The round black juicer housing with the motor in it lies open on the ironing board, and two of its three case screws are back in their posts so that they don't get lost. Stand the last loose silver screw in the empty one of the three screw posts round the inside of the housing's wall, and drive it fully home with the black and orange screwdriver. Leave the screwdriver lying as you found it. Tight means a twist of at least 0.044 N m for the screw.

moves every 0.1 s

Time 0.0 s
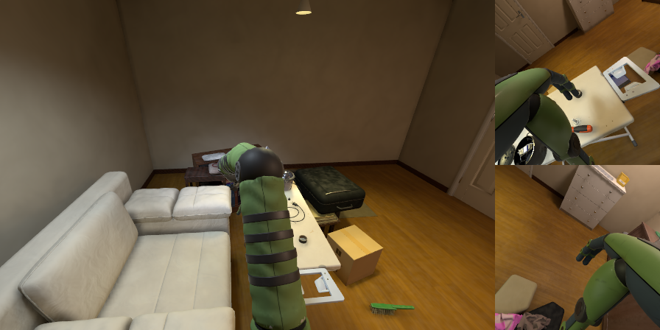C526 R683641252500600500600500509118t515472641i523610644m506610644e583551199 L506643428500600500400500491118t515527641i523390644m506390644e505550347

R499499499 L499499499t505500500
Lt521491503
Lt524492500
Lt524491499
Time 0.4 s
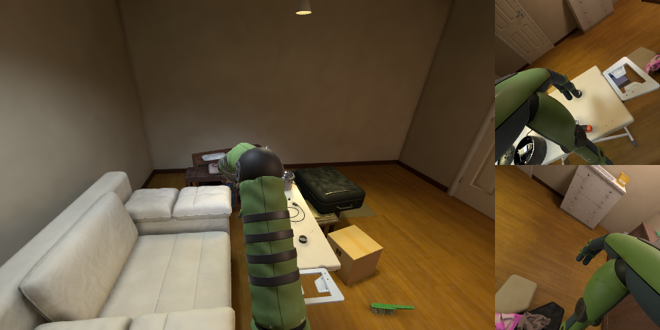C526 R683641252500600500600500509118t515472641i523610644m506610644e583551199 L506643428500600500400500491117t536522642i523390644m506390644e505550347

Lt524478500
Lt522452502
Lt520449500
Lt515451494
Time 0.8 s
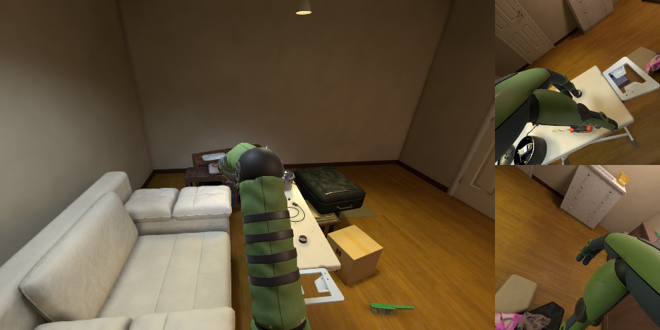C526 R683641252500600500600500509118t515472641i523610644m506610644e583551199 L506643428500600500400500491068t564473643i523390644m506390644e505550347

Lt511459489
Lt509468488
Lt506472487
Lt501471485
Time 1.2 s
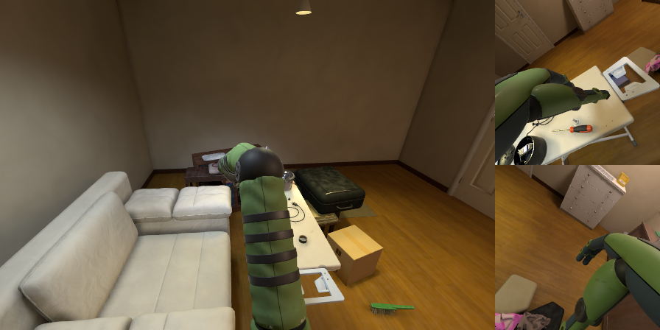C526 R683641252500600500600500509118t515472641i523610644m506610644e583551199 L506643428500600500400500491027t576432628i523390644m506390644e505550347

Lt502478486
Lt504485488
Lt507493490
Lt508495491
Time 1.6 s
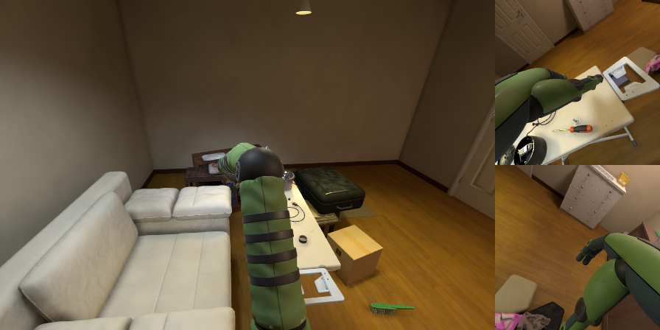C526 R683641252500600500600500509118t515472641i523610644m506610644e583551199 L506643428500600500400500491007t581412612i523390644m506390644e505550347

Lt508496491
Lt507496491
L498498498t506495490
Lt506495490
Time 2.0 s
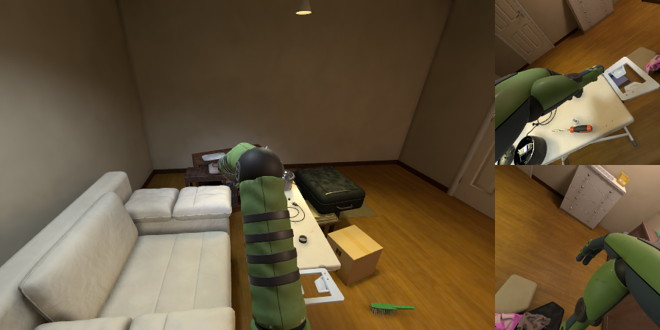C526 R683641252500600500600500509118t515472641i523610644m506610644e583551199 L505643428500600500400500491002t590407600i523390644m506390644e505550347

Lt505495490
L499498498t505495489
Lt504495489
Lt503495489
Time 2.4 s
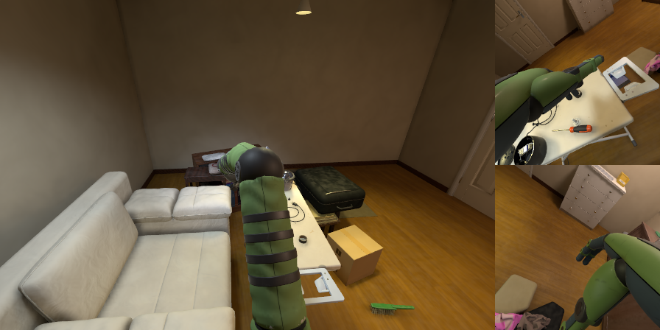C526 R683641252500600500600500509118t515472641i523610644m506610644e583551199 L505643428500600500400500491000t596400586i523390644m506390644e505550347

Lt502496492
hold
L500500500
L501502502501499500500
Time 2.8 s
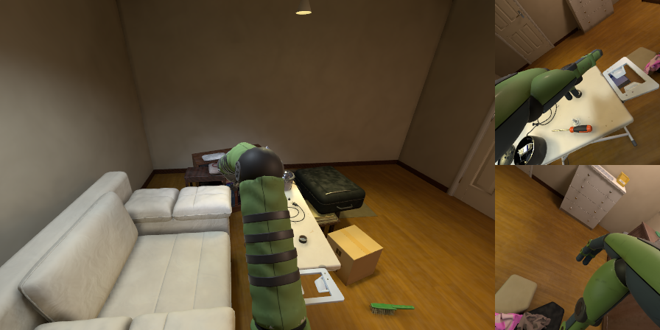C526 R683641252500600500600500509118t515472641i523610644m506610644e583551199 L505643428500600500400500491000t598397580i523390644m506390644e505550347

L503505505501498501500
L506509509501496501500
L509513513502494502500
L512517517502492502500
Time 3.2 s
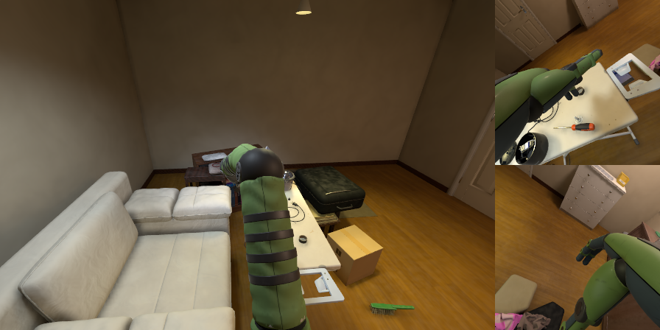C526 R683641252500600500600500509118t515472641i523610644m506610644e583551199 L507646431498600501401498487000t598397580i523390644m506390644e505551348

L515521521503491502500
L518524524503489502500e501510511
L520526527504488503500e501511512
L523529529505486503500e501512513
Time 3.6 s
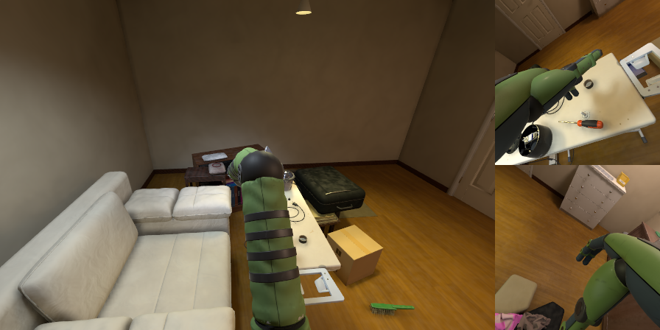C526 R683641252500600500600500509118t515472641i523610644m506610644e583551199 L513654439495600503403496475000t598397580i523390644m506390644e506554352

L526530531506485503500e504514514
L530532533506483502500e505515515
L532533533507481501500e506517517
L535533534507480501500e507518517
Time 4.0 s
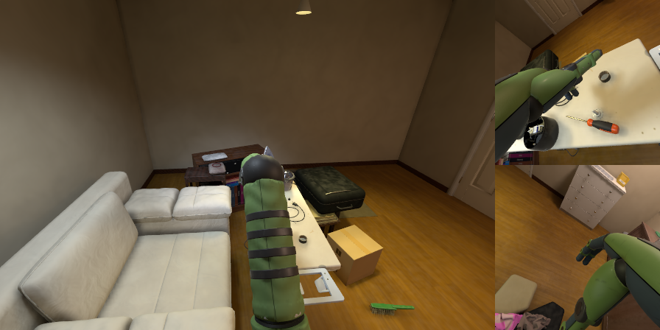C526 R683641252500600500600500509118t515472641i523610644m506610644e583551199 L522664450492599508409496458000t598397580i523390644m506390644e507558356

L536534533508479500500e508519517
L539533532508478499500e509521518
L540533531509476499500e510521518
L541532529509475498500e510522518
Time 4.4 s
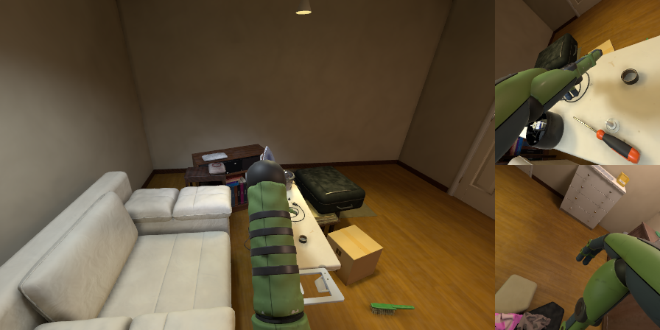C526 R683641252500600500600500509118t515472641i523610644m506610644e583551199 L534675461489599513422500437000t598397580i523390644m506390644e510564361

L542530526509475497500e511523518
L541528523510474496500
L541526520510474495500
L541523516510474495500e513525516
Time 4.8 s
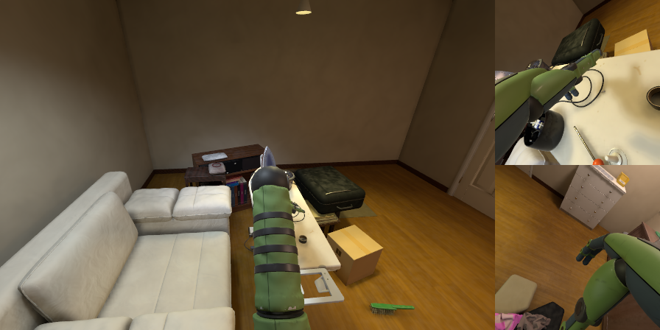C526 R683641252500600500600500509118t515472641i523610644m506610644e583551199 L546684468489597520442510419000t598397580i523390644m506390644e513571367

L540521512510474494500e514526516
L538519509510474494500
L536517505511474494500
L533515502511475494500e515526513
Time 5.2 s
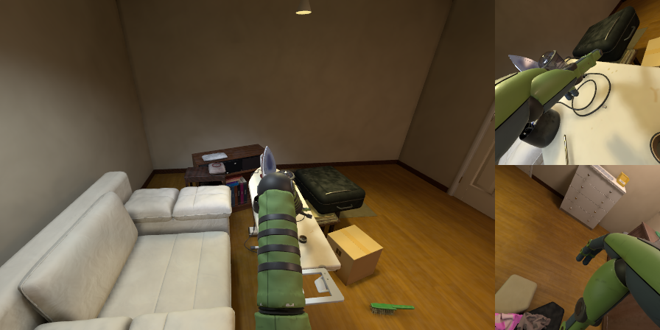C526 R683641252500600500600500509118t515472641i523610644m506610644e583551199 L558690472488596526468521408000t598397580i523390644m506390644e518578371

L531513498511476493500e515525512
L528510495511477493500e514525511
L526508492511478494500e515523509
L524506489510479494500e516522508
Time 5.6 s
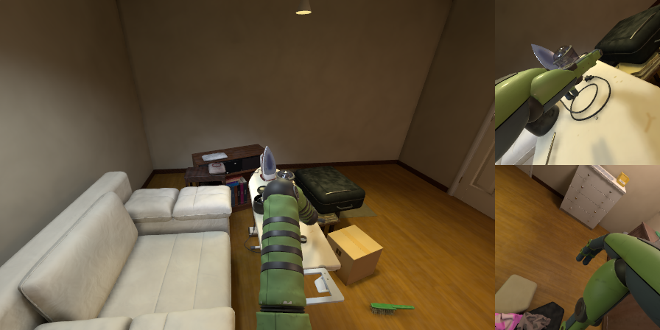C526 R683641252500600500600500509118t515472641i523610644m506610644e582551199 L567694471488593534493533406000t598397580i523390644m506390644e522585374

L520505487510480495500e516521507
L518503486509481495500e515520506
L516502485509483496500e514520506
L514500485508484496500e513518505
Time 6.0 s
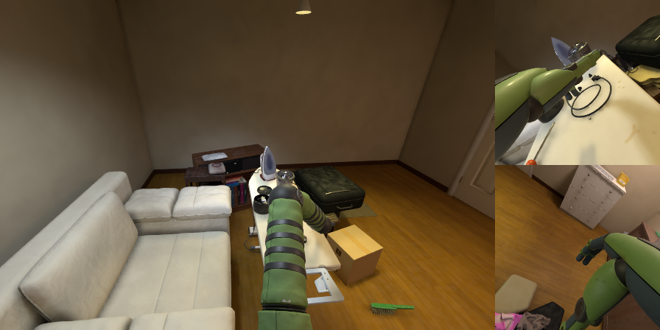C526 R683641252500600500600500509118t515472641i523610644m506610644e582551199 L573695468485590540514542410000t598397580i523390644m506390644e527591376

L512500485507486496500e512516504
L510499486507488497500e511514503
L508499487506490498500e510513503
L506498489505491498500e509510502
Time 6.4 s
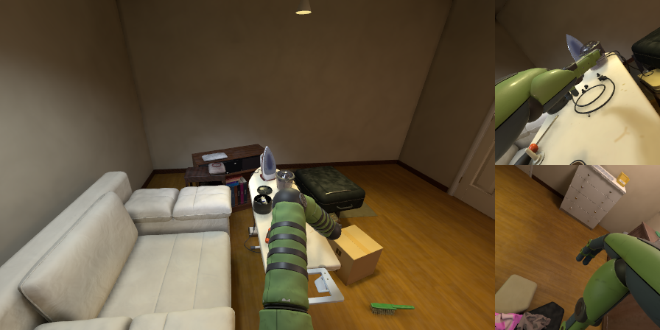C526 R683641252500600500600500509118t515472641i523610644m506610644e582551199 L576695464483588545527548416000t598397580i523390644m506390644e530595377

L505498490504493498500e507509502
L504498492503495499500
hold
L500498497501498500500
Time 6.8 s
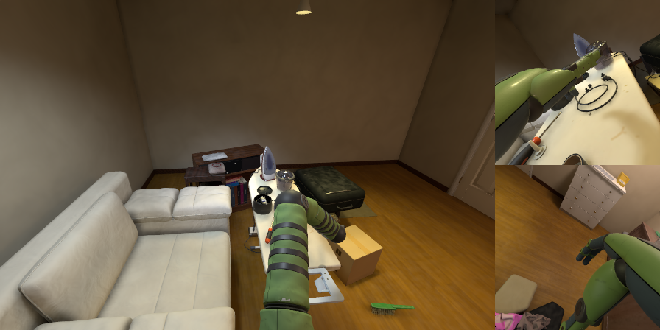C526 R683641252500600500600500509118t515472641i523610644m506610644e582551199 L577695462481587546532550419000t598397580i523390644m506390644e532597377

hold
hold
hold
L496517508
L493534515
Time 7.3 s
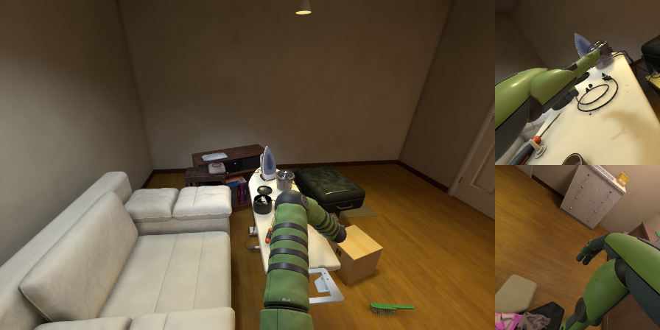C526 R683641252500600500600500509118t515472641i523610644m506610644e582551199 L577695462481587546533550420000t598397580i523390644m506390644e532598378

L492545519
L493542516
L495529510e502529505
L497517505
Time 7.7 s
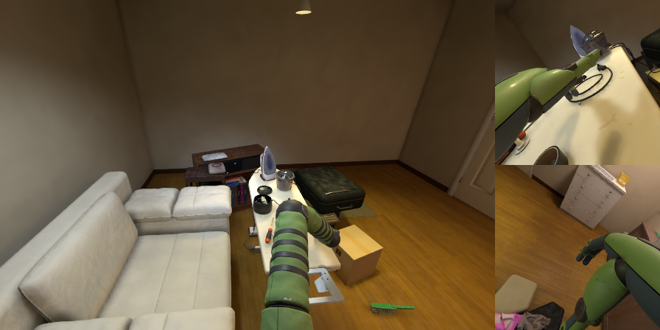C526 R683641252500600500600500509118t515472641i523610644m506610644e582551199 L575709467481587546533550420000t598397580i523390644m506390644e534609380

L498509502
L499506501
L499504500
L499501500
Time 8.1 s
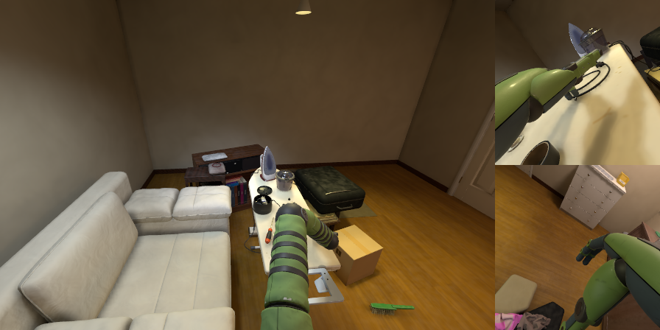C526 R683642252500600500600500509118t515472641i523610644m506610644e582551199 L575712468481587546533550420000t598397580i523390644m506390644e534612380

hold
hold
L499500499
hold
L499502500
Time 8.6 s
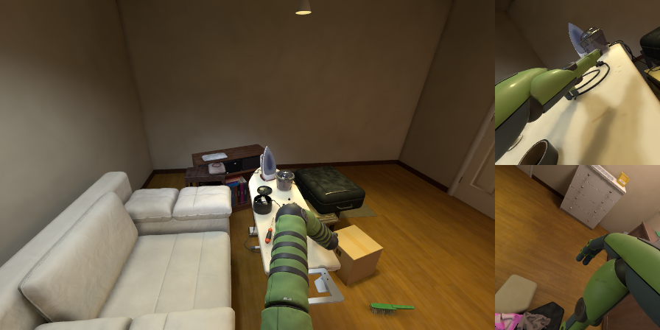C526 R683642252500600500600500509118t515472641i523610644m506610644e582551199 L575713468481587546533550420000t598397580i523390644m506390644e534613380

L499502500
L499502500
L499502499
hold
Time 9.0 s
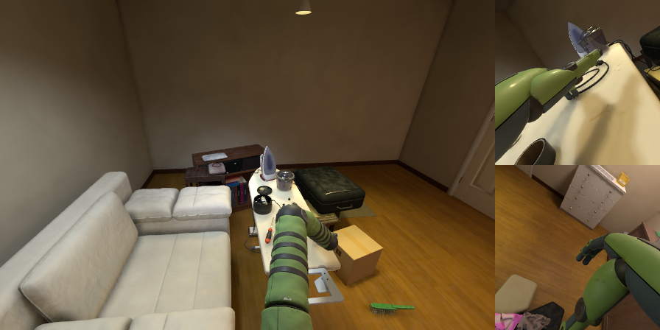C526 R683642252500600500600500509118t515472641i523610644m506610644e582551199 L575714469481587546533550420000t598397580i523390644m506390644e534614380

hold
hold
L503499499500496500500
L506499499500491500500
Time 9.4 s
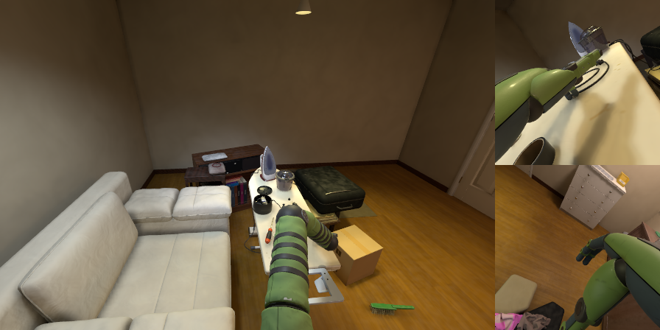C526 R683642252500600500600500509118t515472641i523610644m506610644e582551199 L575714469480587546534550420000t598397580i523390644m506389644e535614380

L510499499500486500500
L512499499500483500500
L513499498500484500500
L512499496500486500500
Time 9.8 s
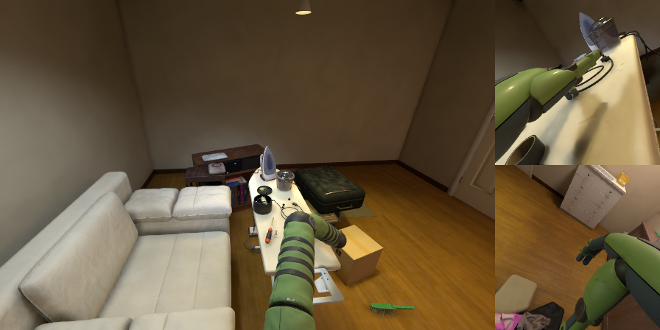C526 R683642252500600500600500509118t515472641i523610644m506610644e582551199 L578714468473587542547550427000t598397580i523389644m506389644e542620379

L510499493500491500500
L509499491
L508498489
L509498487
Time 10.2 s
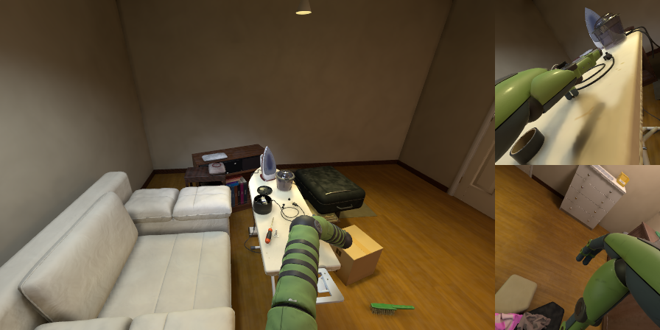C526 R683642252500600500600500509118t515472641i523610644m506610644e582551199 L581714466471587540551550430000t598397580i523389644m506389644e546623378

L509498486
L510498485
L510498484
L511498483
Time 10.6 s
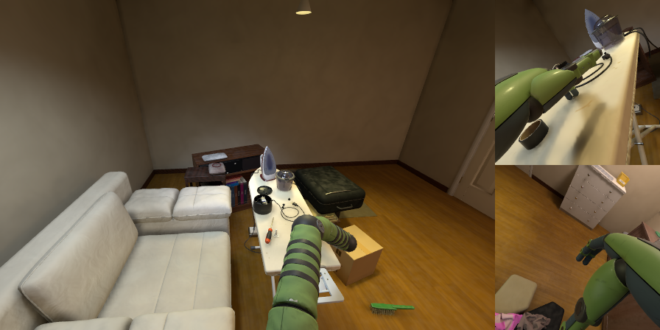C526 R683642252500600500600500509118t515472641i523610644m506610644e582551199 L584714461471587540551550430000t598397580i523389644m506389644e548622378

L511498483e504502499
L511499483
L510499484
L510499484
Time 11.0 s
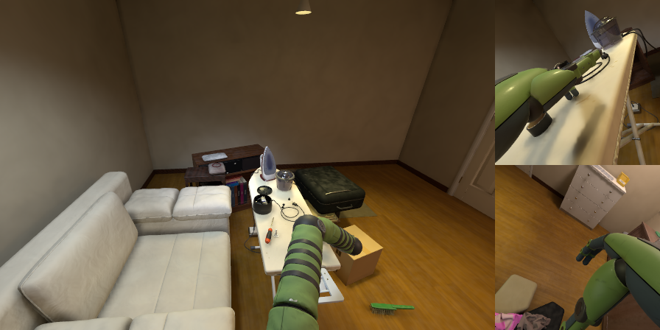C526 R683642252500600500600500509118t515472641i523610644m506610644e582551199 L588714457471587540551550430000t598397580i523389644m506389644e549622377

L511499483
L511499483
L511499483
L511498484
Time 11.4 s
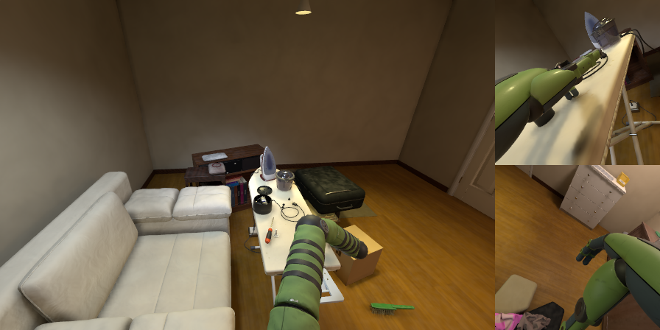C526 R683642252500600500600500509118t515472641i523610644m506610644e582551199 L591714452471587541551550430000t598397580i523389644m506389644e551621376

L511498483
L511498483
L510499484
L510499484
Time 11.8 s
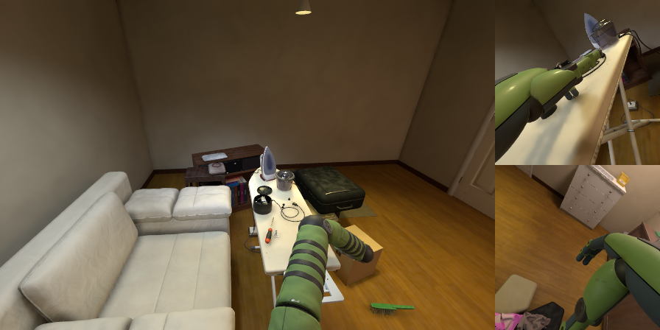C526 R683642252500600500600500509118t515472641i523610644m506610644e582551199 L595714447471587541551550430000t598397580i523389644m506389644e553621376

L510499483
L511499483
L511498483
L511498484
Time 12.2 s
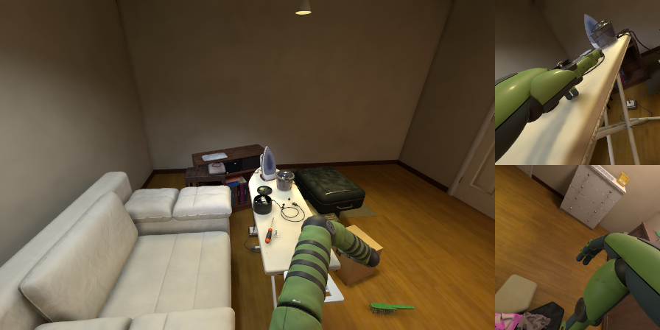C526 R683642252500600500600500509118t515472641i523610644m506610644e582551199 L598714442471587540551550430000t598397580i523389644m506389644e555620375

L511498484
L511499483
L511499483
L511499483
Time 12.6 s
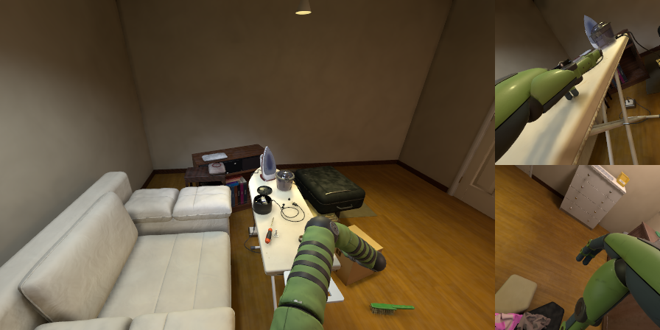C526 R683642252500600500600500509118t515472641i523610644m506610644e582551199 L602714437471587540551550430000t598397580i523389644m506389644e558620373

L511498484
L511498484
L511498483e507505497
L511499483
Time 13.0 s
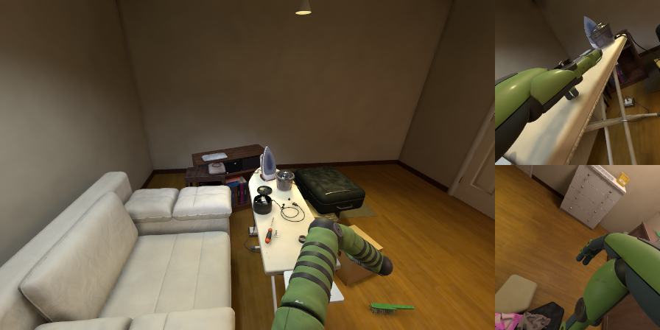C526 R683642252500600500600500509118t515472641i523610644m506610644e582551199 L605714432471587540551550430000t598397580i523389644m506389644e560620372

L510499484
L510499484
L510499483
L511499483
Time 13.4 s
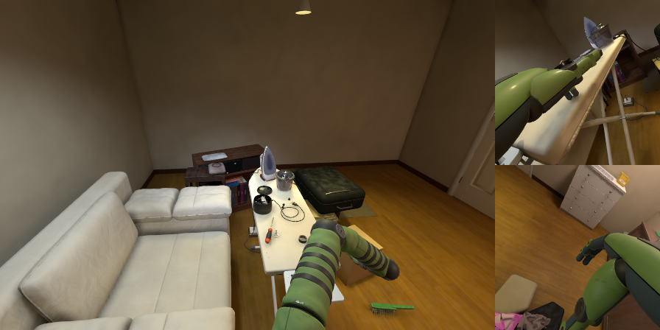C526 R683641252500600500600500509118t515472641i523610644m506610644e582551199 L609714428471587540551550430000t598397580i523389644m506389644e562621371

L508499481500505500500
L505498481500510500500
L499498481500516500500
L495498482500519500500
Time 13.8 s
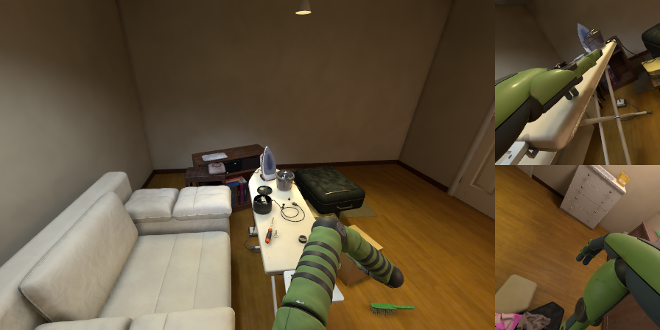C526 R683641252500600500600500509118t515472641i523610644m506610644e582551199 L611714422475586543543550425000t598397580i523389644m506389644e562619371

L493499483500519499500
L492499485500518499500
L494499488500514499500e486488505
L494499491500510500500
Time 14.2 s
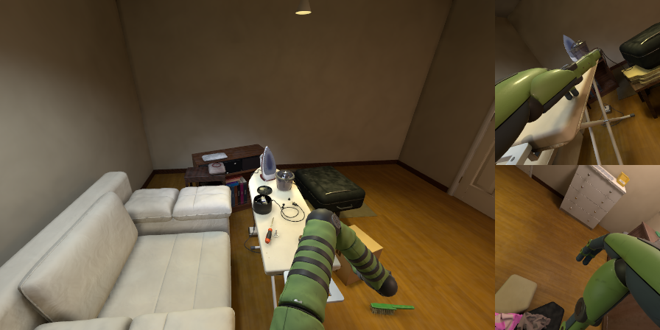C526 R683641252500600500600500509118t515472641i523610644m506610644e582551199 L609714418484587547529550418000t598397580i523389644m506389644e557612373

L497499493
L499498494
L500498494500501500500
L501498495
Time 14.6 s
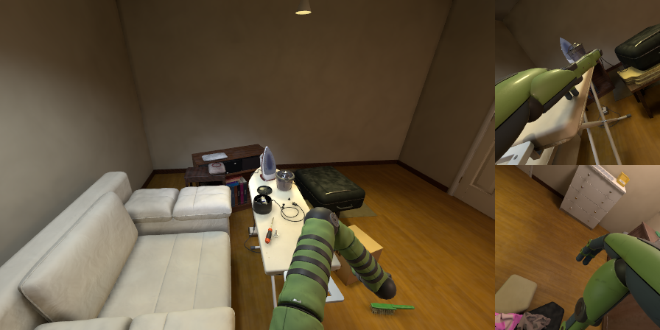C526 R683641252500600500600500509118t515472641i523610644m506610644e582551199 L609714417485586548526550417000t598397580i523389644m506389644e556611373

hold
L500499497
hold
hold
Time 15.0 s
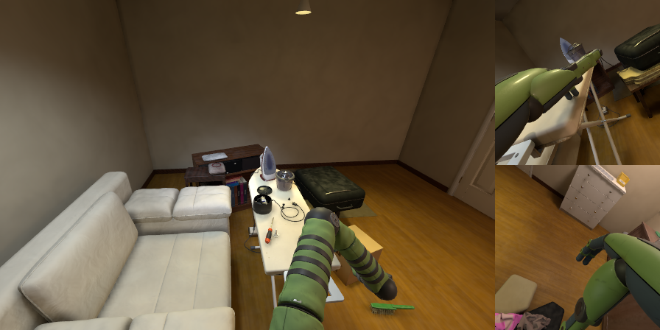C526 R683641252500600500600500509118t515472641i523610644m506610644e582551199 L609714416485586548526550417000t598397580i523389644m506389644e556611373

hold
L499497500
L499496500
L499493500
L499490500
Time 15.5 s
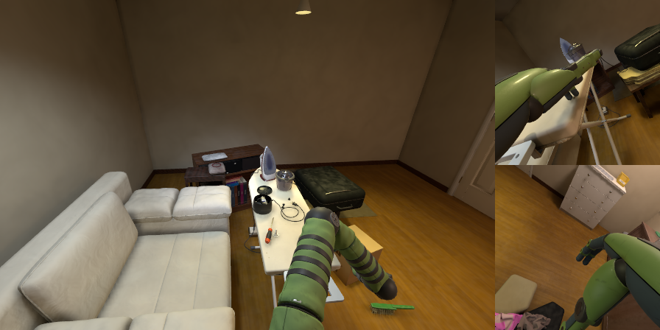C526 R683641252500600500600500509118t515472641i523610644m506610644e582551199 L609713416485586548526550417000t598397580i523389644m506389644e556610373

L499486500
L500482500500499499500
L503482500501495496500
L506484501502490492500
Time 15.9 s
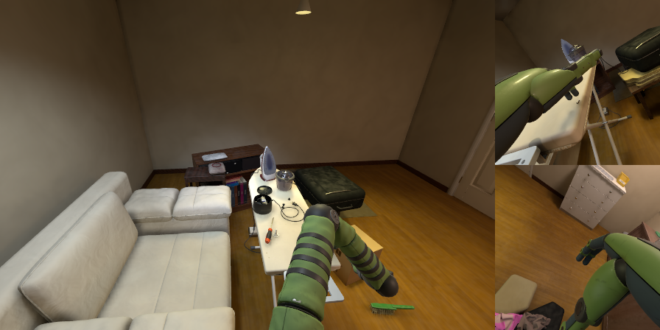C526 R683641252500600500600500509118t515472641i523610644m506610644e582551199 L609709416486587548527550418000t598397580i523389644m506389644e555607373

L510488502504485487500
L512491504505480483500e507517500
L514491506507476480500
L515490508507473477500
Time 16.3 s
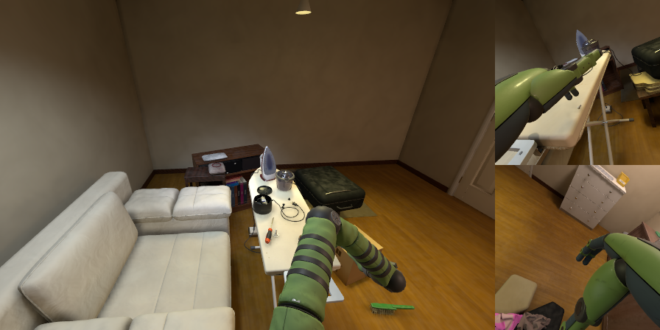C526 R683641252500600500600500509118t515472641i523610644m506610644e582551199 L613706418490586550549548427000t598397580i523389644m506389644e557610373

L515490510508471475500
L515488512508469473500
L514487515509466472500e517515493
L512486517509464470500e517513493
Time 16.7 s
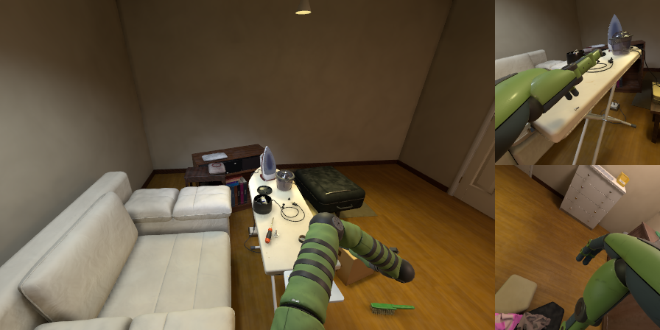C526 R683641252500600500600500509118t515472641i523610644m506610644e582551199 L619703422497584555581534452000t598397580i523389644m506389644e560616372

L510484518510463469500
L507483519510462468500
L503482520511461467500
L500481520511460466500
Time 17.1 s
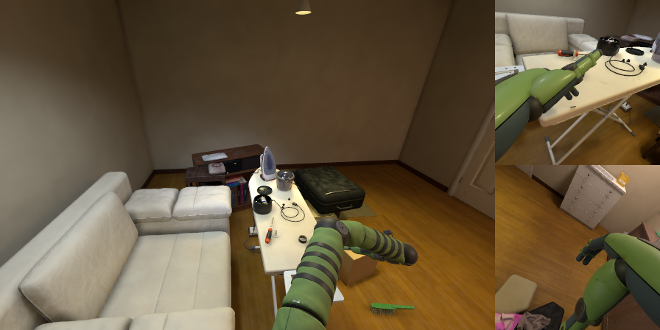C526 R683642252500600500600500509118t515472641i523610644m506610644e582551199 L622698428501578563599506491000t598397580i523389644m506389644e564619370

L495481519511460466500
L492481518510460466500
L488482517510460466500
L485482515510460466500
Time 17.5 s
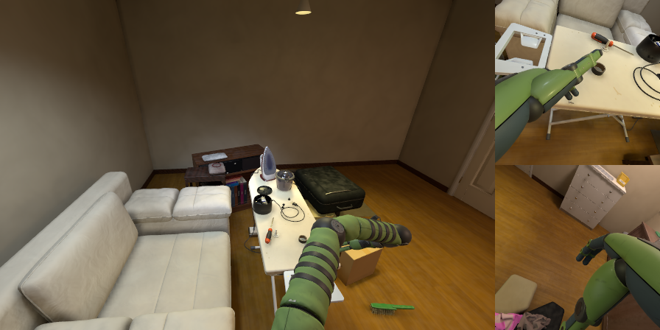C526 R683642252500600500600500509118t515472641i523610644m506610644e582551199 L620692435499570571590469532000t598397580i523389644m506389644e561619371

L482485513510461467500
L480486510510462468500
L478488507509463469500e461495516
L478490505509465471500e458493514
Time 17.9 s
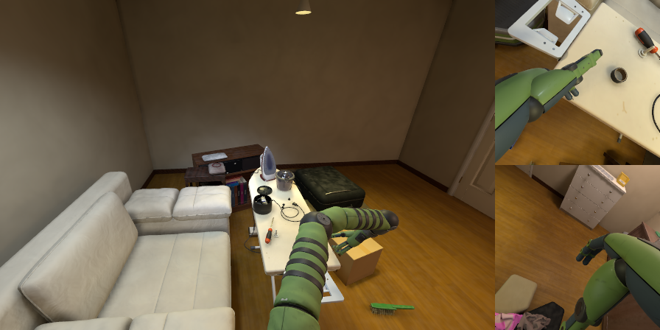C526 R683642252500600500600500509118t515472641i523610644m506610644e582551199 L614688439491564577554438557000t598397580i523389644m506389644e552617376

L478493502508467472500e457495514
L479494501508469474500
L480496498507472476500
L481498497506475478500
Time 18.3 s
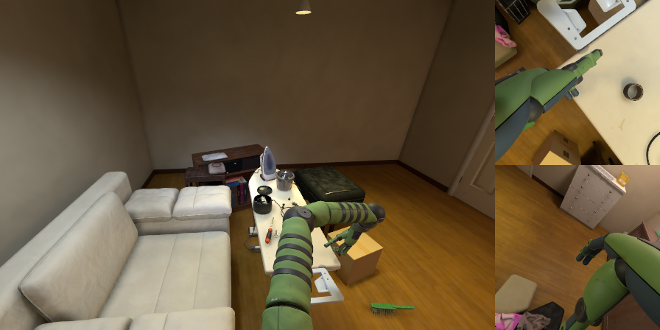C526 R683641252500600500600500509118t515472641i523610644m506610644e582551199 L607686440483561578513423563000t598397580i523389644m506389644e538614380

L483500496505478481500
L486500496505482484500
L490500497503487489500
hold
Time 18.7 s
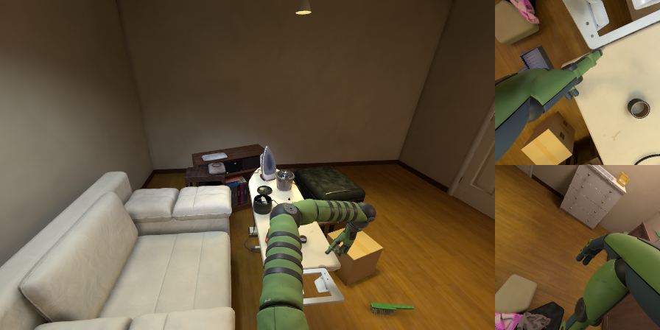C526 R683641252500600500600500509118t515472641i523610644m506610644e582551199 L603686439477560577485420558000t598397580i523389644m506389644e528613381

hold
hold
hold
hold
L500502496500501500500
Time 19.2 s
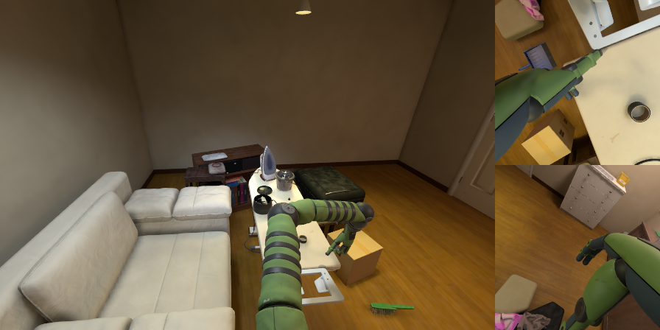C526 R683641252500600500600500509118t515472641i523610644m506610644e582551199 L602687439476560576482420558000t598397580i523389644m506389644e527613381

L501505493499502500500
L502508491499503500500
L503509491499503499500
L502506493
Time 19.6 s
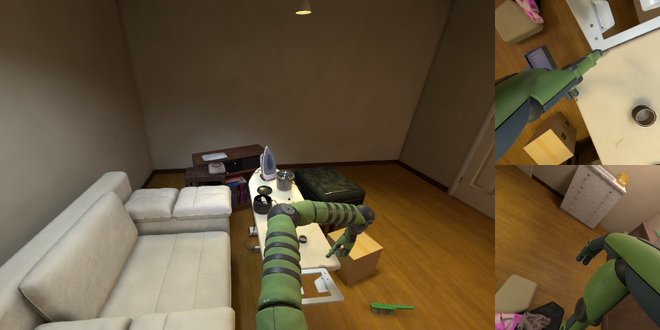C526 R683641252500600500600500509118t515472641i523610644m506610644e582551199 L603689436479561576483421559000t598397580i523389644m506389644e527613382

hold
L500500498500501500500
hold
hold
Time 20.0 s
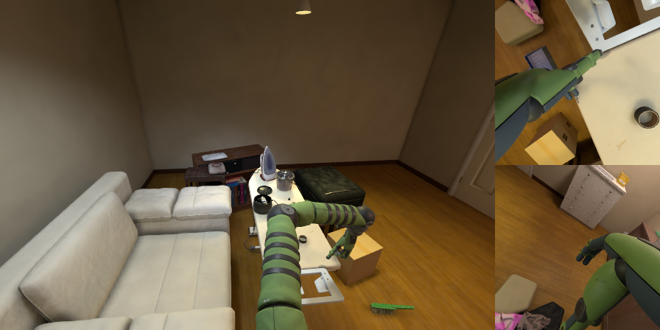C526 R683641252500600500600500509118t515472641i523610644m506610644e582551199 L604690436480561576484421559000t598397580i523389644m506389644e527614382

hold
L499498501500502500500
L498498504500505500500
L498499506500507500500
L498499507500507500500
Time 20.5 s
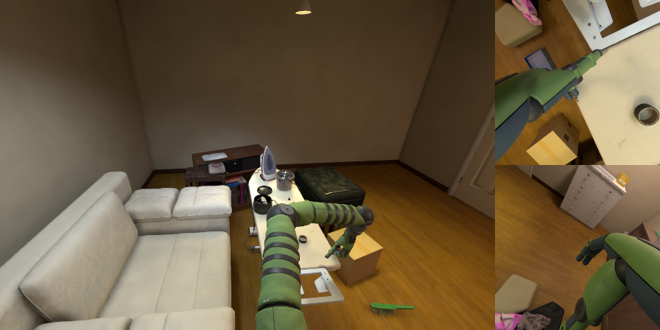C526 R683641252500600500600500509118t515472641i523610644m506610644e582551199 L603690437482562577486421560000t598397580i523389644m506389644e526614382

L498500507500506500500
L498500506e498507501
hold
L499500502
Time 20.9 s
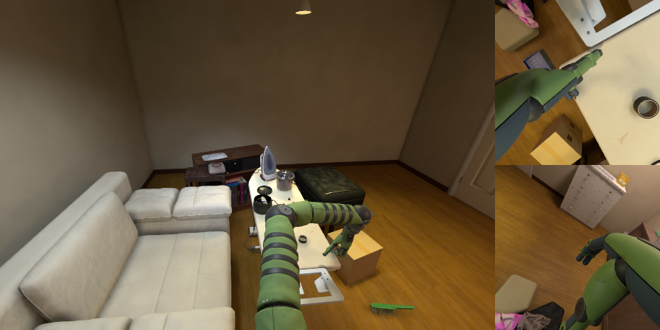C526 R683641252500600500600500509118t515472641i523610644m506610644e582551199 L603691439486562578489421561000t598397580i523389644m506389644e525615382

hold
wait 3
L500499499
hold
L500500499
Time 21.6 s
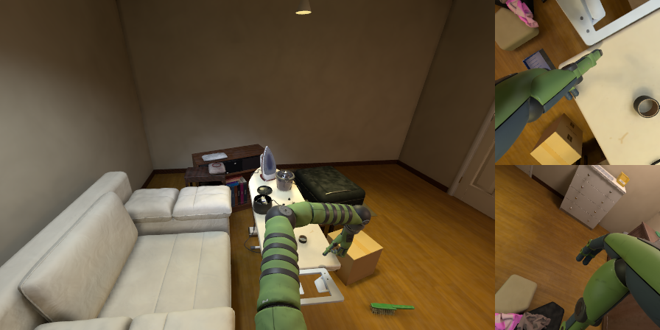C526 R683641252500600500600500509118t515472641i523610644m506610644e582551199 L604691440486562578490421561000t598397580i523389644m506389644e525615382

hold
hold
L500499499
hold
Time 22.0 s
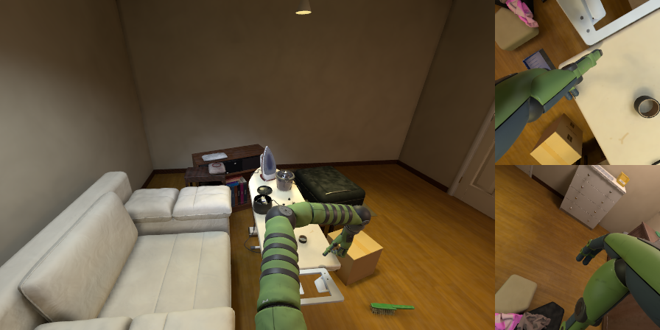C526 R683641252500600500600500509118t515472641i523610644m506610644e582551199 L604691440486562578490421561000t598397580i523389644m506389644e526616382

hold
hold
hold
hold
L501499499500500501500
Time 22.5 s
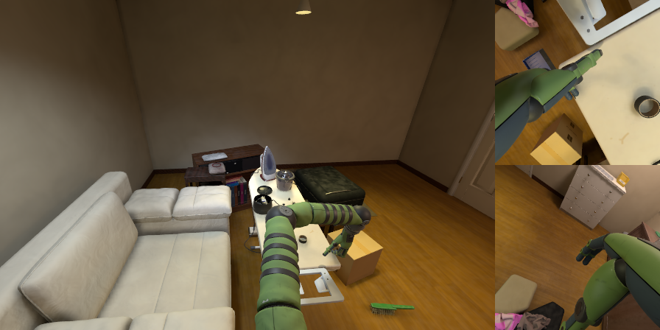C526 R683641252500600500600500509118t515472641i523610644m506610644e582551199 L604691440486562578490421561000t598397580i523389644m506389644e526616382

L502499499500500503500
L503499499500500504500
L503499499500500505500
L502499499500499505500
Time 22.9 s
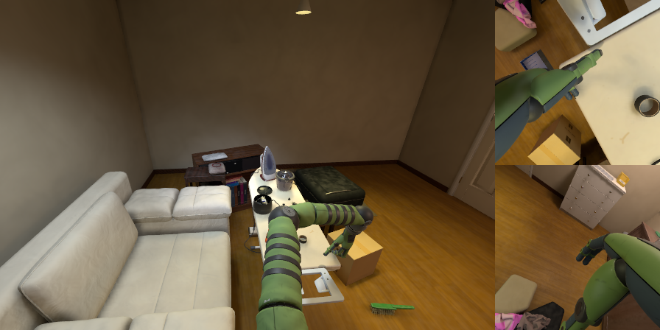C526 R683641252500600500600500509118t515472641i523610644m506610644e582551199 L605691440484561578492421561000t598397580i523389644m506389644e529616382

L502500499499500505500
L501499499500500504500
hold
L500499499500500501500
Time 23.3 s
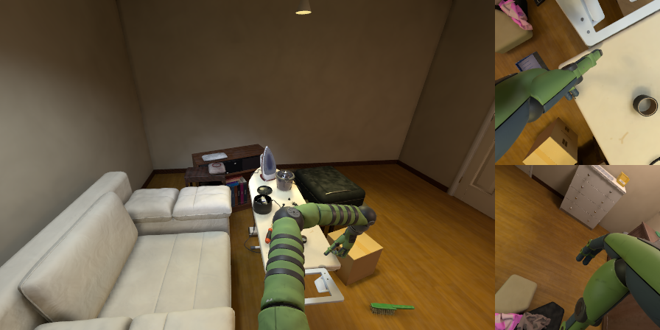C526 R683641252500600500600500509118t515472641i523610644m506610644e582551199 L605692439481561577496421561000t598397580i523390644m506390644e532617381

hold
hold
hold
hold
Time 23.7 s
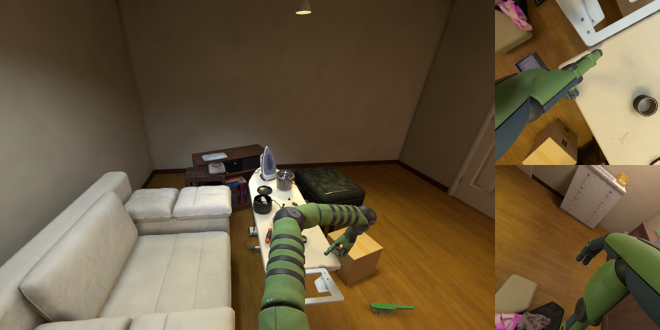C526 R683641252500600500600500509118t515472641i523610644m506610644e582551199 L605692440481561577496421561000t598397580i523390644m506390644e532617381

L499498499
hold
hold
hold
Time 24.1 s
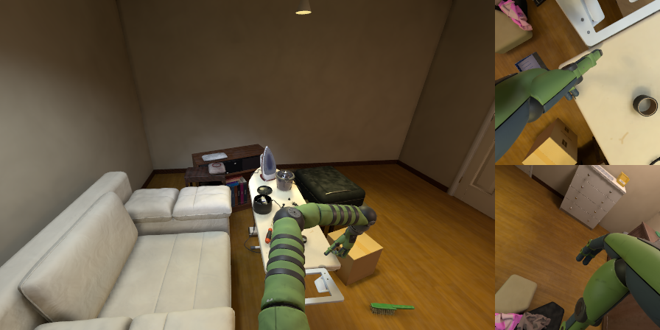C526 R683641252500600500600500509118t515472641i523610644m506610644e582551199 L605692439481561577496421562000t598397580i523390644m506390644e532617381

hold
L500499500500500502500
L502499500500500504500
L503500500500500505500
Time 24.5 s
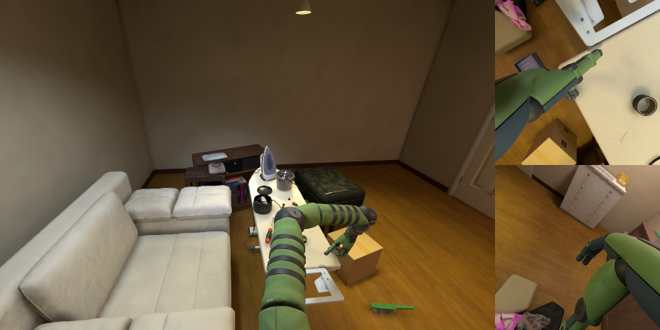C526 R683641252500600500600500509118t515472641i523610644m506610644e582551199 L605692440480561577497421562000t598397580i523390644m506390644e534617381

L504500499500500506500
L504500499500500506500
L504500500500500506500
L502500500500500505500
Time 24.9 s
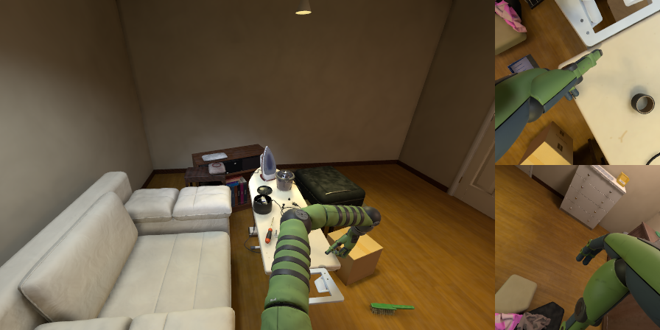C526 R683641252500600500600500509118t515472641i523610644m506610644e582551199 L607692440476560577502421562000t598397580i523390644m506390644e539618380

hold
hold
L499499499
hold
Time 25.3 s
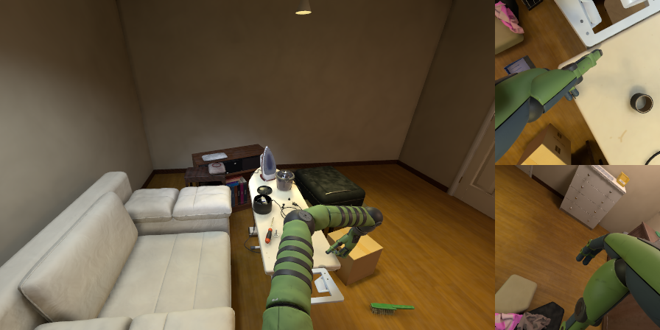C526 R683641252500600500600500509118t515472641i523610644m506610644e582551199 L607692440475559576504422562000t598397580i523390644m506391644e541618380

hold
hold
hold
hold
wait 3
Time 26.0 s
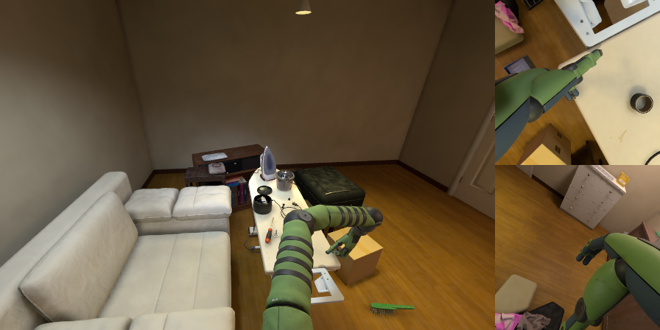C526 R683641252500600500600500509118t515472641i523610644m506610644e582551199 L607692440475559576504422562000t598397580i523390644m506391644e541618380

hold
hold
hold
hold
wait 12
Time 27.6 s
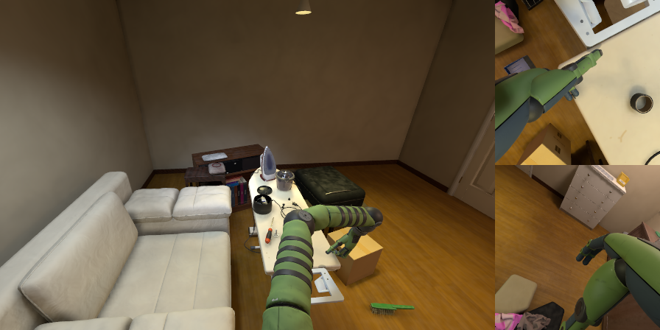C526 R683641252500600500600500509118t515472641i523610644m506610644e582551199 L607692440475559576504422562000t598397580i523390644m506391644e541618380

hold
hold
L500499500500500501500
L501500500500500502500
L503500500500500504500
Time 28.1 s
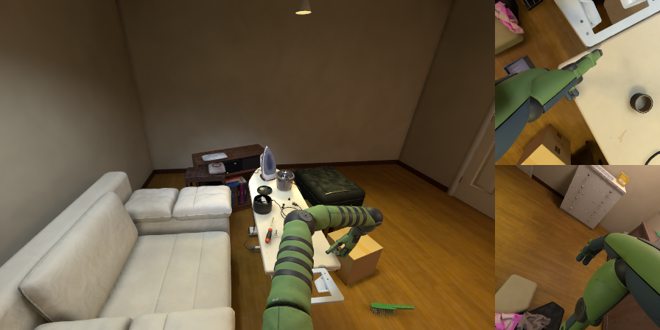C526 R683641252500600500600500509118t515472641i523610644m506610644e582551199 L607692440474559576505422562000t598397580i523390644m506391644e541619379

L503500499500500505500
L504500499500500505500
L503500499500500504500
hold
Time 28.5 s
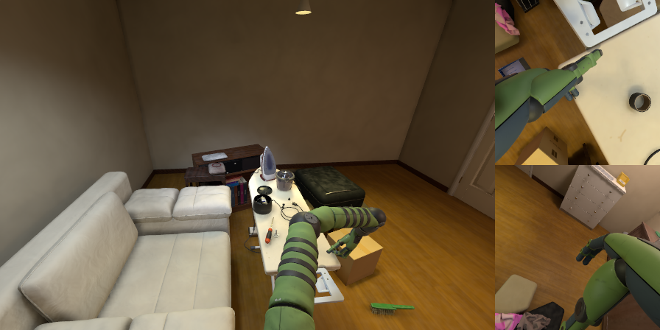C526 R683641252500600500600500509118t515472641i523610644m506610644e582551199 L608692440471558576509423563000t598397580i523390644m506390644e546620378

hold
hold
hold
L500499499502500502500
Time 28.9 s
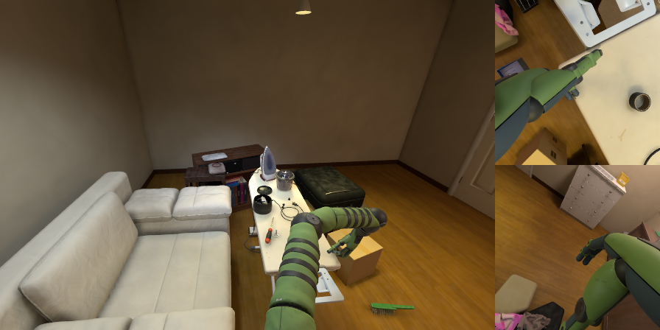C526 R683641252500600500600500509118t515472641i523610644m506610644e582551199 L608692440471558576510423563000t598397580i524390644m506390644e547620378

L501499498503500503500
L502499497504500504500
L503499497504500505500
L503499497504500505500
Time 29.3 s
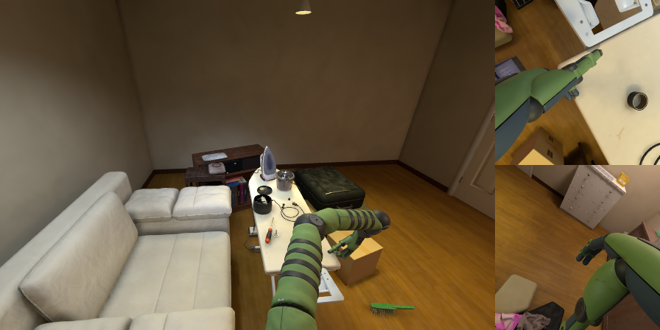C526 R683641252500600500600500509118t515472641i523610644m506610644e582551199 L609692440468554578513421560000t598397580i524390644m506390644e549620377

L503499497504500505500
hold
hold
hold
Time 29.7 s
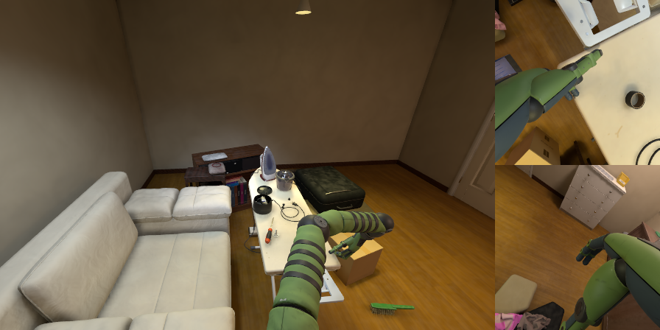C526 R683641252500600500600500509118t515472641i523610644m506610644e582551199 L610692439466551579516420558000t598397580i524390644m506390644e552621376

hold
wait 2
L500499498502499502500
L501500498503499503500
L502500497504499505500
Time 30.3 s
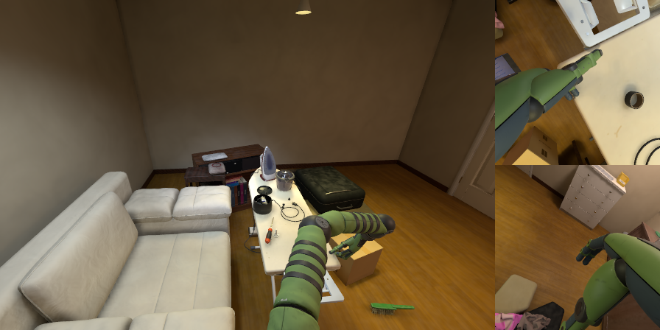C526 R683641252500600500600500509118t515472641i523610644m506610644e582551199 L610692439465549580517419557000t598397580i524390644m506390644e553621376

L503500497504500505500
L503500497504500505500
L502500497504500505500
hold
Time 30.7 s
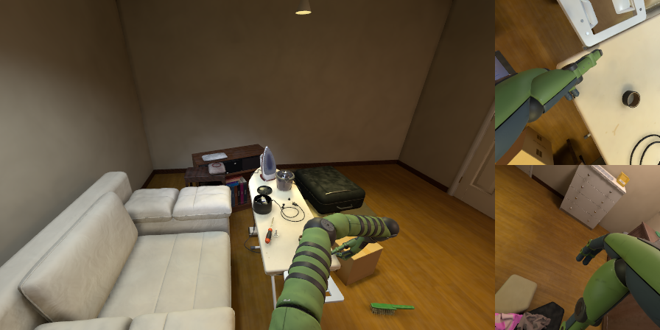C526 R683641252500600500600500509118t515472641i523610644m506610644e582551199 L611692439462543582522418554000t598397580i524390644m506390644e557622374

hold
hold
L499499499
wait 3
L500499498502499501500
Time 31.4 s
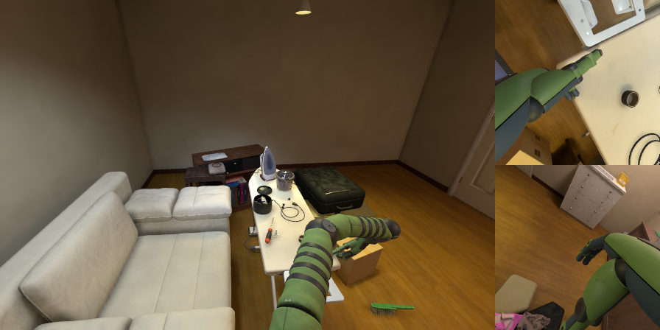C526 R683641252500600500600500509118t515472641i523610644m506610644e582551199 L611692438462542582523418553000t598397580i524391644m506390644e558623374

L501500498503499503500
L502500497504499504500
L503500497504499505500
hold
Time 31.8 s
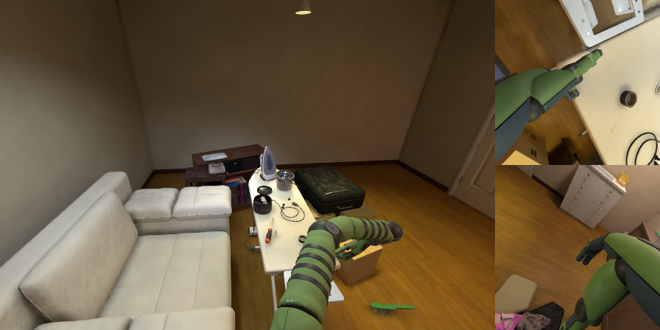C526 R683641252500600500600500509118t515472641i523610644m506610644e582551199 L611692438459538583525418551000t598397580i524391644m506390644e560624372

hold
hold
L499499499501500500500
hold
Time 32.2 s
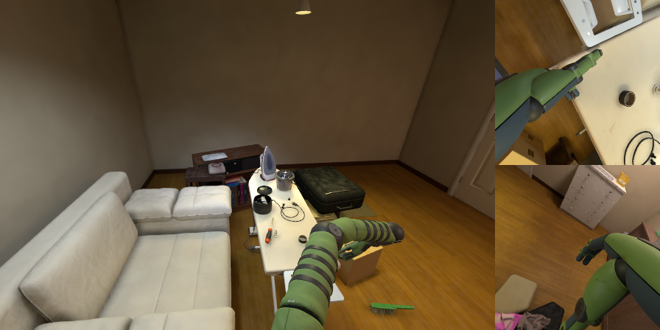C526 R683641252500600500600500509118t515472641i523610644m506610644e582551199 L612692438458536583527417550000t598397580i524391644m506390644e562625371

hold
hold
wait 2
L500498499
L500497499
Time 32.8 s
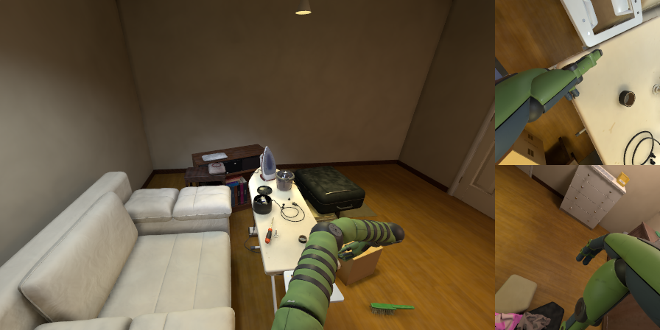C526 R683641252500600500600500509118t515472641i523610644m506610644e582551199 L612692438458536583527417549000t598397580i524391644m506390644e562625372

L500496499
hold
L499497499
hold
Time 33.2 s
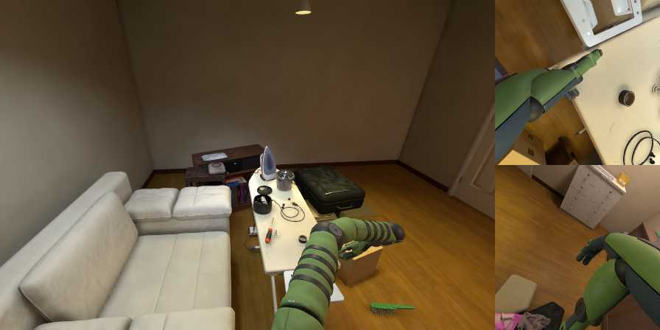C526 R683641252500600500600500509118t515472641i523610644m506610644e582551199 L612692438458536583527417549000t598397580i524390644m506390644e562624371

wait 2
L499496499
L499493499
L499488499
L499485500500501500500
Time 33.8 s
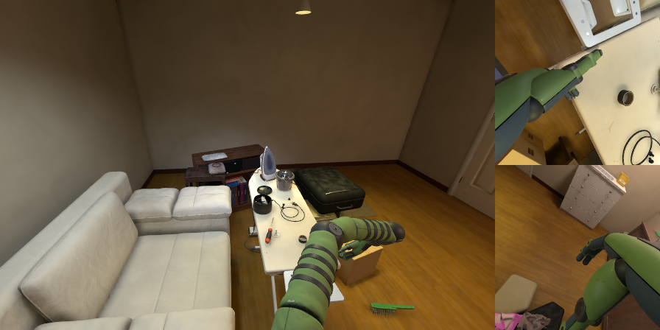C526 R683641252500600500600500509118t515472641i523610644m506610644e582551199 L612691438458536583527417549000t598397580i524390644m506390644e561624372

L498483502498504502500i499500500
L496483506497507504500
L494483509495510507500
L493484511494511508500
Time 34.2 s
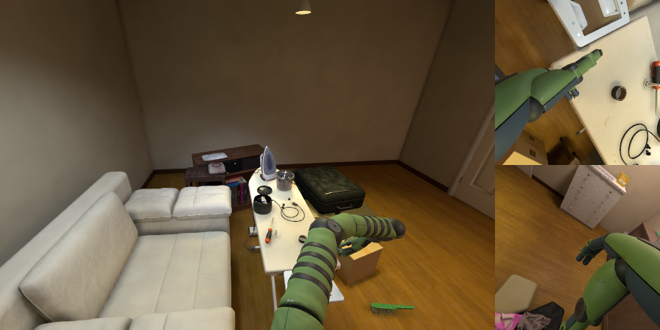C526 R683641252500600500600500509118t515472641i523610644m506610644e582551199 L611686439462537585532419550000t598397580i523390644m506390644e560620372

L491484513493512509500
L490485514493513509500
L489486515492514509500
L488486516492515510500
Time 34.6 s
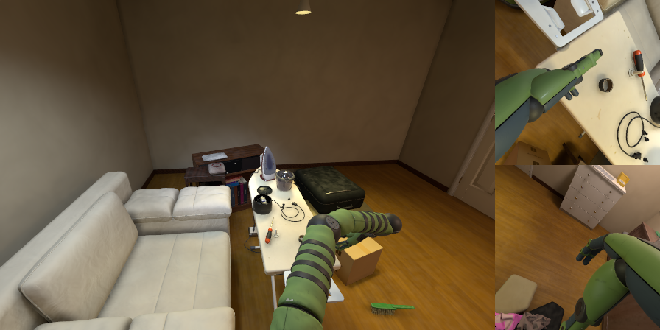C526 R683641252500600500600500509118t515472641i523610644m506610644e582551199 L609682444470540586546427550000t598397580i523390644m506390644e558617373

L487486516492515510500
L486487517492515511500
L484488518492516511500
L483489519491516511500
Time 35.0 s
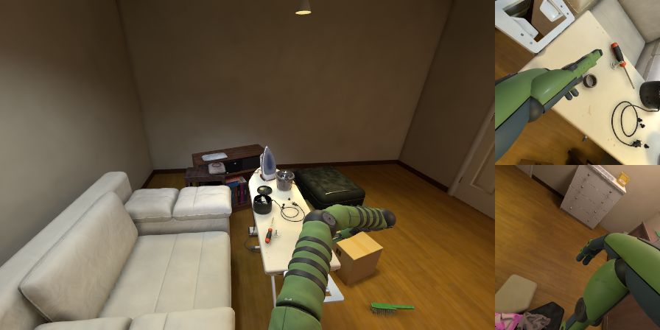C526 R683641252500600500600500509118t515472641i523610644m506610644e582551199 L606678449479545587562438547000t598397580i523390644m506390644e555614374

L482490519491517511500
L482489519491517511500
L480490520491517512500e482494505
L479490520490518512500e482492505
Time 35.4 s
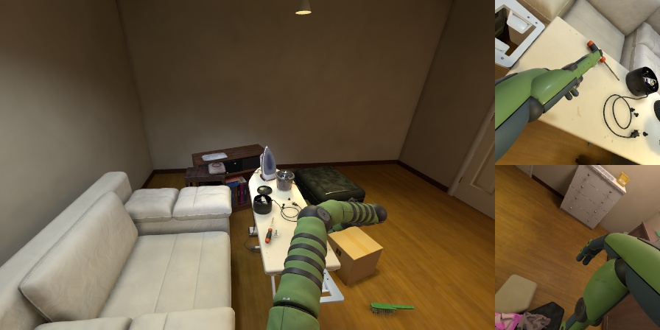C526 R683641252500600500600500509118t515472641i523610644m506610644e582551199 L601676456489552585577450540000t598397580i523390644m506390644e550610375

L478491520490518513500e481494505
L477491520490518513500e482489503
L477492520490518513500e482491503
L476492520490519512500
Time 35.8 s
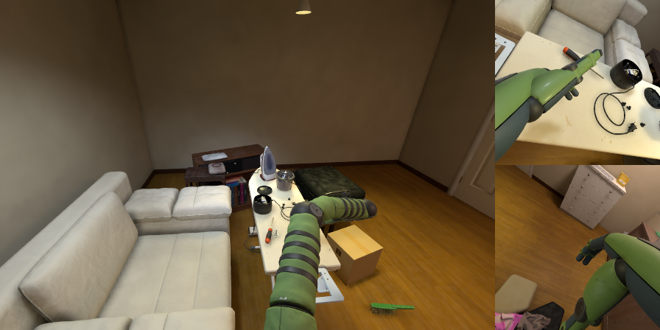C526 R683641252500600500600500509118t515472641i523610644m506610644e582551199 L595674462497560580590466529000t598397580i523390644m506390644e544607377

L475492520490519512500
L474493520490519513500
L473492520490519513500
L473493519490519513500
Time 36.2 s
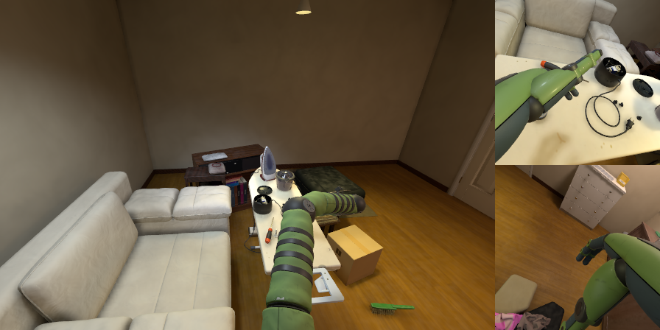C526 R683641252500600500600500509118t515472641i523610644m506610644e582551199 L588673468504569573597481512000t598397580i523390644m506390644e538604378

L471493519490519513500
L471493519490519513500
L470494519490519513500
L471493518490519512500
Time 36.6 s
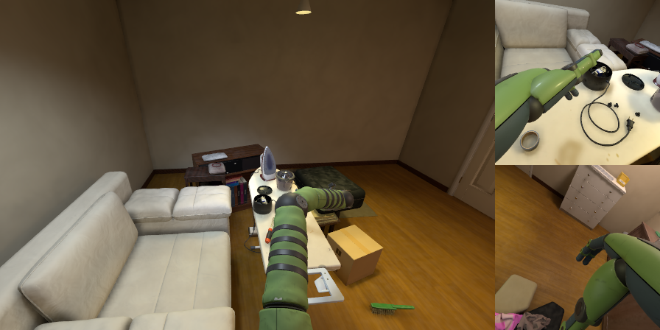C526 R683641252500600500600500509118t515472641i523610644m506610644e582551199 L580672474508577563600495493000t598397580i523390644m506390644e532600378

L470493518490518512500
L470493517490518512500
L470493517490518513500
L469494517490518512500
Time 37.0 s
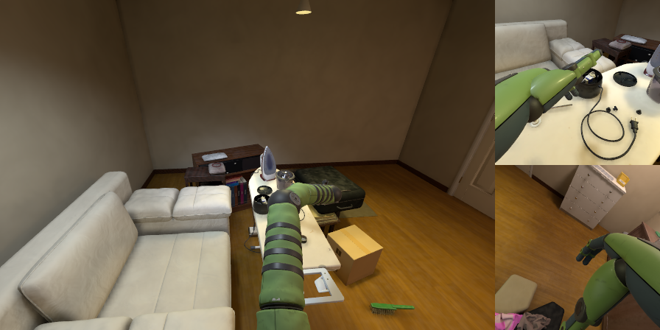C526 R683641252500600500600500509118t515472641i523610644m506610644e582551199 L571671479509585553596507474000t598397580i523390644m506390644e526597378

L470494517490518512500
L469494517491518512500
L470493516491518512500
L471493515491517511500
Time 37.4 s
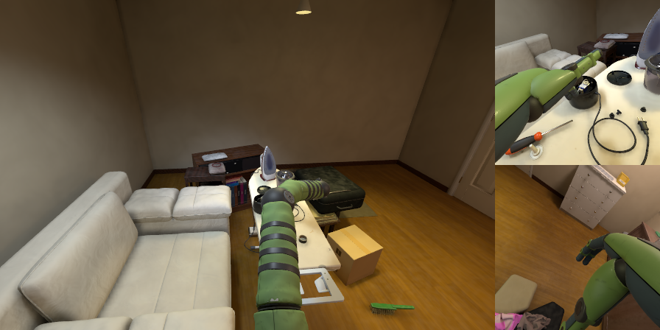C526 R683641252500600500600500509118t515472641i523610644m506610644e582551199 L562670484506591542588515455000t598397580i523390644m506390644e521595378

L472493515491516511500
L472494514492516511500
L473494514492516511500e487505502
L474494513492516510500
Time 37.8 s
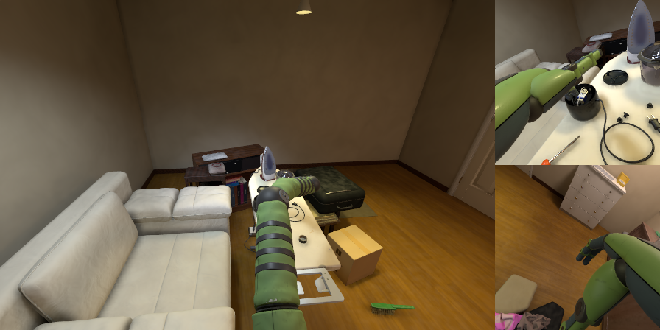C526 R683641252500600500600500509118t515472641i523610644m506610644e582551199 L553669488501595532576520439000t598397580i523390644m506390644e517595378

L475494512492515510500
L476495511493514509500
L478494510493513509500
L479495510493513508500
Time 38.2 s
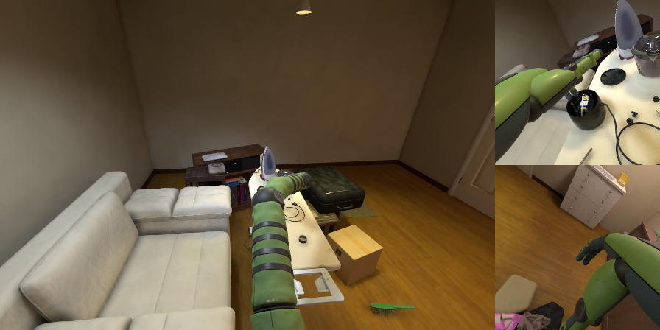C526 R683641252500600500600500509118t515472641i523610644m506610644e583551199 L545668492496597524564521426000t598397580i523390644m506390644e514596378

L481495509494512508500
L483496507494512507500
L487497504496508506500
hold
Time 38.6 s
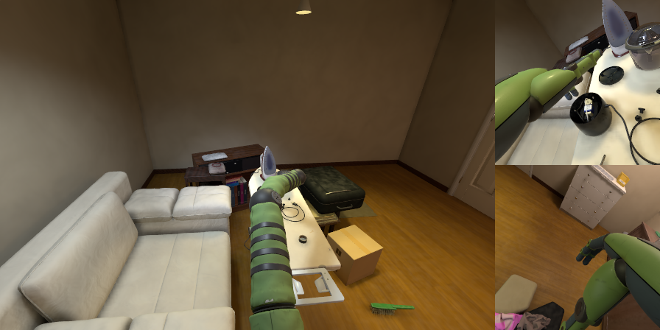C526 R683641252500600500600500509118t515472641i523610644m506610644e583551199 L540667494490598518552521417000t598397580i523390644m506390644e512597379

hold
hold
hold
L507499494501496497500
L515499489502491494500
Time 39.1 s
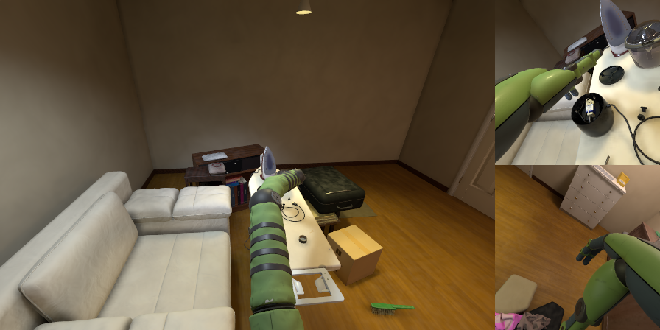C526 R683641252500600500600500509118t515472641i523610644m506610644e583551199 L539667494489598518551521417000t598397580i523390644m506390644e512597379

L524499483503487492500
L529500480504483490500
L533501478504481489500
L535502477505479488500
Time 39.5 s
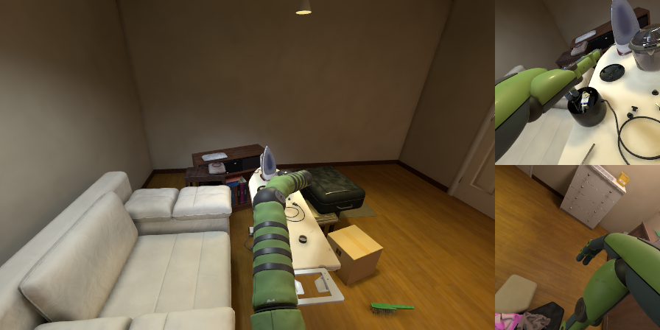C526 R683641252500600500600500509118t515472641i523610644m506610644e583551199 L548667489496598520565518427000t598397580i523390644m506390644e516596378

L537503476505477487500
L539504474505476486500
L541505474505474485500
L541506473506472484500
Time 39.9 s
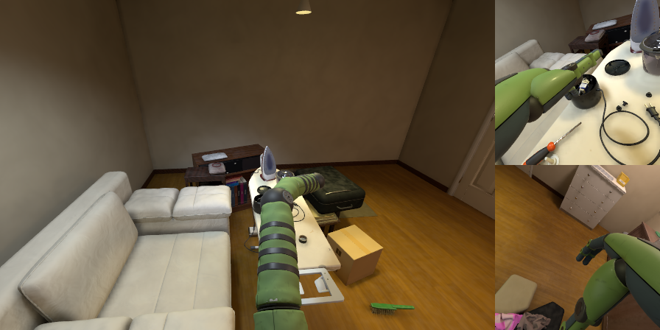C526 R683641252500600500600500509118t515472641i523610644m506610644e582551199 L560669482504597526584511446000t598397580i523390644m506390644e522596378

L542506473506471483500
L541507473506470483500e523513500
L540507473506469482500e522514500
L539508473507468482500e522515500
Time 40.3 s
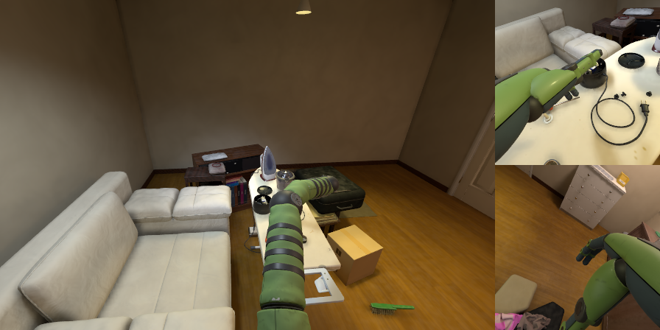C526 R683641252500600500600500509118t515472641i523610644m506610644e582551199 L574671475512593535597496475000t598397580i523390644m506390644e529599378

L537508472507468481500
L535509472507467481500
L533509473507467481500
L531510473507467480500
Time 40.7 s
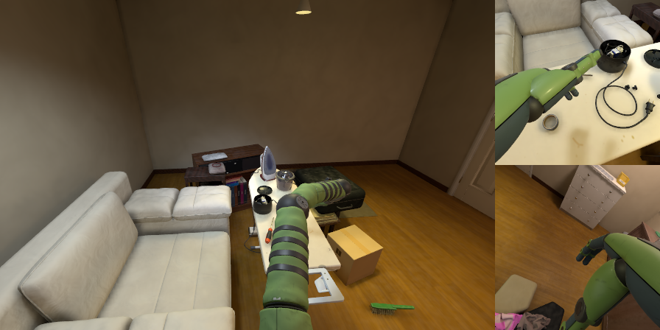C526 R683641252500600500600500509118t515472641i523610644m506610644e582551199 L586674467517587547597477508000t598397580i523390644m506390644e534602378

L527511473507467480500
L525511473507467480500
L522511473507467481500
L520512473506467481500
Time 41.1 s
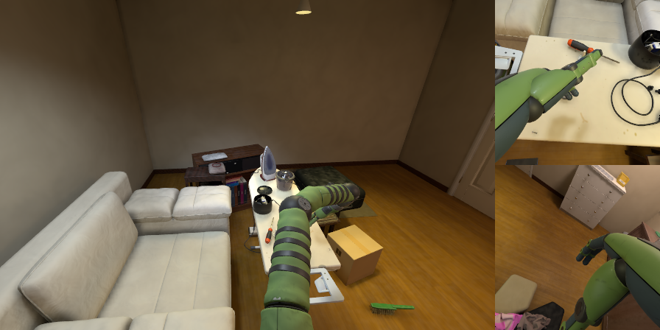C526 R683641252500600500600500509118t515472641i523610644m506610644e582551199 L594677460515579559581456538000t598397580i523390644m506390644e536603378

L517512473506467481500
L515513474506468481500
L512513475506469482500e492505503
L511513475506471483500e491505503
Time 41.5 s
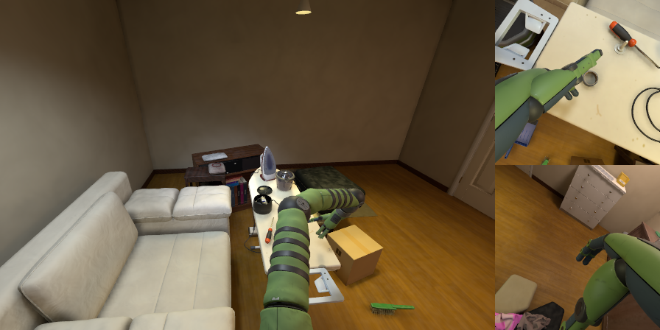C526 R683641252500600500600500509118t515472641i523610644m506610644e582551199 L599681453508572569554439558000t598397580i523390644m506390644e535604379

L508513476506472484500
L506513477506473484500
L504512479506474485500
L503511480505476485500
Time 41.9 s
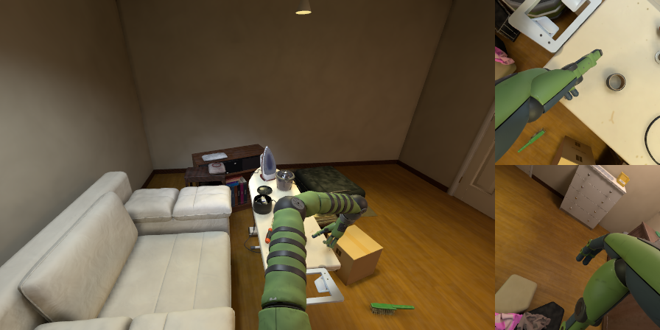C526 R683641252500600500600500509118t515472641i523610644m506610644e582551199 L601685446499567575524428565000t598397580i523390644m506390644e531604379

L501511482504478487500
L500510484504480488500
L499508486504482489500
L498506489503485491500
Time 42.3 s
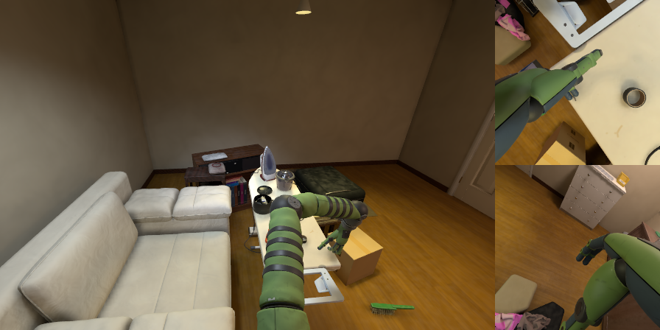C526 R683641252500600500600500509118t515472641i523610644m506610644e582551199 L601689441490564576499423564000t598397580i523390644m506390644e528603380

L498504493502489493500
hold
L499500498
hold
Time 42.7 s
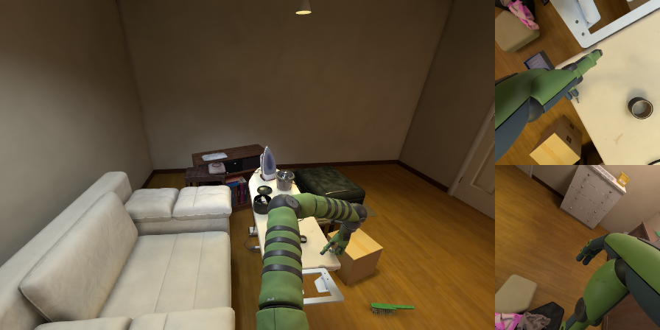C526 R683641252500600500600500509118t515472641i523610644m506610644e582551199 L601690440486563576489422562000t598397580i523390644m506390644e527603380

hold
L499498499
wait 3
L498499504
L497499508
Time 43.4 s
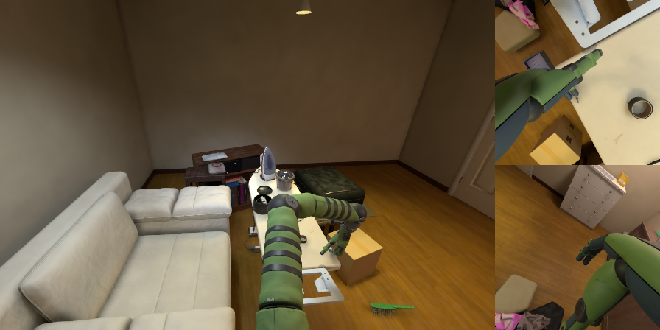C526 R683641252500600500600500509118t515472641i523610644m506610644e582551199 L600690440487563576489422562000t598397580i523390644m506390644e527603380

L496500510
L497501508
L498501505
L499501502
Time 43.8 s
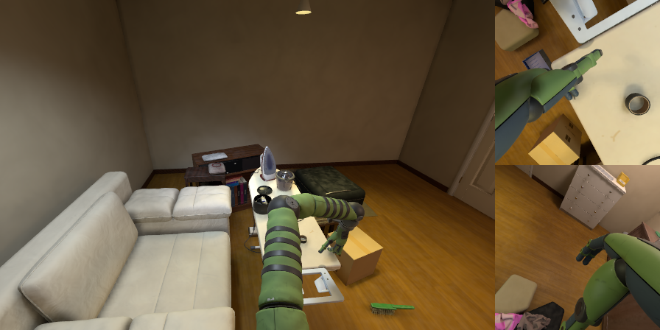C526 R683641252500600500600500509118t515472641i523610644m506610644e582551199 L600691443486563576489422562000t598397580i523390644m506390644e527604380

L499501500
L499501499
L500500499
L500500499500499500500
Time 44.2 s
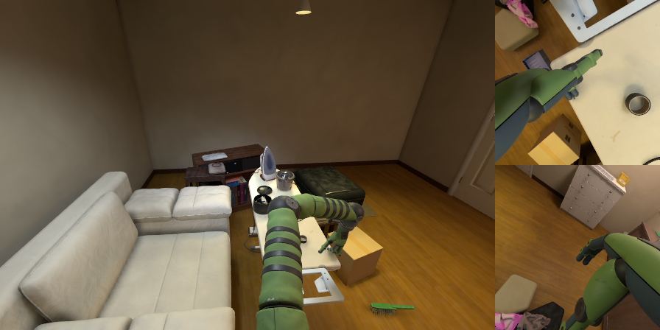C526 R683641252500600500600500509118t515472641i523610644m506610644e582551199 L600691443486563576489422562000t598397580i523390644m506390644e527605380

L501499499500498500500
L501499499500497500500
L502498499500497500500
L502498499500496500500
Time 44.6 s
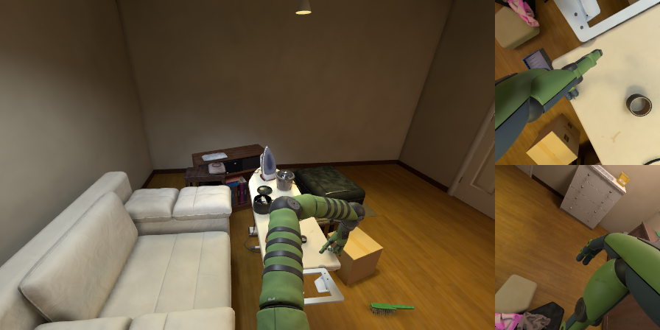C526 R683641252500600500600500509118t515472641i523610644m506610644e582551199 L600691443484563576487422562000t598397580i523390644m506390644e528605380

L502498499
L502498500500496500500
L502498500
L502498499501497500500e505507501
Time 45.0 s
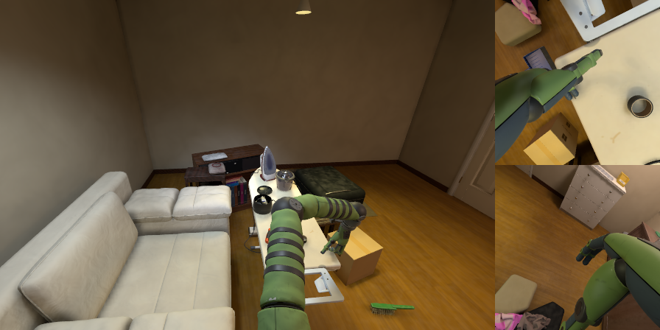C526 R683641252500600500600500509118t515472641i523610644m506610644e582551199 L601691443481563575485423561000t598397580i523390644m506390644e530606380

L502499499501497500500e504505500
Le504506501
L501498500500498500500
hold
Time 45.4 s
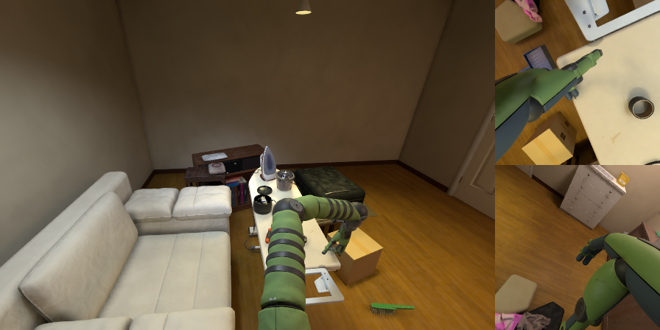C526 R683641252500600500600500509118t515472641i523610644m506610644e582551199 L601691443479563575483422561000t598397580i523390644m506390644e531607380

L500498499
hold
hold
hold
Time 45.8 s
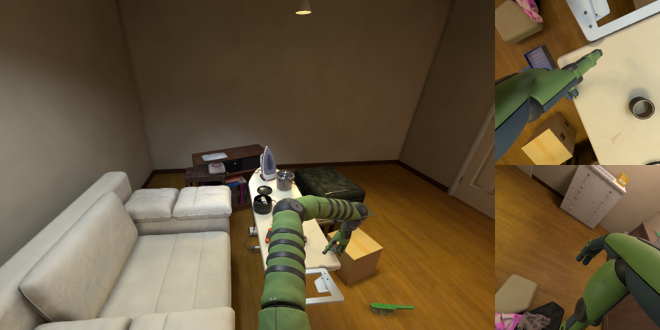C526 R683641252500600500600500509118t515472641i523610644m506610644e582551199 L602691443479563575483422561000t598397580i523390644m506390644e531607380

hold
L499498499
L499496499
L499493499
L499490499
L499486499
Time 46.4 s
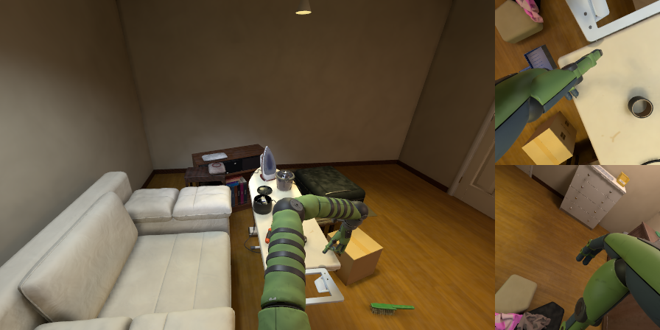C526 R683641252500600500600500509118t515472641i523610644m506610644e582551199 L601690443479563575483422561000t598397580i523390644m506390644e531606380

L500483499500500501500
L503484500499504505500
L508486501497509510500
L513491501496515516500
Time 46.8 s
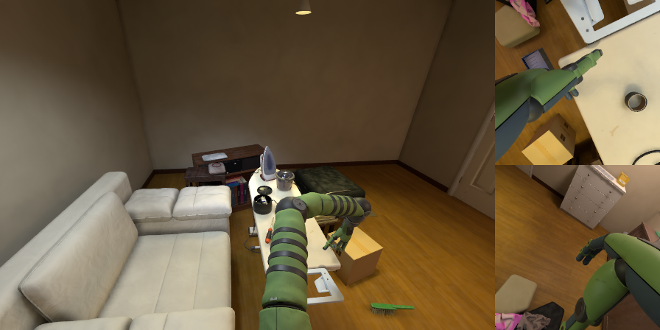C526 R683641252500600500600500509118t515472641i523610644m506610644e582551199 L603686444479563575491423563000t598397580i523390644m506390644e533605379

L517495501495520521500
L520498499495525526500
L522501497494529529500
L524504494495532533500
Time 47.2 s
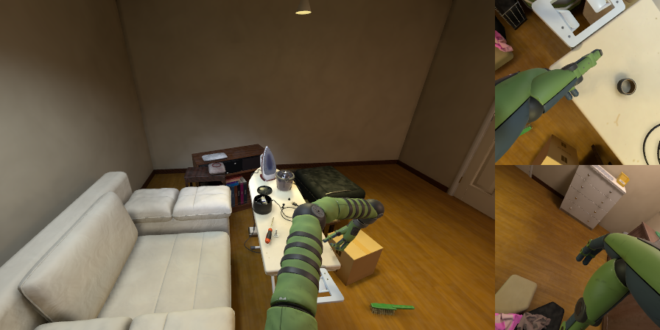C526 R683641252500600500600500509118t515472641i523610644m506610644e582551199 L609685444483563576528429565000t598397580i523390644m506390644e547609376

L525507490495535535500
L524511486497538538500
L523514483497540540500
L519517480499541542500
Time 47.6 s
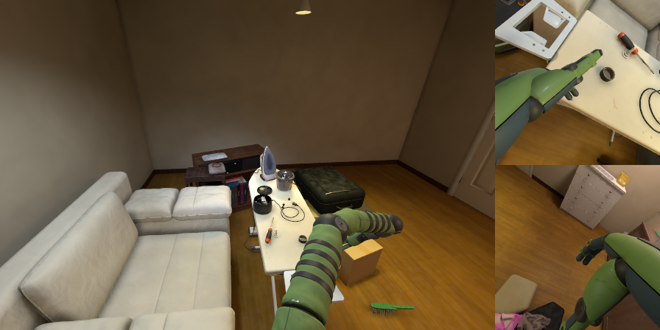C526 R683641252500600500600500509118t515472641i523610644m506610644e582551199 L617689441490560579576453546000t598397580i523390644m506390644e563615370

L516520478500540543500
L511524476501538544500
L507526477502535544500e522519486
L502527478502532545500
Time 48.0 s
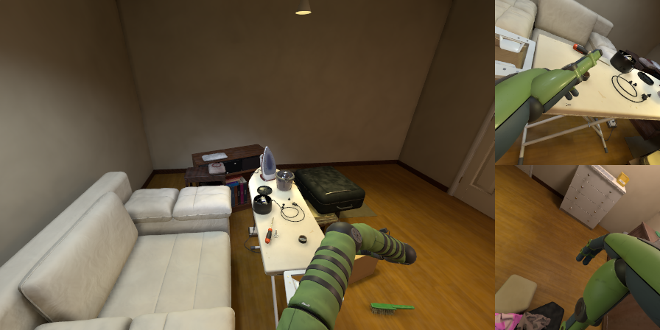C526 R683642252500600500600500509118t515472641i523610644m506610644e582551199 L621697434496556583600496508000t598397580i523390644m506390644e571619365

L498528481503529544500
L495527483502525544500
L492527486502521544500e523523482
L489525489500518543500e524520481
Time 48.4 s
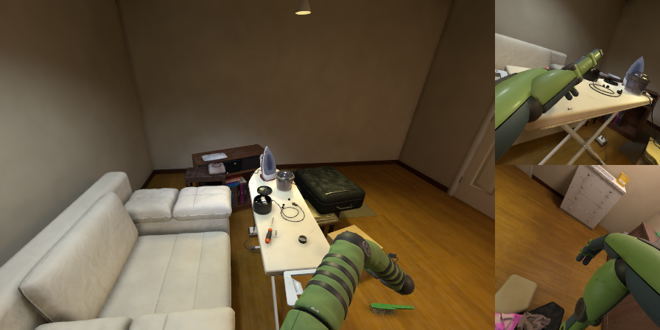C526 R683642252500600500600500509118t515472641i523610644m506610644e582551199 L619706429493552585589542482000t598397580i523390644m506390644e577626361

L487523490499515542500e523519481
L486520492498513540500e521512480
L484518492497511538500e517510483
L484514493496511536500e514507487
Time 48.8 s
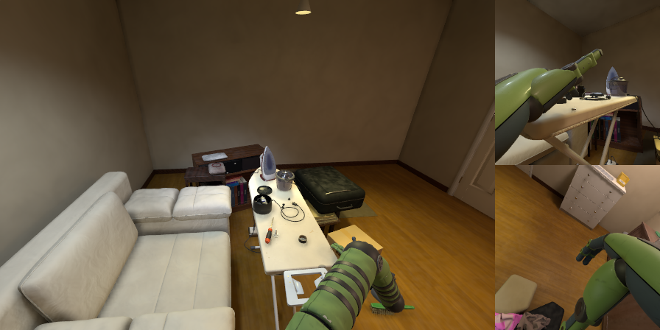C526 R683641252500600500600500509118t515472641i523610644m506610644e582551199 L615712427483549586560574470000t598397580i523390644m506390644e584629356

L483512493495510533500
L484510494494510530500
L484508494494510527500
L485506494494510524500
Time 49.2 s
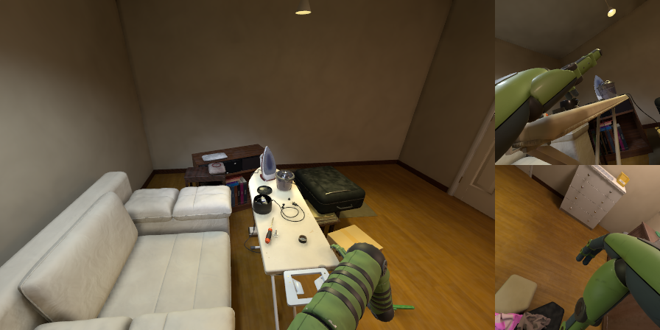C526 R683641252500600500600500509118t515472641i523610644m506610644e582551199 L610715425477547585530587460000t598397580i523390644m506390644e586629354

L487504494495509520500
L490503496497506514500
hold
hold
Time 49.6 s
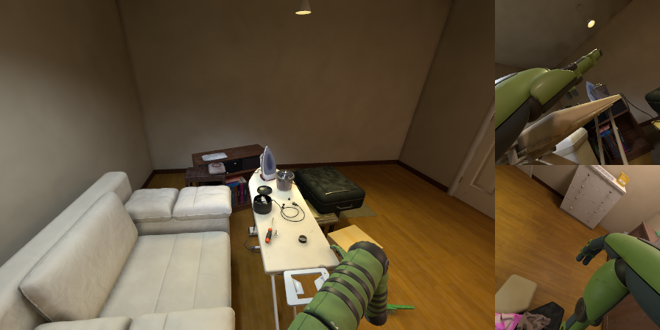C526 R683641252500600500600500509118t515472641i523610644m506610644e582551199 L607716424475547585513588455000t598397580i523390644m506390644e586627353

hold
hold
L498503500500501500500
L498507501500502500500
L498508501
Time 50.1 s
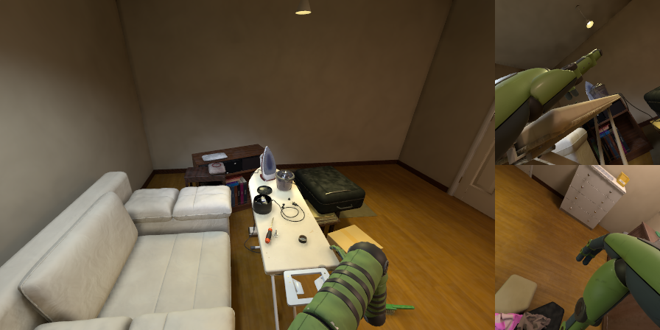C526 R683641252500600500600500509118t515472641i523610644m506610644e582551199 L607718425476547585512588455000t598397580i523390644m506390644e586628353

L499507501
L499503500
hold
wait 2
L499500499
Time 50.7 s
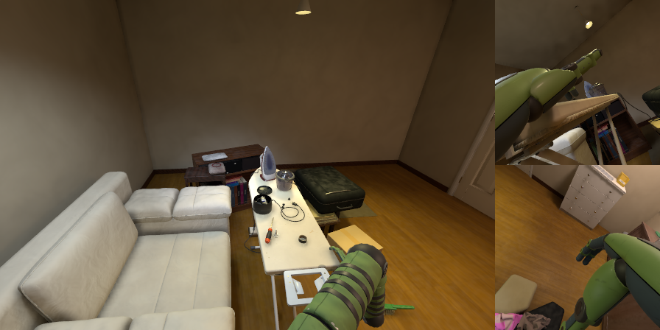C526 R683641252500600500600500509118t515472641i523610644m506610644e582551199 L607720425477547585512588455000t598397580i523390644m506390644e586630353

hold
L499501499
L499501500
hold
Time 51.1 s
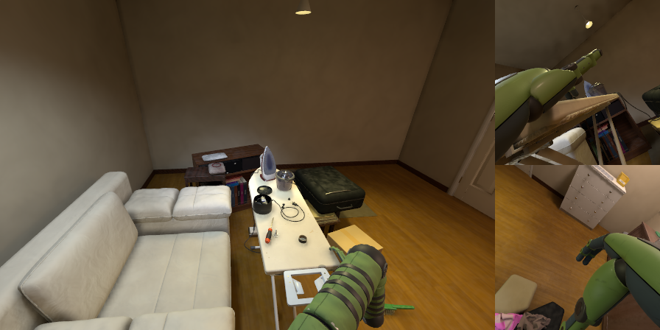C526 R683641252500600500600500509118t515472641i523610644m506610644e582551199 L606720425477547585512588455000t598397580i523390644m506390644e586630353

L499501499
L500500499
hold
hold
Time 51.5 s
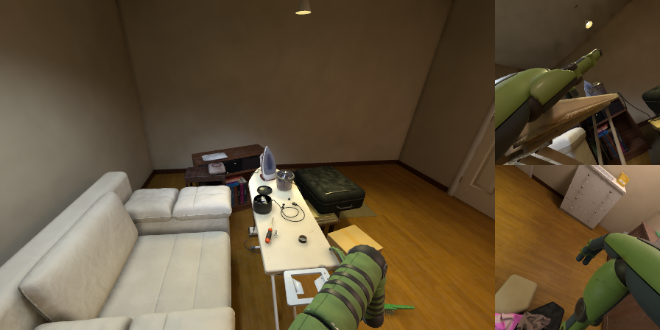C526 R683641252500600500600500509118t515472641i523610644m506610644e582551199 L607721425477547585512589455000t598397580i523390644m506389644e586631353

hold
hold
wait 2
L500499499
L500499499499501502500
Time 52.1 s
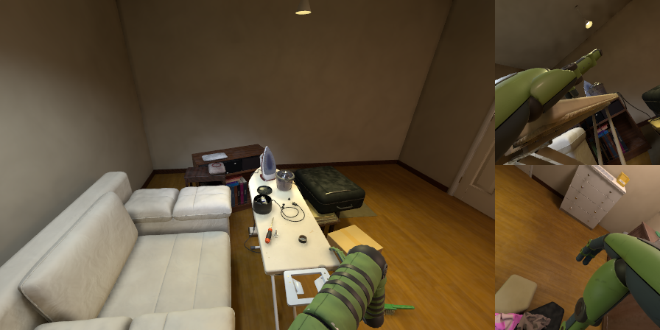C526 R683641252500600500600500509118t515472641i523610644m506610644e582551199 L607721425477547585512588455000t598397580i523390644m506389644e586631353

L500499499499501503500
L500499499498501505500
L499499499498500506500
L498499499498500508500
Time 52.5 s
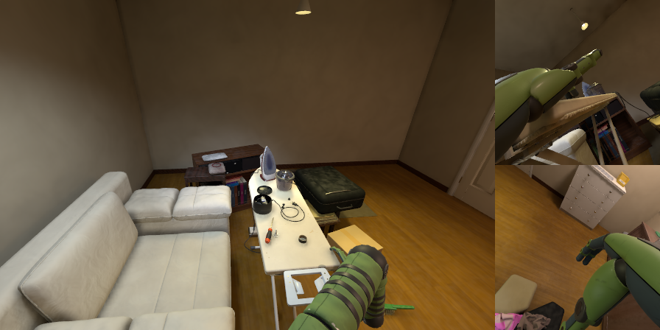C526 R683641252500600500600500509118t515472641i523610644m506610644e582551199 L607721425475547585507588453000t598397580i523390644m506389644e587631353

L497499499498501509500
L497499499497501509500
L497499499497501509500
L497499499497501509500
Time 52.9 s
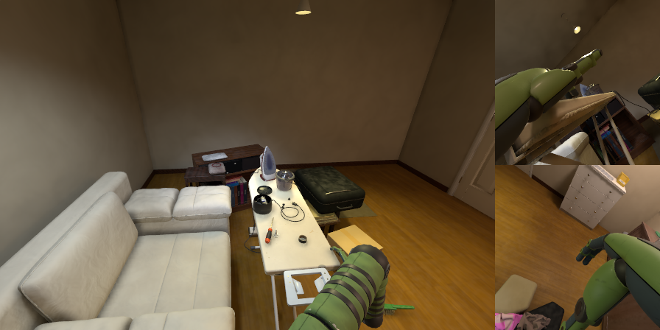C526 R683641252500600500600500509118t515472641i523610644m506610644e582551199 L606721425471547584498587451000t598397580i523389644m506389644e587630352

L497499499
hold
hold
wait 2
L498498499499500503500
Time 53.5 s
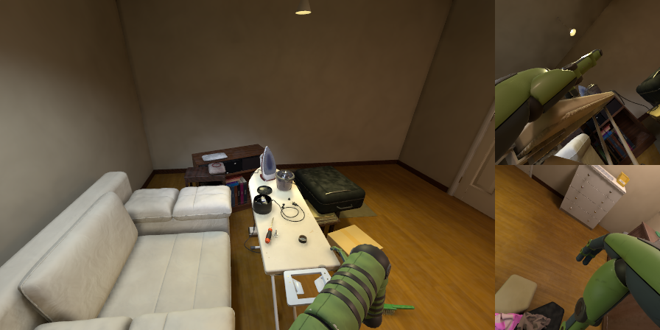C526 R683641252500600500600500509118t515472641i523610644m506610644e582551199 L605721425469546583494586450000t598397580i523389644m506389644e587629352

L498498498499500506500
L497498498498501508500
L496498498498501509500
L495498499497501509500
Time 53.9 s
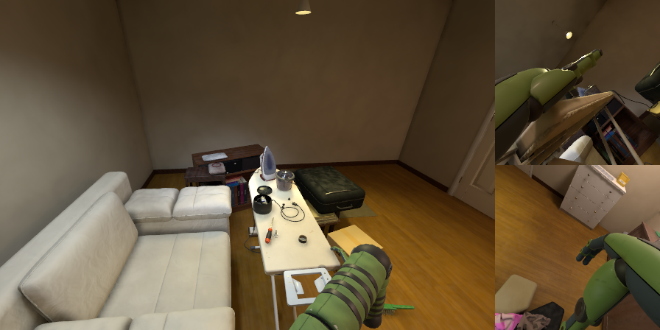C526 R683641252500600500600500509118t515472641i523610644m506610644e582551199 L604721424467545583488585448000t598397580i523389644m506389644e588628351

L495498499497501509500
L496498498497501509500
L496499498498501509500
hold
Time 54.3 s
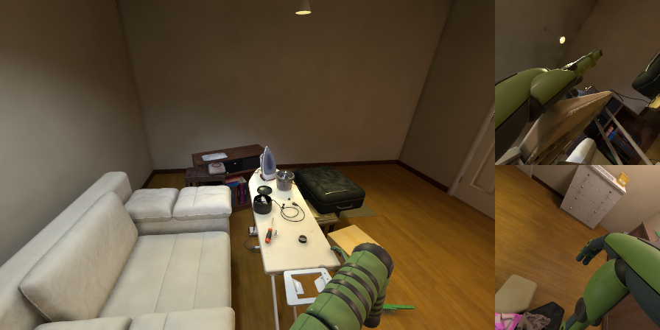C526 R683641252500600500600500509118t515472641i523610644m506610644e582551199 L603720424463544582479582446000t598397580i523389644m506389644e588627351

L498499499499500504500
hold
hold
hold
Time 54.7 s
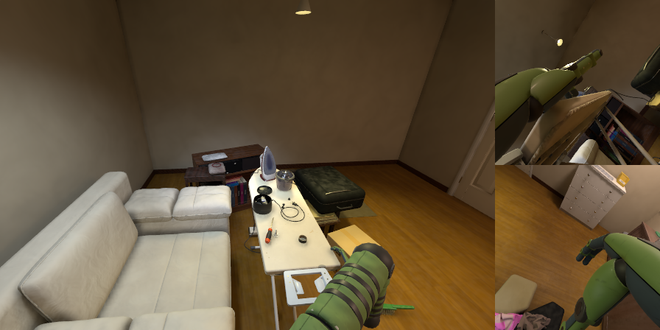C526 R683641252500600500600500509118t515472641i523610644m506610644e582551199 L603721424462544581476581446000t598397580i523389644m505388643e588627351

L497498499498501507500
L495497498497501512500
L495497498497501512500
hold
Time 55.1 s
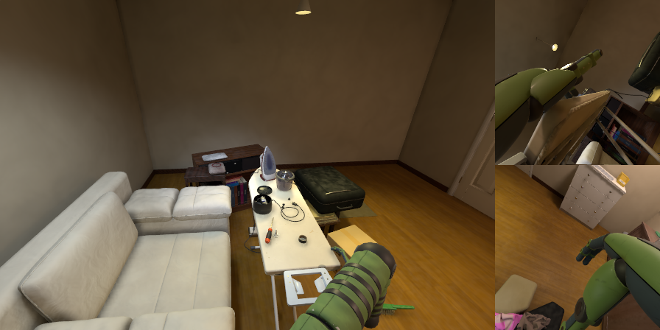C526 R683641252500600500600500509118t515472641i523610644m506610644e582551199 L601720424458542581468576444000t598397580i523389644m505389644e589626350

hold
hold
hold
hold
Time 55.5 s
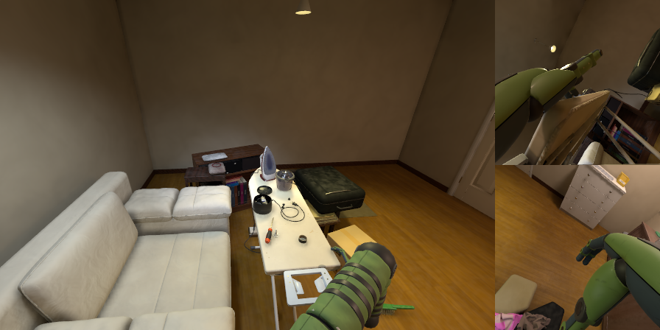C526 R683641252500600500600500509118t515472641i523610644m506610644e582551199 L601720424457541581467576444000t598397580i523389644m506389644e589625350

Lm501500500
hold
L500498499500500498500
L501498500501500495500
L503498500502499490500
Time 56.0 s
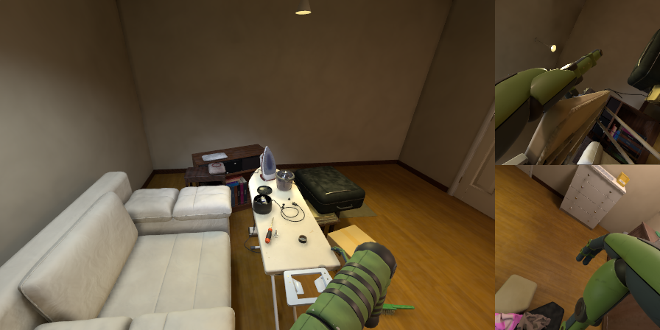C526 R683641252500600500600500509118t515472641i523610644m506610644e582551199 L601720424458542581468576444000t598397580i523390644m506389644e589625350

L505499501504499485500m500499500
L507500501505498481500
L507499501506498478500e495512506
L507499501507498477500i500501500
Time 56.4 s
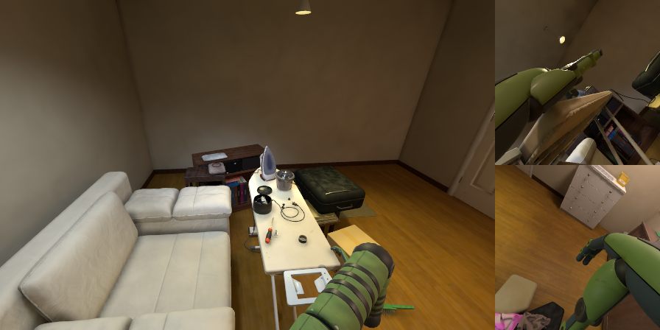C526 R683641252500600500600500509118t515472641i523610644m506610644e582551199 L604720424464545582483583447000t598397580i523390644m505389644e588627351

L506498500507498477500m501500500
L504498500506498478500
L501498499506498480500
L499497500504499484500i500499500
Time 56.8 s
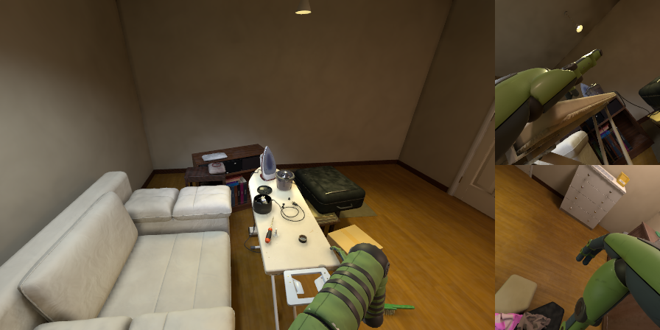C526 R683641252500600500600500509118t515472641i523610644m506610644e582551199 L606720425474547584505588452000t598397580i523390644m506389644e587629353

L498498499503499490500
Lm500501500
Li499500500
hold
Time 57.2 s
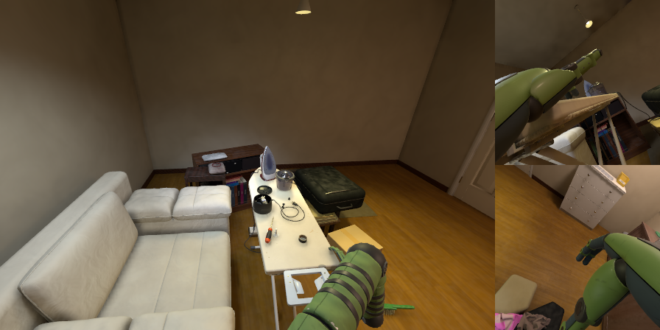C526 R683641252500600500600500509118t515472641i523610644m506610644e582551199 L606720425477547585513588455000t598397580i524390644m506389644e586629353

hold
Lm501500500
hold
hold
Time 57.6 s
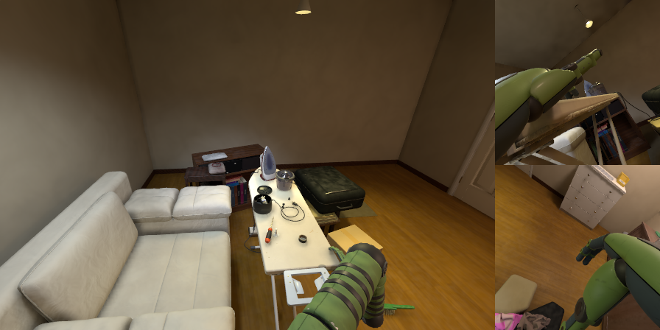C526 R683641252500600500600500509118t515472641i523610644m506610644e582551199 L606720425477547585513588455000t598397580i523390644m506389644e586629353

Lm500499500
Li500501500
hold
hold
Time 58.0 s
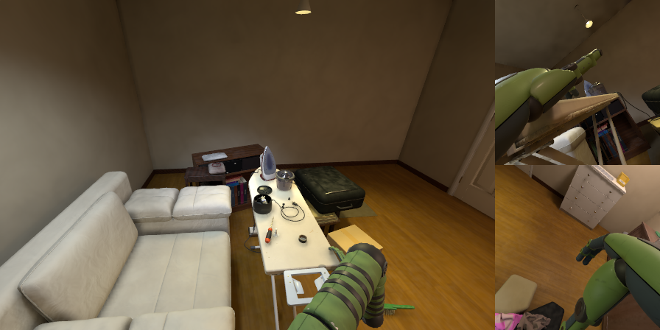C526 R683641252500600500600500509118t515472641i523610644m506610644e582551199 L606720425477547585513588455000t598397580i523390644m506388644e586629353

Li500499500m500501500
hold
hold
hold
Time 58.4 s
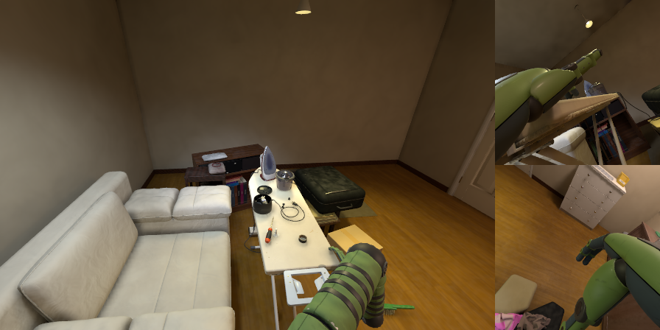C526 R683641252500600500600500509118t515472641i523610644m506610644e582551199 L606720425477547585513588455000t598397580i524389644m505389644e586629353

hold
L498488501495499498500
L496478504491498495500
L491468508487497492500
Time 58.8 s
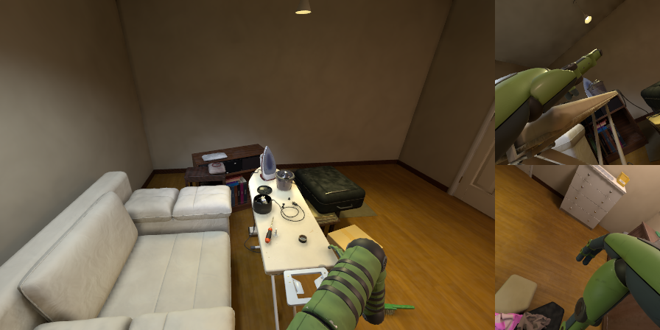C526 R683641252500600500600500509118t515472641i523610644m506610644e582551199 L605717425477552582515586450000t598397580i524389644m505389644e585625354

L486465512485496491500
L481464518483496490500
L476464523482496490500
L471464528482496490500
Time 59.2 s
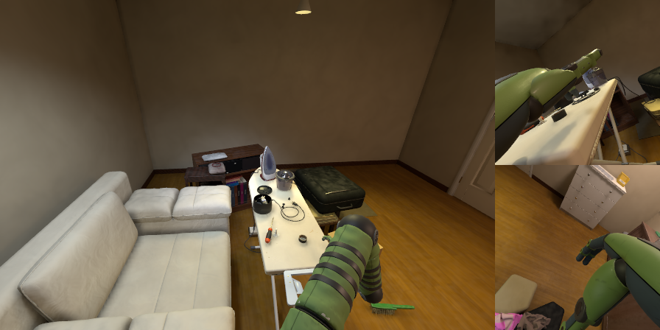C526 R683641252500600500600500509118t515472641i523610644m506610644e582551199 L600707430480568571526573437000t598397580i524389644m505389644e577607359

L467464532482496490500
L463465537481496489500e448447515
L460466541481496489500
L457467544481496489500
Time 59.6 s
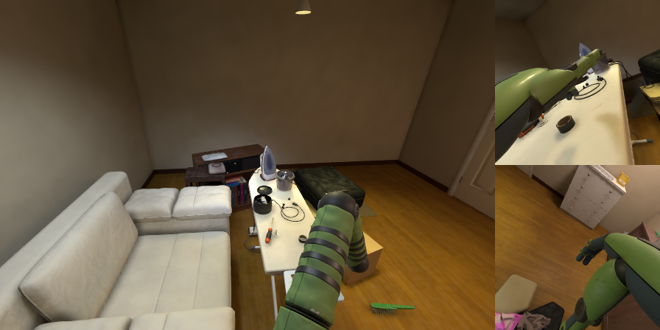C526 R683641252500600500600500509118t515472641i523610644m506610644e582551199 L589699441486582555536556425000t598397580i524389644m505389644e562590364

L455468546481496489500
L454468547482496489500
L452469549482496489500
L452470550483496489500
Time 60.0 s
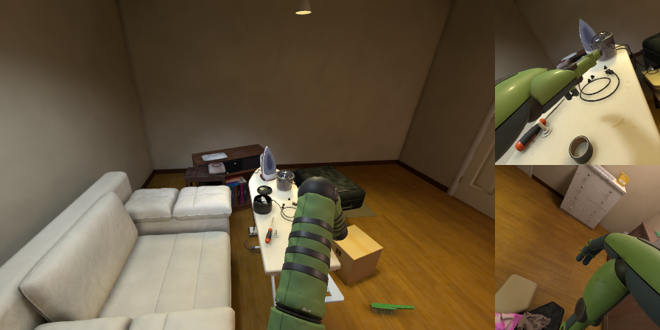C526 R683641252500600500600500509118t515472641i523610644m506610644e582551199 L576691455493593537545536418000t598397580i524389644m505389644e546579365

L452472551483496490500
L453473550484497490500
L454475549484497490500e461508514
L455476547485497490500e460516518
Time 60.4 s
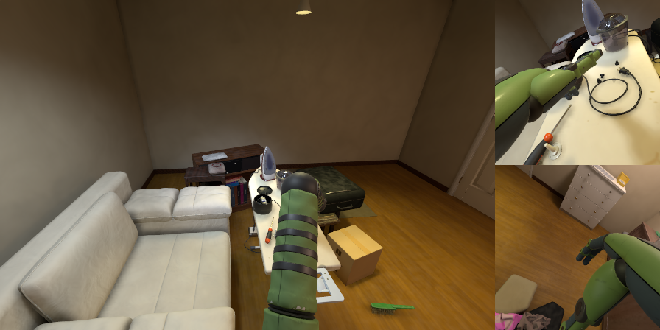C526 R683641252500600500600500509118t515472641i523610644m506610644e582551199 L562683469502598519551516415000t598397580i524389644m505389644e534576368

L457479545486497491500
L460481542487497492500
L464484539488498493500
L468485534489498493500
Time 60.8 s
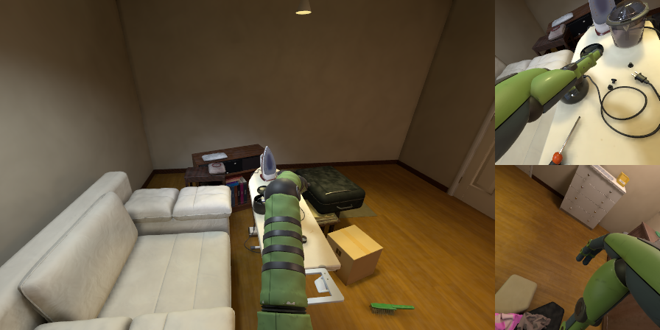C526 R683641252500600500600500509118t515472641i523610644m506610644e583551199 L551678482510599505555499416000t598397580i524389644m505389644e524584374

L472487529490498494500
L477490523491498494500
L483492516493499495500
L488495509
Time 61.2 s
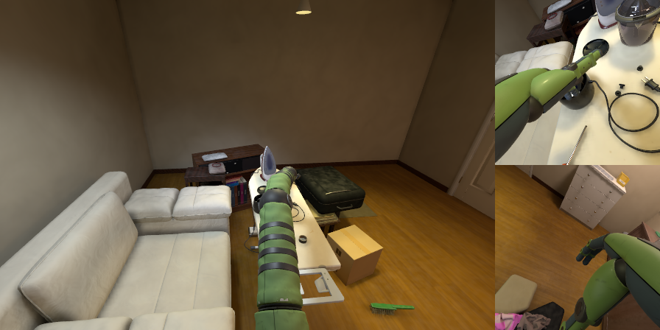C526 R683641252500600500600500509118t515472641i523610644m506610644e583551199 L544675489516599496556488418000t598397580i524389644m505389644e520597379

L494496504498500498500
hold
hold
hold
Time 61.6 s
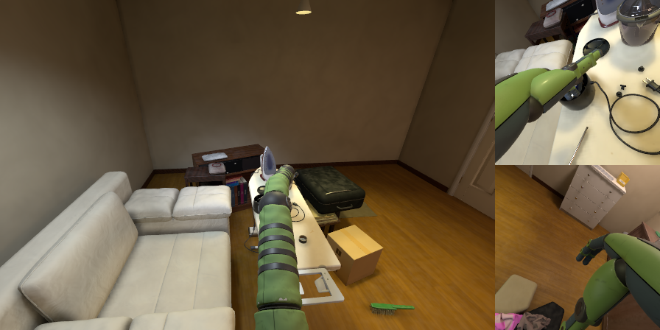C526 R683641252500600500600500509118t515472641i523610644m506610644e583551199 L543675490517598495556486418000t598397580i524389644m505389644e520600379

L499499498
hold
hold
hold
L498504499
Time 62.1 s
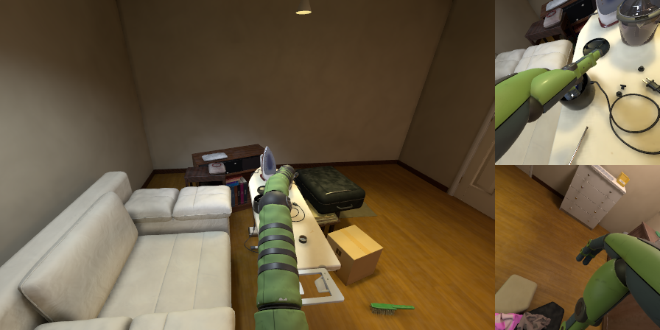C526 R683641252500600500600500509118t515472641i523610644m506610644e583551199 L543675490517598495556486418000t598397580i524389644m505389644e520600379

L497510500
L497517500
L497519501
L497517501
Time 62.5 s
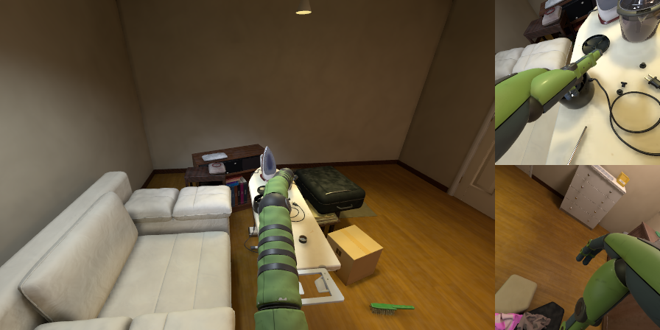C526 R683641252500600500600500509118t515472641i523610644m506610644e583551199 L543680490517598495556486418000t598397580i524389644m505389644e520602380

L497514501
L497509501
L498505501
L498502501
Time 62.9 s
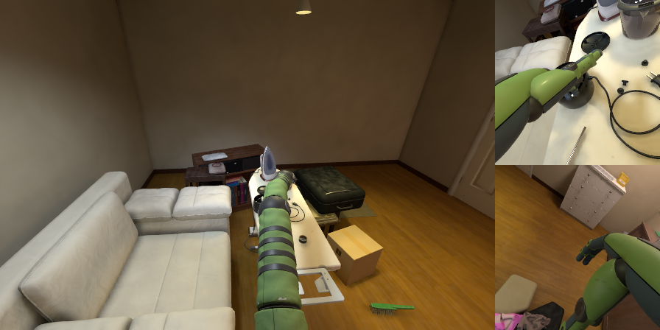C526 R683641252500600500600500509118t515472641i523610644m506610644e583551199 L542683491517598495556486418000t598397580i524389644m505389644e520605381

hold
L498499500
L498498500
L498498500
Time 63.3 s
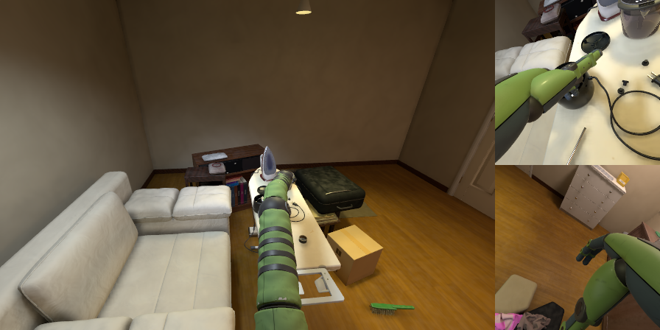C526 R683641252500600500600500509118t515472641i523610644m506610644e583551199 L542684491517598495556486418000t598397580i524389644m505389644e520606381

hold
hold
hold
hold
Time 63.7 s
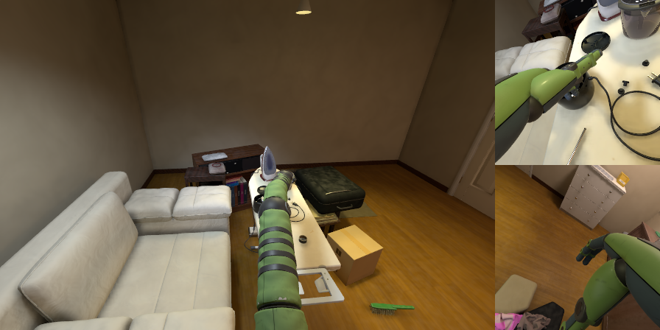C526 R683641252500600500600500509118t515472641i523610644m506610644e583551199 L542684491517598495556486418000t598397580i524389644m505389644e520607381

L499498499
hold
hold
L499498499
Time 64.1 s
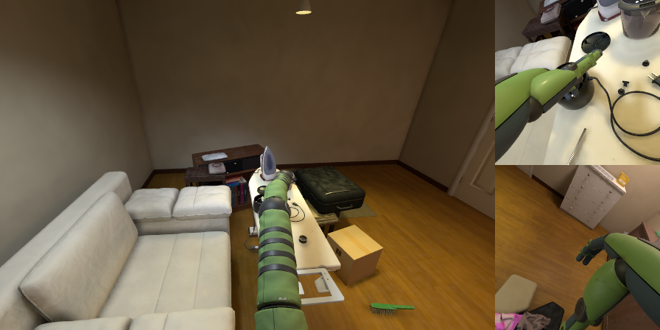C526 R683641252500600500600500509118t515472641i523610644m506610644e583551199 L542684492517598495556486418000t598397580i524389644m505389644e520607381

L499497499
L499495498
L499494498
L499493499
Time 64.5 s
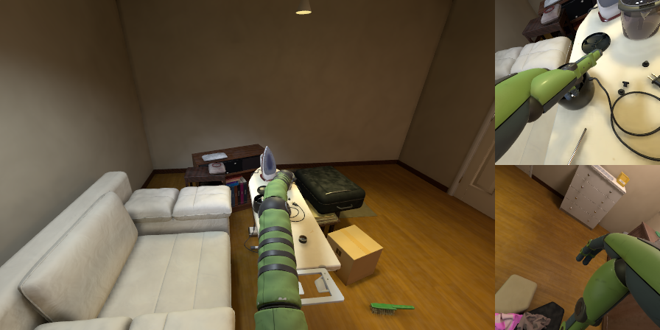C526 R683641252500600500600500509118t515472641i523610644m506610644e583551199 L542683492517598495556486418000t598397580i524389644m505389644e520606381

L497494502
L495495505
L493499507
L492502507
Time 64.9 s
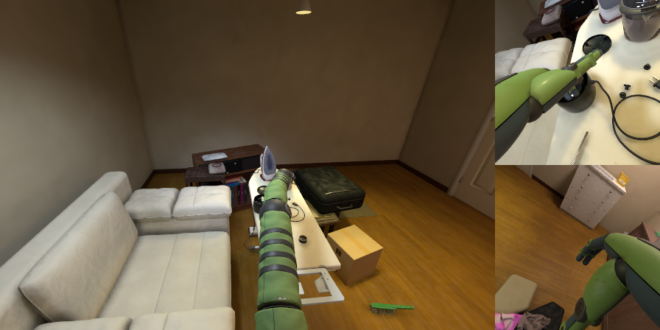C526 R683641252500600500600500509118t515472641i523610644m506610644e583551199 L540682493517598495556486418000t598397580i524389644m505389644e521609381

L493506505
L495506503
hold
hold
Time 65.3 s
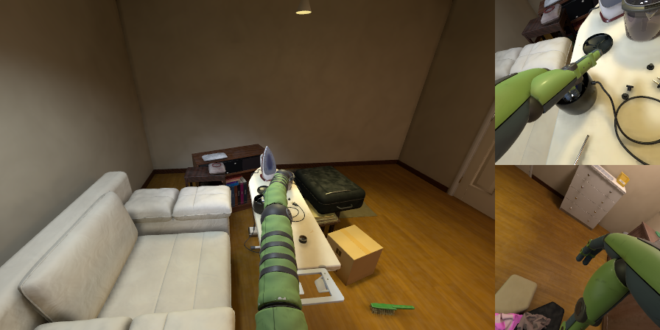C526 R683641252500600500600500509118t515472641i523610644m506610644e583551199 L539684495517598495556486418000t598397580i524389644m505389644e522614382

L499500499
hold
hold
hold
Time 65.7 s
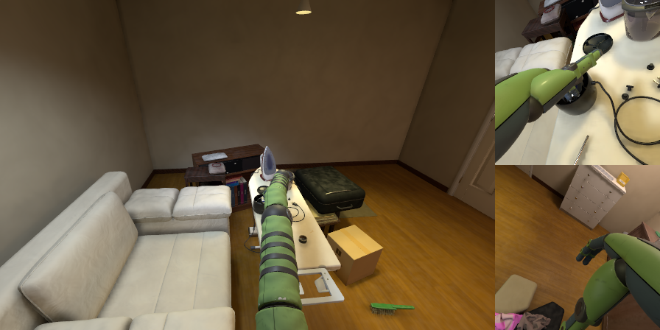C526 R683641252500600500600500509118t515472641i523610644m506610644e583551199 L539684495517598495556486418000t598397580i524389644m505389644e523615382

hold
hold
hold
L499498497
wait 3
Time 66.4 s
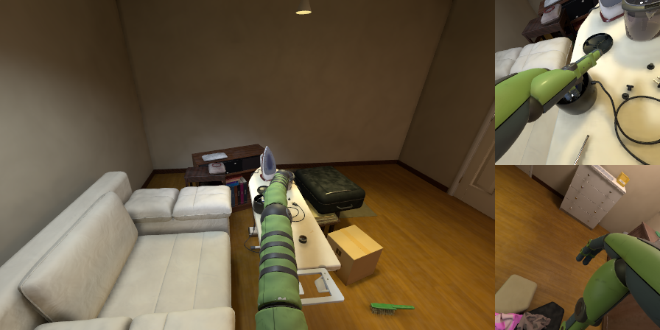C526 R683641252500600500600500509118t515472641i523610644m506610644e583551199 L539684495517598495556486418000t598397580i524389644m505389644e522614382

hold
L499498499500497497500
L499498500501495494500
L498498500501493491500
L498498500501493491500
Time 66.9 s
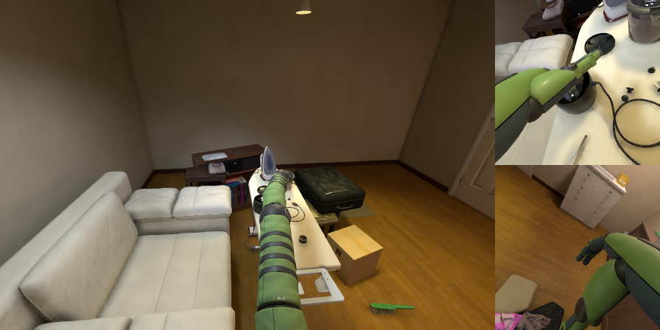C526 R683641252500600500600500509118t515472641i523610644m506610644e583551199 L539684495523597496559483421000t598397580i524389644m505389644e521614382

L499499499
hold
hold
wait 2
L501499497
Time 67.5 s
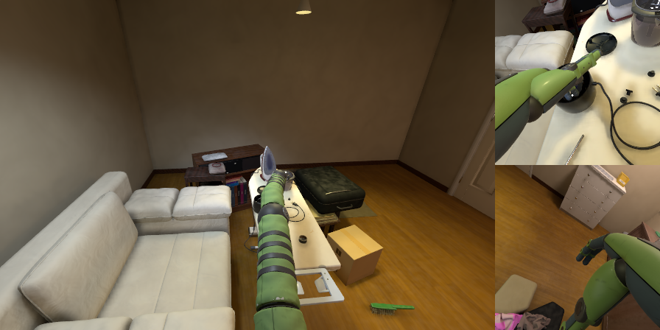C526 R683641252500600500600500509118t515472641i523610644m506610644e583551199 L539684495527596497561481423000t598397580i524389644m505389644e520614382

L502499496
L502500496
hold
hold
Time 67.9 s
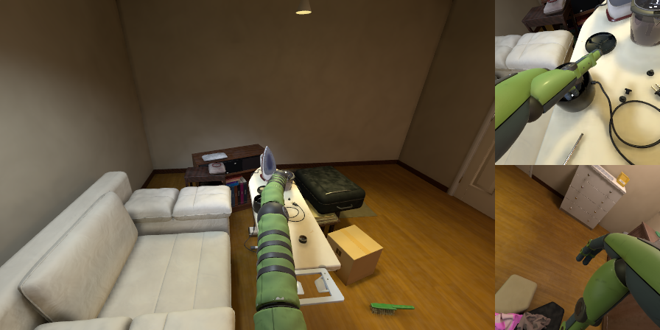C526 R683641252500600500600500509118t515472641i523610644m506610644e583551199 L540684495527596497561481423000t598397580i524389644m505389644e519612382

hold
hold
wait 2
L497497498500502496500
L494496498500504494500
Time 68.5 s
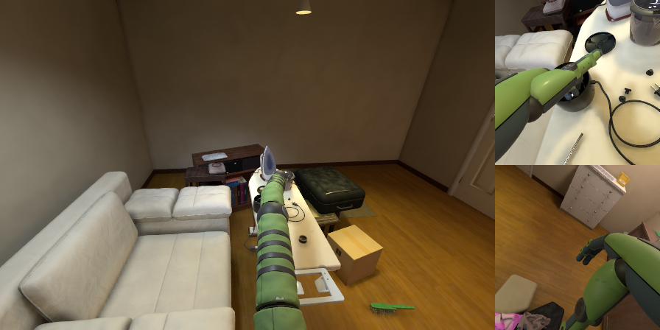C526 R683641252500600500600500509118t515472641i523610644m506610644e583551199 L540684495528596497560480422000t598397580i524389644m505389644e519612382

L494496498500504493500
Lm501501500
L498499498
hold
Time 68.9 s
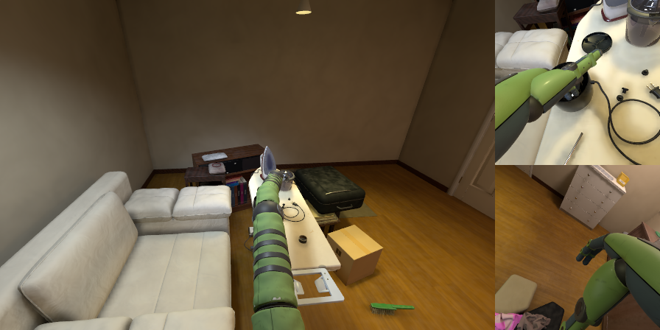C526 R683641252500600500600500509118t515472641i523610644m506610644e583551199 L539684495532595496556477420000t598397580i524389644m506389644e515611382

L499499498
hold
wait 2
L499499499
hold
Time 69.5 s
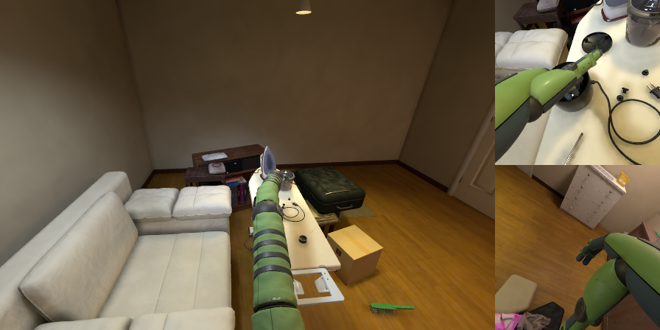C526 R683641252500600500600500509118t515472641i523610644m506610644e583551199 L539684495533594496556477420000t598397580i524389644m506389644e515611382

L499500499
hold
hold
hold
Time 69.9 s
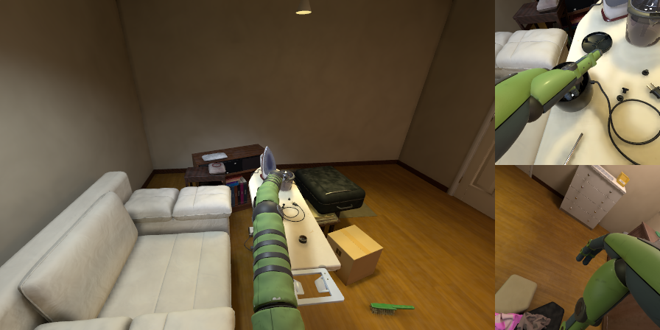C526 R683641252500600500600500509118t515472641i523610644m506610644e583551199 L539684495533594496556477420000t598397580i524389644m506389644e515611382

L498499498i499501500
hold
hold
Li499500500
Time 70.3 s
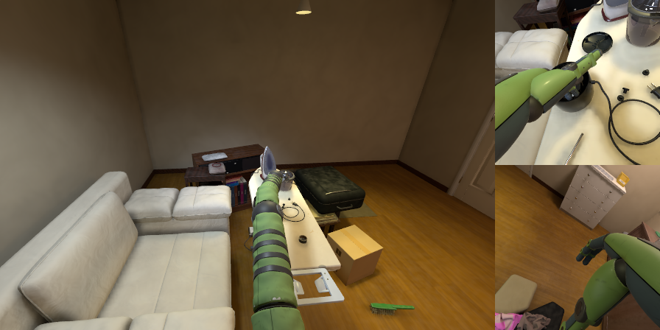C526 R683641252500600500600500509118t515472641i523610644m506610644e583551199 L539684495532595496556478420000t598397580i524390644m506389643e515611382

hold
hold
hold
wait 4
Li500499500
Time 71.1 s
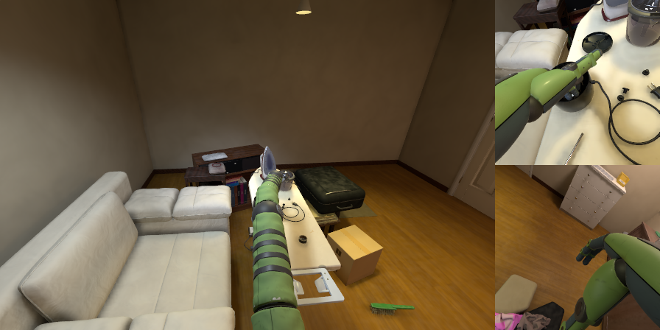C526 R683641252500600500600500509118t515472641i523610644m506610644e583551199 L539684495532594496556478420000t598397580i523390644m506389643e515611382

L499500499
hold
Li499501500
hold
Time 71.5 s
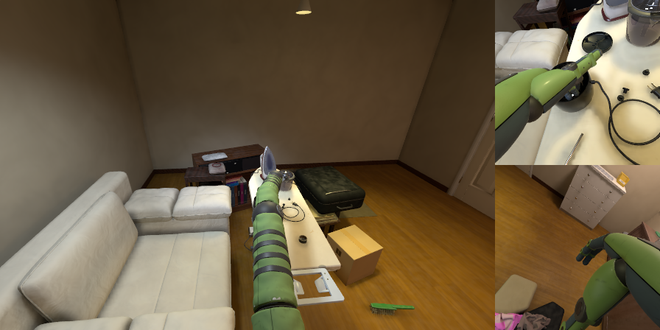C526 R683641252500600500600500509118t515472641i523610644m506610644e583551199 L539685495532594496556477420000t598397580i524389644m506389643e515612382

hold
Li499500500
hold
hold
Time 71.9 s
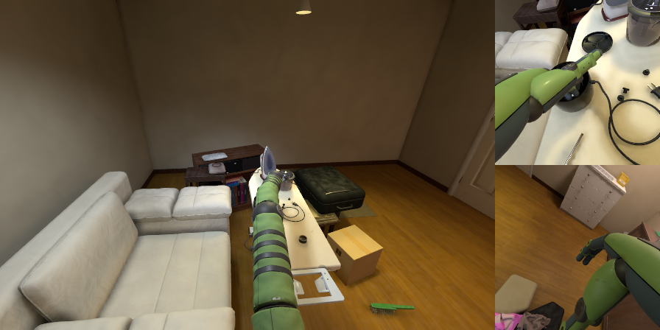C526 R683641252500600500600500509118t515472641i523610644m506610644e583551199 L539685495532594496556477420000t598397580i523390644m506389643e515612382

hold
hold
L499499499
hold
L499499500
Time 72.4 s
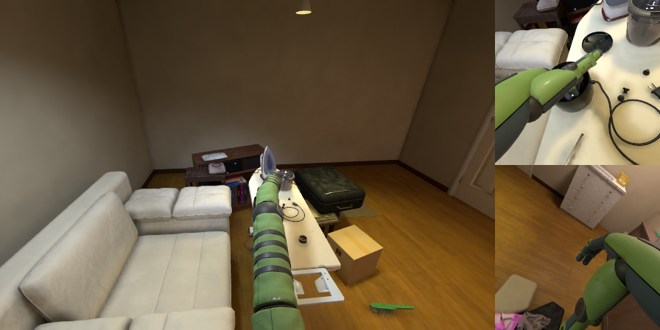C526 R683641252500600500600500509118t515472641i523610644m506610644e583551199 L539685495533594496556477420000t598397580i523390644m506389644e515612382

hold
hold
hold
hold
hold
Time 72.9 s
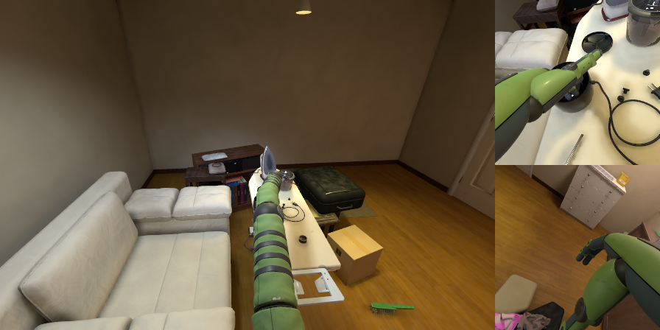C526 R683641252500600500600500509118t515472641i523610644m506610644e583551199 L539685495533594496556477420000t598397580i523390644m506390644e515613382

L499499499
L500499499
L500499500
hold
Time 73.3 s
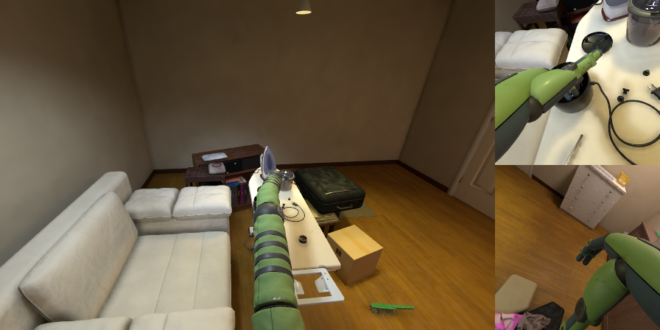C526 R683641252500600500600500509118t515472641i523610644m506610644e583551199 L539685496533594496556477420000t598397580i523390644m506390644e516614382

hold
L500499499
L500499499500500500500m501499500
hold
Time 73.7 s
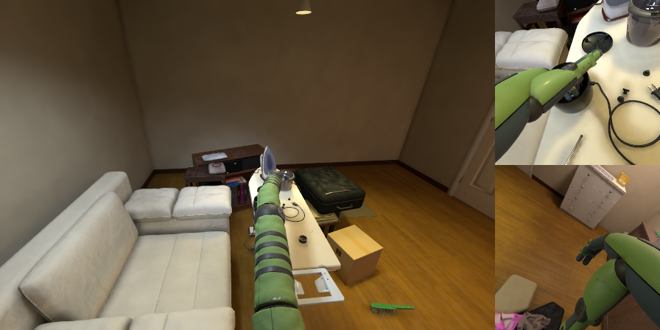C526 R683641252500600500600500509118t515472641i523610644m506610644e583551199 L539685496532595496556477421000t598397580i523390644m506390644e516615382

hold
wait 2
L499498498
Lm501498500
L499497498
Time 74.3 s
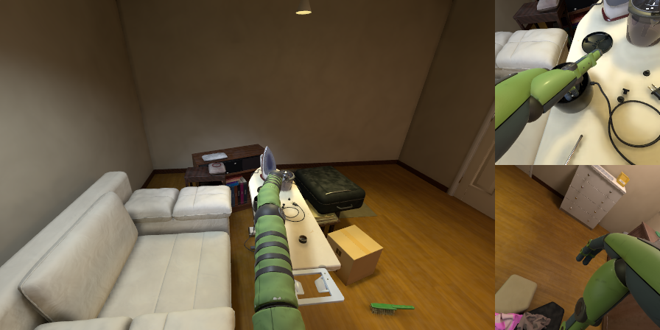C526 R683641252500600500600500509118t515472641i523610644m506610644e583551199 L539685496532595496557477421000t598397580i523390644m506390644e517615382

hold
Lm501499500
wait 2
L499496499
L499495499
L499492498
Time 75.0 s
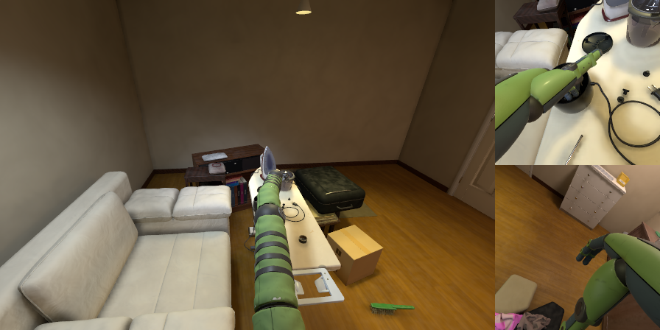C526 R683641252500600500600500509118t515472641i523610644m506610644e583551199 L539684496532595496557477421000t598397580i523390644m506390644e517615382

L500490498
L500485498
L499480498
L500472496
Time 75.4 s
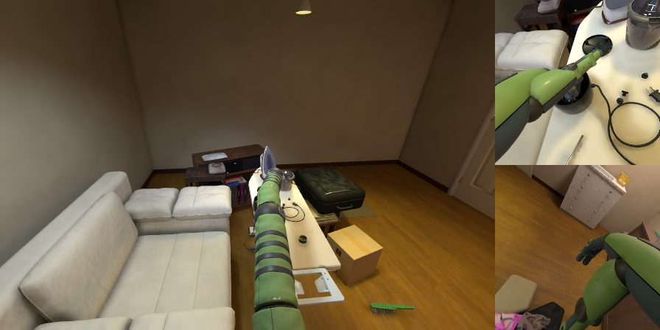C526 R683641252500600500600500509118t515472641i523610644m506610644e583551199 L539681496532595496556477421000t598397580i523390644m506389644e517613382

L500466492
L501466489
L502470488
L501480490
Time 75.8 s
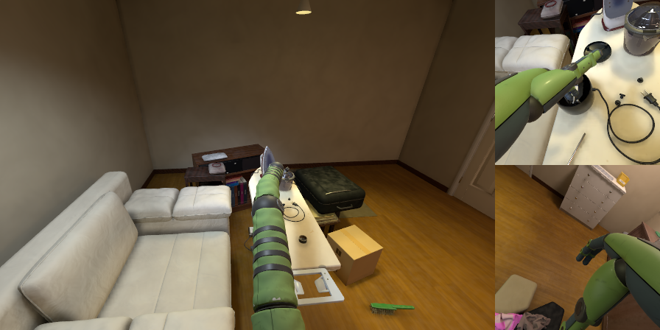C526 R683641252500600500600500509118t515472641i523610644m506610644e583551199 L539671494532595496556478421000t598397580i523390644m507389644e514604381

hold
hold
hold
hold
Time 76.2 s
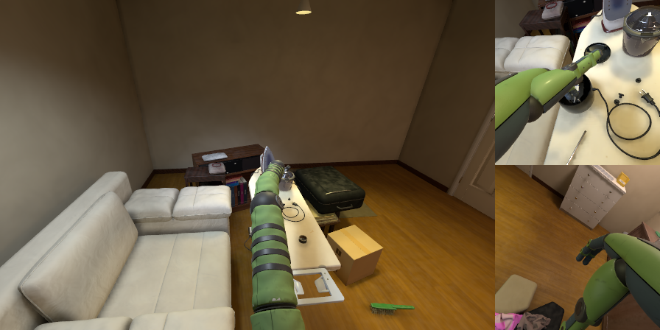C526 R683641252500600500600500509118t515472641i523610644m506610644e583551199 L540669492532595496556477421000t598397580i523390644m507389644e513600380

L496494494498491494500t504511510i500503500m500503500
L494490490497482489500t501536531i500508500m500509500
L491488484495473483500t482559550i500512500m500512500e485475491
L489488480494467480500t448570553i501512500m500512500e481470489
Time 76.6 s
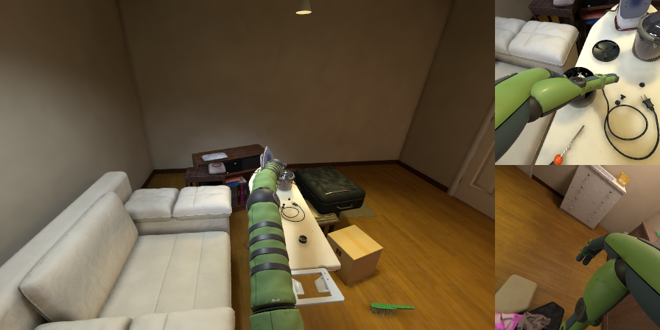C526 R683641252500600500600500509118t515472641i523610644m506610644e583551199 L539666490543590500567468433028t592443621i523400644m506399644e510597378

L488491476493462478500t416562536i501512500m500512500e478467486
L487493473492459477500i500512500m500512500e472469485
L487496470490455476500i500512500m500512500e470471484
L487497468488453476500i500512500m500512500e469474483
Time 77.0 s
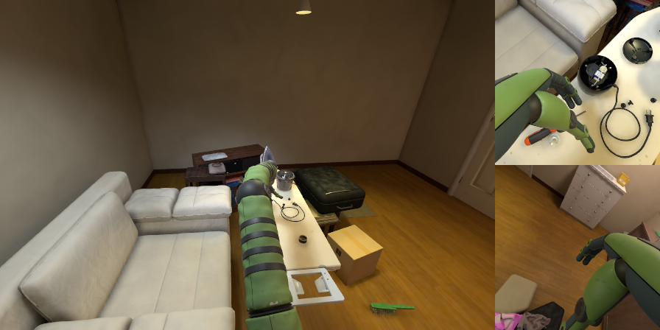C526 R683641252500600500600500509118t515472641i523610644m506610644e583551199 L537664483561578516578445469062t516492646i523415644m506414644e502586374

L488500466486450476500i500512500m500512500e472476483
L489501465485448477500t500496501i500502500m500501500e474479483
L490503465483446477500t501479502i499510498m500504499e477482484
L491504465482445478500t500501500i500503500m500504500e479485485
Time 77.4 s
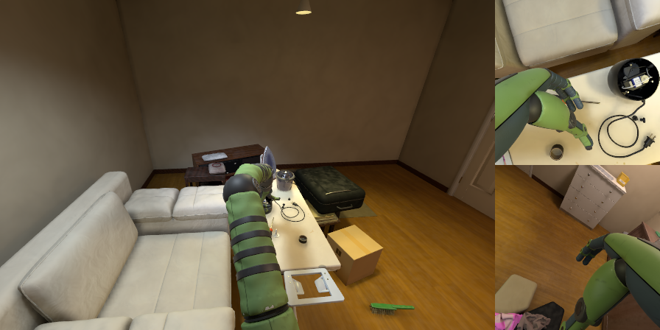C526 R683641252500600500600500509118t515472641i523610644m506610644e583551199 L534664474563566541564426520043t515482648i523425643m506421643e494578368

L492504466480444479500t500491501i499510499m500507499e479490488
L493505467478443481500t499512498i500499501m500503500e481493490
L494505469476443482500e481499494
L494507471475443483500e480506497
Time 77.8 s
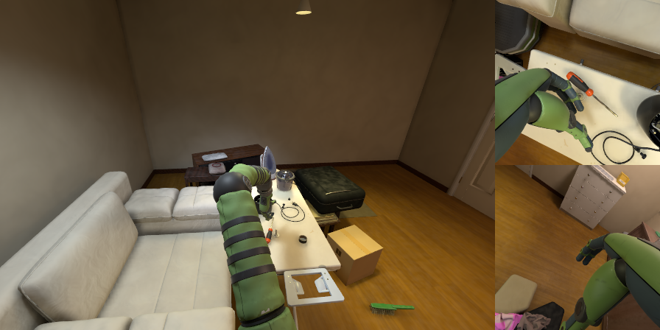C526 R683641252500600500600500509118t515472641i523610644m506610644e583551199 L531666466546566560521427564049t515491646i523427644m506426643e488574364

L495508474474444485500e476515500
L496508477472446486500e473525504
L497508481471448487500e472533507
L497508484471449489500e475538510
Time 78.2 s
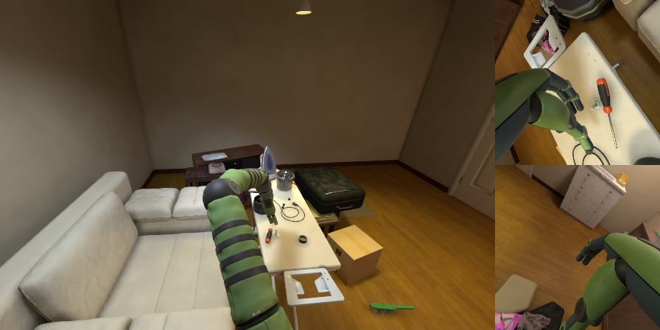C526 R683641252500600500600500509118t515472641i523610644m506610644e583551199 L529670459521578558468449580051t514492646i523426644m506426643e480580365

L497508488471451491500e479541511
L498509490471453492500e483546513
L497510493471456493500e487549514
L497511495471459494500e492551514
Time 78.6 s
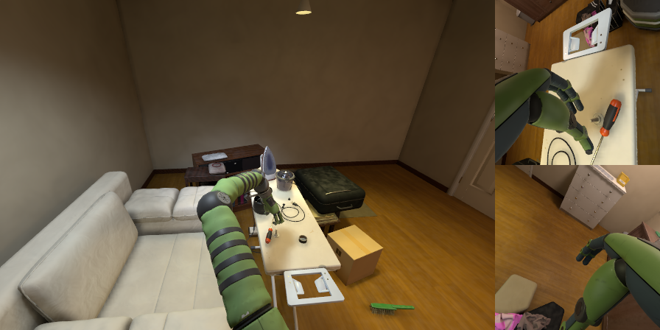C526 R683641252500600500600500509118t515472641i523610644m506610644e583551199 L527674455504593537428477565051t514492646i523426644m506426643e474592368

L498511497472463495500e498549514
L498512499474466496500e503546514
L499513500476470497500e507544514
L498512501478474497500e510538512
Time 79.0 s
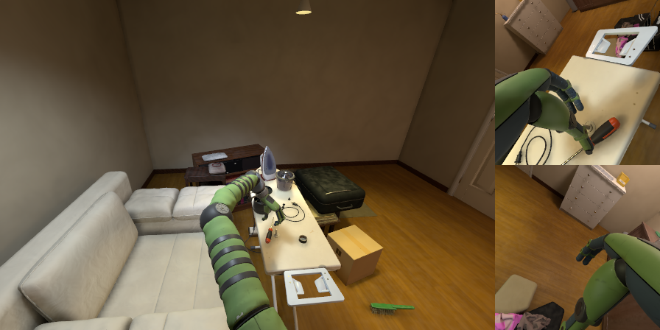C526 R683641252500600500600500509118t515472641i523610644m506610644e583551199 L527678453499599511408495539051t514492646i523426644m506426643e474607372

L499509500484482498500
hold
hold
hold
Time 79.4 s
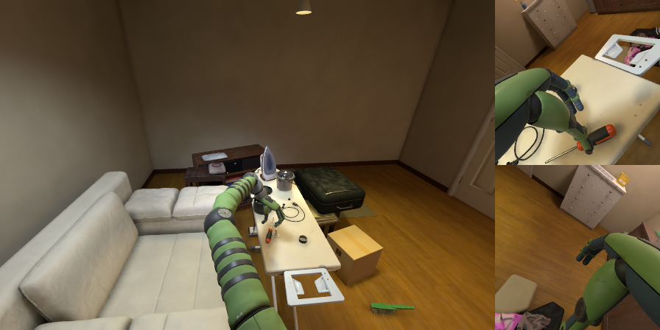C526 R683642252500600500600500509118t515472641i523610644m506610644e583551199 L527680453500600500404500528051t514492646i523426644m506426643e476613374

L499499499
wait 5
L499499500
hold
hold
hold
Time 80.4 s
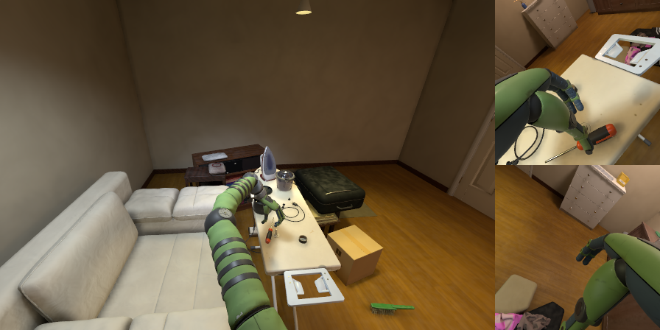C526 R683641252500600500600500509118t515472641i523610644m506610644e583551199 L526680453500600500404500528051t514492646i523426644m506426643e477613374

hold
L500511499
L500525499
L500537499
L499541499
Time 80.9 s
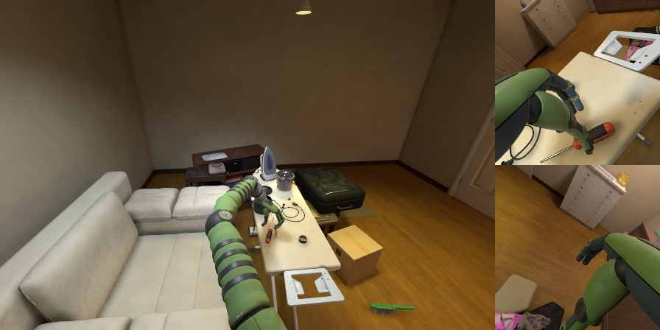C526 R683642252500600500600500509118t515472641i523610644m506610644e583551199 L527686453500600500404500528051t514492646i523426644m506426643e477616375

L499542499
L499540499
L499534499
L499525499
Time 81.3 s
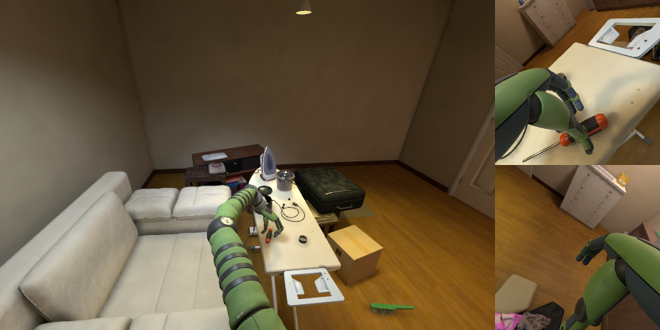C526 R683641252500600500600500509118t515472641i523610644m506610644e583551199 L526699453500600500404500528051t514492646i523426644m506426643e478624376

L500517498
L500510498
hold
L499502499
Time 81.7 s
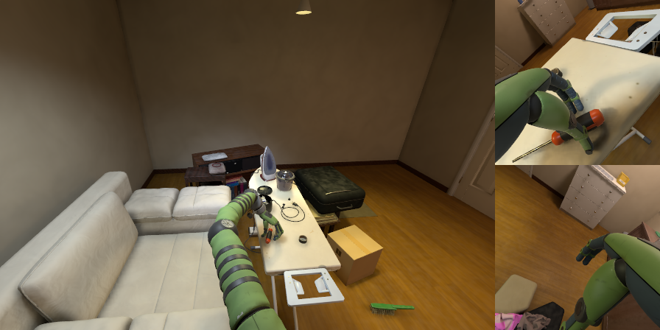C526 R683642252500600500600500509118t515472641i523610644m506610644e583551199 L527704453500600500404500528051t514492646i523426644m506426643e478626376

hold
hold
hold
Lt500497500i500503500m500502500
Lt500491501i500508500m500508501
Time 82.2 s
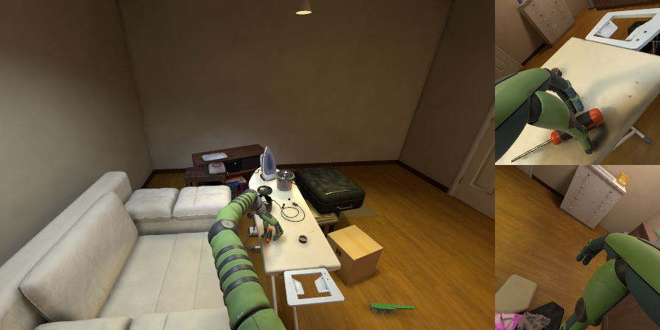C526 R683641252500600500600500509118t515472641i523610644m506610644e583551199 L526704453500600500404500528048t515491646i523428644m506427643e478627376

Lt500488501i500512500m500511501
Lt500488500i500511500m500512500
Lt501494500i500503499m500502499
Lt501492500i500503498m500500498
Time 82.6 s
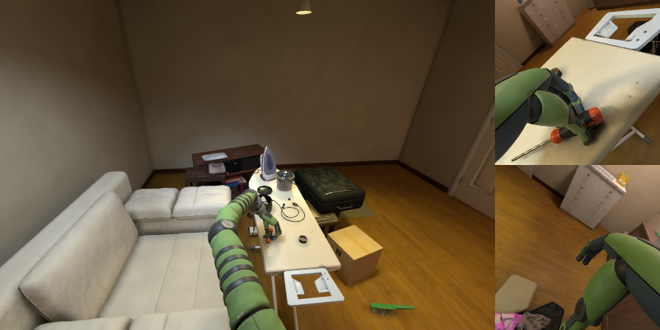C526 R683641252500600500600500509118t515472641i523610644m506610644e583551199 L526704453500600500404500528029t515480647i523437644m506436644e478627376

Lt501489501i499507498m500503499
Lt500488500i499510498m500505499
Lt500489500m500506499
Lt500488500i499511497
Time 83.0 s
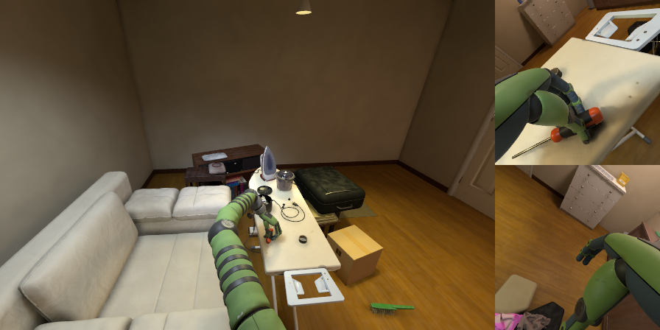C526 R683642252500600500600500509118t515472641i523610644m506610644e583551199 L527704453500600500404500528026t514478647i523438644m507437644e478627376

Lt501487500
Lt501486500i499511496m499506498
Lt502485500
L499497499t502484500i498512496
L497485498500502503500t502483500
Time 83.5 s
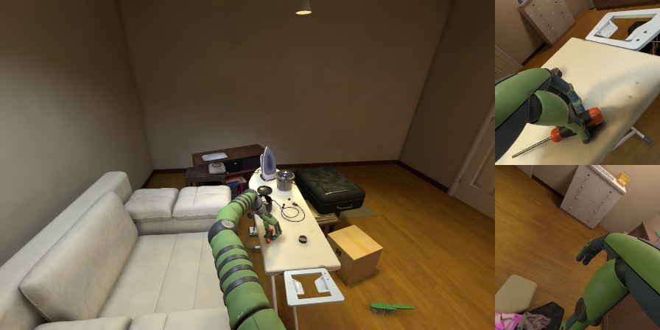C526 R683642252500600500600500509118t515472641i523610644m506610644e583551199 L526704453500600500404500528025t514478647i523438644m506437644e478627376

L494472498500505505500t502482500i498513495m500507497
L492462497501507508500t502481500i498514495
L490460497501509509500t502480500m500508497
L488466497501510510500t502479499i498515494
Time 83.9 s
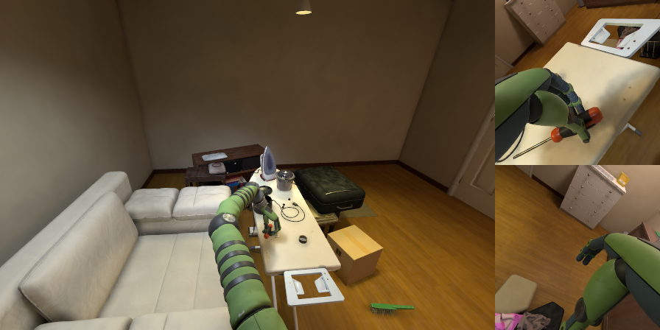C526 R683641252500600500600500509118t515472641i523610644m506610644e583551199 L524694453492600501407492535024t514476647i523438644m506437644e479620376

L487472497500511511500t502479499i498516494
L486476497500512513500t502478499i498517494m500509496
L486478497500513514500t503477499
L485479498500514515500t503476498i498518493m499510496
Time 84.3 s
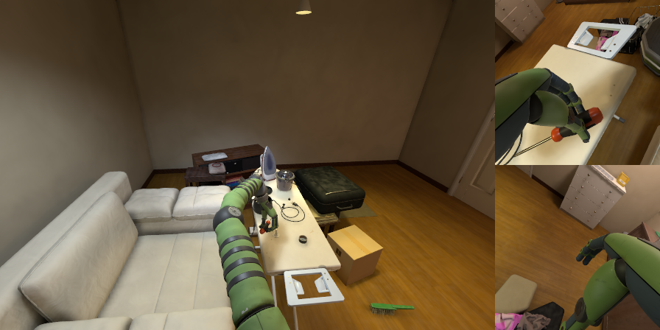C526 R683641252500600500600500509118t515472641i523610644m506610644e583551199 L519687452479598503414480546023t514476647i523438644m507437644e483613377

L485479498500515516500t503475498
L484480499500516517500
L485479499501516517500t503473498i497519492m500511495
L485479501501516518500t503474498
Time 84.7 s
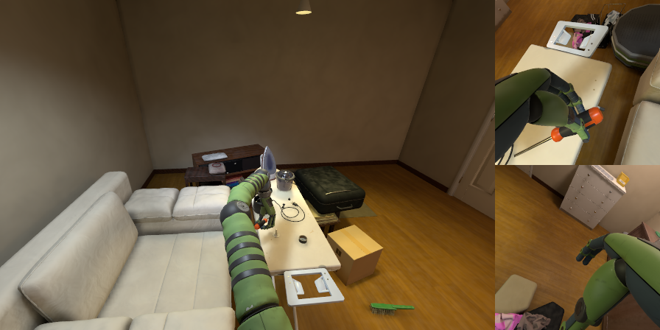C526 R683642252500600500600500509118t515472641i523610644m506610644e583551199 L513681453464593508427466560023t514476647i524438644m506437644e489608378

L487478503501517518500t503476498i497518492
L488478505500517518500i497518493m499510495
L490477507500518518500t503477498i497517493
L491476510500518519500t504477499m500510496
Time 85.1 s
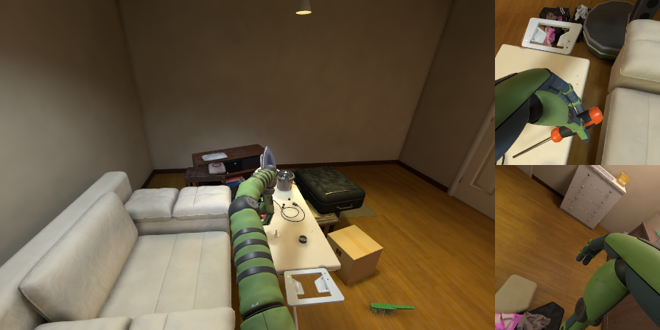C526 R683642252500600500600500509118t515472641i523610644m506610644e583551199 L509674455449584517447454571024t514476647i523438644m506437644e495604379

L494476512501518519500t504478499i498516494m500509496
L495475514501517519500t503479499
L497474515501517519500
L498474517501517519500t502480499i498516494
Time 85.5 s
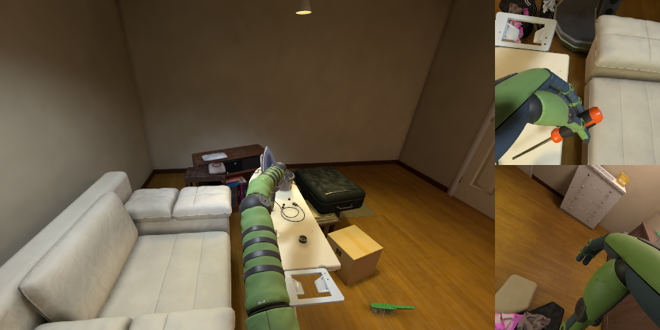C526 R683641252500600500600500509118t515472641i523610644m506610644e583551199 L507666460437572528472445579024t515477647i523438644m506437644e504602380

L500474518501518519500i498515494
L502475519501518519500
L503475519500518519500
L505476520500518519500
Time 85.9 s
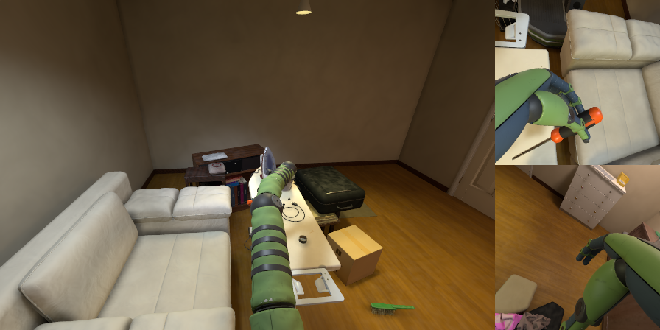C526 R683641252500600500600500509118t515472641i523610644m506610644e583551199 L507658467431559541499442581024t514477647i523438644m506437644e513602380

L506477520501518519500
L507478520501518519500
L508480520501518519500
L509481520501518518500
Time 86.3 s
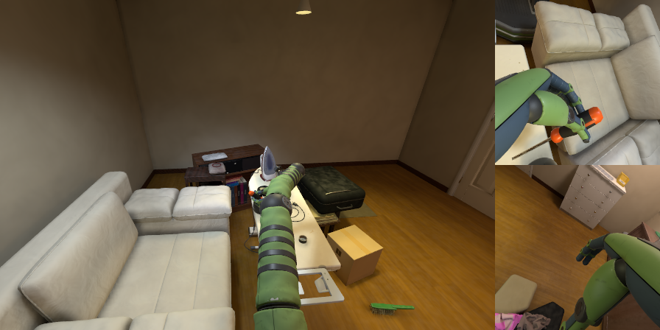C526 R683641252500600500600500509118t515472641i523610644m506610644e583551199 L509651475429545555526444579024t514477647i523438644m506437644e521603380

L510483520501518518500
L511485521501517518500
L512486521501517518500
L512487522501517518500
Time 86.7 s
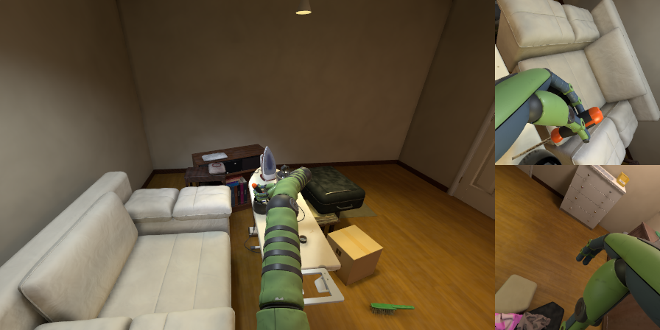C526 R683642252500600500600500509118t515472641i523610644m506610644e582551199 L513646482433531568550451571024t514477647i523438644m506437644e526603380

L512488523501517518500
L512489523501517517500
L513491523501517517500
L513492522500516517500
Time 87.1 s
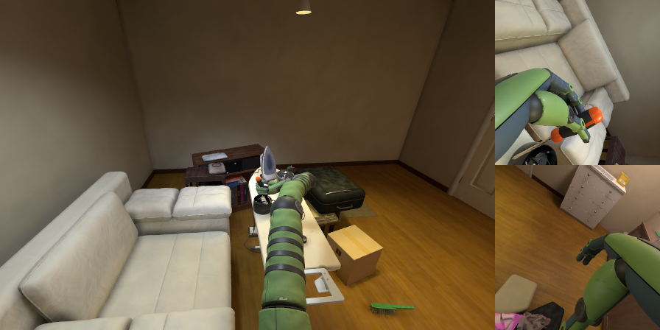C526 R683642252500600500600500509118t515472641i523610644m506610644e582551199 L518642491442519579570461560024t514477647i523438644m506437644e529605380

L513492521500516517500
L514493521501515516500
L513494520501515515500
L513496519501515515500
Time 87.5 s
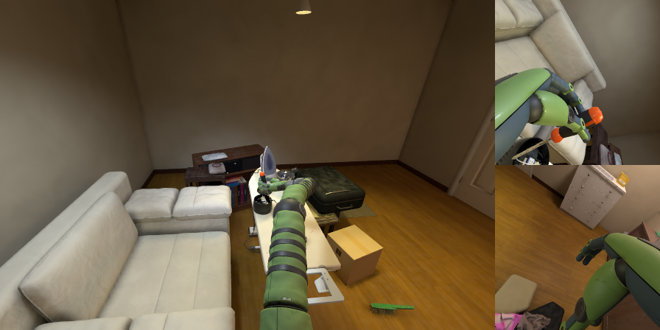C526 R683642252500600500600500509118t515472641i523610644m506610644e582551199 L522640498453510588584475548024t514477647i523438644m506437644e532607380

L513499519501514514500
L513503518501514514500
L512508518500513513500
L511512518500513513500
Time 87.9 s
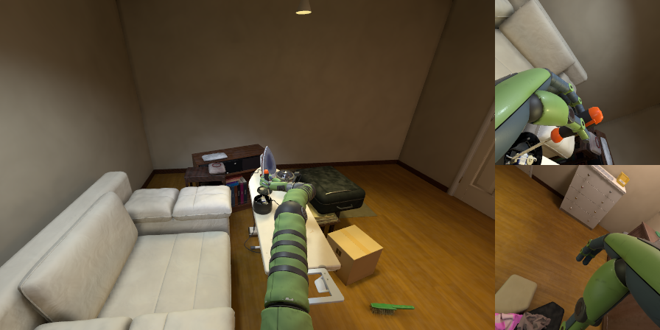C526 R683642252500600500600500509118t515472641i523610644m506610644e582551199 L527641504466503594593488535024t514477647i523438644m506437644e533610380

L510514517500512512500
L507512512
L504506506501505505500
hold
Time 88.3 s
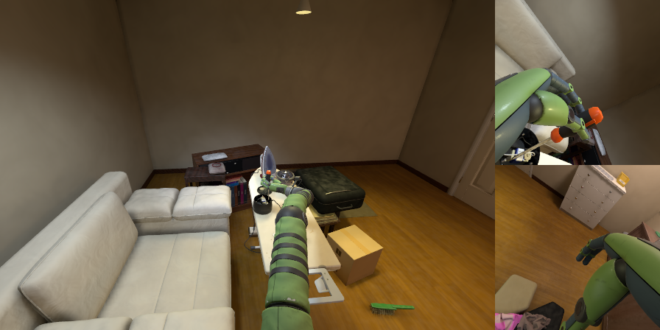C526 R683642252500600500600500509118t515472641i523610644m506610644e582551199 L530645509474500597596496526024t514477647i523438644m506437644e534615381

hold
hold
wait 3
L498497498
hold
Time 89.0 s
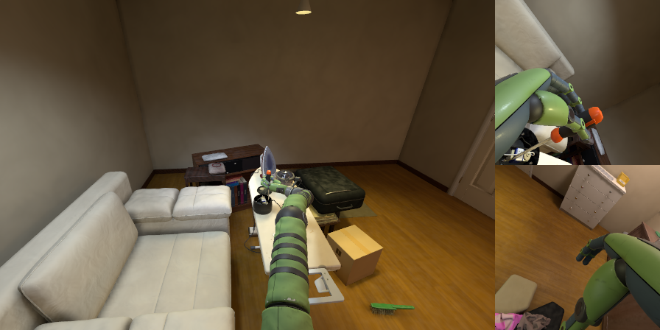C526 R683641252500600500600500509118t515472641i523610644m506610644e582551199 L530645509474500597597497526024t514477647i523438644m506437644e534616381

hold
hold
Lt501481500i499515495
hold
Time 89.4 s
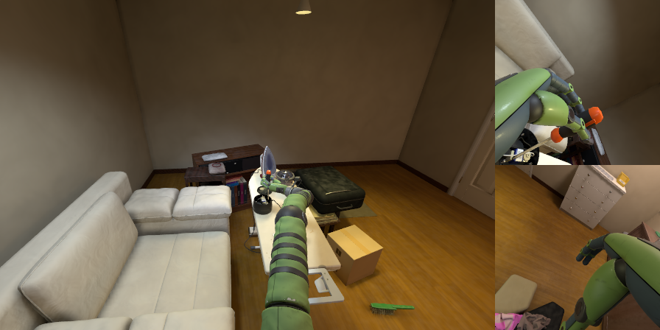C526 R683641252500600500600500509118t515472641i523610644m506610644e582551199 L530644509474500597597497526024t514476647i523438644m506437644e534615381

hold
Lt502484498i500514500m500515501
Lt503484498i502514501
hold
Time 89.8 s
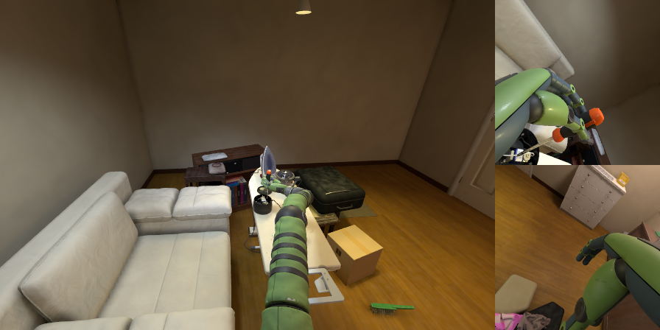C526 R683642252500600500600500509118t515472641i523610644m506610644e582551199 L530644509474500597597497526022t514476646i526439648m507438649e534615381

Lt502485499
hold
Lt502486499
hold
hold
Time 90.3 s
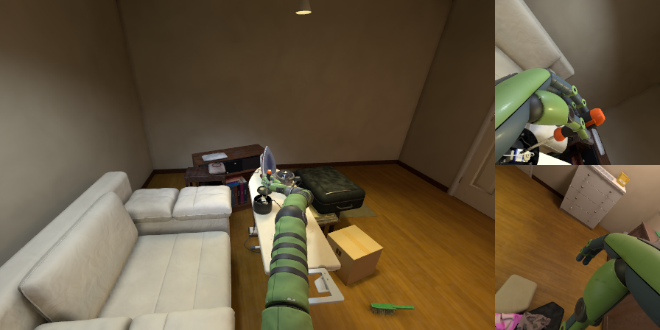C526 R683641252500600500600500509118t515472641i523610644m506610644e582551199 L530644509474500597597497526022t515476646i529440649m507439650e534615381

hold
L499500498498500498500
L499502498496500496500
L499505497495500495500
L500507497495500495500
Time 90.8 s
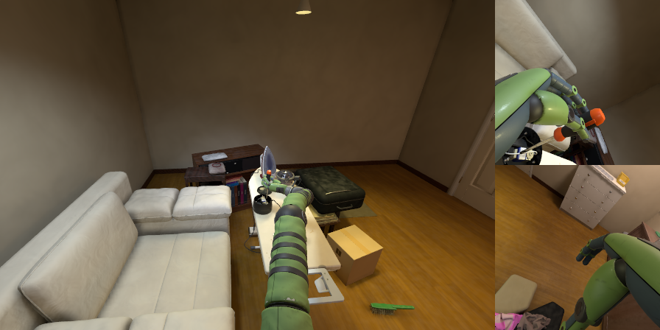C526 R683641252500600500600500509118t515472641i523610644m506610644e582551199 L530645509474503597596495526022t515476646i529440649m507439650e534614381

L500508497
L500507498
L499505498499500499500
L499503498
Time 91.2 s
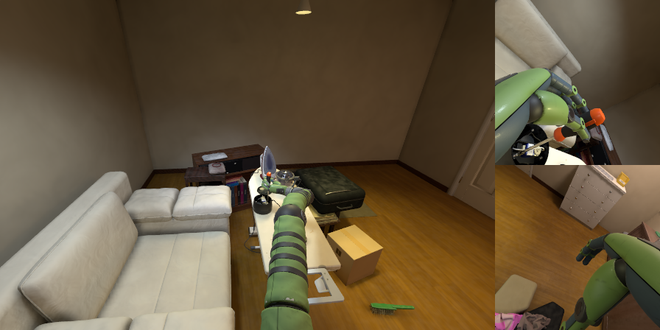C526 R683641252500600500600500509118t515472641i523610644m506610644e582551199 L531648508475507596596493526022t515476646i529440649m507439650e533614381

hold
hold
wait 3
L499499498
L499500498499500500500
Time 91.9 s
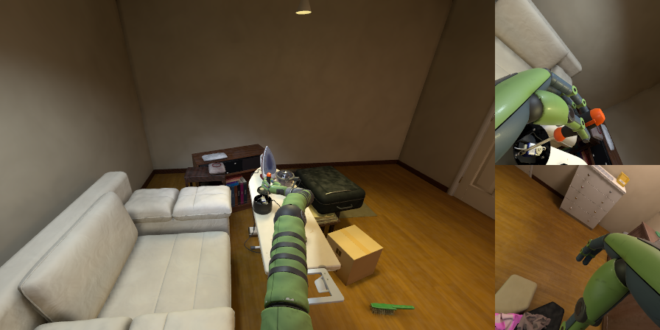C526 R683641252500600500600500509118t515472641i523610644m506610644e582551199 L531649508475507596596493526022t515476646i529440649m507439650e533614381

L499501498
L499503499
L499505499
L499507499
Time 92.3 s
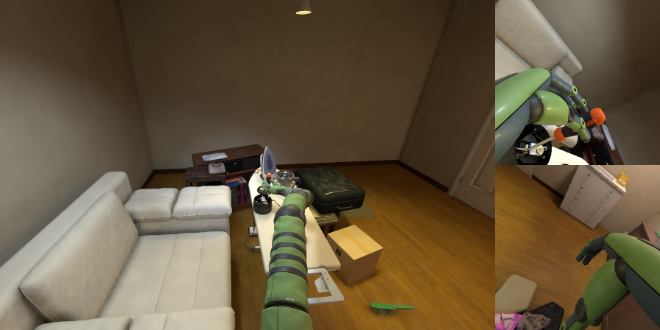C526 R683641252500600500600500509118t515472641i523610644m506610644e582551199 L530650508474508596596493526022t515476646i529440649m507439650e533614381

L499509499
L500509499500500500500
hold
hold
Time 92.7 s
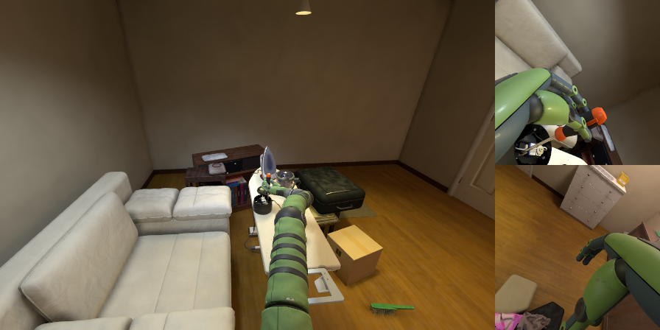C526 R683642252500600500600500509118t515472641i523610644m506610644e583551200 L530651509474507596596493526022t518476647i530440649m507439650e534616381

L500507498
hold
hold
L498506498499508499500
L496506498499516499500e470466500
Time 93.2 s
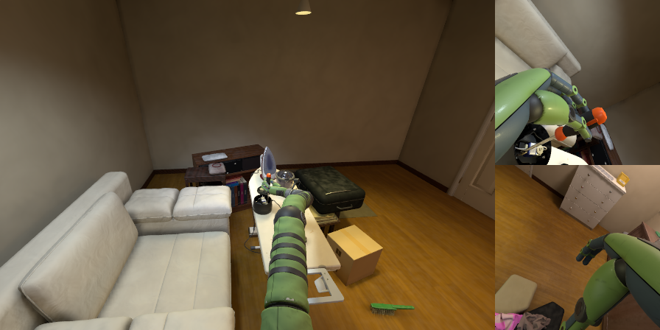C526 R683642252500600500600500509118t515472641i523610644m506610644e582551200 L530651509477507597597493523022t518476647i530440649m507439650e533616381

L494506497499523499500
L494506497499526499500
L494506497499527499500
L494506497498527500500
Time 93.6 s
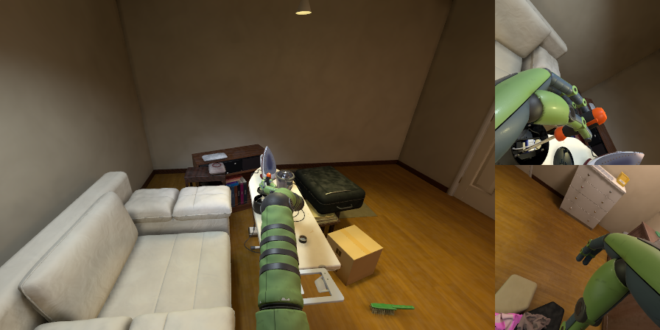C526 R683641252500600500600500509118t515472641i523610644m506610644e583551199 L530650509503506600600494498022t518476647i530440649m507439650e522601380

L493506497498527500500
L493506497498527500500
L493506498498527499500
L493506499498527499500
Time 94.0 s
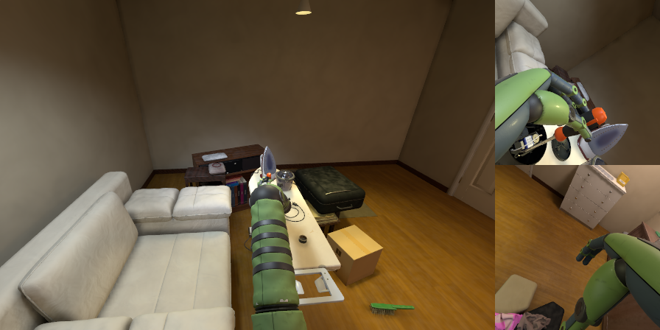C526 R683641252500600500600500509118t515472641i523610644m506610644e583551199 L530650509530506595595494470022t518476647i530440649m507439650e513592378

L493506499498527499500
L494506499499527500500
L494506499499527500500
L494506500499527500500
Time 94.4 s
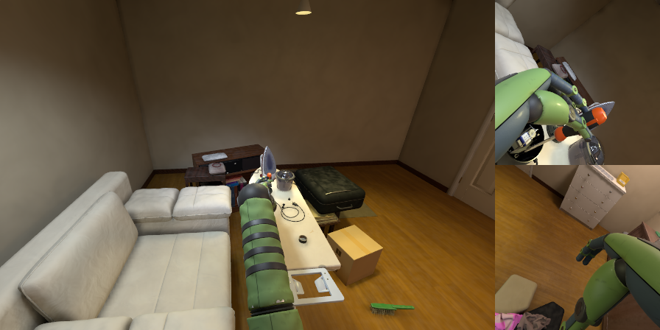C526 R683641252500600500600500509118t515472641i523610644m506610644e583551199 L530650508555506583583494445022t518476647i530440649m507439650e504590376

L494506501498527500500
L494505501498527500500
L493505501498527500500
L493505501499526500500e468529501
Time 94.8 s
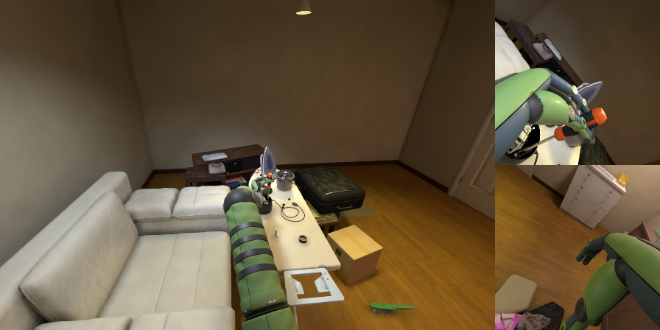C526 R683641252500600500600500509118t515472641i523610644m506610644e583551199 L530650508576507564565494424022t517476647i530440649m507439650e493594376

L492505502499525500500e478532504
L493505503499525500500e491535507
L494505503499526500500e500541509
L495505503499526501500e507550512
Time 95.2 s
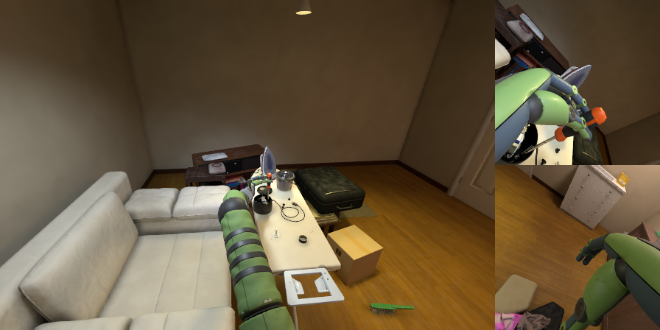C526 R683641252500600500600500509118t515472641i523610644m506610644e583551199 L529650509590506542543495410022t517476647i529440649m507439650e488604377

L497506501498520501500e507544510
L498506499498513501500e507532507
Le503517502
hold
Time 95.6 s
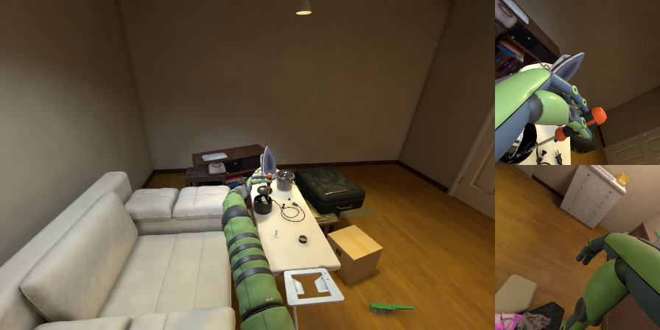C526 R683641252500600500600500509118t515472641i523610644m506610644e583551199 L528650509595507529530494405022t517476647i530440649m507439650e490614379

L500506498
hold
hold
L500501498
L500496498
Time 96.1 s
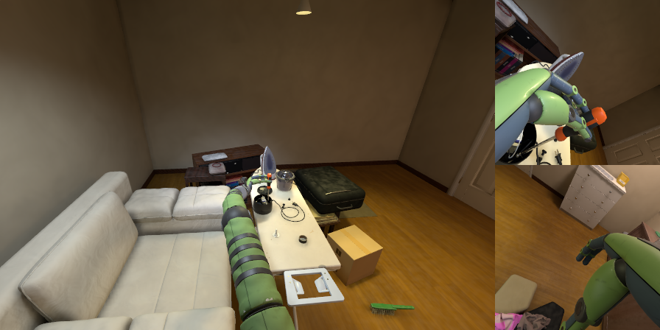C526 R683641252500600500600500509118t515472641i523610644m506610644e583551199 L529650509596507529529494405022t517476647i530440649m507439650e490614379

L500493498
L500492498
L500492498500494500500
L500493496500488500500
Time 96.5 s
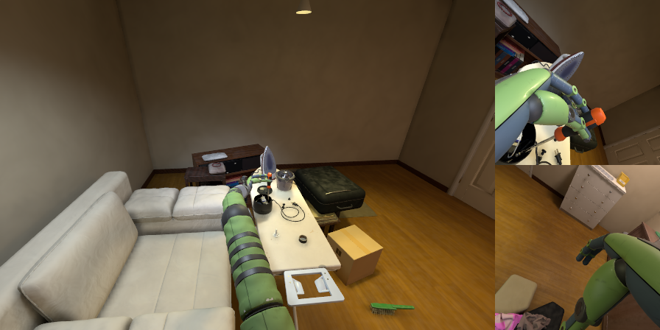C526 R683641252500600500600500509118t515472641i523610644m506610644e583551199 L529649508595508530530493405022t516476647i529440649m507439650e490612378

L501495495500482500500
L502497493500479500500e489465489
L504499493499478500500e494469490
L505500493499478500500
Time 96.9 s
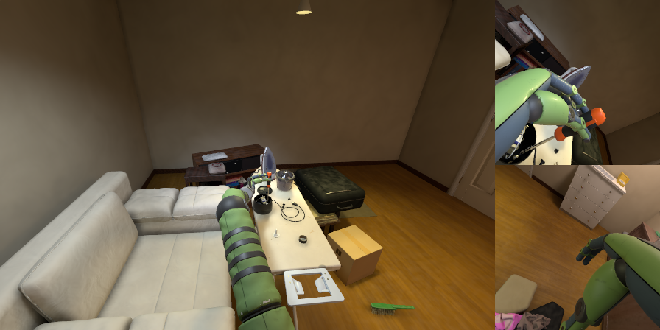C526 R683641252500600500600500509118t515472641i523610644m506610644e583551199 L529648508587507548549494413022t516476647i529440649m507439650e486600375

L505500493499478500500
L505500494499477500500
L503500495500476500500
L502499496500476501500
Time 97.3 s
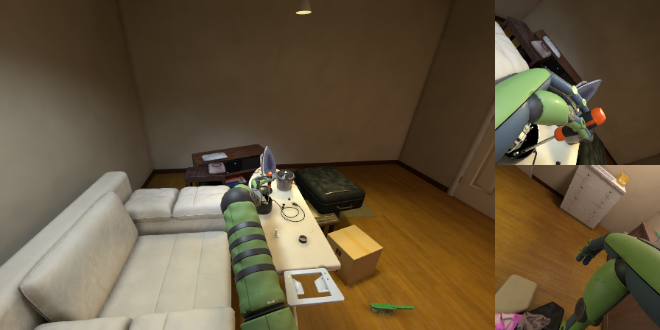C526 R683641252500600500600500509118t515472641i523610644m506610644e583551199 L530648508574507567568493427022t516476647i529440649m507439650e492592374

L502499496500473501500
L504498496500470500500e534493503
L506498496500467500500e529503506
L507499496500462500500e529515509
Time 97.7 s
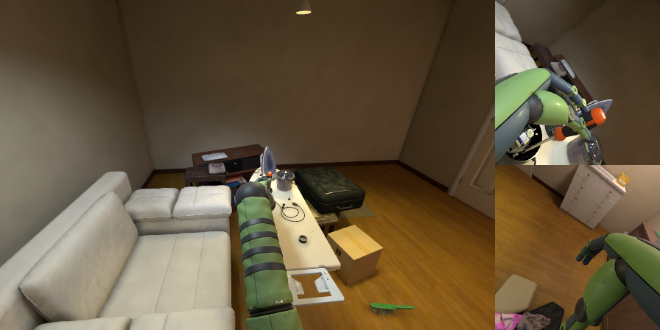C526 R683641252500600500600500509118t515472641i523610644m506610644e583551199 L530648508551507586586493449022t516476647i529440649m507439650e503588375

L508500497500455500500e541530514
L510500497499453500500
L510501497499457500500
L508501497499462499500
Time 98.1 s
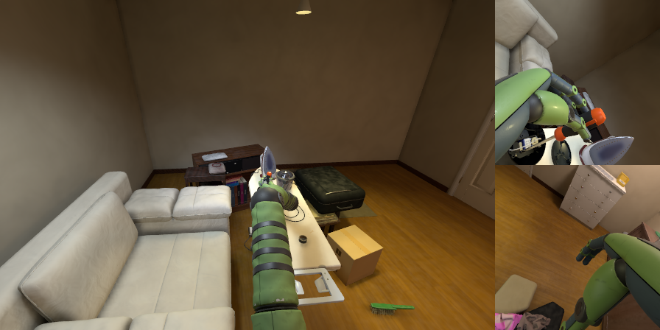C526 R683641252500600500600500509118t515472641i523610644m506610644e583551199 L530648508508507599600494492022t516476647i529440649m507439650e515597379

L506501499500467499500
L505500499500473499500
L503500498500482500500
L501499497
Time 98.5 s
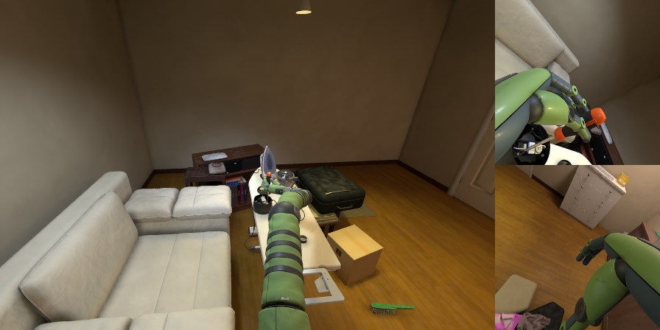C526 R683641252500600500600500509118t515472641i523610644m506610644e582551199 L531649508478508597597493523022t516476647i529440649m507439650e529613381

hold
hold
hold
hold
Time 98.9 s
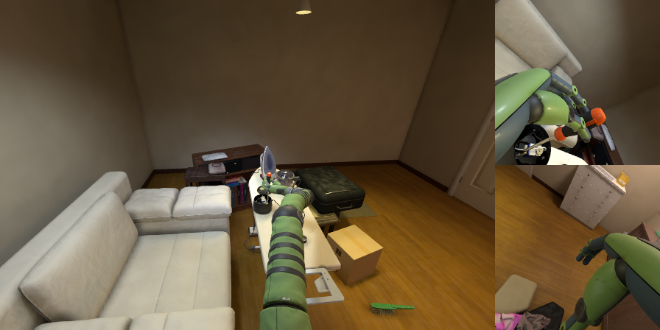C526 R683641252500600500600500509118t515472641i523610644m506610644e582551199 L531649508474508596596493526022t516476647i529440649m507439650e531615381

L499499499
L499500499500500499500
L499501499
L499501499
L499503499
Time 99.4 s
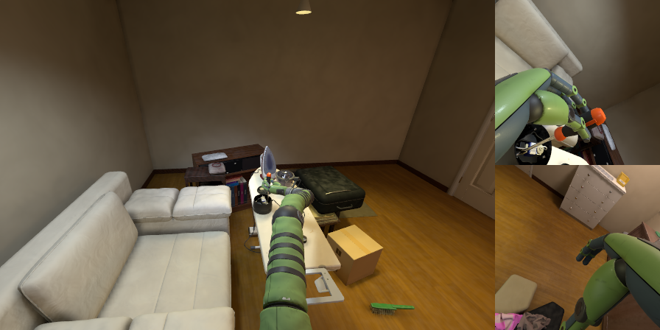C526 R683641252500600500600500509118t515472641i523610644m506610644e582551199 L531650508474508596596493526022t516476647i529440649m507439650e531616381

L499505498
L499507498
L499509498
hold
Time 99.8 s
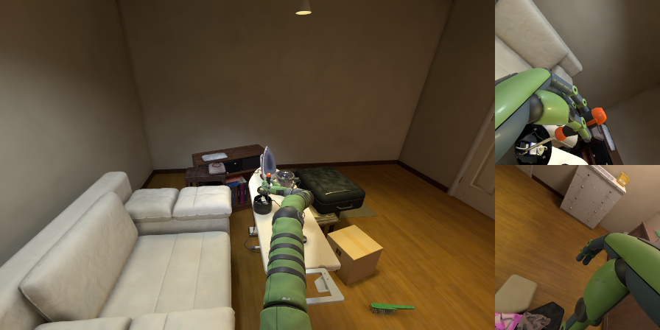C526 R683641252500600500600500509118t515472641i523610644m506610644e582551199 L530650508474507596596493526022t517476647i529440649m507439650e532617382

hold
hold
L498507499499508499500
L497507498499516499500
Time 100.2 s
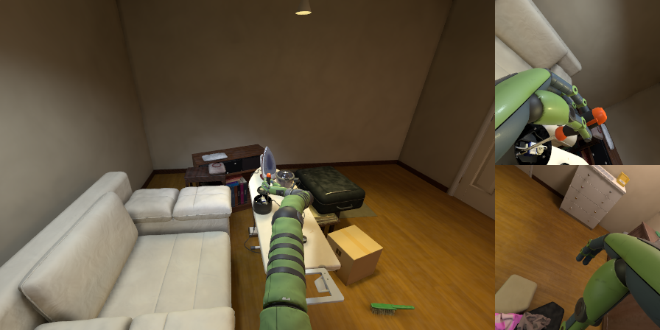C526 R683642252500600500600500509118t515472641i523610644m506610644e582551199 L530651509477507597597493523022t518476647i530440649m507439650e531617382

L494507498499523499500
L494507497499526499500
L493507497499527500500
L493507497499527499500
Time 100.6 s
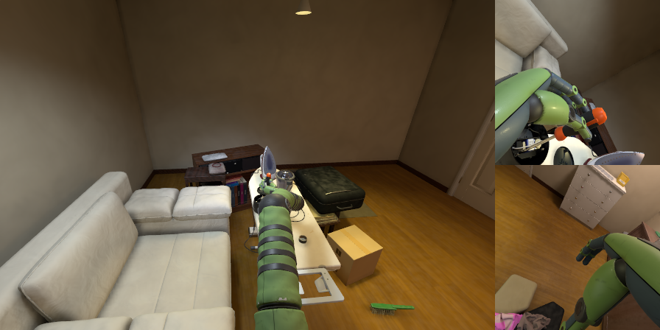C526 R683641252500600500600500509118t515472641i523610644m506610644e583551199 L530650509503506600600493498022t518476647i530440649m507439650e520603381

L493507497498527499500
L493506497498527499500e466477493
L493506498498527500500e465483493
L494506498498527500500e466487493
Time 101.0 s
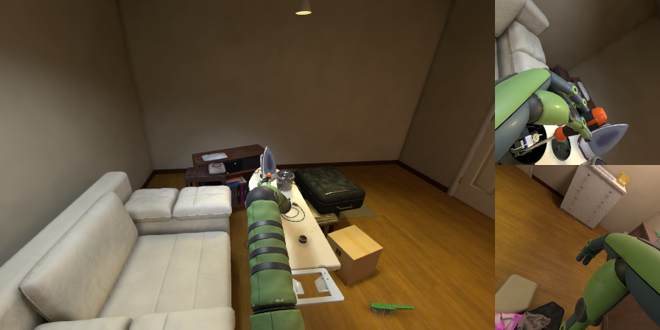C526 R683641252500600500600500509118t515472641i523610644m506610644e583551199 L530651509530506595595493471022t518476647i530440649m507439650e510594378

L494507499498527500500
L494506499498527500500
L494507500499527500500
L494507500499527500500
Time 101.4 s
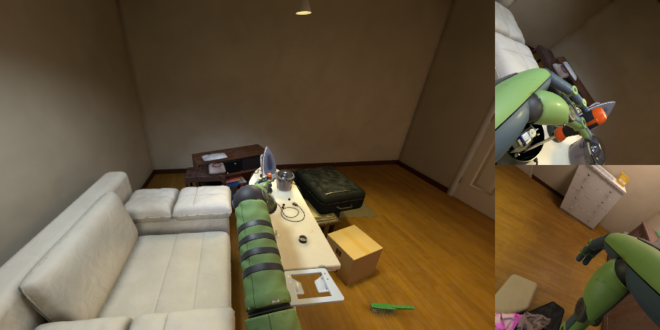C526 R683641252500600500600500509118t515472641i523610644m506610644e583551199 L530651509555507583584494445022t518476647i530440649m507439650e500592376

L494507500499527500500
L494506501498527500500
L493506501498526500500e462526498
L492506501498525500500e469529500
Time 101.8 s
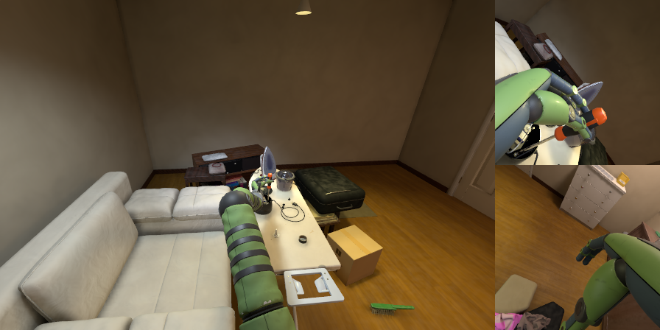C526 R683641252500600500600500509118t515472641i523610644m506610644e583551199 L530651509576507565565494425022t518476647i530440649m507439650e489596375

L492506501499524500500e478530501
L493506502499523500500e489532505
L493506503499523500500e500534507
L494506503499524501500e508541510
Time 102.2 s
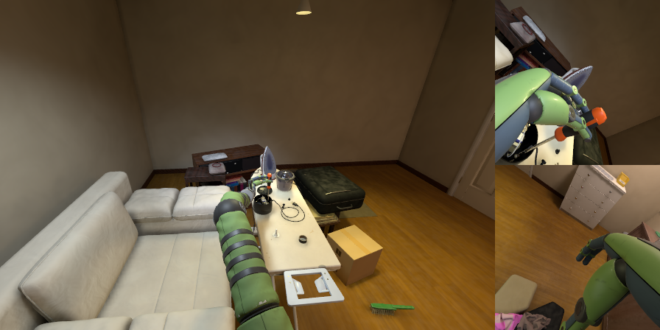C526 R683641252500600500600500509118t515472641i523610644m506610644e583551199 L529651509589506545545494411022t517476647i530440649m507439650e484605376

L496507502498522501500
L498507500498516501500
hold
L500507497498504501500
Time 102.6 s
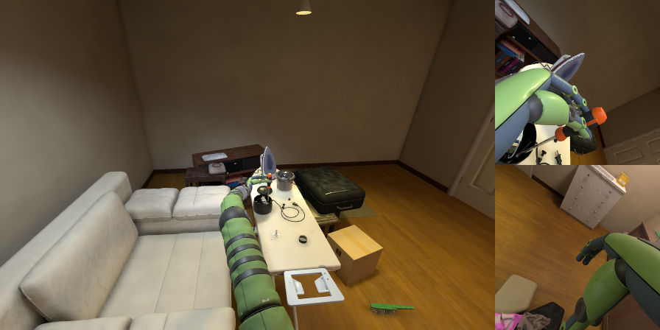C526 R683641252500600500600500509118t515472641i523610644m506610644e583551199 L529651509595507530530494405022t518476647i530440649m507439650e488615379

hold
hold
hold
L500501498
L500496498
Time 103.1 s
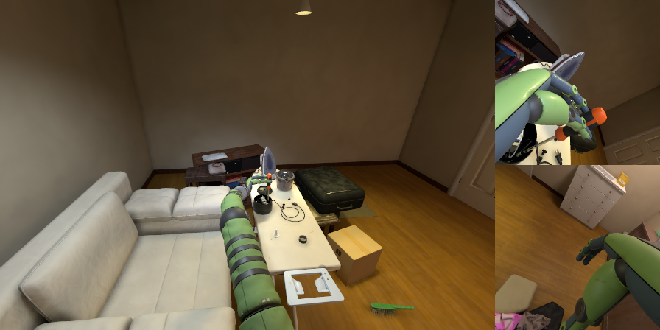C526 R683641252500600500600500509118t515472641i523610644m506610644e583551199 L529651509595507529529493405022t518476647i530440649m507439650e488615379

L500493498
L500493498499499500500
L500493497500494500500
L500493496500488500500
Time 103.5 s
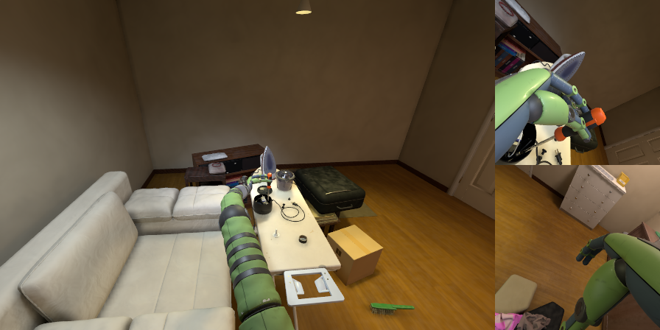C526 R683641252500600500600500509118t515472641i523610644m506610644e583551199 L529649508595508530531493405022t516476647i529440649m507439650e487612378

L500495495500484500500
L502498494500482500500e482476489
L503499493500481500500e484480490
L504500493499481500500
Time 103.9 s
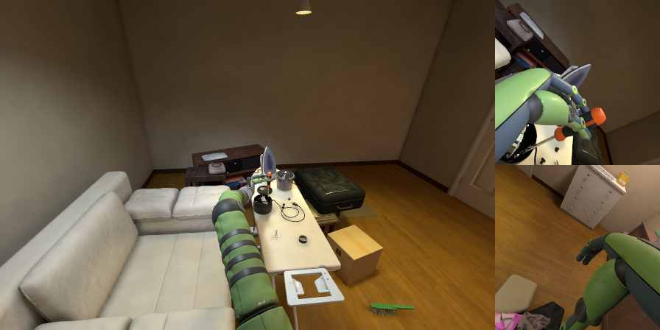C526 R683641252500600500600500509118t515472641i523610644m506610644e583551199 L529648508588507547547493412022t516476647i529440649m507439650e482603375

L505500493499480500500
L505500494499480500500
L504500495499478500500
L502499496500478500500
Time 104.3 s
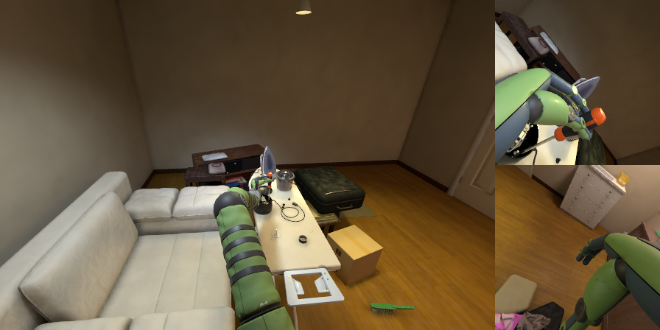C526 R683641252500600500600500509118t515472641i523610644m506610644e583551199 L530649508576507564564492424022t516476647i529440649m507439650e486595374

L502499496500477501500
L502498496500474501500e537487504
L504498496500469500500e536495506
L505498496500466500500e536503508
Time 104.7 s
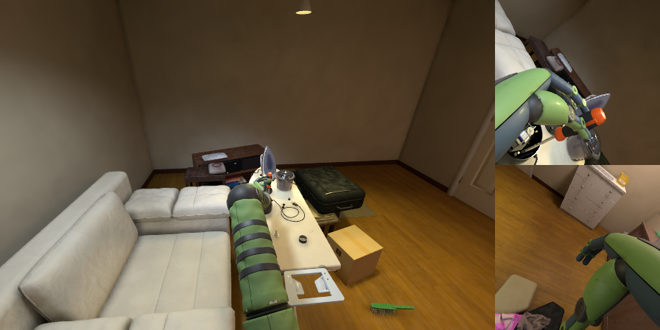C526 R683641252500600500600500509118t515472641i523610644m506610644e583551199 L530648508557507582582493443022t516476647i529440649m507439650e497590374

L507499496500459500500e543514511
L509499497500453500500
L511500497499453500500
L510502497499457500500
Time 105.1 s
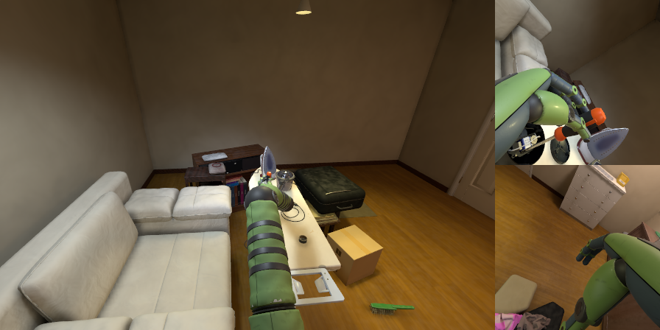C526 R683641252500600500600500509118t515472641i523610644m506610644e583551199 L530648508517507598598493484022t516476647i529440649m507439650e511595378

L508502498499464499500
L507501499500468499500
L505500498500476499500
L503500497500485500500
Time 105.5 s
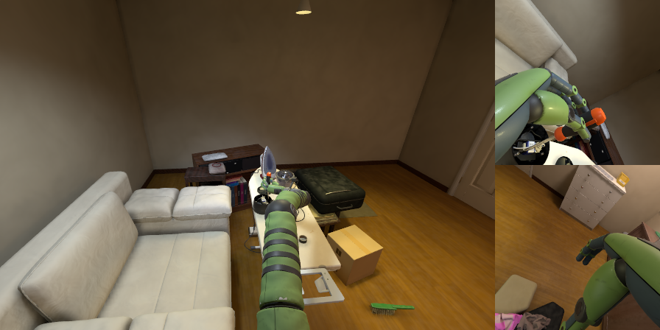C526 R683641252500600500600500509118t515472641i523610644m506610644e582551199 L531649508481508598598492520022t516476647i529440649m507439650e527611381

hold
hold
L499498499501499500500
hold
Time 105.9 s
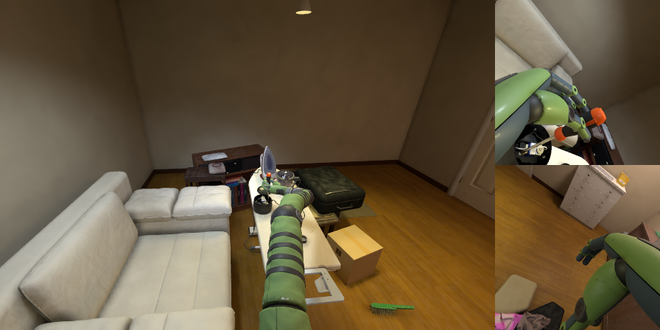C526 R683641252500600500600500509118t515472641i523610644m506610644e582551199 L531649508475508596596493526022t516476647i529440649m507439650e531615381

hold
hold
L499499499500500500500
hold
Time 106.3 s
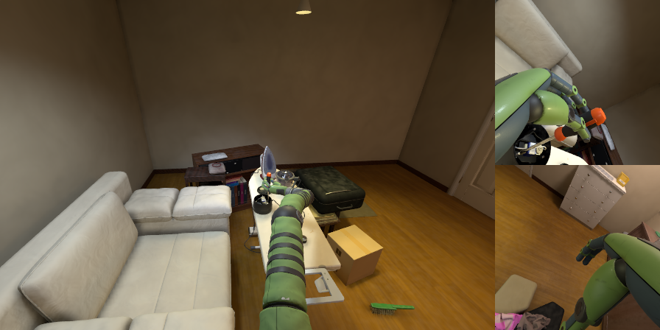C526 R683641252500600500600500509118t515472641i523610644m506610644e582551199 L531649508475508596596493526022t516476647i529440649m507439650e531616381

L499500499
L499501498
L499503498
L499506498
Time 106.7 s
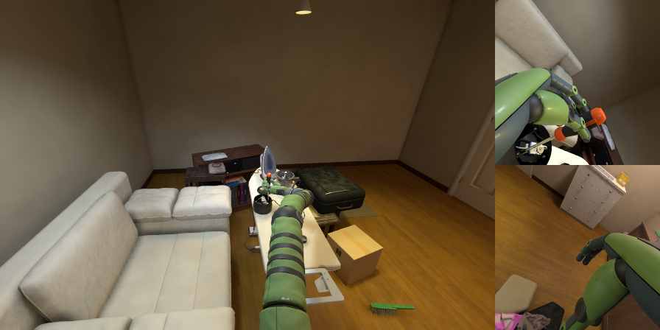C526 R683641252500600500600500509118t515472641i523610644m506610644e582551199 L531650508475508596596493526022t516476647i529440649m507439650e531616381

L499507499
L500509499
hold
hold
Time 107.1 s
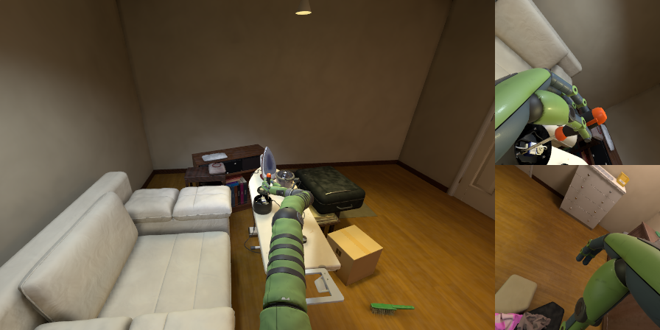C526 R683641252500600500600500509118t515472641i523610644m506610644e583551199 L531651509474507596596493526022t517476647i530440649m507439650e532618382

hold
L498507499499508500500
L496507498499516500500
L493507497499522499500
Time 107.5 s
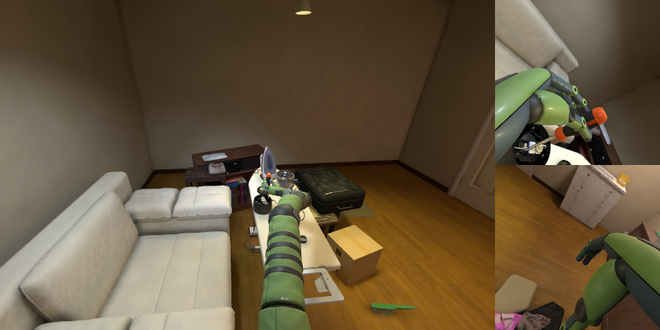C526 R683642252500600500600500509118t515472641i523610644m506610644e582551199 L530651509483506598598494518022t518476647i530440649m507439650e528614382

L493507496498525499500
L493507496498526499500
L494507497498527499500
L493507497498527499500e464471492
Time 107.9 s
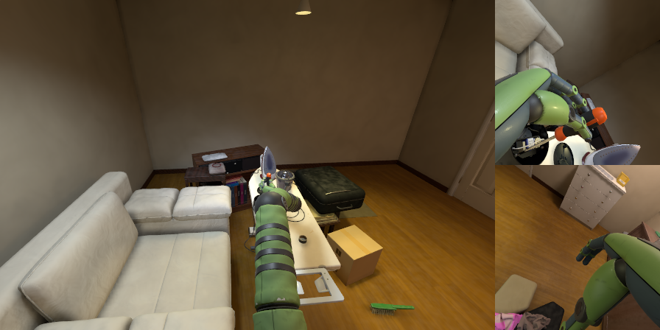C526 R683641252500600500600500509118t515472641i523610644m506610644e583551200 L530651509509506599599494491022t518476647i530440649m507439650e517600380

L493506498498527499500e464477492
L493506498498527500500
L493507499499528500500
L494507499499528500500
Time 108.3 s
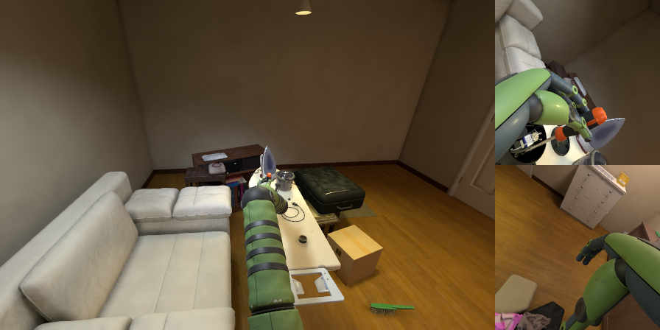C526 R683641252500600500600500509118t515472641i523610644m506610644e583551199 L530651509536506593593494464022t518476647i530440649m507439650e506593378

L493507499498527499500
L494506499498527500500
L493506500498527500500
L494506501498527500500
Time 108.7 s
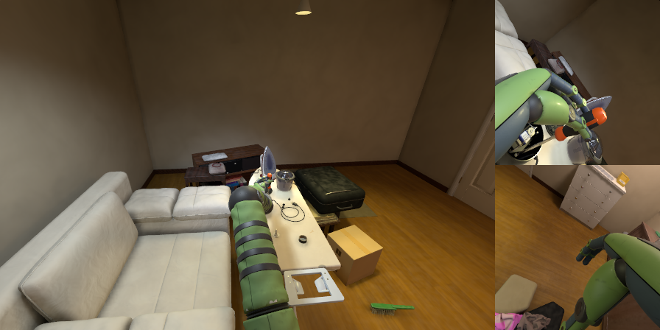C526 R683641252500600500600500509118t515472641i523610644m506610644e583551199 L530651509561507579579494440022t518476647i530440649m507439650e497592376

L493506501498527500500
L493506501499526500500
L493506501499524500500e470529500
L493506501499523500500e479530502
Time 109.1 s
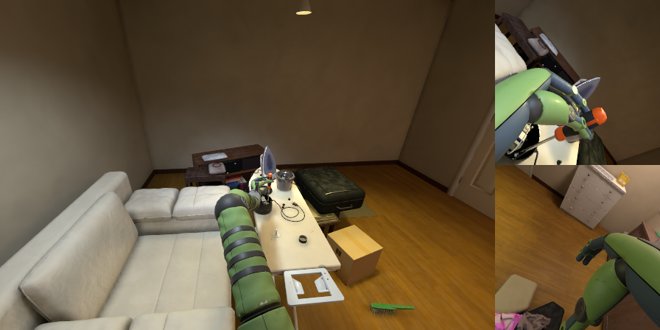C526 R683641252500600500600500509118t515472641i523610644m506610644e583551199 L530651509580506560561494421022t518476647i530440649m507439650e486599375

L493506502499522500500e491529504
L493506502499522500500
L494506503499523501500
L496507502498523501500
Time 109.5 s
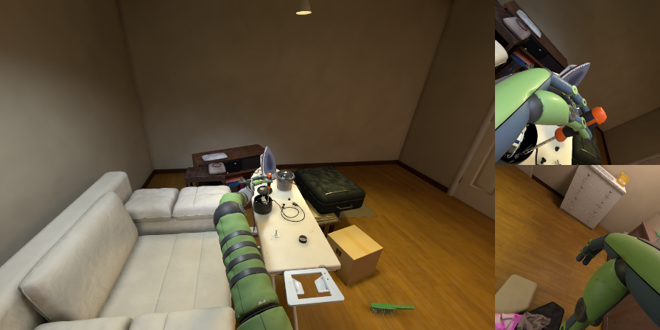C526 R683641252500600500600500509118t515472641i523610644m506610644e583551199 L529651509591506540540495409022t518476647i530440649m507439650e484607377

L497507501498517501500
hold
hold
hold
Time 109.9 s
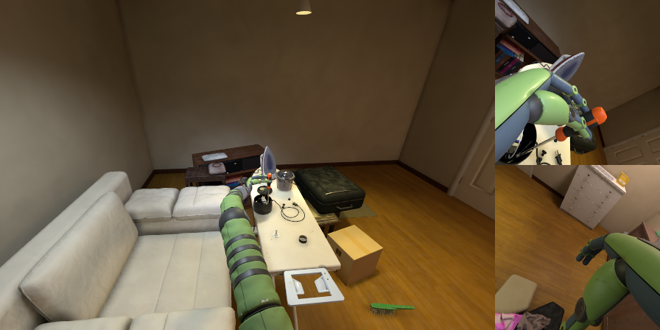C526 R683641252500600500600500509118t515472641i523610644m506610644e583551199 L529651509595507529530494405022t518476647i530440649m507439650e487615379

hold
hold
L500501498
L500496498
L500493498
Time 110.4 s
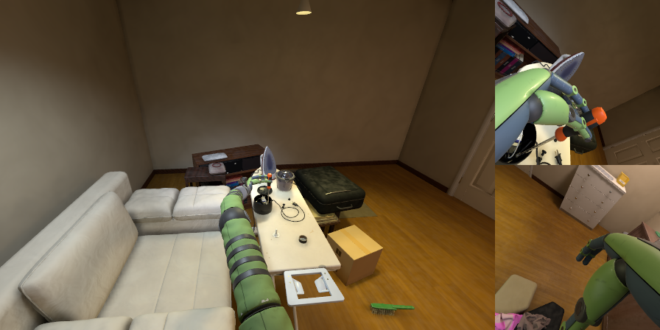C526 R683641252500600500600500509118t515472641i523610644m506610644e583551199 L529650509595507529530494405022t517476647i530440649m507439650e488615379

L499492498
L499493497499495500500
L499494496500489500500
L500496495500484500500
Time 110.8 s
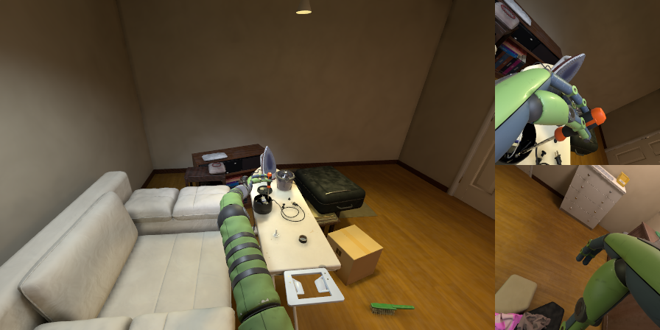C526 R683641252500600500600500509118t515472641i523610644m506610644e583551199 L528649508594507533533493406022t516476647i529440649m507439650e486610377

L502497494500482500500e481475489
L503498494500481500500e484480490
L504499493499481500500e491480492
L505499493499481500500
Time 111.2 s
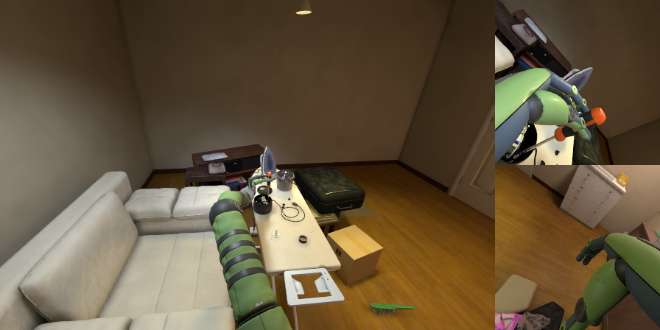C526 R683641252500600500600500509118t515472641i523610644m506610644e583551199 L529648508586507551551493414022t516476647i529440649m507439650e481603374

L505500494499480500500
L503500495499479501500
L502500496500479501500
L501499496500478501500
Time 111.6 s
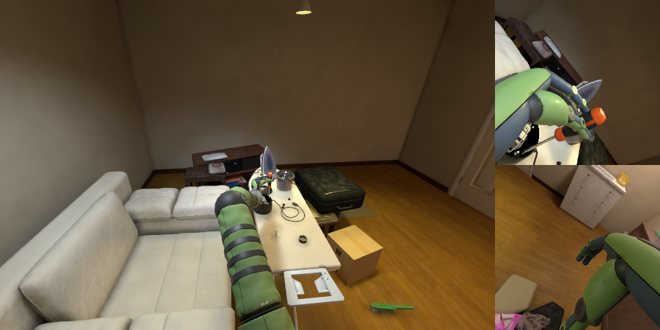C526 R683641252500600500600500509118t515472641i523610644m506610644e583551199 L530649508573508567568493427022t516476647i529440649m507439650e487594374

L502498496500475500500
L504498496500471500500e535492505
L506499496500467500500e534500506
L507499496500462500500
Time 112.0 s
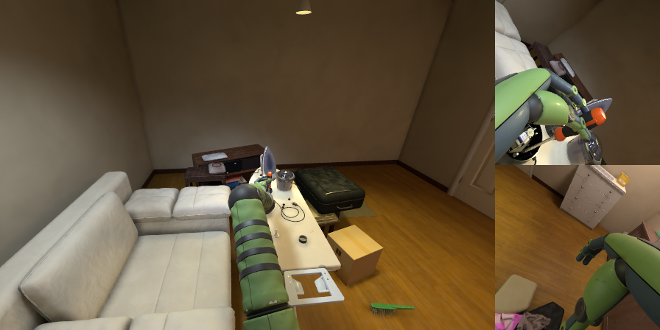C526 R683641252500600500600500509118t515472641i523610644m506610644e583551199 L530648508552507585585493448022t516476647i529440649m507439650e498590375

L509500497500455500500
L511500497499452500500
L510501497499456500500
L509502497499462499500
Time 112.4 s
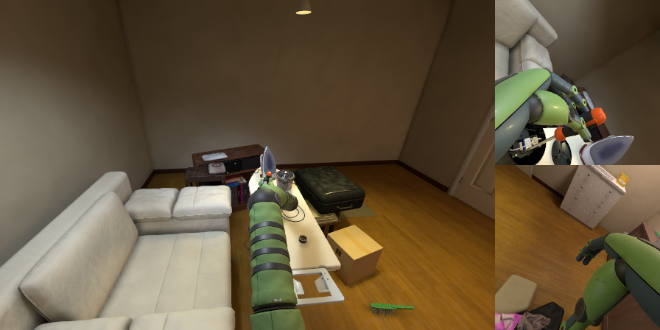C526 R683641252500600500600500509118t515472641i523610644m506610644e583551199 L530649509509507599599494492022t516476647i529440649m507439650e514598379

L507501498500467499500
L506500498500473499500
L504500498500482500500
hold
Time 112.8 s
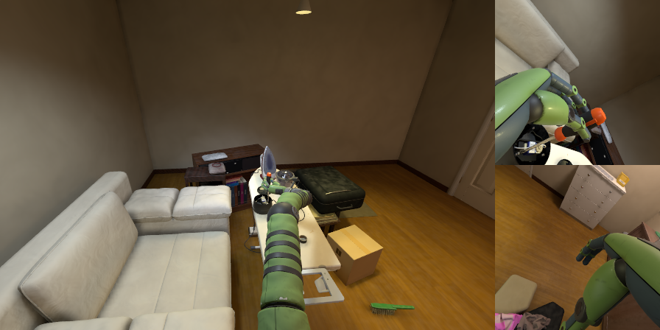C526 R683641252500600500600500509118t515472641i523610644m506610644e582551199 L531649508478508597597493523022t516476647i529440649m507439650e528613381

hold
hold
hold
hold
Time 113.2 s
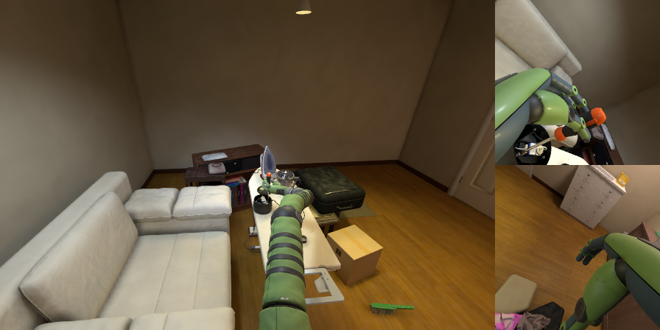C526 R683641252500600500600500509118t515472641i523610644m506610644e582551199 L531649508475508596596493526022t516476647i529440649m507439650e530616381

L499499498
L499500498
R499499499
L499501499
L499503499
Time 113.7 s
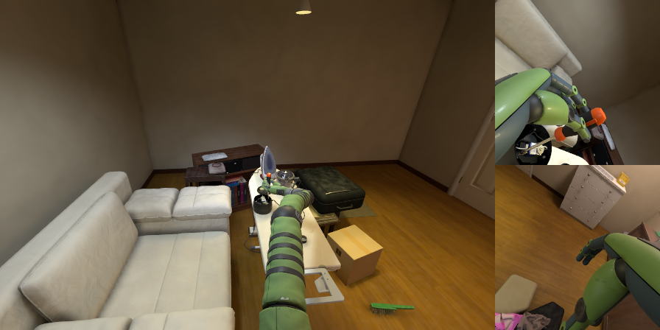C526 R683641252500600500600500509118t515472641i523610644m506610644e582551199 L531650508475508596596493526022t516476647i529440649m507439650e530616381

L499505499
L499507498
L500509498
L500509498500500500500
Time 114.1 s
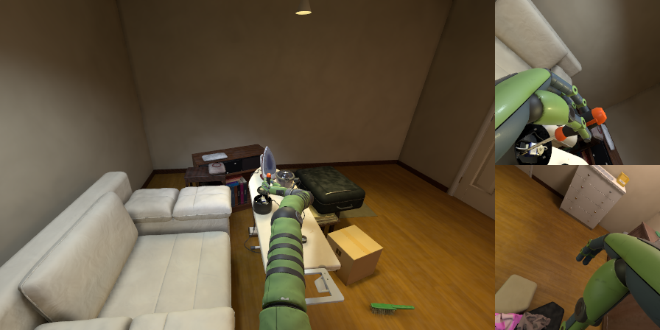C526 R683641252500600500600500509118t515472641i523610644m506610644e582551199 L530651508475507596596493526022t517476647i529440649m507439650e531617382

hold
L500508499
hold
hold
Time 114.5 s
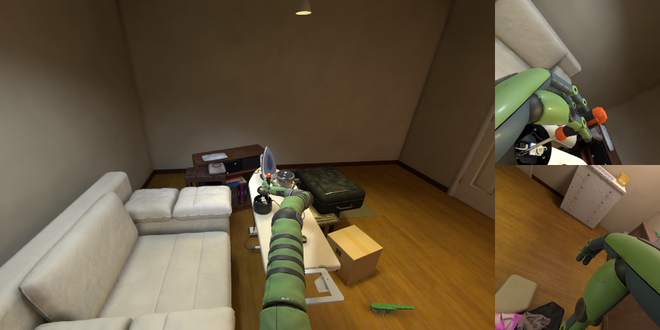C526 R683642252500600500600500509118t515472641i523610644m506610644e583551200 L530651509475506596596494526022t518476647i530440649m507439650e531618382

hold
L499507499499508499500
L497507498499516499500
L494507497499522499500
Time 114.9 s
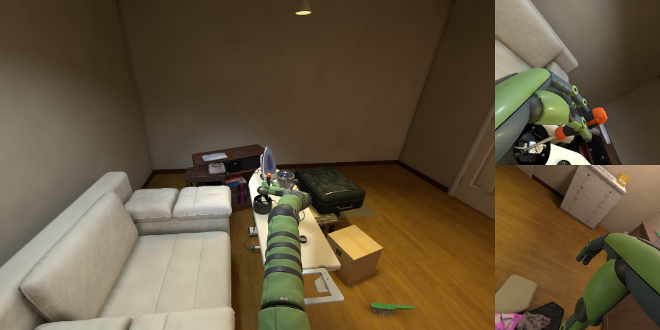C526 R683642252500600500600500509118t515472641i523610644m506610644e582551199 L531651509483506598598494518022t518476647i530440649m507439650e528615382

L492507496498525499500e455456496
L493507496498526499500e457462494
L493507497498527500500
L493507498498527500500
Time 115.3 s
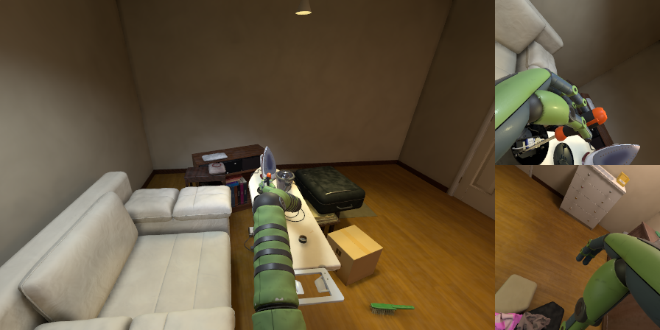C526 R683641252500600500600500509118t515472641i523610644m506610644e583551199 L530651509509506599599494491022t518476647i530440649m507439650e515601380

L493507498499527500500
L493507498498527499500
L493507498498527499500
L493507499498527499500
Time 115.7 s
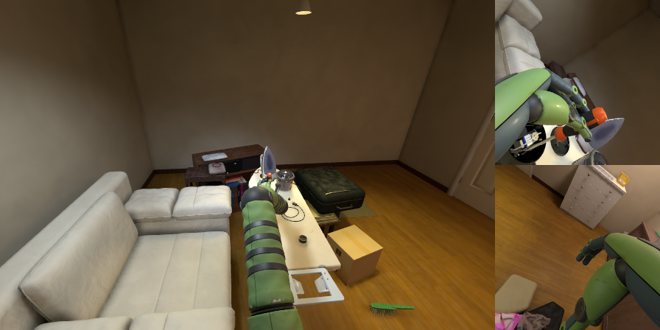C526 R683641252500600500600500509118t515472641i523610644m506610644e583551199 L530651509536506593593494464022t518476647i530440649m507439650e506594378

L493507499498527500500
L493507500498527500500
L493507500498527500500
L493507500499527500500
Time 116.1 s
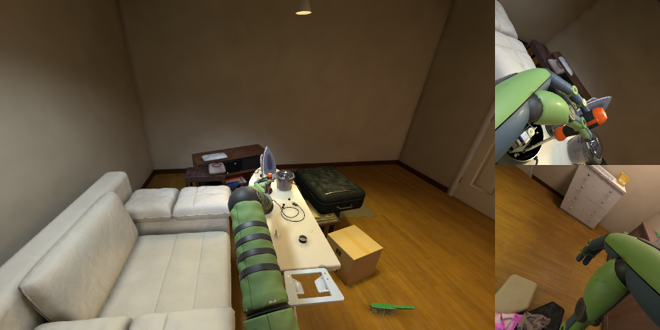C526 R683641252500600500600500509118t515472641i523610644m506610644e583551199 L530651509561506579580494440022t518476647i530440649m507439650e496593376

L493507500499527500500
L493506501499526500500
L492506501498525500500e469528499
L492506502498523500500e478529501
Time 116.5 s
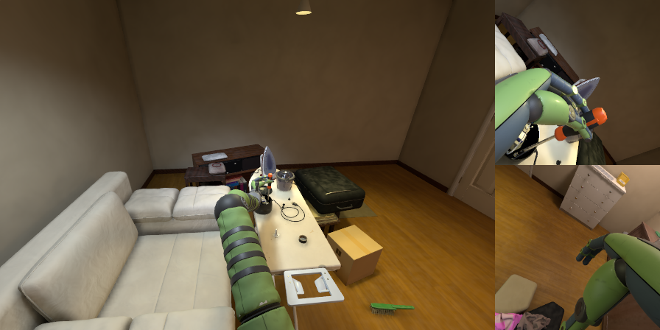C526 R683641252500600500600500509118t515472641i523610644m506610644e583551199 L530651509580506560560495420022t518476647i530440649m507439650e486599375

L492506502499522500500e489530504
L493506502499521500500e497532507
L494506503499523501500
L495507502498523501500
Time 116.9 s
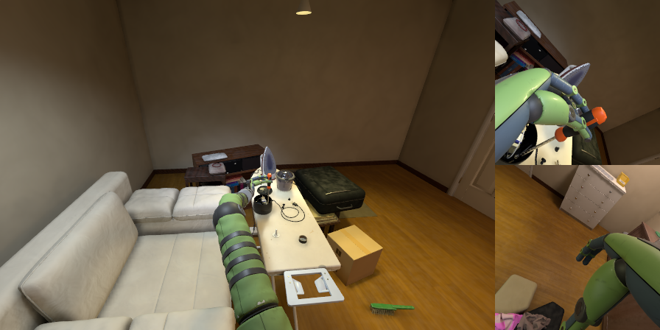C526 R683641252500600500600500509118t515472641i523610644m506610644e583551199 L529651509591506540541495409022t518476647i530440649m507439650e484608376

L497507500498518501500
L499507498
hold
hold
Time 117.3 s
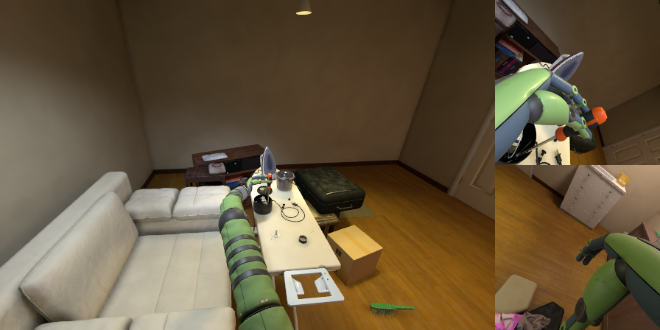C526 R683642252500600500600500509118t515472641i523610644m506610644e583551199 L529651509596506529529494405022t518476647i530440649m507439650e487616379

L499507498
hold
L499506498
L499500498
L499495498
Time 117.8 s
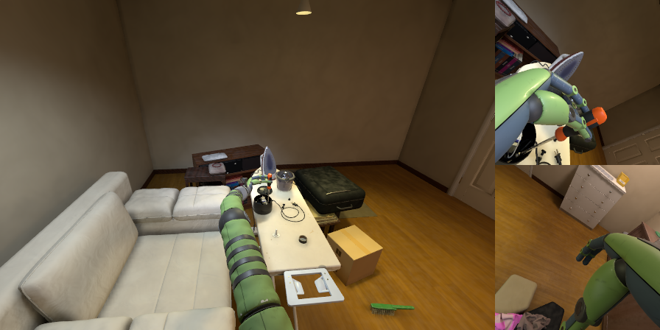C526 R683642252500600500600500509118t515472641i523610644m506610644e583551199 L529651509596507529529494404022t517476647i530440649m507439650e487616379

L499494498
L498493498499498500500
L499493497500493500500
L499494496500488500500
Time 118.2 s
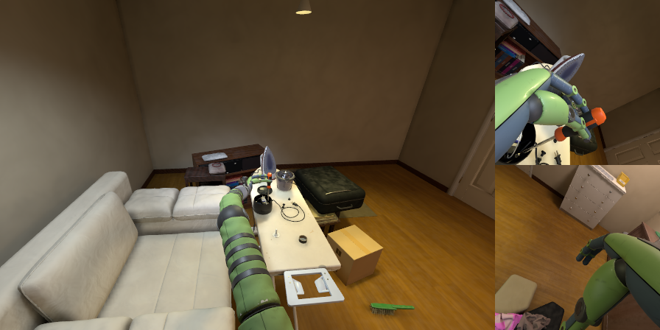C526 R683641252500600500600500509118t515472641i523610644m506610644e583551199 L529650508594507532533494406022t516476647i529440649m507439650e486613378

L501496495500484500500
L502498494500482500500e482478490
L504498494500482500500e484482490
L504500493499482500500
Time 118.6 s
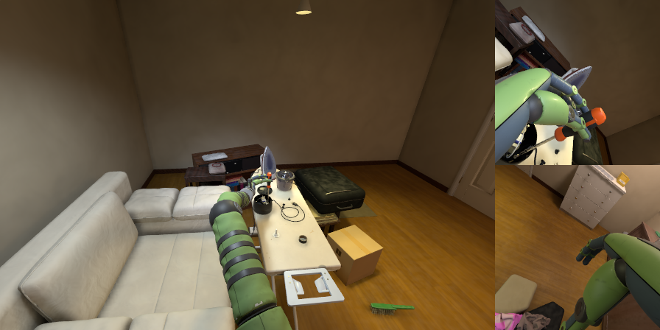C526 R683641252500600500600500509118t515472641i523610644m506610644e583551199 L529649508587506549550494413022t516476647i529440649m507439650e481605375

L505499494499481500500
L504500494499480500500
L503500495499479501500
L502500496500478501500
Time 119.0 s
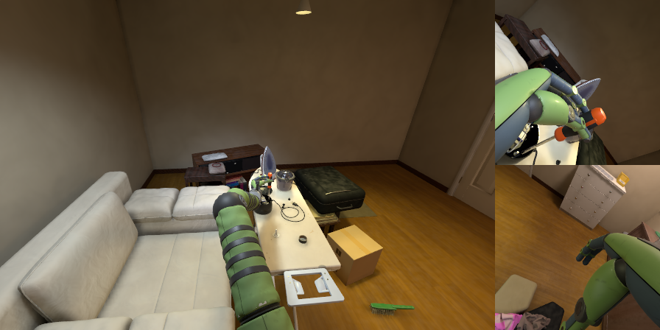C526 R683641252500600500600500509118t515472641i523610644m506610644e583551199 L530649508575507566566493425022t516476647i529440649m507439650e485597374

L501499496500478500500
L503498496500475500500
L504497496500470500500e534494506
L506498496500466500500e531504508
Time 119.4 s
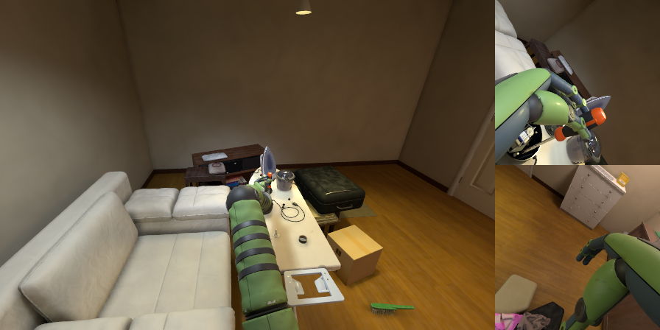C526 R683641252500600500600500509118t515472641i523610644m506610644e583551199 L530649508555507583584494445022t516476647i529440649m507439650e495591375

L507499496500459500500e537517512
L509500497499453500500e550532517
L511501497499452500500
L510502497498457500500
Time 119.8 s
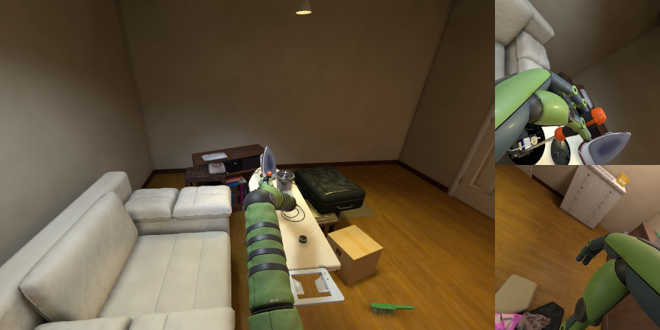C526 R683641252500600500600500509118t515472641i523610644m506610644e583551199 L530649509512507599599494489022t516476647i529440649m507439650e508597379

L508502497499463499500
L507501498500468499500
L505500498500475499500
R499499499 L504500498500484500500
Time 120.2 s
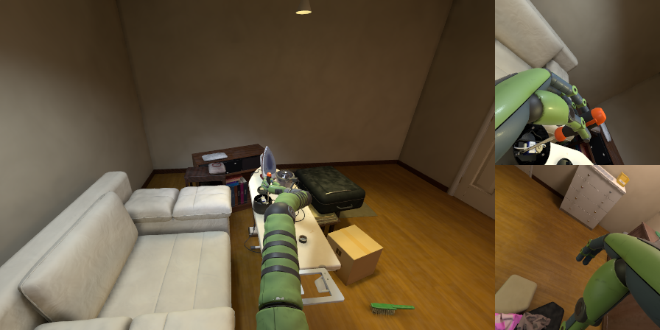C526 R683641252500600500600500509118t515472641i523610644m506610644e582551199 L531650508479508597597493521022t516476647i529440649m507439650e525612382

hold
L499498498
L499498498501499500500
hold
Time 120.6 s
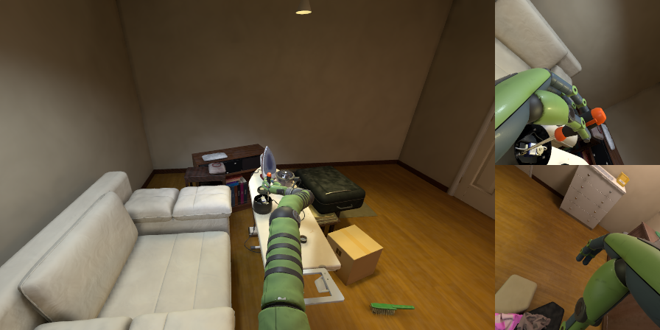C526 R683641252500600500600500509118t515472641i523610644m506610644e582551199 L531649508475508596596494526022t516476647i529440649m507439650e529617382

hold
hold
L499499499
L499500499
L499501499
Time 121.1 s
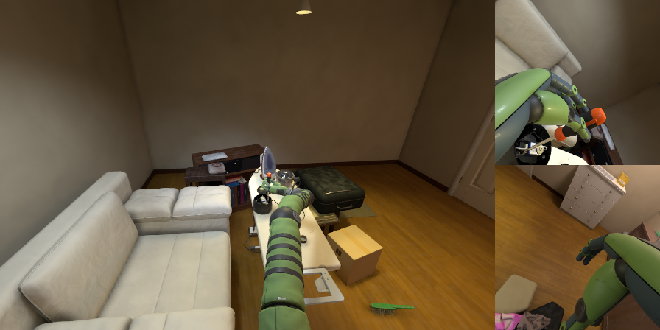C526 R683641252500600500600500509118t515472641i523610644m506610644e582551199 L531650508475508596596493526022t516476647i529440649m507439650e529617382

L499503498
L499505498
L499507498
L499509499
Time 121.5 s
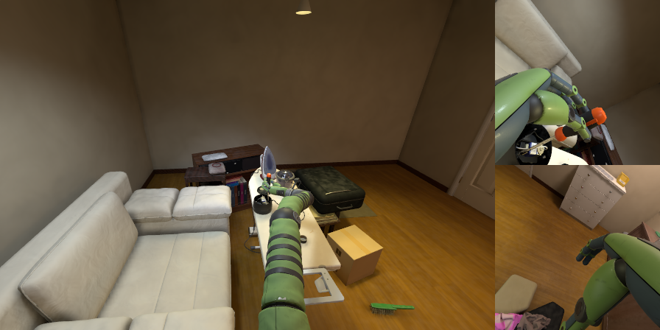C526 R683641252500600500600500509118t515472641i523610644m506610644e582551199 L531651508475507596596494526022t517476647i529440649m507439650e530618382

hold
hold
hold
L498507498499508499500
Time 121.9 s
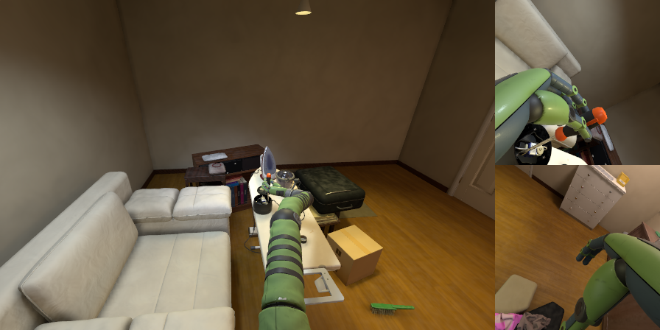C526 R683641252500600500600500509118t515472641i523610644m506610644e583551200 L531651509475506597596494526022t518476647i530440649m507439650e530619382

L496507498499516499500
L493507497499522499500
L493507497499525499500
L494507497498526499500
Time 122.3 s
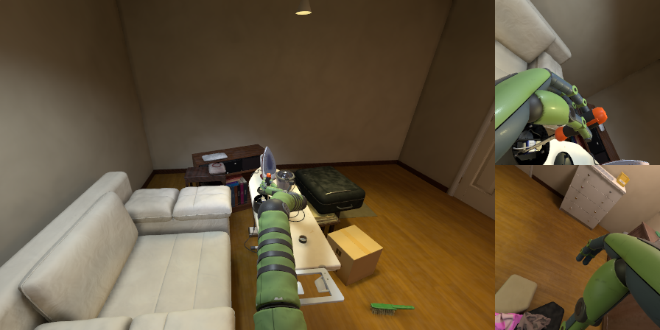C526 R683641252500600500600500509118t515472641i523610644m506610644e583551200 L530651509495506600600494505022t518476647i530440649m507439650e519608382

L494507497498527500500
L494506497498527500500
R499499499 L493507497498527500500
L493507498498527499500
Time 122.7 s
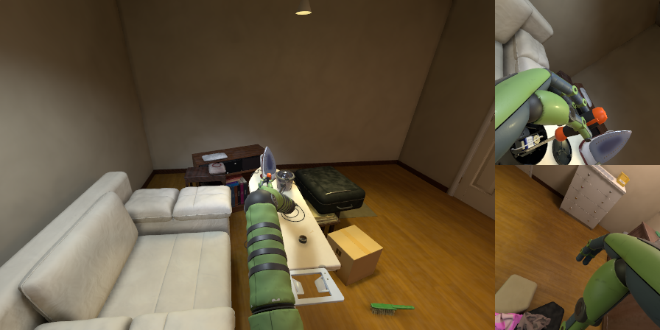C526 R683641252500600500600500509118t515472641i523610644m506610644e583551200 L530651509523506597597495477022t518476647i530440649m507439650e509598379

L493507499498527499500
L493507499498527499500
L494506499498527500500
L494506499499528500500
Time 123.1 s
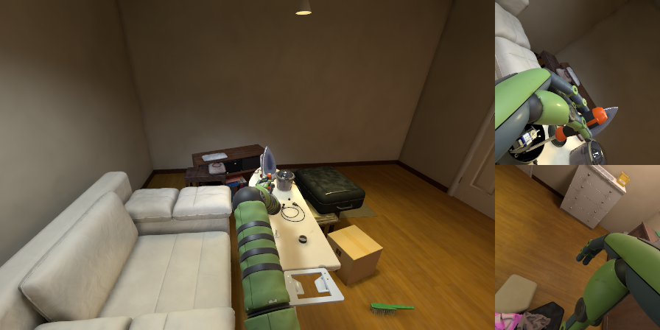C526 R683641252500600500600500509118t515472641i523610644m506610644e583551199 L530651509549506587587494452022t518476647i530440649m507439650e499594377

L494507500499528500500
L494507501499527500500
L493506501498527500500
L494506501498526500500e466525497
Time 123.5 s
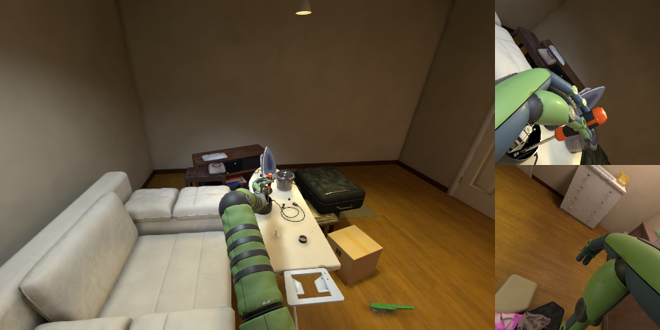C526 R683641252500600500600500509118t515472641i523610644m506610644e583551199 L530651509571506570570494429022t518476647i530440649m507439650e489596375

L493506501498524500500e471528499
L493506501499523500500e481529501
L493506502499521501500e489529503
L493506502499521501500e498530506
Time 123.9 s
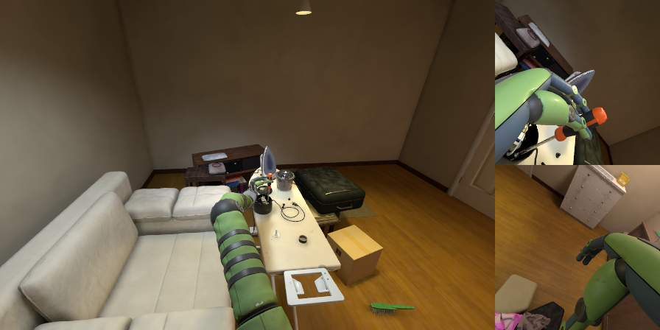C526 R683641252500600500600500509118t515472641i523610644m506610644e583551199 L529651509586506551551495414022t518476647i530440649m507439650e482604375

L494506503499522501500
L495506503498523500500
L497507501498518501500
hold
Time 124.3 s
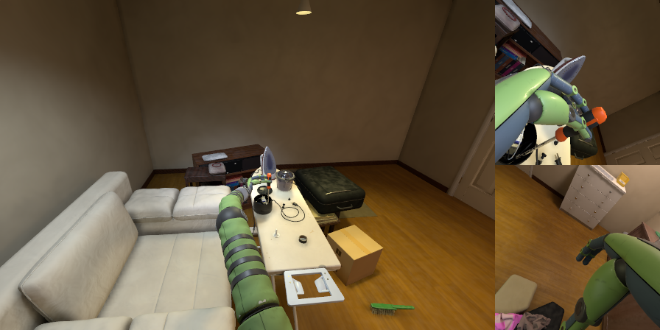C526 R683641252500600500600500509118t515472641i523610644m506610644e583551199 L529651509595506531532495405022t518476647i530440649m507439650e485614378

L501507497498505501500
hold
L500507498
hold
hold
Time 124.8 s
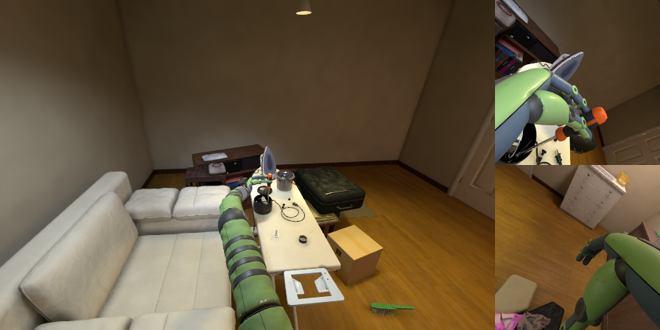C526 R683641252500600500600500509118t515472641i523610644m506610644e583551199 L529651509596506529529494405022t518476647i530440649m507439650e487616379

L499501498
L499496498
L499493498
L499493498499499500500
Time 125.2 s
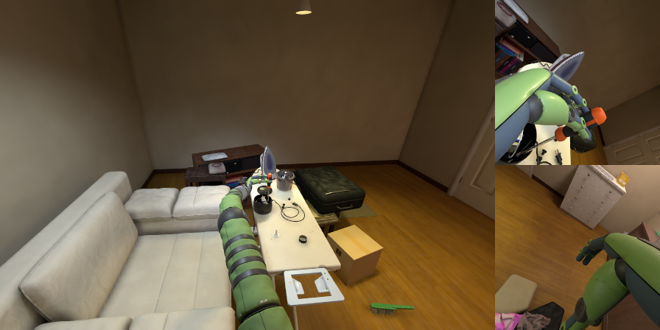C526 R683641252500600500600500509118t515472641i523610644m506610644e583551199 L529650508595507529529494405022t516476647i529440649m507439650e487615378

L499493497500494500500
L500494496500489500500
L501495495500485500500
L502497495500483500500e480479488
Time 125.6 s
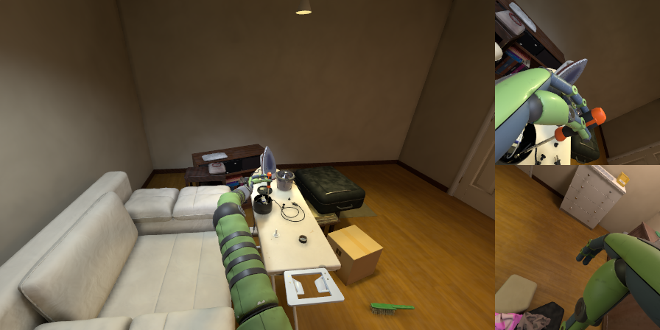C526 R683641252500600500600500509118t515472641i523610644m506610644e583551199 L528649508592507539540494408022t516476647i529440649m507439650e483609376

L503499494500482500500e481485490
L504499494500482500500e489485493
L505499494499482500500e502480496
L504499494499481500500
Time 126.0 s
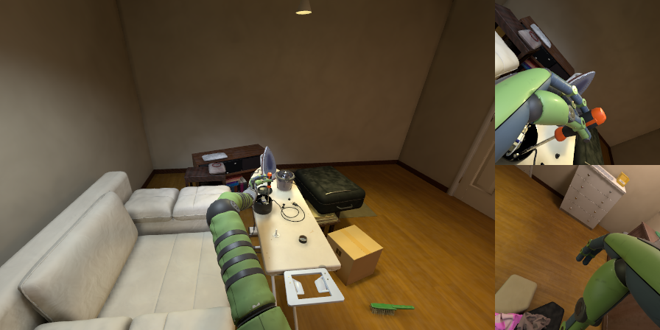C526 R683641252500600500600500509118t515472641i523610644m506610644e583551199 L529649508583507556556493418022t516476647i529440649m507439650e479603373

L503500495499480500500
L502500495500479501500
L501500496500478501500
L502499496500476500500
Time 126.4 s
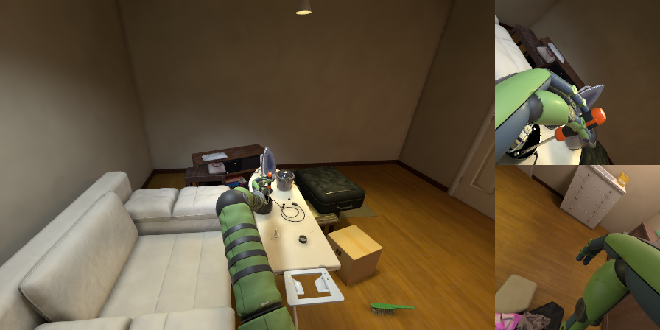C526 R683641252500600500600500509118t515472641i523610644m506610644e583551199 L530649508569507572573494432022t516476647i529440649m507439650e487595374

L504498496500472500500e534490505
L505497496500468500500e531500507
L507498496500462500500e536511511
L508499496499455500500e546525516
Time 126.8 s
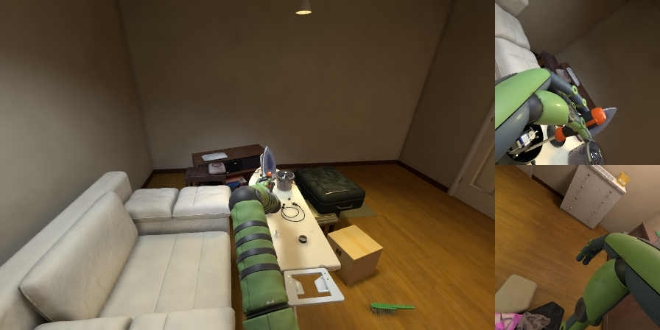C526 R683641252500600500600500509118t515472641i523610644m506610644e583551199 L530648508541506591591494460022t516476647i529440649m507439650e497592375

L511500497499451500500
L510502497499455500500
L509503497499461499500
L507501498500466499500
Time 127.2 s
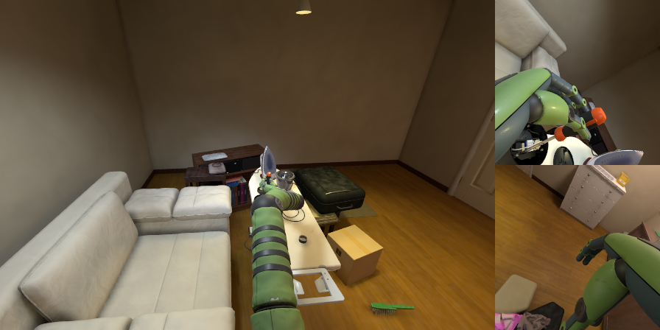C526 R683641252500600500600500509118t515472641i523610644m506610644e582551199 L530649508496507600600494504022t516476647i529440649m507439650e513604380

L506500498500471499500
R499499499 L505500498500480500500
hold
hold
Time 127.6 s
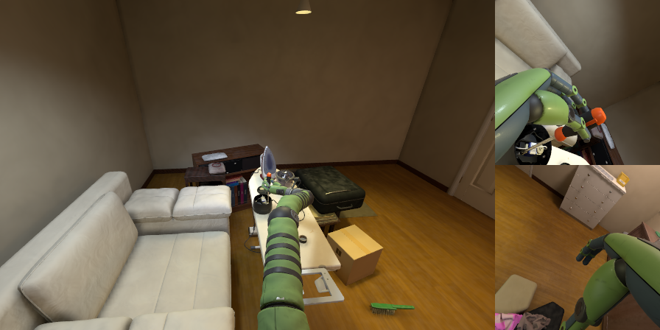C526 R683641252500600500600500509118t515472641i523610644m506610644e582551199 L531650508475508597596494525022t516476647i529440649m507439650e528617382

hold
hold
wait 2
L499499499
R499499499 L499500499
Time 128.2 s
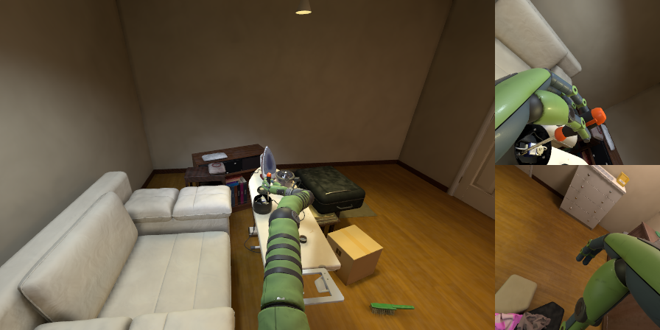C526 R683641252500600500600500509118t515472641i523610644m506610644e582551199 L531650508475508596596494526022t516476647i529440649m507439650e529618382

L499501499
L499503499
L499505498
L499507498
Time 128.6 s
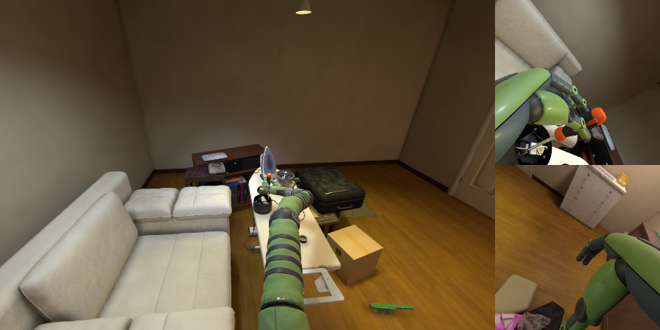C526 R683641252500600500600500509118t515472641i523610644m506610644e582551199 L531650508475507596596494526022t516476647i529440649m507439650e529619382

L499509498
L499509499
hold
L500508499
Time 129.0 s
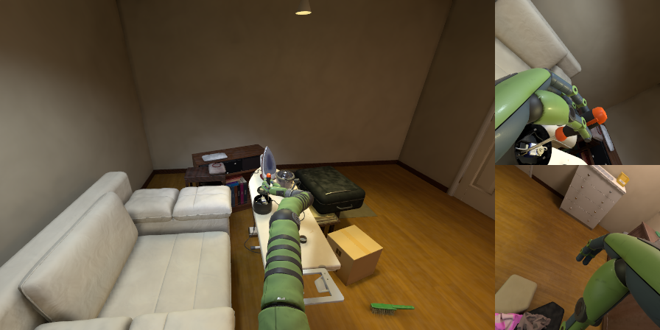C526 R683641252500600500600500509118t515472641i523610644m506610644e583551199 L530651509474506596596494526022t518476647i530440649m507439650e529620382

hold
hold
L498507499499508500500
L496507498499516500500
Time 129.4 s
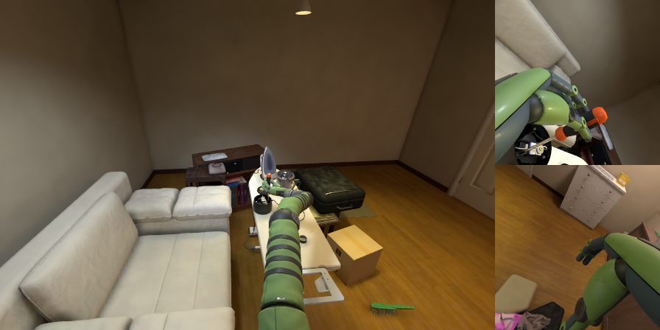C526 R683642252500600500600500509118t515472641i523610644m506610644e582551200 L531651509477506597597494523022t518476647i530440649m507439650e529620382

L494507497499522499500
L493507496499525499500
L493507496499526499500
L493507497498527499500
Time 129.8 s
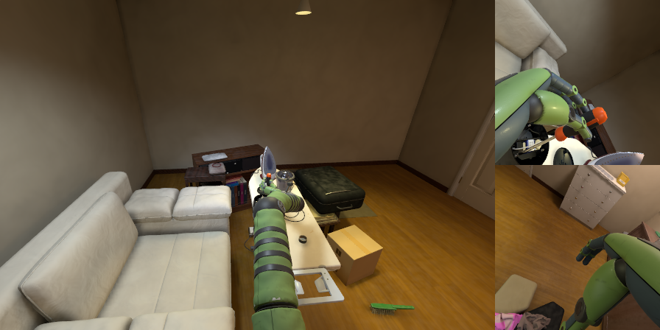C526 R683641252500600500600500509118t515472641i523610644m506610644e583551200 L530651509502505600600495498022t518476647i530440649m507439650e516606382

L493507498498527499500
L493507498498527499500
L493507498498527500500
L493507498498527500500
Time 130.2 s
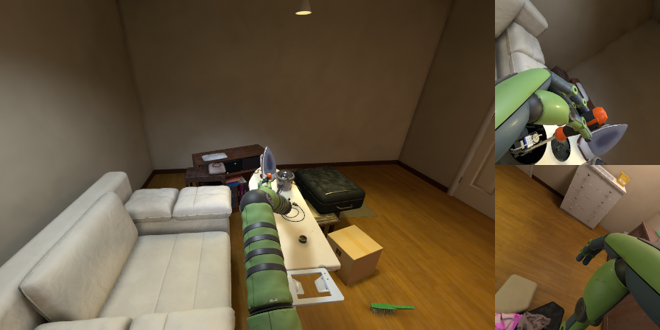C526 R683641252500600500600500509118t515472641i523610644m506610644e583551200 L530651509530506595595495471022t518476647i530440649m507439650e505597379

L493507499498527500500
L493507499498527499500
L493507500498528499500
L493507500498528500500
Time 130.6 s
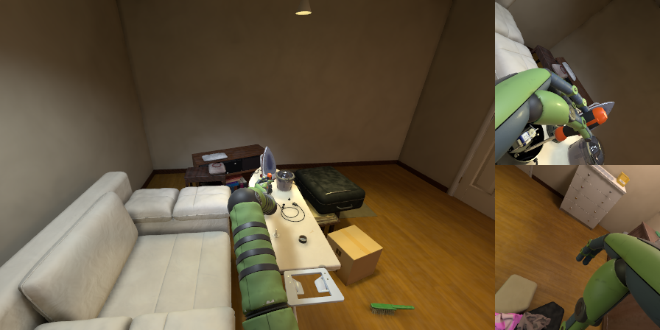C526 R683641252500600500600500509118t515472641i523610644m506610644e583551200 L530651509555506583583494445022t518476647i530440649m507439650e496594376

L493507501499527500500
L493507501499527500500
L493507501499525500500e466526496
L493506501498524500500e471528498
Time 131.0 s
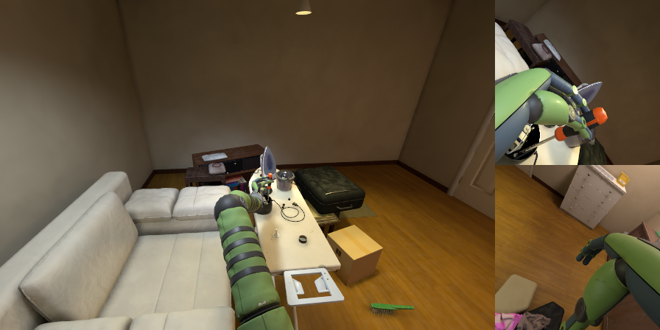C526 R683641252500600500600500509118t515472641i523610644m506610644e583551199 L530651509576506565565495424022t518476647i530440649m507439650e485599375

L493506501498523500500e481528500
L493506501499522500500e489529502
L493506502499521501500e500528505
L493506503499522501500
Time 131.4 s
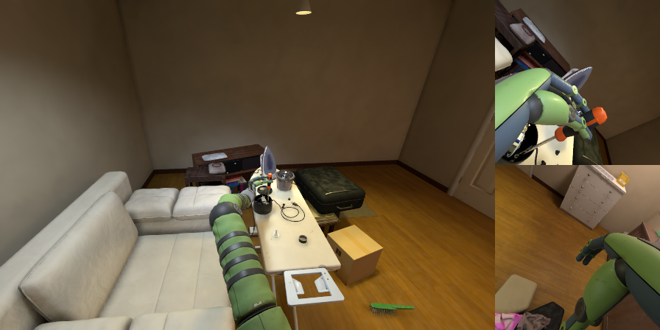C526 R683641252500600500600500509118t515472641i523610644m506610644e583551199 L529651509589506546546495412022t518476647i530440649m507439650e481607375

L495507503498522501500
L497507501498518501500
hold
hold
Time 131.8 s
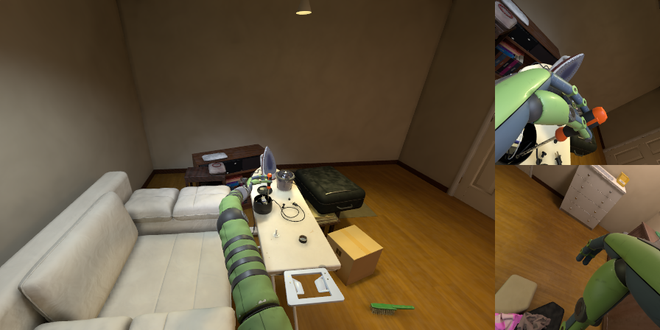C526 R683641252500600500600500509118t515472641i523610644m506610644e583551199 L529651509595506530530495405022t518476647i530440649m507439650e486616379

hold
hold
hold
L500501498
L499496498
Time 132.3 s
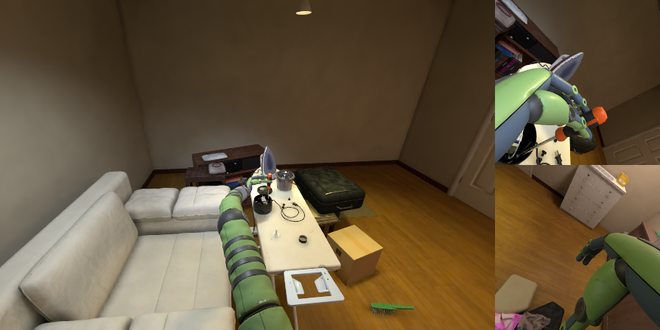C526 R683641252500600500600500509118t515472641i523610644m506610644e583551199 L529651509595506529529495405022t518476647i530440649m507439650e486617379

L499494498
L499493498499499500500
L499493497500494500500
L500494496500489499500
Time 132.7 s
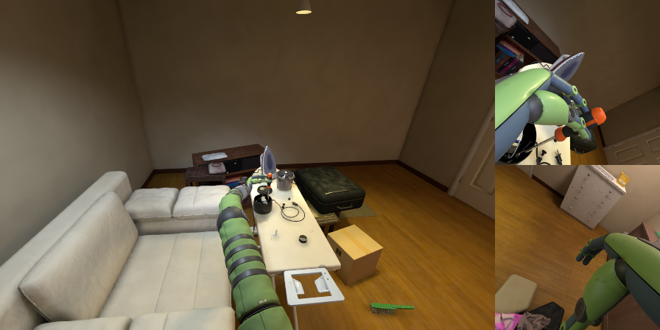C526 R683641252500600500600500509118t515472641i523610644m506610644e583551199 L529650508595507530531494405022t516476647i529440649m507439650e486614378

L500496495500485499500e479477488
L502497494500483500500
L503498494499482500500
L504498494499482500500
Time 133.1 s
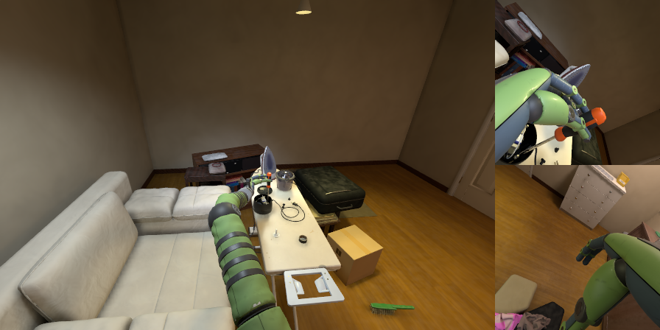C526 R683641252500600500600500509118t515472641i523610644m506610644e583551199 L529649508589506546546494412022t516476647i529440649m507439650e480607374

L505499494499481500500
L504500494499480501500
L503500495500479501500
L502500495500478501500
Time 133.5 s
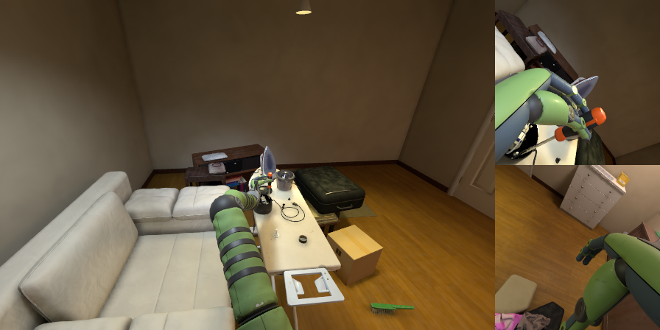C526 R683641252500600500600500509118t515472641i523610644m506610644e583551199 L530649508578507563563494423022t516476647i529440649m507439650e483598374

L501500496500478500500
L502499496500475500500e533485504
L503498496500471500500e531494506
L505498496500467500500e530504509
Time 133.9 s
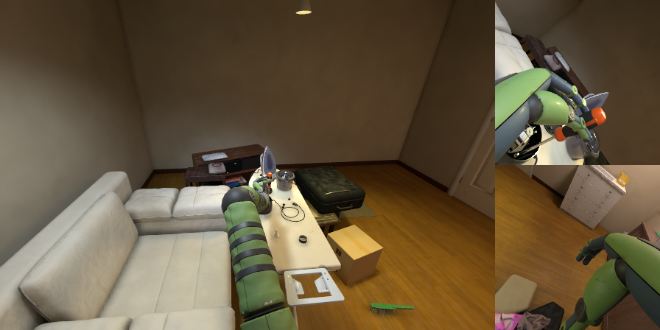C526 R683641252500600500600500509118t515472641i523610644m506610644e583551199 L530649508560506580580494441022t516476647i529440649m507439650e493592374

L507499496500461500500e536514512
L509500497499454500500e549529517
L511501497499452500500
L511501497499456500500
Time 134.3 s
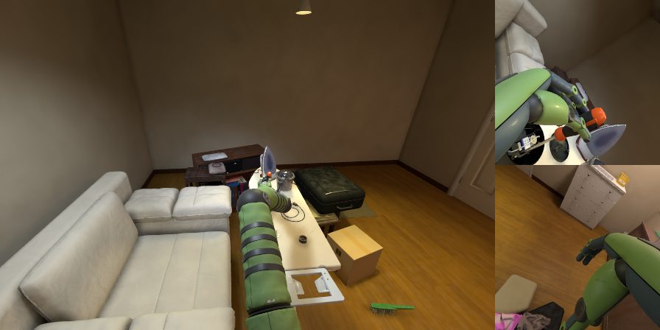C526 R683641252500600500600500509118t515472641i523610644m506610644e583551199 L530649508520506598598495480022t516476647i529440649m507439650e505598379

L509502497499462499500
L507500498500467499500
L505500498500473499500
L504500498500482500500
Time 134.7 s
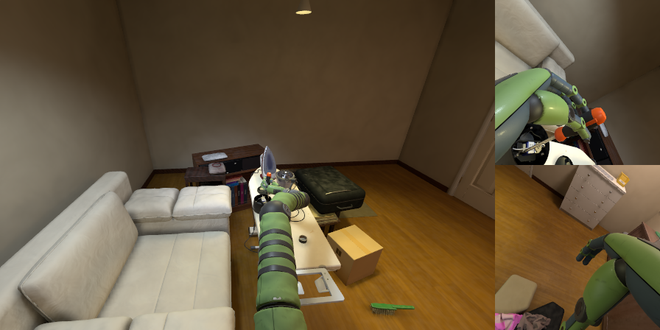C526 R683641252500600500600500509118t515472641i523610644m506610644e582551199 L531649508483507598598494517022t516476647i529440649m507439650e523613382

L501500497500490500500
hold
hold
hold
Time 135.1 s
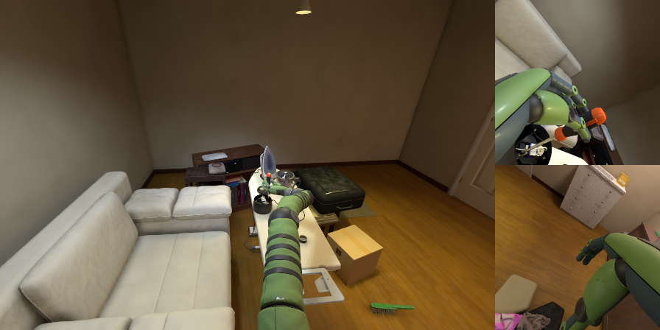C526 R683641252500600500600500509118t515472641i523610644m506610644e582551199 L531650508474508596596494526022t516476647i529440649m507439650e528618382

hold
hold
L499499499
L499500499
L499501499
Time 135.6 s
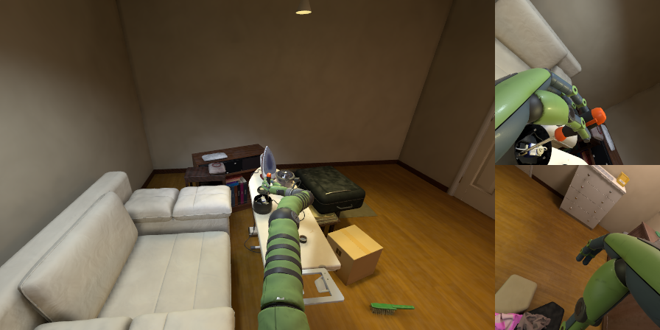C526 R683641252500600500600500509118t515472641i523610644m506610644e582551199 L531650508474507596596494526022t516476647i529440649m507439650e529618382

L500503499
L500505498
L500507498
L499509498
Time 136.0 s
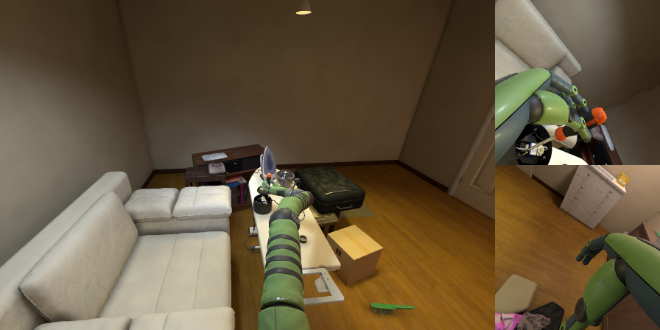C526 R683641252500600500600500509118t515472641i523610644m506610644e582551199 L531651508474507596596494526022t517476647i530440649m507439650e529619382

L499509499500500500500
hold
hold
hold
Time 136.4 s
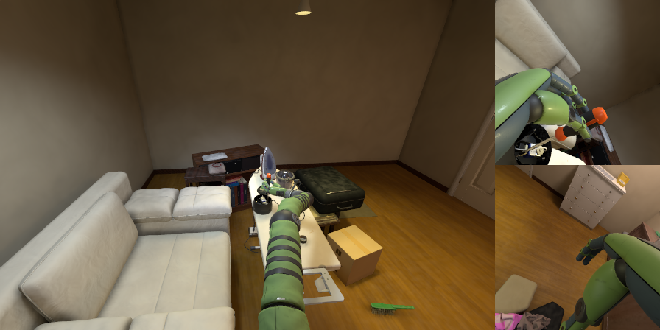C526 R683641252500600500600500509118t515472641i523610644m506610644e583551200 L530651509474506596596494526022t518476647i530440649m507439650e530621382

L498507499499508499500
L496507498499516499500
L494507497499523499500
L493507496499526499500
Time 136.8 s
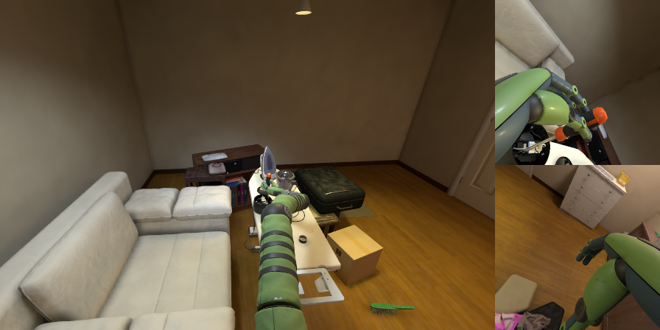C526 R683641252500600500600500509118t515472641i523610644m506610644e583551200 L530651509489505599599495511022t518476647i530440649m507439650e522613382

L493507496498527500500
L493507497498527500500
L493507497498527500500
L493507498498527499500e462478491
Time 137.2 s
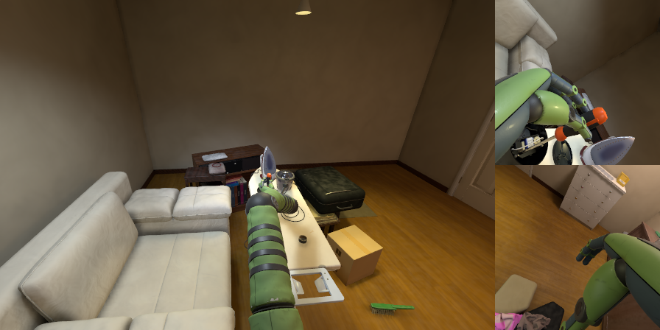C526 R683641252500600500600500509118t515472641i523610644m506610644e583551199 L530651509517505598599495484022t518476647i530440649m507439650e510601380

L492507498498527499500
L492507499498527499500
L493507499498527499500
L493507499499527500500
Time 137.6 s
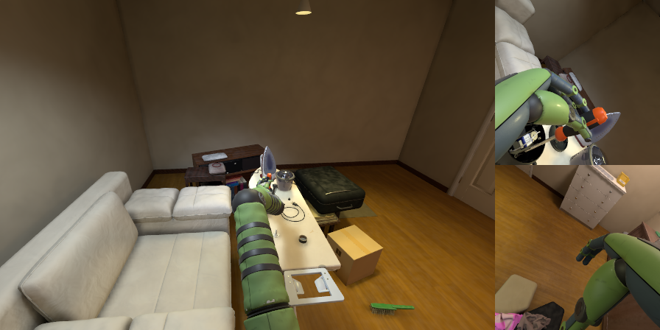C526 R683641252500600500600500509118t515472641i523610644m506610644e583551199 L530651509543505590590495457022t518476647i530440649m507439650e499596377

L493507499499527500500
L493507500499527500500
L493507501498527500500
L493507501498527500500
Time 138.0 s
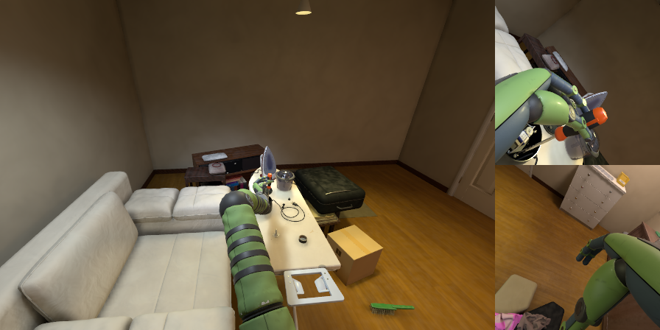C526 R683641252500600500600500509118t515472641i523610644m506610644e583551199 L530651509566505575575495434022t518476647i530440649m507439650e490597376

L493507501498525500500
L493507501498524500500e471530498
L493506501499522500500e480529500
L493506501499521500500e489528502
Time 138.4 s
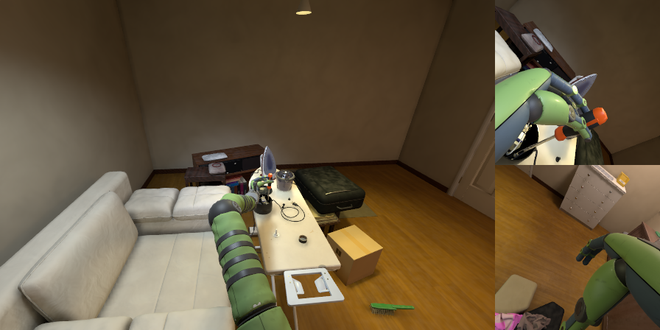C526 R683641252500600500600500509118t515472641i523610644m506610644e583551199 L530651509583505556556495417022t518476647i530440649m507439650e481604375

L492507502499520501500e498528505
L493507503499521501500
L494507503498522501500
L496507501498519501500
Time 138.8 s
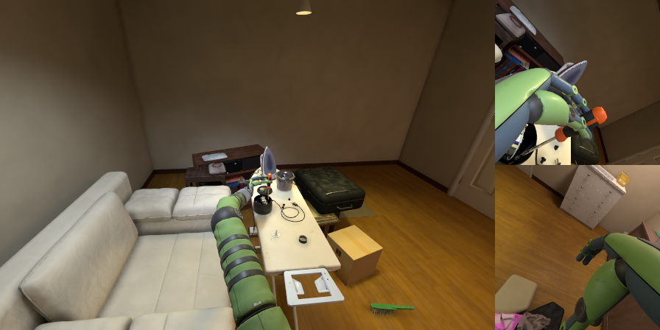C526 R683641252500600500600500509118t515472641i523610644m506610644e583551199 L529651509593505536537496407022t518476647i530440649m507439650e482613377

L499507499
hold
hold
hold
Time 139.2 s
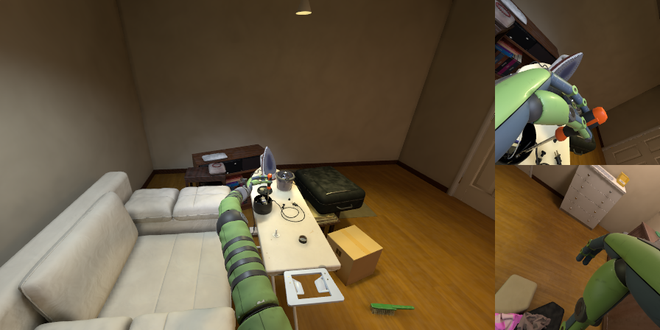C526 R683642252500600500600500509118t515472641i523610644m506610644e583551200 L529651509596506529529496404022t518476647i530440649m507439650e485618379

hold
L499501498
L499496498
L499494498
L499493498499499500500
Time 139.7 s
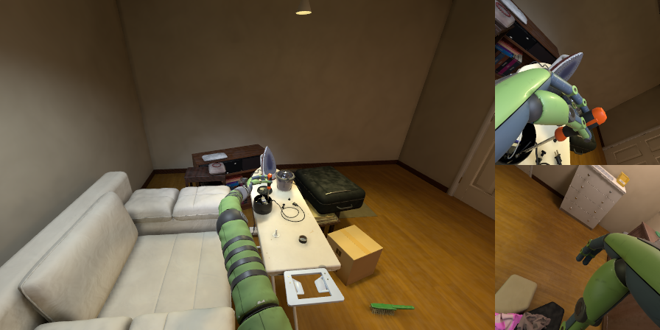C526 R683642252500600500600500509118t515472641i523610644m506610644e583551199 L529651508595507529529495405022t517476647i530440649m507439650e485617378

L499494497499495499500
L499494497500489499500
L500496495500485500500e477480489
L502497494500483500500e476483488
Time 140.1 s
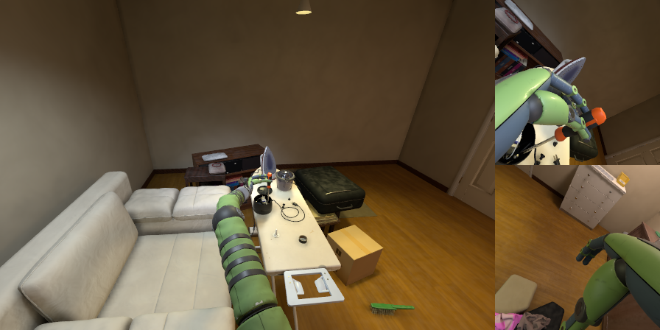C526 R683641252500600500600500509118t515472641i523610644m506610644e583551199 L529650508593506537538495407022t516476647i529440649m507439650e482611376

L503498494499483500500
L504498494499483500500
L504499494499483500500
L504500494500481501500
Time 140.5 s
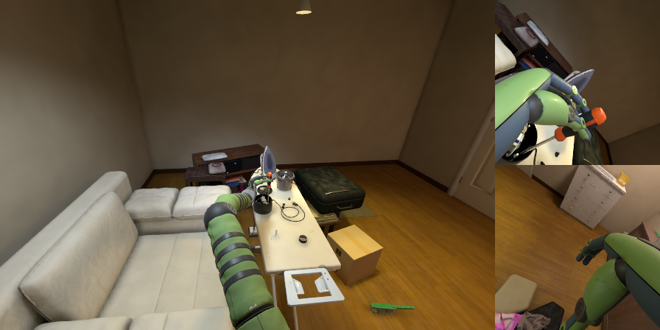C526 R683641252500600500600500509118t515472641i523610644m506610644e583551199 L529649508584506553554494416022t516476647i529440649m507439650e477605373

L503500495500480501500
L502500496500479501500
L501499496500478500500
L502499496500477500500
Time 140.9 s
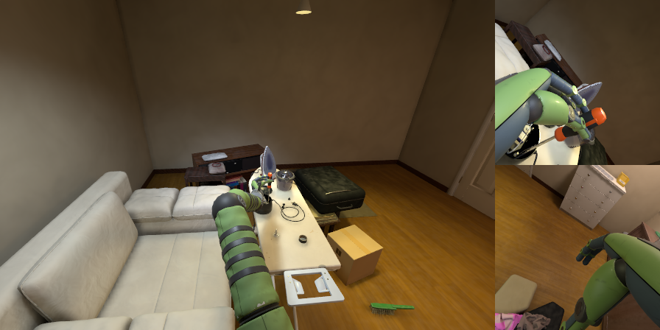C526 R683641252500600500600500509118t515472641i523610644m506610644e583551199 L530649508571506570570495429022t516476647i529440649m507439650e485596374

L503498496500473500500e533488506
L505498496500468500500e537496508
L506498496500462500500e543505511
L509499496499455500500e554518515
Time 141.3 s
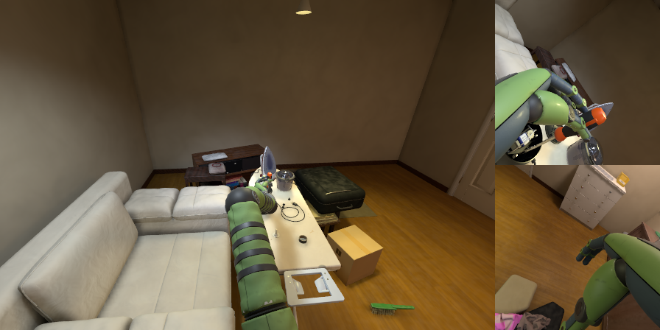C526 R683641252500600500600500509118t515472641i523610644m506610644e583551199 L530649508547506588588495453022t516476647i529440649m507439650e496593376

L511500497499451500500e563535518
L511501497499454500500
L509502497499460499500
L507501498499466499500
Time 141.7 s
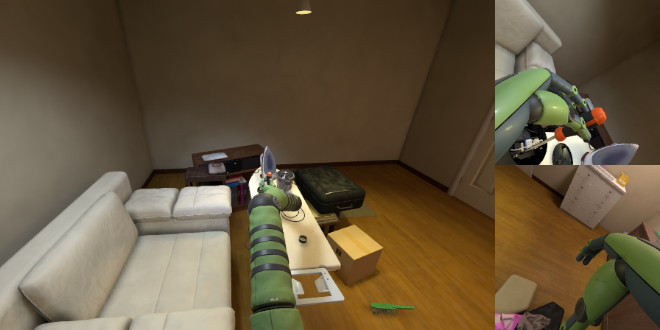C526 R683641252500600500600500509118t515472641i523610644m506610644e582551199 L530649508501507600600495499022t516476647i529440649m507439650e513604380

L506500498500471499500
L505500498500479500500
hold
hold
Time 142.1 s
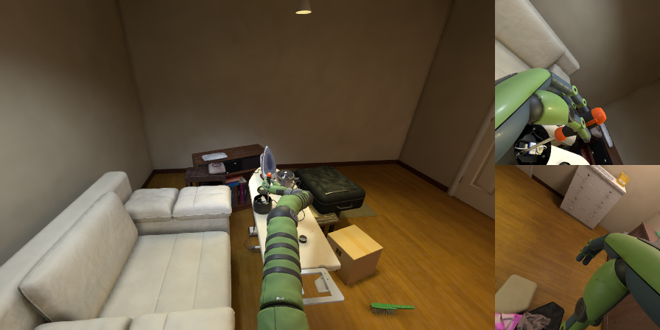C526 R683641252500600500600500509118t515472641i523610644m506610644e582551199 L531650508476507597597494524022t516476647i529440649m507439650e528617382

hold
hold
hold
L499499499
hold
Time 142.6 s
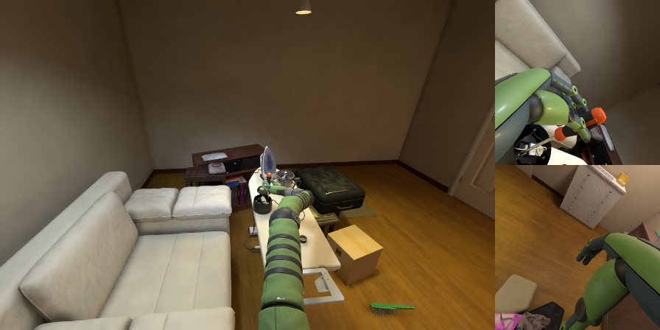C526 R683641252500600500600500509118t515472641i523610644m506610644e582551199 L531650508475507596596495526022t516476647i529440649m507439650e529618382

R499499499 L499500499
L499501498
L499503498
L499505498
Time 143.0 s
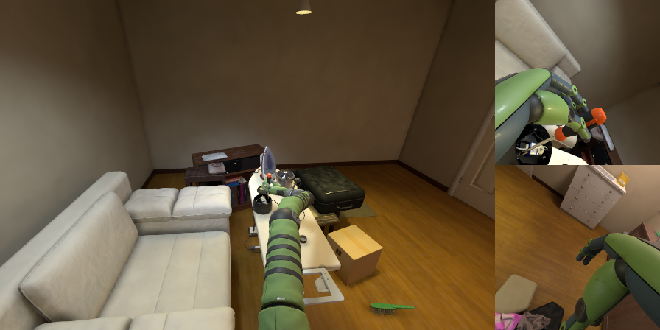C526 R683641252500600500600500509118t515472641i523610644m506610644e582551199 L531651508475507596596495526022t516476647i529440649m507439650e529619382

L499507499
L499509499500500499500
hold
hold
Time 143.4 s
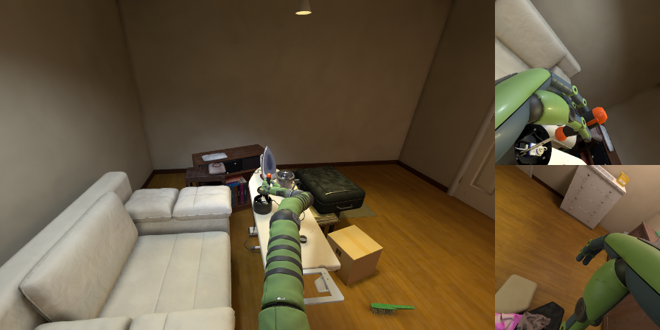C526 R683641252500600500600500509118t515472641i523610644m506610644e582551199 L531651508474506596596494526022t517476647i530440649m507439650e530620382

L500508499
hold
hold
L499507498499508499500
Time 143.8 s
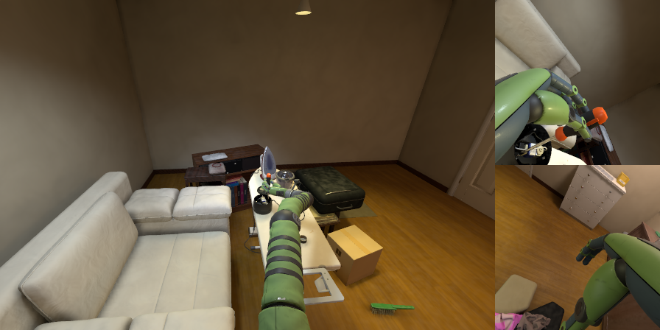C526 R683641252500600500600500509118t515472641i523610644m506610644e583551200 L531651509474506597596494526022t518476647i530440649m507439650e530621382

L497507498499516499500
L494507497499522499500
L493507497499525499500
L493507496498526499500
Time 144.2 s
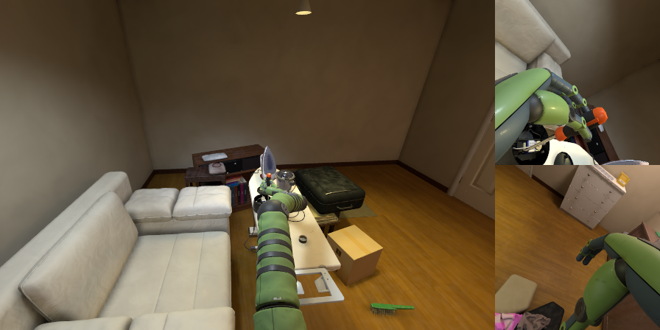C526 R683641252500600500600500509118t515472641i523610644m506610644e583551199 L530651509495505600600494505022t518476647i530440649m507439650e519610382

L493507497498527500500
L493507497498527500500
L493507498498527500500e462477491
L493507498498527499500
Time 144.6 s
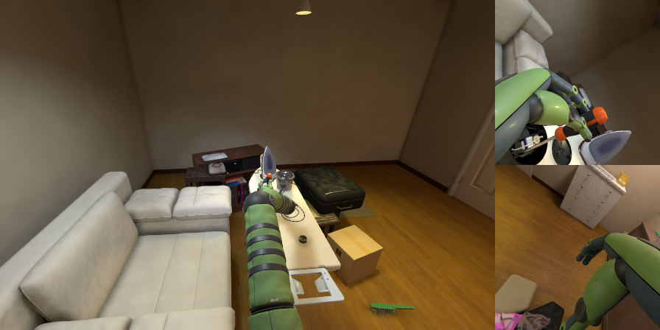C526 R683641252500600500600500509118t515472641i523610644m506610644e583551199 L530651509523505597597495477022t518476647i530440649m507439650e508599380

L493507499498527499500
L493507499499528499500
L493507499499528500500
L493507499498527500500
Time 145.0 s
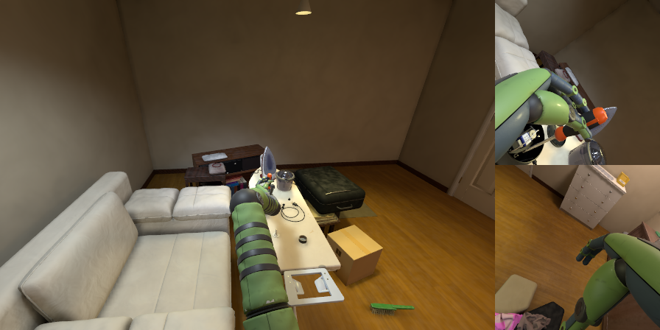C526 R683641252500600500600500509118t515472641i523610644m506610644e583551199 L530651509549505587587495451022t518476647i530440649m507439650e497596377

L493507500498527500500
L494507501498527500500
L493507501498527500500
L493506501498526500500
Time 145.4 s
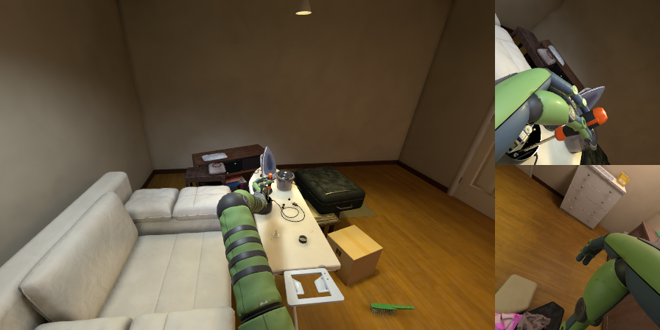C526 R683641252500600500600500509118t515472641i523610644m506610644e583551199 L530651509571505570570495429022t518476647i530440649m507439650e487598375

L493506501498524500500e471529498
L493506501499522500500e479530500
L493506501499520500500e489528502
L493506502499520500500e499528505
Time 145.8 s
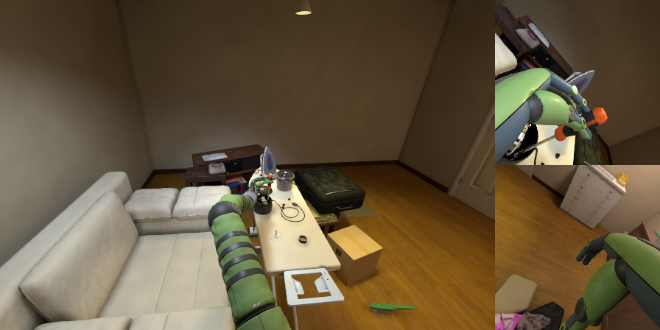C526 R683641252500600500600500509118t515472641i523610644m506610644e583551199 L530651508586505551552495414022t517476647i530440649m507439650e480606375

L493506503499521500500
L494507503499523501500
L497507501498519501500
L499507499
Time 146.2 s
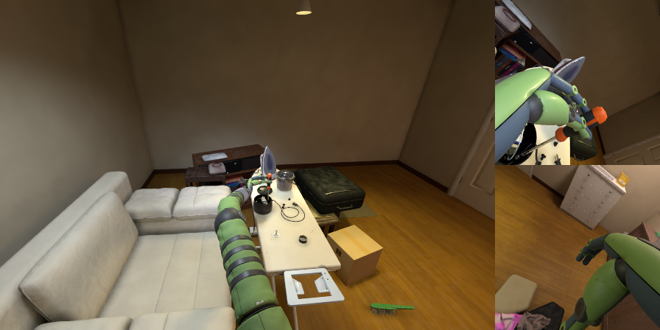C526 R683641252500600500600500509118t515472641i523610644m506610644e583551199 L529651509595505532532496405022t518476647i530440649m507439650e484615378

hold
hold
hold
hold
L499501498
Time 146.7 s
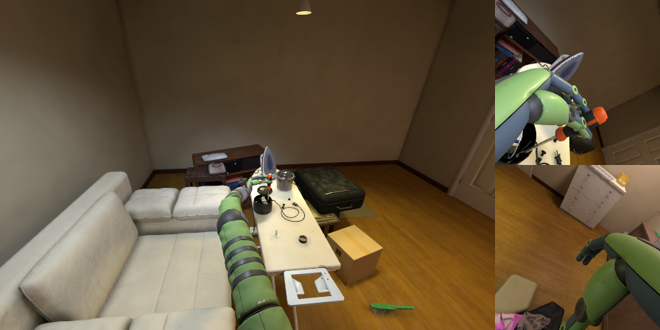C526 R683641252500600500600500509118t515472641i523610644m506610644e583551199 L529651509595506529529495405022t518476647i530440649m507439650e486618379

L500496498
L499494498
L499493498
L499493497500495500500
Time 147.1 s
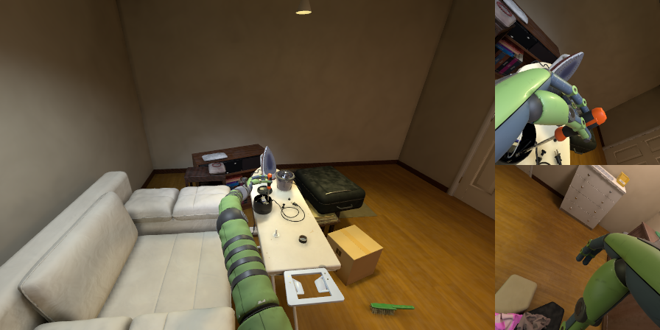C526 R683641252500600500600500509118t515472641i523610644m506610644e583551199 L529651508595507529530494405022t516476647i529440649m507439650e485616378

L499494497500489500500
L500495495500484500500e477477489
L502498494500483500500
L504498494500483500500
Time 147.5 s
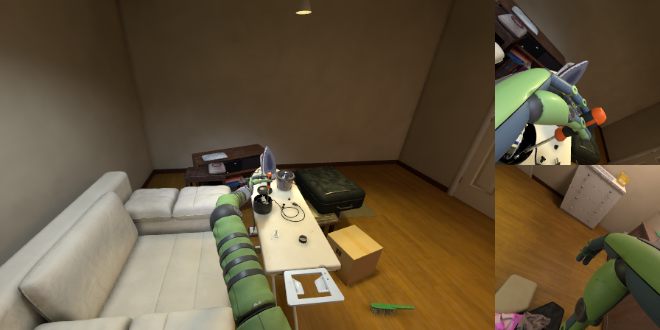C526 R683641252500600500600500509118t515472641i523610644m506610644e583551199 L528649508591506542542495409022t516476647i529440649m507439650e480609375

L505499494499483500500
L505499494499482500500
L504499494499481500500
L503500495500480500500
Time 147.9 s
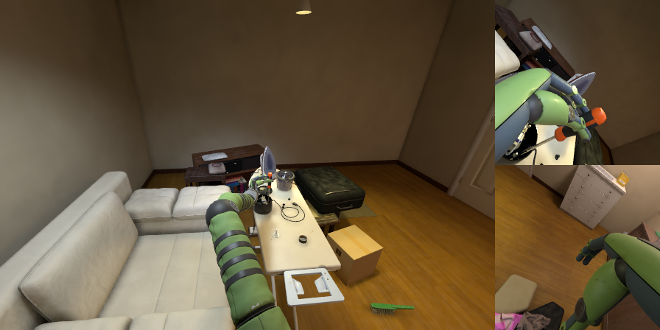C526 R683641252500600500600500509118t515472641i523610644m506610644e583551199 L530649508582506558558494419022t516476647i529440649m507439650e480602373

L502500496500479500500
L501500496500478500500
L502499496500476500500
L503498496500472500500e534489506
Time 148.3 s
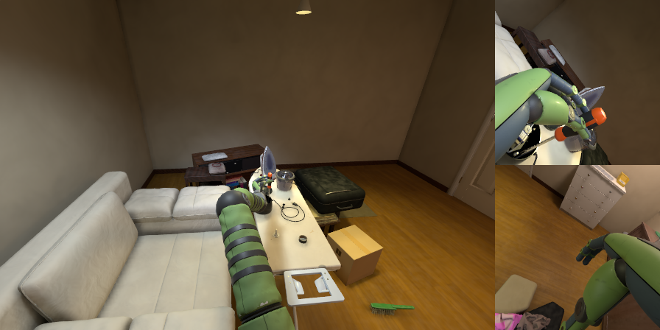C526 R683641252500600500600500509118t515472641i523610644m506610644e583551199 L530650508567506574574494434022t516476647i529440649m507439650e488595374

L505498496500467500500e539496508
L507498496499462500500e545506512
L509499496499455500500e554520515
L511500497499451500500
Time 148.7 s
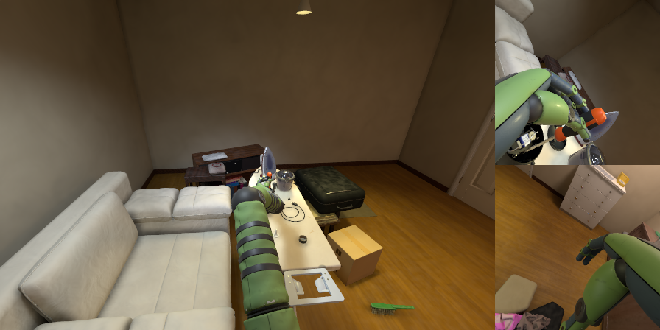C526 R683641252500600500600500509118t515472641i523610644m506610644e583551199 L530649508536506593593494465022t516476647i529440649m507439650e501594377

L511501497499455500500
L510502497499461500500
L507501498499467500500
L506500498500471500500
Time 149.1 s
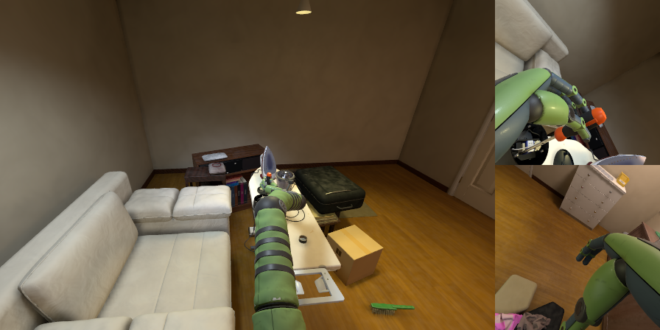C526 R683641252500600500600500509118t515472641i523610644m506610644e582551199 L531650508492507599600495508022t516476647i529440649m507439650e519607381

R499499499 L504500498500480499500
hold
hold
L499498498501498500500
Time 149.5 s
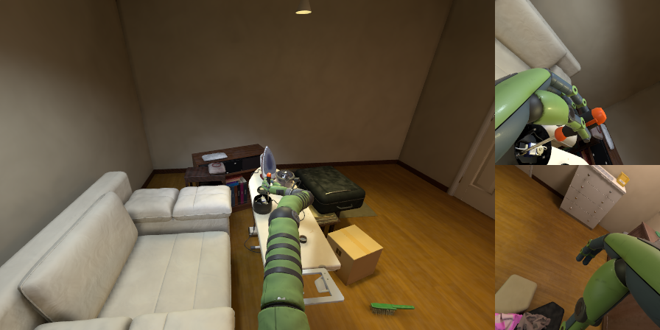C526 R683641252500600500600500509118t515472641i523610644m506610644e582551199 L531650508475507597597494525022t516476647i529440649m507439650e529617382

hold
hold
hold
R499499498
hold
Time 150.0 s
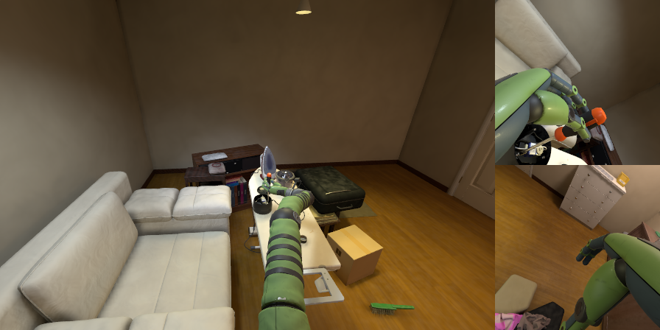C526 R683641252500600500600500509118t515472641i523610644m506610644e582551199 L531650508474507596596494526022t516476647i529440649m507439650e530618382

hold
L499500499
R499499499
L499502499
L499504498
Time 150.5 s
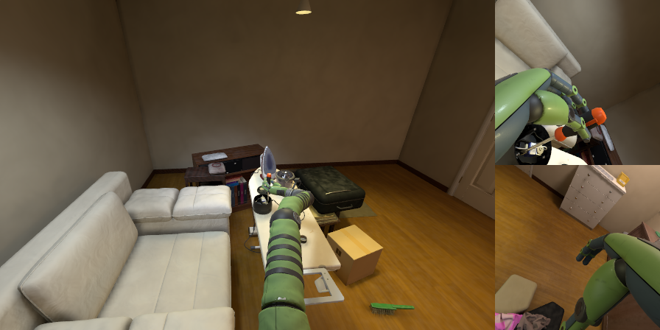C526 R683641252500600500600500509118t515472641i523610644m506610644e582551199 L531650508474507596596494526022t516476647i529440649m507439650e530619382

L499507498
L499509498
L499511499
L499511499
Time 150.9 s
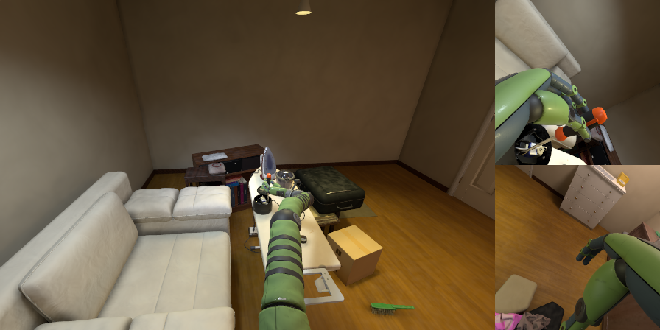C526 R683641252500600500600500509118t515472641i523610644m506610644e583551199 L531651508474506596596494526022t517476647i530440649m507439650e530620382

L500511499
hold
hold
L501509499499502500500
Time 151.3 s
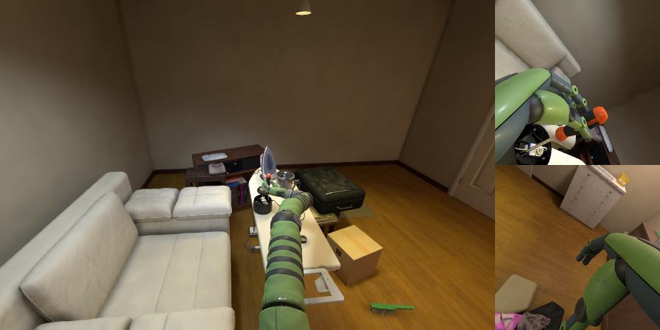C526 R683642252500600500600500509118t515472641i523610644m506610644e583551200 L530652509474505596596494526022t519476647i530440649m507439650e531621382

L499509499499508500500
L497509498499516499500
L494509497498522499500
L494509496498525499500
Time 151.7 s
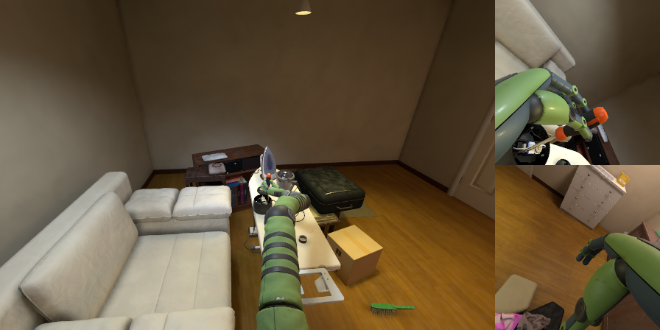C526 R683641252500600500600500509118t515472641i523610644m506610644e583551200 L530652509485504599599495515022t519476647i530440649m507439650e523614383

L494509496498527499500
L494509497498527499500e459467493
L494509497498527499500e459472491
L494509497498527500500
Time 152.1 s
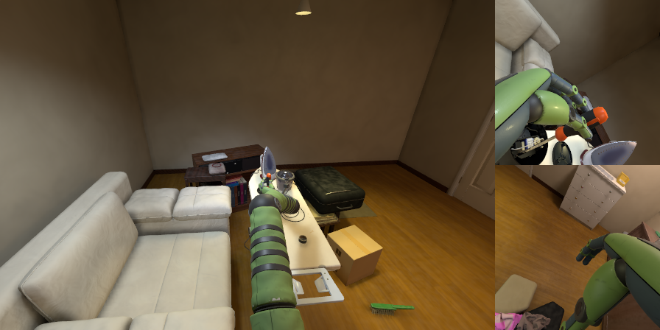C526 R683641252500600500600500509118t515472641i523610644m506610644e583551200 L530652509513504599599495488022t519476647i530440649m507439650e511602381

L494509498498527500500
L494508498498528500500
L494508499498528499500
L494508499498527499500
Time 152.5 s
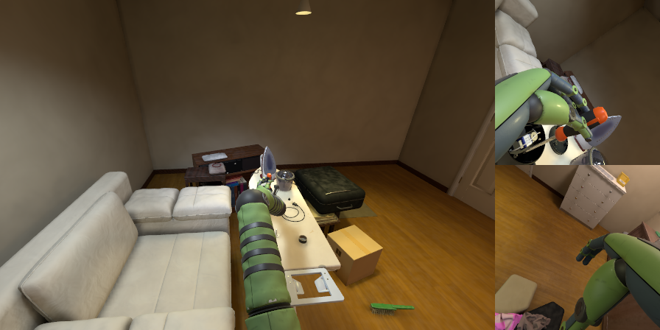C526 R683641252500600500600500509118t515472641i523610644m506610644e583551200 L530651509540504592592496461022t519476647i530440649m507439650e501596378

L494509499498527500500
L494508500498527500500
L494508500498528500500
L494508501498527500500
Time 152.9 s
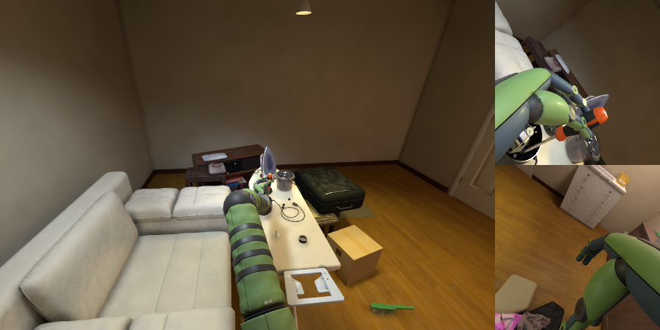C526 R683641252500600500600500509118t515472641i523610644m506610644e583551200 L530652509563504577577495437022t518476647i530440649m507439650e491597376

L493508501498526500500
L493508501498524501500e472528498
L493508501498523501500e480529500
L493508501498522501500e491528503
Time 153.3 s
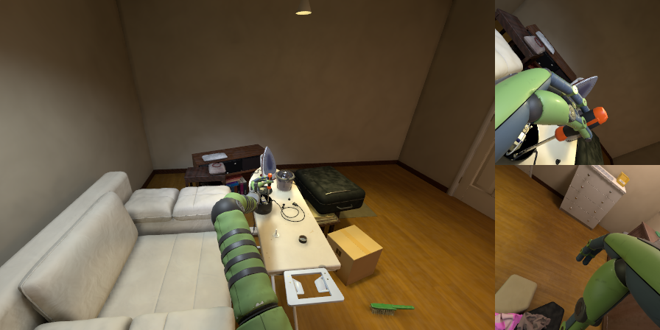C526 R683641252500600500600500509118t515472641i523610644m506610644e583551200 L530651509581505558558496419022t518476647i530440649m507439650e482604375

L494508502498522500500e501530506
L494508503499523500500
L496509502498523501500
L498509500498517501500
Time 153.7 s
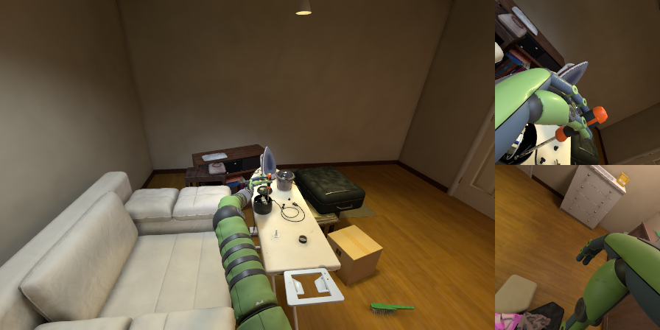C526 R683641252500600500600500509118t515472641i523610644m506610644e583551199 L529652509593504538538496407022t518476647i530440649m507439650e484613378

L500509498
hold
L500509498498502501500
hold
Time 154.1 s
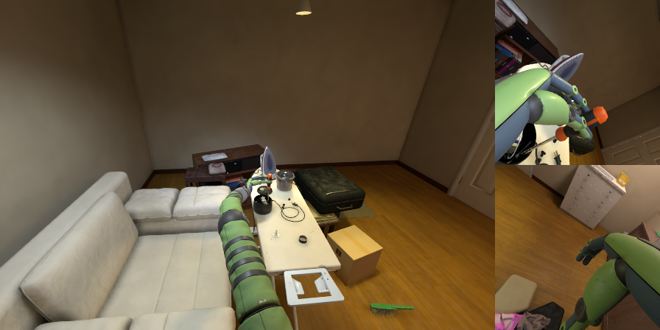C526 R683641252500600500600500509118t515472641i523610644m506610644e583551200 L529652509595505529530495405022t518476647i530440649m507439650e487618379

hold
hold
hold
L500502497
L499496497
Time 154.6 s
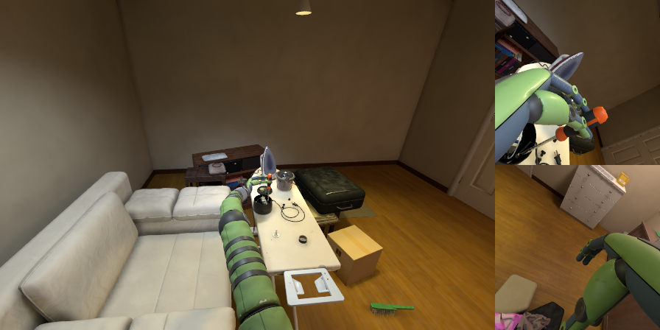C526 R683641252500600500600500509118t515472641i523610644m506610644e583551200 L529652509596505529529495404022t518476647i530440649m507439650e487618379

L499493497
L499492497499499500500
L500493497500494500500
L501493496501488500500
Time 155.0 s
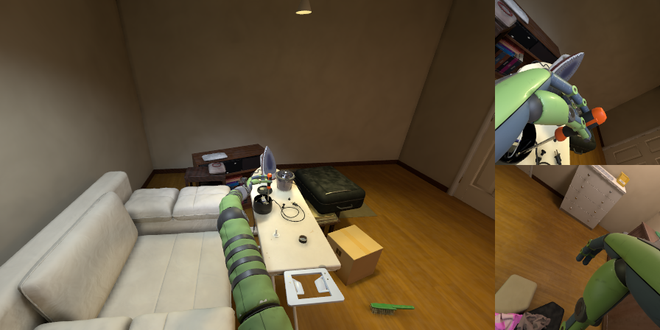C526 R683641252500600500600500509118t515472641i523610644m506610644e583551199 L529650508595506530531494405022t516476647i530440649m507439650e486614378

L501495495500484500500e479475489
L502497494500482500500e480477488
L503498493499481500500
L505499493499481500500
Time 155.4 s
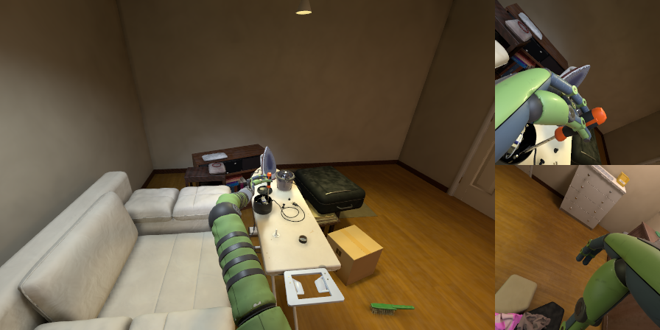C526 R683641252500600500600500509118t515472641i523610644m506610644e583551199 L529649508588505547547494412022t516476647i529440649m507439650e480606374

L505500494499480500500
L504501494499479501500
L503501495500478501500
L501500496500478501500
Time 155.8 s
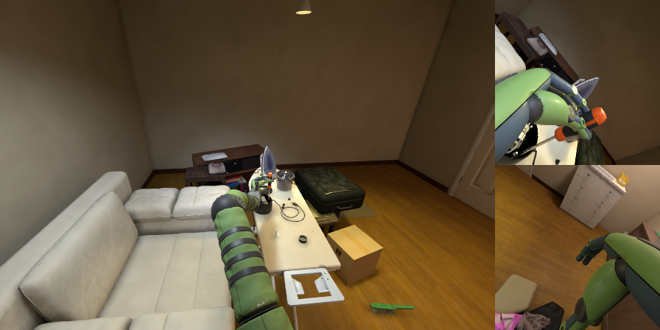C526 R683641252500600500600500509118t515472641i523610644m506610644e583551199 L530650507576506564565494424022t516476647i529440649m507439650e484598374

L501499496500477500500
L503498496500473500500e533488505
L505498496500468500500e531498507
L507498496500463500500e532509510
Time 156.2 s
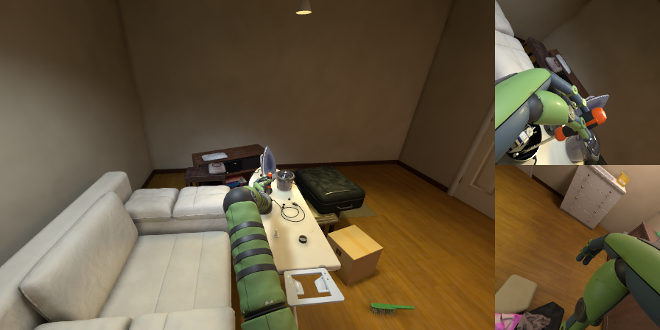C526 R683641252500600500600500509118t515472641i523610644m506610644e583551199 L530649508557506582582495444022t516476647i529440649m507439650e494593375

L508500496499457500500e542522515
L510500497499451500500
L510501497499453500500
L510501497499459499500
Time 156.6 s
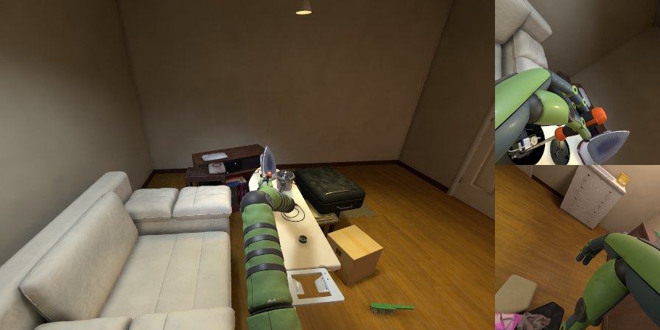C526 R683641252500600500600500509118t515472641i523610644m506610644e583551199 L530649508514506599599495486022t516476647i529440649m507439650e508600379

L508501497499465499500
L506499498500470499500
L505499498500477500500
R499499499
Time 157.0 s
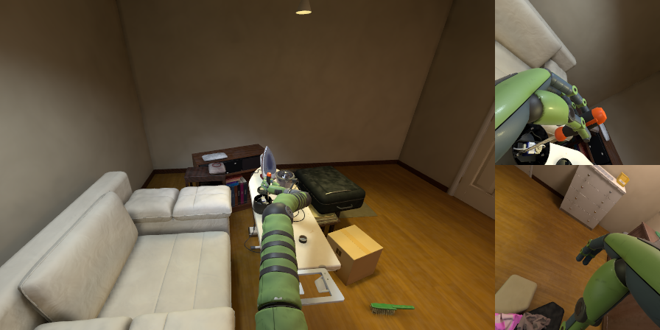C526 R683641252500600500600500509118t515472641i523610644m506610644e582551199 L531650508480507598598494520022t516476647i529440649m507439650e525615382

hold
hold
hold
hold
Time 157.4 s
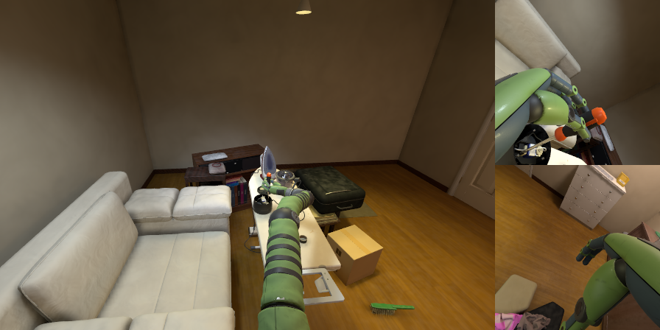C526 R683641252500600500600500509118t515472641i523610644m506610644e582551199 L531650508474507596596495526022t516476647i529440649m507439650e529618382

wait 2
L499500499
L499501498
R499499499 L499502498
L499502498
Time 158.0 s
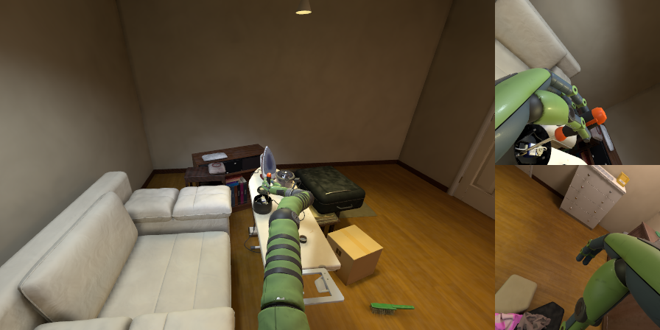C526 R683641252500600500600500509118t515472641i523610644m506610644e582551199 L531650508475507596596495526022t516476647i529440649m507439650e529619382

L499504499
L499506499
L500508499
L500510498
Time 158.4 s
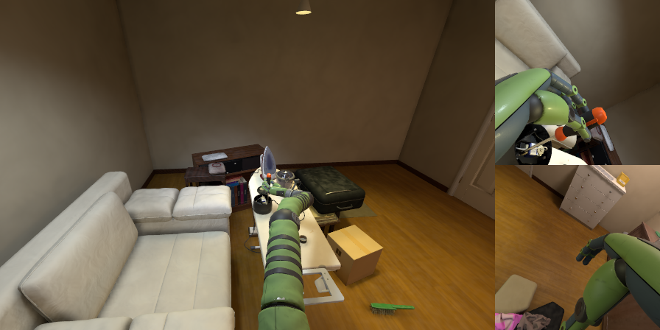C526 R683641252500600500600500509118t515472641i523610644m506610644e582551199 L531651508474506596596495526022t517476647i530440649m507439650e529620382

hold
hold
hold
L498508499499508499500
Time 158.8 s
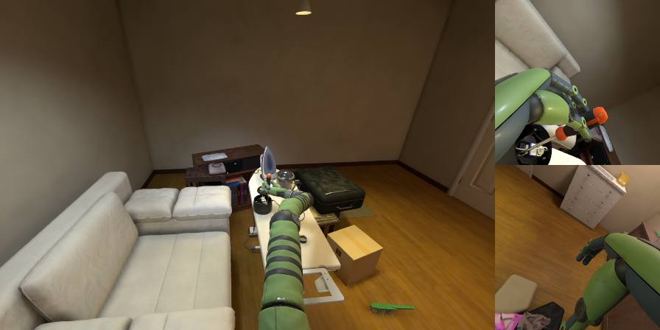C526 R683641252500600500600500509118t515472641i523610644m506610644e583551200 L531652508474505596596495526022t518476647i530440649m507439650e530621382

L496508499499516499500
L493508498499523499500
L493508497499525499500
L493507496498526499500e453462494
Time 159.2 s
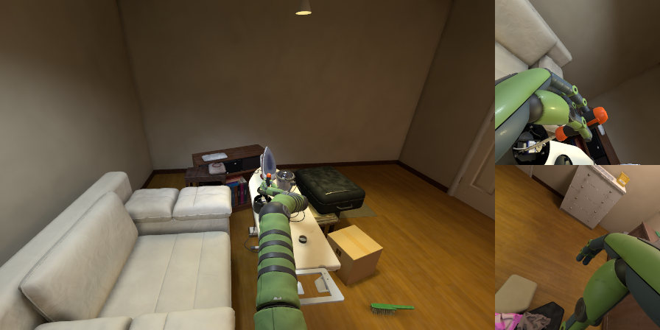C526 R683641252500600500600500509118t515472641i523610644m506610644e583551200 L530652509492504600600495508022t518476647i530440649m507439650e519610382

L494507497498527499500
L493507497498527499500
L493508498498527499500
L493508498498527499500
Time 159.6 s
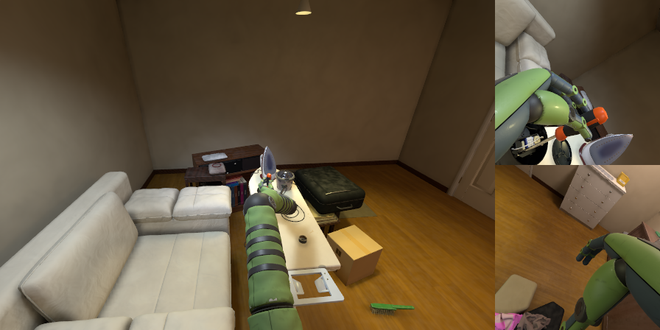C526 R683641252500600500600500509118t515472641i523610644m506610644e583551200 L530652509519505598598495481022t518476647i530440649m507439650e506600380

L493507499498527500500
L493507499498528500500
L493507499498528500500
L493507499498527500500
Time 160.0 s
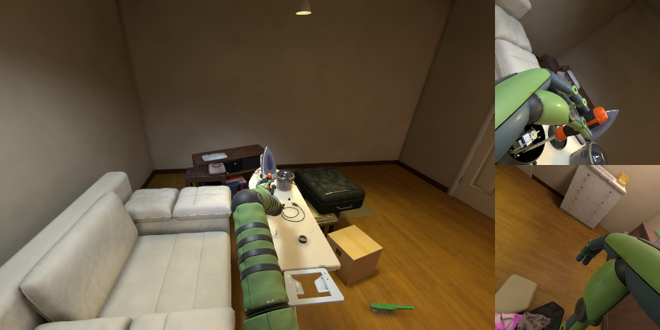C526 R683641252500600500600500509118t515472641i523610644m506610644e583551200 L530652509546505589589495454022t518476647i530440649m507439650e497596377

L494507500498527499500
L494507501499527500500
L493507501499527500500
L493507501499526500500
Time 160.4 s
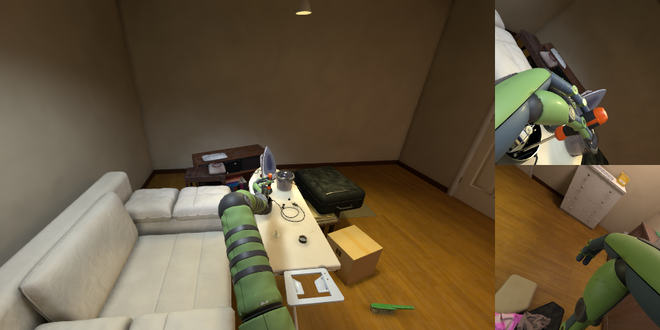C526 R683641252500600500600500509118t515472641i523610644m506610644e583551200 L530652509569505572573495431022t518476647i530440649m507439650e487599376

L493507501498524500500e470530497
L493507501498523500500e480530500
L492507502498521501500e490528502
L493507502499521501500e501528506
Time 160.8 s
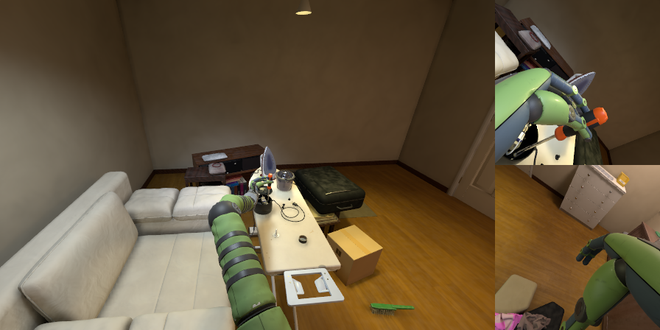C526 R683641252500600500600500509118t515472641i523610644m506610644e583551199 L530652509585505553553495416022t518476647i530440649m507439650e480607375

L493507503499522501500e511533509
L495507502498523501500
L497508501497518501500
hold
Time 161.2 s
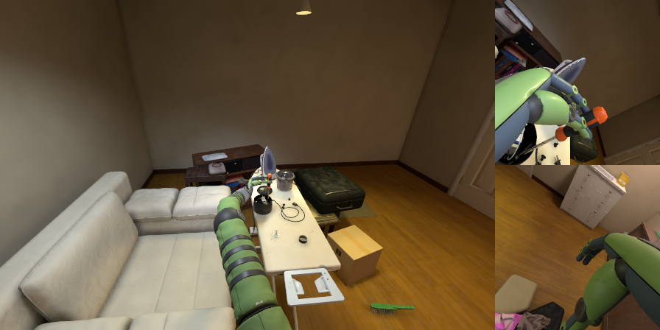C526 R683641252500600500600500509118t515472641i523610644m506610644e583551199 L529652509594505533533496406022t518476647i530440649m507439650e484616378

hold
hold
hold
hold
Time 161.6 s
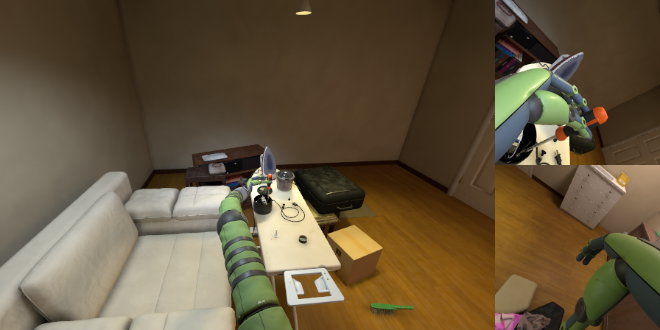C526 R683641252500600500600500509118t515472641i523610644m506610644e583551200 L529652509595506529529495405022t518476647i530440649m507439650e486618379

L500501498
L500496498
L500493498
L499493498500499500500
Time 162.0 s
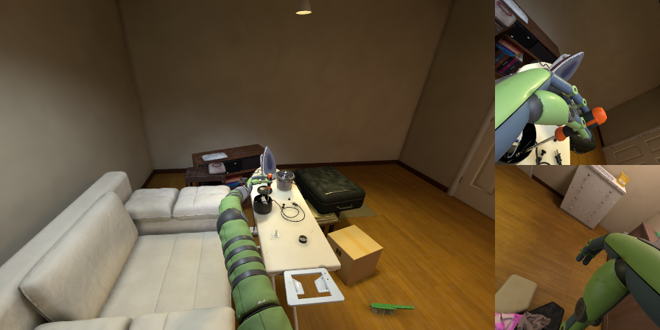C526 R683641252500600500600500509118t515472641i523610644m506610644e583551199 L529651508595506529530494405022t516476647i530440649m507439650e486616378

L499493497500495500500
L499494496501489499500
L500495495500485500500
L502497494500483500500e478481489
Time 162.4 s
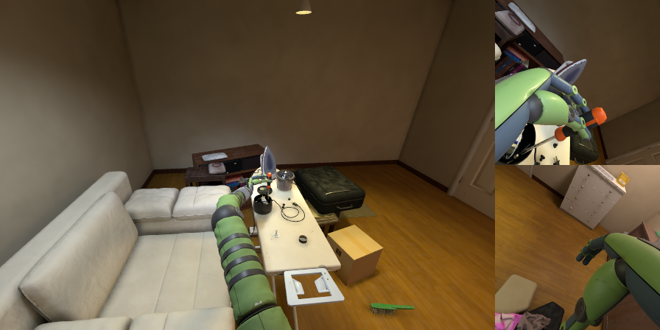C526 R683641252500600500600500509118t515472641i523610644m506610644e583551199 L529650508592506540540495408022t516476647i529440649m507439650e482611376

L503498494499482500500e482484491
L504499494499482500500e491483493
L505500494499482500500e504479497
L504499494500481500500e517474500
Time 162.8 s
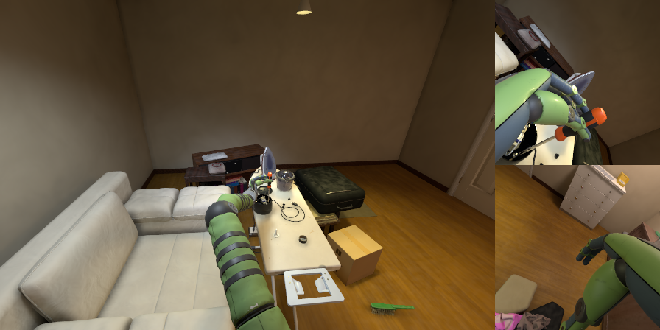C526 R683641252500600500600500509118t515472641i523610644m506610644e583551199 L530650508583506556556494418022t516476647i529440649m507439650e478605373

L503500495500479501500e524474502
L502499496500478501500e529475503
L502499496499478500500
L502499496499476500500
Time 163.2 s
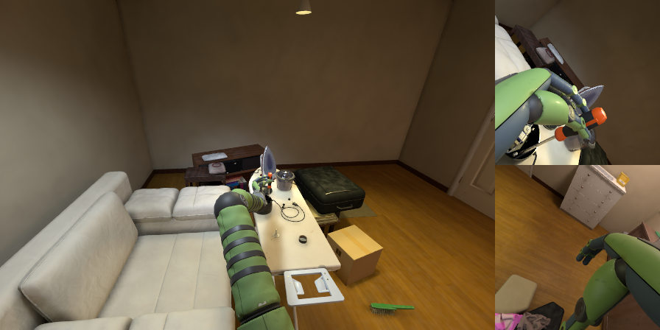C526 R683641252500600500600500509118t515472641i523610644m506610644e583551199 L530650508568506573573494432022t516476647i529440649m507439650e486597374

L503499496500471500500e536490506
L505498496500466500500e541498509
L507499496500460500500e548508512
L510499496500453500500e558524516
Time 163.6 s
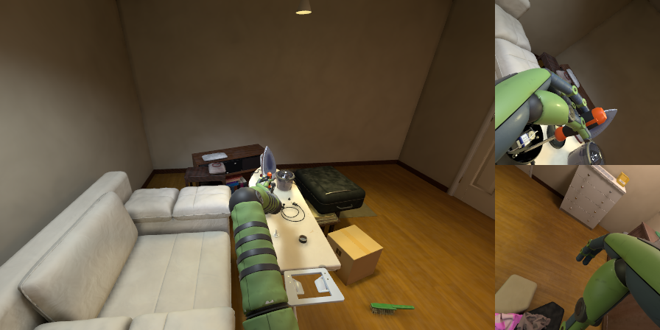C526 R683641252500600500600500509118t515472641i523610644m506610644e583551199 L530649508539505592592494461022t516476647i529440649m507439650e497594376

L511500496499451500500
L511501497499456500500
L509501497499462500500
L507500498500468500500
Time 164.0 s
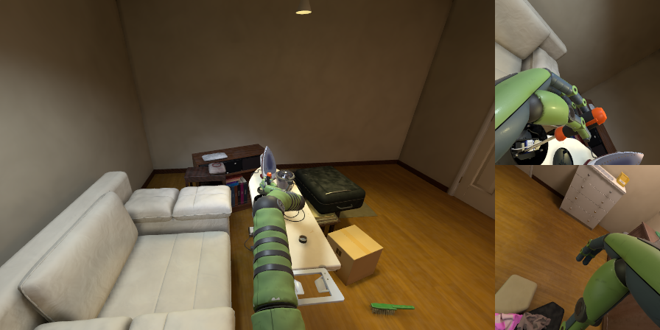C526 R683641252500600500600500509118t515472641i523610644m506610644e582551199 L531650508494506600600495506022t516476647i529440649m507439650e515605381

L506499498500473499500
L504499498500482499500
hold
hold
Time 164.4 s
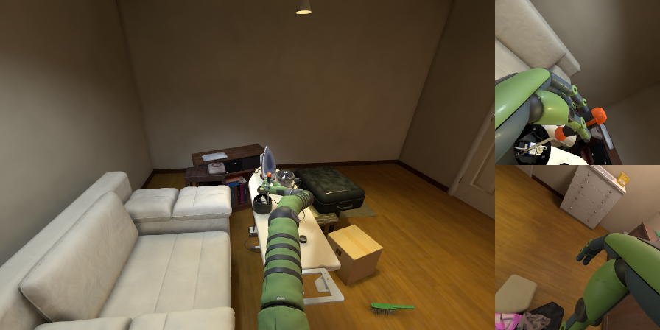C526 R683641252500600500600500509118t515472641i523610644m506610644e582551199 L531650508475507597597494525022t516476647i529440649m507439650e528617382

hold
hold
hold
L499500499
L499501499
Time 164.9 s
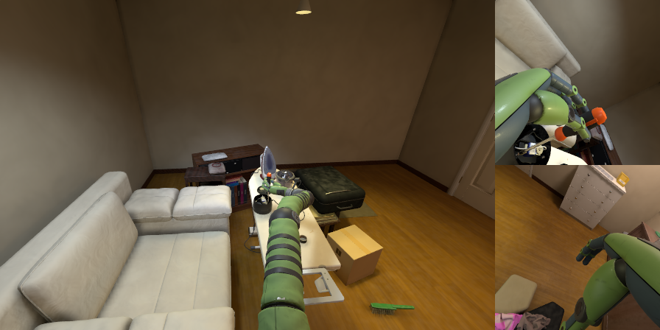C526 R683641252500600500600500509118t515472641i523610644m506610644e582551199 L531650508475507597597494526022t516476647i529440649m507439650e529618382

L499502499
L499502499
L499503499
L499506499
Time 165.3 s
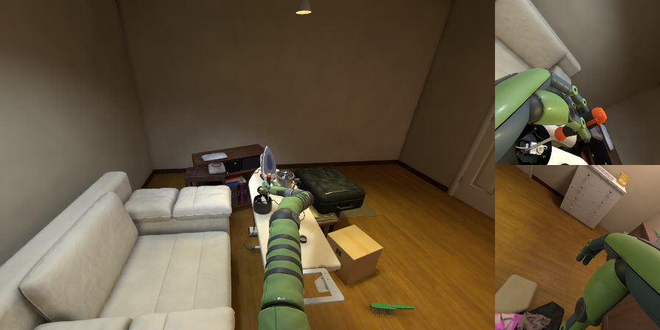C526 R683641252500600500600500509118t515472641i523610644m506610644e582551199 L531651508475506597597494526022t516476647i529440649m507439650e529619382

L499508498
L499510498
hold
hold
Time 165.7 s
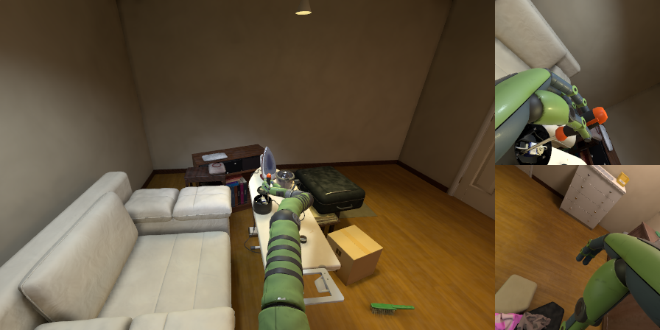C526 R683641252500600500600500509118t515472641i523610644m506610644e583551199 L531652508475505597596494526022t518476647i530440649m507439650e530620382

L500509499
hold
hold
L498508499499508499500
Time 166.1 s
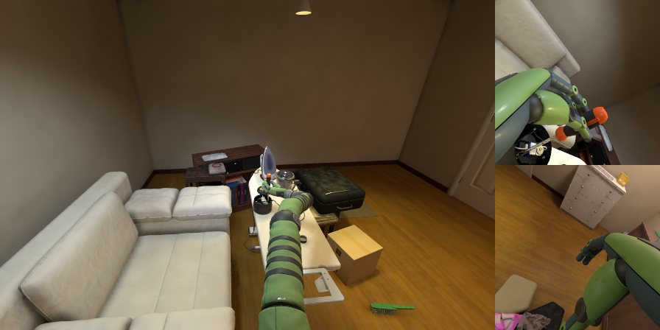C526 R683641252500600500600500509118t515472641i523610644m506610644e583551200 L531652509475505597597494526022t518476647i530440649m507439650e530621382

L497508498499515499500
L494508497499522499500
L493507497498525499500
L493507497498526500500
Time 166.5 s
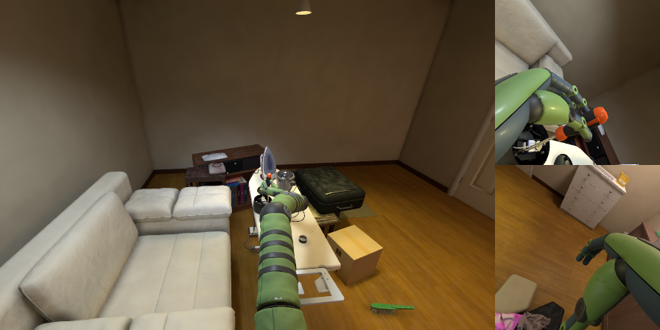C526 R683641252500600500600500509118t515472641i523610644m506610644e583551200 L531652509492504600600494508022t518476647i530440649m507439650e519610382

L493507497498527500500
L493508497498527500500e460472492
L493508497498527499500e461477491
L493508498498527499500
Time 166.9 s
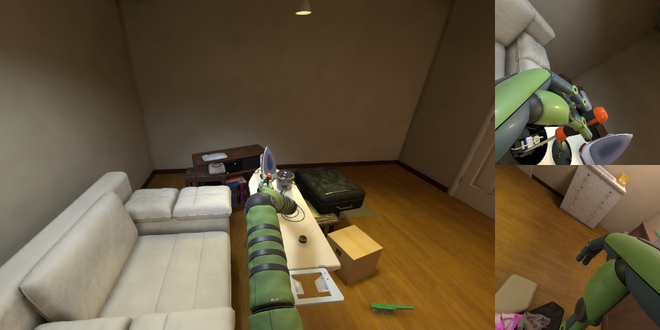C526 R683641252500600500600500509118t515472641i523610644m506610644e583551200 L530652509520505598598495481022t518476647i530440649m507439650e507600380

L493507498498527499500
L493507499498527500500
L493507499498527500500
L493508500498527500500
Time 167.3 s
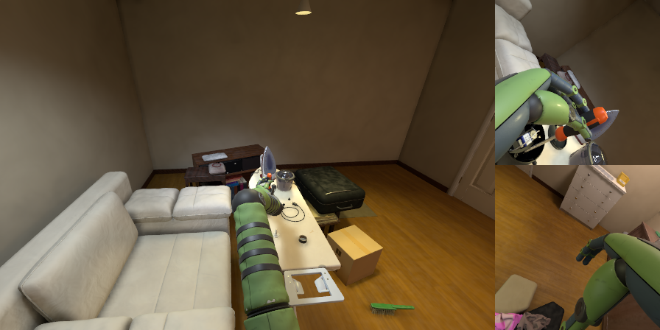C526 R683641252500600500600500509118t515472641i523610644m506610644e583551200 L530652509546505589589495455022t518476647i530440649m507439650e498596377

L493507500498528500500
L493507500498528500500
L493507500498527500500
L493507501499525500500
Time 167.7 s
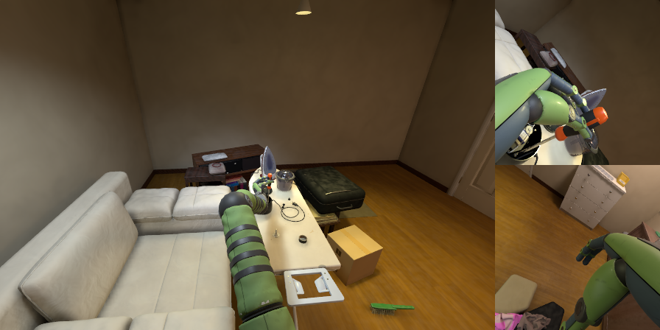C526 R683641252500600500600500509118t515472641i523610644m506610644e583551199 L530652509569505572572495431022t518476647i530440649m507439650e488598376

L493507501499524500500e471530498
L493507501499523500500e481530501
L492507502499522500500e492528502
L493507502498521501500
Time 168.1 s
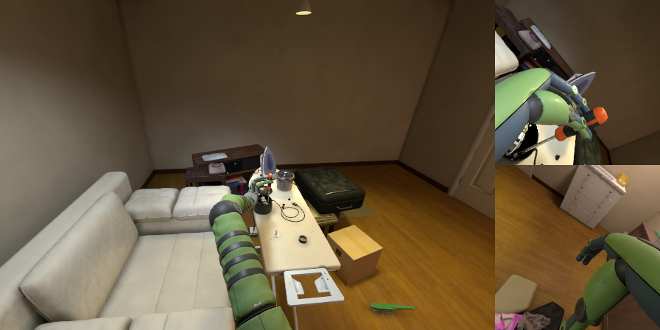C526 R683641252500600500600500509118t515472641i523610644m506610644e583551199 L530652509585504553553495415022t518476647i530440649m507439650e481606375

L493507503498522501500
L495507503498522501500
L497508501498518501500
hold
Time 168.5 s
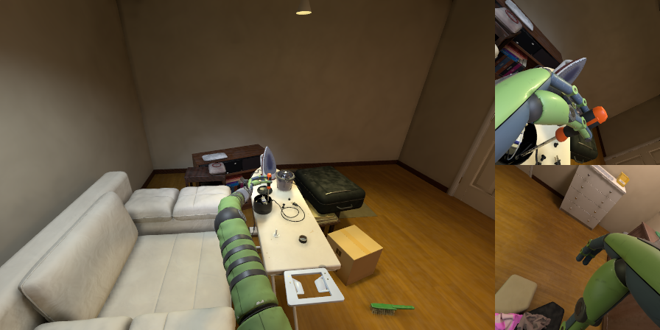C526 R683641252500600500600500509118t515472641i523610644m506610644e583551199 L529652509594505533534495406022t518476647i530440649m507439650e485616378

hold
hold
hold
hold
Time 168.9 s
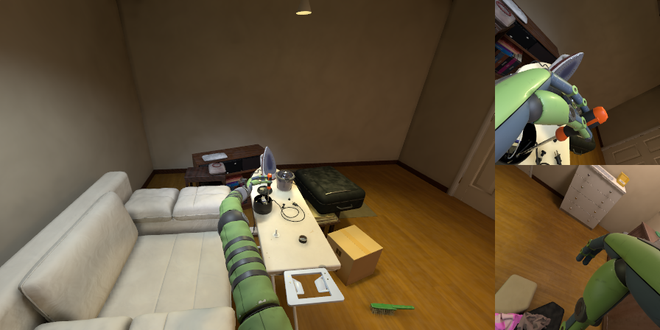C526 R683641252500600500600500509118t515472641i523610644m506610644e583551199 L529652509596505529529495405022t518476647i530440649m507439650e486618379

L500501498
L500496497
L499493497
L499492498499499500500
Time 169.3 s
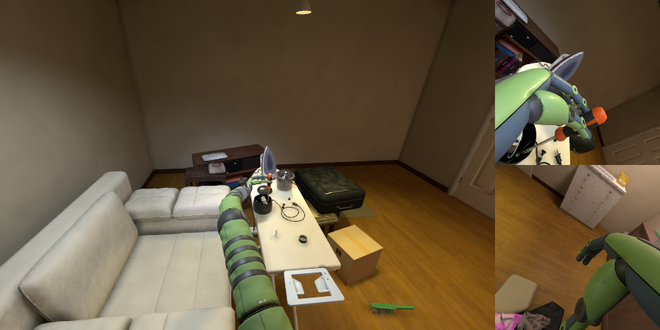C526 R683641252500600500600500509118t515472641i523610644m506610644e583551199 L529651508596506529529494405022t516476647i530440649m507439650e486617378

L499493497500494500500
L500493496500489500500
L500495495500484500500
L502497494500482500500e478480489
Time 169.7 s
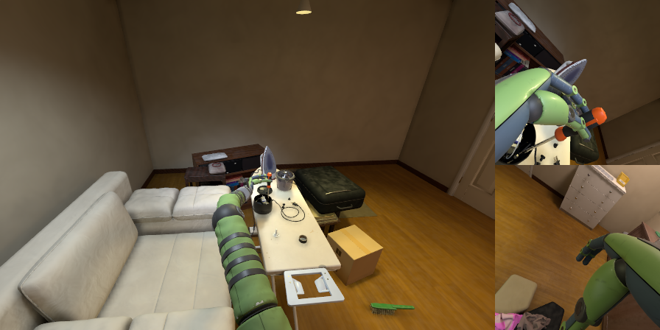C526 R683641252500600500600500509118t515472641i523610644m506610644e583551199 L529649508592506540540495409022t516476647i530440649m507439650e483610376

L503499494500482500500
L504500493499482500500
L504499494499481500500
L504499494499480500500
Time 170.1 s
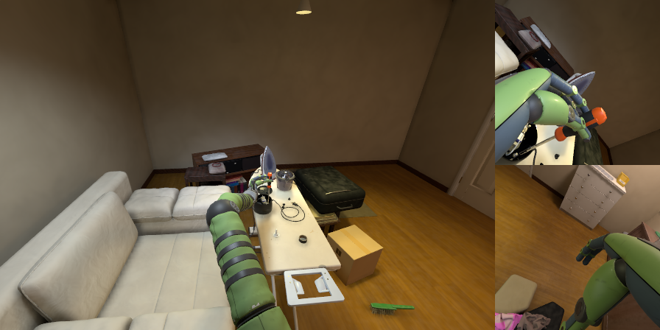C526 R683641252500600500600500509118t515472641i523610644m506610644e583551199 L530649508582506557557494418022t516476647i530440649m507439650e479604374

L503500495500479500500
L502500496500478501500
L501500496500478501500
L503499496500475500500e534485505
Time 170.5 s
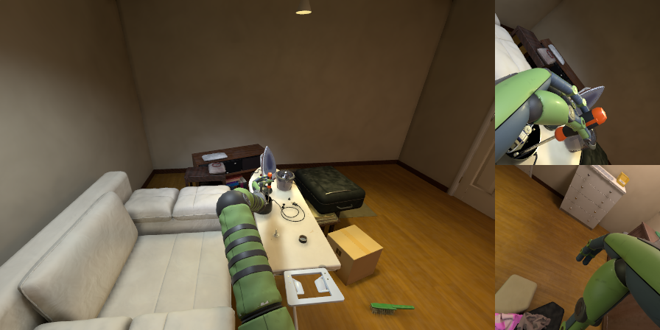C526 R683641252500600500600500509118t515472641i523610644m506610644e583551199 L530650508567506574574494433022t516476647i530440649m507439650e487595374

L504498496500470500500e536492507
L506498496500465500500e540500509
L507498496500458500500e549511513
L510500497499452500500e560528517
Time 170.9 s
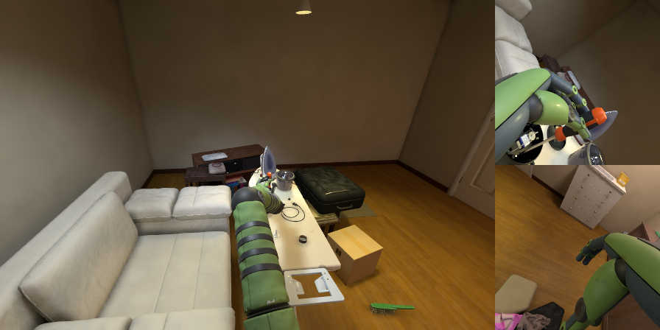C526 R683641252500600500600500509118t515472641i523610644m506610644e583551199 L530649508537505593593495464022t516476647i530440649m507439650e498594376

L511501497499452500500e564541518
L511501497499457500500
L509501497499464499500
L507499498500468499500
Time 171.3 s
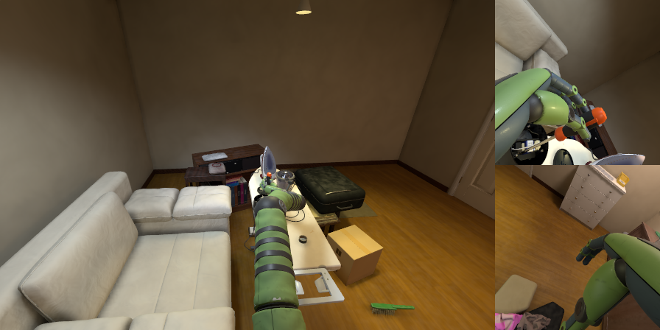C526 R683641252500600500600500509118t515472641i523610644m506610644e582551199 L531650508493506600600494507022t516476647i529440649m507439650e516605381

L505499498500475499500
L503500498500483500500
hold
L499498498
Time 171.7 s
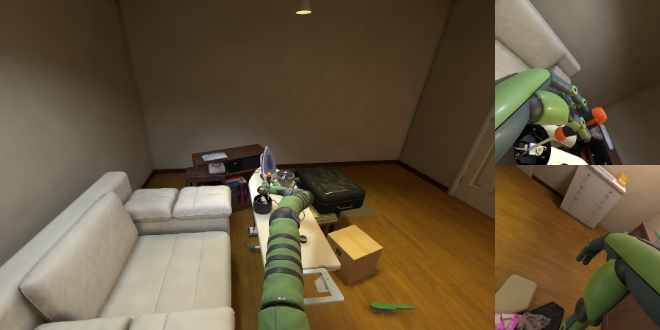C526 R683641252500600500600500509118t515472641i523610644m506610644e582551199 L531650508475507597597494526022t516476647i529440649m507439650e529618382

hold
hold
hold
L499500499
L499501498
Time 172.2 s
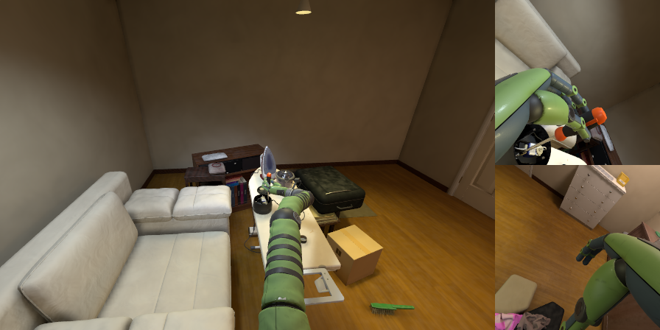C526 R683641252500600500600500509118t515472641i523610644m506610644e582551199 L531650508474507596596494526022t516476647i529440649m507439650e530619382

L499502498
L499502498
L499503499
L499506499
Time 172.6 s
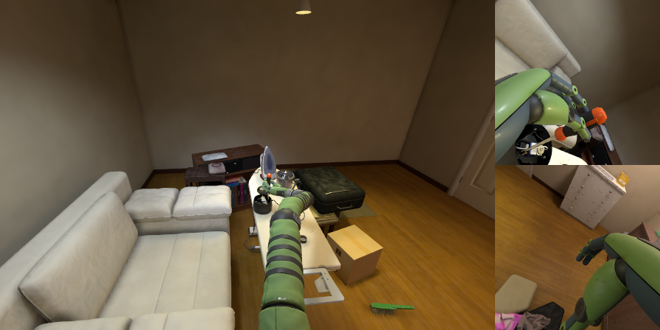C526 R683641252500600500600500509118t515472641i523610644m506610644e582551199 L531651508474506596596494526022t516476647i530440649m507439650e530619382

L499508499
L499510499
hold
hold
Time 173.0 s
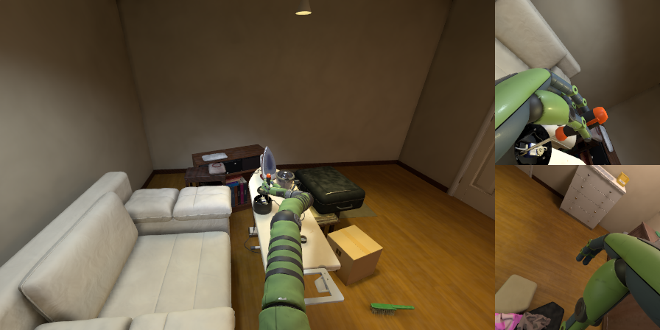C526 R683641252500600500600500509118t515472641i523610644m506610644e583551199 L530652509474505596596495526022t518476647i530440649m507439650e530621382

L501509498
hold
hold
hold
L499508499499508499500
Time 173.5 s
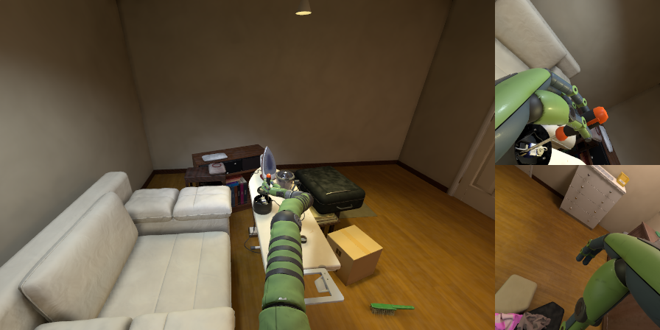C526 R683641252500600500600500509118t515472641i523610644m506610644e583551200 L530652509474505596596495526022t518476647i530440649m507439650e531621382

L497508498499516499500
L494508498499523499500
L494508497499526499500
L494508496498527499500
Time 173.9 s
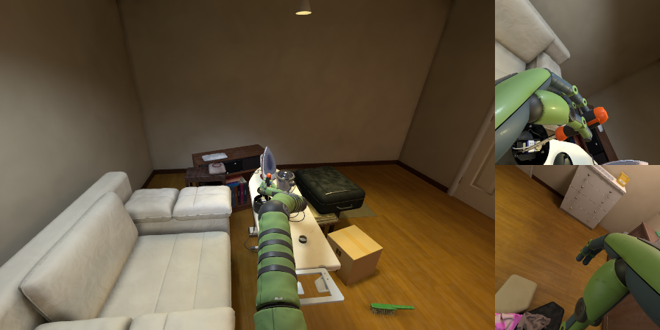C526 R683641252500600500600500509118t515472641i523610644m506610644e583551200 L530652509496504600600495505022t518476647i530440649m507439650e520610382

L494508496498527499500
L493508497498527499500
L493508498498527500500e463478492
L493508498498527500500
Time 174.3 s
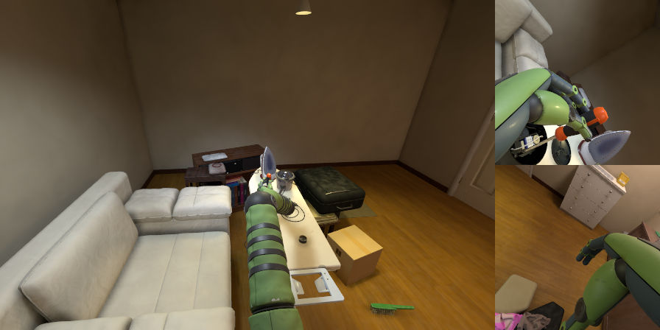C526 R683641252500600500600500509118t515472641i523610644m506610644e583551200 L530652509523504597597495477022t518476647i530440649m507439650e509600380

L494508498498527500500
L494507498498527499500
L494507499498527499500
L494508500498527500500
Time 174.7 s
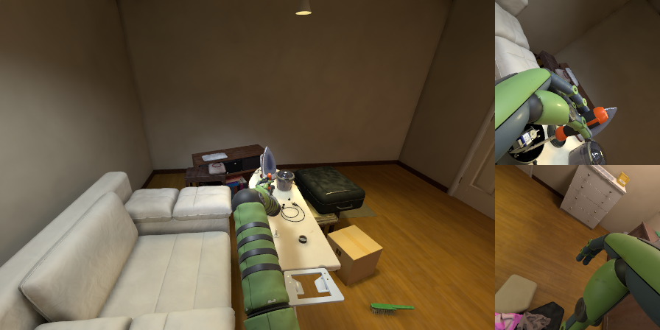C526 R683641252500600500600500509118t515472641i523610644m506610644e583551200 L530652509549504587587495451022t518476647i530440649m507439650e499596377

L494508500498528500500
L494507500498528500500
L494507500498527500500
L494507501498526500500
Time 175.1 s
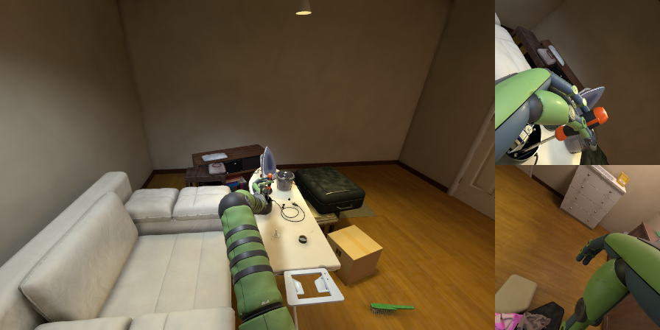C526 R683641252500600500600500509118t515472641i523610644m506610644e583551200 L530652509571505570570495429022t518476647i530440649m507439650e489598376

L494507501499525500500e474529499
L493507501499524500500e482530501
L493507502499523501500e494529504
L493507502499522501500e501532508
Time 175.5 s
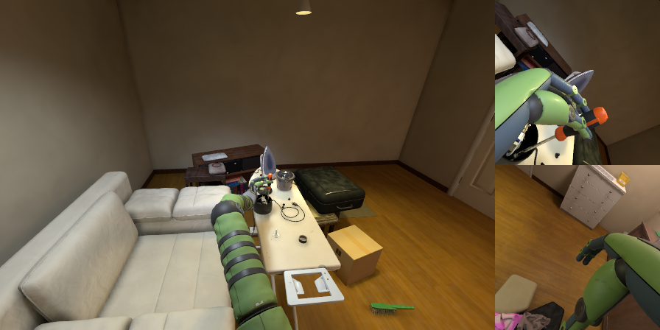C526 R683641252500600500600500509118t515472641i523610644m506610644e583551199 L529652509586504550550496414022t518476647i530440649m507439650e482606376

L494507503499523501500
L496508502498522501500
L499508500497517501500
hold
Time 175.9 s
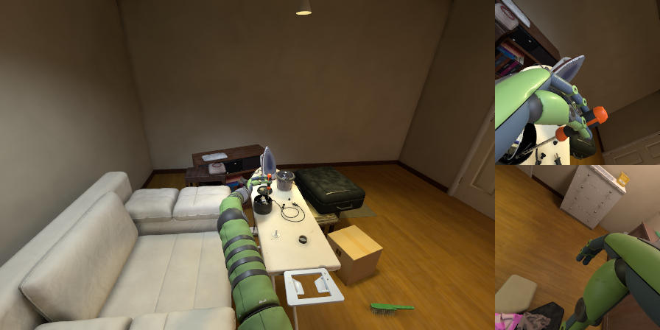C526 R683642252500600500600500509118t515472641i523610644m506610644e583551199 L529652509595505531531496405022t518476647i530440649m507439650e486616379

hold
hold
L499508498
hold
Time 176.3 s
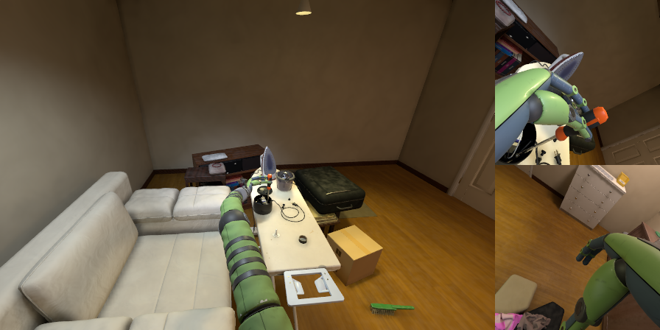C526 R683642252500600500600500509118t515472641i523610644m506610644e583551200 L529652509596505529529495404022t518476647i530440649m507439650e487618379

hold
L500502498
L500496498
L500494498
L499493498499499500500
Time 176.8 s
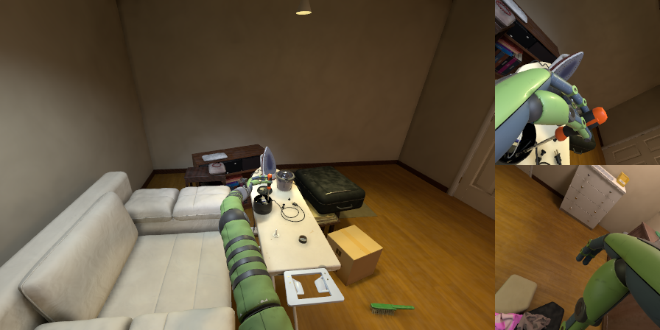C526 R683642252500600500600500509118t515472641i523610644m506610644e583551199 L529652509596506529529494404022t517476647i530440649m507439650e487617379

L499493497500494500500
L499493496501488500500
L501495494501483500500
L503498493500481500500e480475488
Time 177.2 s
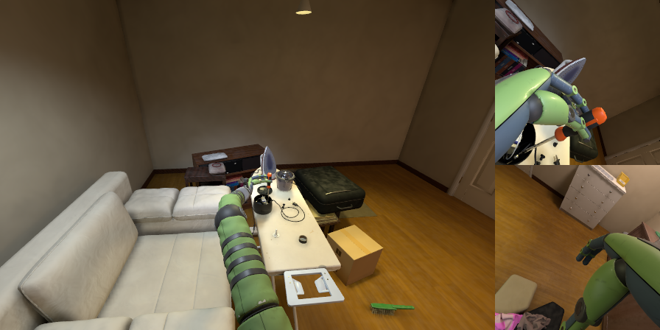C526 R683641252500600500600500509118t515472641i523610644m506610644e583551199 L528650508592505538538495408022t516476647i530440649m507439650e484610377

L504499493499481500500
L505499494499481500500
L505499494499480500500
L504499495499479500500
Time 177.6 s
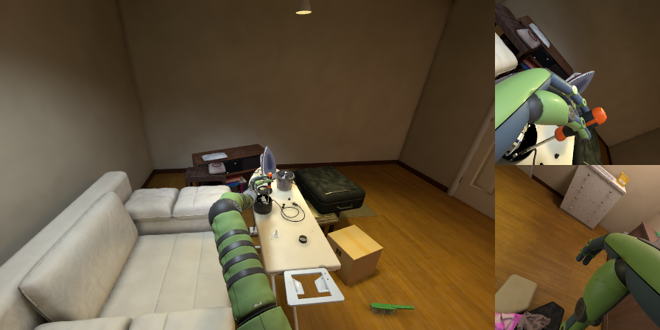C526 R683641252500600500600500509118t515472641i523610644m506610644e583551199 L530649508583505556556494417022t516476647i530440649m507439650e481602374

L503500495499478500500
L502500495500477500500
L502499496500476501500
L503498496500472500500e534489505
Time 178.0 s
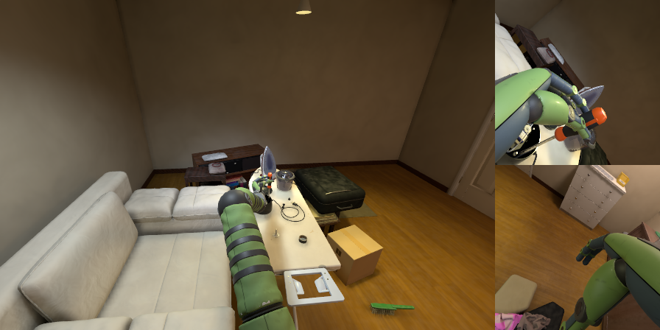C526 R683641252500600500600500509118t515472641i523610644m506610644e583551199 L530650508568505573574494433022t516476647i530440649m507439650e490594374

L505498496500467500500e530500507
L506499496500462500500e534511511
L508500496499455500500e544524515
L510501497499451500500
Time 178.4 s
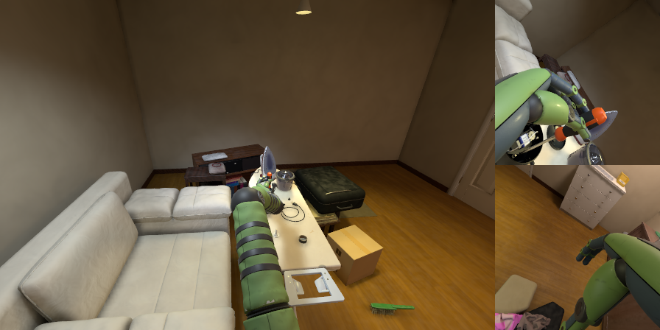C526 R683641252500600500600500509118t515472641i523610644m506610644e583551199 L530649508537505593593495463022t516476647i530440649m507439650e500595377

L511501497499454500500
L510502497499460500500
L508500498499466500500
L506499498500471499500
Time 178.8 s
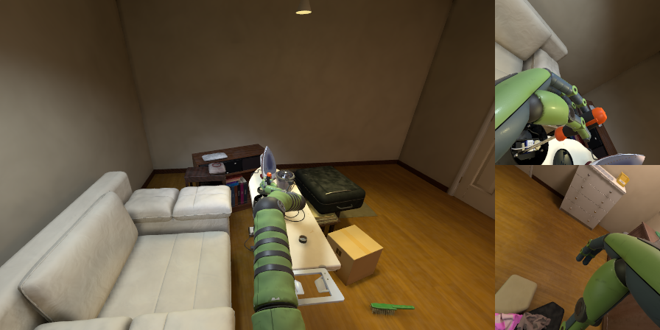C526 R683641252500600500600500509118t515472641i523610644m506610644e582551199 L531650508493506600600495508022t516476647i530440649m507439650e518608381

L504499498500479499500
hold
hold
L498498498501498500500
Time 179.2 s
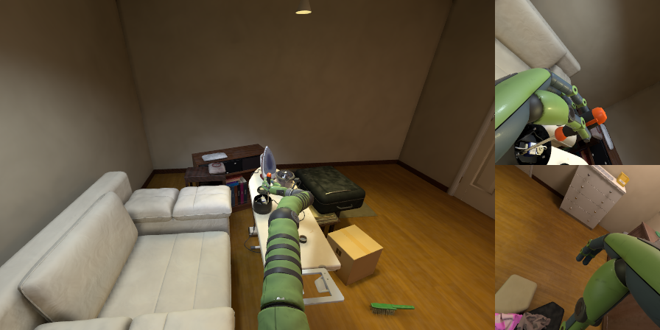C526 R683641252500600500600500509118t515472641i523610644m506610644e582551199 L531650508475507597597494525022t516476646i530440649m507439650e528618382

hold
hold
hold
hold
L499500499
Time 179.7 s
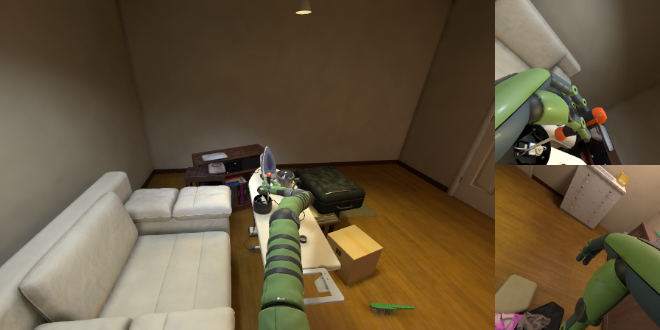C526 R683641252500600500600500509118t515472641i523610644m506610644e582551199 L531650508474506596596494526022t516476646i530440649m507439650e529619382

L499501499
hold
L499501498
L499503498
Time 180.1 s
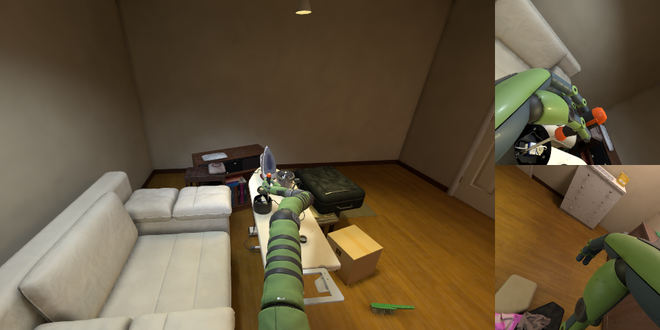C526 R683641252500600500600500509118t515472641i523610644m506610644e582551199 L531651508474506596596494526022t516476646i530440649m507439650e529620382

L499506498
L499508498
L500510499
L500510499
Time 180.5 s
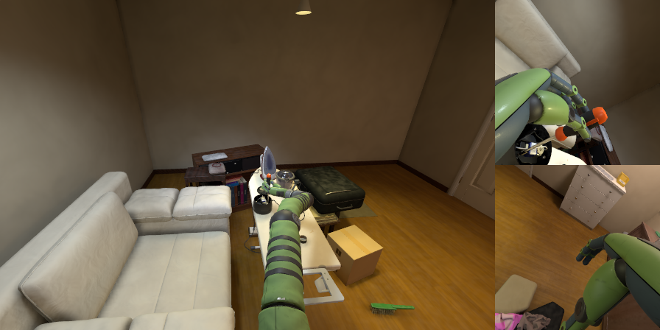C526 R683641252500600500600500509118t515472641i523610644m506610644e582551199 L531652508474505596596494526022t517476647i530440649m507439650e530621382

hold
hold
hold
L499508499499508500500
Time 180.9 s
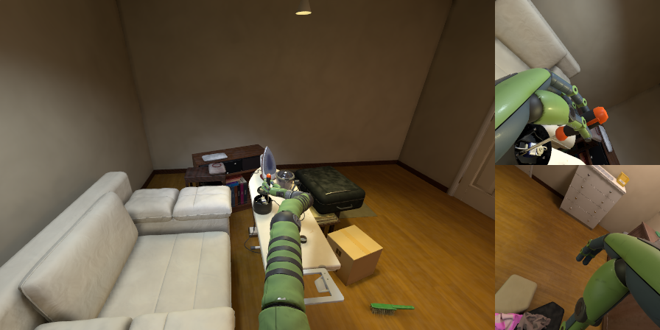C526 R683641252500600500600500509118t515472641i523610644m506610644e583551200 L531652509474504596596494526022t518476647i530440649m507439650e530622382

L497508498499516500500
L494507497499523500500
L493507496498526499500
L493507496498527499500
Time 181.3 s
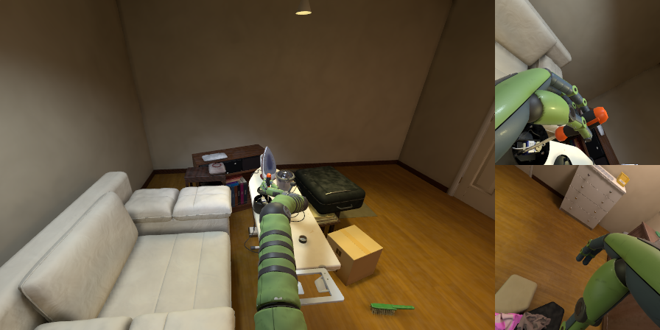C526 R683641252500600500600500509118t515472641i523610644m506610644e583551200 L530652509492504600600495508022t518476647i530440649m507439650e519611382

L494507497498527499500e456468493
L493508497498527499500e459473492
L493507498498527499500
L493507498498527499500
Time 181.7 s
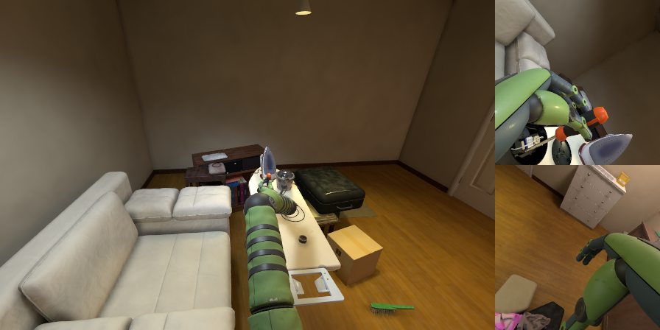C526 R683641252500600500600500509118t515472641i523610644m506610644e583551200 L530652509520504598598495480022t518476647i530440649m507439650e507601380

L494507499498527500500
L494507499498527500500
L494507499498527500500
L493507499498527500500
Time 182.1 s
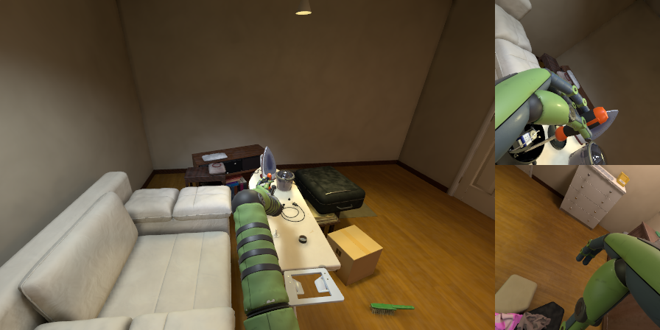C526 R683641252500600500600500509118t515472641i523610644m506610644e583551200 L530652509546504589589495454022t518476647i530440649m507439650e497596377

L493507500499527500500
L494507500499527500500
L494507501499527500500
L493507501498526500500
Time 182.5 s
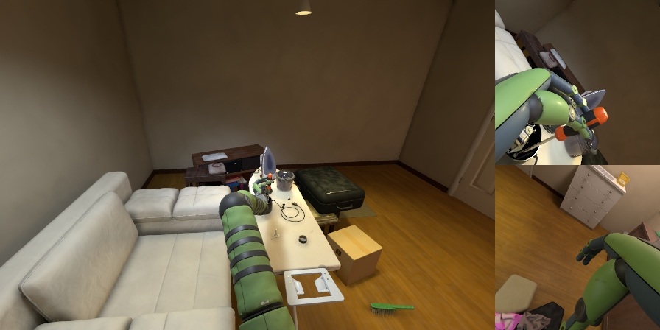C526 R683641252500600500600500509118t515472641i523610644m506610644e583551200 L530652509569504573573496432022t518476647i530440649m507439650e488599376

L493507501498525500500e473528498
L493507501498523500500e480529500
L493507502499522501500e492528502
L494507502499521501500e502528506
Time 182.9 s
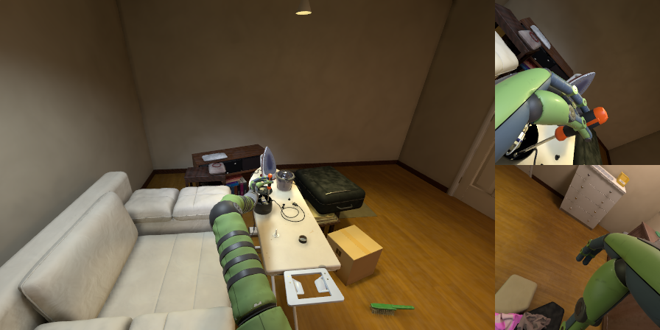C526 R683641252500600500600500509118t515472641i523610644m506610644e583551199 L530652509585504553553495415022t518476647i530440649m507439650e481607375

L493507503499523501500
L496507502498523501500
L497508501497518501500
hold
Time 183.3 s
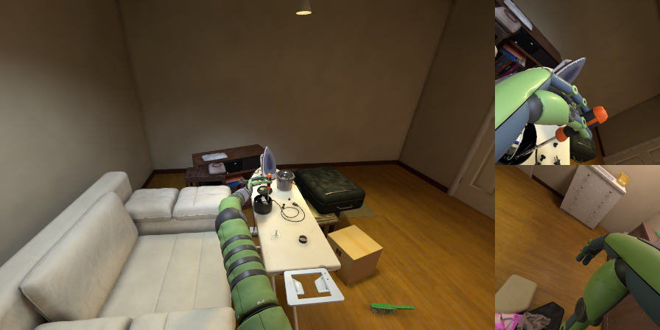C526 R683641252500600500600500509118t515472641i523610644m506610644e583551199 L529652509594504533533496406022t518476647i530440649m507439650e485616378

hold
hold
hold
hold
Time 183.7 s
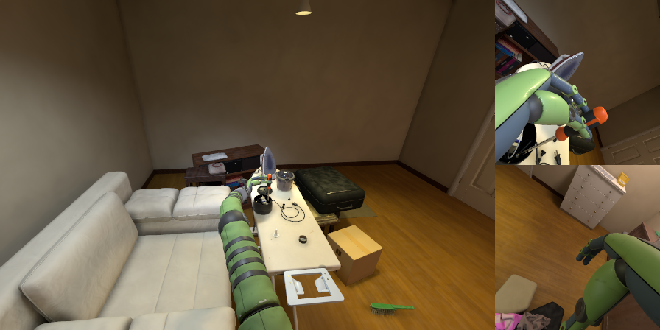C526 R683641252500600500600500509118t515472641i523610644m506610644e583551200 L529652509596505529529495405022t518476647i530440649m507439650e487619379

L500501497
L500496497
L500493497
L499492498500499500500
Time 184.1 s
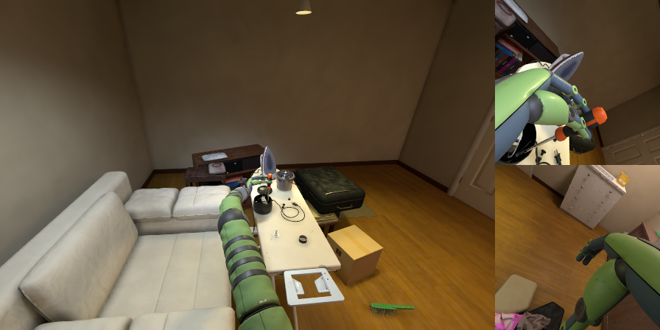C526 R683641252500600500600500509118t515472641i523610644m506610644e583551199 L529651508596506529529494405022t516476647i530440649m507439650e486617378

L499493497500494500500
L500494496501488500500
L501495495500484500500e478475488
L502497494500482500500e479479489
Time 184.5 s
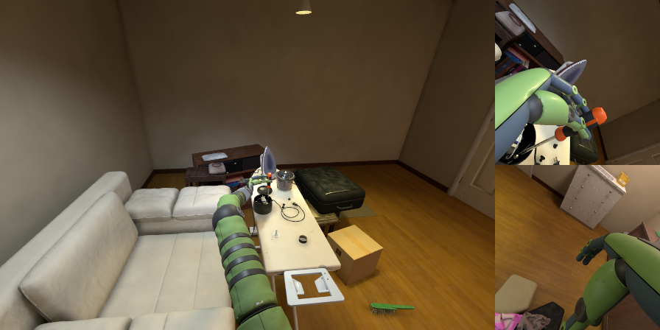C526 R683641252500600500600500509118t515472641i523610644m506610644e583551199 L529650508591505540541495409022t516476647i530440649m507439650e483611376

L504498494499481500500
L505499493499481500500
L505499494499480500500
L504500494499479500500
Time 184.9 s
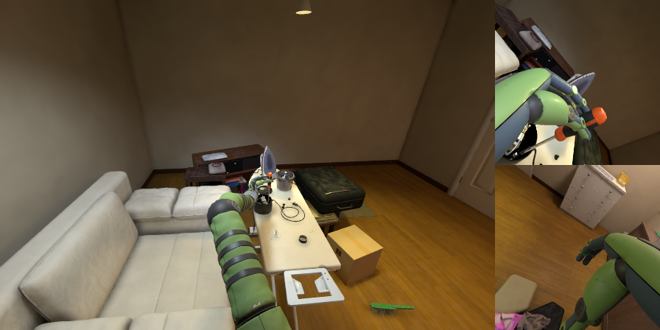C526 R683641252500600500600500509118t515472641i523610644m506610644e583551199 L530649508581505558558494419022t516476647i530440649m507439650e480603374

L503500495500478500500
L501500495500478501500
L501500496500477501500
L502498496500473500500e532488505
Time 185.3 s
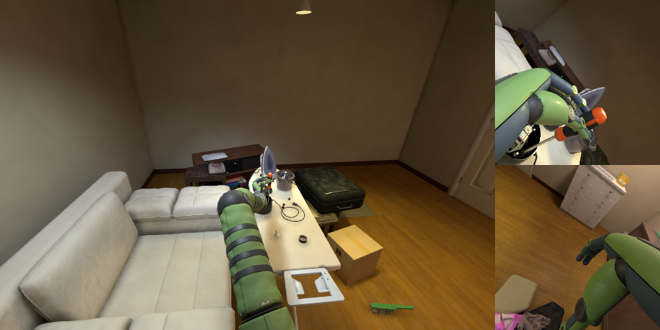C526 R683641252500600500600500509118t515472641i523610644m506610644e583551199 L530650508566505575575495434022t516476647i530440649m507439650e488595374

L505498496500468500500e536495507
L507498496500463500500e542503510
L508499497500457500500e552516514
L510500497499451500500e562533518
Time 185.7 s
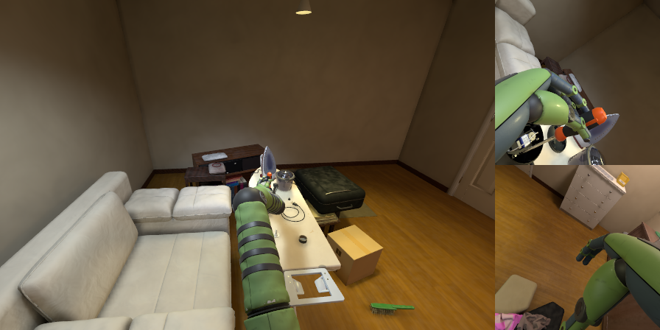C526 R683641252500600500600500509118t515472641i523610644m506610644e583551199 L530649508533504594594495467022t516476647i530440649m507439650e500594377

L510501497499453500500
L510501497499459500500
L508501497499465499500
L507499498500470499500
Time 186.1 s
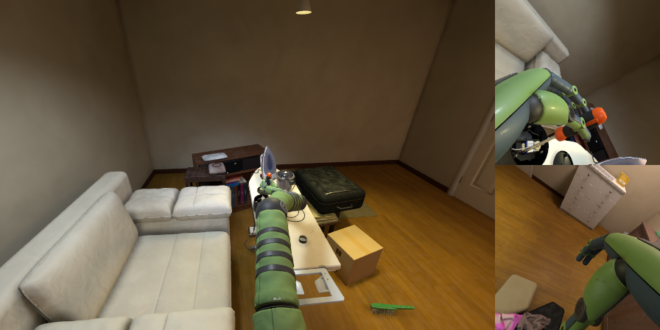C526 R683642252500600500600500509118t515472641i523610644m506610644e583551199 L531650508490506599599495510022t516476646i530440649m507439650e518607381

L505499498500477499500
hold
hold
hold
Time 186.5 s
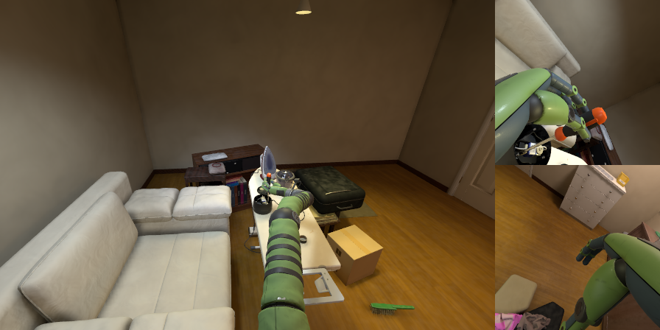C526 R683642252500600500600500509118t515472641i523610644m506610644e582551199 L531650508475506597596494526022t516476646i530440649m507439650e529618382

hold
hold
L499500499
L499501499501500500500
L499502499
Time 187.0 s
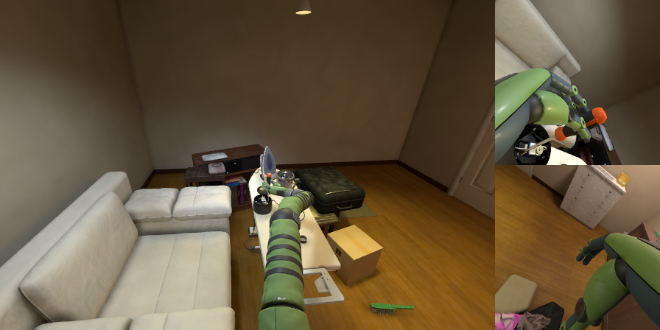C526 R683642252500600500600500509118t515472641i523610644m506610644e582551199 L531651508475506597596494526022t516476646i530440649m507439650e530619382

L499502498
L499503498
L499505498
L499508499
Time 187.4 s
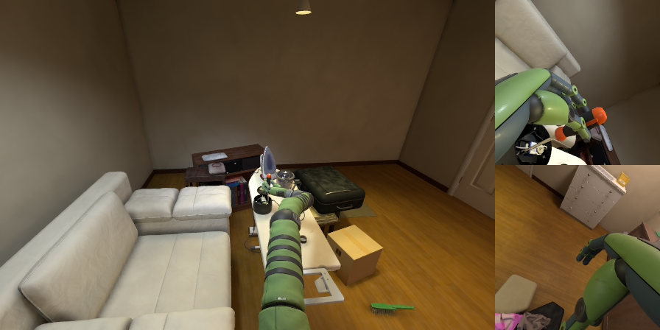C526 R683642252500600500600500509118t515472641i523610644m506610644e582551199 L531652508474505597596494526022t516476647i530440649m507439650e530620382

L499510499
hold
hold
hold
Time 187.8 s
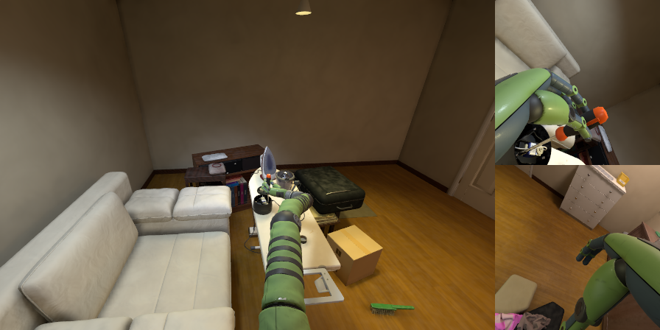C526 R683642252500600500600500509118t515472641i523610644m506610644e583551200 L530652509474504597596494526022t518476647i530440649m507439650e530622382

hold
L501501498
L501495498
L500494498
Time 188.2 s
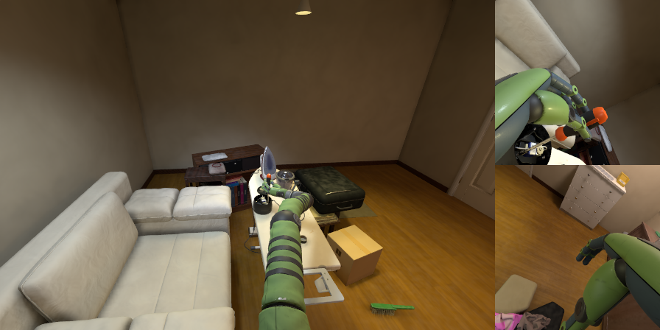C526 R683642252500600500600500509118t515472641i523610644m506610644e583551199 L531652508474505597596494526022t517476647i530440649m507439650e530621382

L499494499
hold
L497496500
L497498500
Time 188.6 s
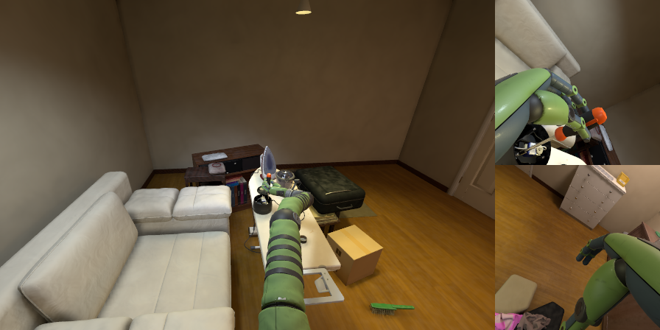C526 R683641252500600500600500509118t515472641i523610644m506610644e582551199 L531651508475505597596494526022t516476647i530440649m507439650e530619382

L497500500
L498503499
L499506499
L499508498
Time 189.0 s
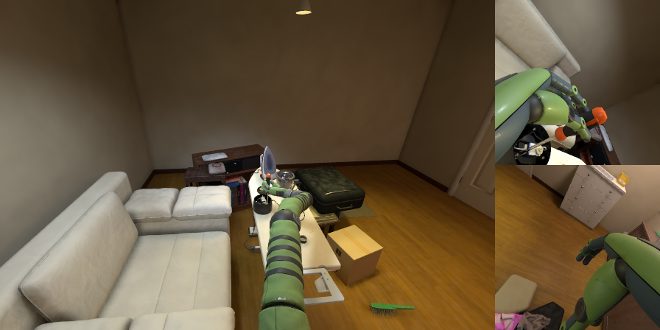C526 R683641252500600500600500509118t515472641i523610644m506610644e582551199 L530652509474505597596494526022t516476647i530440649m507439650e530620382

L499510499
hold
L500509499
hold
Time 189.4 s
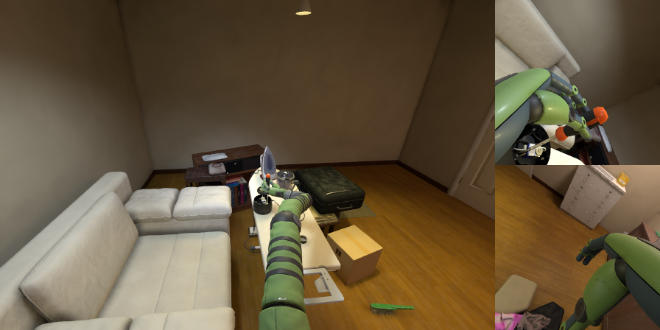C526 R683642252500600500600500509118t515472641i523610644m506610644e583551200 L530652509474504597596494526022t518476647i530440649m507439650e530622382

hold
L499508498499508499500
L497507498499516499500
L494507497498522499500
L494507497498525499500
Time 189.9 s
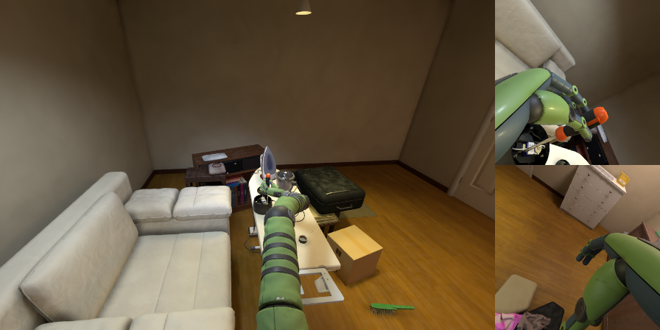C526 R683642252500600500600500509118t515472641i523610644m506610644e583551200 L530652509486503599599495515022t518476647i530440649m507439650e523614383

L494507496498526499500
L494507497498527499500e458467493
L494508497498527499500
L494507498498527500500
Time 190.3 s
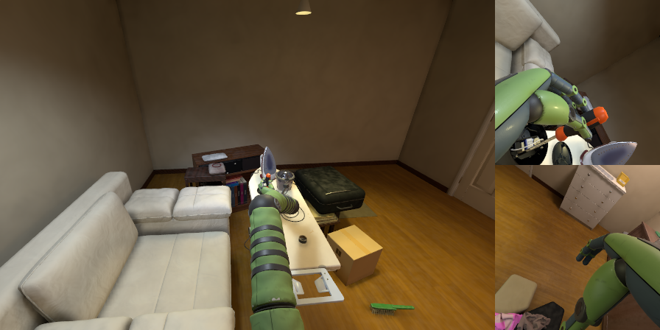C526 R683641252500600500600500509118t515472641i523610644m506610644e583551200 L529652509512504599599495488022t518476647i530440649m507439650e510602381

L494507498499527500500
L494507498499528500500
L493507499498528499500
L493507499498528499500
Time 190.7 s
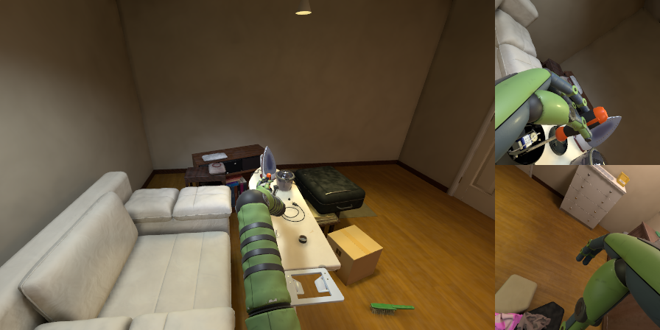C526 R683641252500600500600500509118t515472641i523610644m506610644e583551200 L529652509540503592592495461022t518476647i530440649m507439650e501597378

L493507499498527500500
L494507500498527500500
L495507500498527500500
L495507501498527500500
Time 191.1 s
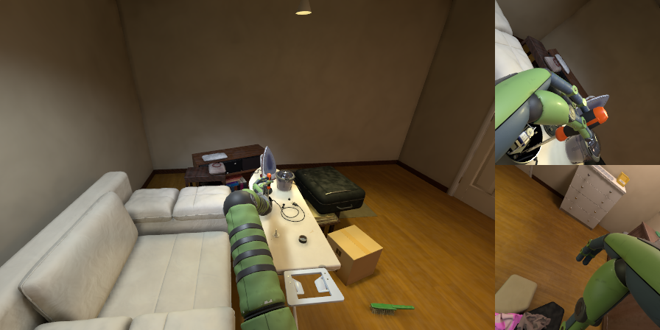C526 R683641252500600500600500509118t515472641i523610644m506610644e583551199 L529652509564504577577495437022t518476647i530440649m507439650e491597376

L494507501498526500500
L493507501499525500500e473529498
L493507501499524500500e481531501
L493507502499523501500e493530504
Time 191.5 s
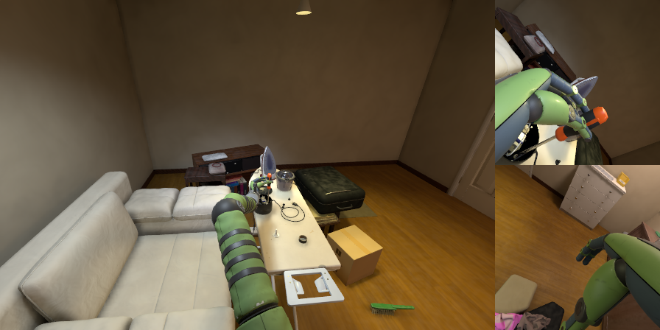C526 R683641252500600500600500509118t515472641i523610644m506610644e583551199 L529652509582503558558495418022t518476647i530440649m507439650e483605376

L493507503499522501500e503532507
L493507503498523501500
L496507502498522501500
L499508500497517501500
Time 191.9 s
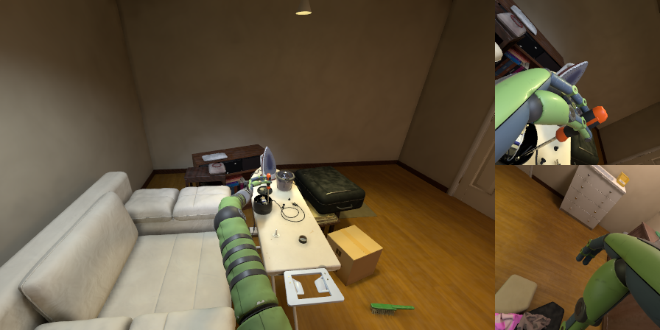C526 R683642252500600500600500509118t515472641i523610644m506610644e583551199 L528652510593504537537496407022t518476647i530440649m507439650e485615378

hold
L501508497498504501500
hold
hold
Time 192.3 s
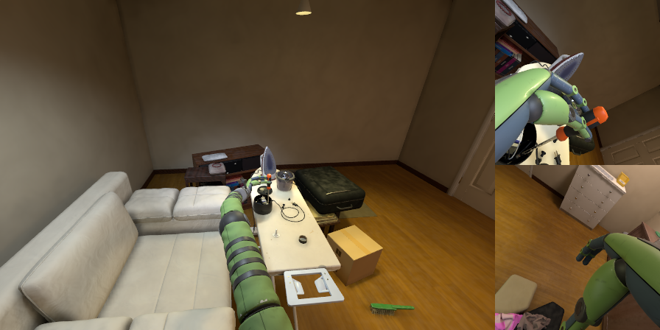C526 R683642252500600500600500509118t515472641i523610644m506610644e583551200 L528652509596504529529495404022t518476647i530440649m507439650e487619379

hold
L499501498
L499496498
L499493498
L499492498499499500500
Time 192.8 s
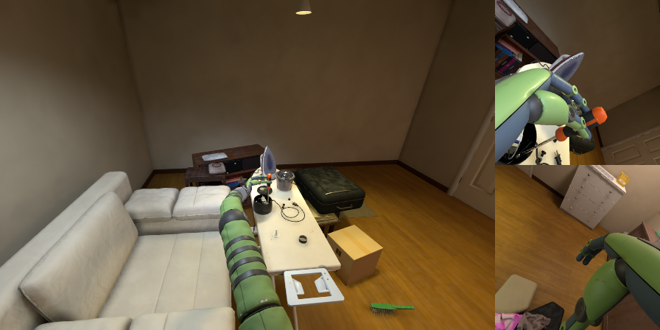C526 R683641252500600500600500509118t515472641i523610644m506610644e583551199 L528652509596505529529494405022t516476647i530440649m507439650e487618379

L499493497500494500500
L500493496500488500500
L501495495500483500500
L503497494500481500500e481475489
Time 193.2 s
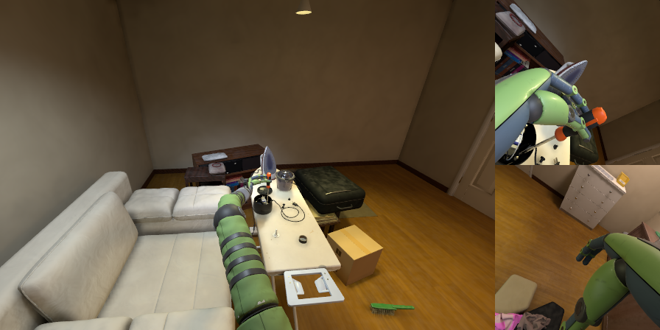C526 R683641252500600500600500509118t515472641i523610644m506610644e583551199 L528650509591505541541495409022t516476647i530440649m507439650e484611377

L504498493500481500500e486479491
L505500493499481500500e496479494
L505499494499480500500e508476497
L504500494499479500500
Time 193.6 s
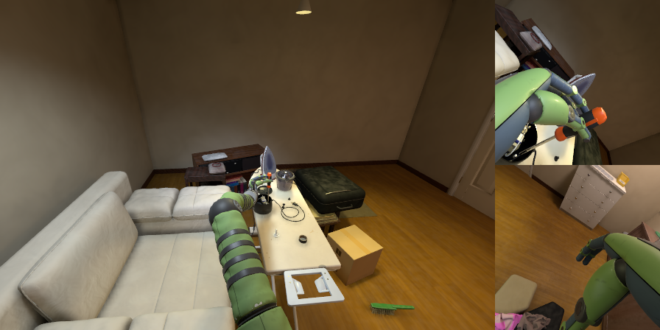C526 R683641252500600500600500509118t515472641i523610644m506610644e583551199 L529649508581504558559494419022t516476647i530440649m507439650e481603374

L503500495499478501500
L502500496500477501500
L502499496500476501500
L503499496500472500500e534489506
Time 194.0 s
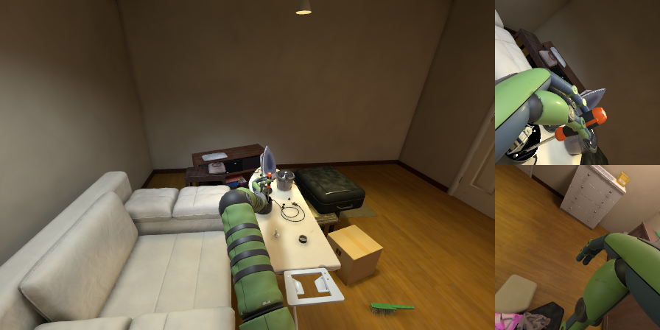C526 R683641252500600500600500509118t515472641i523610644m506610644e583551199 L529650508565505576576494435022t516476647i530440649m507439650e489595375

L505498496500467500500e531499507
L507498496500462500500e534511511
L509499496500455500500e546524515
L511500497499451500500e559538518
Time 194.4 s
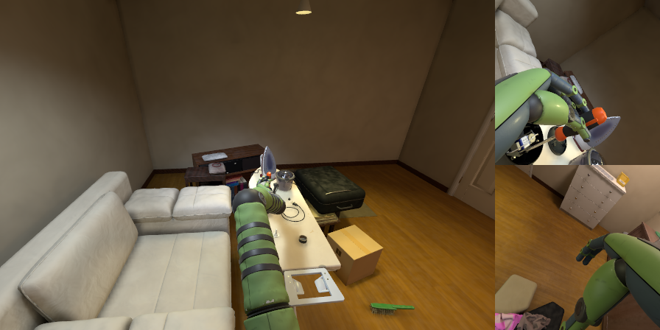C526 R683641252500600500600500509118t515472641i523610644m506610644e583551199 L530649509530504595595495470022t516476646i530440649m507439650e499596377

L511501497499454500500
L509501497499461499500
L507501498500467499500
L506499499500471499500
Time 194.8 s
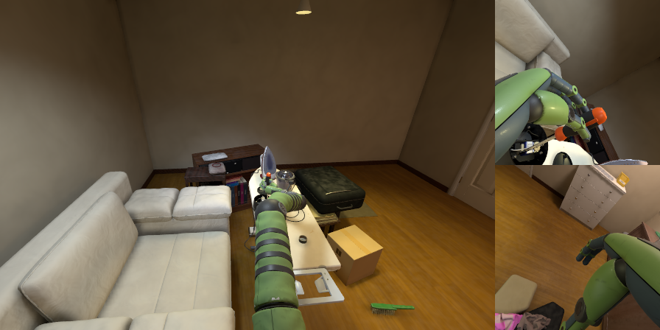C526 R683641252500600500600500509118t515472641i523610644m506610644e583551199 L530650509489505599599494511022t516476646i530440649m507439650e517609382

L505499498500479500500
L502499497500487500500
hold
L498498498
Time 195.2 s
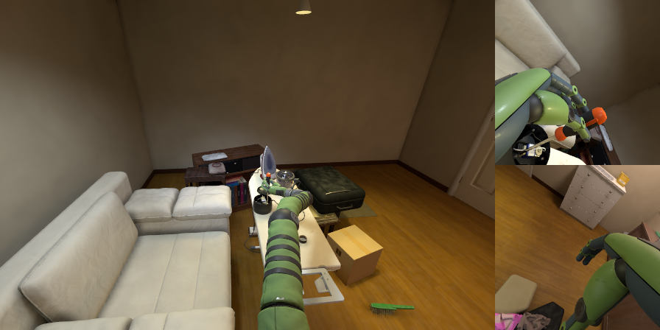C526 R683642252500600500600500509118t515472641i523610644m506610644e582551199 L530650508475506597596494526022t516476646i530440649m507439650e528619382

hold
hold
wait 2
L500498498
L501499497
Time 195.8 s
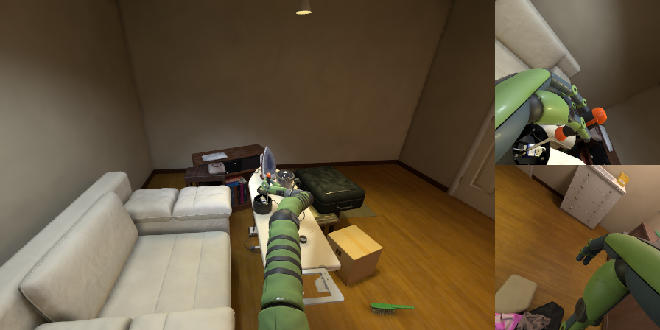C526 R683641252500600500600500509118t515472641i523610644m506610644e582551199 L530651508474506596596494526022t516476646i530440649m507439650e529620382

hold
L501500498
hold
L500501499
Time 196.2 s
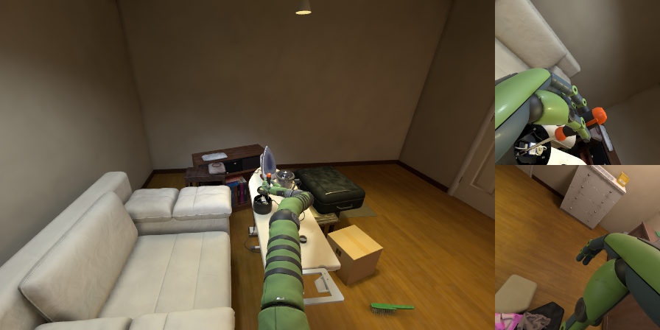C526 R683642252500600500600500509118t515472641i523610644m506610644e582551199 L531651508474506597596494526022t516476646i530440649m507439650e529620382

L499503499
L499506498
L499508498
L499509498
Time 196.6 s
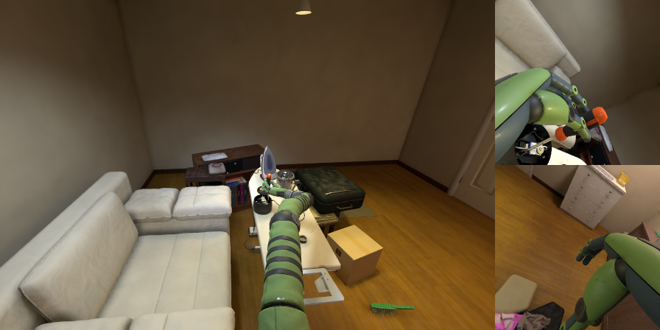C526 R683642252500600500600500509118t515472641i523610644m506610644e582551199 L531652508474505597596494526022t517476647i530440649m507439650e530621382

L499509499
hold
L500508499
hold
hold
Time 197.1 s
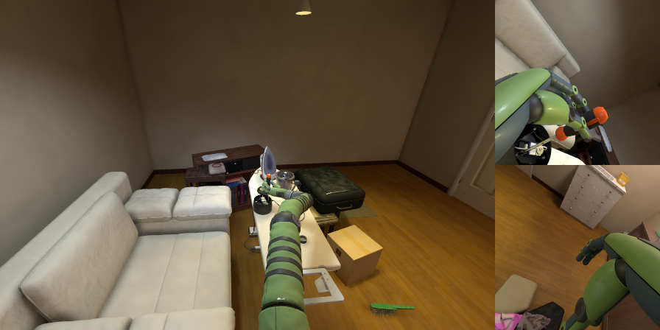C526 R683642252500600500600500509118t515472641i523610644m506610644e583551200 L531652509474504597596495526022t518476647i530440649m507439650e530622382

L498507498498508499500
L496507498498516499500
L494507497498523499500
L493507497498525499500
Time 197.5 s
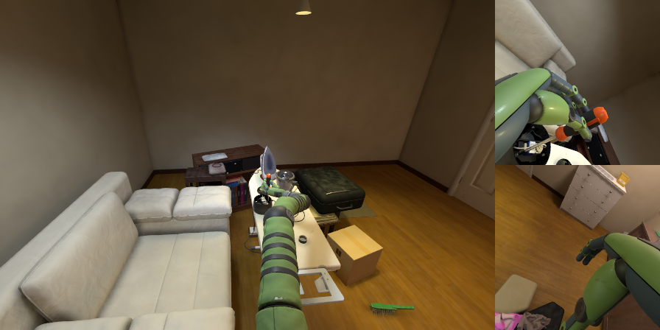C526 R683642252500600500600500509118t515472641i523610644m506610644e583551200 L531652509486504599599495515022t518476647i530440649m507439650e522615383

L493507496498526499500
L493507497498527499500
L493507497499527499500
L493507498499527499500e462478491
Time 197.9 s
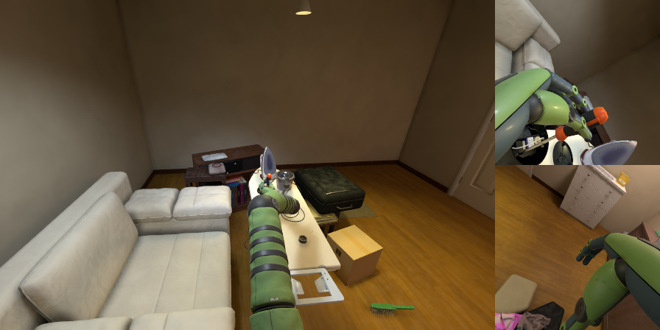C526 R683642252500600500600500509118t515472641i523610644m506610644e583551200 L530652509513504599599495487022t518476647i530440649m507439650e510603381

L493507498498527500500e462483491
L493507498498527500500e464487491
L493507499498527500500
L493507499498527500500
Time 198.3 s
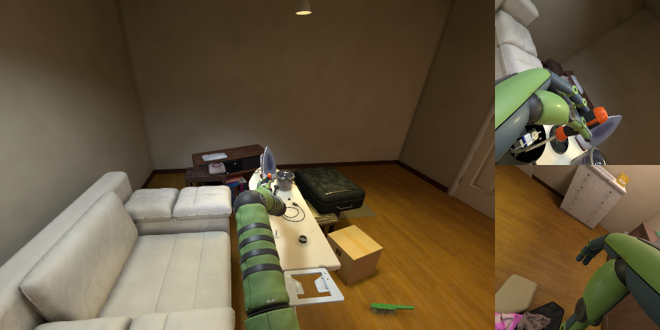C526 R683641252500600500600500509118t515472641i523610644m506610644e583551199 L530652509539504592592495461022t518476647i530440649m507439650e499597378

L493507500498527500500
L493507500498528500500
L493507500498528500500
L493507500498527500500
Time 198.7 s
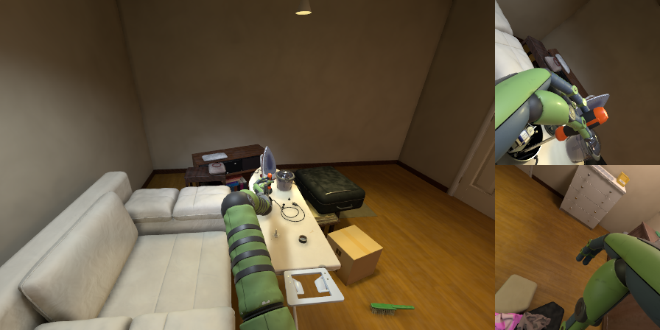C526 R683641252500600500600500509118t515472641i523610644m506610644e583551199 L530652509564505577577495436022t518476647i530440649m507439650e489598376

L493507501499525500500e468527497
L493507501499524500500e474529498
L493507501499523500500e482529500
L493507502499522501500e491529503
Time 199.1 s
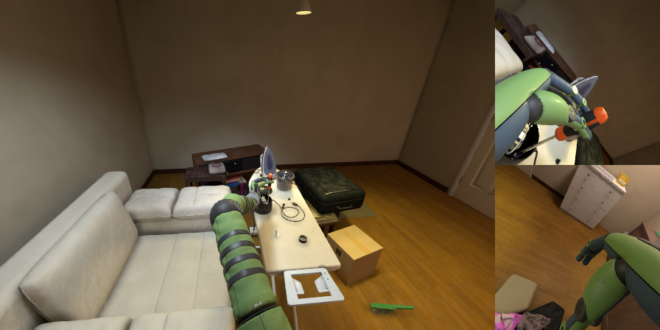C526 R683641252500600500600500509118t515472641i523610644m506610644e583551199 L530652509581504558558495419022t518476647i530440649m507439650e481605375

L493507502498521501500e501528507
L493507503499522501500
L495507502498522501500
L497508501498518501500
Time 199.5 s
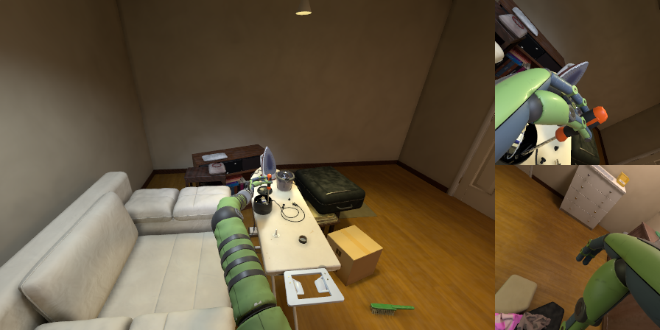C526 R683642252500600500600500509118t515472641i523610644m506610644e583551199 L529652509592504538538496408022t518476647i530440649m507439650e483614377

hold
hold
hold
hold
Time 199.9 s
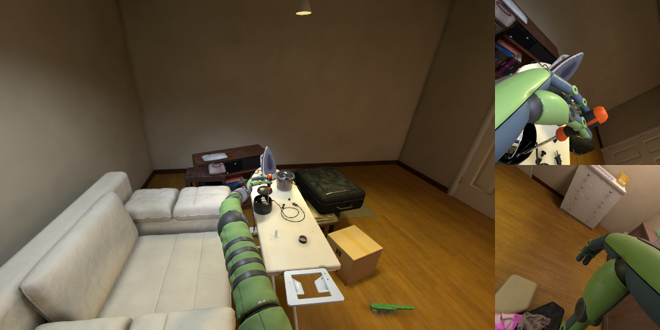C526 R683642252500600500600500509118t515472641i523610644m506610644e583551200 L529652509596505529529495405022t518476647i530440649m507439650e486619379

hold
L500501497
L500495497
L499493497
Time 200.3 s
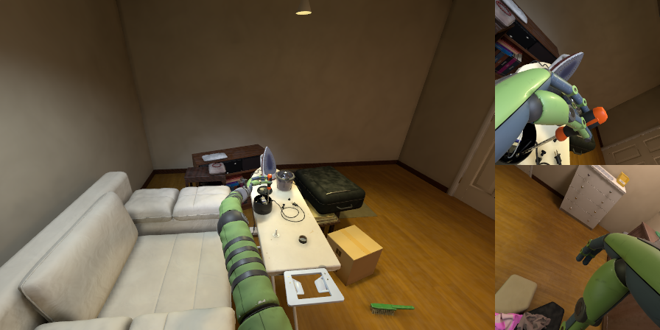C526 R683642252500600500600500509118t515472641i523610644m506610644e583551199 L529652508596505529529495405022t517476647i530440649m507439650e486618379

L499492498499499500500
L499493497500494500500
L500494496500489500500
L500496495500484500500e478477489
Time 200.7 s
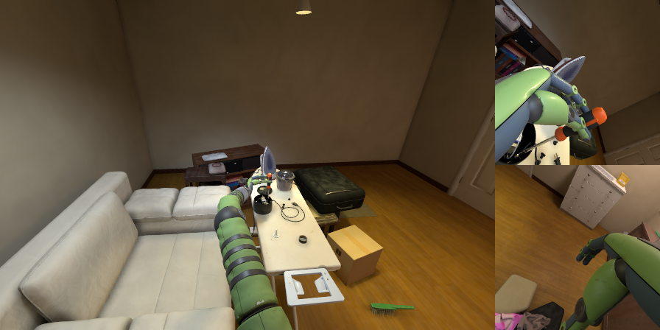C526 R683642252500600500600500509118t515472641i523610644m506610644e583551199 L529650508593505535536495407022t516476647i530440649m507439650e484613377

L502497494500483500500e478481489
L503498494499482500500
L504498494499482500500
L504499494499481500500
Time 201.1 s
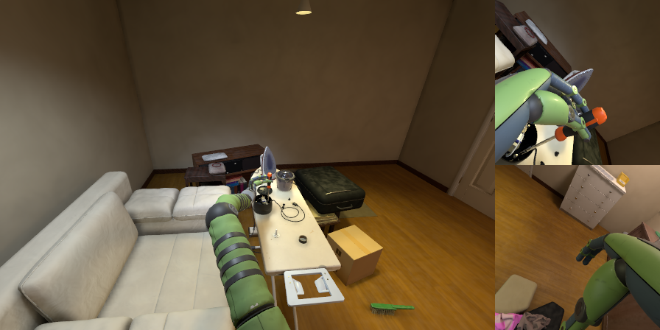C526 R683641252500600500600500509118t515472641i523610644m506610644e583551199 L529650508585505552553494415022t516476647i530440649m507439650e478607374

L504500494500480500500
L503500495500479500500
L502500496500478500500
L501499496499478501500
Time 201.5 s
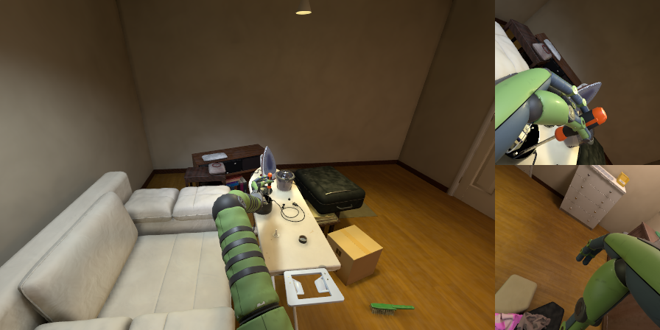C526 R683642252500600500600500509118t515472641i523610644m506610644e583551199 L530650508572505569570494428022t516476646i530440649m507439650e484598374

L503499496499476500500
L504498496500471500500e534492506
L506498496500466500500e539500509
L508499496500459500500e547512513
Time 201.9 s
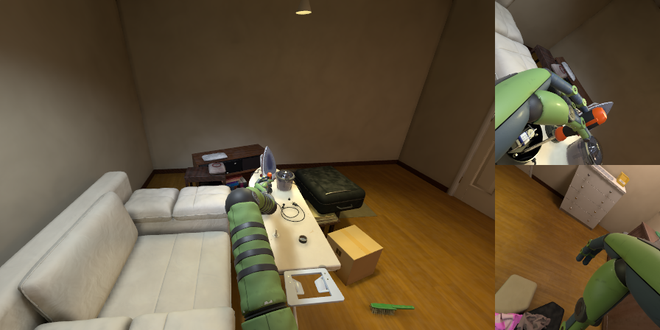C526 R683641252500600500600500509118t515472641i523610644m506610644e583551199 L530650508548505588588494452022t516476646i530440649m507439650e494594375

L510499496500453500500e559526517
L511500496499451500500e564540518
L510501497499456500500
L509501497499463500500
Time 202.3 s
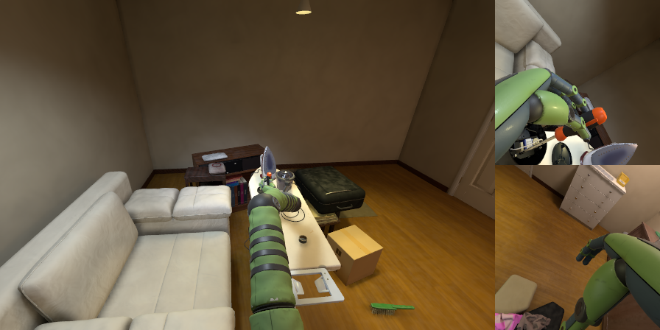C526 R683641252500600500600500509118t515472641i523610644m506610644e583551199 L530650508502506600600495498022t516476646i530440649m507439650e511602380

L507500499499468499500
L506500498500474499500
L503500498500483499500
hold
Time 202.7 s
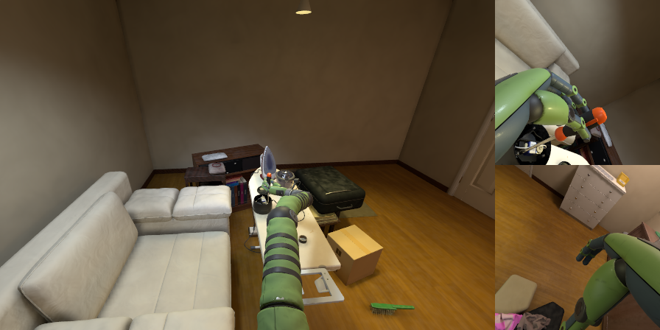C526 R683642252500600500600500509118t515472641i523610644m506610644e582551199 L531651508476506597597494524022t516476646i530440649m507439650e527617382

hold
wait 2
L500498499
hold
hold
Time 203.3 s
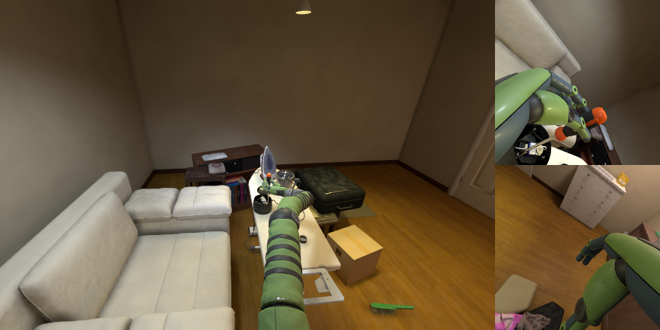C526 R683641252500600500600500509118t515472641i523610644m506610644e582551199 L531650508475506597597494525022t516476646i530440649m507439650e529619382

L499499499
L499501499
hold
L499502498
L499503498
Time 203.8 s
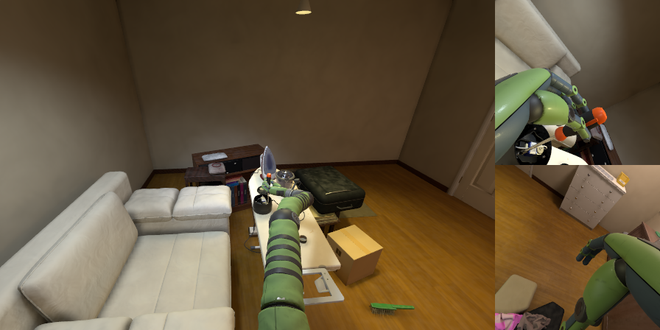C526 R683641252500600500600500509118t515472641i523610644m506610644e582551199 L531651508475506597597494525022t516476646i530440649m507439650e529619382

L499506498
L499508499
L499510499500499500500
hold
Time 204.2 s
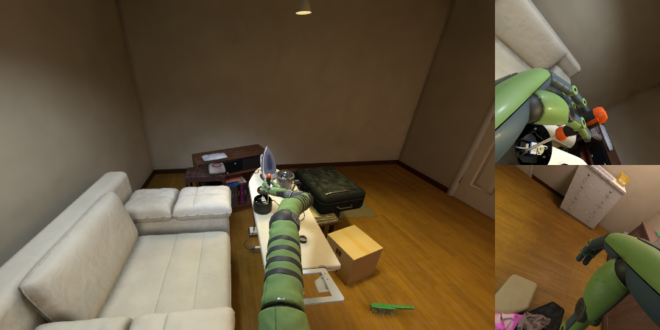C526 R683641252500600500600500509118t515472641i523610644m506610644e583551199 L531652508475505597596494526022t517476647i530440649m507439650e530621382

hold
hold
hold
L499507498499508500500
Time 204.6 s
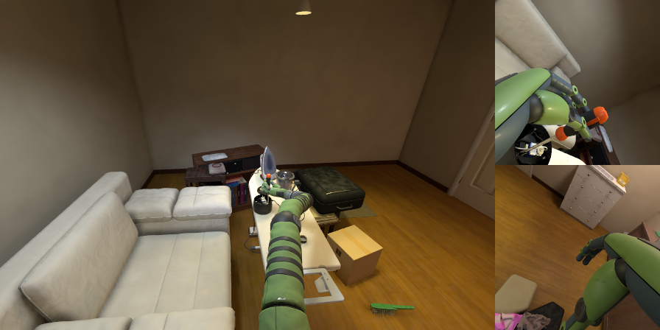C526 R683642252500600500600500509118t515472641i523610644m506610644e583551200 L530652509474505596596494526022t518476647i530440649m507439650e530622382

L497507498499516500500
L494507497499523499500
L493507497499526499500
L493507496498527499500
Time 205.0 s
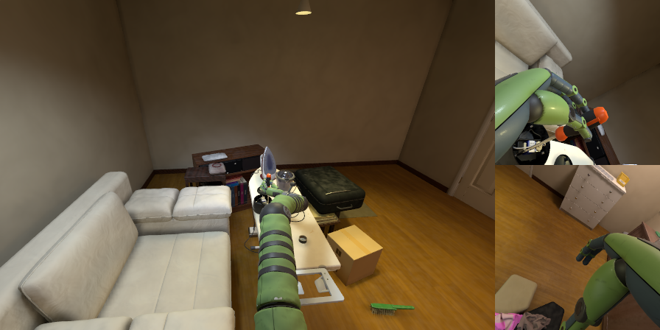C526 R683641252500600500600500509118t515472641i523610644m506610644e583551200 L530652509492504600600495508022t518476647i530440649m507439650e519611382

L493507497498527499500
L493507497498527499500
L493507498498527499500
L493507498498527500500e464483492
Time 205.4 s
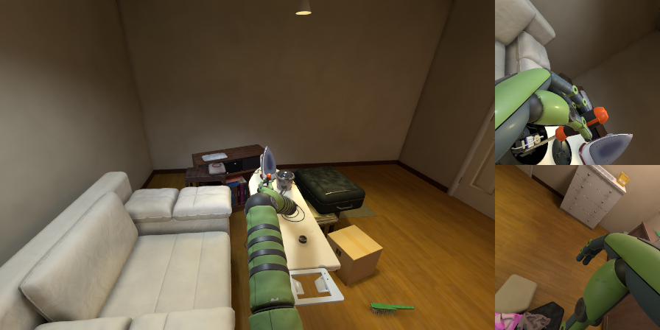C526 R683641252500600500600500509118t515472641i523610644m506610644e583551200 L530652509520504598598495481022t518476647i530440649m507439650e508600380

L493507498498527500500
L493507499498527500500
L494507499498527500500
L494507500499527500500
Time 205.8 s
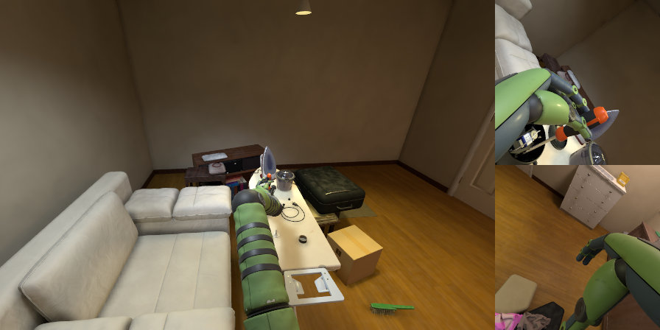C526 R683641252500600500600500509118t515472641i523610644m506610644e583551200 L530652509546504589589495454022t518476647i530440649m507439650e498596377

L494507500499527500500
L493507500499527500500
L493507501498527500500
L493506501498526500500
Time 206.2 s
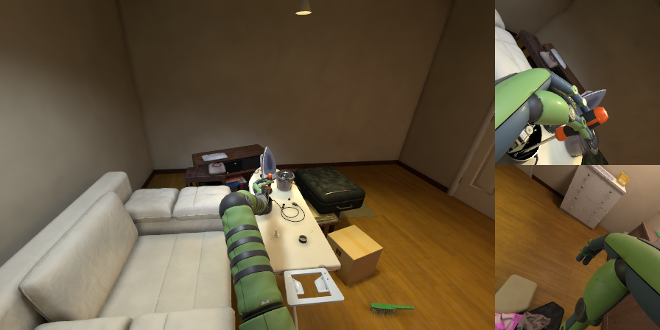C526 R683641252500600500600500509118t515472641i523610644m506610644e583551199 L530652509569504573573496432022t518476647i530440649m507439650e488599376

L493506501498525500500e472528498
L493506501499523500500e482528500
L492506502499522500500e493528504
L493506502499522500500e503529506
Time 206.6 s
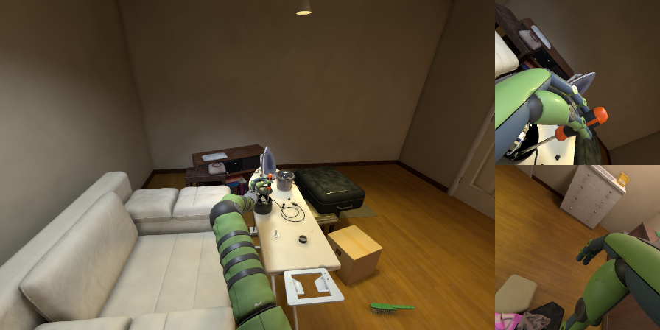C526 R683641252500600500600500509118t515472641i523610644m506610644e583551199 L530652509585504553553495416022t518476647i530440649m507439650e481606375

L494506503499523501500e512536511
L496507502498523501500e519541511
L498507501498517501500
hold
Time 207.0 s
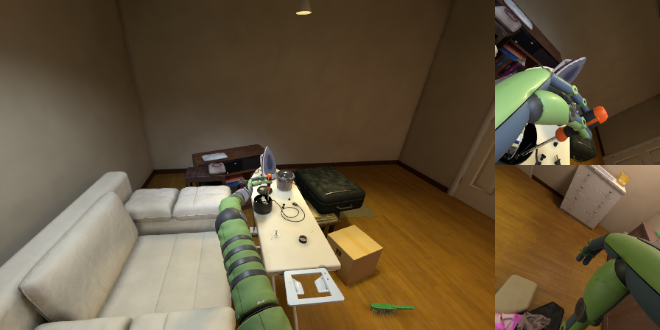C526 R683641252500600500600500509118t515472641i523610644m506610644e583551199 L529652509594504533533496406022t518476647i530440649m507439650e485616378

L500507498498504501500
hold
hold
hold
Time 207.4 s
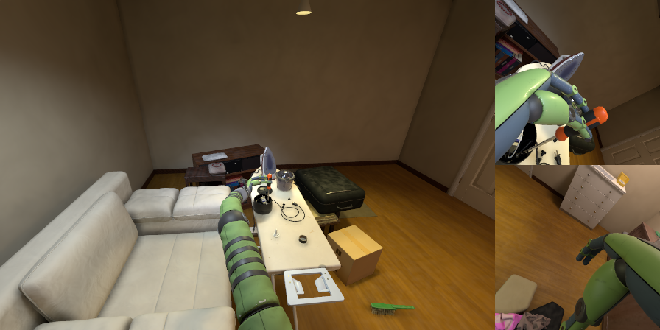C526 R683641252500600500600500509118t515472641i523610644m506610644e583551199 L529652509595505529530495405022t518476647i530440649m507439650e487618379

L499500498
L499494498
L499492498
L499491498
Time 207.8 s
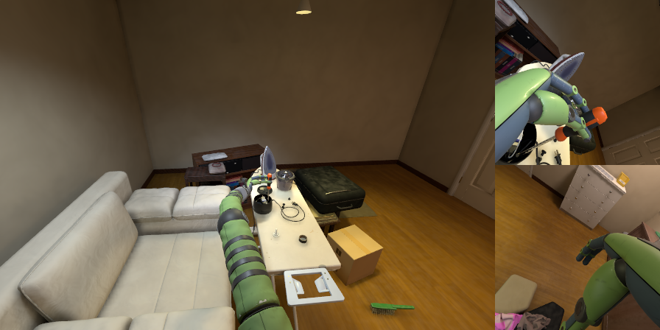C526 R683641252500600500600500509118t515472641i523610644m506610644e583551199 L529651508595505529530494405022t516476647i530440649m507439650e486617378

L499492497500494500500
L500493496500489500500
L501495495500483500500
L502497494500482500500
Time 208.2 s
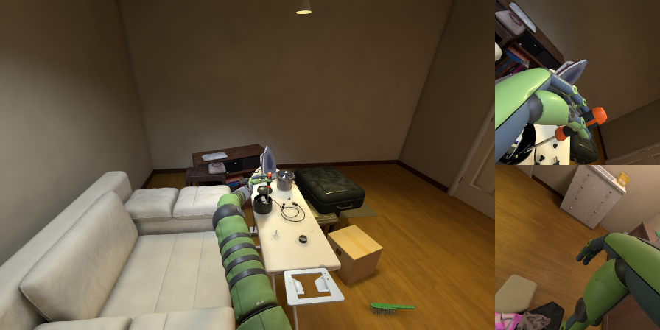C526 R683641252500600500600500509118t515472641i523610644m506610644e583551199 L528649509591505540541495409022t516476647i530440649m507439650e483610376

L503498494500481500500
L504499493500481500500e495480494
L505499494499480500500e506477497
L503500494499479500500
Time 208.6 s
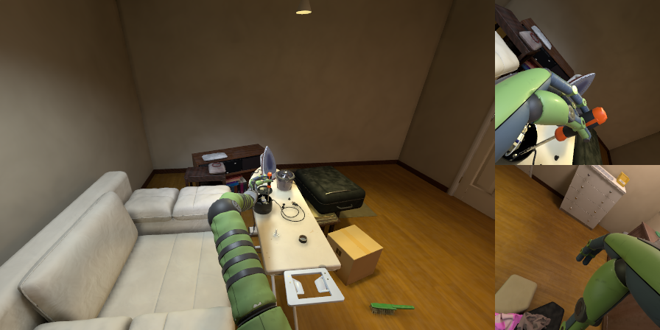C526 R683641252500600500600500509118t515472641i523610644m506610644e583551199 L529649508581505558558494419022t516476647i530440649m507439650e480603374

L503500495499478501500
L502501495499478501500
L502500496500477501500
L503499496500473500500e533488505
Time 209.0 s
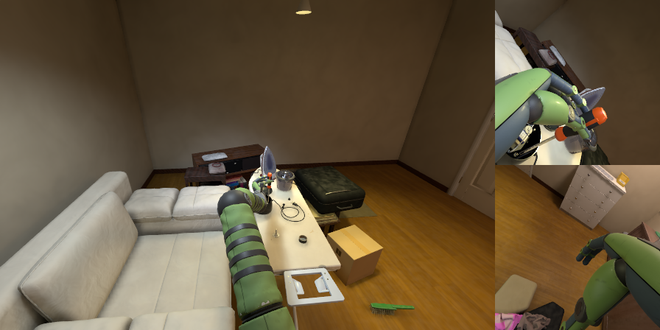C526 R683641252500600500600500509118t515472641i523610644m506610644e583551199 L530650508566506575575494434022t516476647i530440649m507439650e488595374

L504498496500468500500e537494507
L506498496500464500500
L508498496500457500500
L511499497500451500500
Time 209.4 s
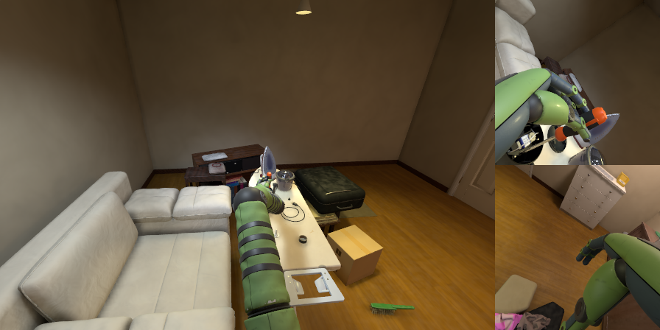C526 R683641252500600500600500509118t515472641i523610644m506610644e583551199 L530649508533505594594495467022t516476646i530440649m507439650e500594377

L511501497499453500500
L510501497499459500500
L508501497499465499500
L507499499500469499500
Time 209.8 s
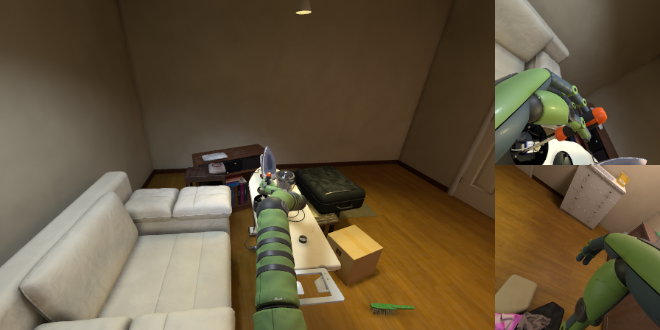C526 R683641252500600500600500509118t515472641i523610644m506610644e583551199 L530650508490506599599495510022t516476646i530440649m507439650e518606381

L505499498500477499500
hold
L500499497
L499498498
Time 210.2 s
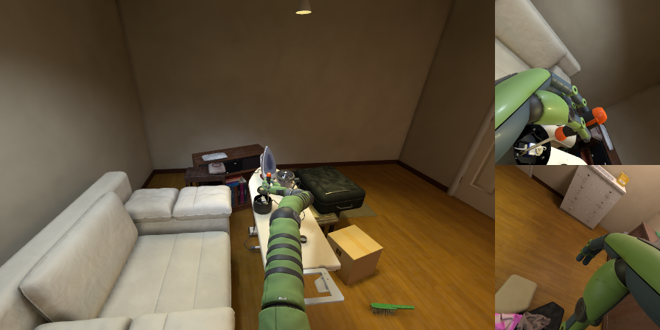C526 R683641252500600500600500509118t515472641i523610644m506610644e582551199 L531650508475506597596494526022t516476646i530440649m507439650e529617382

hold
hold
L499500499501500501500
L499501499
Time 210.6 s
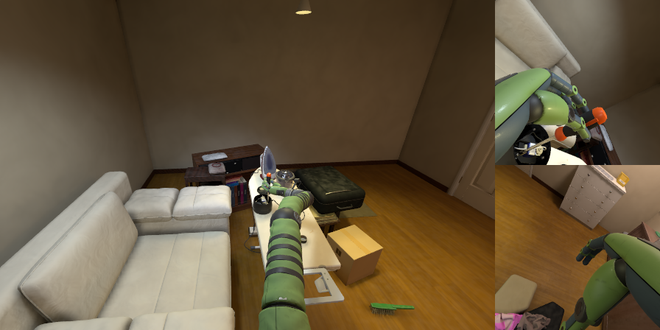C526 R683641252500600500600500509118t515472641i523610644m506610644e582551199 L531650508475506597596494526022t516476646i530440649m507439650e530618382

L499502499
L499501499
L499501498
L499501498
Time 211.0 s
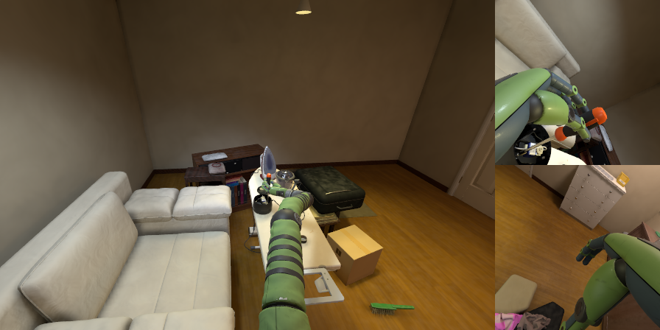C526 R683641252500600500600500509118t515472641i523610644m506610644e582551199 L531651508475505597596495526022t516476646i530440649m507439650e530619382

L499504498
L499507499
L499511499
L499513499
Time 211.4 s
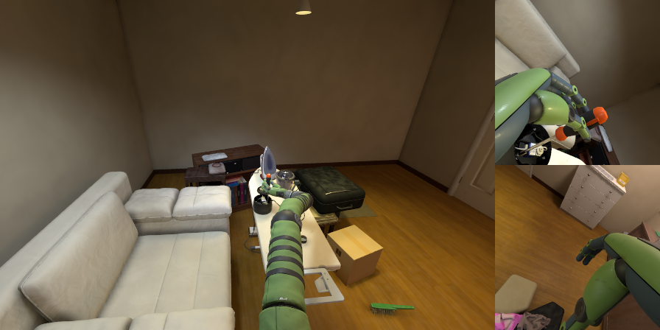C526 R683641252500600500600500509118t515472641i523610644m506610644e582551199 L530652509474504597596495526022t517476647i530440649m507439650e531621382

L500513498
hold
hold
hold
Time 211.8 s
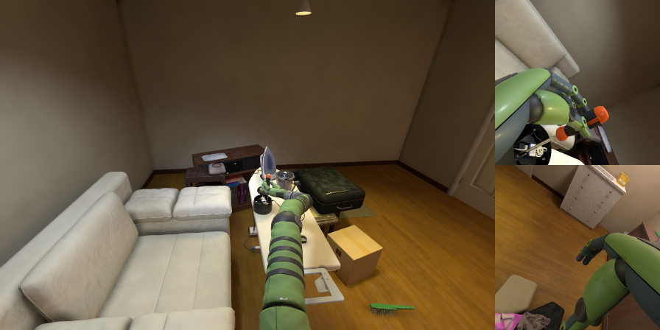C526 R683642252500600500600500509118t515472641i523610644m506610644e583551200 L530653509474503597596495526022t519476647i530439649m507439650e531622382

L500511499498508499500
L498511498498515499500
L495510498498521499500e455461501
L494510497498524499500
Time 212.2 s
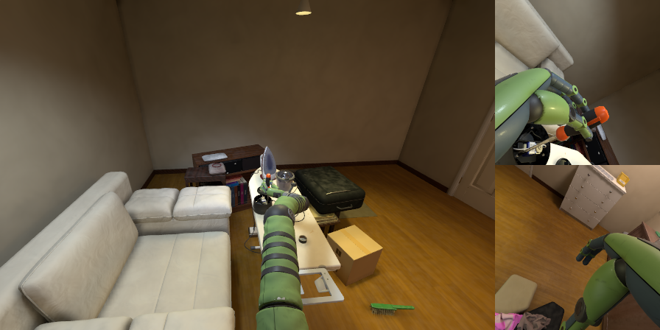C526 R683641252500600500600500509118t515472641i523610644m506610644e583551200 L530653509488503599599496512022t519476647i530439649m507439650e524615383

L494510497498525499500
L495510497498526499500
L494510497498525499500
L495510497498524499500
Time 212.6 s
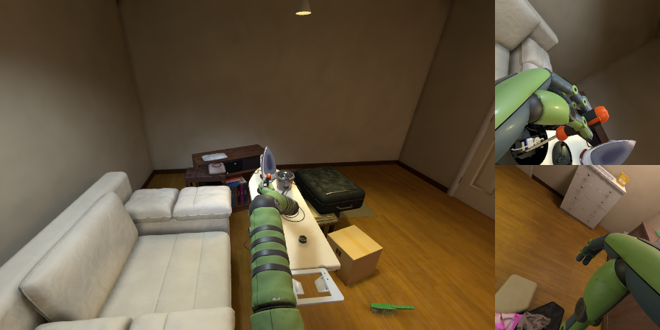C526 R683641252500600500600500509118t515472641i523610644m506610644e583551200 L530653509513503599599496487022t519476647i530439649m507439650e512604381

L496510497497518499500
hold
hold
hold
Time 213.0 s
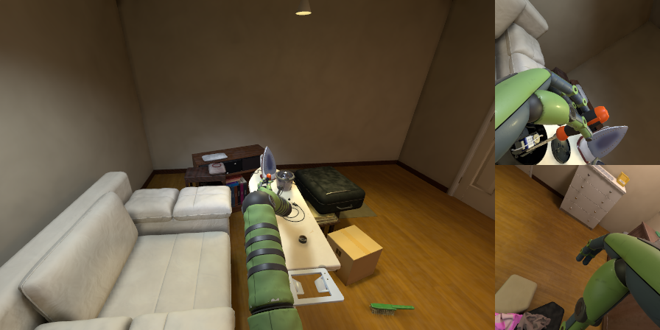C526 R683641252500600500600500509118t515472641i523610644m506610644e583551200 L530653509525504597597496475022t519476647i530439649m507439650e507599380

L500511497
R499499499 L500511497498501499500
hold
hold
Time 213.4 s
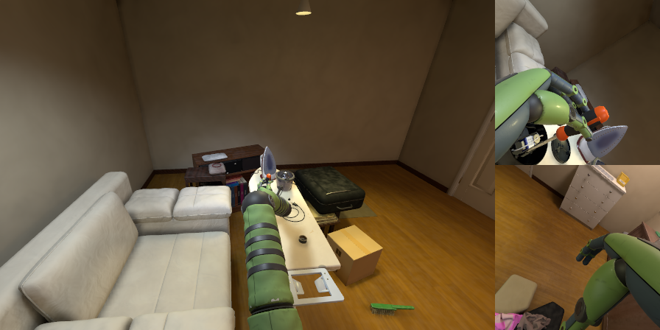C526 R683642252500600500600500509118t515472641i523610644m506610644e583551200 L530653509525504597597496475022t519476647i530439649m507439650e507599380

L499510498498508499500
L497510499498515499500
L495510499498521499500
L494510499498524500500
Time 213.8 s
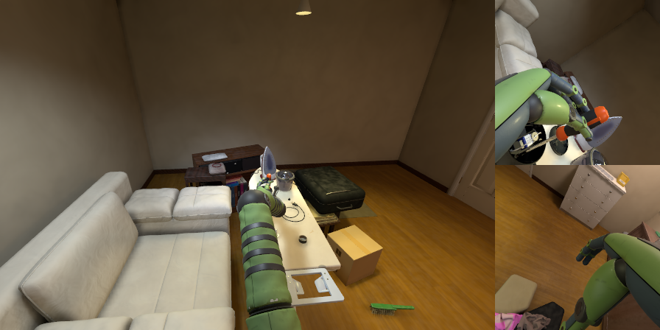C526 R683641252500600500600500509118t515472641i523610644m506610644e583551200 L530653509539503592592496462022t519476647i530439649m507439650e503597379

L494510499498525500500
L494510499497524500500
L495510498497518500500
hold
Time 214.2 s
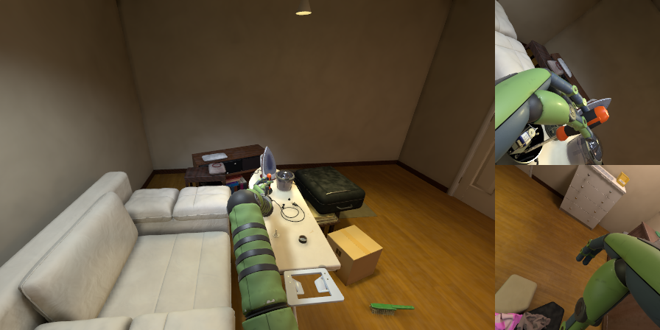C526 R683641252500600500600500509118t515472641i523610644m506610644e583551200 L529653509558504581581496442022t519476647i530439649m507439650e495596377

hold
hold
hold
hold
L499511499498506499500
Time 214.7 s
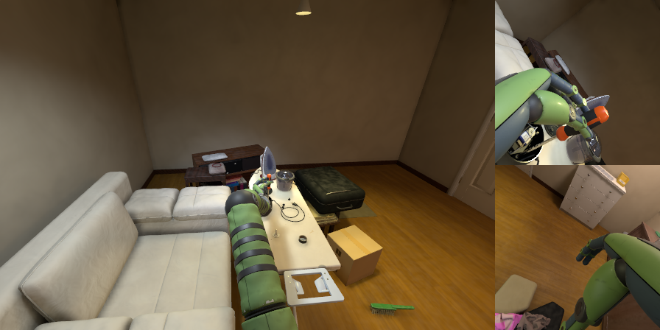C526 R683641252500600500600500509118t515472641i523610644m506610644e583551200 L529653509560504580580496440022t519476647i530439649m507439650e494596377

L497512499498512499500
L496512500498517500500
L495511500498519500500
L496511500497520500500e470525498
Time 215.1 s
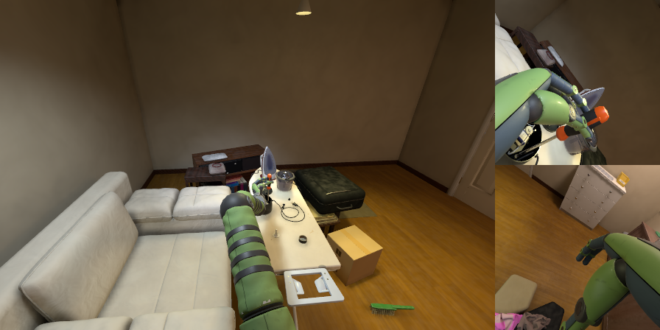C526 R683641252500600500600500509118t515472641i523610644m506610644e583551200 L530653509571503571571496430022t519476647i530439649m507439650e489600377

L495511500497519500500
L494512499497514500500
hold
hold
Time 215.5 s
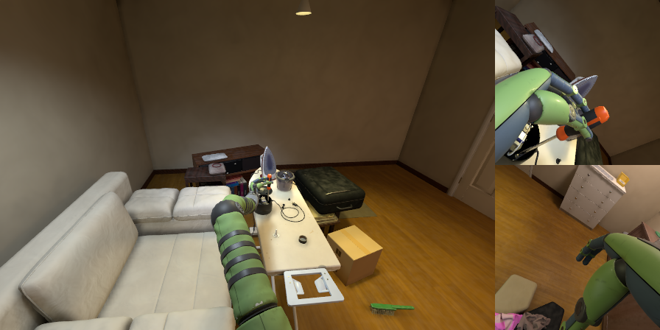C526 R683642252500600500600500509118t515472641i523610644m506610644e583551200 L529653509581503558559496419022t519476647i530439649m507439650e482606376

L499511498498502501500
hold
hold
L500511497
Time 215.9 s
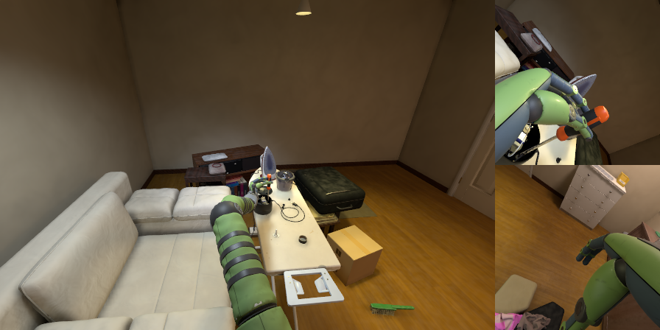C526 R683642252500600500600500509118t515472641i523610644m506610644e583551200 L529653509582503557557496418022t520476647i530439649m507439650e482606376

L500511497497501500500
L499511498498506500500
L498511500498512500500
L496511501498516501500
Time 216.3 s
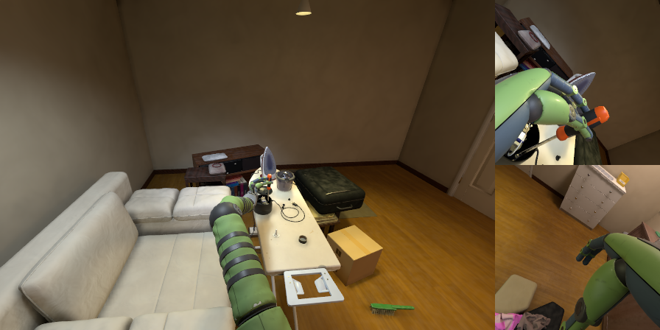C526 R683642252500600500600500509118t515472641i523610644m506610644e583551200 L529653509584503554554496416022t519476647i530439649m507439650e481608376

L495511502498519501500
L495511502498519501500
L497511501497519501500
L498511500497514501500
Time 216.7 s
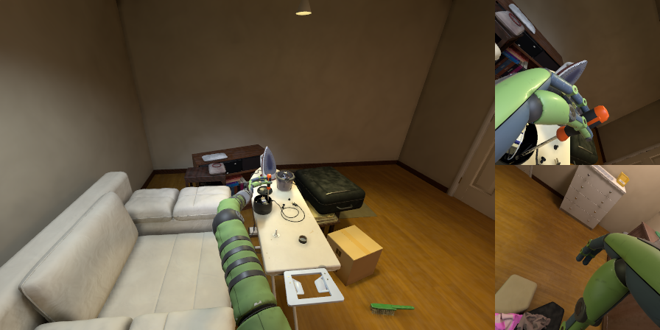C526 R683642252500600500600500509118t515472641i523610644m506610644e583551200 L528653509593503536536497407022t520476647i530439649m507439650e483617378

L500511498
hold
hold
L500511498498501501500
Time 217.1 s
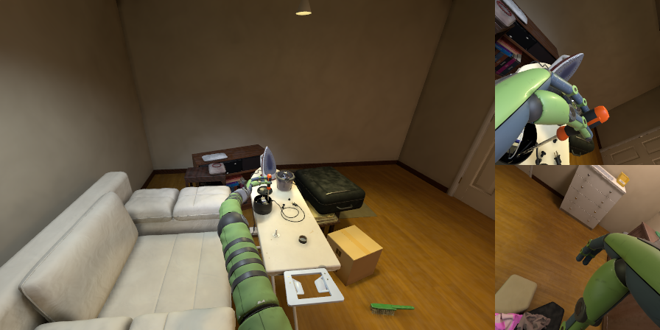C526 R683642252500600500600500509118t515472641i523610644m506610644e583551200 L528653509595504530530496405022t520476647i530439649m507439650e486621379

hold
hold
hold
L500502497
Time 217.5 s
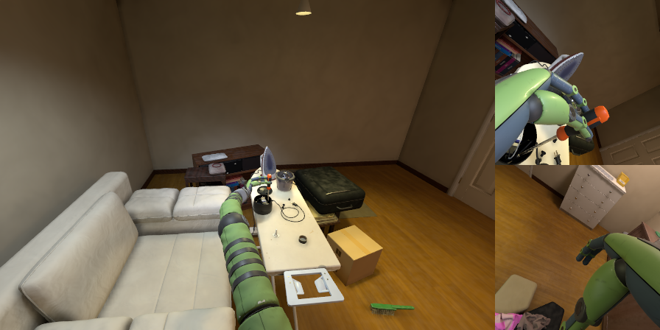C526 R683642252500600500600500509118t515472641i523610644m506610644e583551200 L529653509596504529529496404022t520476647i530439649m507439650e487621379

L500494497
L500491497
L499490498499499501500
L499491497500494500500
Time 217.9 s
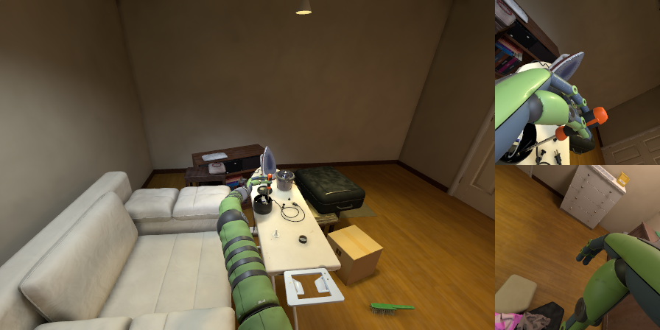C526 R683641252500600500600500509118t515472641i523610644m506610644e583551199 L529652508595505529530495405022t517476647i530440649m507439650e486618378

L500492496500488500500
L501496495500484500500e476477488
L503497494500482500500e477480488
L503499494500482500500e483484490
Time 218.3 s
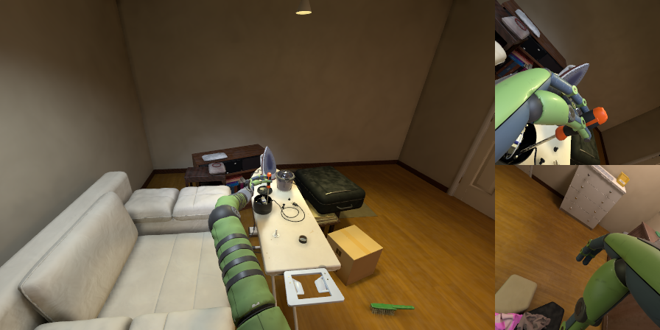C526 R683641252500600500600500509118t515472641i523610644m506610644e583551199 L528650508589504545545495411022t516476647i530440649m507439650e480610375

L504499493499482500500e492482493
L504499494499481500500
L504500494499480500500
L503500495500479501500
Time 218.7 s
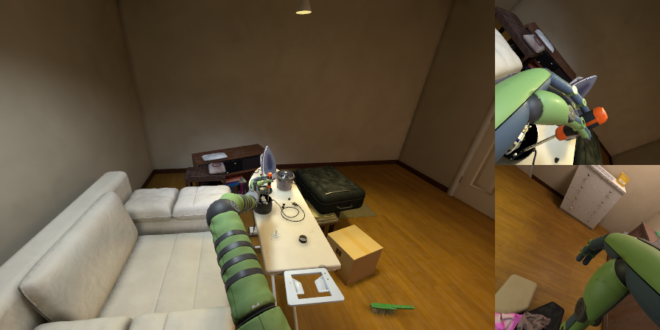C526 R683641252500600500600500509118t515472641i523610644m506610644e583551199 L530650508579504561561494421022t516476647i530440649m507439650e479603373

L502500496500478501500
L502500496500478500500
L503499496500475500500
L504498496500469500500e537492508
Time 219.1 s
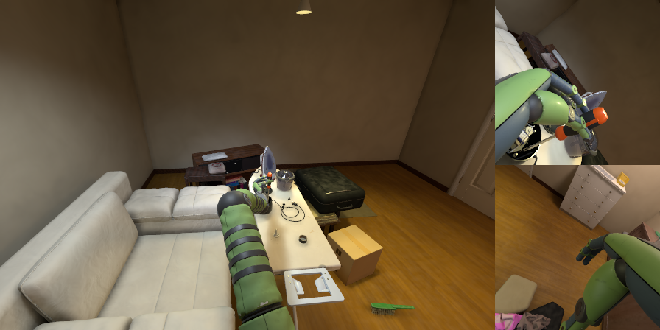C526 R683641252500600500600500509118t515472641i523610644m506610644e583551199 L530650508562504578578495438022t516476647i530440649m507438650e488596374

L506498496500464500500e541500510
L508499496499457500500e549513514
L510500496499451500500
L511501497499452500500
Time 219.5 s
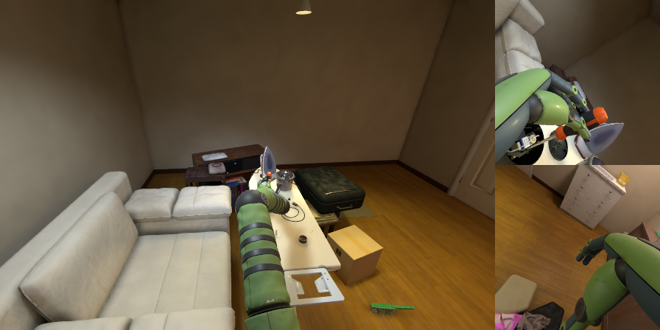C526 R683641252500600500600500509118t515472641i523610644m506610644e583551199 L530650509523504597597495478022t516476647i530440649m507438650e502597378

L510501497499458500500
L508501497499464499500
L507500498500469499500
L506500498500476499500
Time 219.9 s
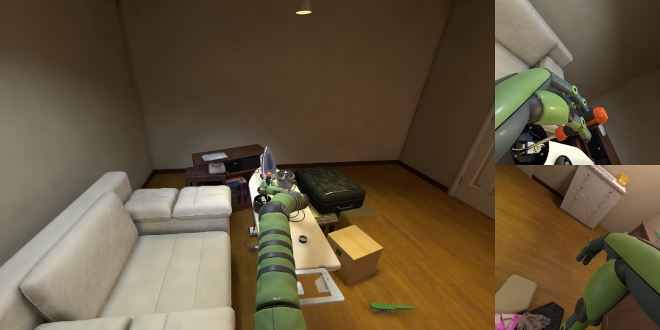C526 R683641252500600500600500509118t515472641i523610644m506610644e583551199 L530650508484505599599494516022t516476647i529440649m507438650e520611382

R499499499 L504500498500484500500
hold
hold
hold
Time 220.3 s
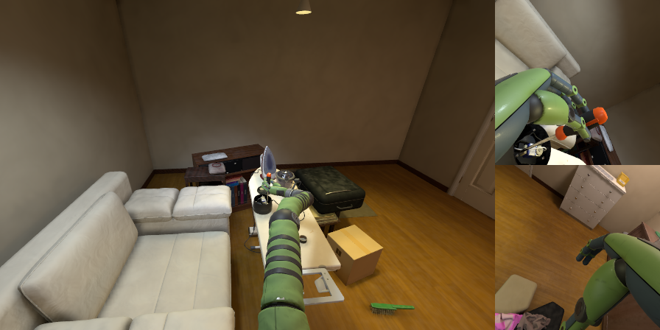C526 R683641252500600500600500509118t515472641i523610644m506610644e582551199 L531651508474506596596495526022t516476647i529440649m507438650e529620382

hold
hold
L499499499501500499500
L499500498501500498500
hold
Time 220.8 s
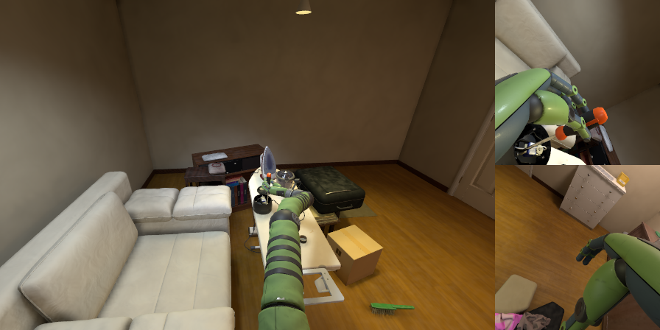C526 R683641252500600500600500509118t515472641i523610644m506610644e582551199 L531651508474505596596494526022t516476647i529440649m507438650e529620382

L499500498
L498500499500500499500
hold
L499501499
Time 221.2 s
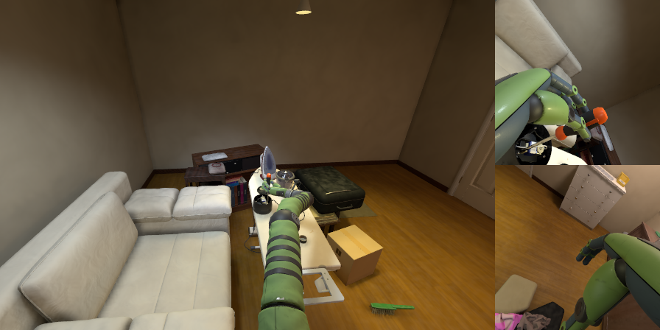C526 R683641252500600500600500509118t515472641i523610644m506610644e582551199 L531651508474506596596493526022t516476647i529440649m507438650e529620382

L499501499
L499504498
L499507498
L499511498
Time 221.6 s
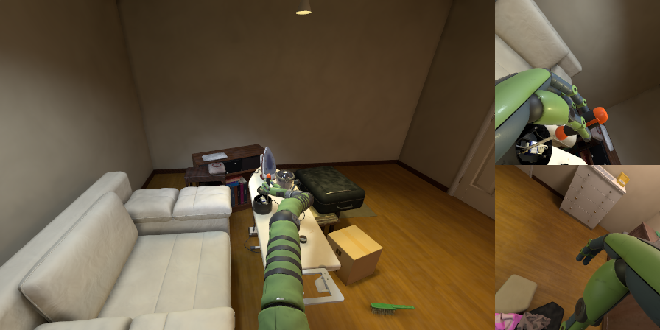C526 R683641252500600500600500509118t515472641i523610644m506610644e582551199 L530652508474505596596493526022t517476647i530440649m507439650e529621382

L500514499
hold
L501513499
hold
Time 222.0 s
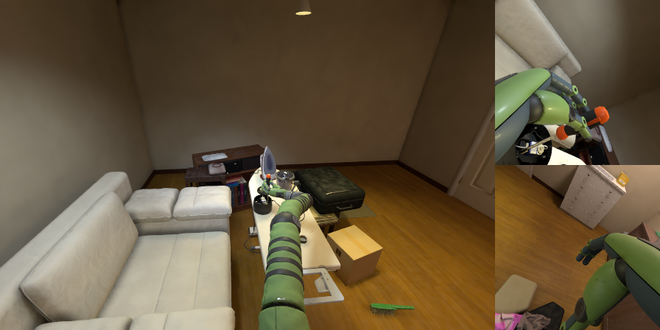C526 R683642252500600500600500509118t515472641i523610644m506610644e583551200 L530653509474504596596493526022t519476647i530440649m507439650e530623383

hold
L499511499498507499500
L498511498498514499500
L495511497498520499500
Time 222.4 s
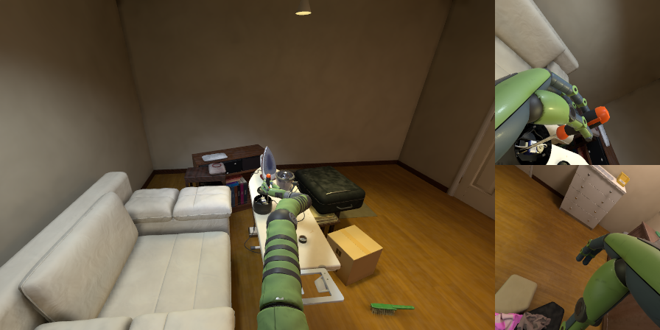C526 R683642252500600500600500509118t515472641i523610644m506610644e582551200 L530653509481504598598493519022t519476647i530440649m508439650e527620383

L495511496498522499500
L496511496498517499500
hold
hold
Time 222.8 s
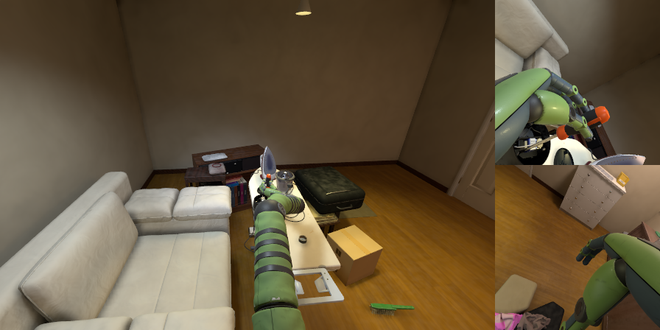C526 R683641252500600500600500509118t515472641i523610644m506610644e583551200 L530653509497504600600493503022t519476647i530440649m508439650e516609382

hold
hold
hold
L498511498498508499500
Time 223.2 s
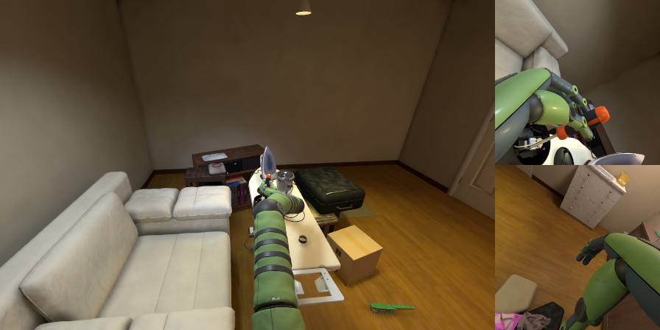C526 R683641252500600500600500509118t515472641i523610644m506610644e583551200 L530653509498504600600493502022t519476647i530440649m508439650e516609382

L496511498498515499500e475487497
R499499499 L494511498498521499500e465481494
L494511498498523499500
L496511498498518499500
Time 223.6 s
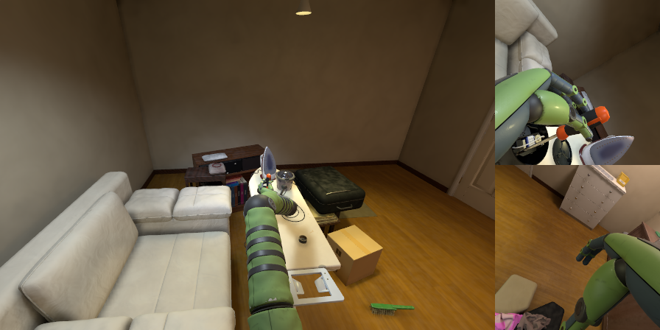C526 R683641252500600500600500509118t515472641i523610644m506610644e583551200 L530653509518503598598493483022t520476647i530440649m507439650e508604381

hold
hold
L499511497
hold
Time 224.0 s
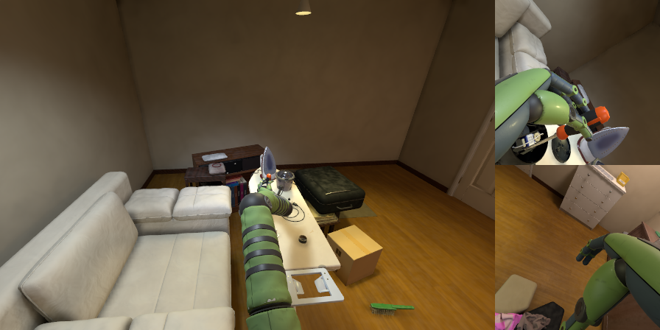C526 R683641252500600500600500509118t515472641i523610644m506610644e583551200 L530653509524503597597493477022t519476647i530440649m508439650e504601380

hold
L498511498498509500500
L496511499498517500500
L494511499498523500500
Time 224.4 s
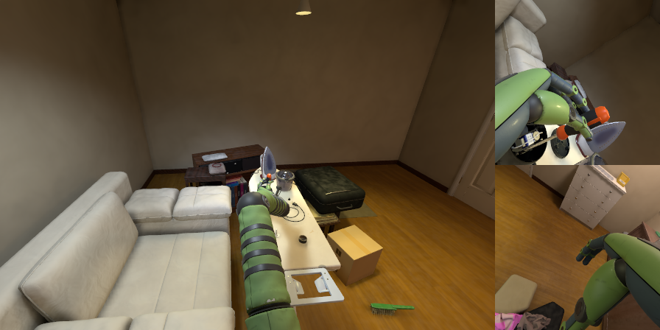C526 R683641252500600500600500509118t515472641i523610644m506610644e583551200 L530653509532503595595494468022t520476647i530440649m507439650e502600379

L493511499497524499500
L495511498497519499500
hold
hold
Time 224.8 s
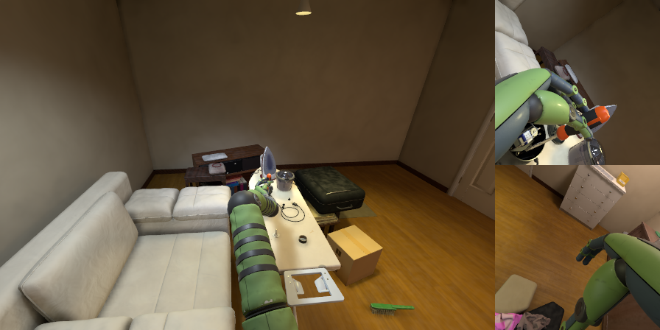C526 R683641252500600500600500509118t515472641i523610644m506610644e583551200 L530653509549503587587493451022t520476647i530440649m507439650e496598378

hold
hold
L500511497
L500510497
L500502497
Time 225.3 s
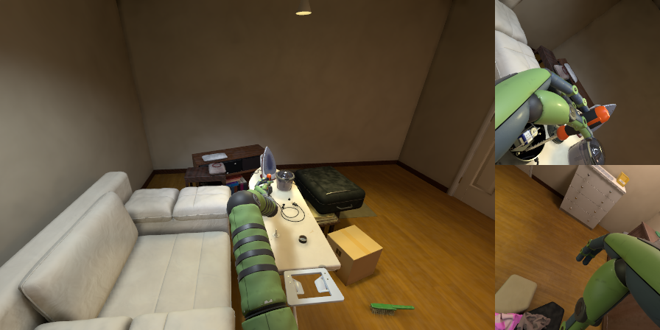C526 R683641252500600500600500509118t515472641i523610644m506610644e583551200 L530653509550503587587493451022t520476647i530440649m507439650e495597377

L500494498
L499491498
L500490498499498500500
L502491497500486500500
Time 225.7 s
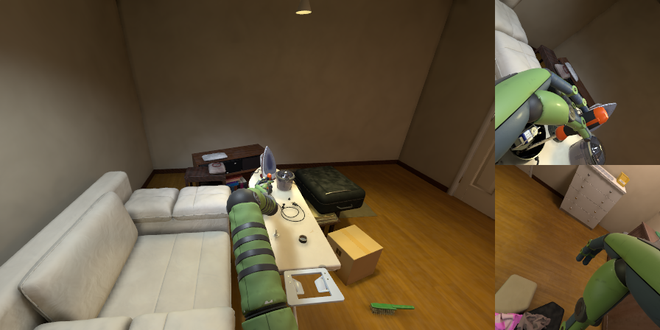C526 R683641252500600500600500509118t515472641i523610644m506610644e583551199 L530652508550505587587492451022t517476647i530440649m507438650e495595376

L506492497500473500500
L510496497500461500500e549522514
L511499497499455500500e559538517
L510501497499457500500e560548516
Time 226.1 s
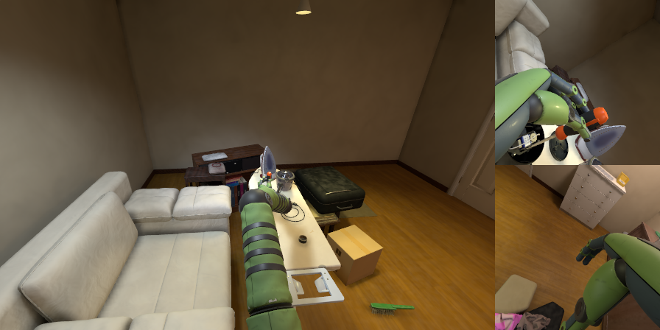C526 R683641252500600500600500509118t515472641i523610644m506610644e583551199 L530650509520504598598493480022t517476647i530440649m507438650e507598379

L509502497499462500500
L507501498499467500500
L506501498499473500500
hold
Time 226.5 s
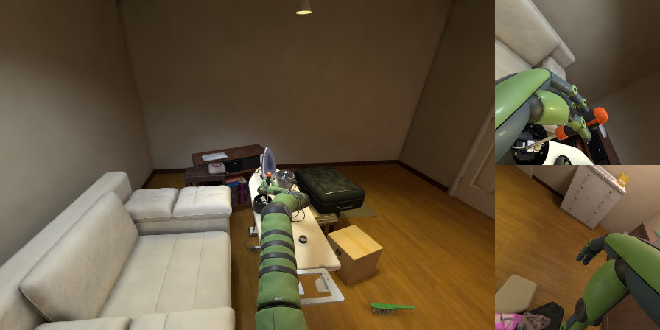C526 R683641252500600500600500509118t515472641i523610644m506610644e582551199 L531650509482505598598493518022t516476647i530440649m507438650e524614382

R499499499 L501500497500491499500
hold
hold
hold
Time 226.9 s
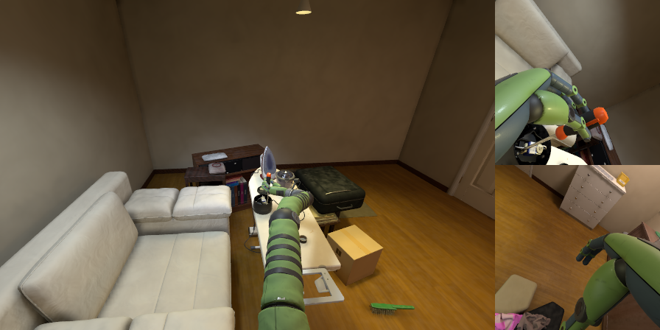C526 R683641252500600500600500509118t515472641i523610644m506610644e582551199 L530651508475506597596492526022t516476647i530440649m507438650e529619382

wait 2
L499498499
L499499498
L500500498
L500502498501500499500
L500502499
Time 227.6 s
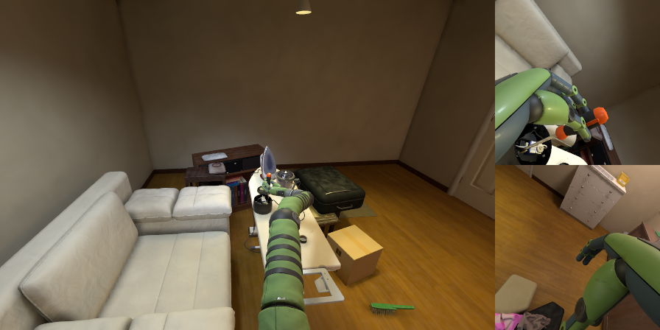C526 R683641252500600500600500509118t515472641i523610644m506610644e582551199 L531651508475506597596492526022t516476647i530440649m507438650e529619382

L499502499
L499501499
L498502499
L499506498
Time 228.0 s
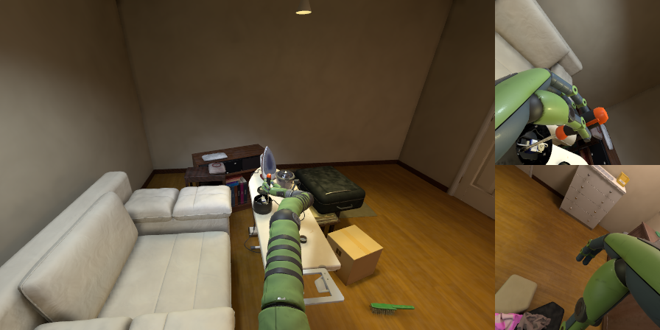C526 R683641252500600500600500509118t515472641i523610644m506610644e582551199 L531652508475505597596491526022t516476647i530440649m507438650e529620382

L499510498
L499514498
L500516499
L500516499
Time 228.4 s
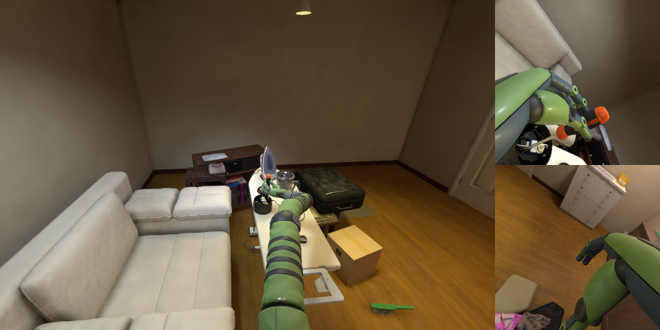C526 R683641252500600500600500509118t515472641i523610644m506610644e583551200 L530653509474504597596491526022t519476647i530440649m507439650e530622382

hold
hold
hold
hold
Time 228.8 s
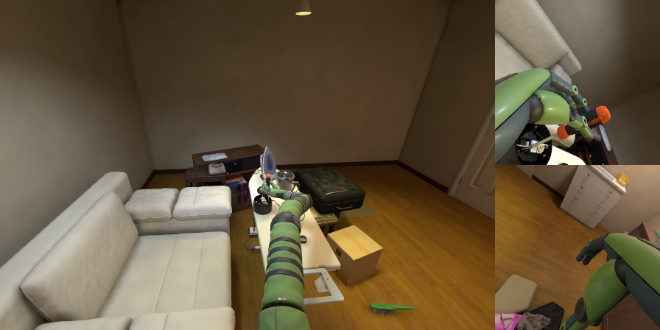C526 R683642252500600500600500509118t515472641i523610644m506610644e583551200 L530654509474503597596491526022t520476647i530440649m507439650e531623383

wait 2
L501511498
hold
L501512498
L500512498498502499500
L499512498498504499500
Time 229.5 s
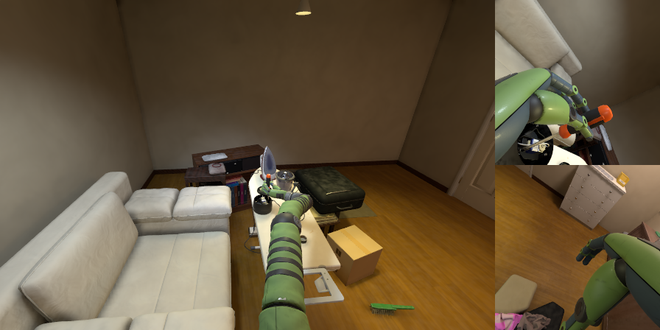C526 R683641252500600500600500509118t515472641i523610644m506610644e583551200 L531654509475503597596491525021t521476647i530440649m507439650e531623383

L499512498498506499500
L499511498498506499500
L500511498498507499500
L499511498498507500500
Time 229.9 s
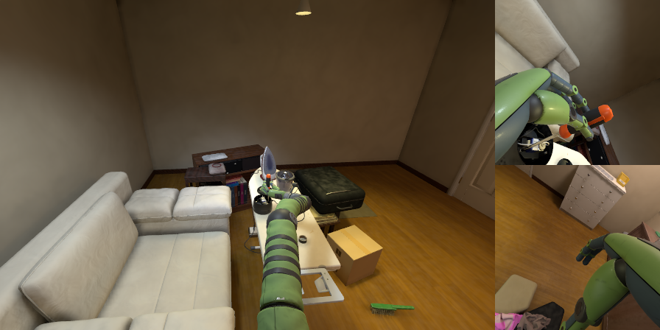C526 R683641252500600500600500509118t515472641i523610644m506610644e583551200 L531655509480503598598491520021t521476647i530440649m507439650e527619383

L498511498498507500500
L499511498498507499500
hold
hold
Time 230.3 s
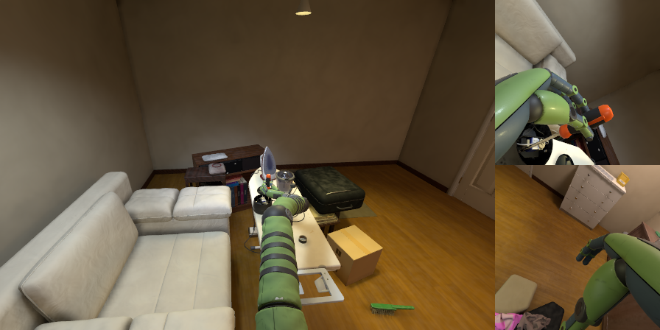C526 R683641252500600500600500509118t515472641i523610644m506610644e583551200 L530655509486503599599492514021t521476647i530440649m507440650e523615383

L501511498498502499500
hold
hold
hold
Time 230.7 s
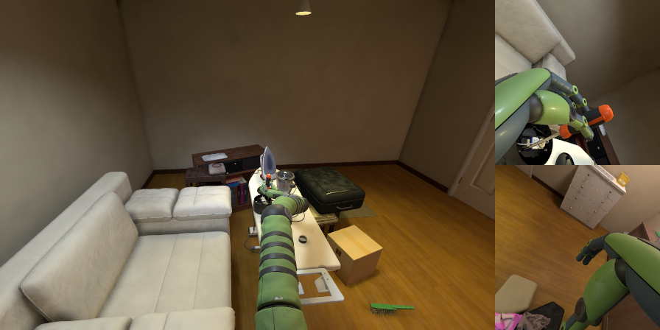C526 R683641252500600500600500509118t515472641i523610644m506610644e583551200 L530655509487503599599491513021t521476647i530440649m507440650e522615383

L500501498
L500492498
L500488498
L499486498499499500500
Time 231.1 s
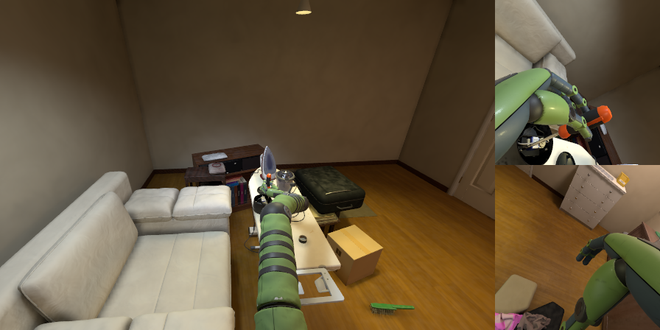C526 R683641252500600500600500509118t515472641i523610644m506610644e583551199 L531653508488505599599491512021t518476647i530440649m507439650e521612382

L500486499500492500500
L502489500500486500500
L503495500500486500500
hold
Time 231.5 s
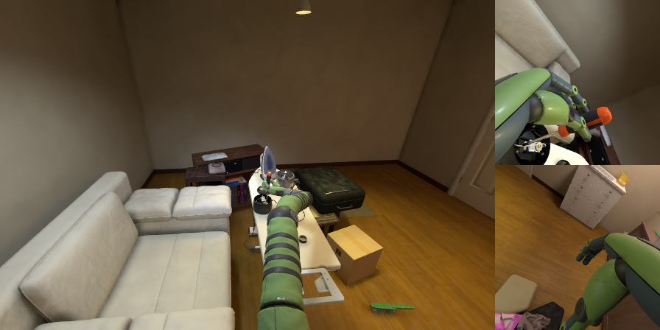C526 R683641252500600500600500509118t515472641i523610644m506610644e582551199 L531651508477505597597491524021t517476647i530440649m507439650e527617382

hold
hold
L499498498
hold
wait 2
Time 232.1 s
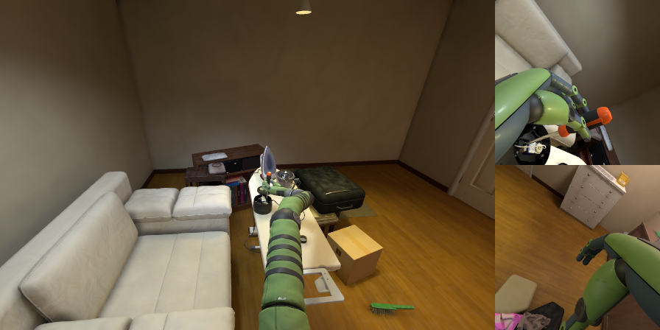C526 R683641252500600500600500509118t515472641i523610644m506610644e582551199 L531651508474505597596492526021t517476647i530440649m507439650e530619382

L496489496500497496500
L493479493500493492500
L491472490500489489500
L490471488500488488500
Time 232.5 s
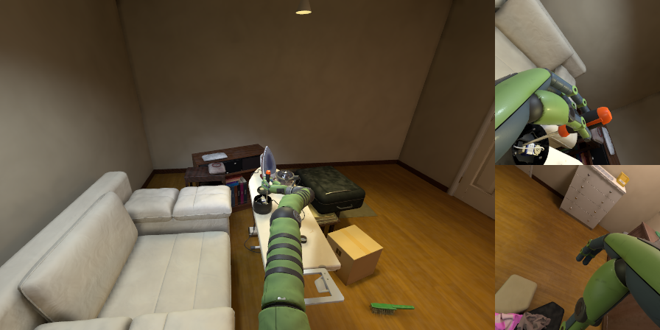C526 R683641252500600500600500509118t515472641i523610644m506610644e582551199 L529646507470507595594486531021t517476647i530440649m507438650e530617381

L489479486500487487500
L488487485500486486500
L488494484500485485500
L488498482500485485500
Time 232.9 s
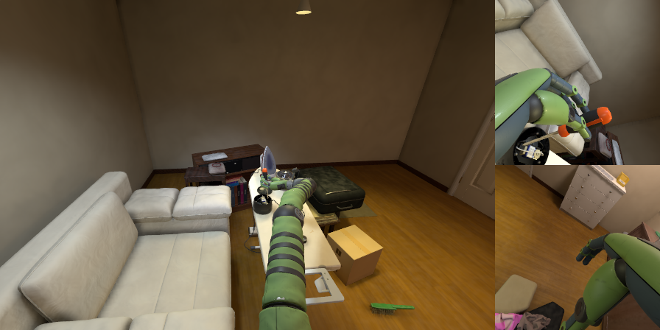C526 R683641252500600500600500509118t515472641i523610644m506610644e582551199 L525642503458512590586473544021t517476647i530440649m507438650e532615381

L487500480500485485500
L486501478500485485500
L486502476500484484500
L487503474500483484500
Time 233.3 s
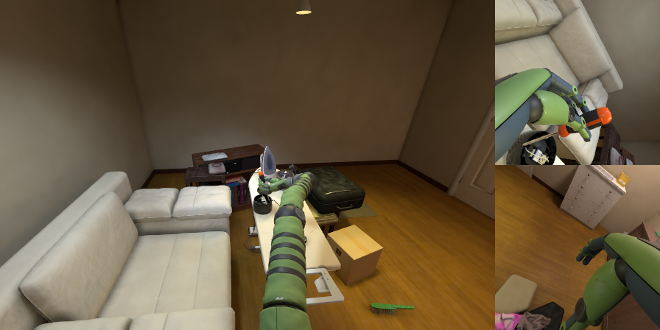C526 R683641252500600500600500509118t515472641i523610644m506610644e582551199 L521643496446520582572460557021t517476647i530440649m507438650e533615381

L487504473500483483500
L487505473500483483500
L487505473500483483500
L487506473500482482500
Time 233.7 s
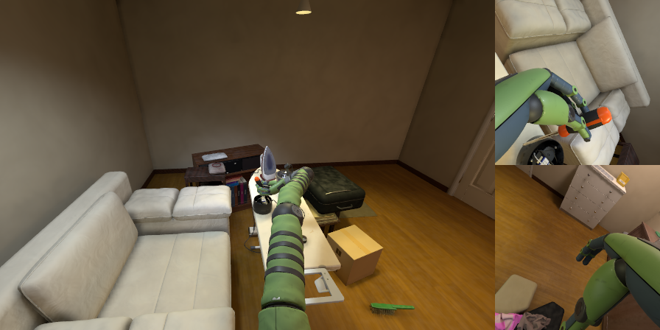C526 R683641252500600500600500509118t515472641i523610644m506610644e582551199 L517645488437530571552449568021t517476647i530440649m507438650e530612381

L487507473499482482500
L488509474499482482500
L488510475499482482500
L489511476500481482500
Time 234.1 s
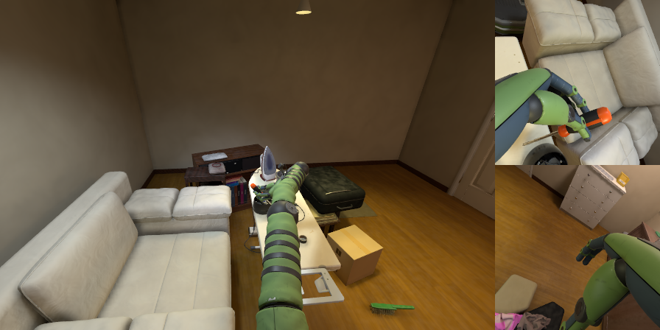C526 R683641252500600500600500509118t515472641i523610644m506610644e582551199 L513649480431543558528441576021t517476647i530440649m507438650e526610381

L490513475500481481500
L491515475500481481500
L492516475500481481500
L493517476500481481500
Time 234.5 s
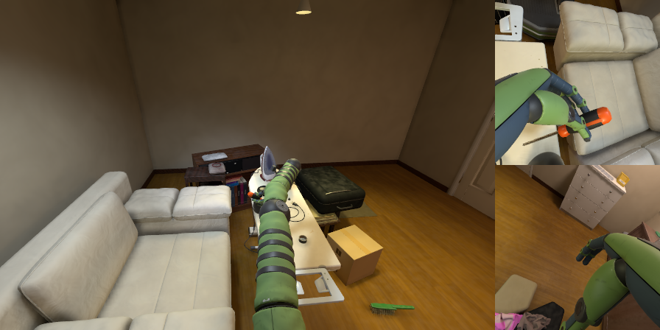C526 R683641252500600500600500509118t515472641i523610644m506610644e583551199 L510655472431557545500438579021t517476647i530440649m507438650e519609382

L494518476500481481500
L495520477500482481500
L496521478500482481500e461507499
L498521479500482481500e462508498
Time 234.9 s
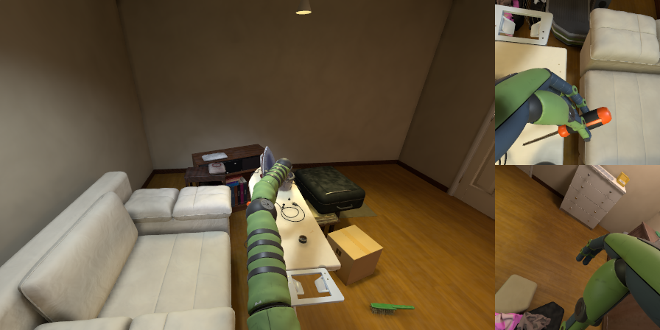C526 R683641252500600500600500509118t515472641i523610644m506610644e583551199 L509662465436570531473441576021t517476647i530440649m507438650e508609381

L499521480500481481500
L500521482500482481500
L501520484499482481500
L503520486499482482500
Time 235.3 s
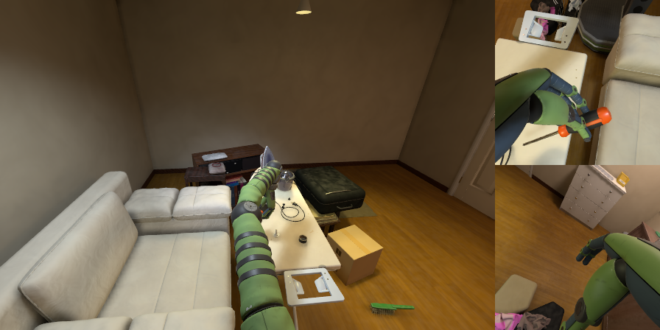C526 R683641252500600500600500509118t515472641i523610644m506610644e583551199 L510669459446582520447449568021t517476647i530440649m507438650e496611380

L504519488499482482500
L505519490500482482500
L505518493500483482500
L506518494500483482500
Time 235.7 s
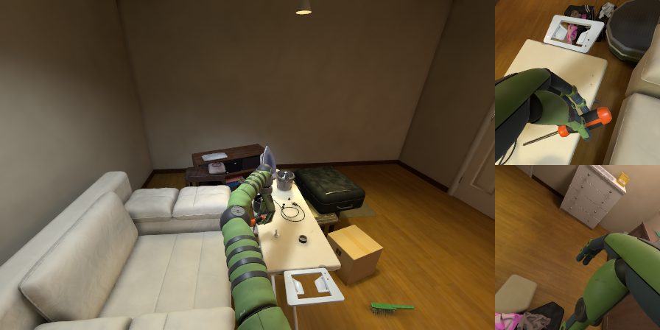C526 R683641252500600500600500509118t515472641i523610644m506610644e583551199 L513676455460591510427461556021t517476647i530440649m507438650e487615378

L507517496500483483500
L507517497500483483500
L508517498500484484500
L509518499500485484500
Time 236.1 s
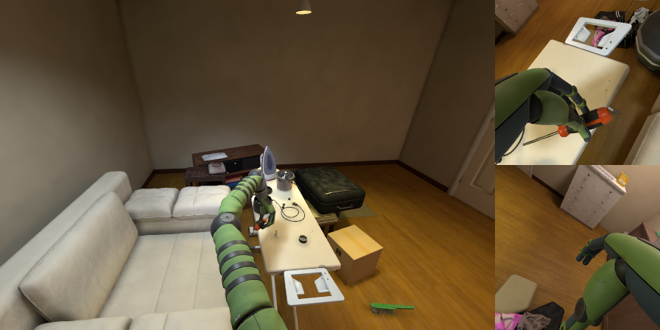C526 R683641252500600500600500509118t515472641i523610644m506610644e583551199 L516682454475597504412476542021t517476647i530440649m507438650e480620376

L510518499500485485500
L510519500500486485500
L511522499500486486500
L510524500501487487500
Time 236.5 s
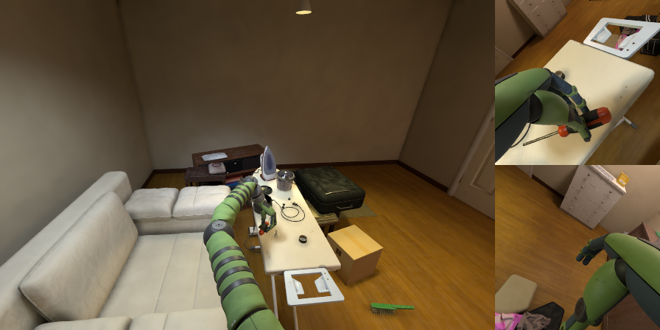C526 R683641252500600500600500509118t515472641i523610644m506610644e583551199 L520689454490600502404490527021t517476647i530440649m507438650e474627374

L511526500501489489500
L509526500501491490500
L508523500500493492500
L505520499500495494500
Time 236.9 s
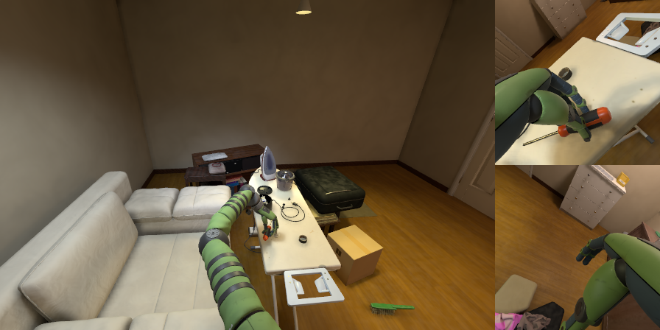C526 R683641252500600500600500509118t515472641i523610644m506610644e583551199 L524697454501600502401501517021t517476647i530440649m507438650e470634372

L502512499
L501506499
hold
hold
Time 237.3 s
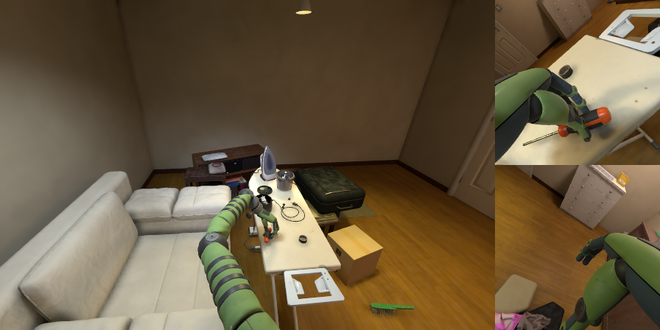C526 R683641252500600500600500509118t515472641i523610644m506610644e583551199 L525701454504600502401504514021t517476647i530440649m507438650e470637371

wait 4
L500499500
hold
hold
hold
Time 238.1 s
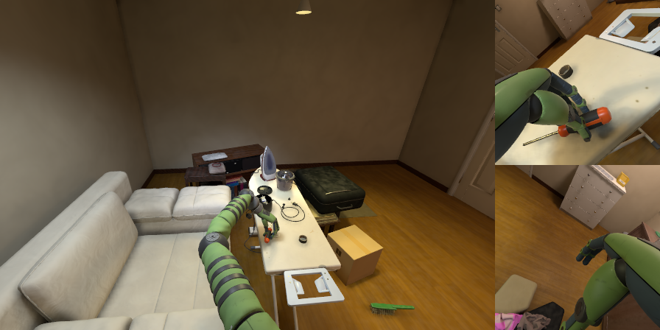C526 R683641252500600500600500509118t515472641i523610644m506610644e583551199 L525701455504600502401504514021t517476647i530440649m507438650e470637372

hold
L499499499
L499501499
L499502499
L499502499
L500502499
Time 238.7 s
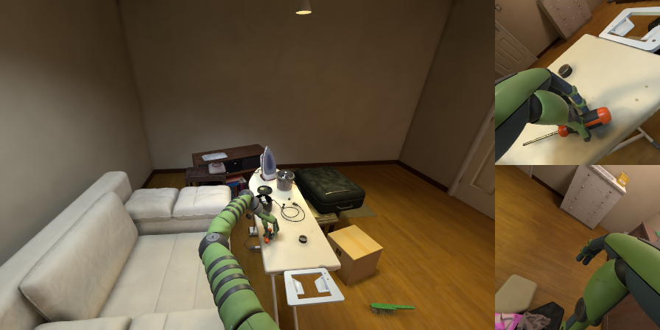C526 R683641252500600500600500509118t515472641i523610644m506610644e583551199 L525702455504600502401504514021t517476647i530440649m507438650e470637372

L500502499
L500502498
L499502499
L499501499
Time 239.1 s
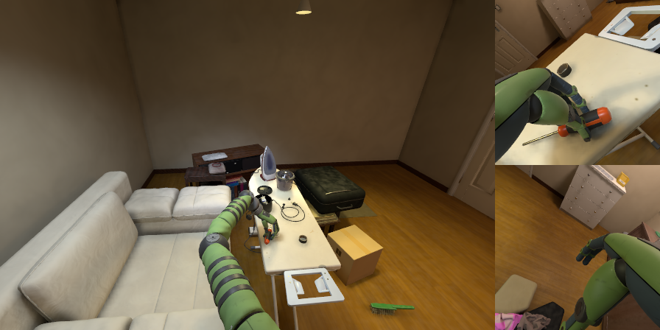C526 R683641252500600500600500509118t515472641i523610644m506610644e583551199 L525703455504600502401504514021t517476647i530440649m507438650e470638372

L499502499
Le502506500
L499498499
hold
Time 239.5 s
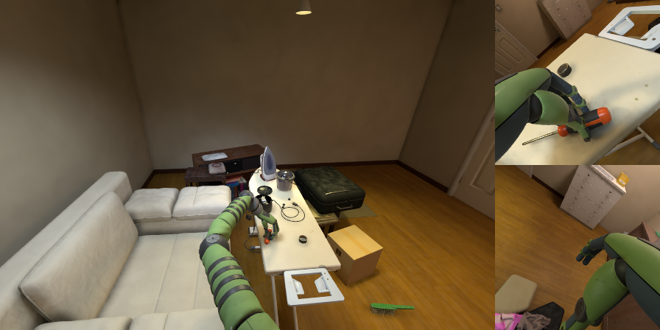C526 R683641252500600500600500509118t515472641i523610644m506610644e583551199 L525703455504600502401504514021t517476647i530440649m507438650e470639372

hold
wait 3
L499499499t500491499i497509497m500510496
Lt500497500i499503499m500503499
Lt500501500i500499500m500499500
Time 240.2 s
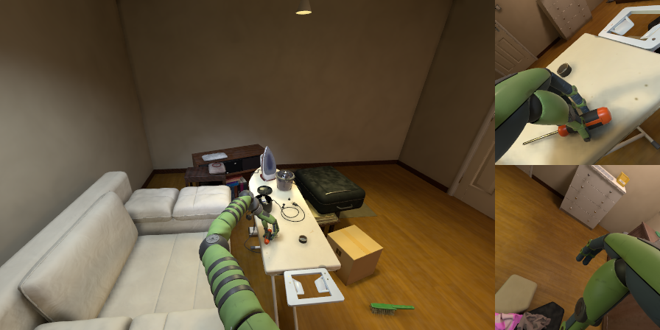C526 R683641252500600500600500509118t515472641i523610644m506610644e583551199 L525703455504600502401504514022t517476647i530440649m507438650e470639372

Lt500502500i500499500m500499500
Lt500502500i499498500m500499500
Lt500502500i499498499m500498499
Lt500506500i497495498m499495497
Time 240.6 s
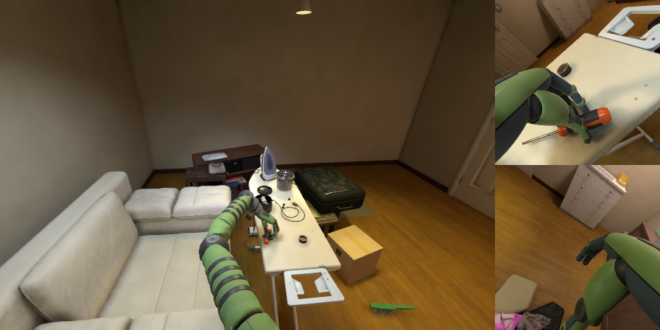C526 R683641252500600500600500509118t515472641i523610644m506610644e583551199 L525703455504600502401504514027t517479647i529437649m507436650e470639372

Lt499513499i496491496m499493495
Lt499518498i496489496m499492495
Lt499514499i497492498m500494497
Lt499507499i498497499m500497498
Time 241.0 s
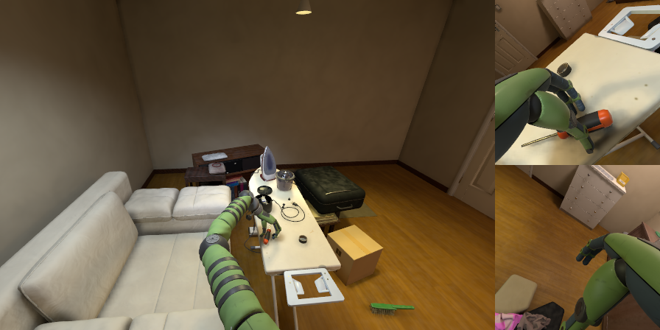C526 R683641252500600500600500509118t515472641i523610644m506610644e583551199 L525703455504600502401504514052t516494646i524427644m506427645e470639372

Lt499500500m500500499
Lt499497500i499501499
Lt500496501
Lt500497500i500501500
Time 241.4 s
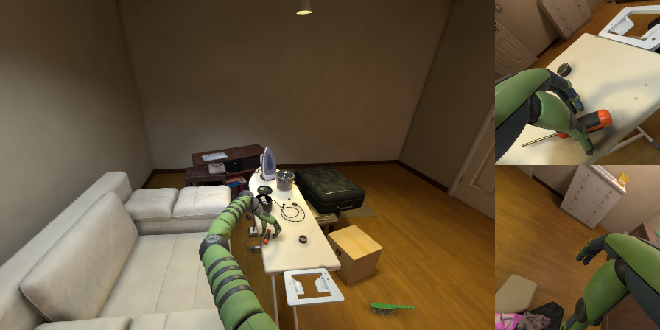C526 R683641252500600500600500509118t515472641i523610644m506610644e583551199 L525703455504600502401504514050t515492646i523427644m506427644e470639372

hold
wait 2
L500498499
L500493499
L500486499
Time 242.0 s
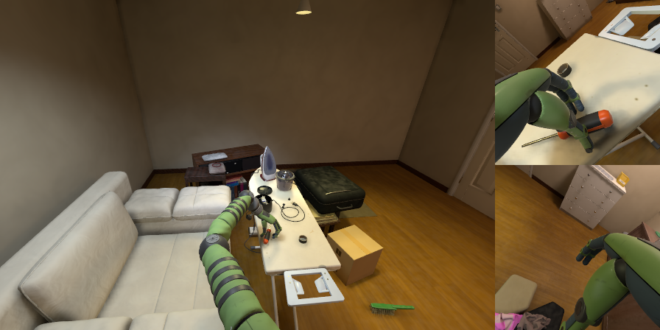C526 R683641252500600500600500509118t515472641i523610644m506610644e583551199 L525702455504600502401504514048t515490646i523428644m506427644e470639372

L499474499
L499463498
L499452495
L499443491
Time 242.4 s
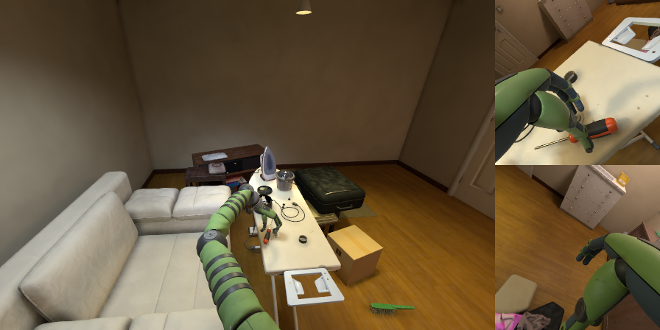C526 R683641252500600500600500509118t515472641i523610644m506610644e583551199 L525691454504600502401504514048t515490646i523428644m506427644e469634371

L499438484
L498438479
L498445475
L498454474
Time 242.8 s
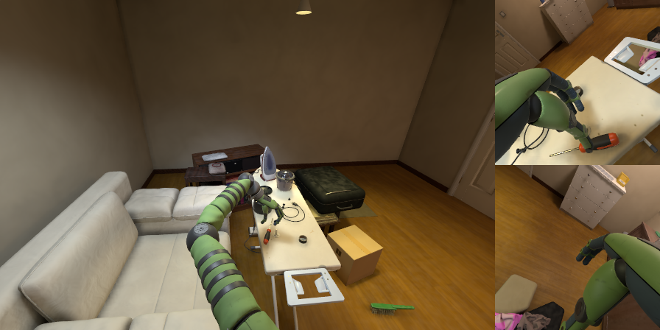C526 R683641252500600500600500509118t515472641i523610644m506610644e583551199 L525673448504600502401504514048t515490646i523428644m506427644e463623368

L498470480
L499483488
hold
hold
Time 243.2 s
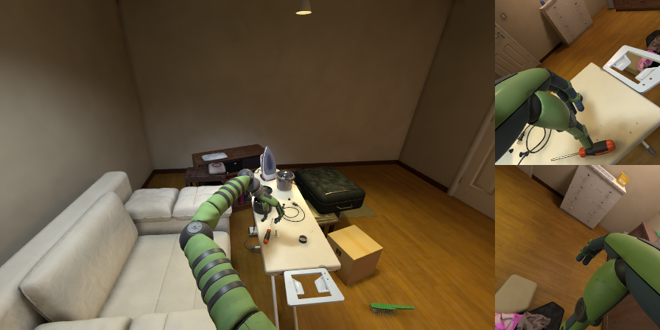C526 R683641252500600500600500509118t515472641i523610644m506610644e583551199 L525668445504600502401504514048t515490646i523428644m506427644e459619365

hold
hold
hold
hold
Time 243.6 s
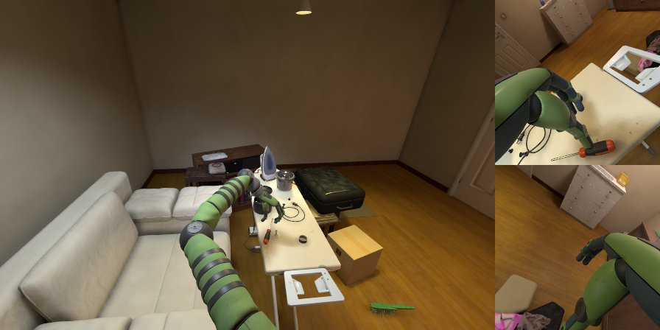C526 R683641252500600500600500509118t515472641i523610644m506610644e583551199 L525668445504600502401504514048t515490646i523428644m506427644e459619365

hold
hold
hold
hold
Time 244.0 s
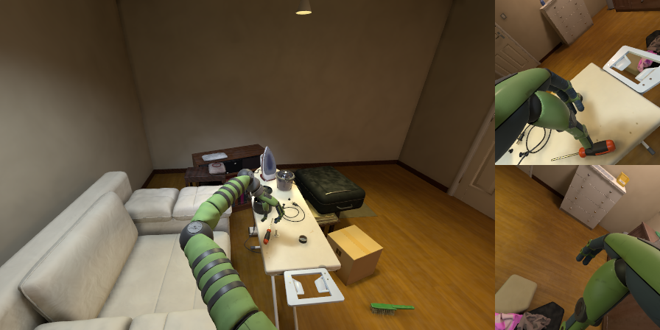C526 R683641252500600500600500509118t515472641i523610644m506610644e583551199 L525668445504600502401504514048t515490646i523428644m506427644e459619365

done
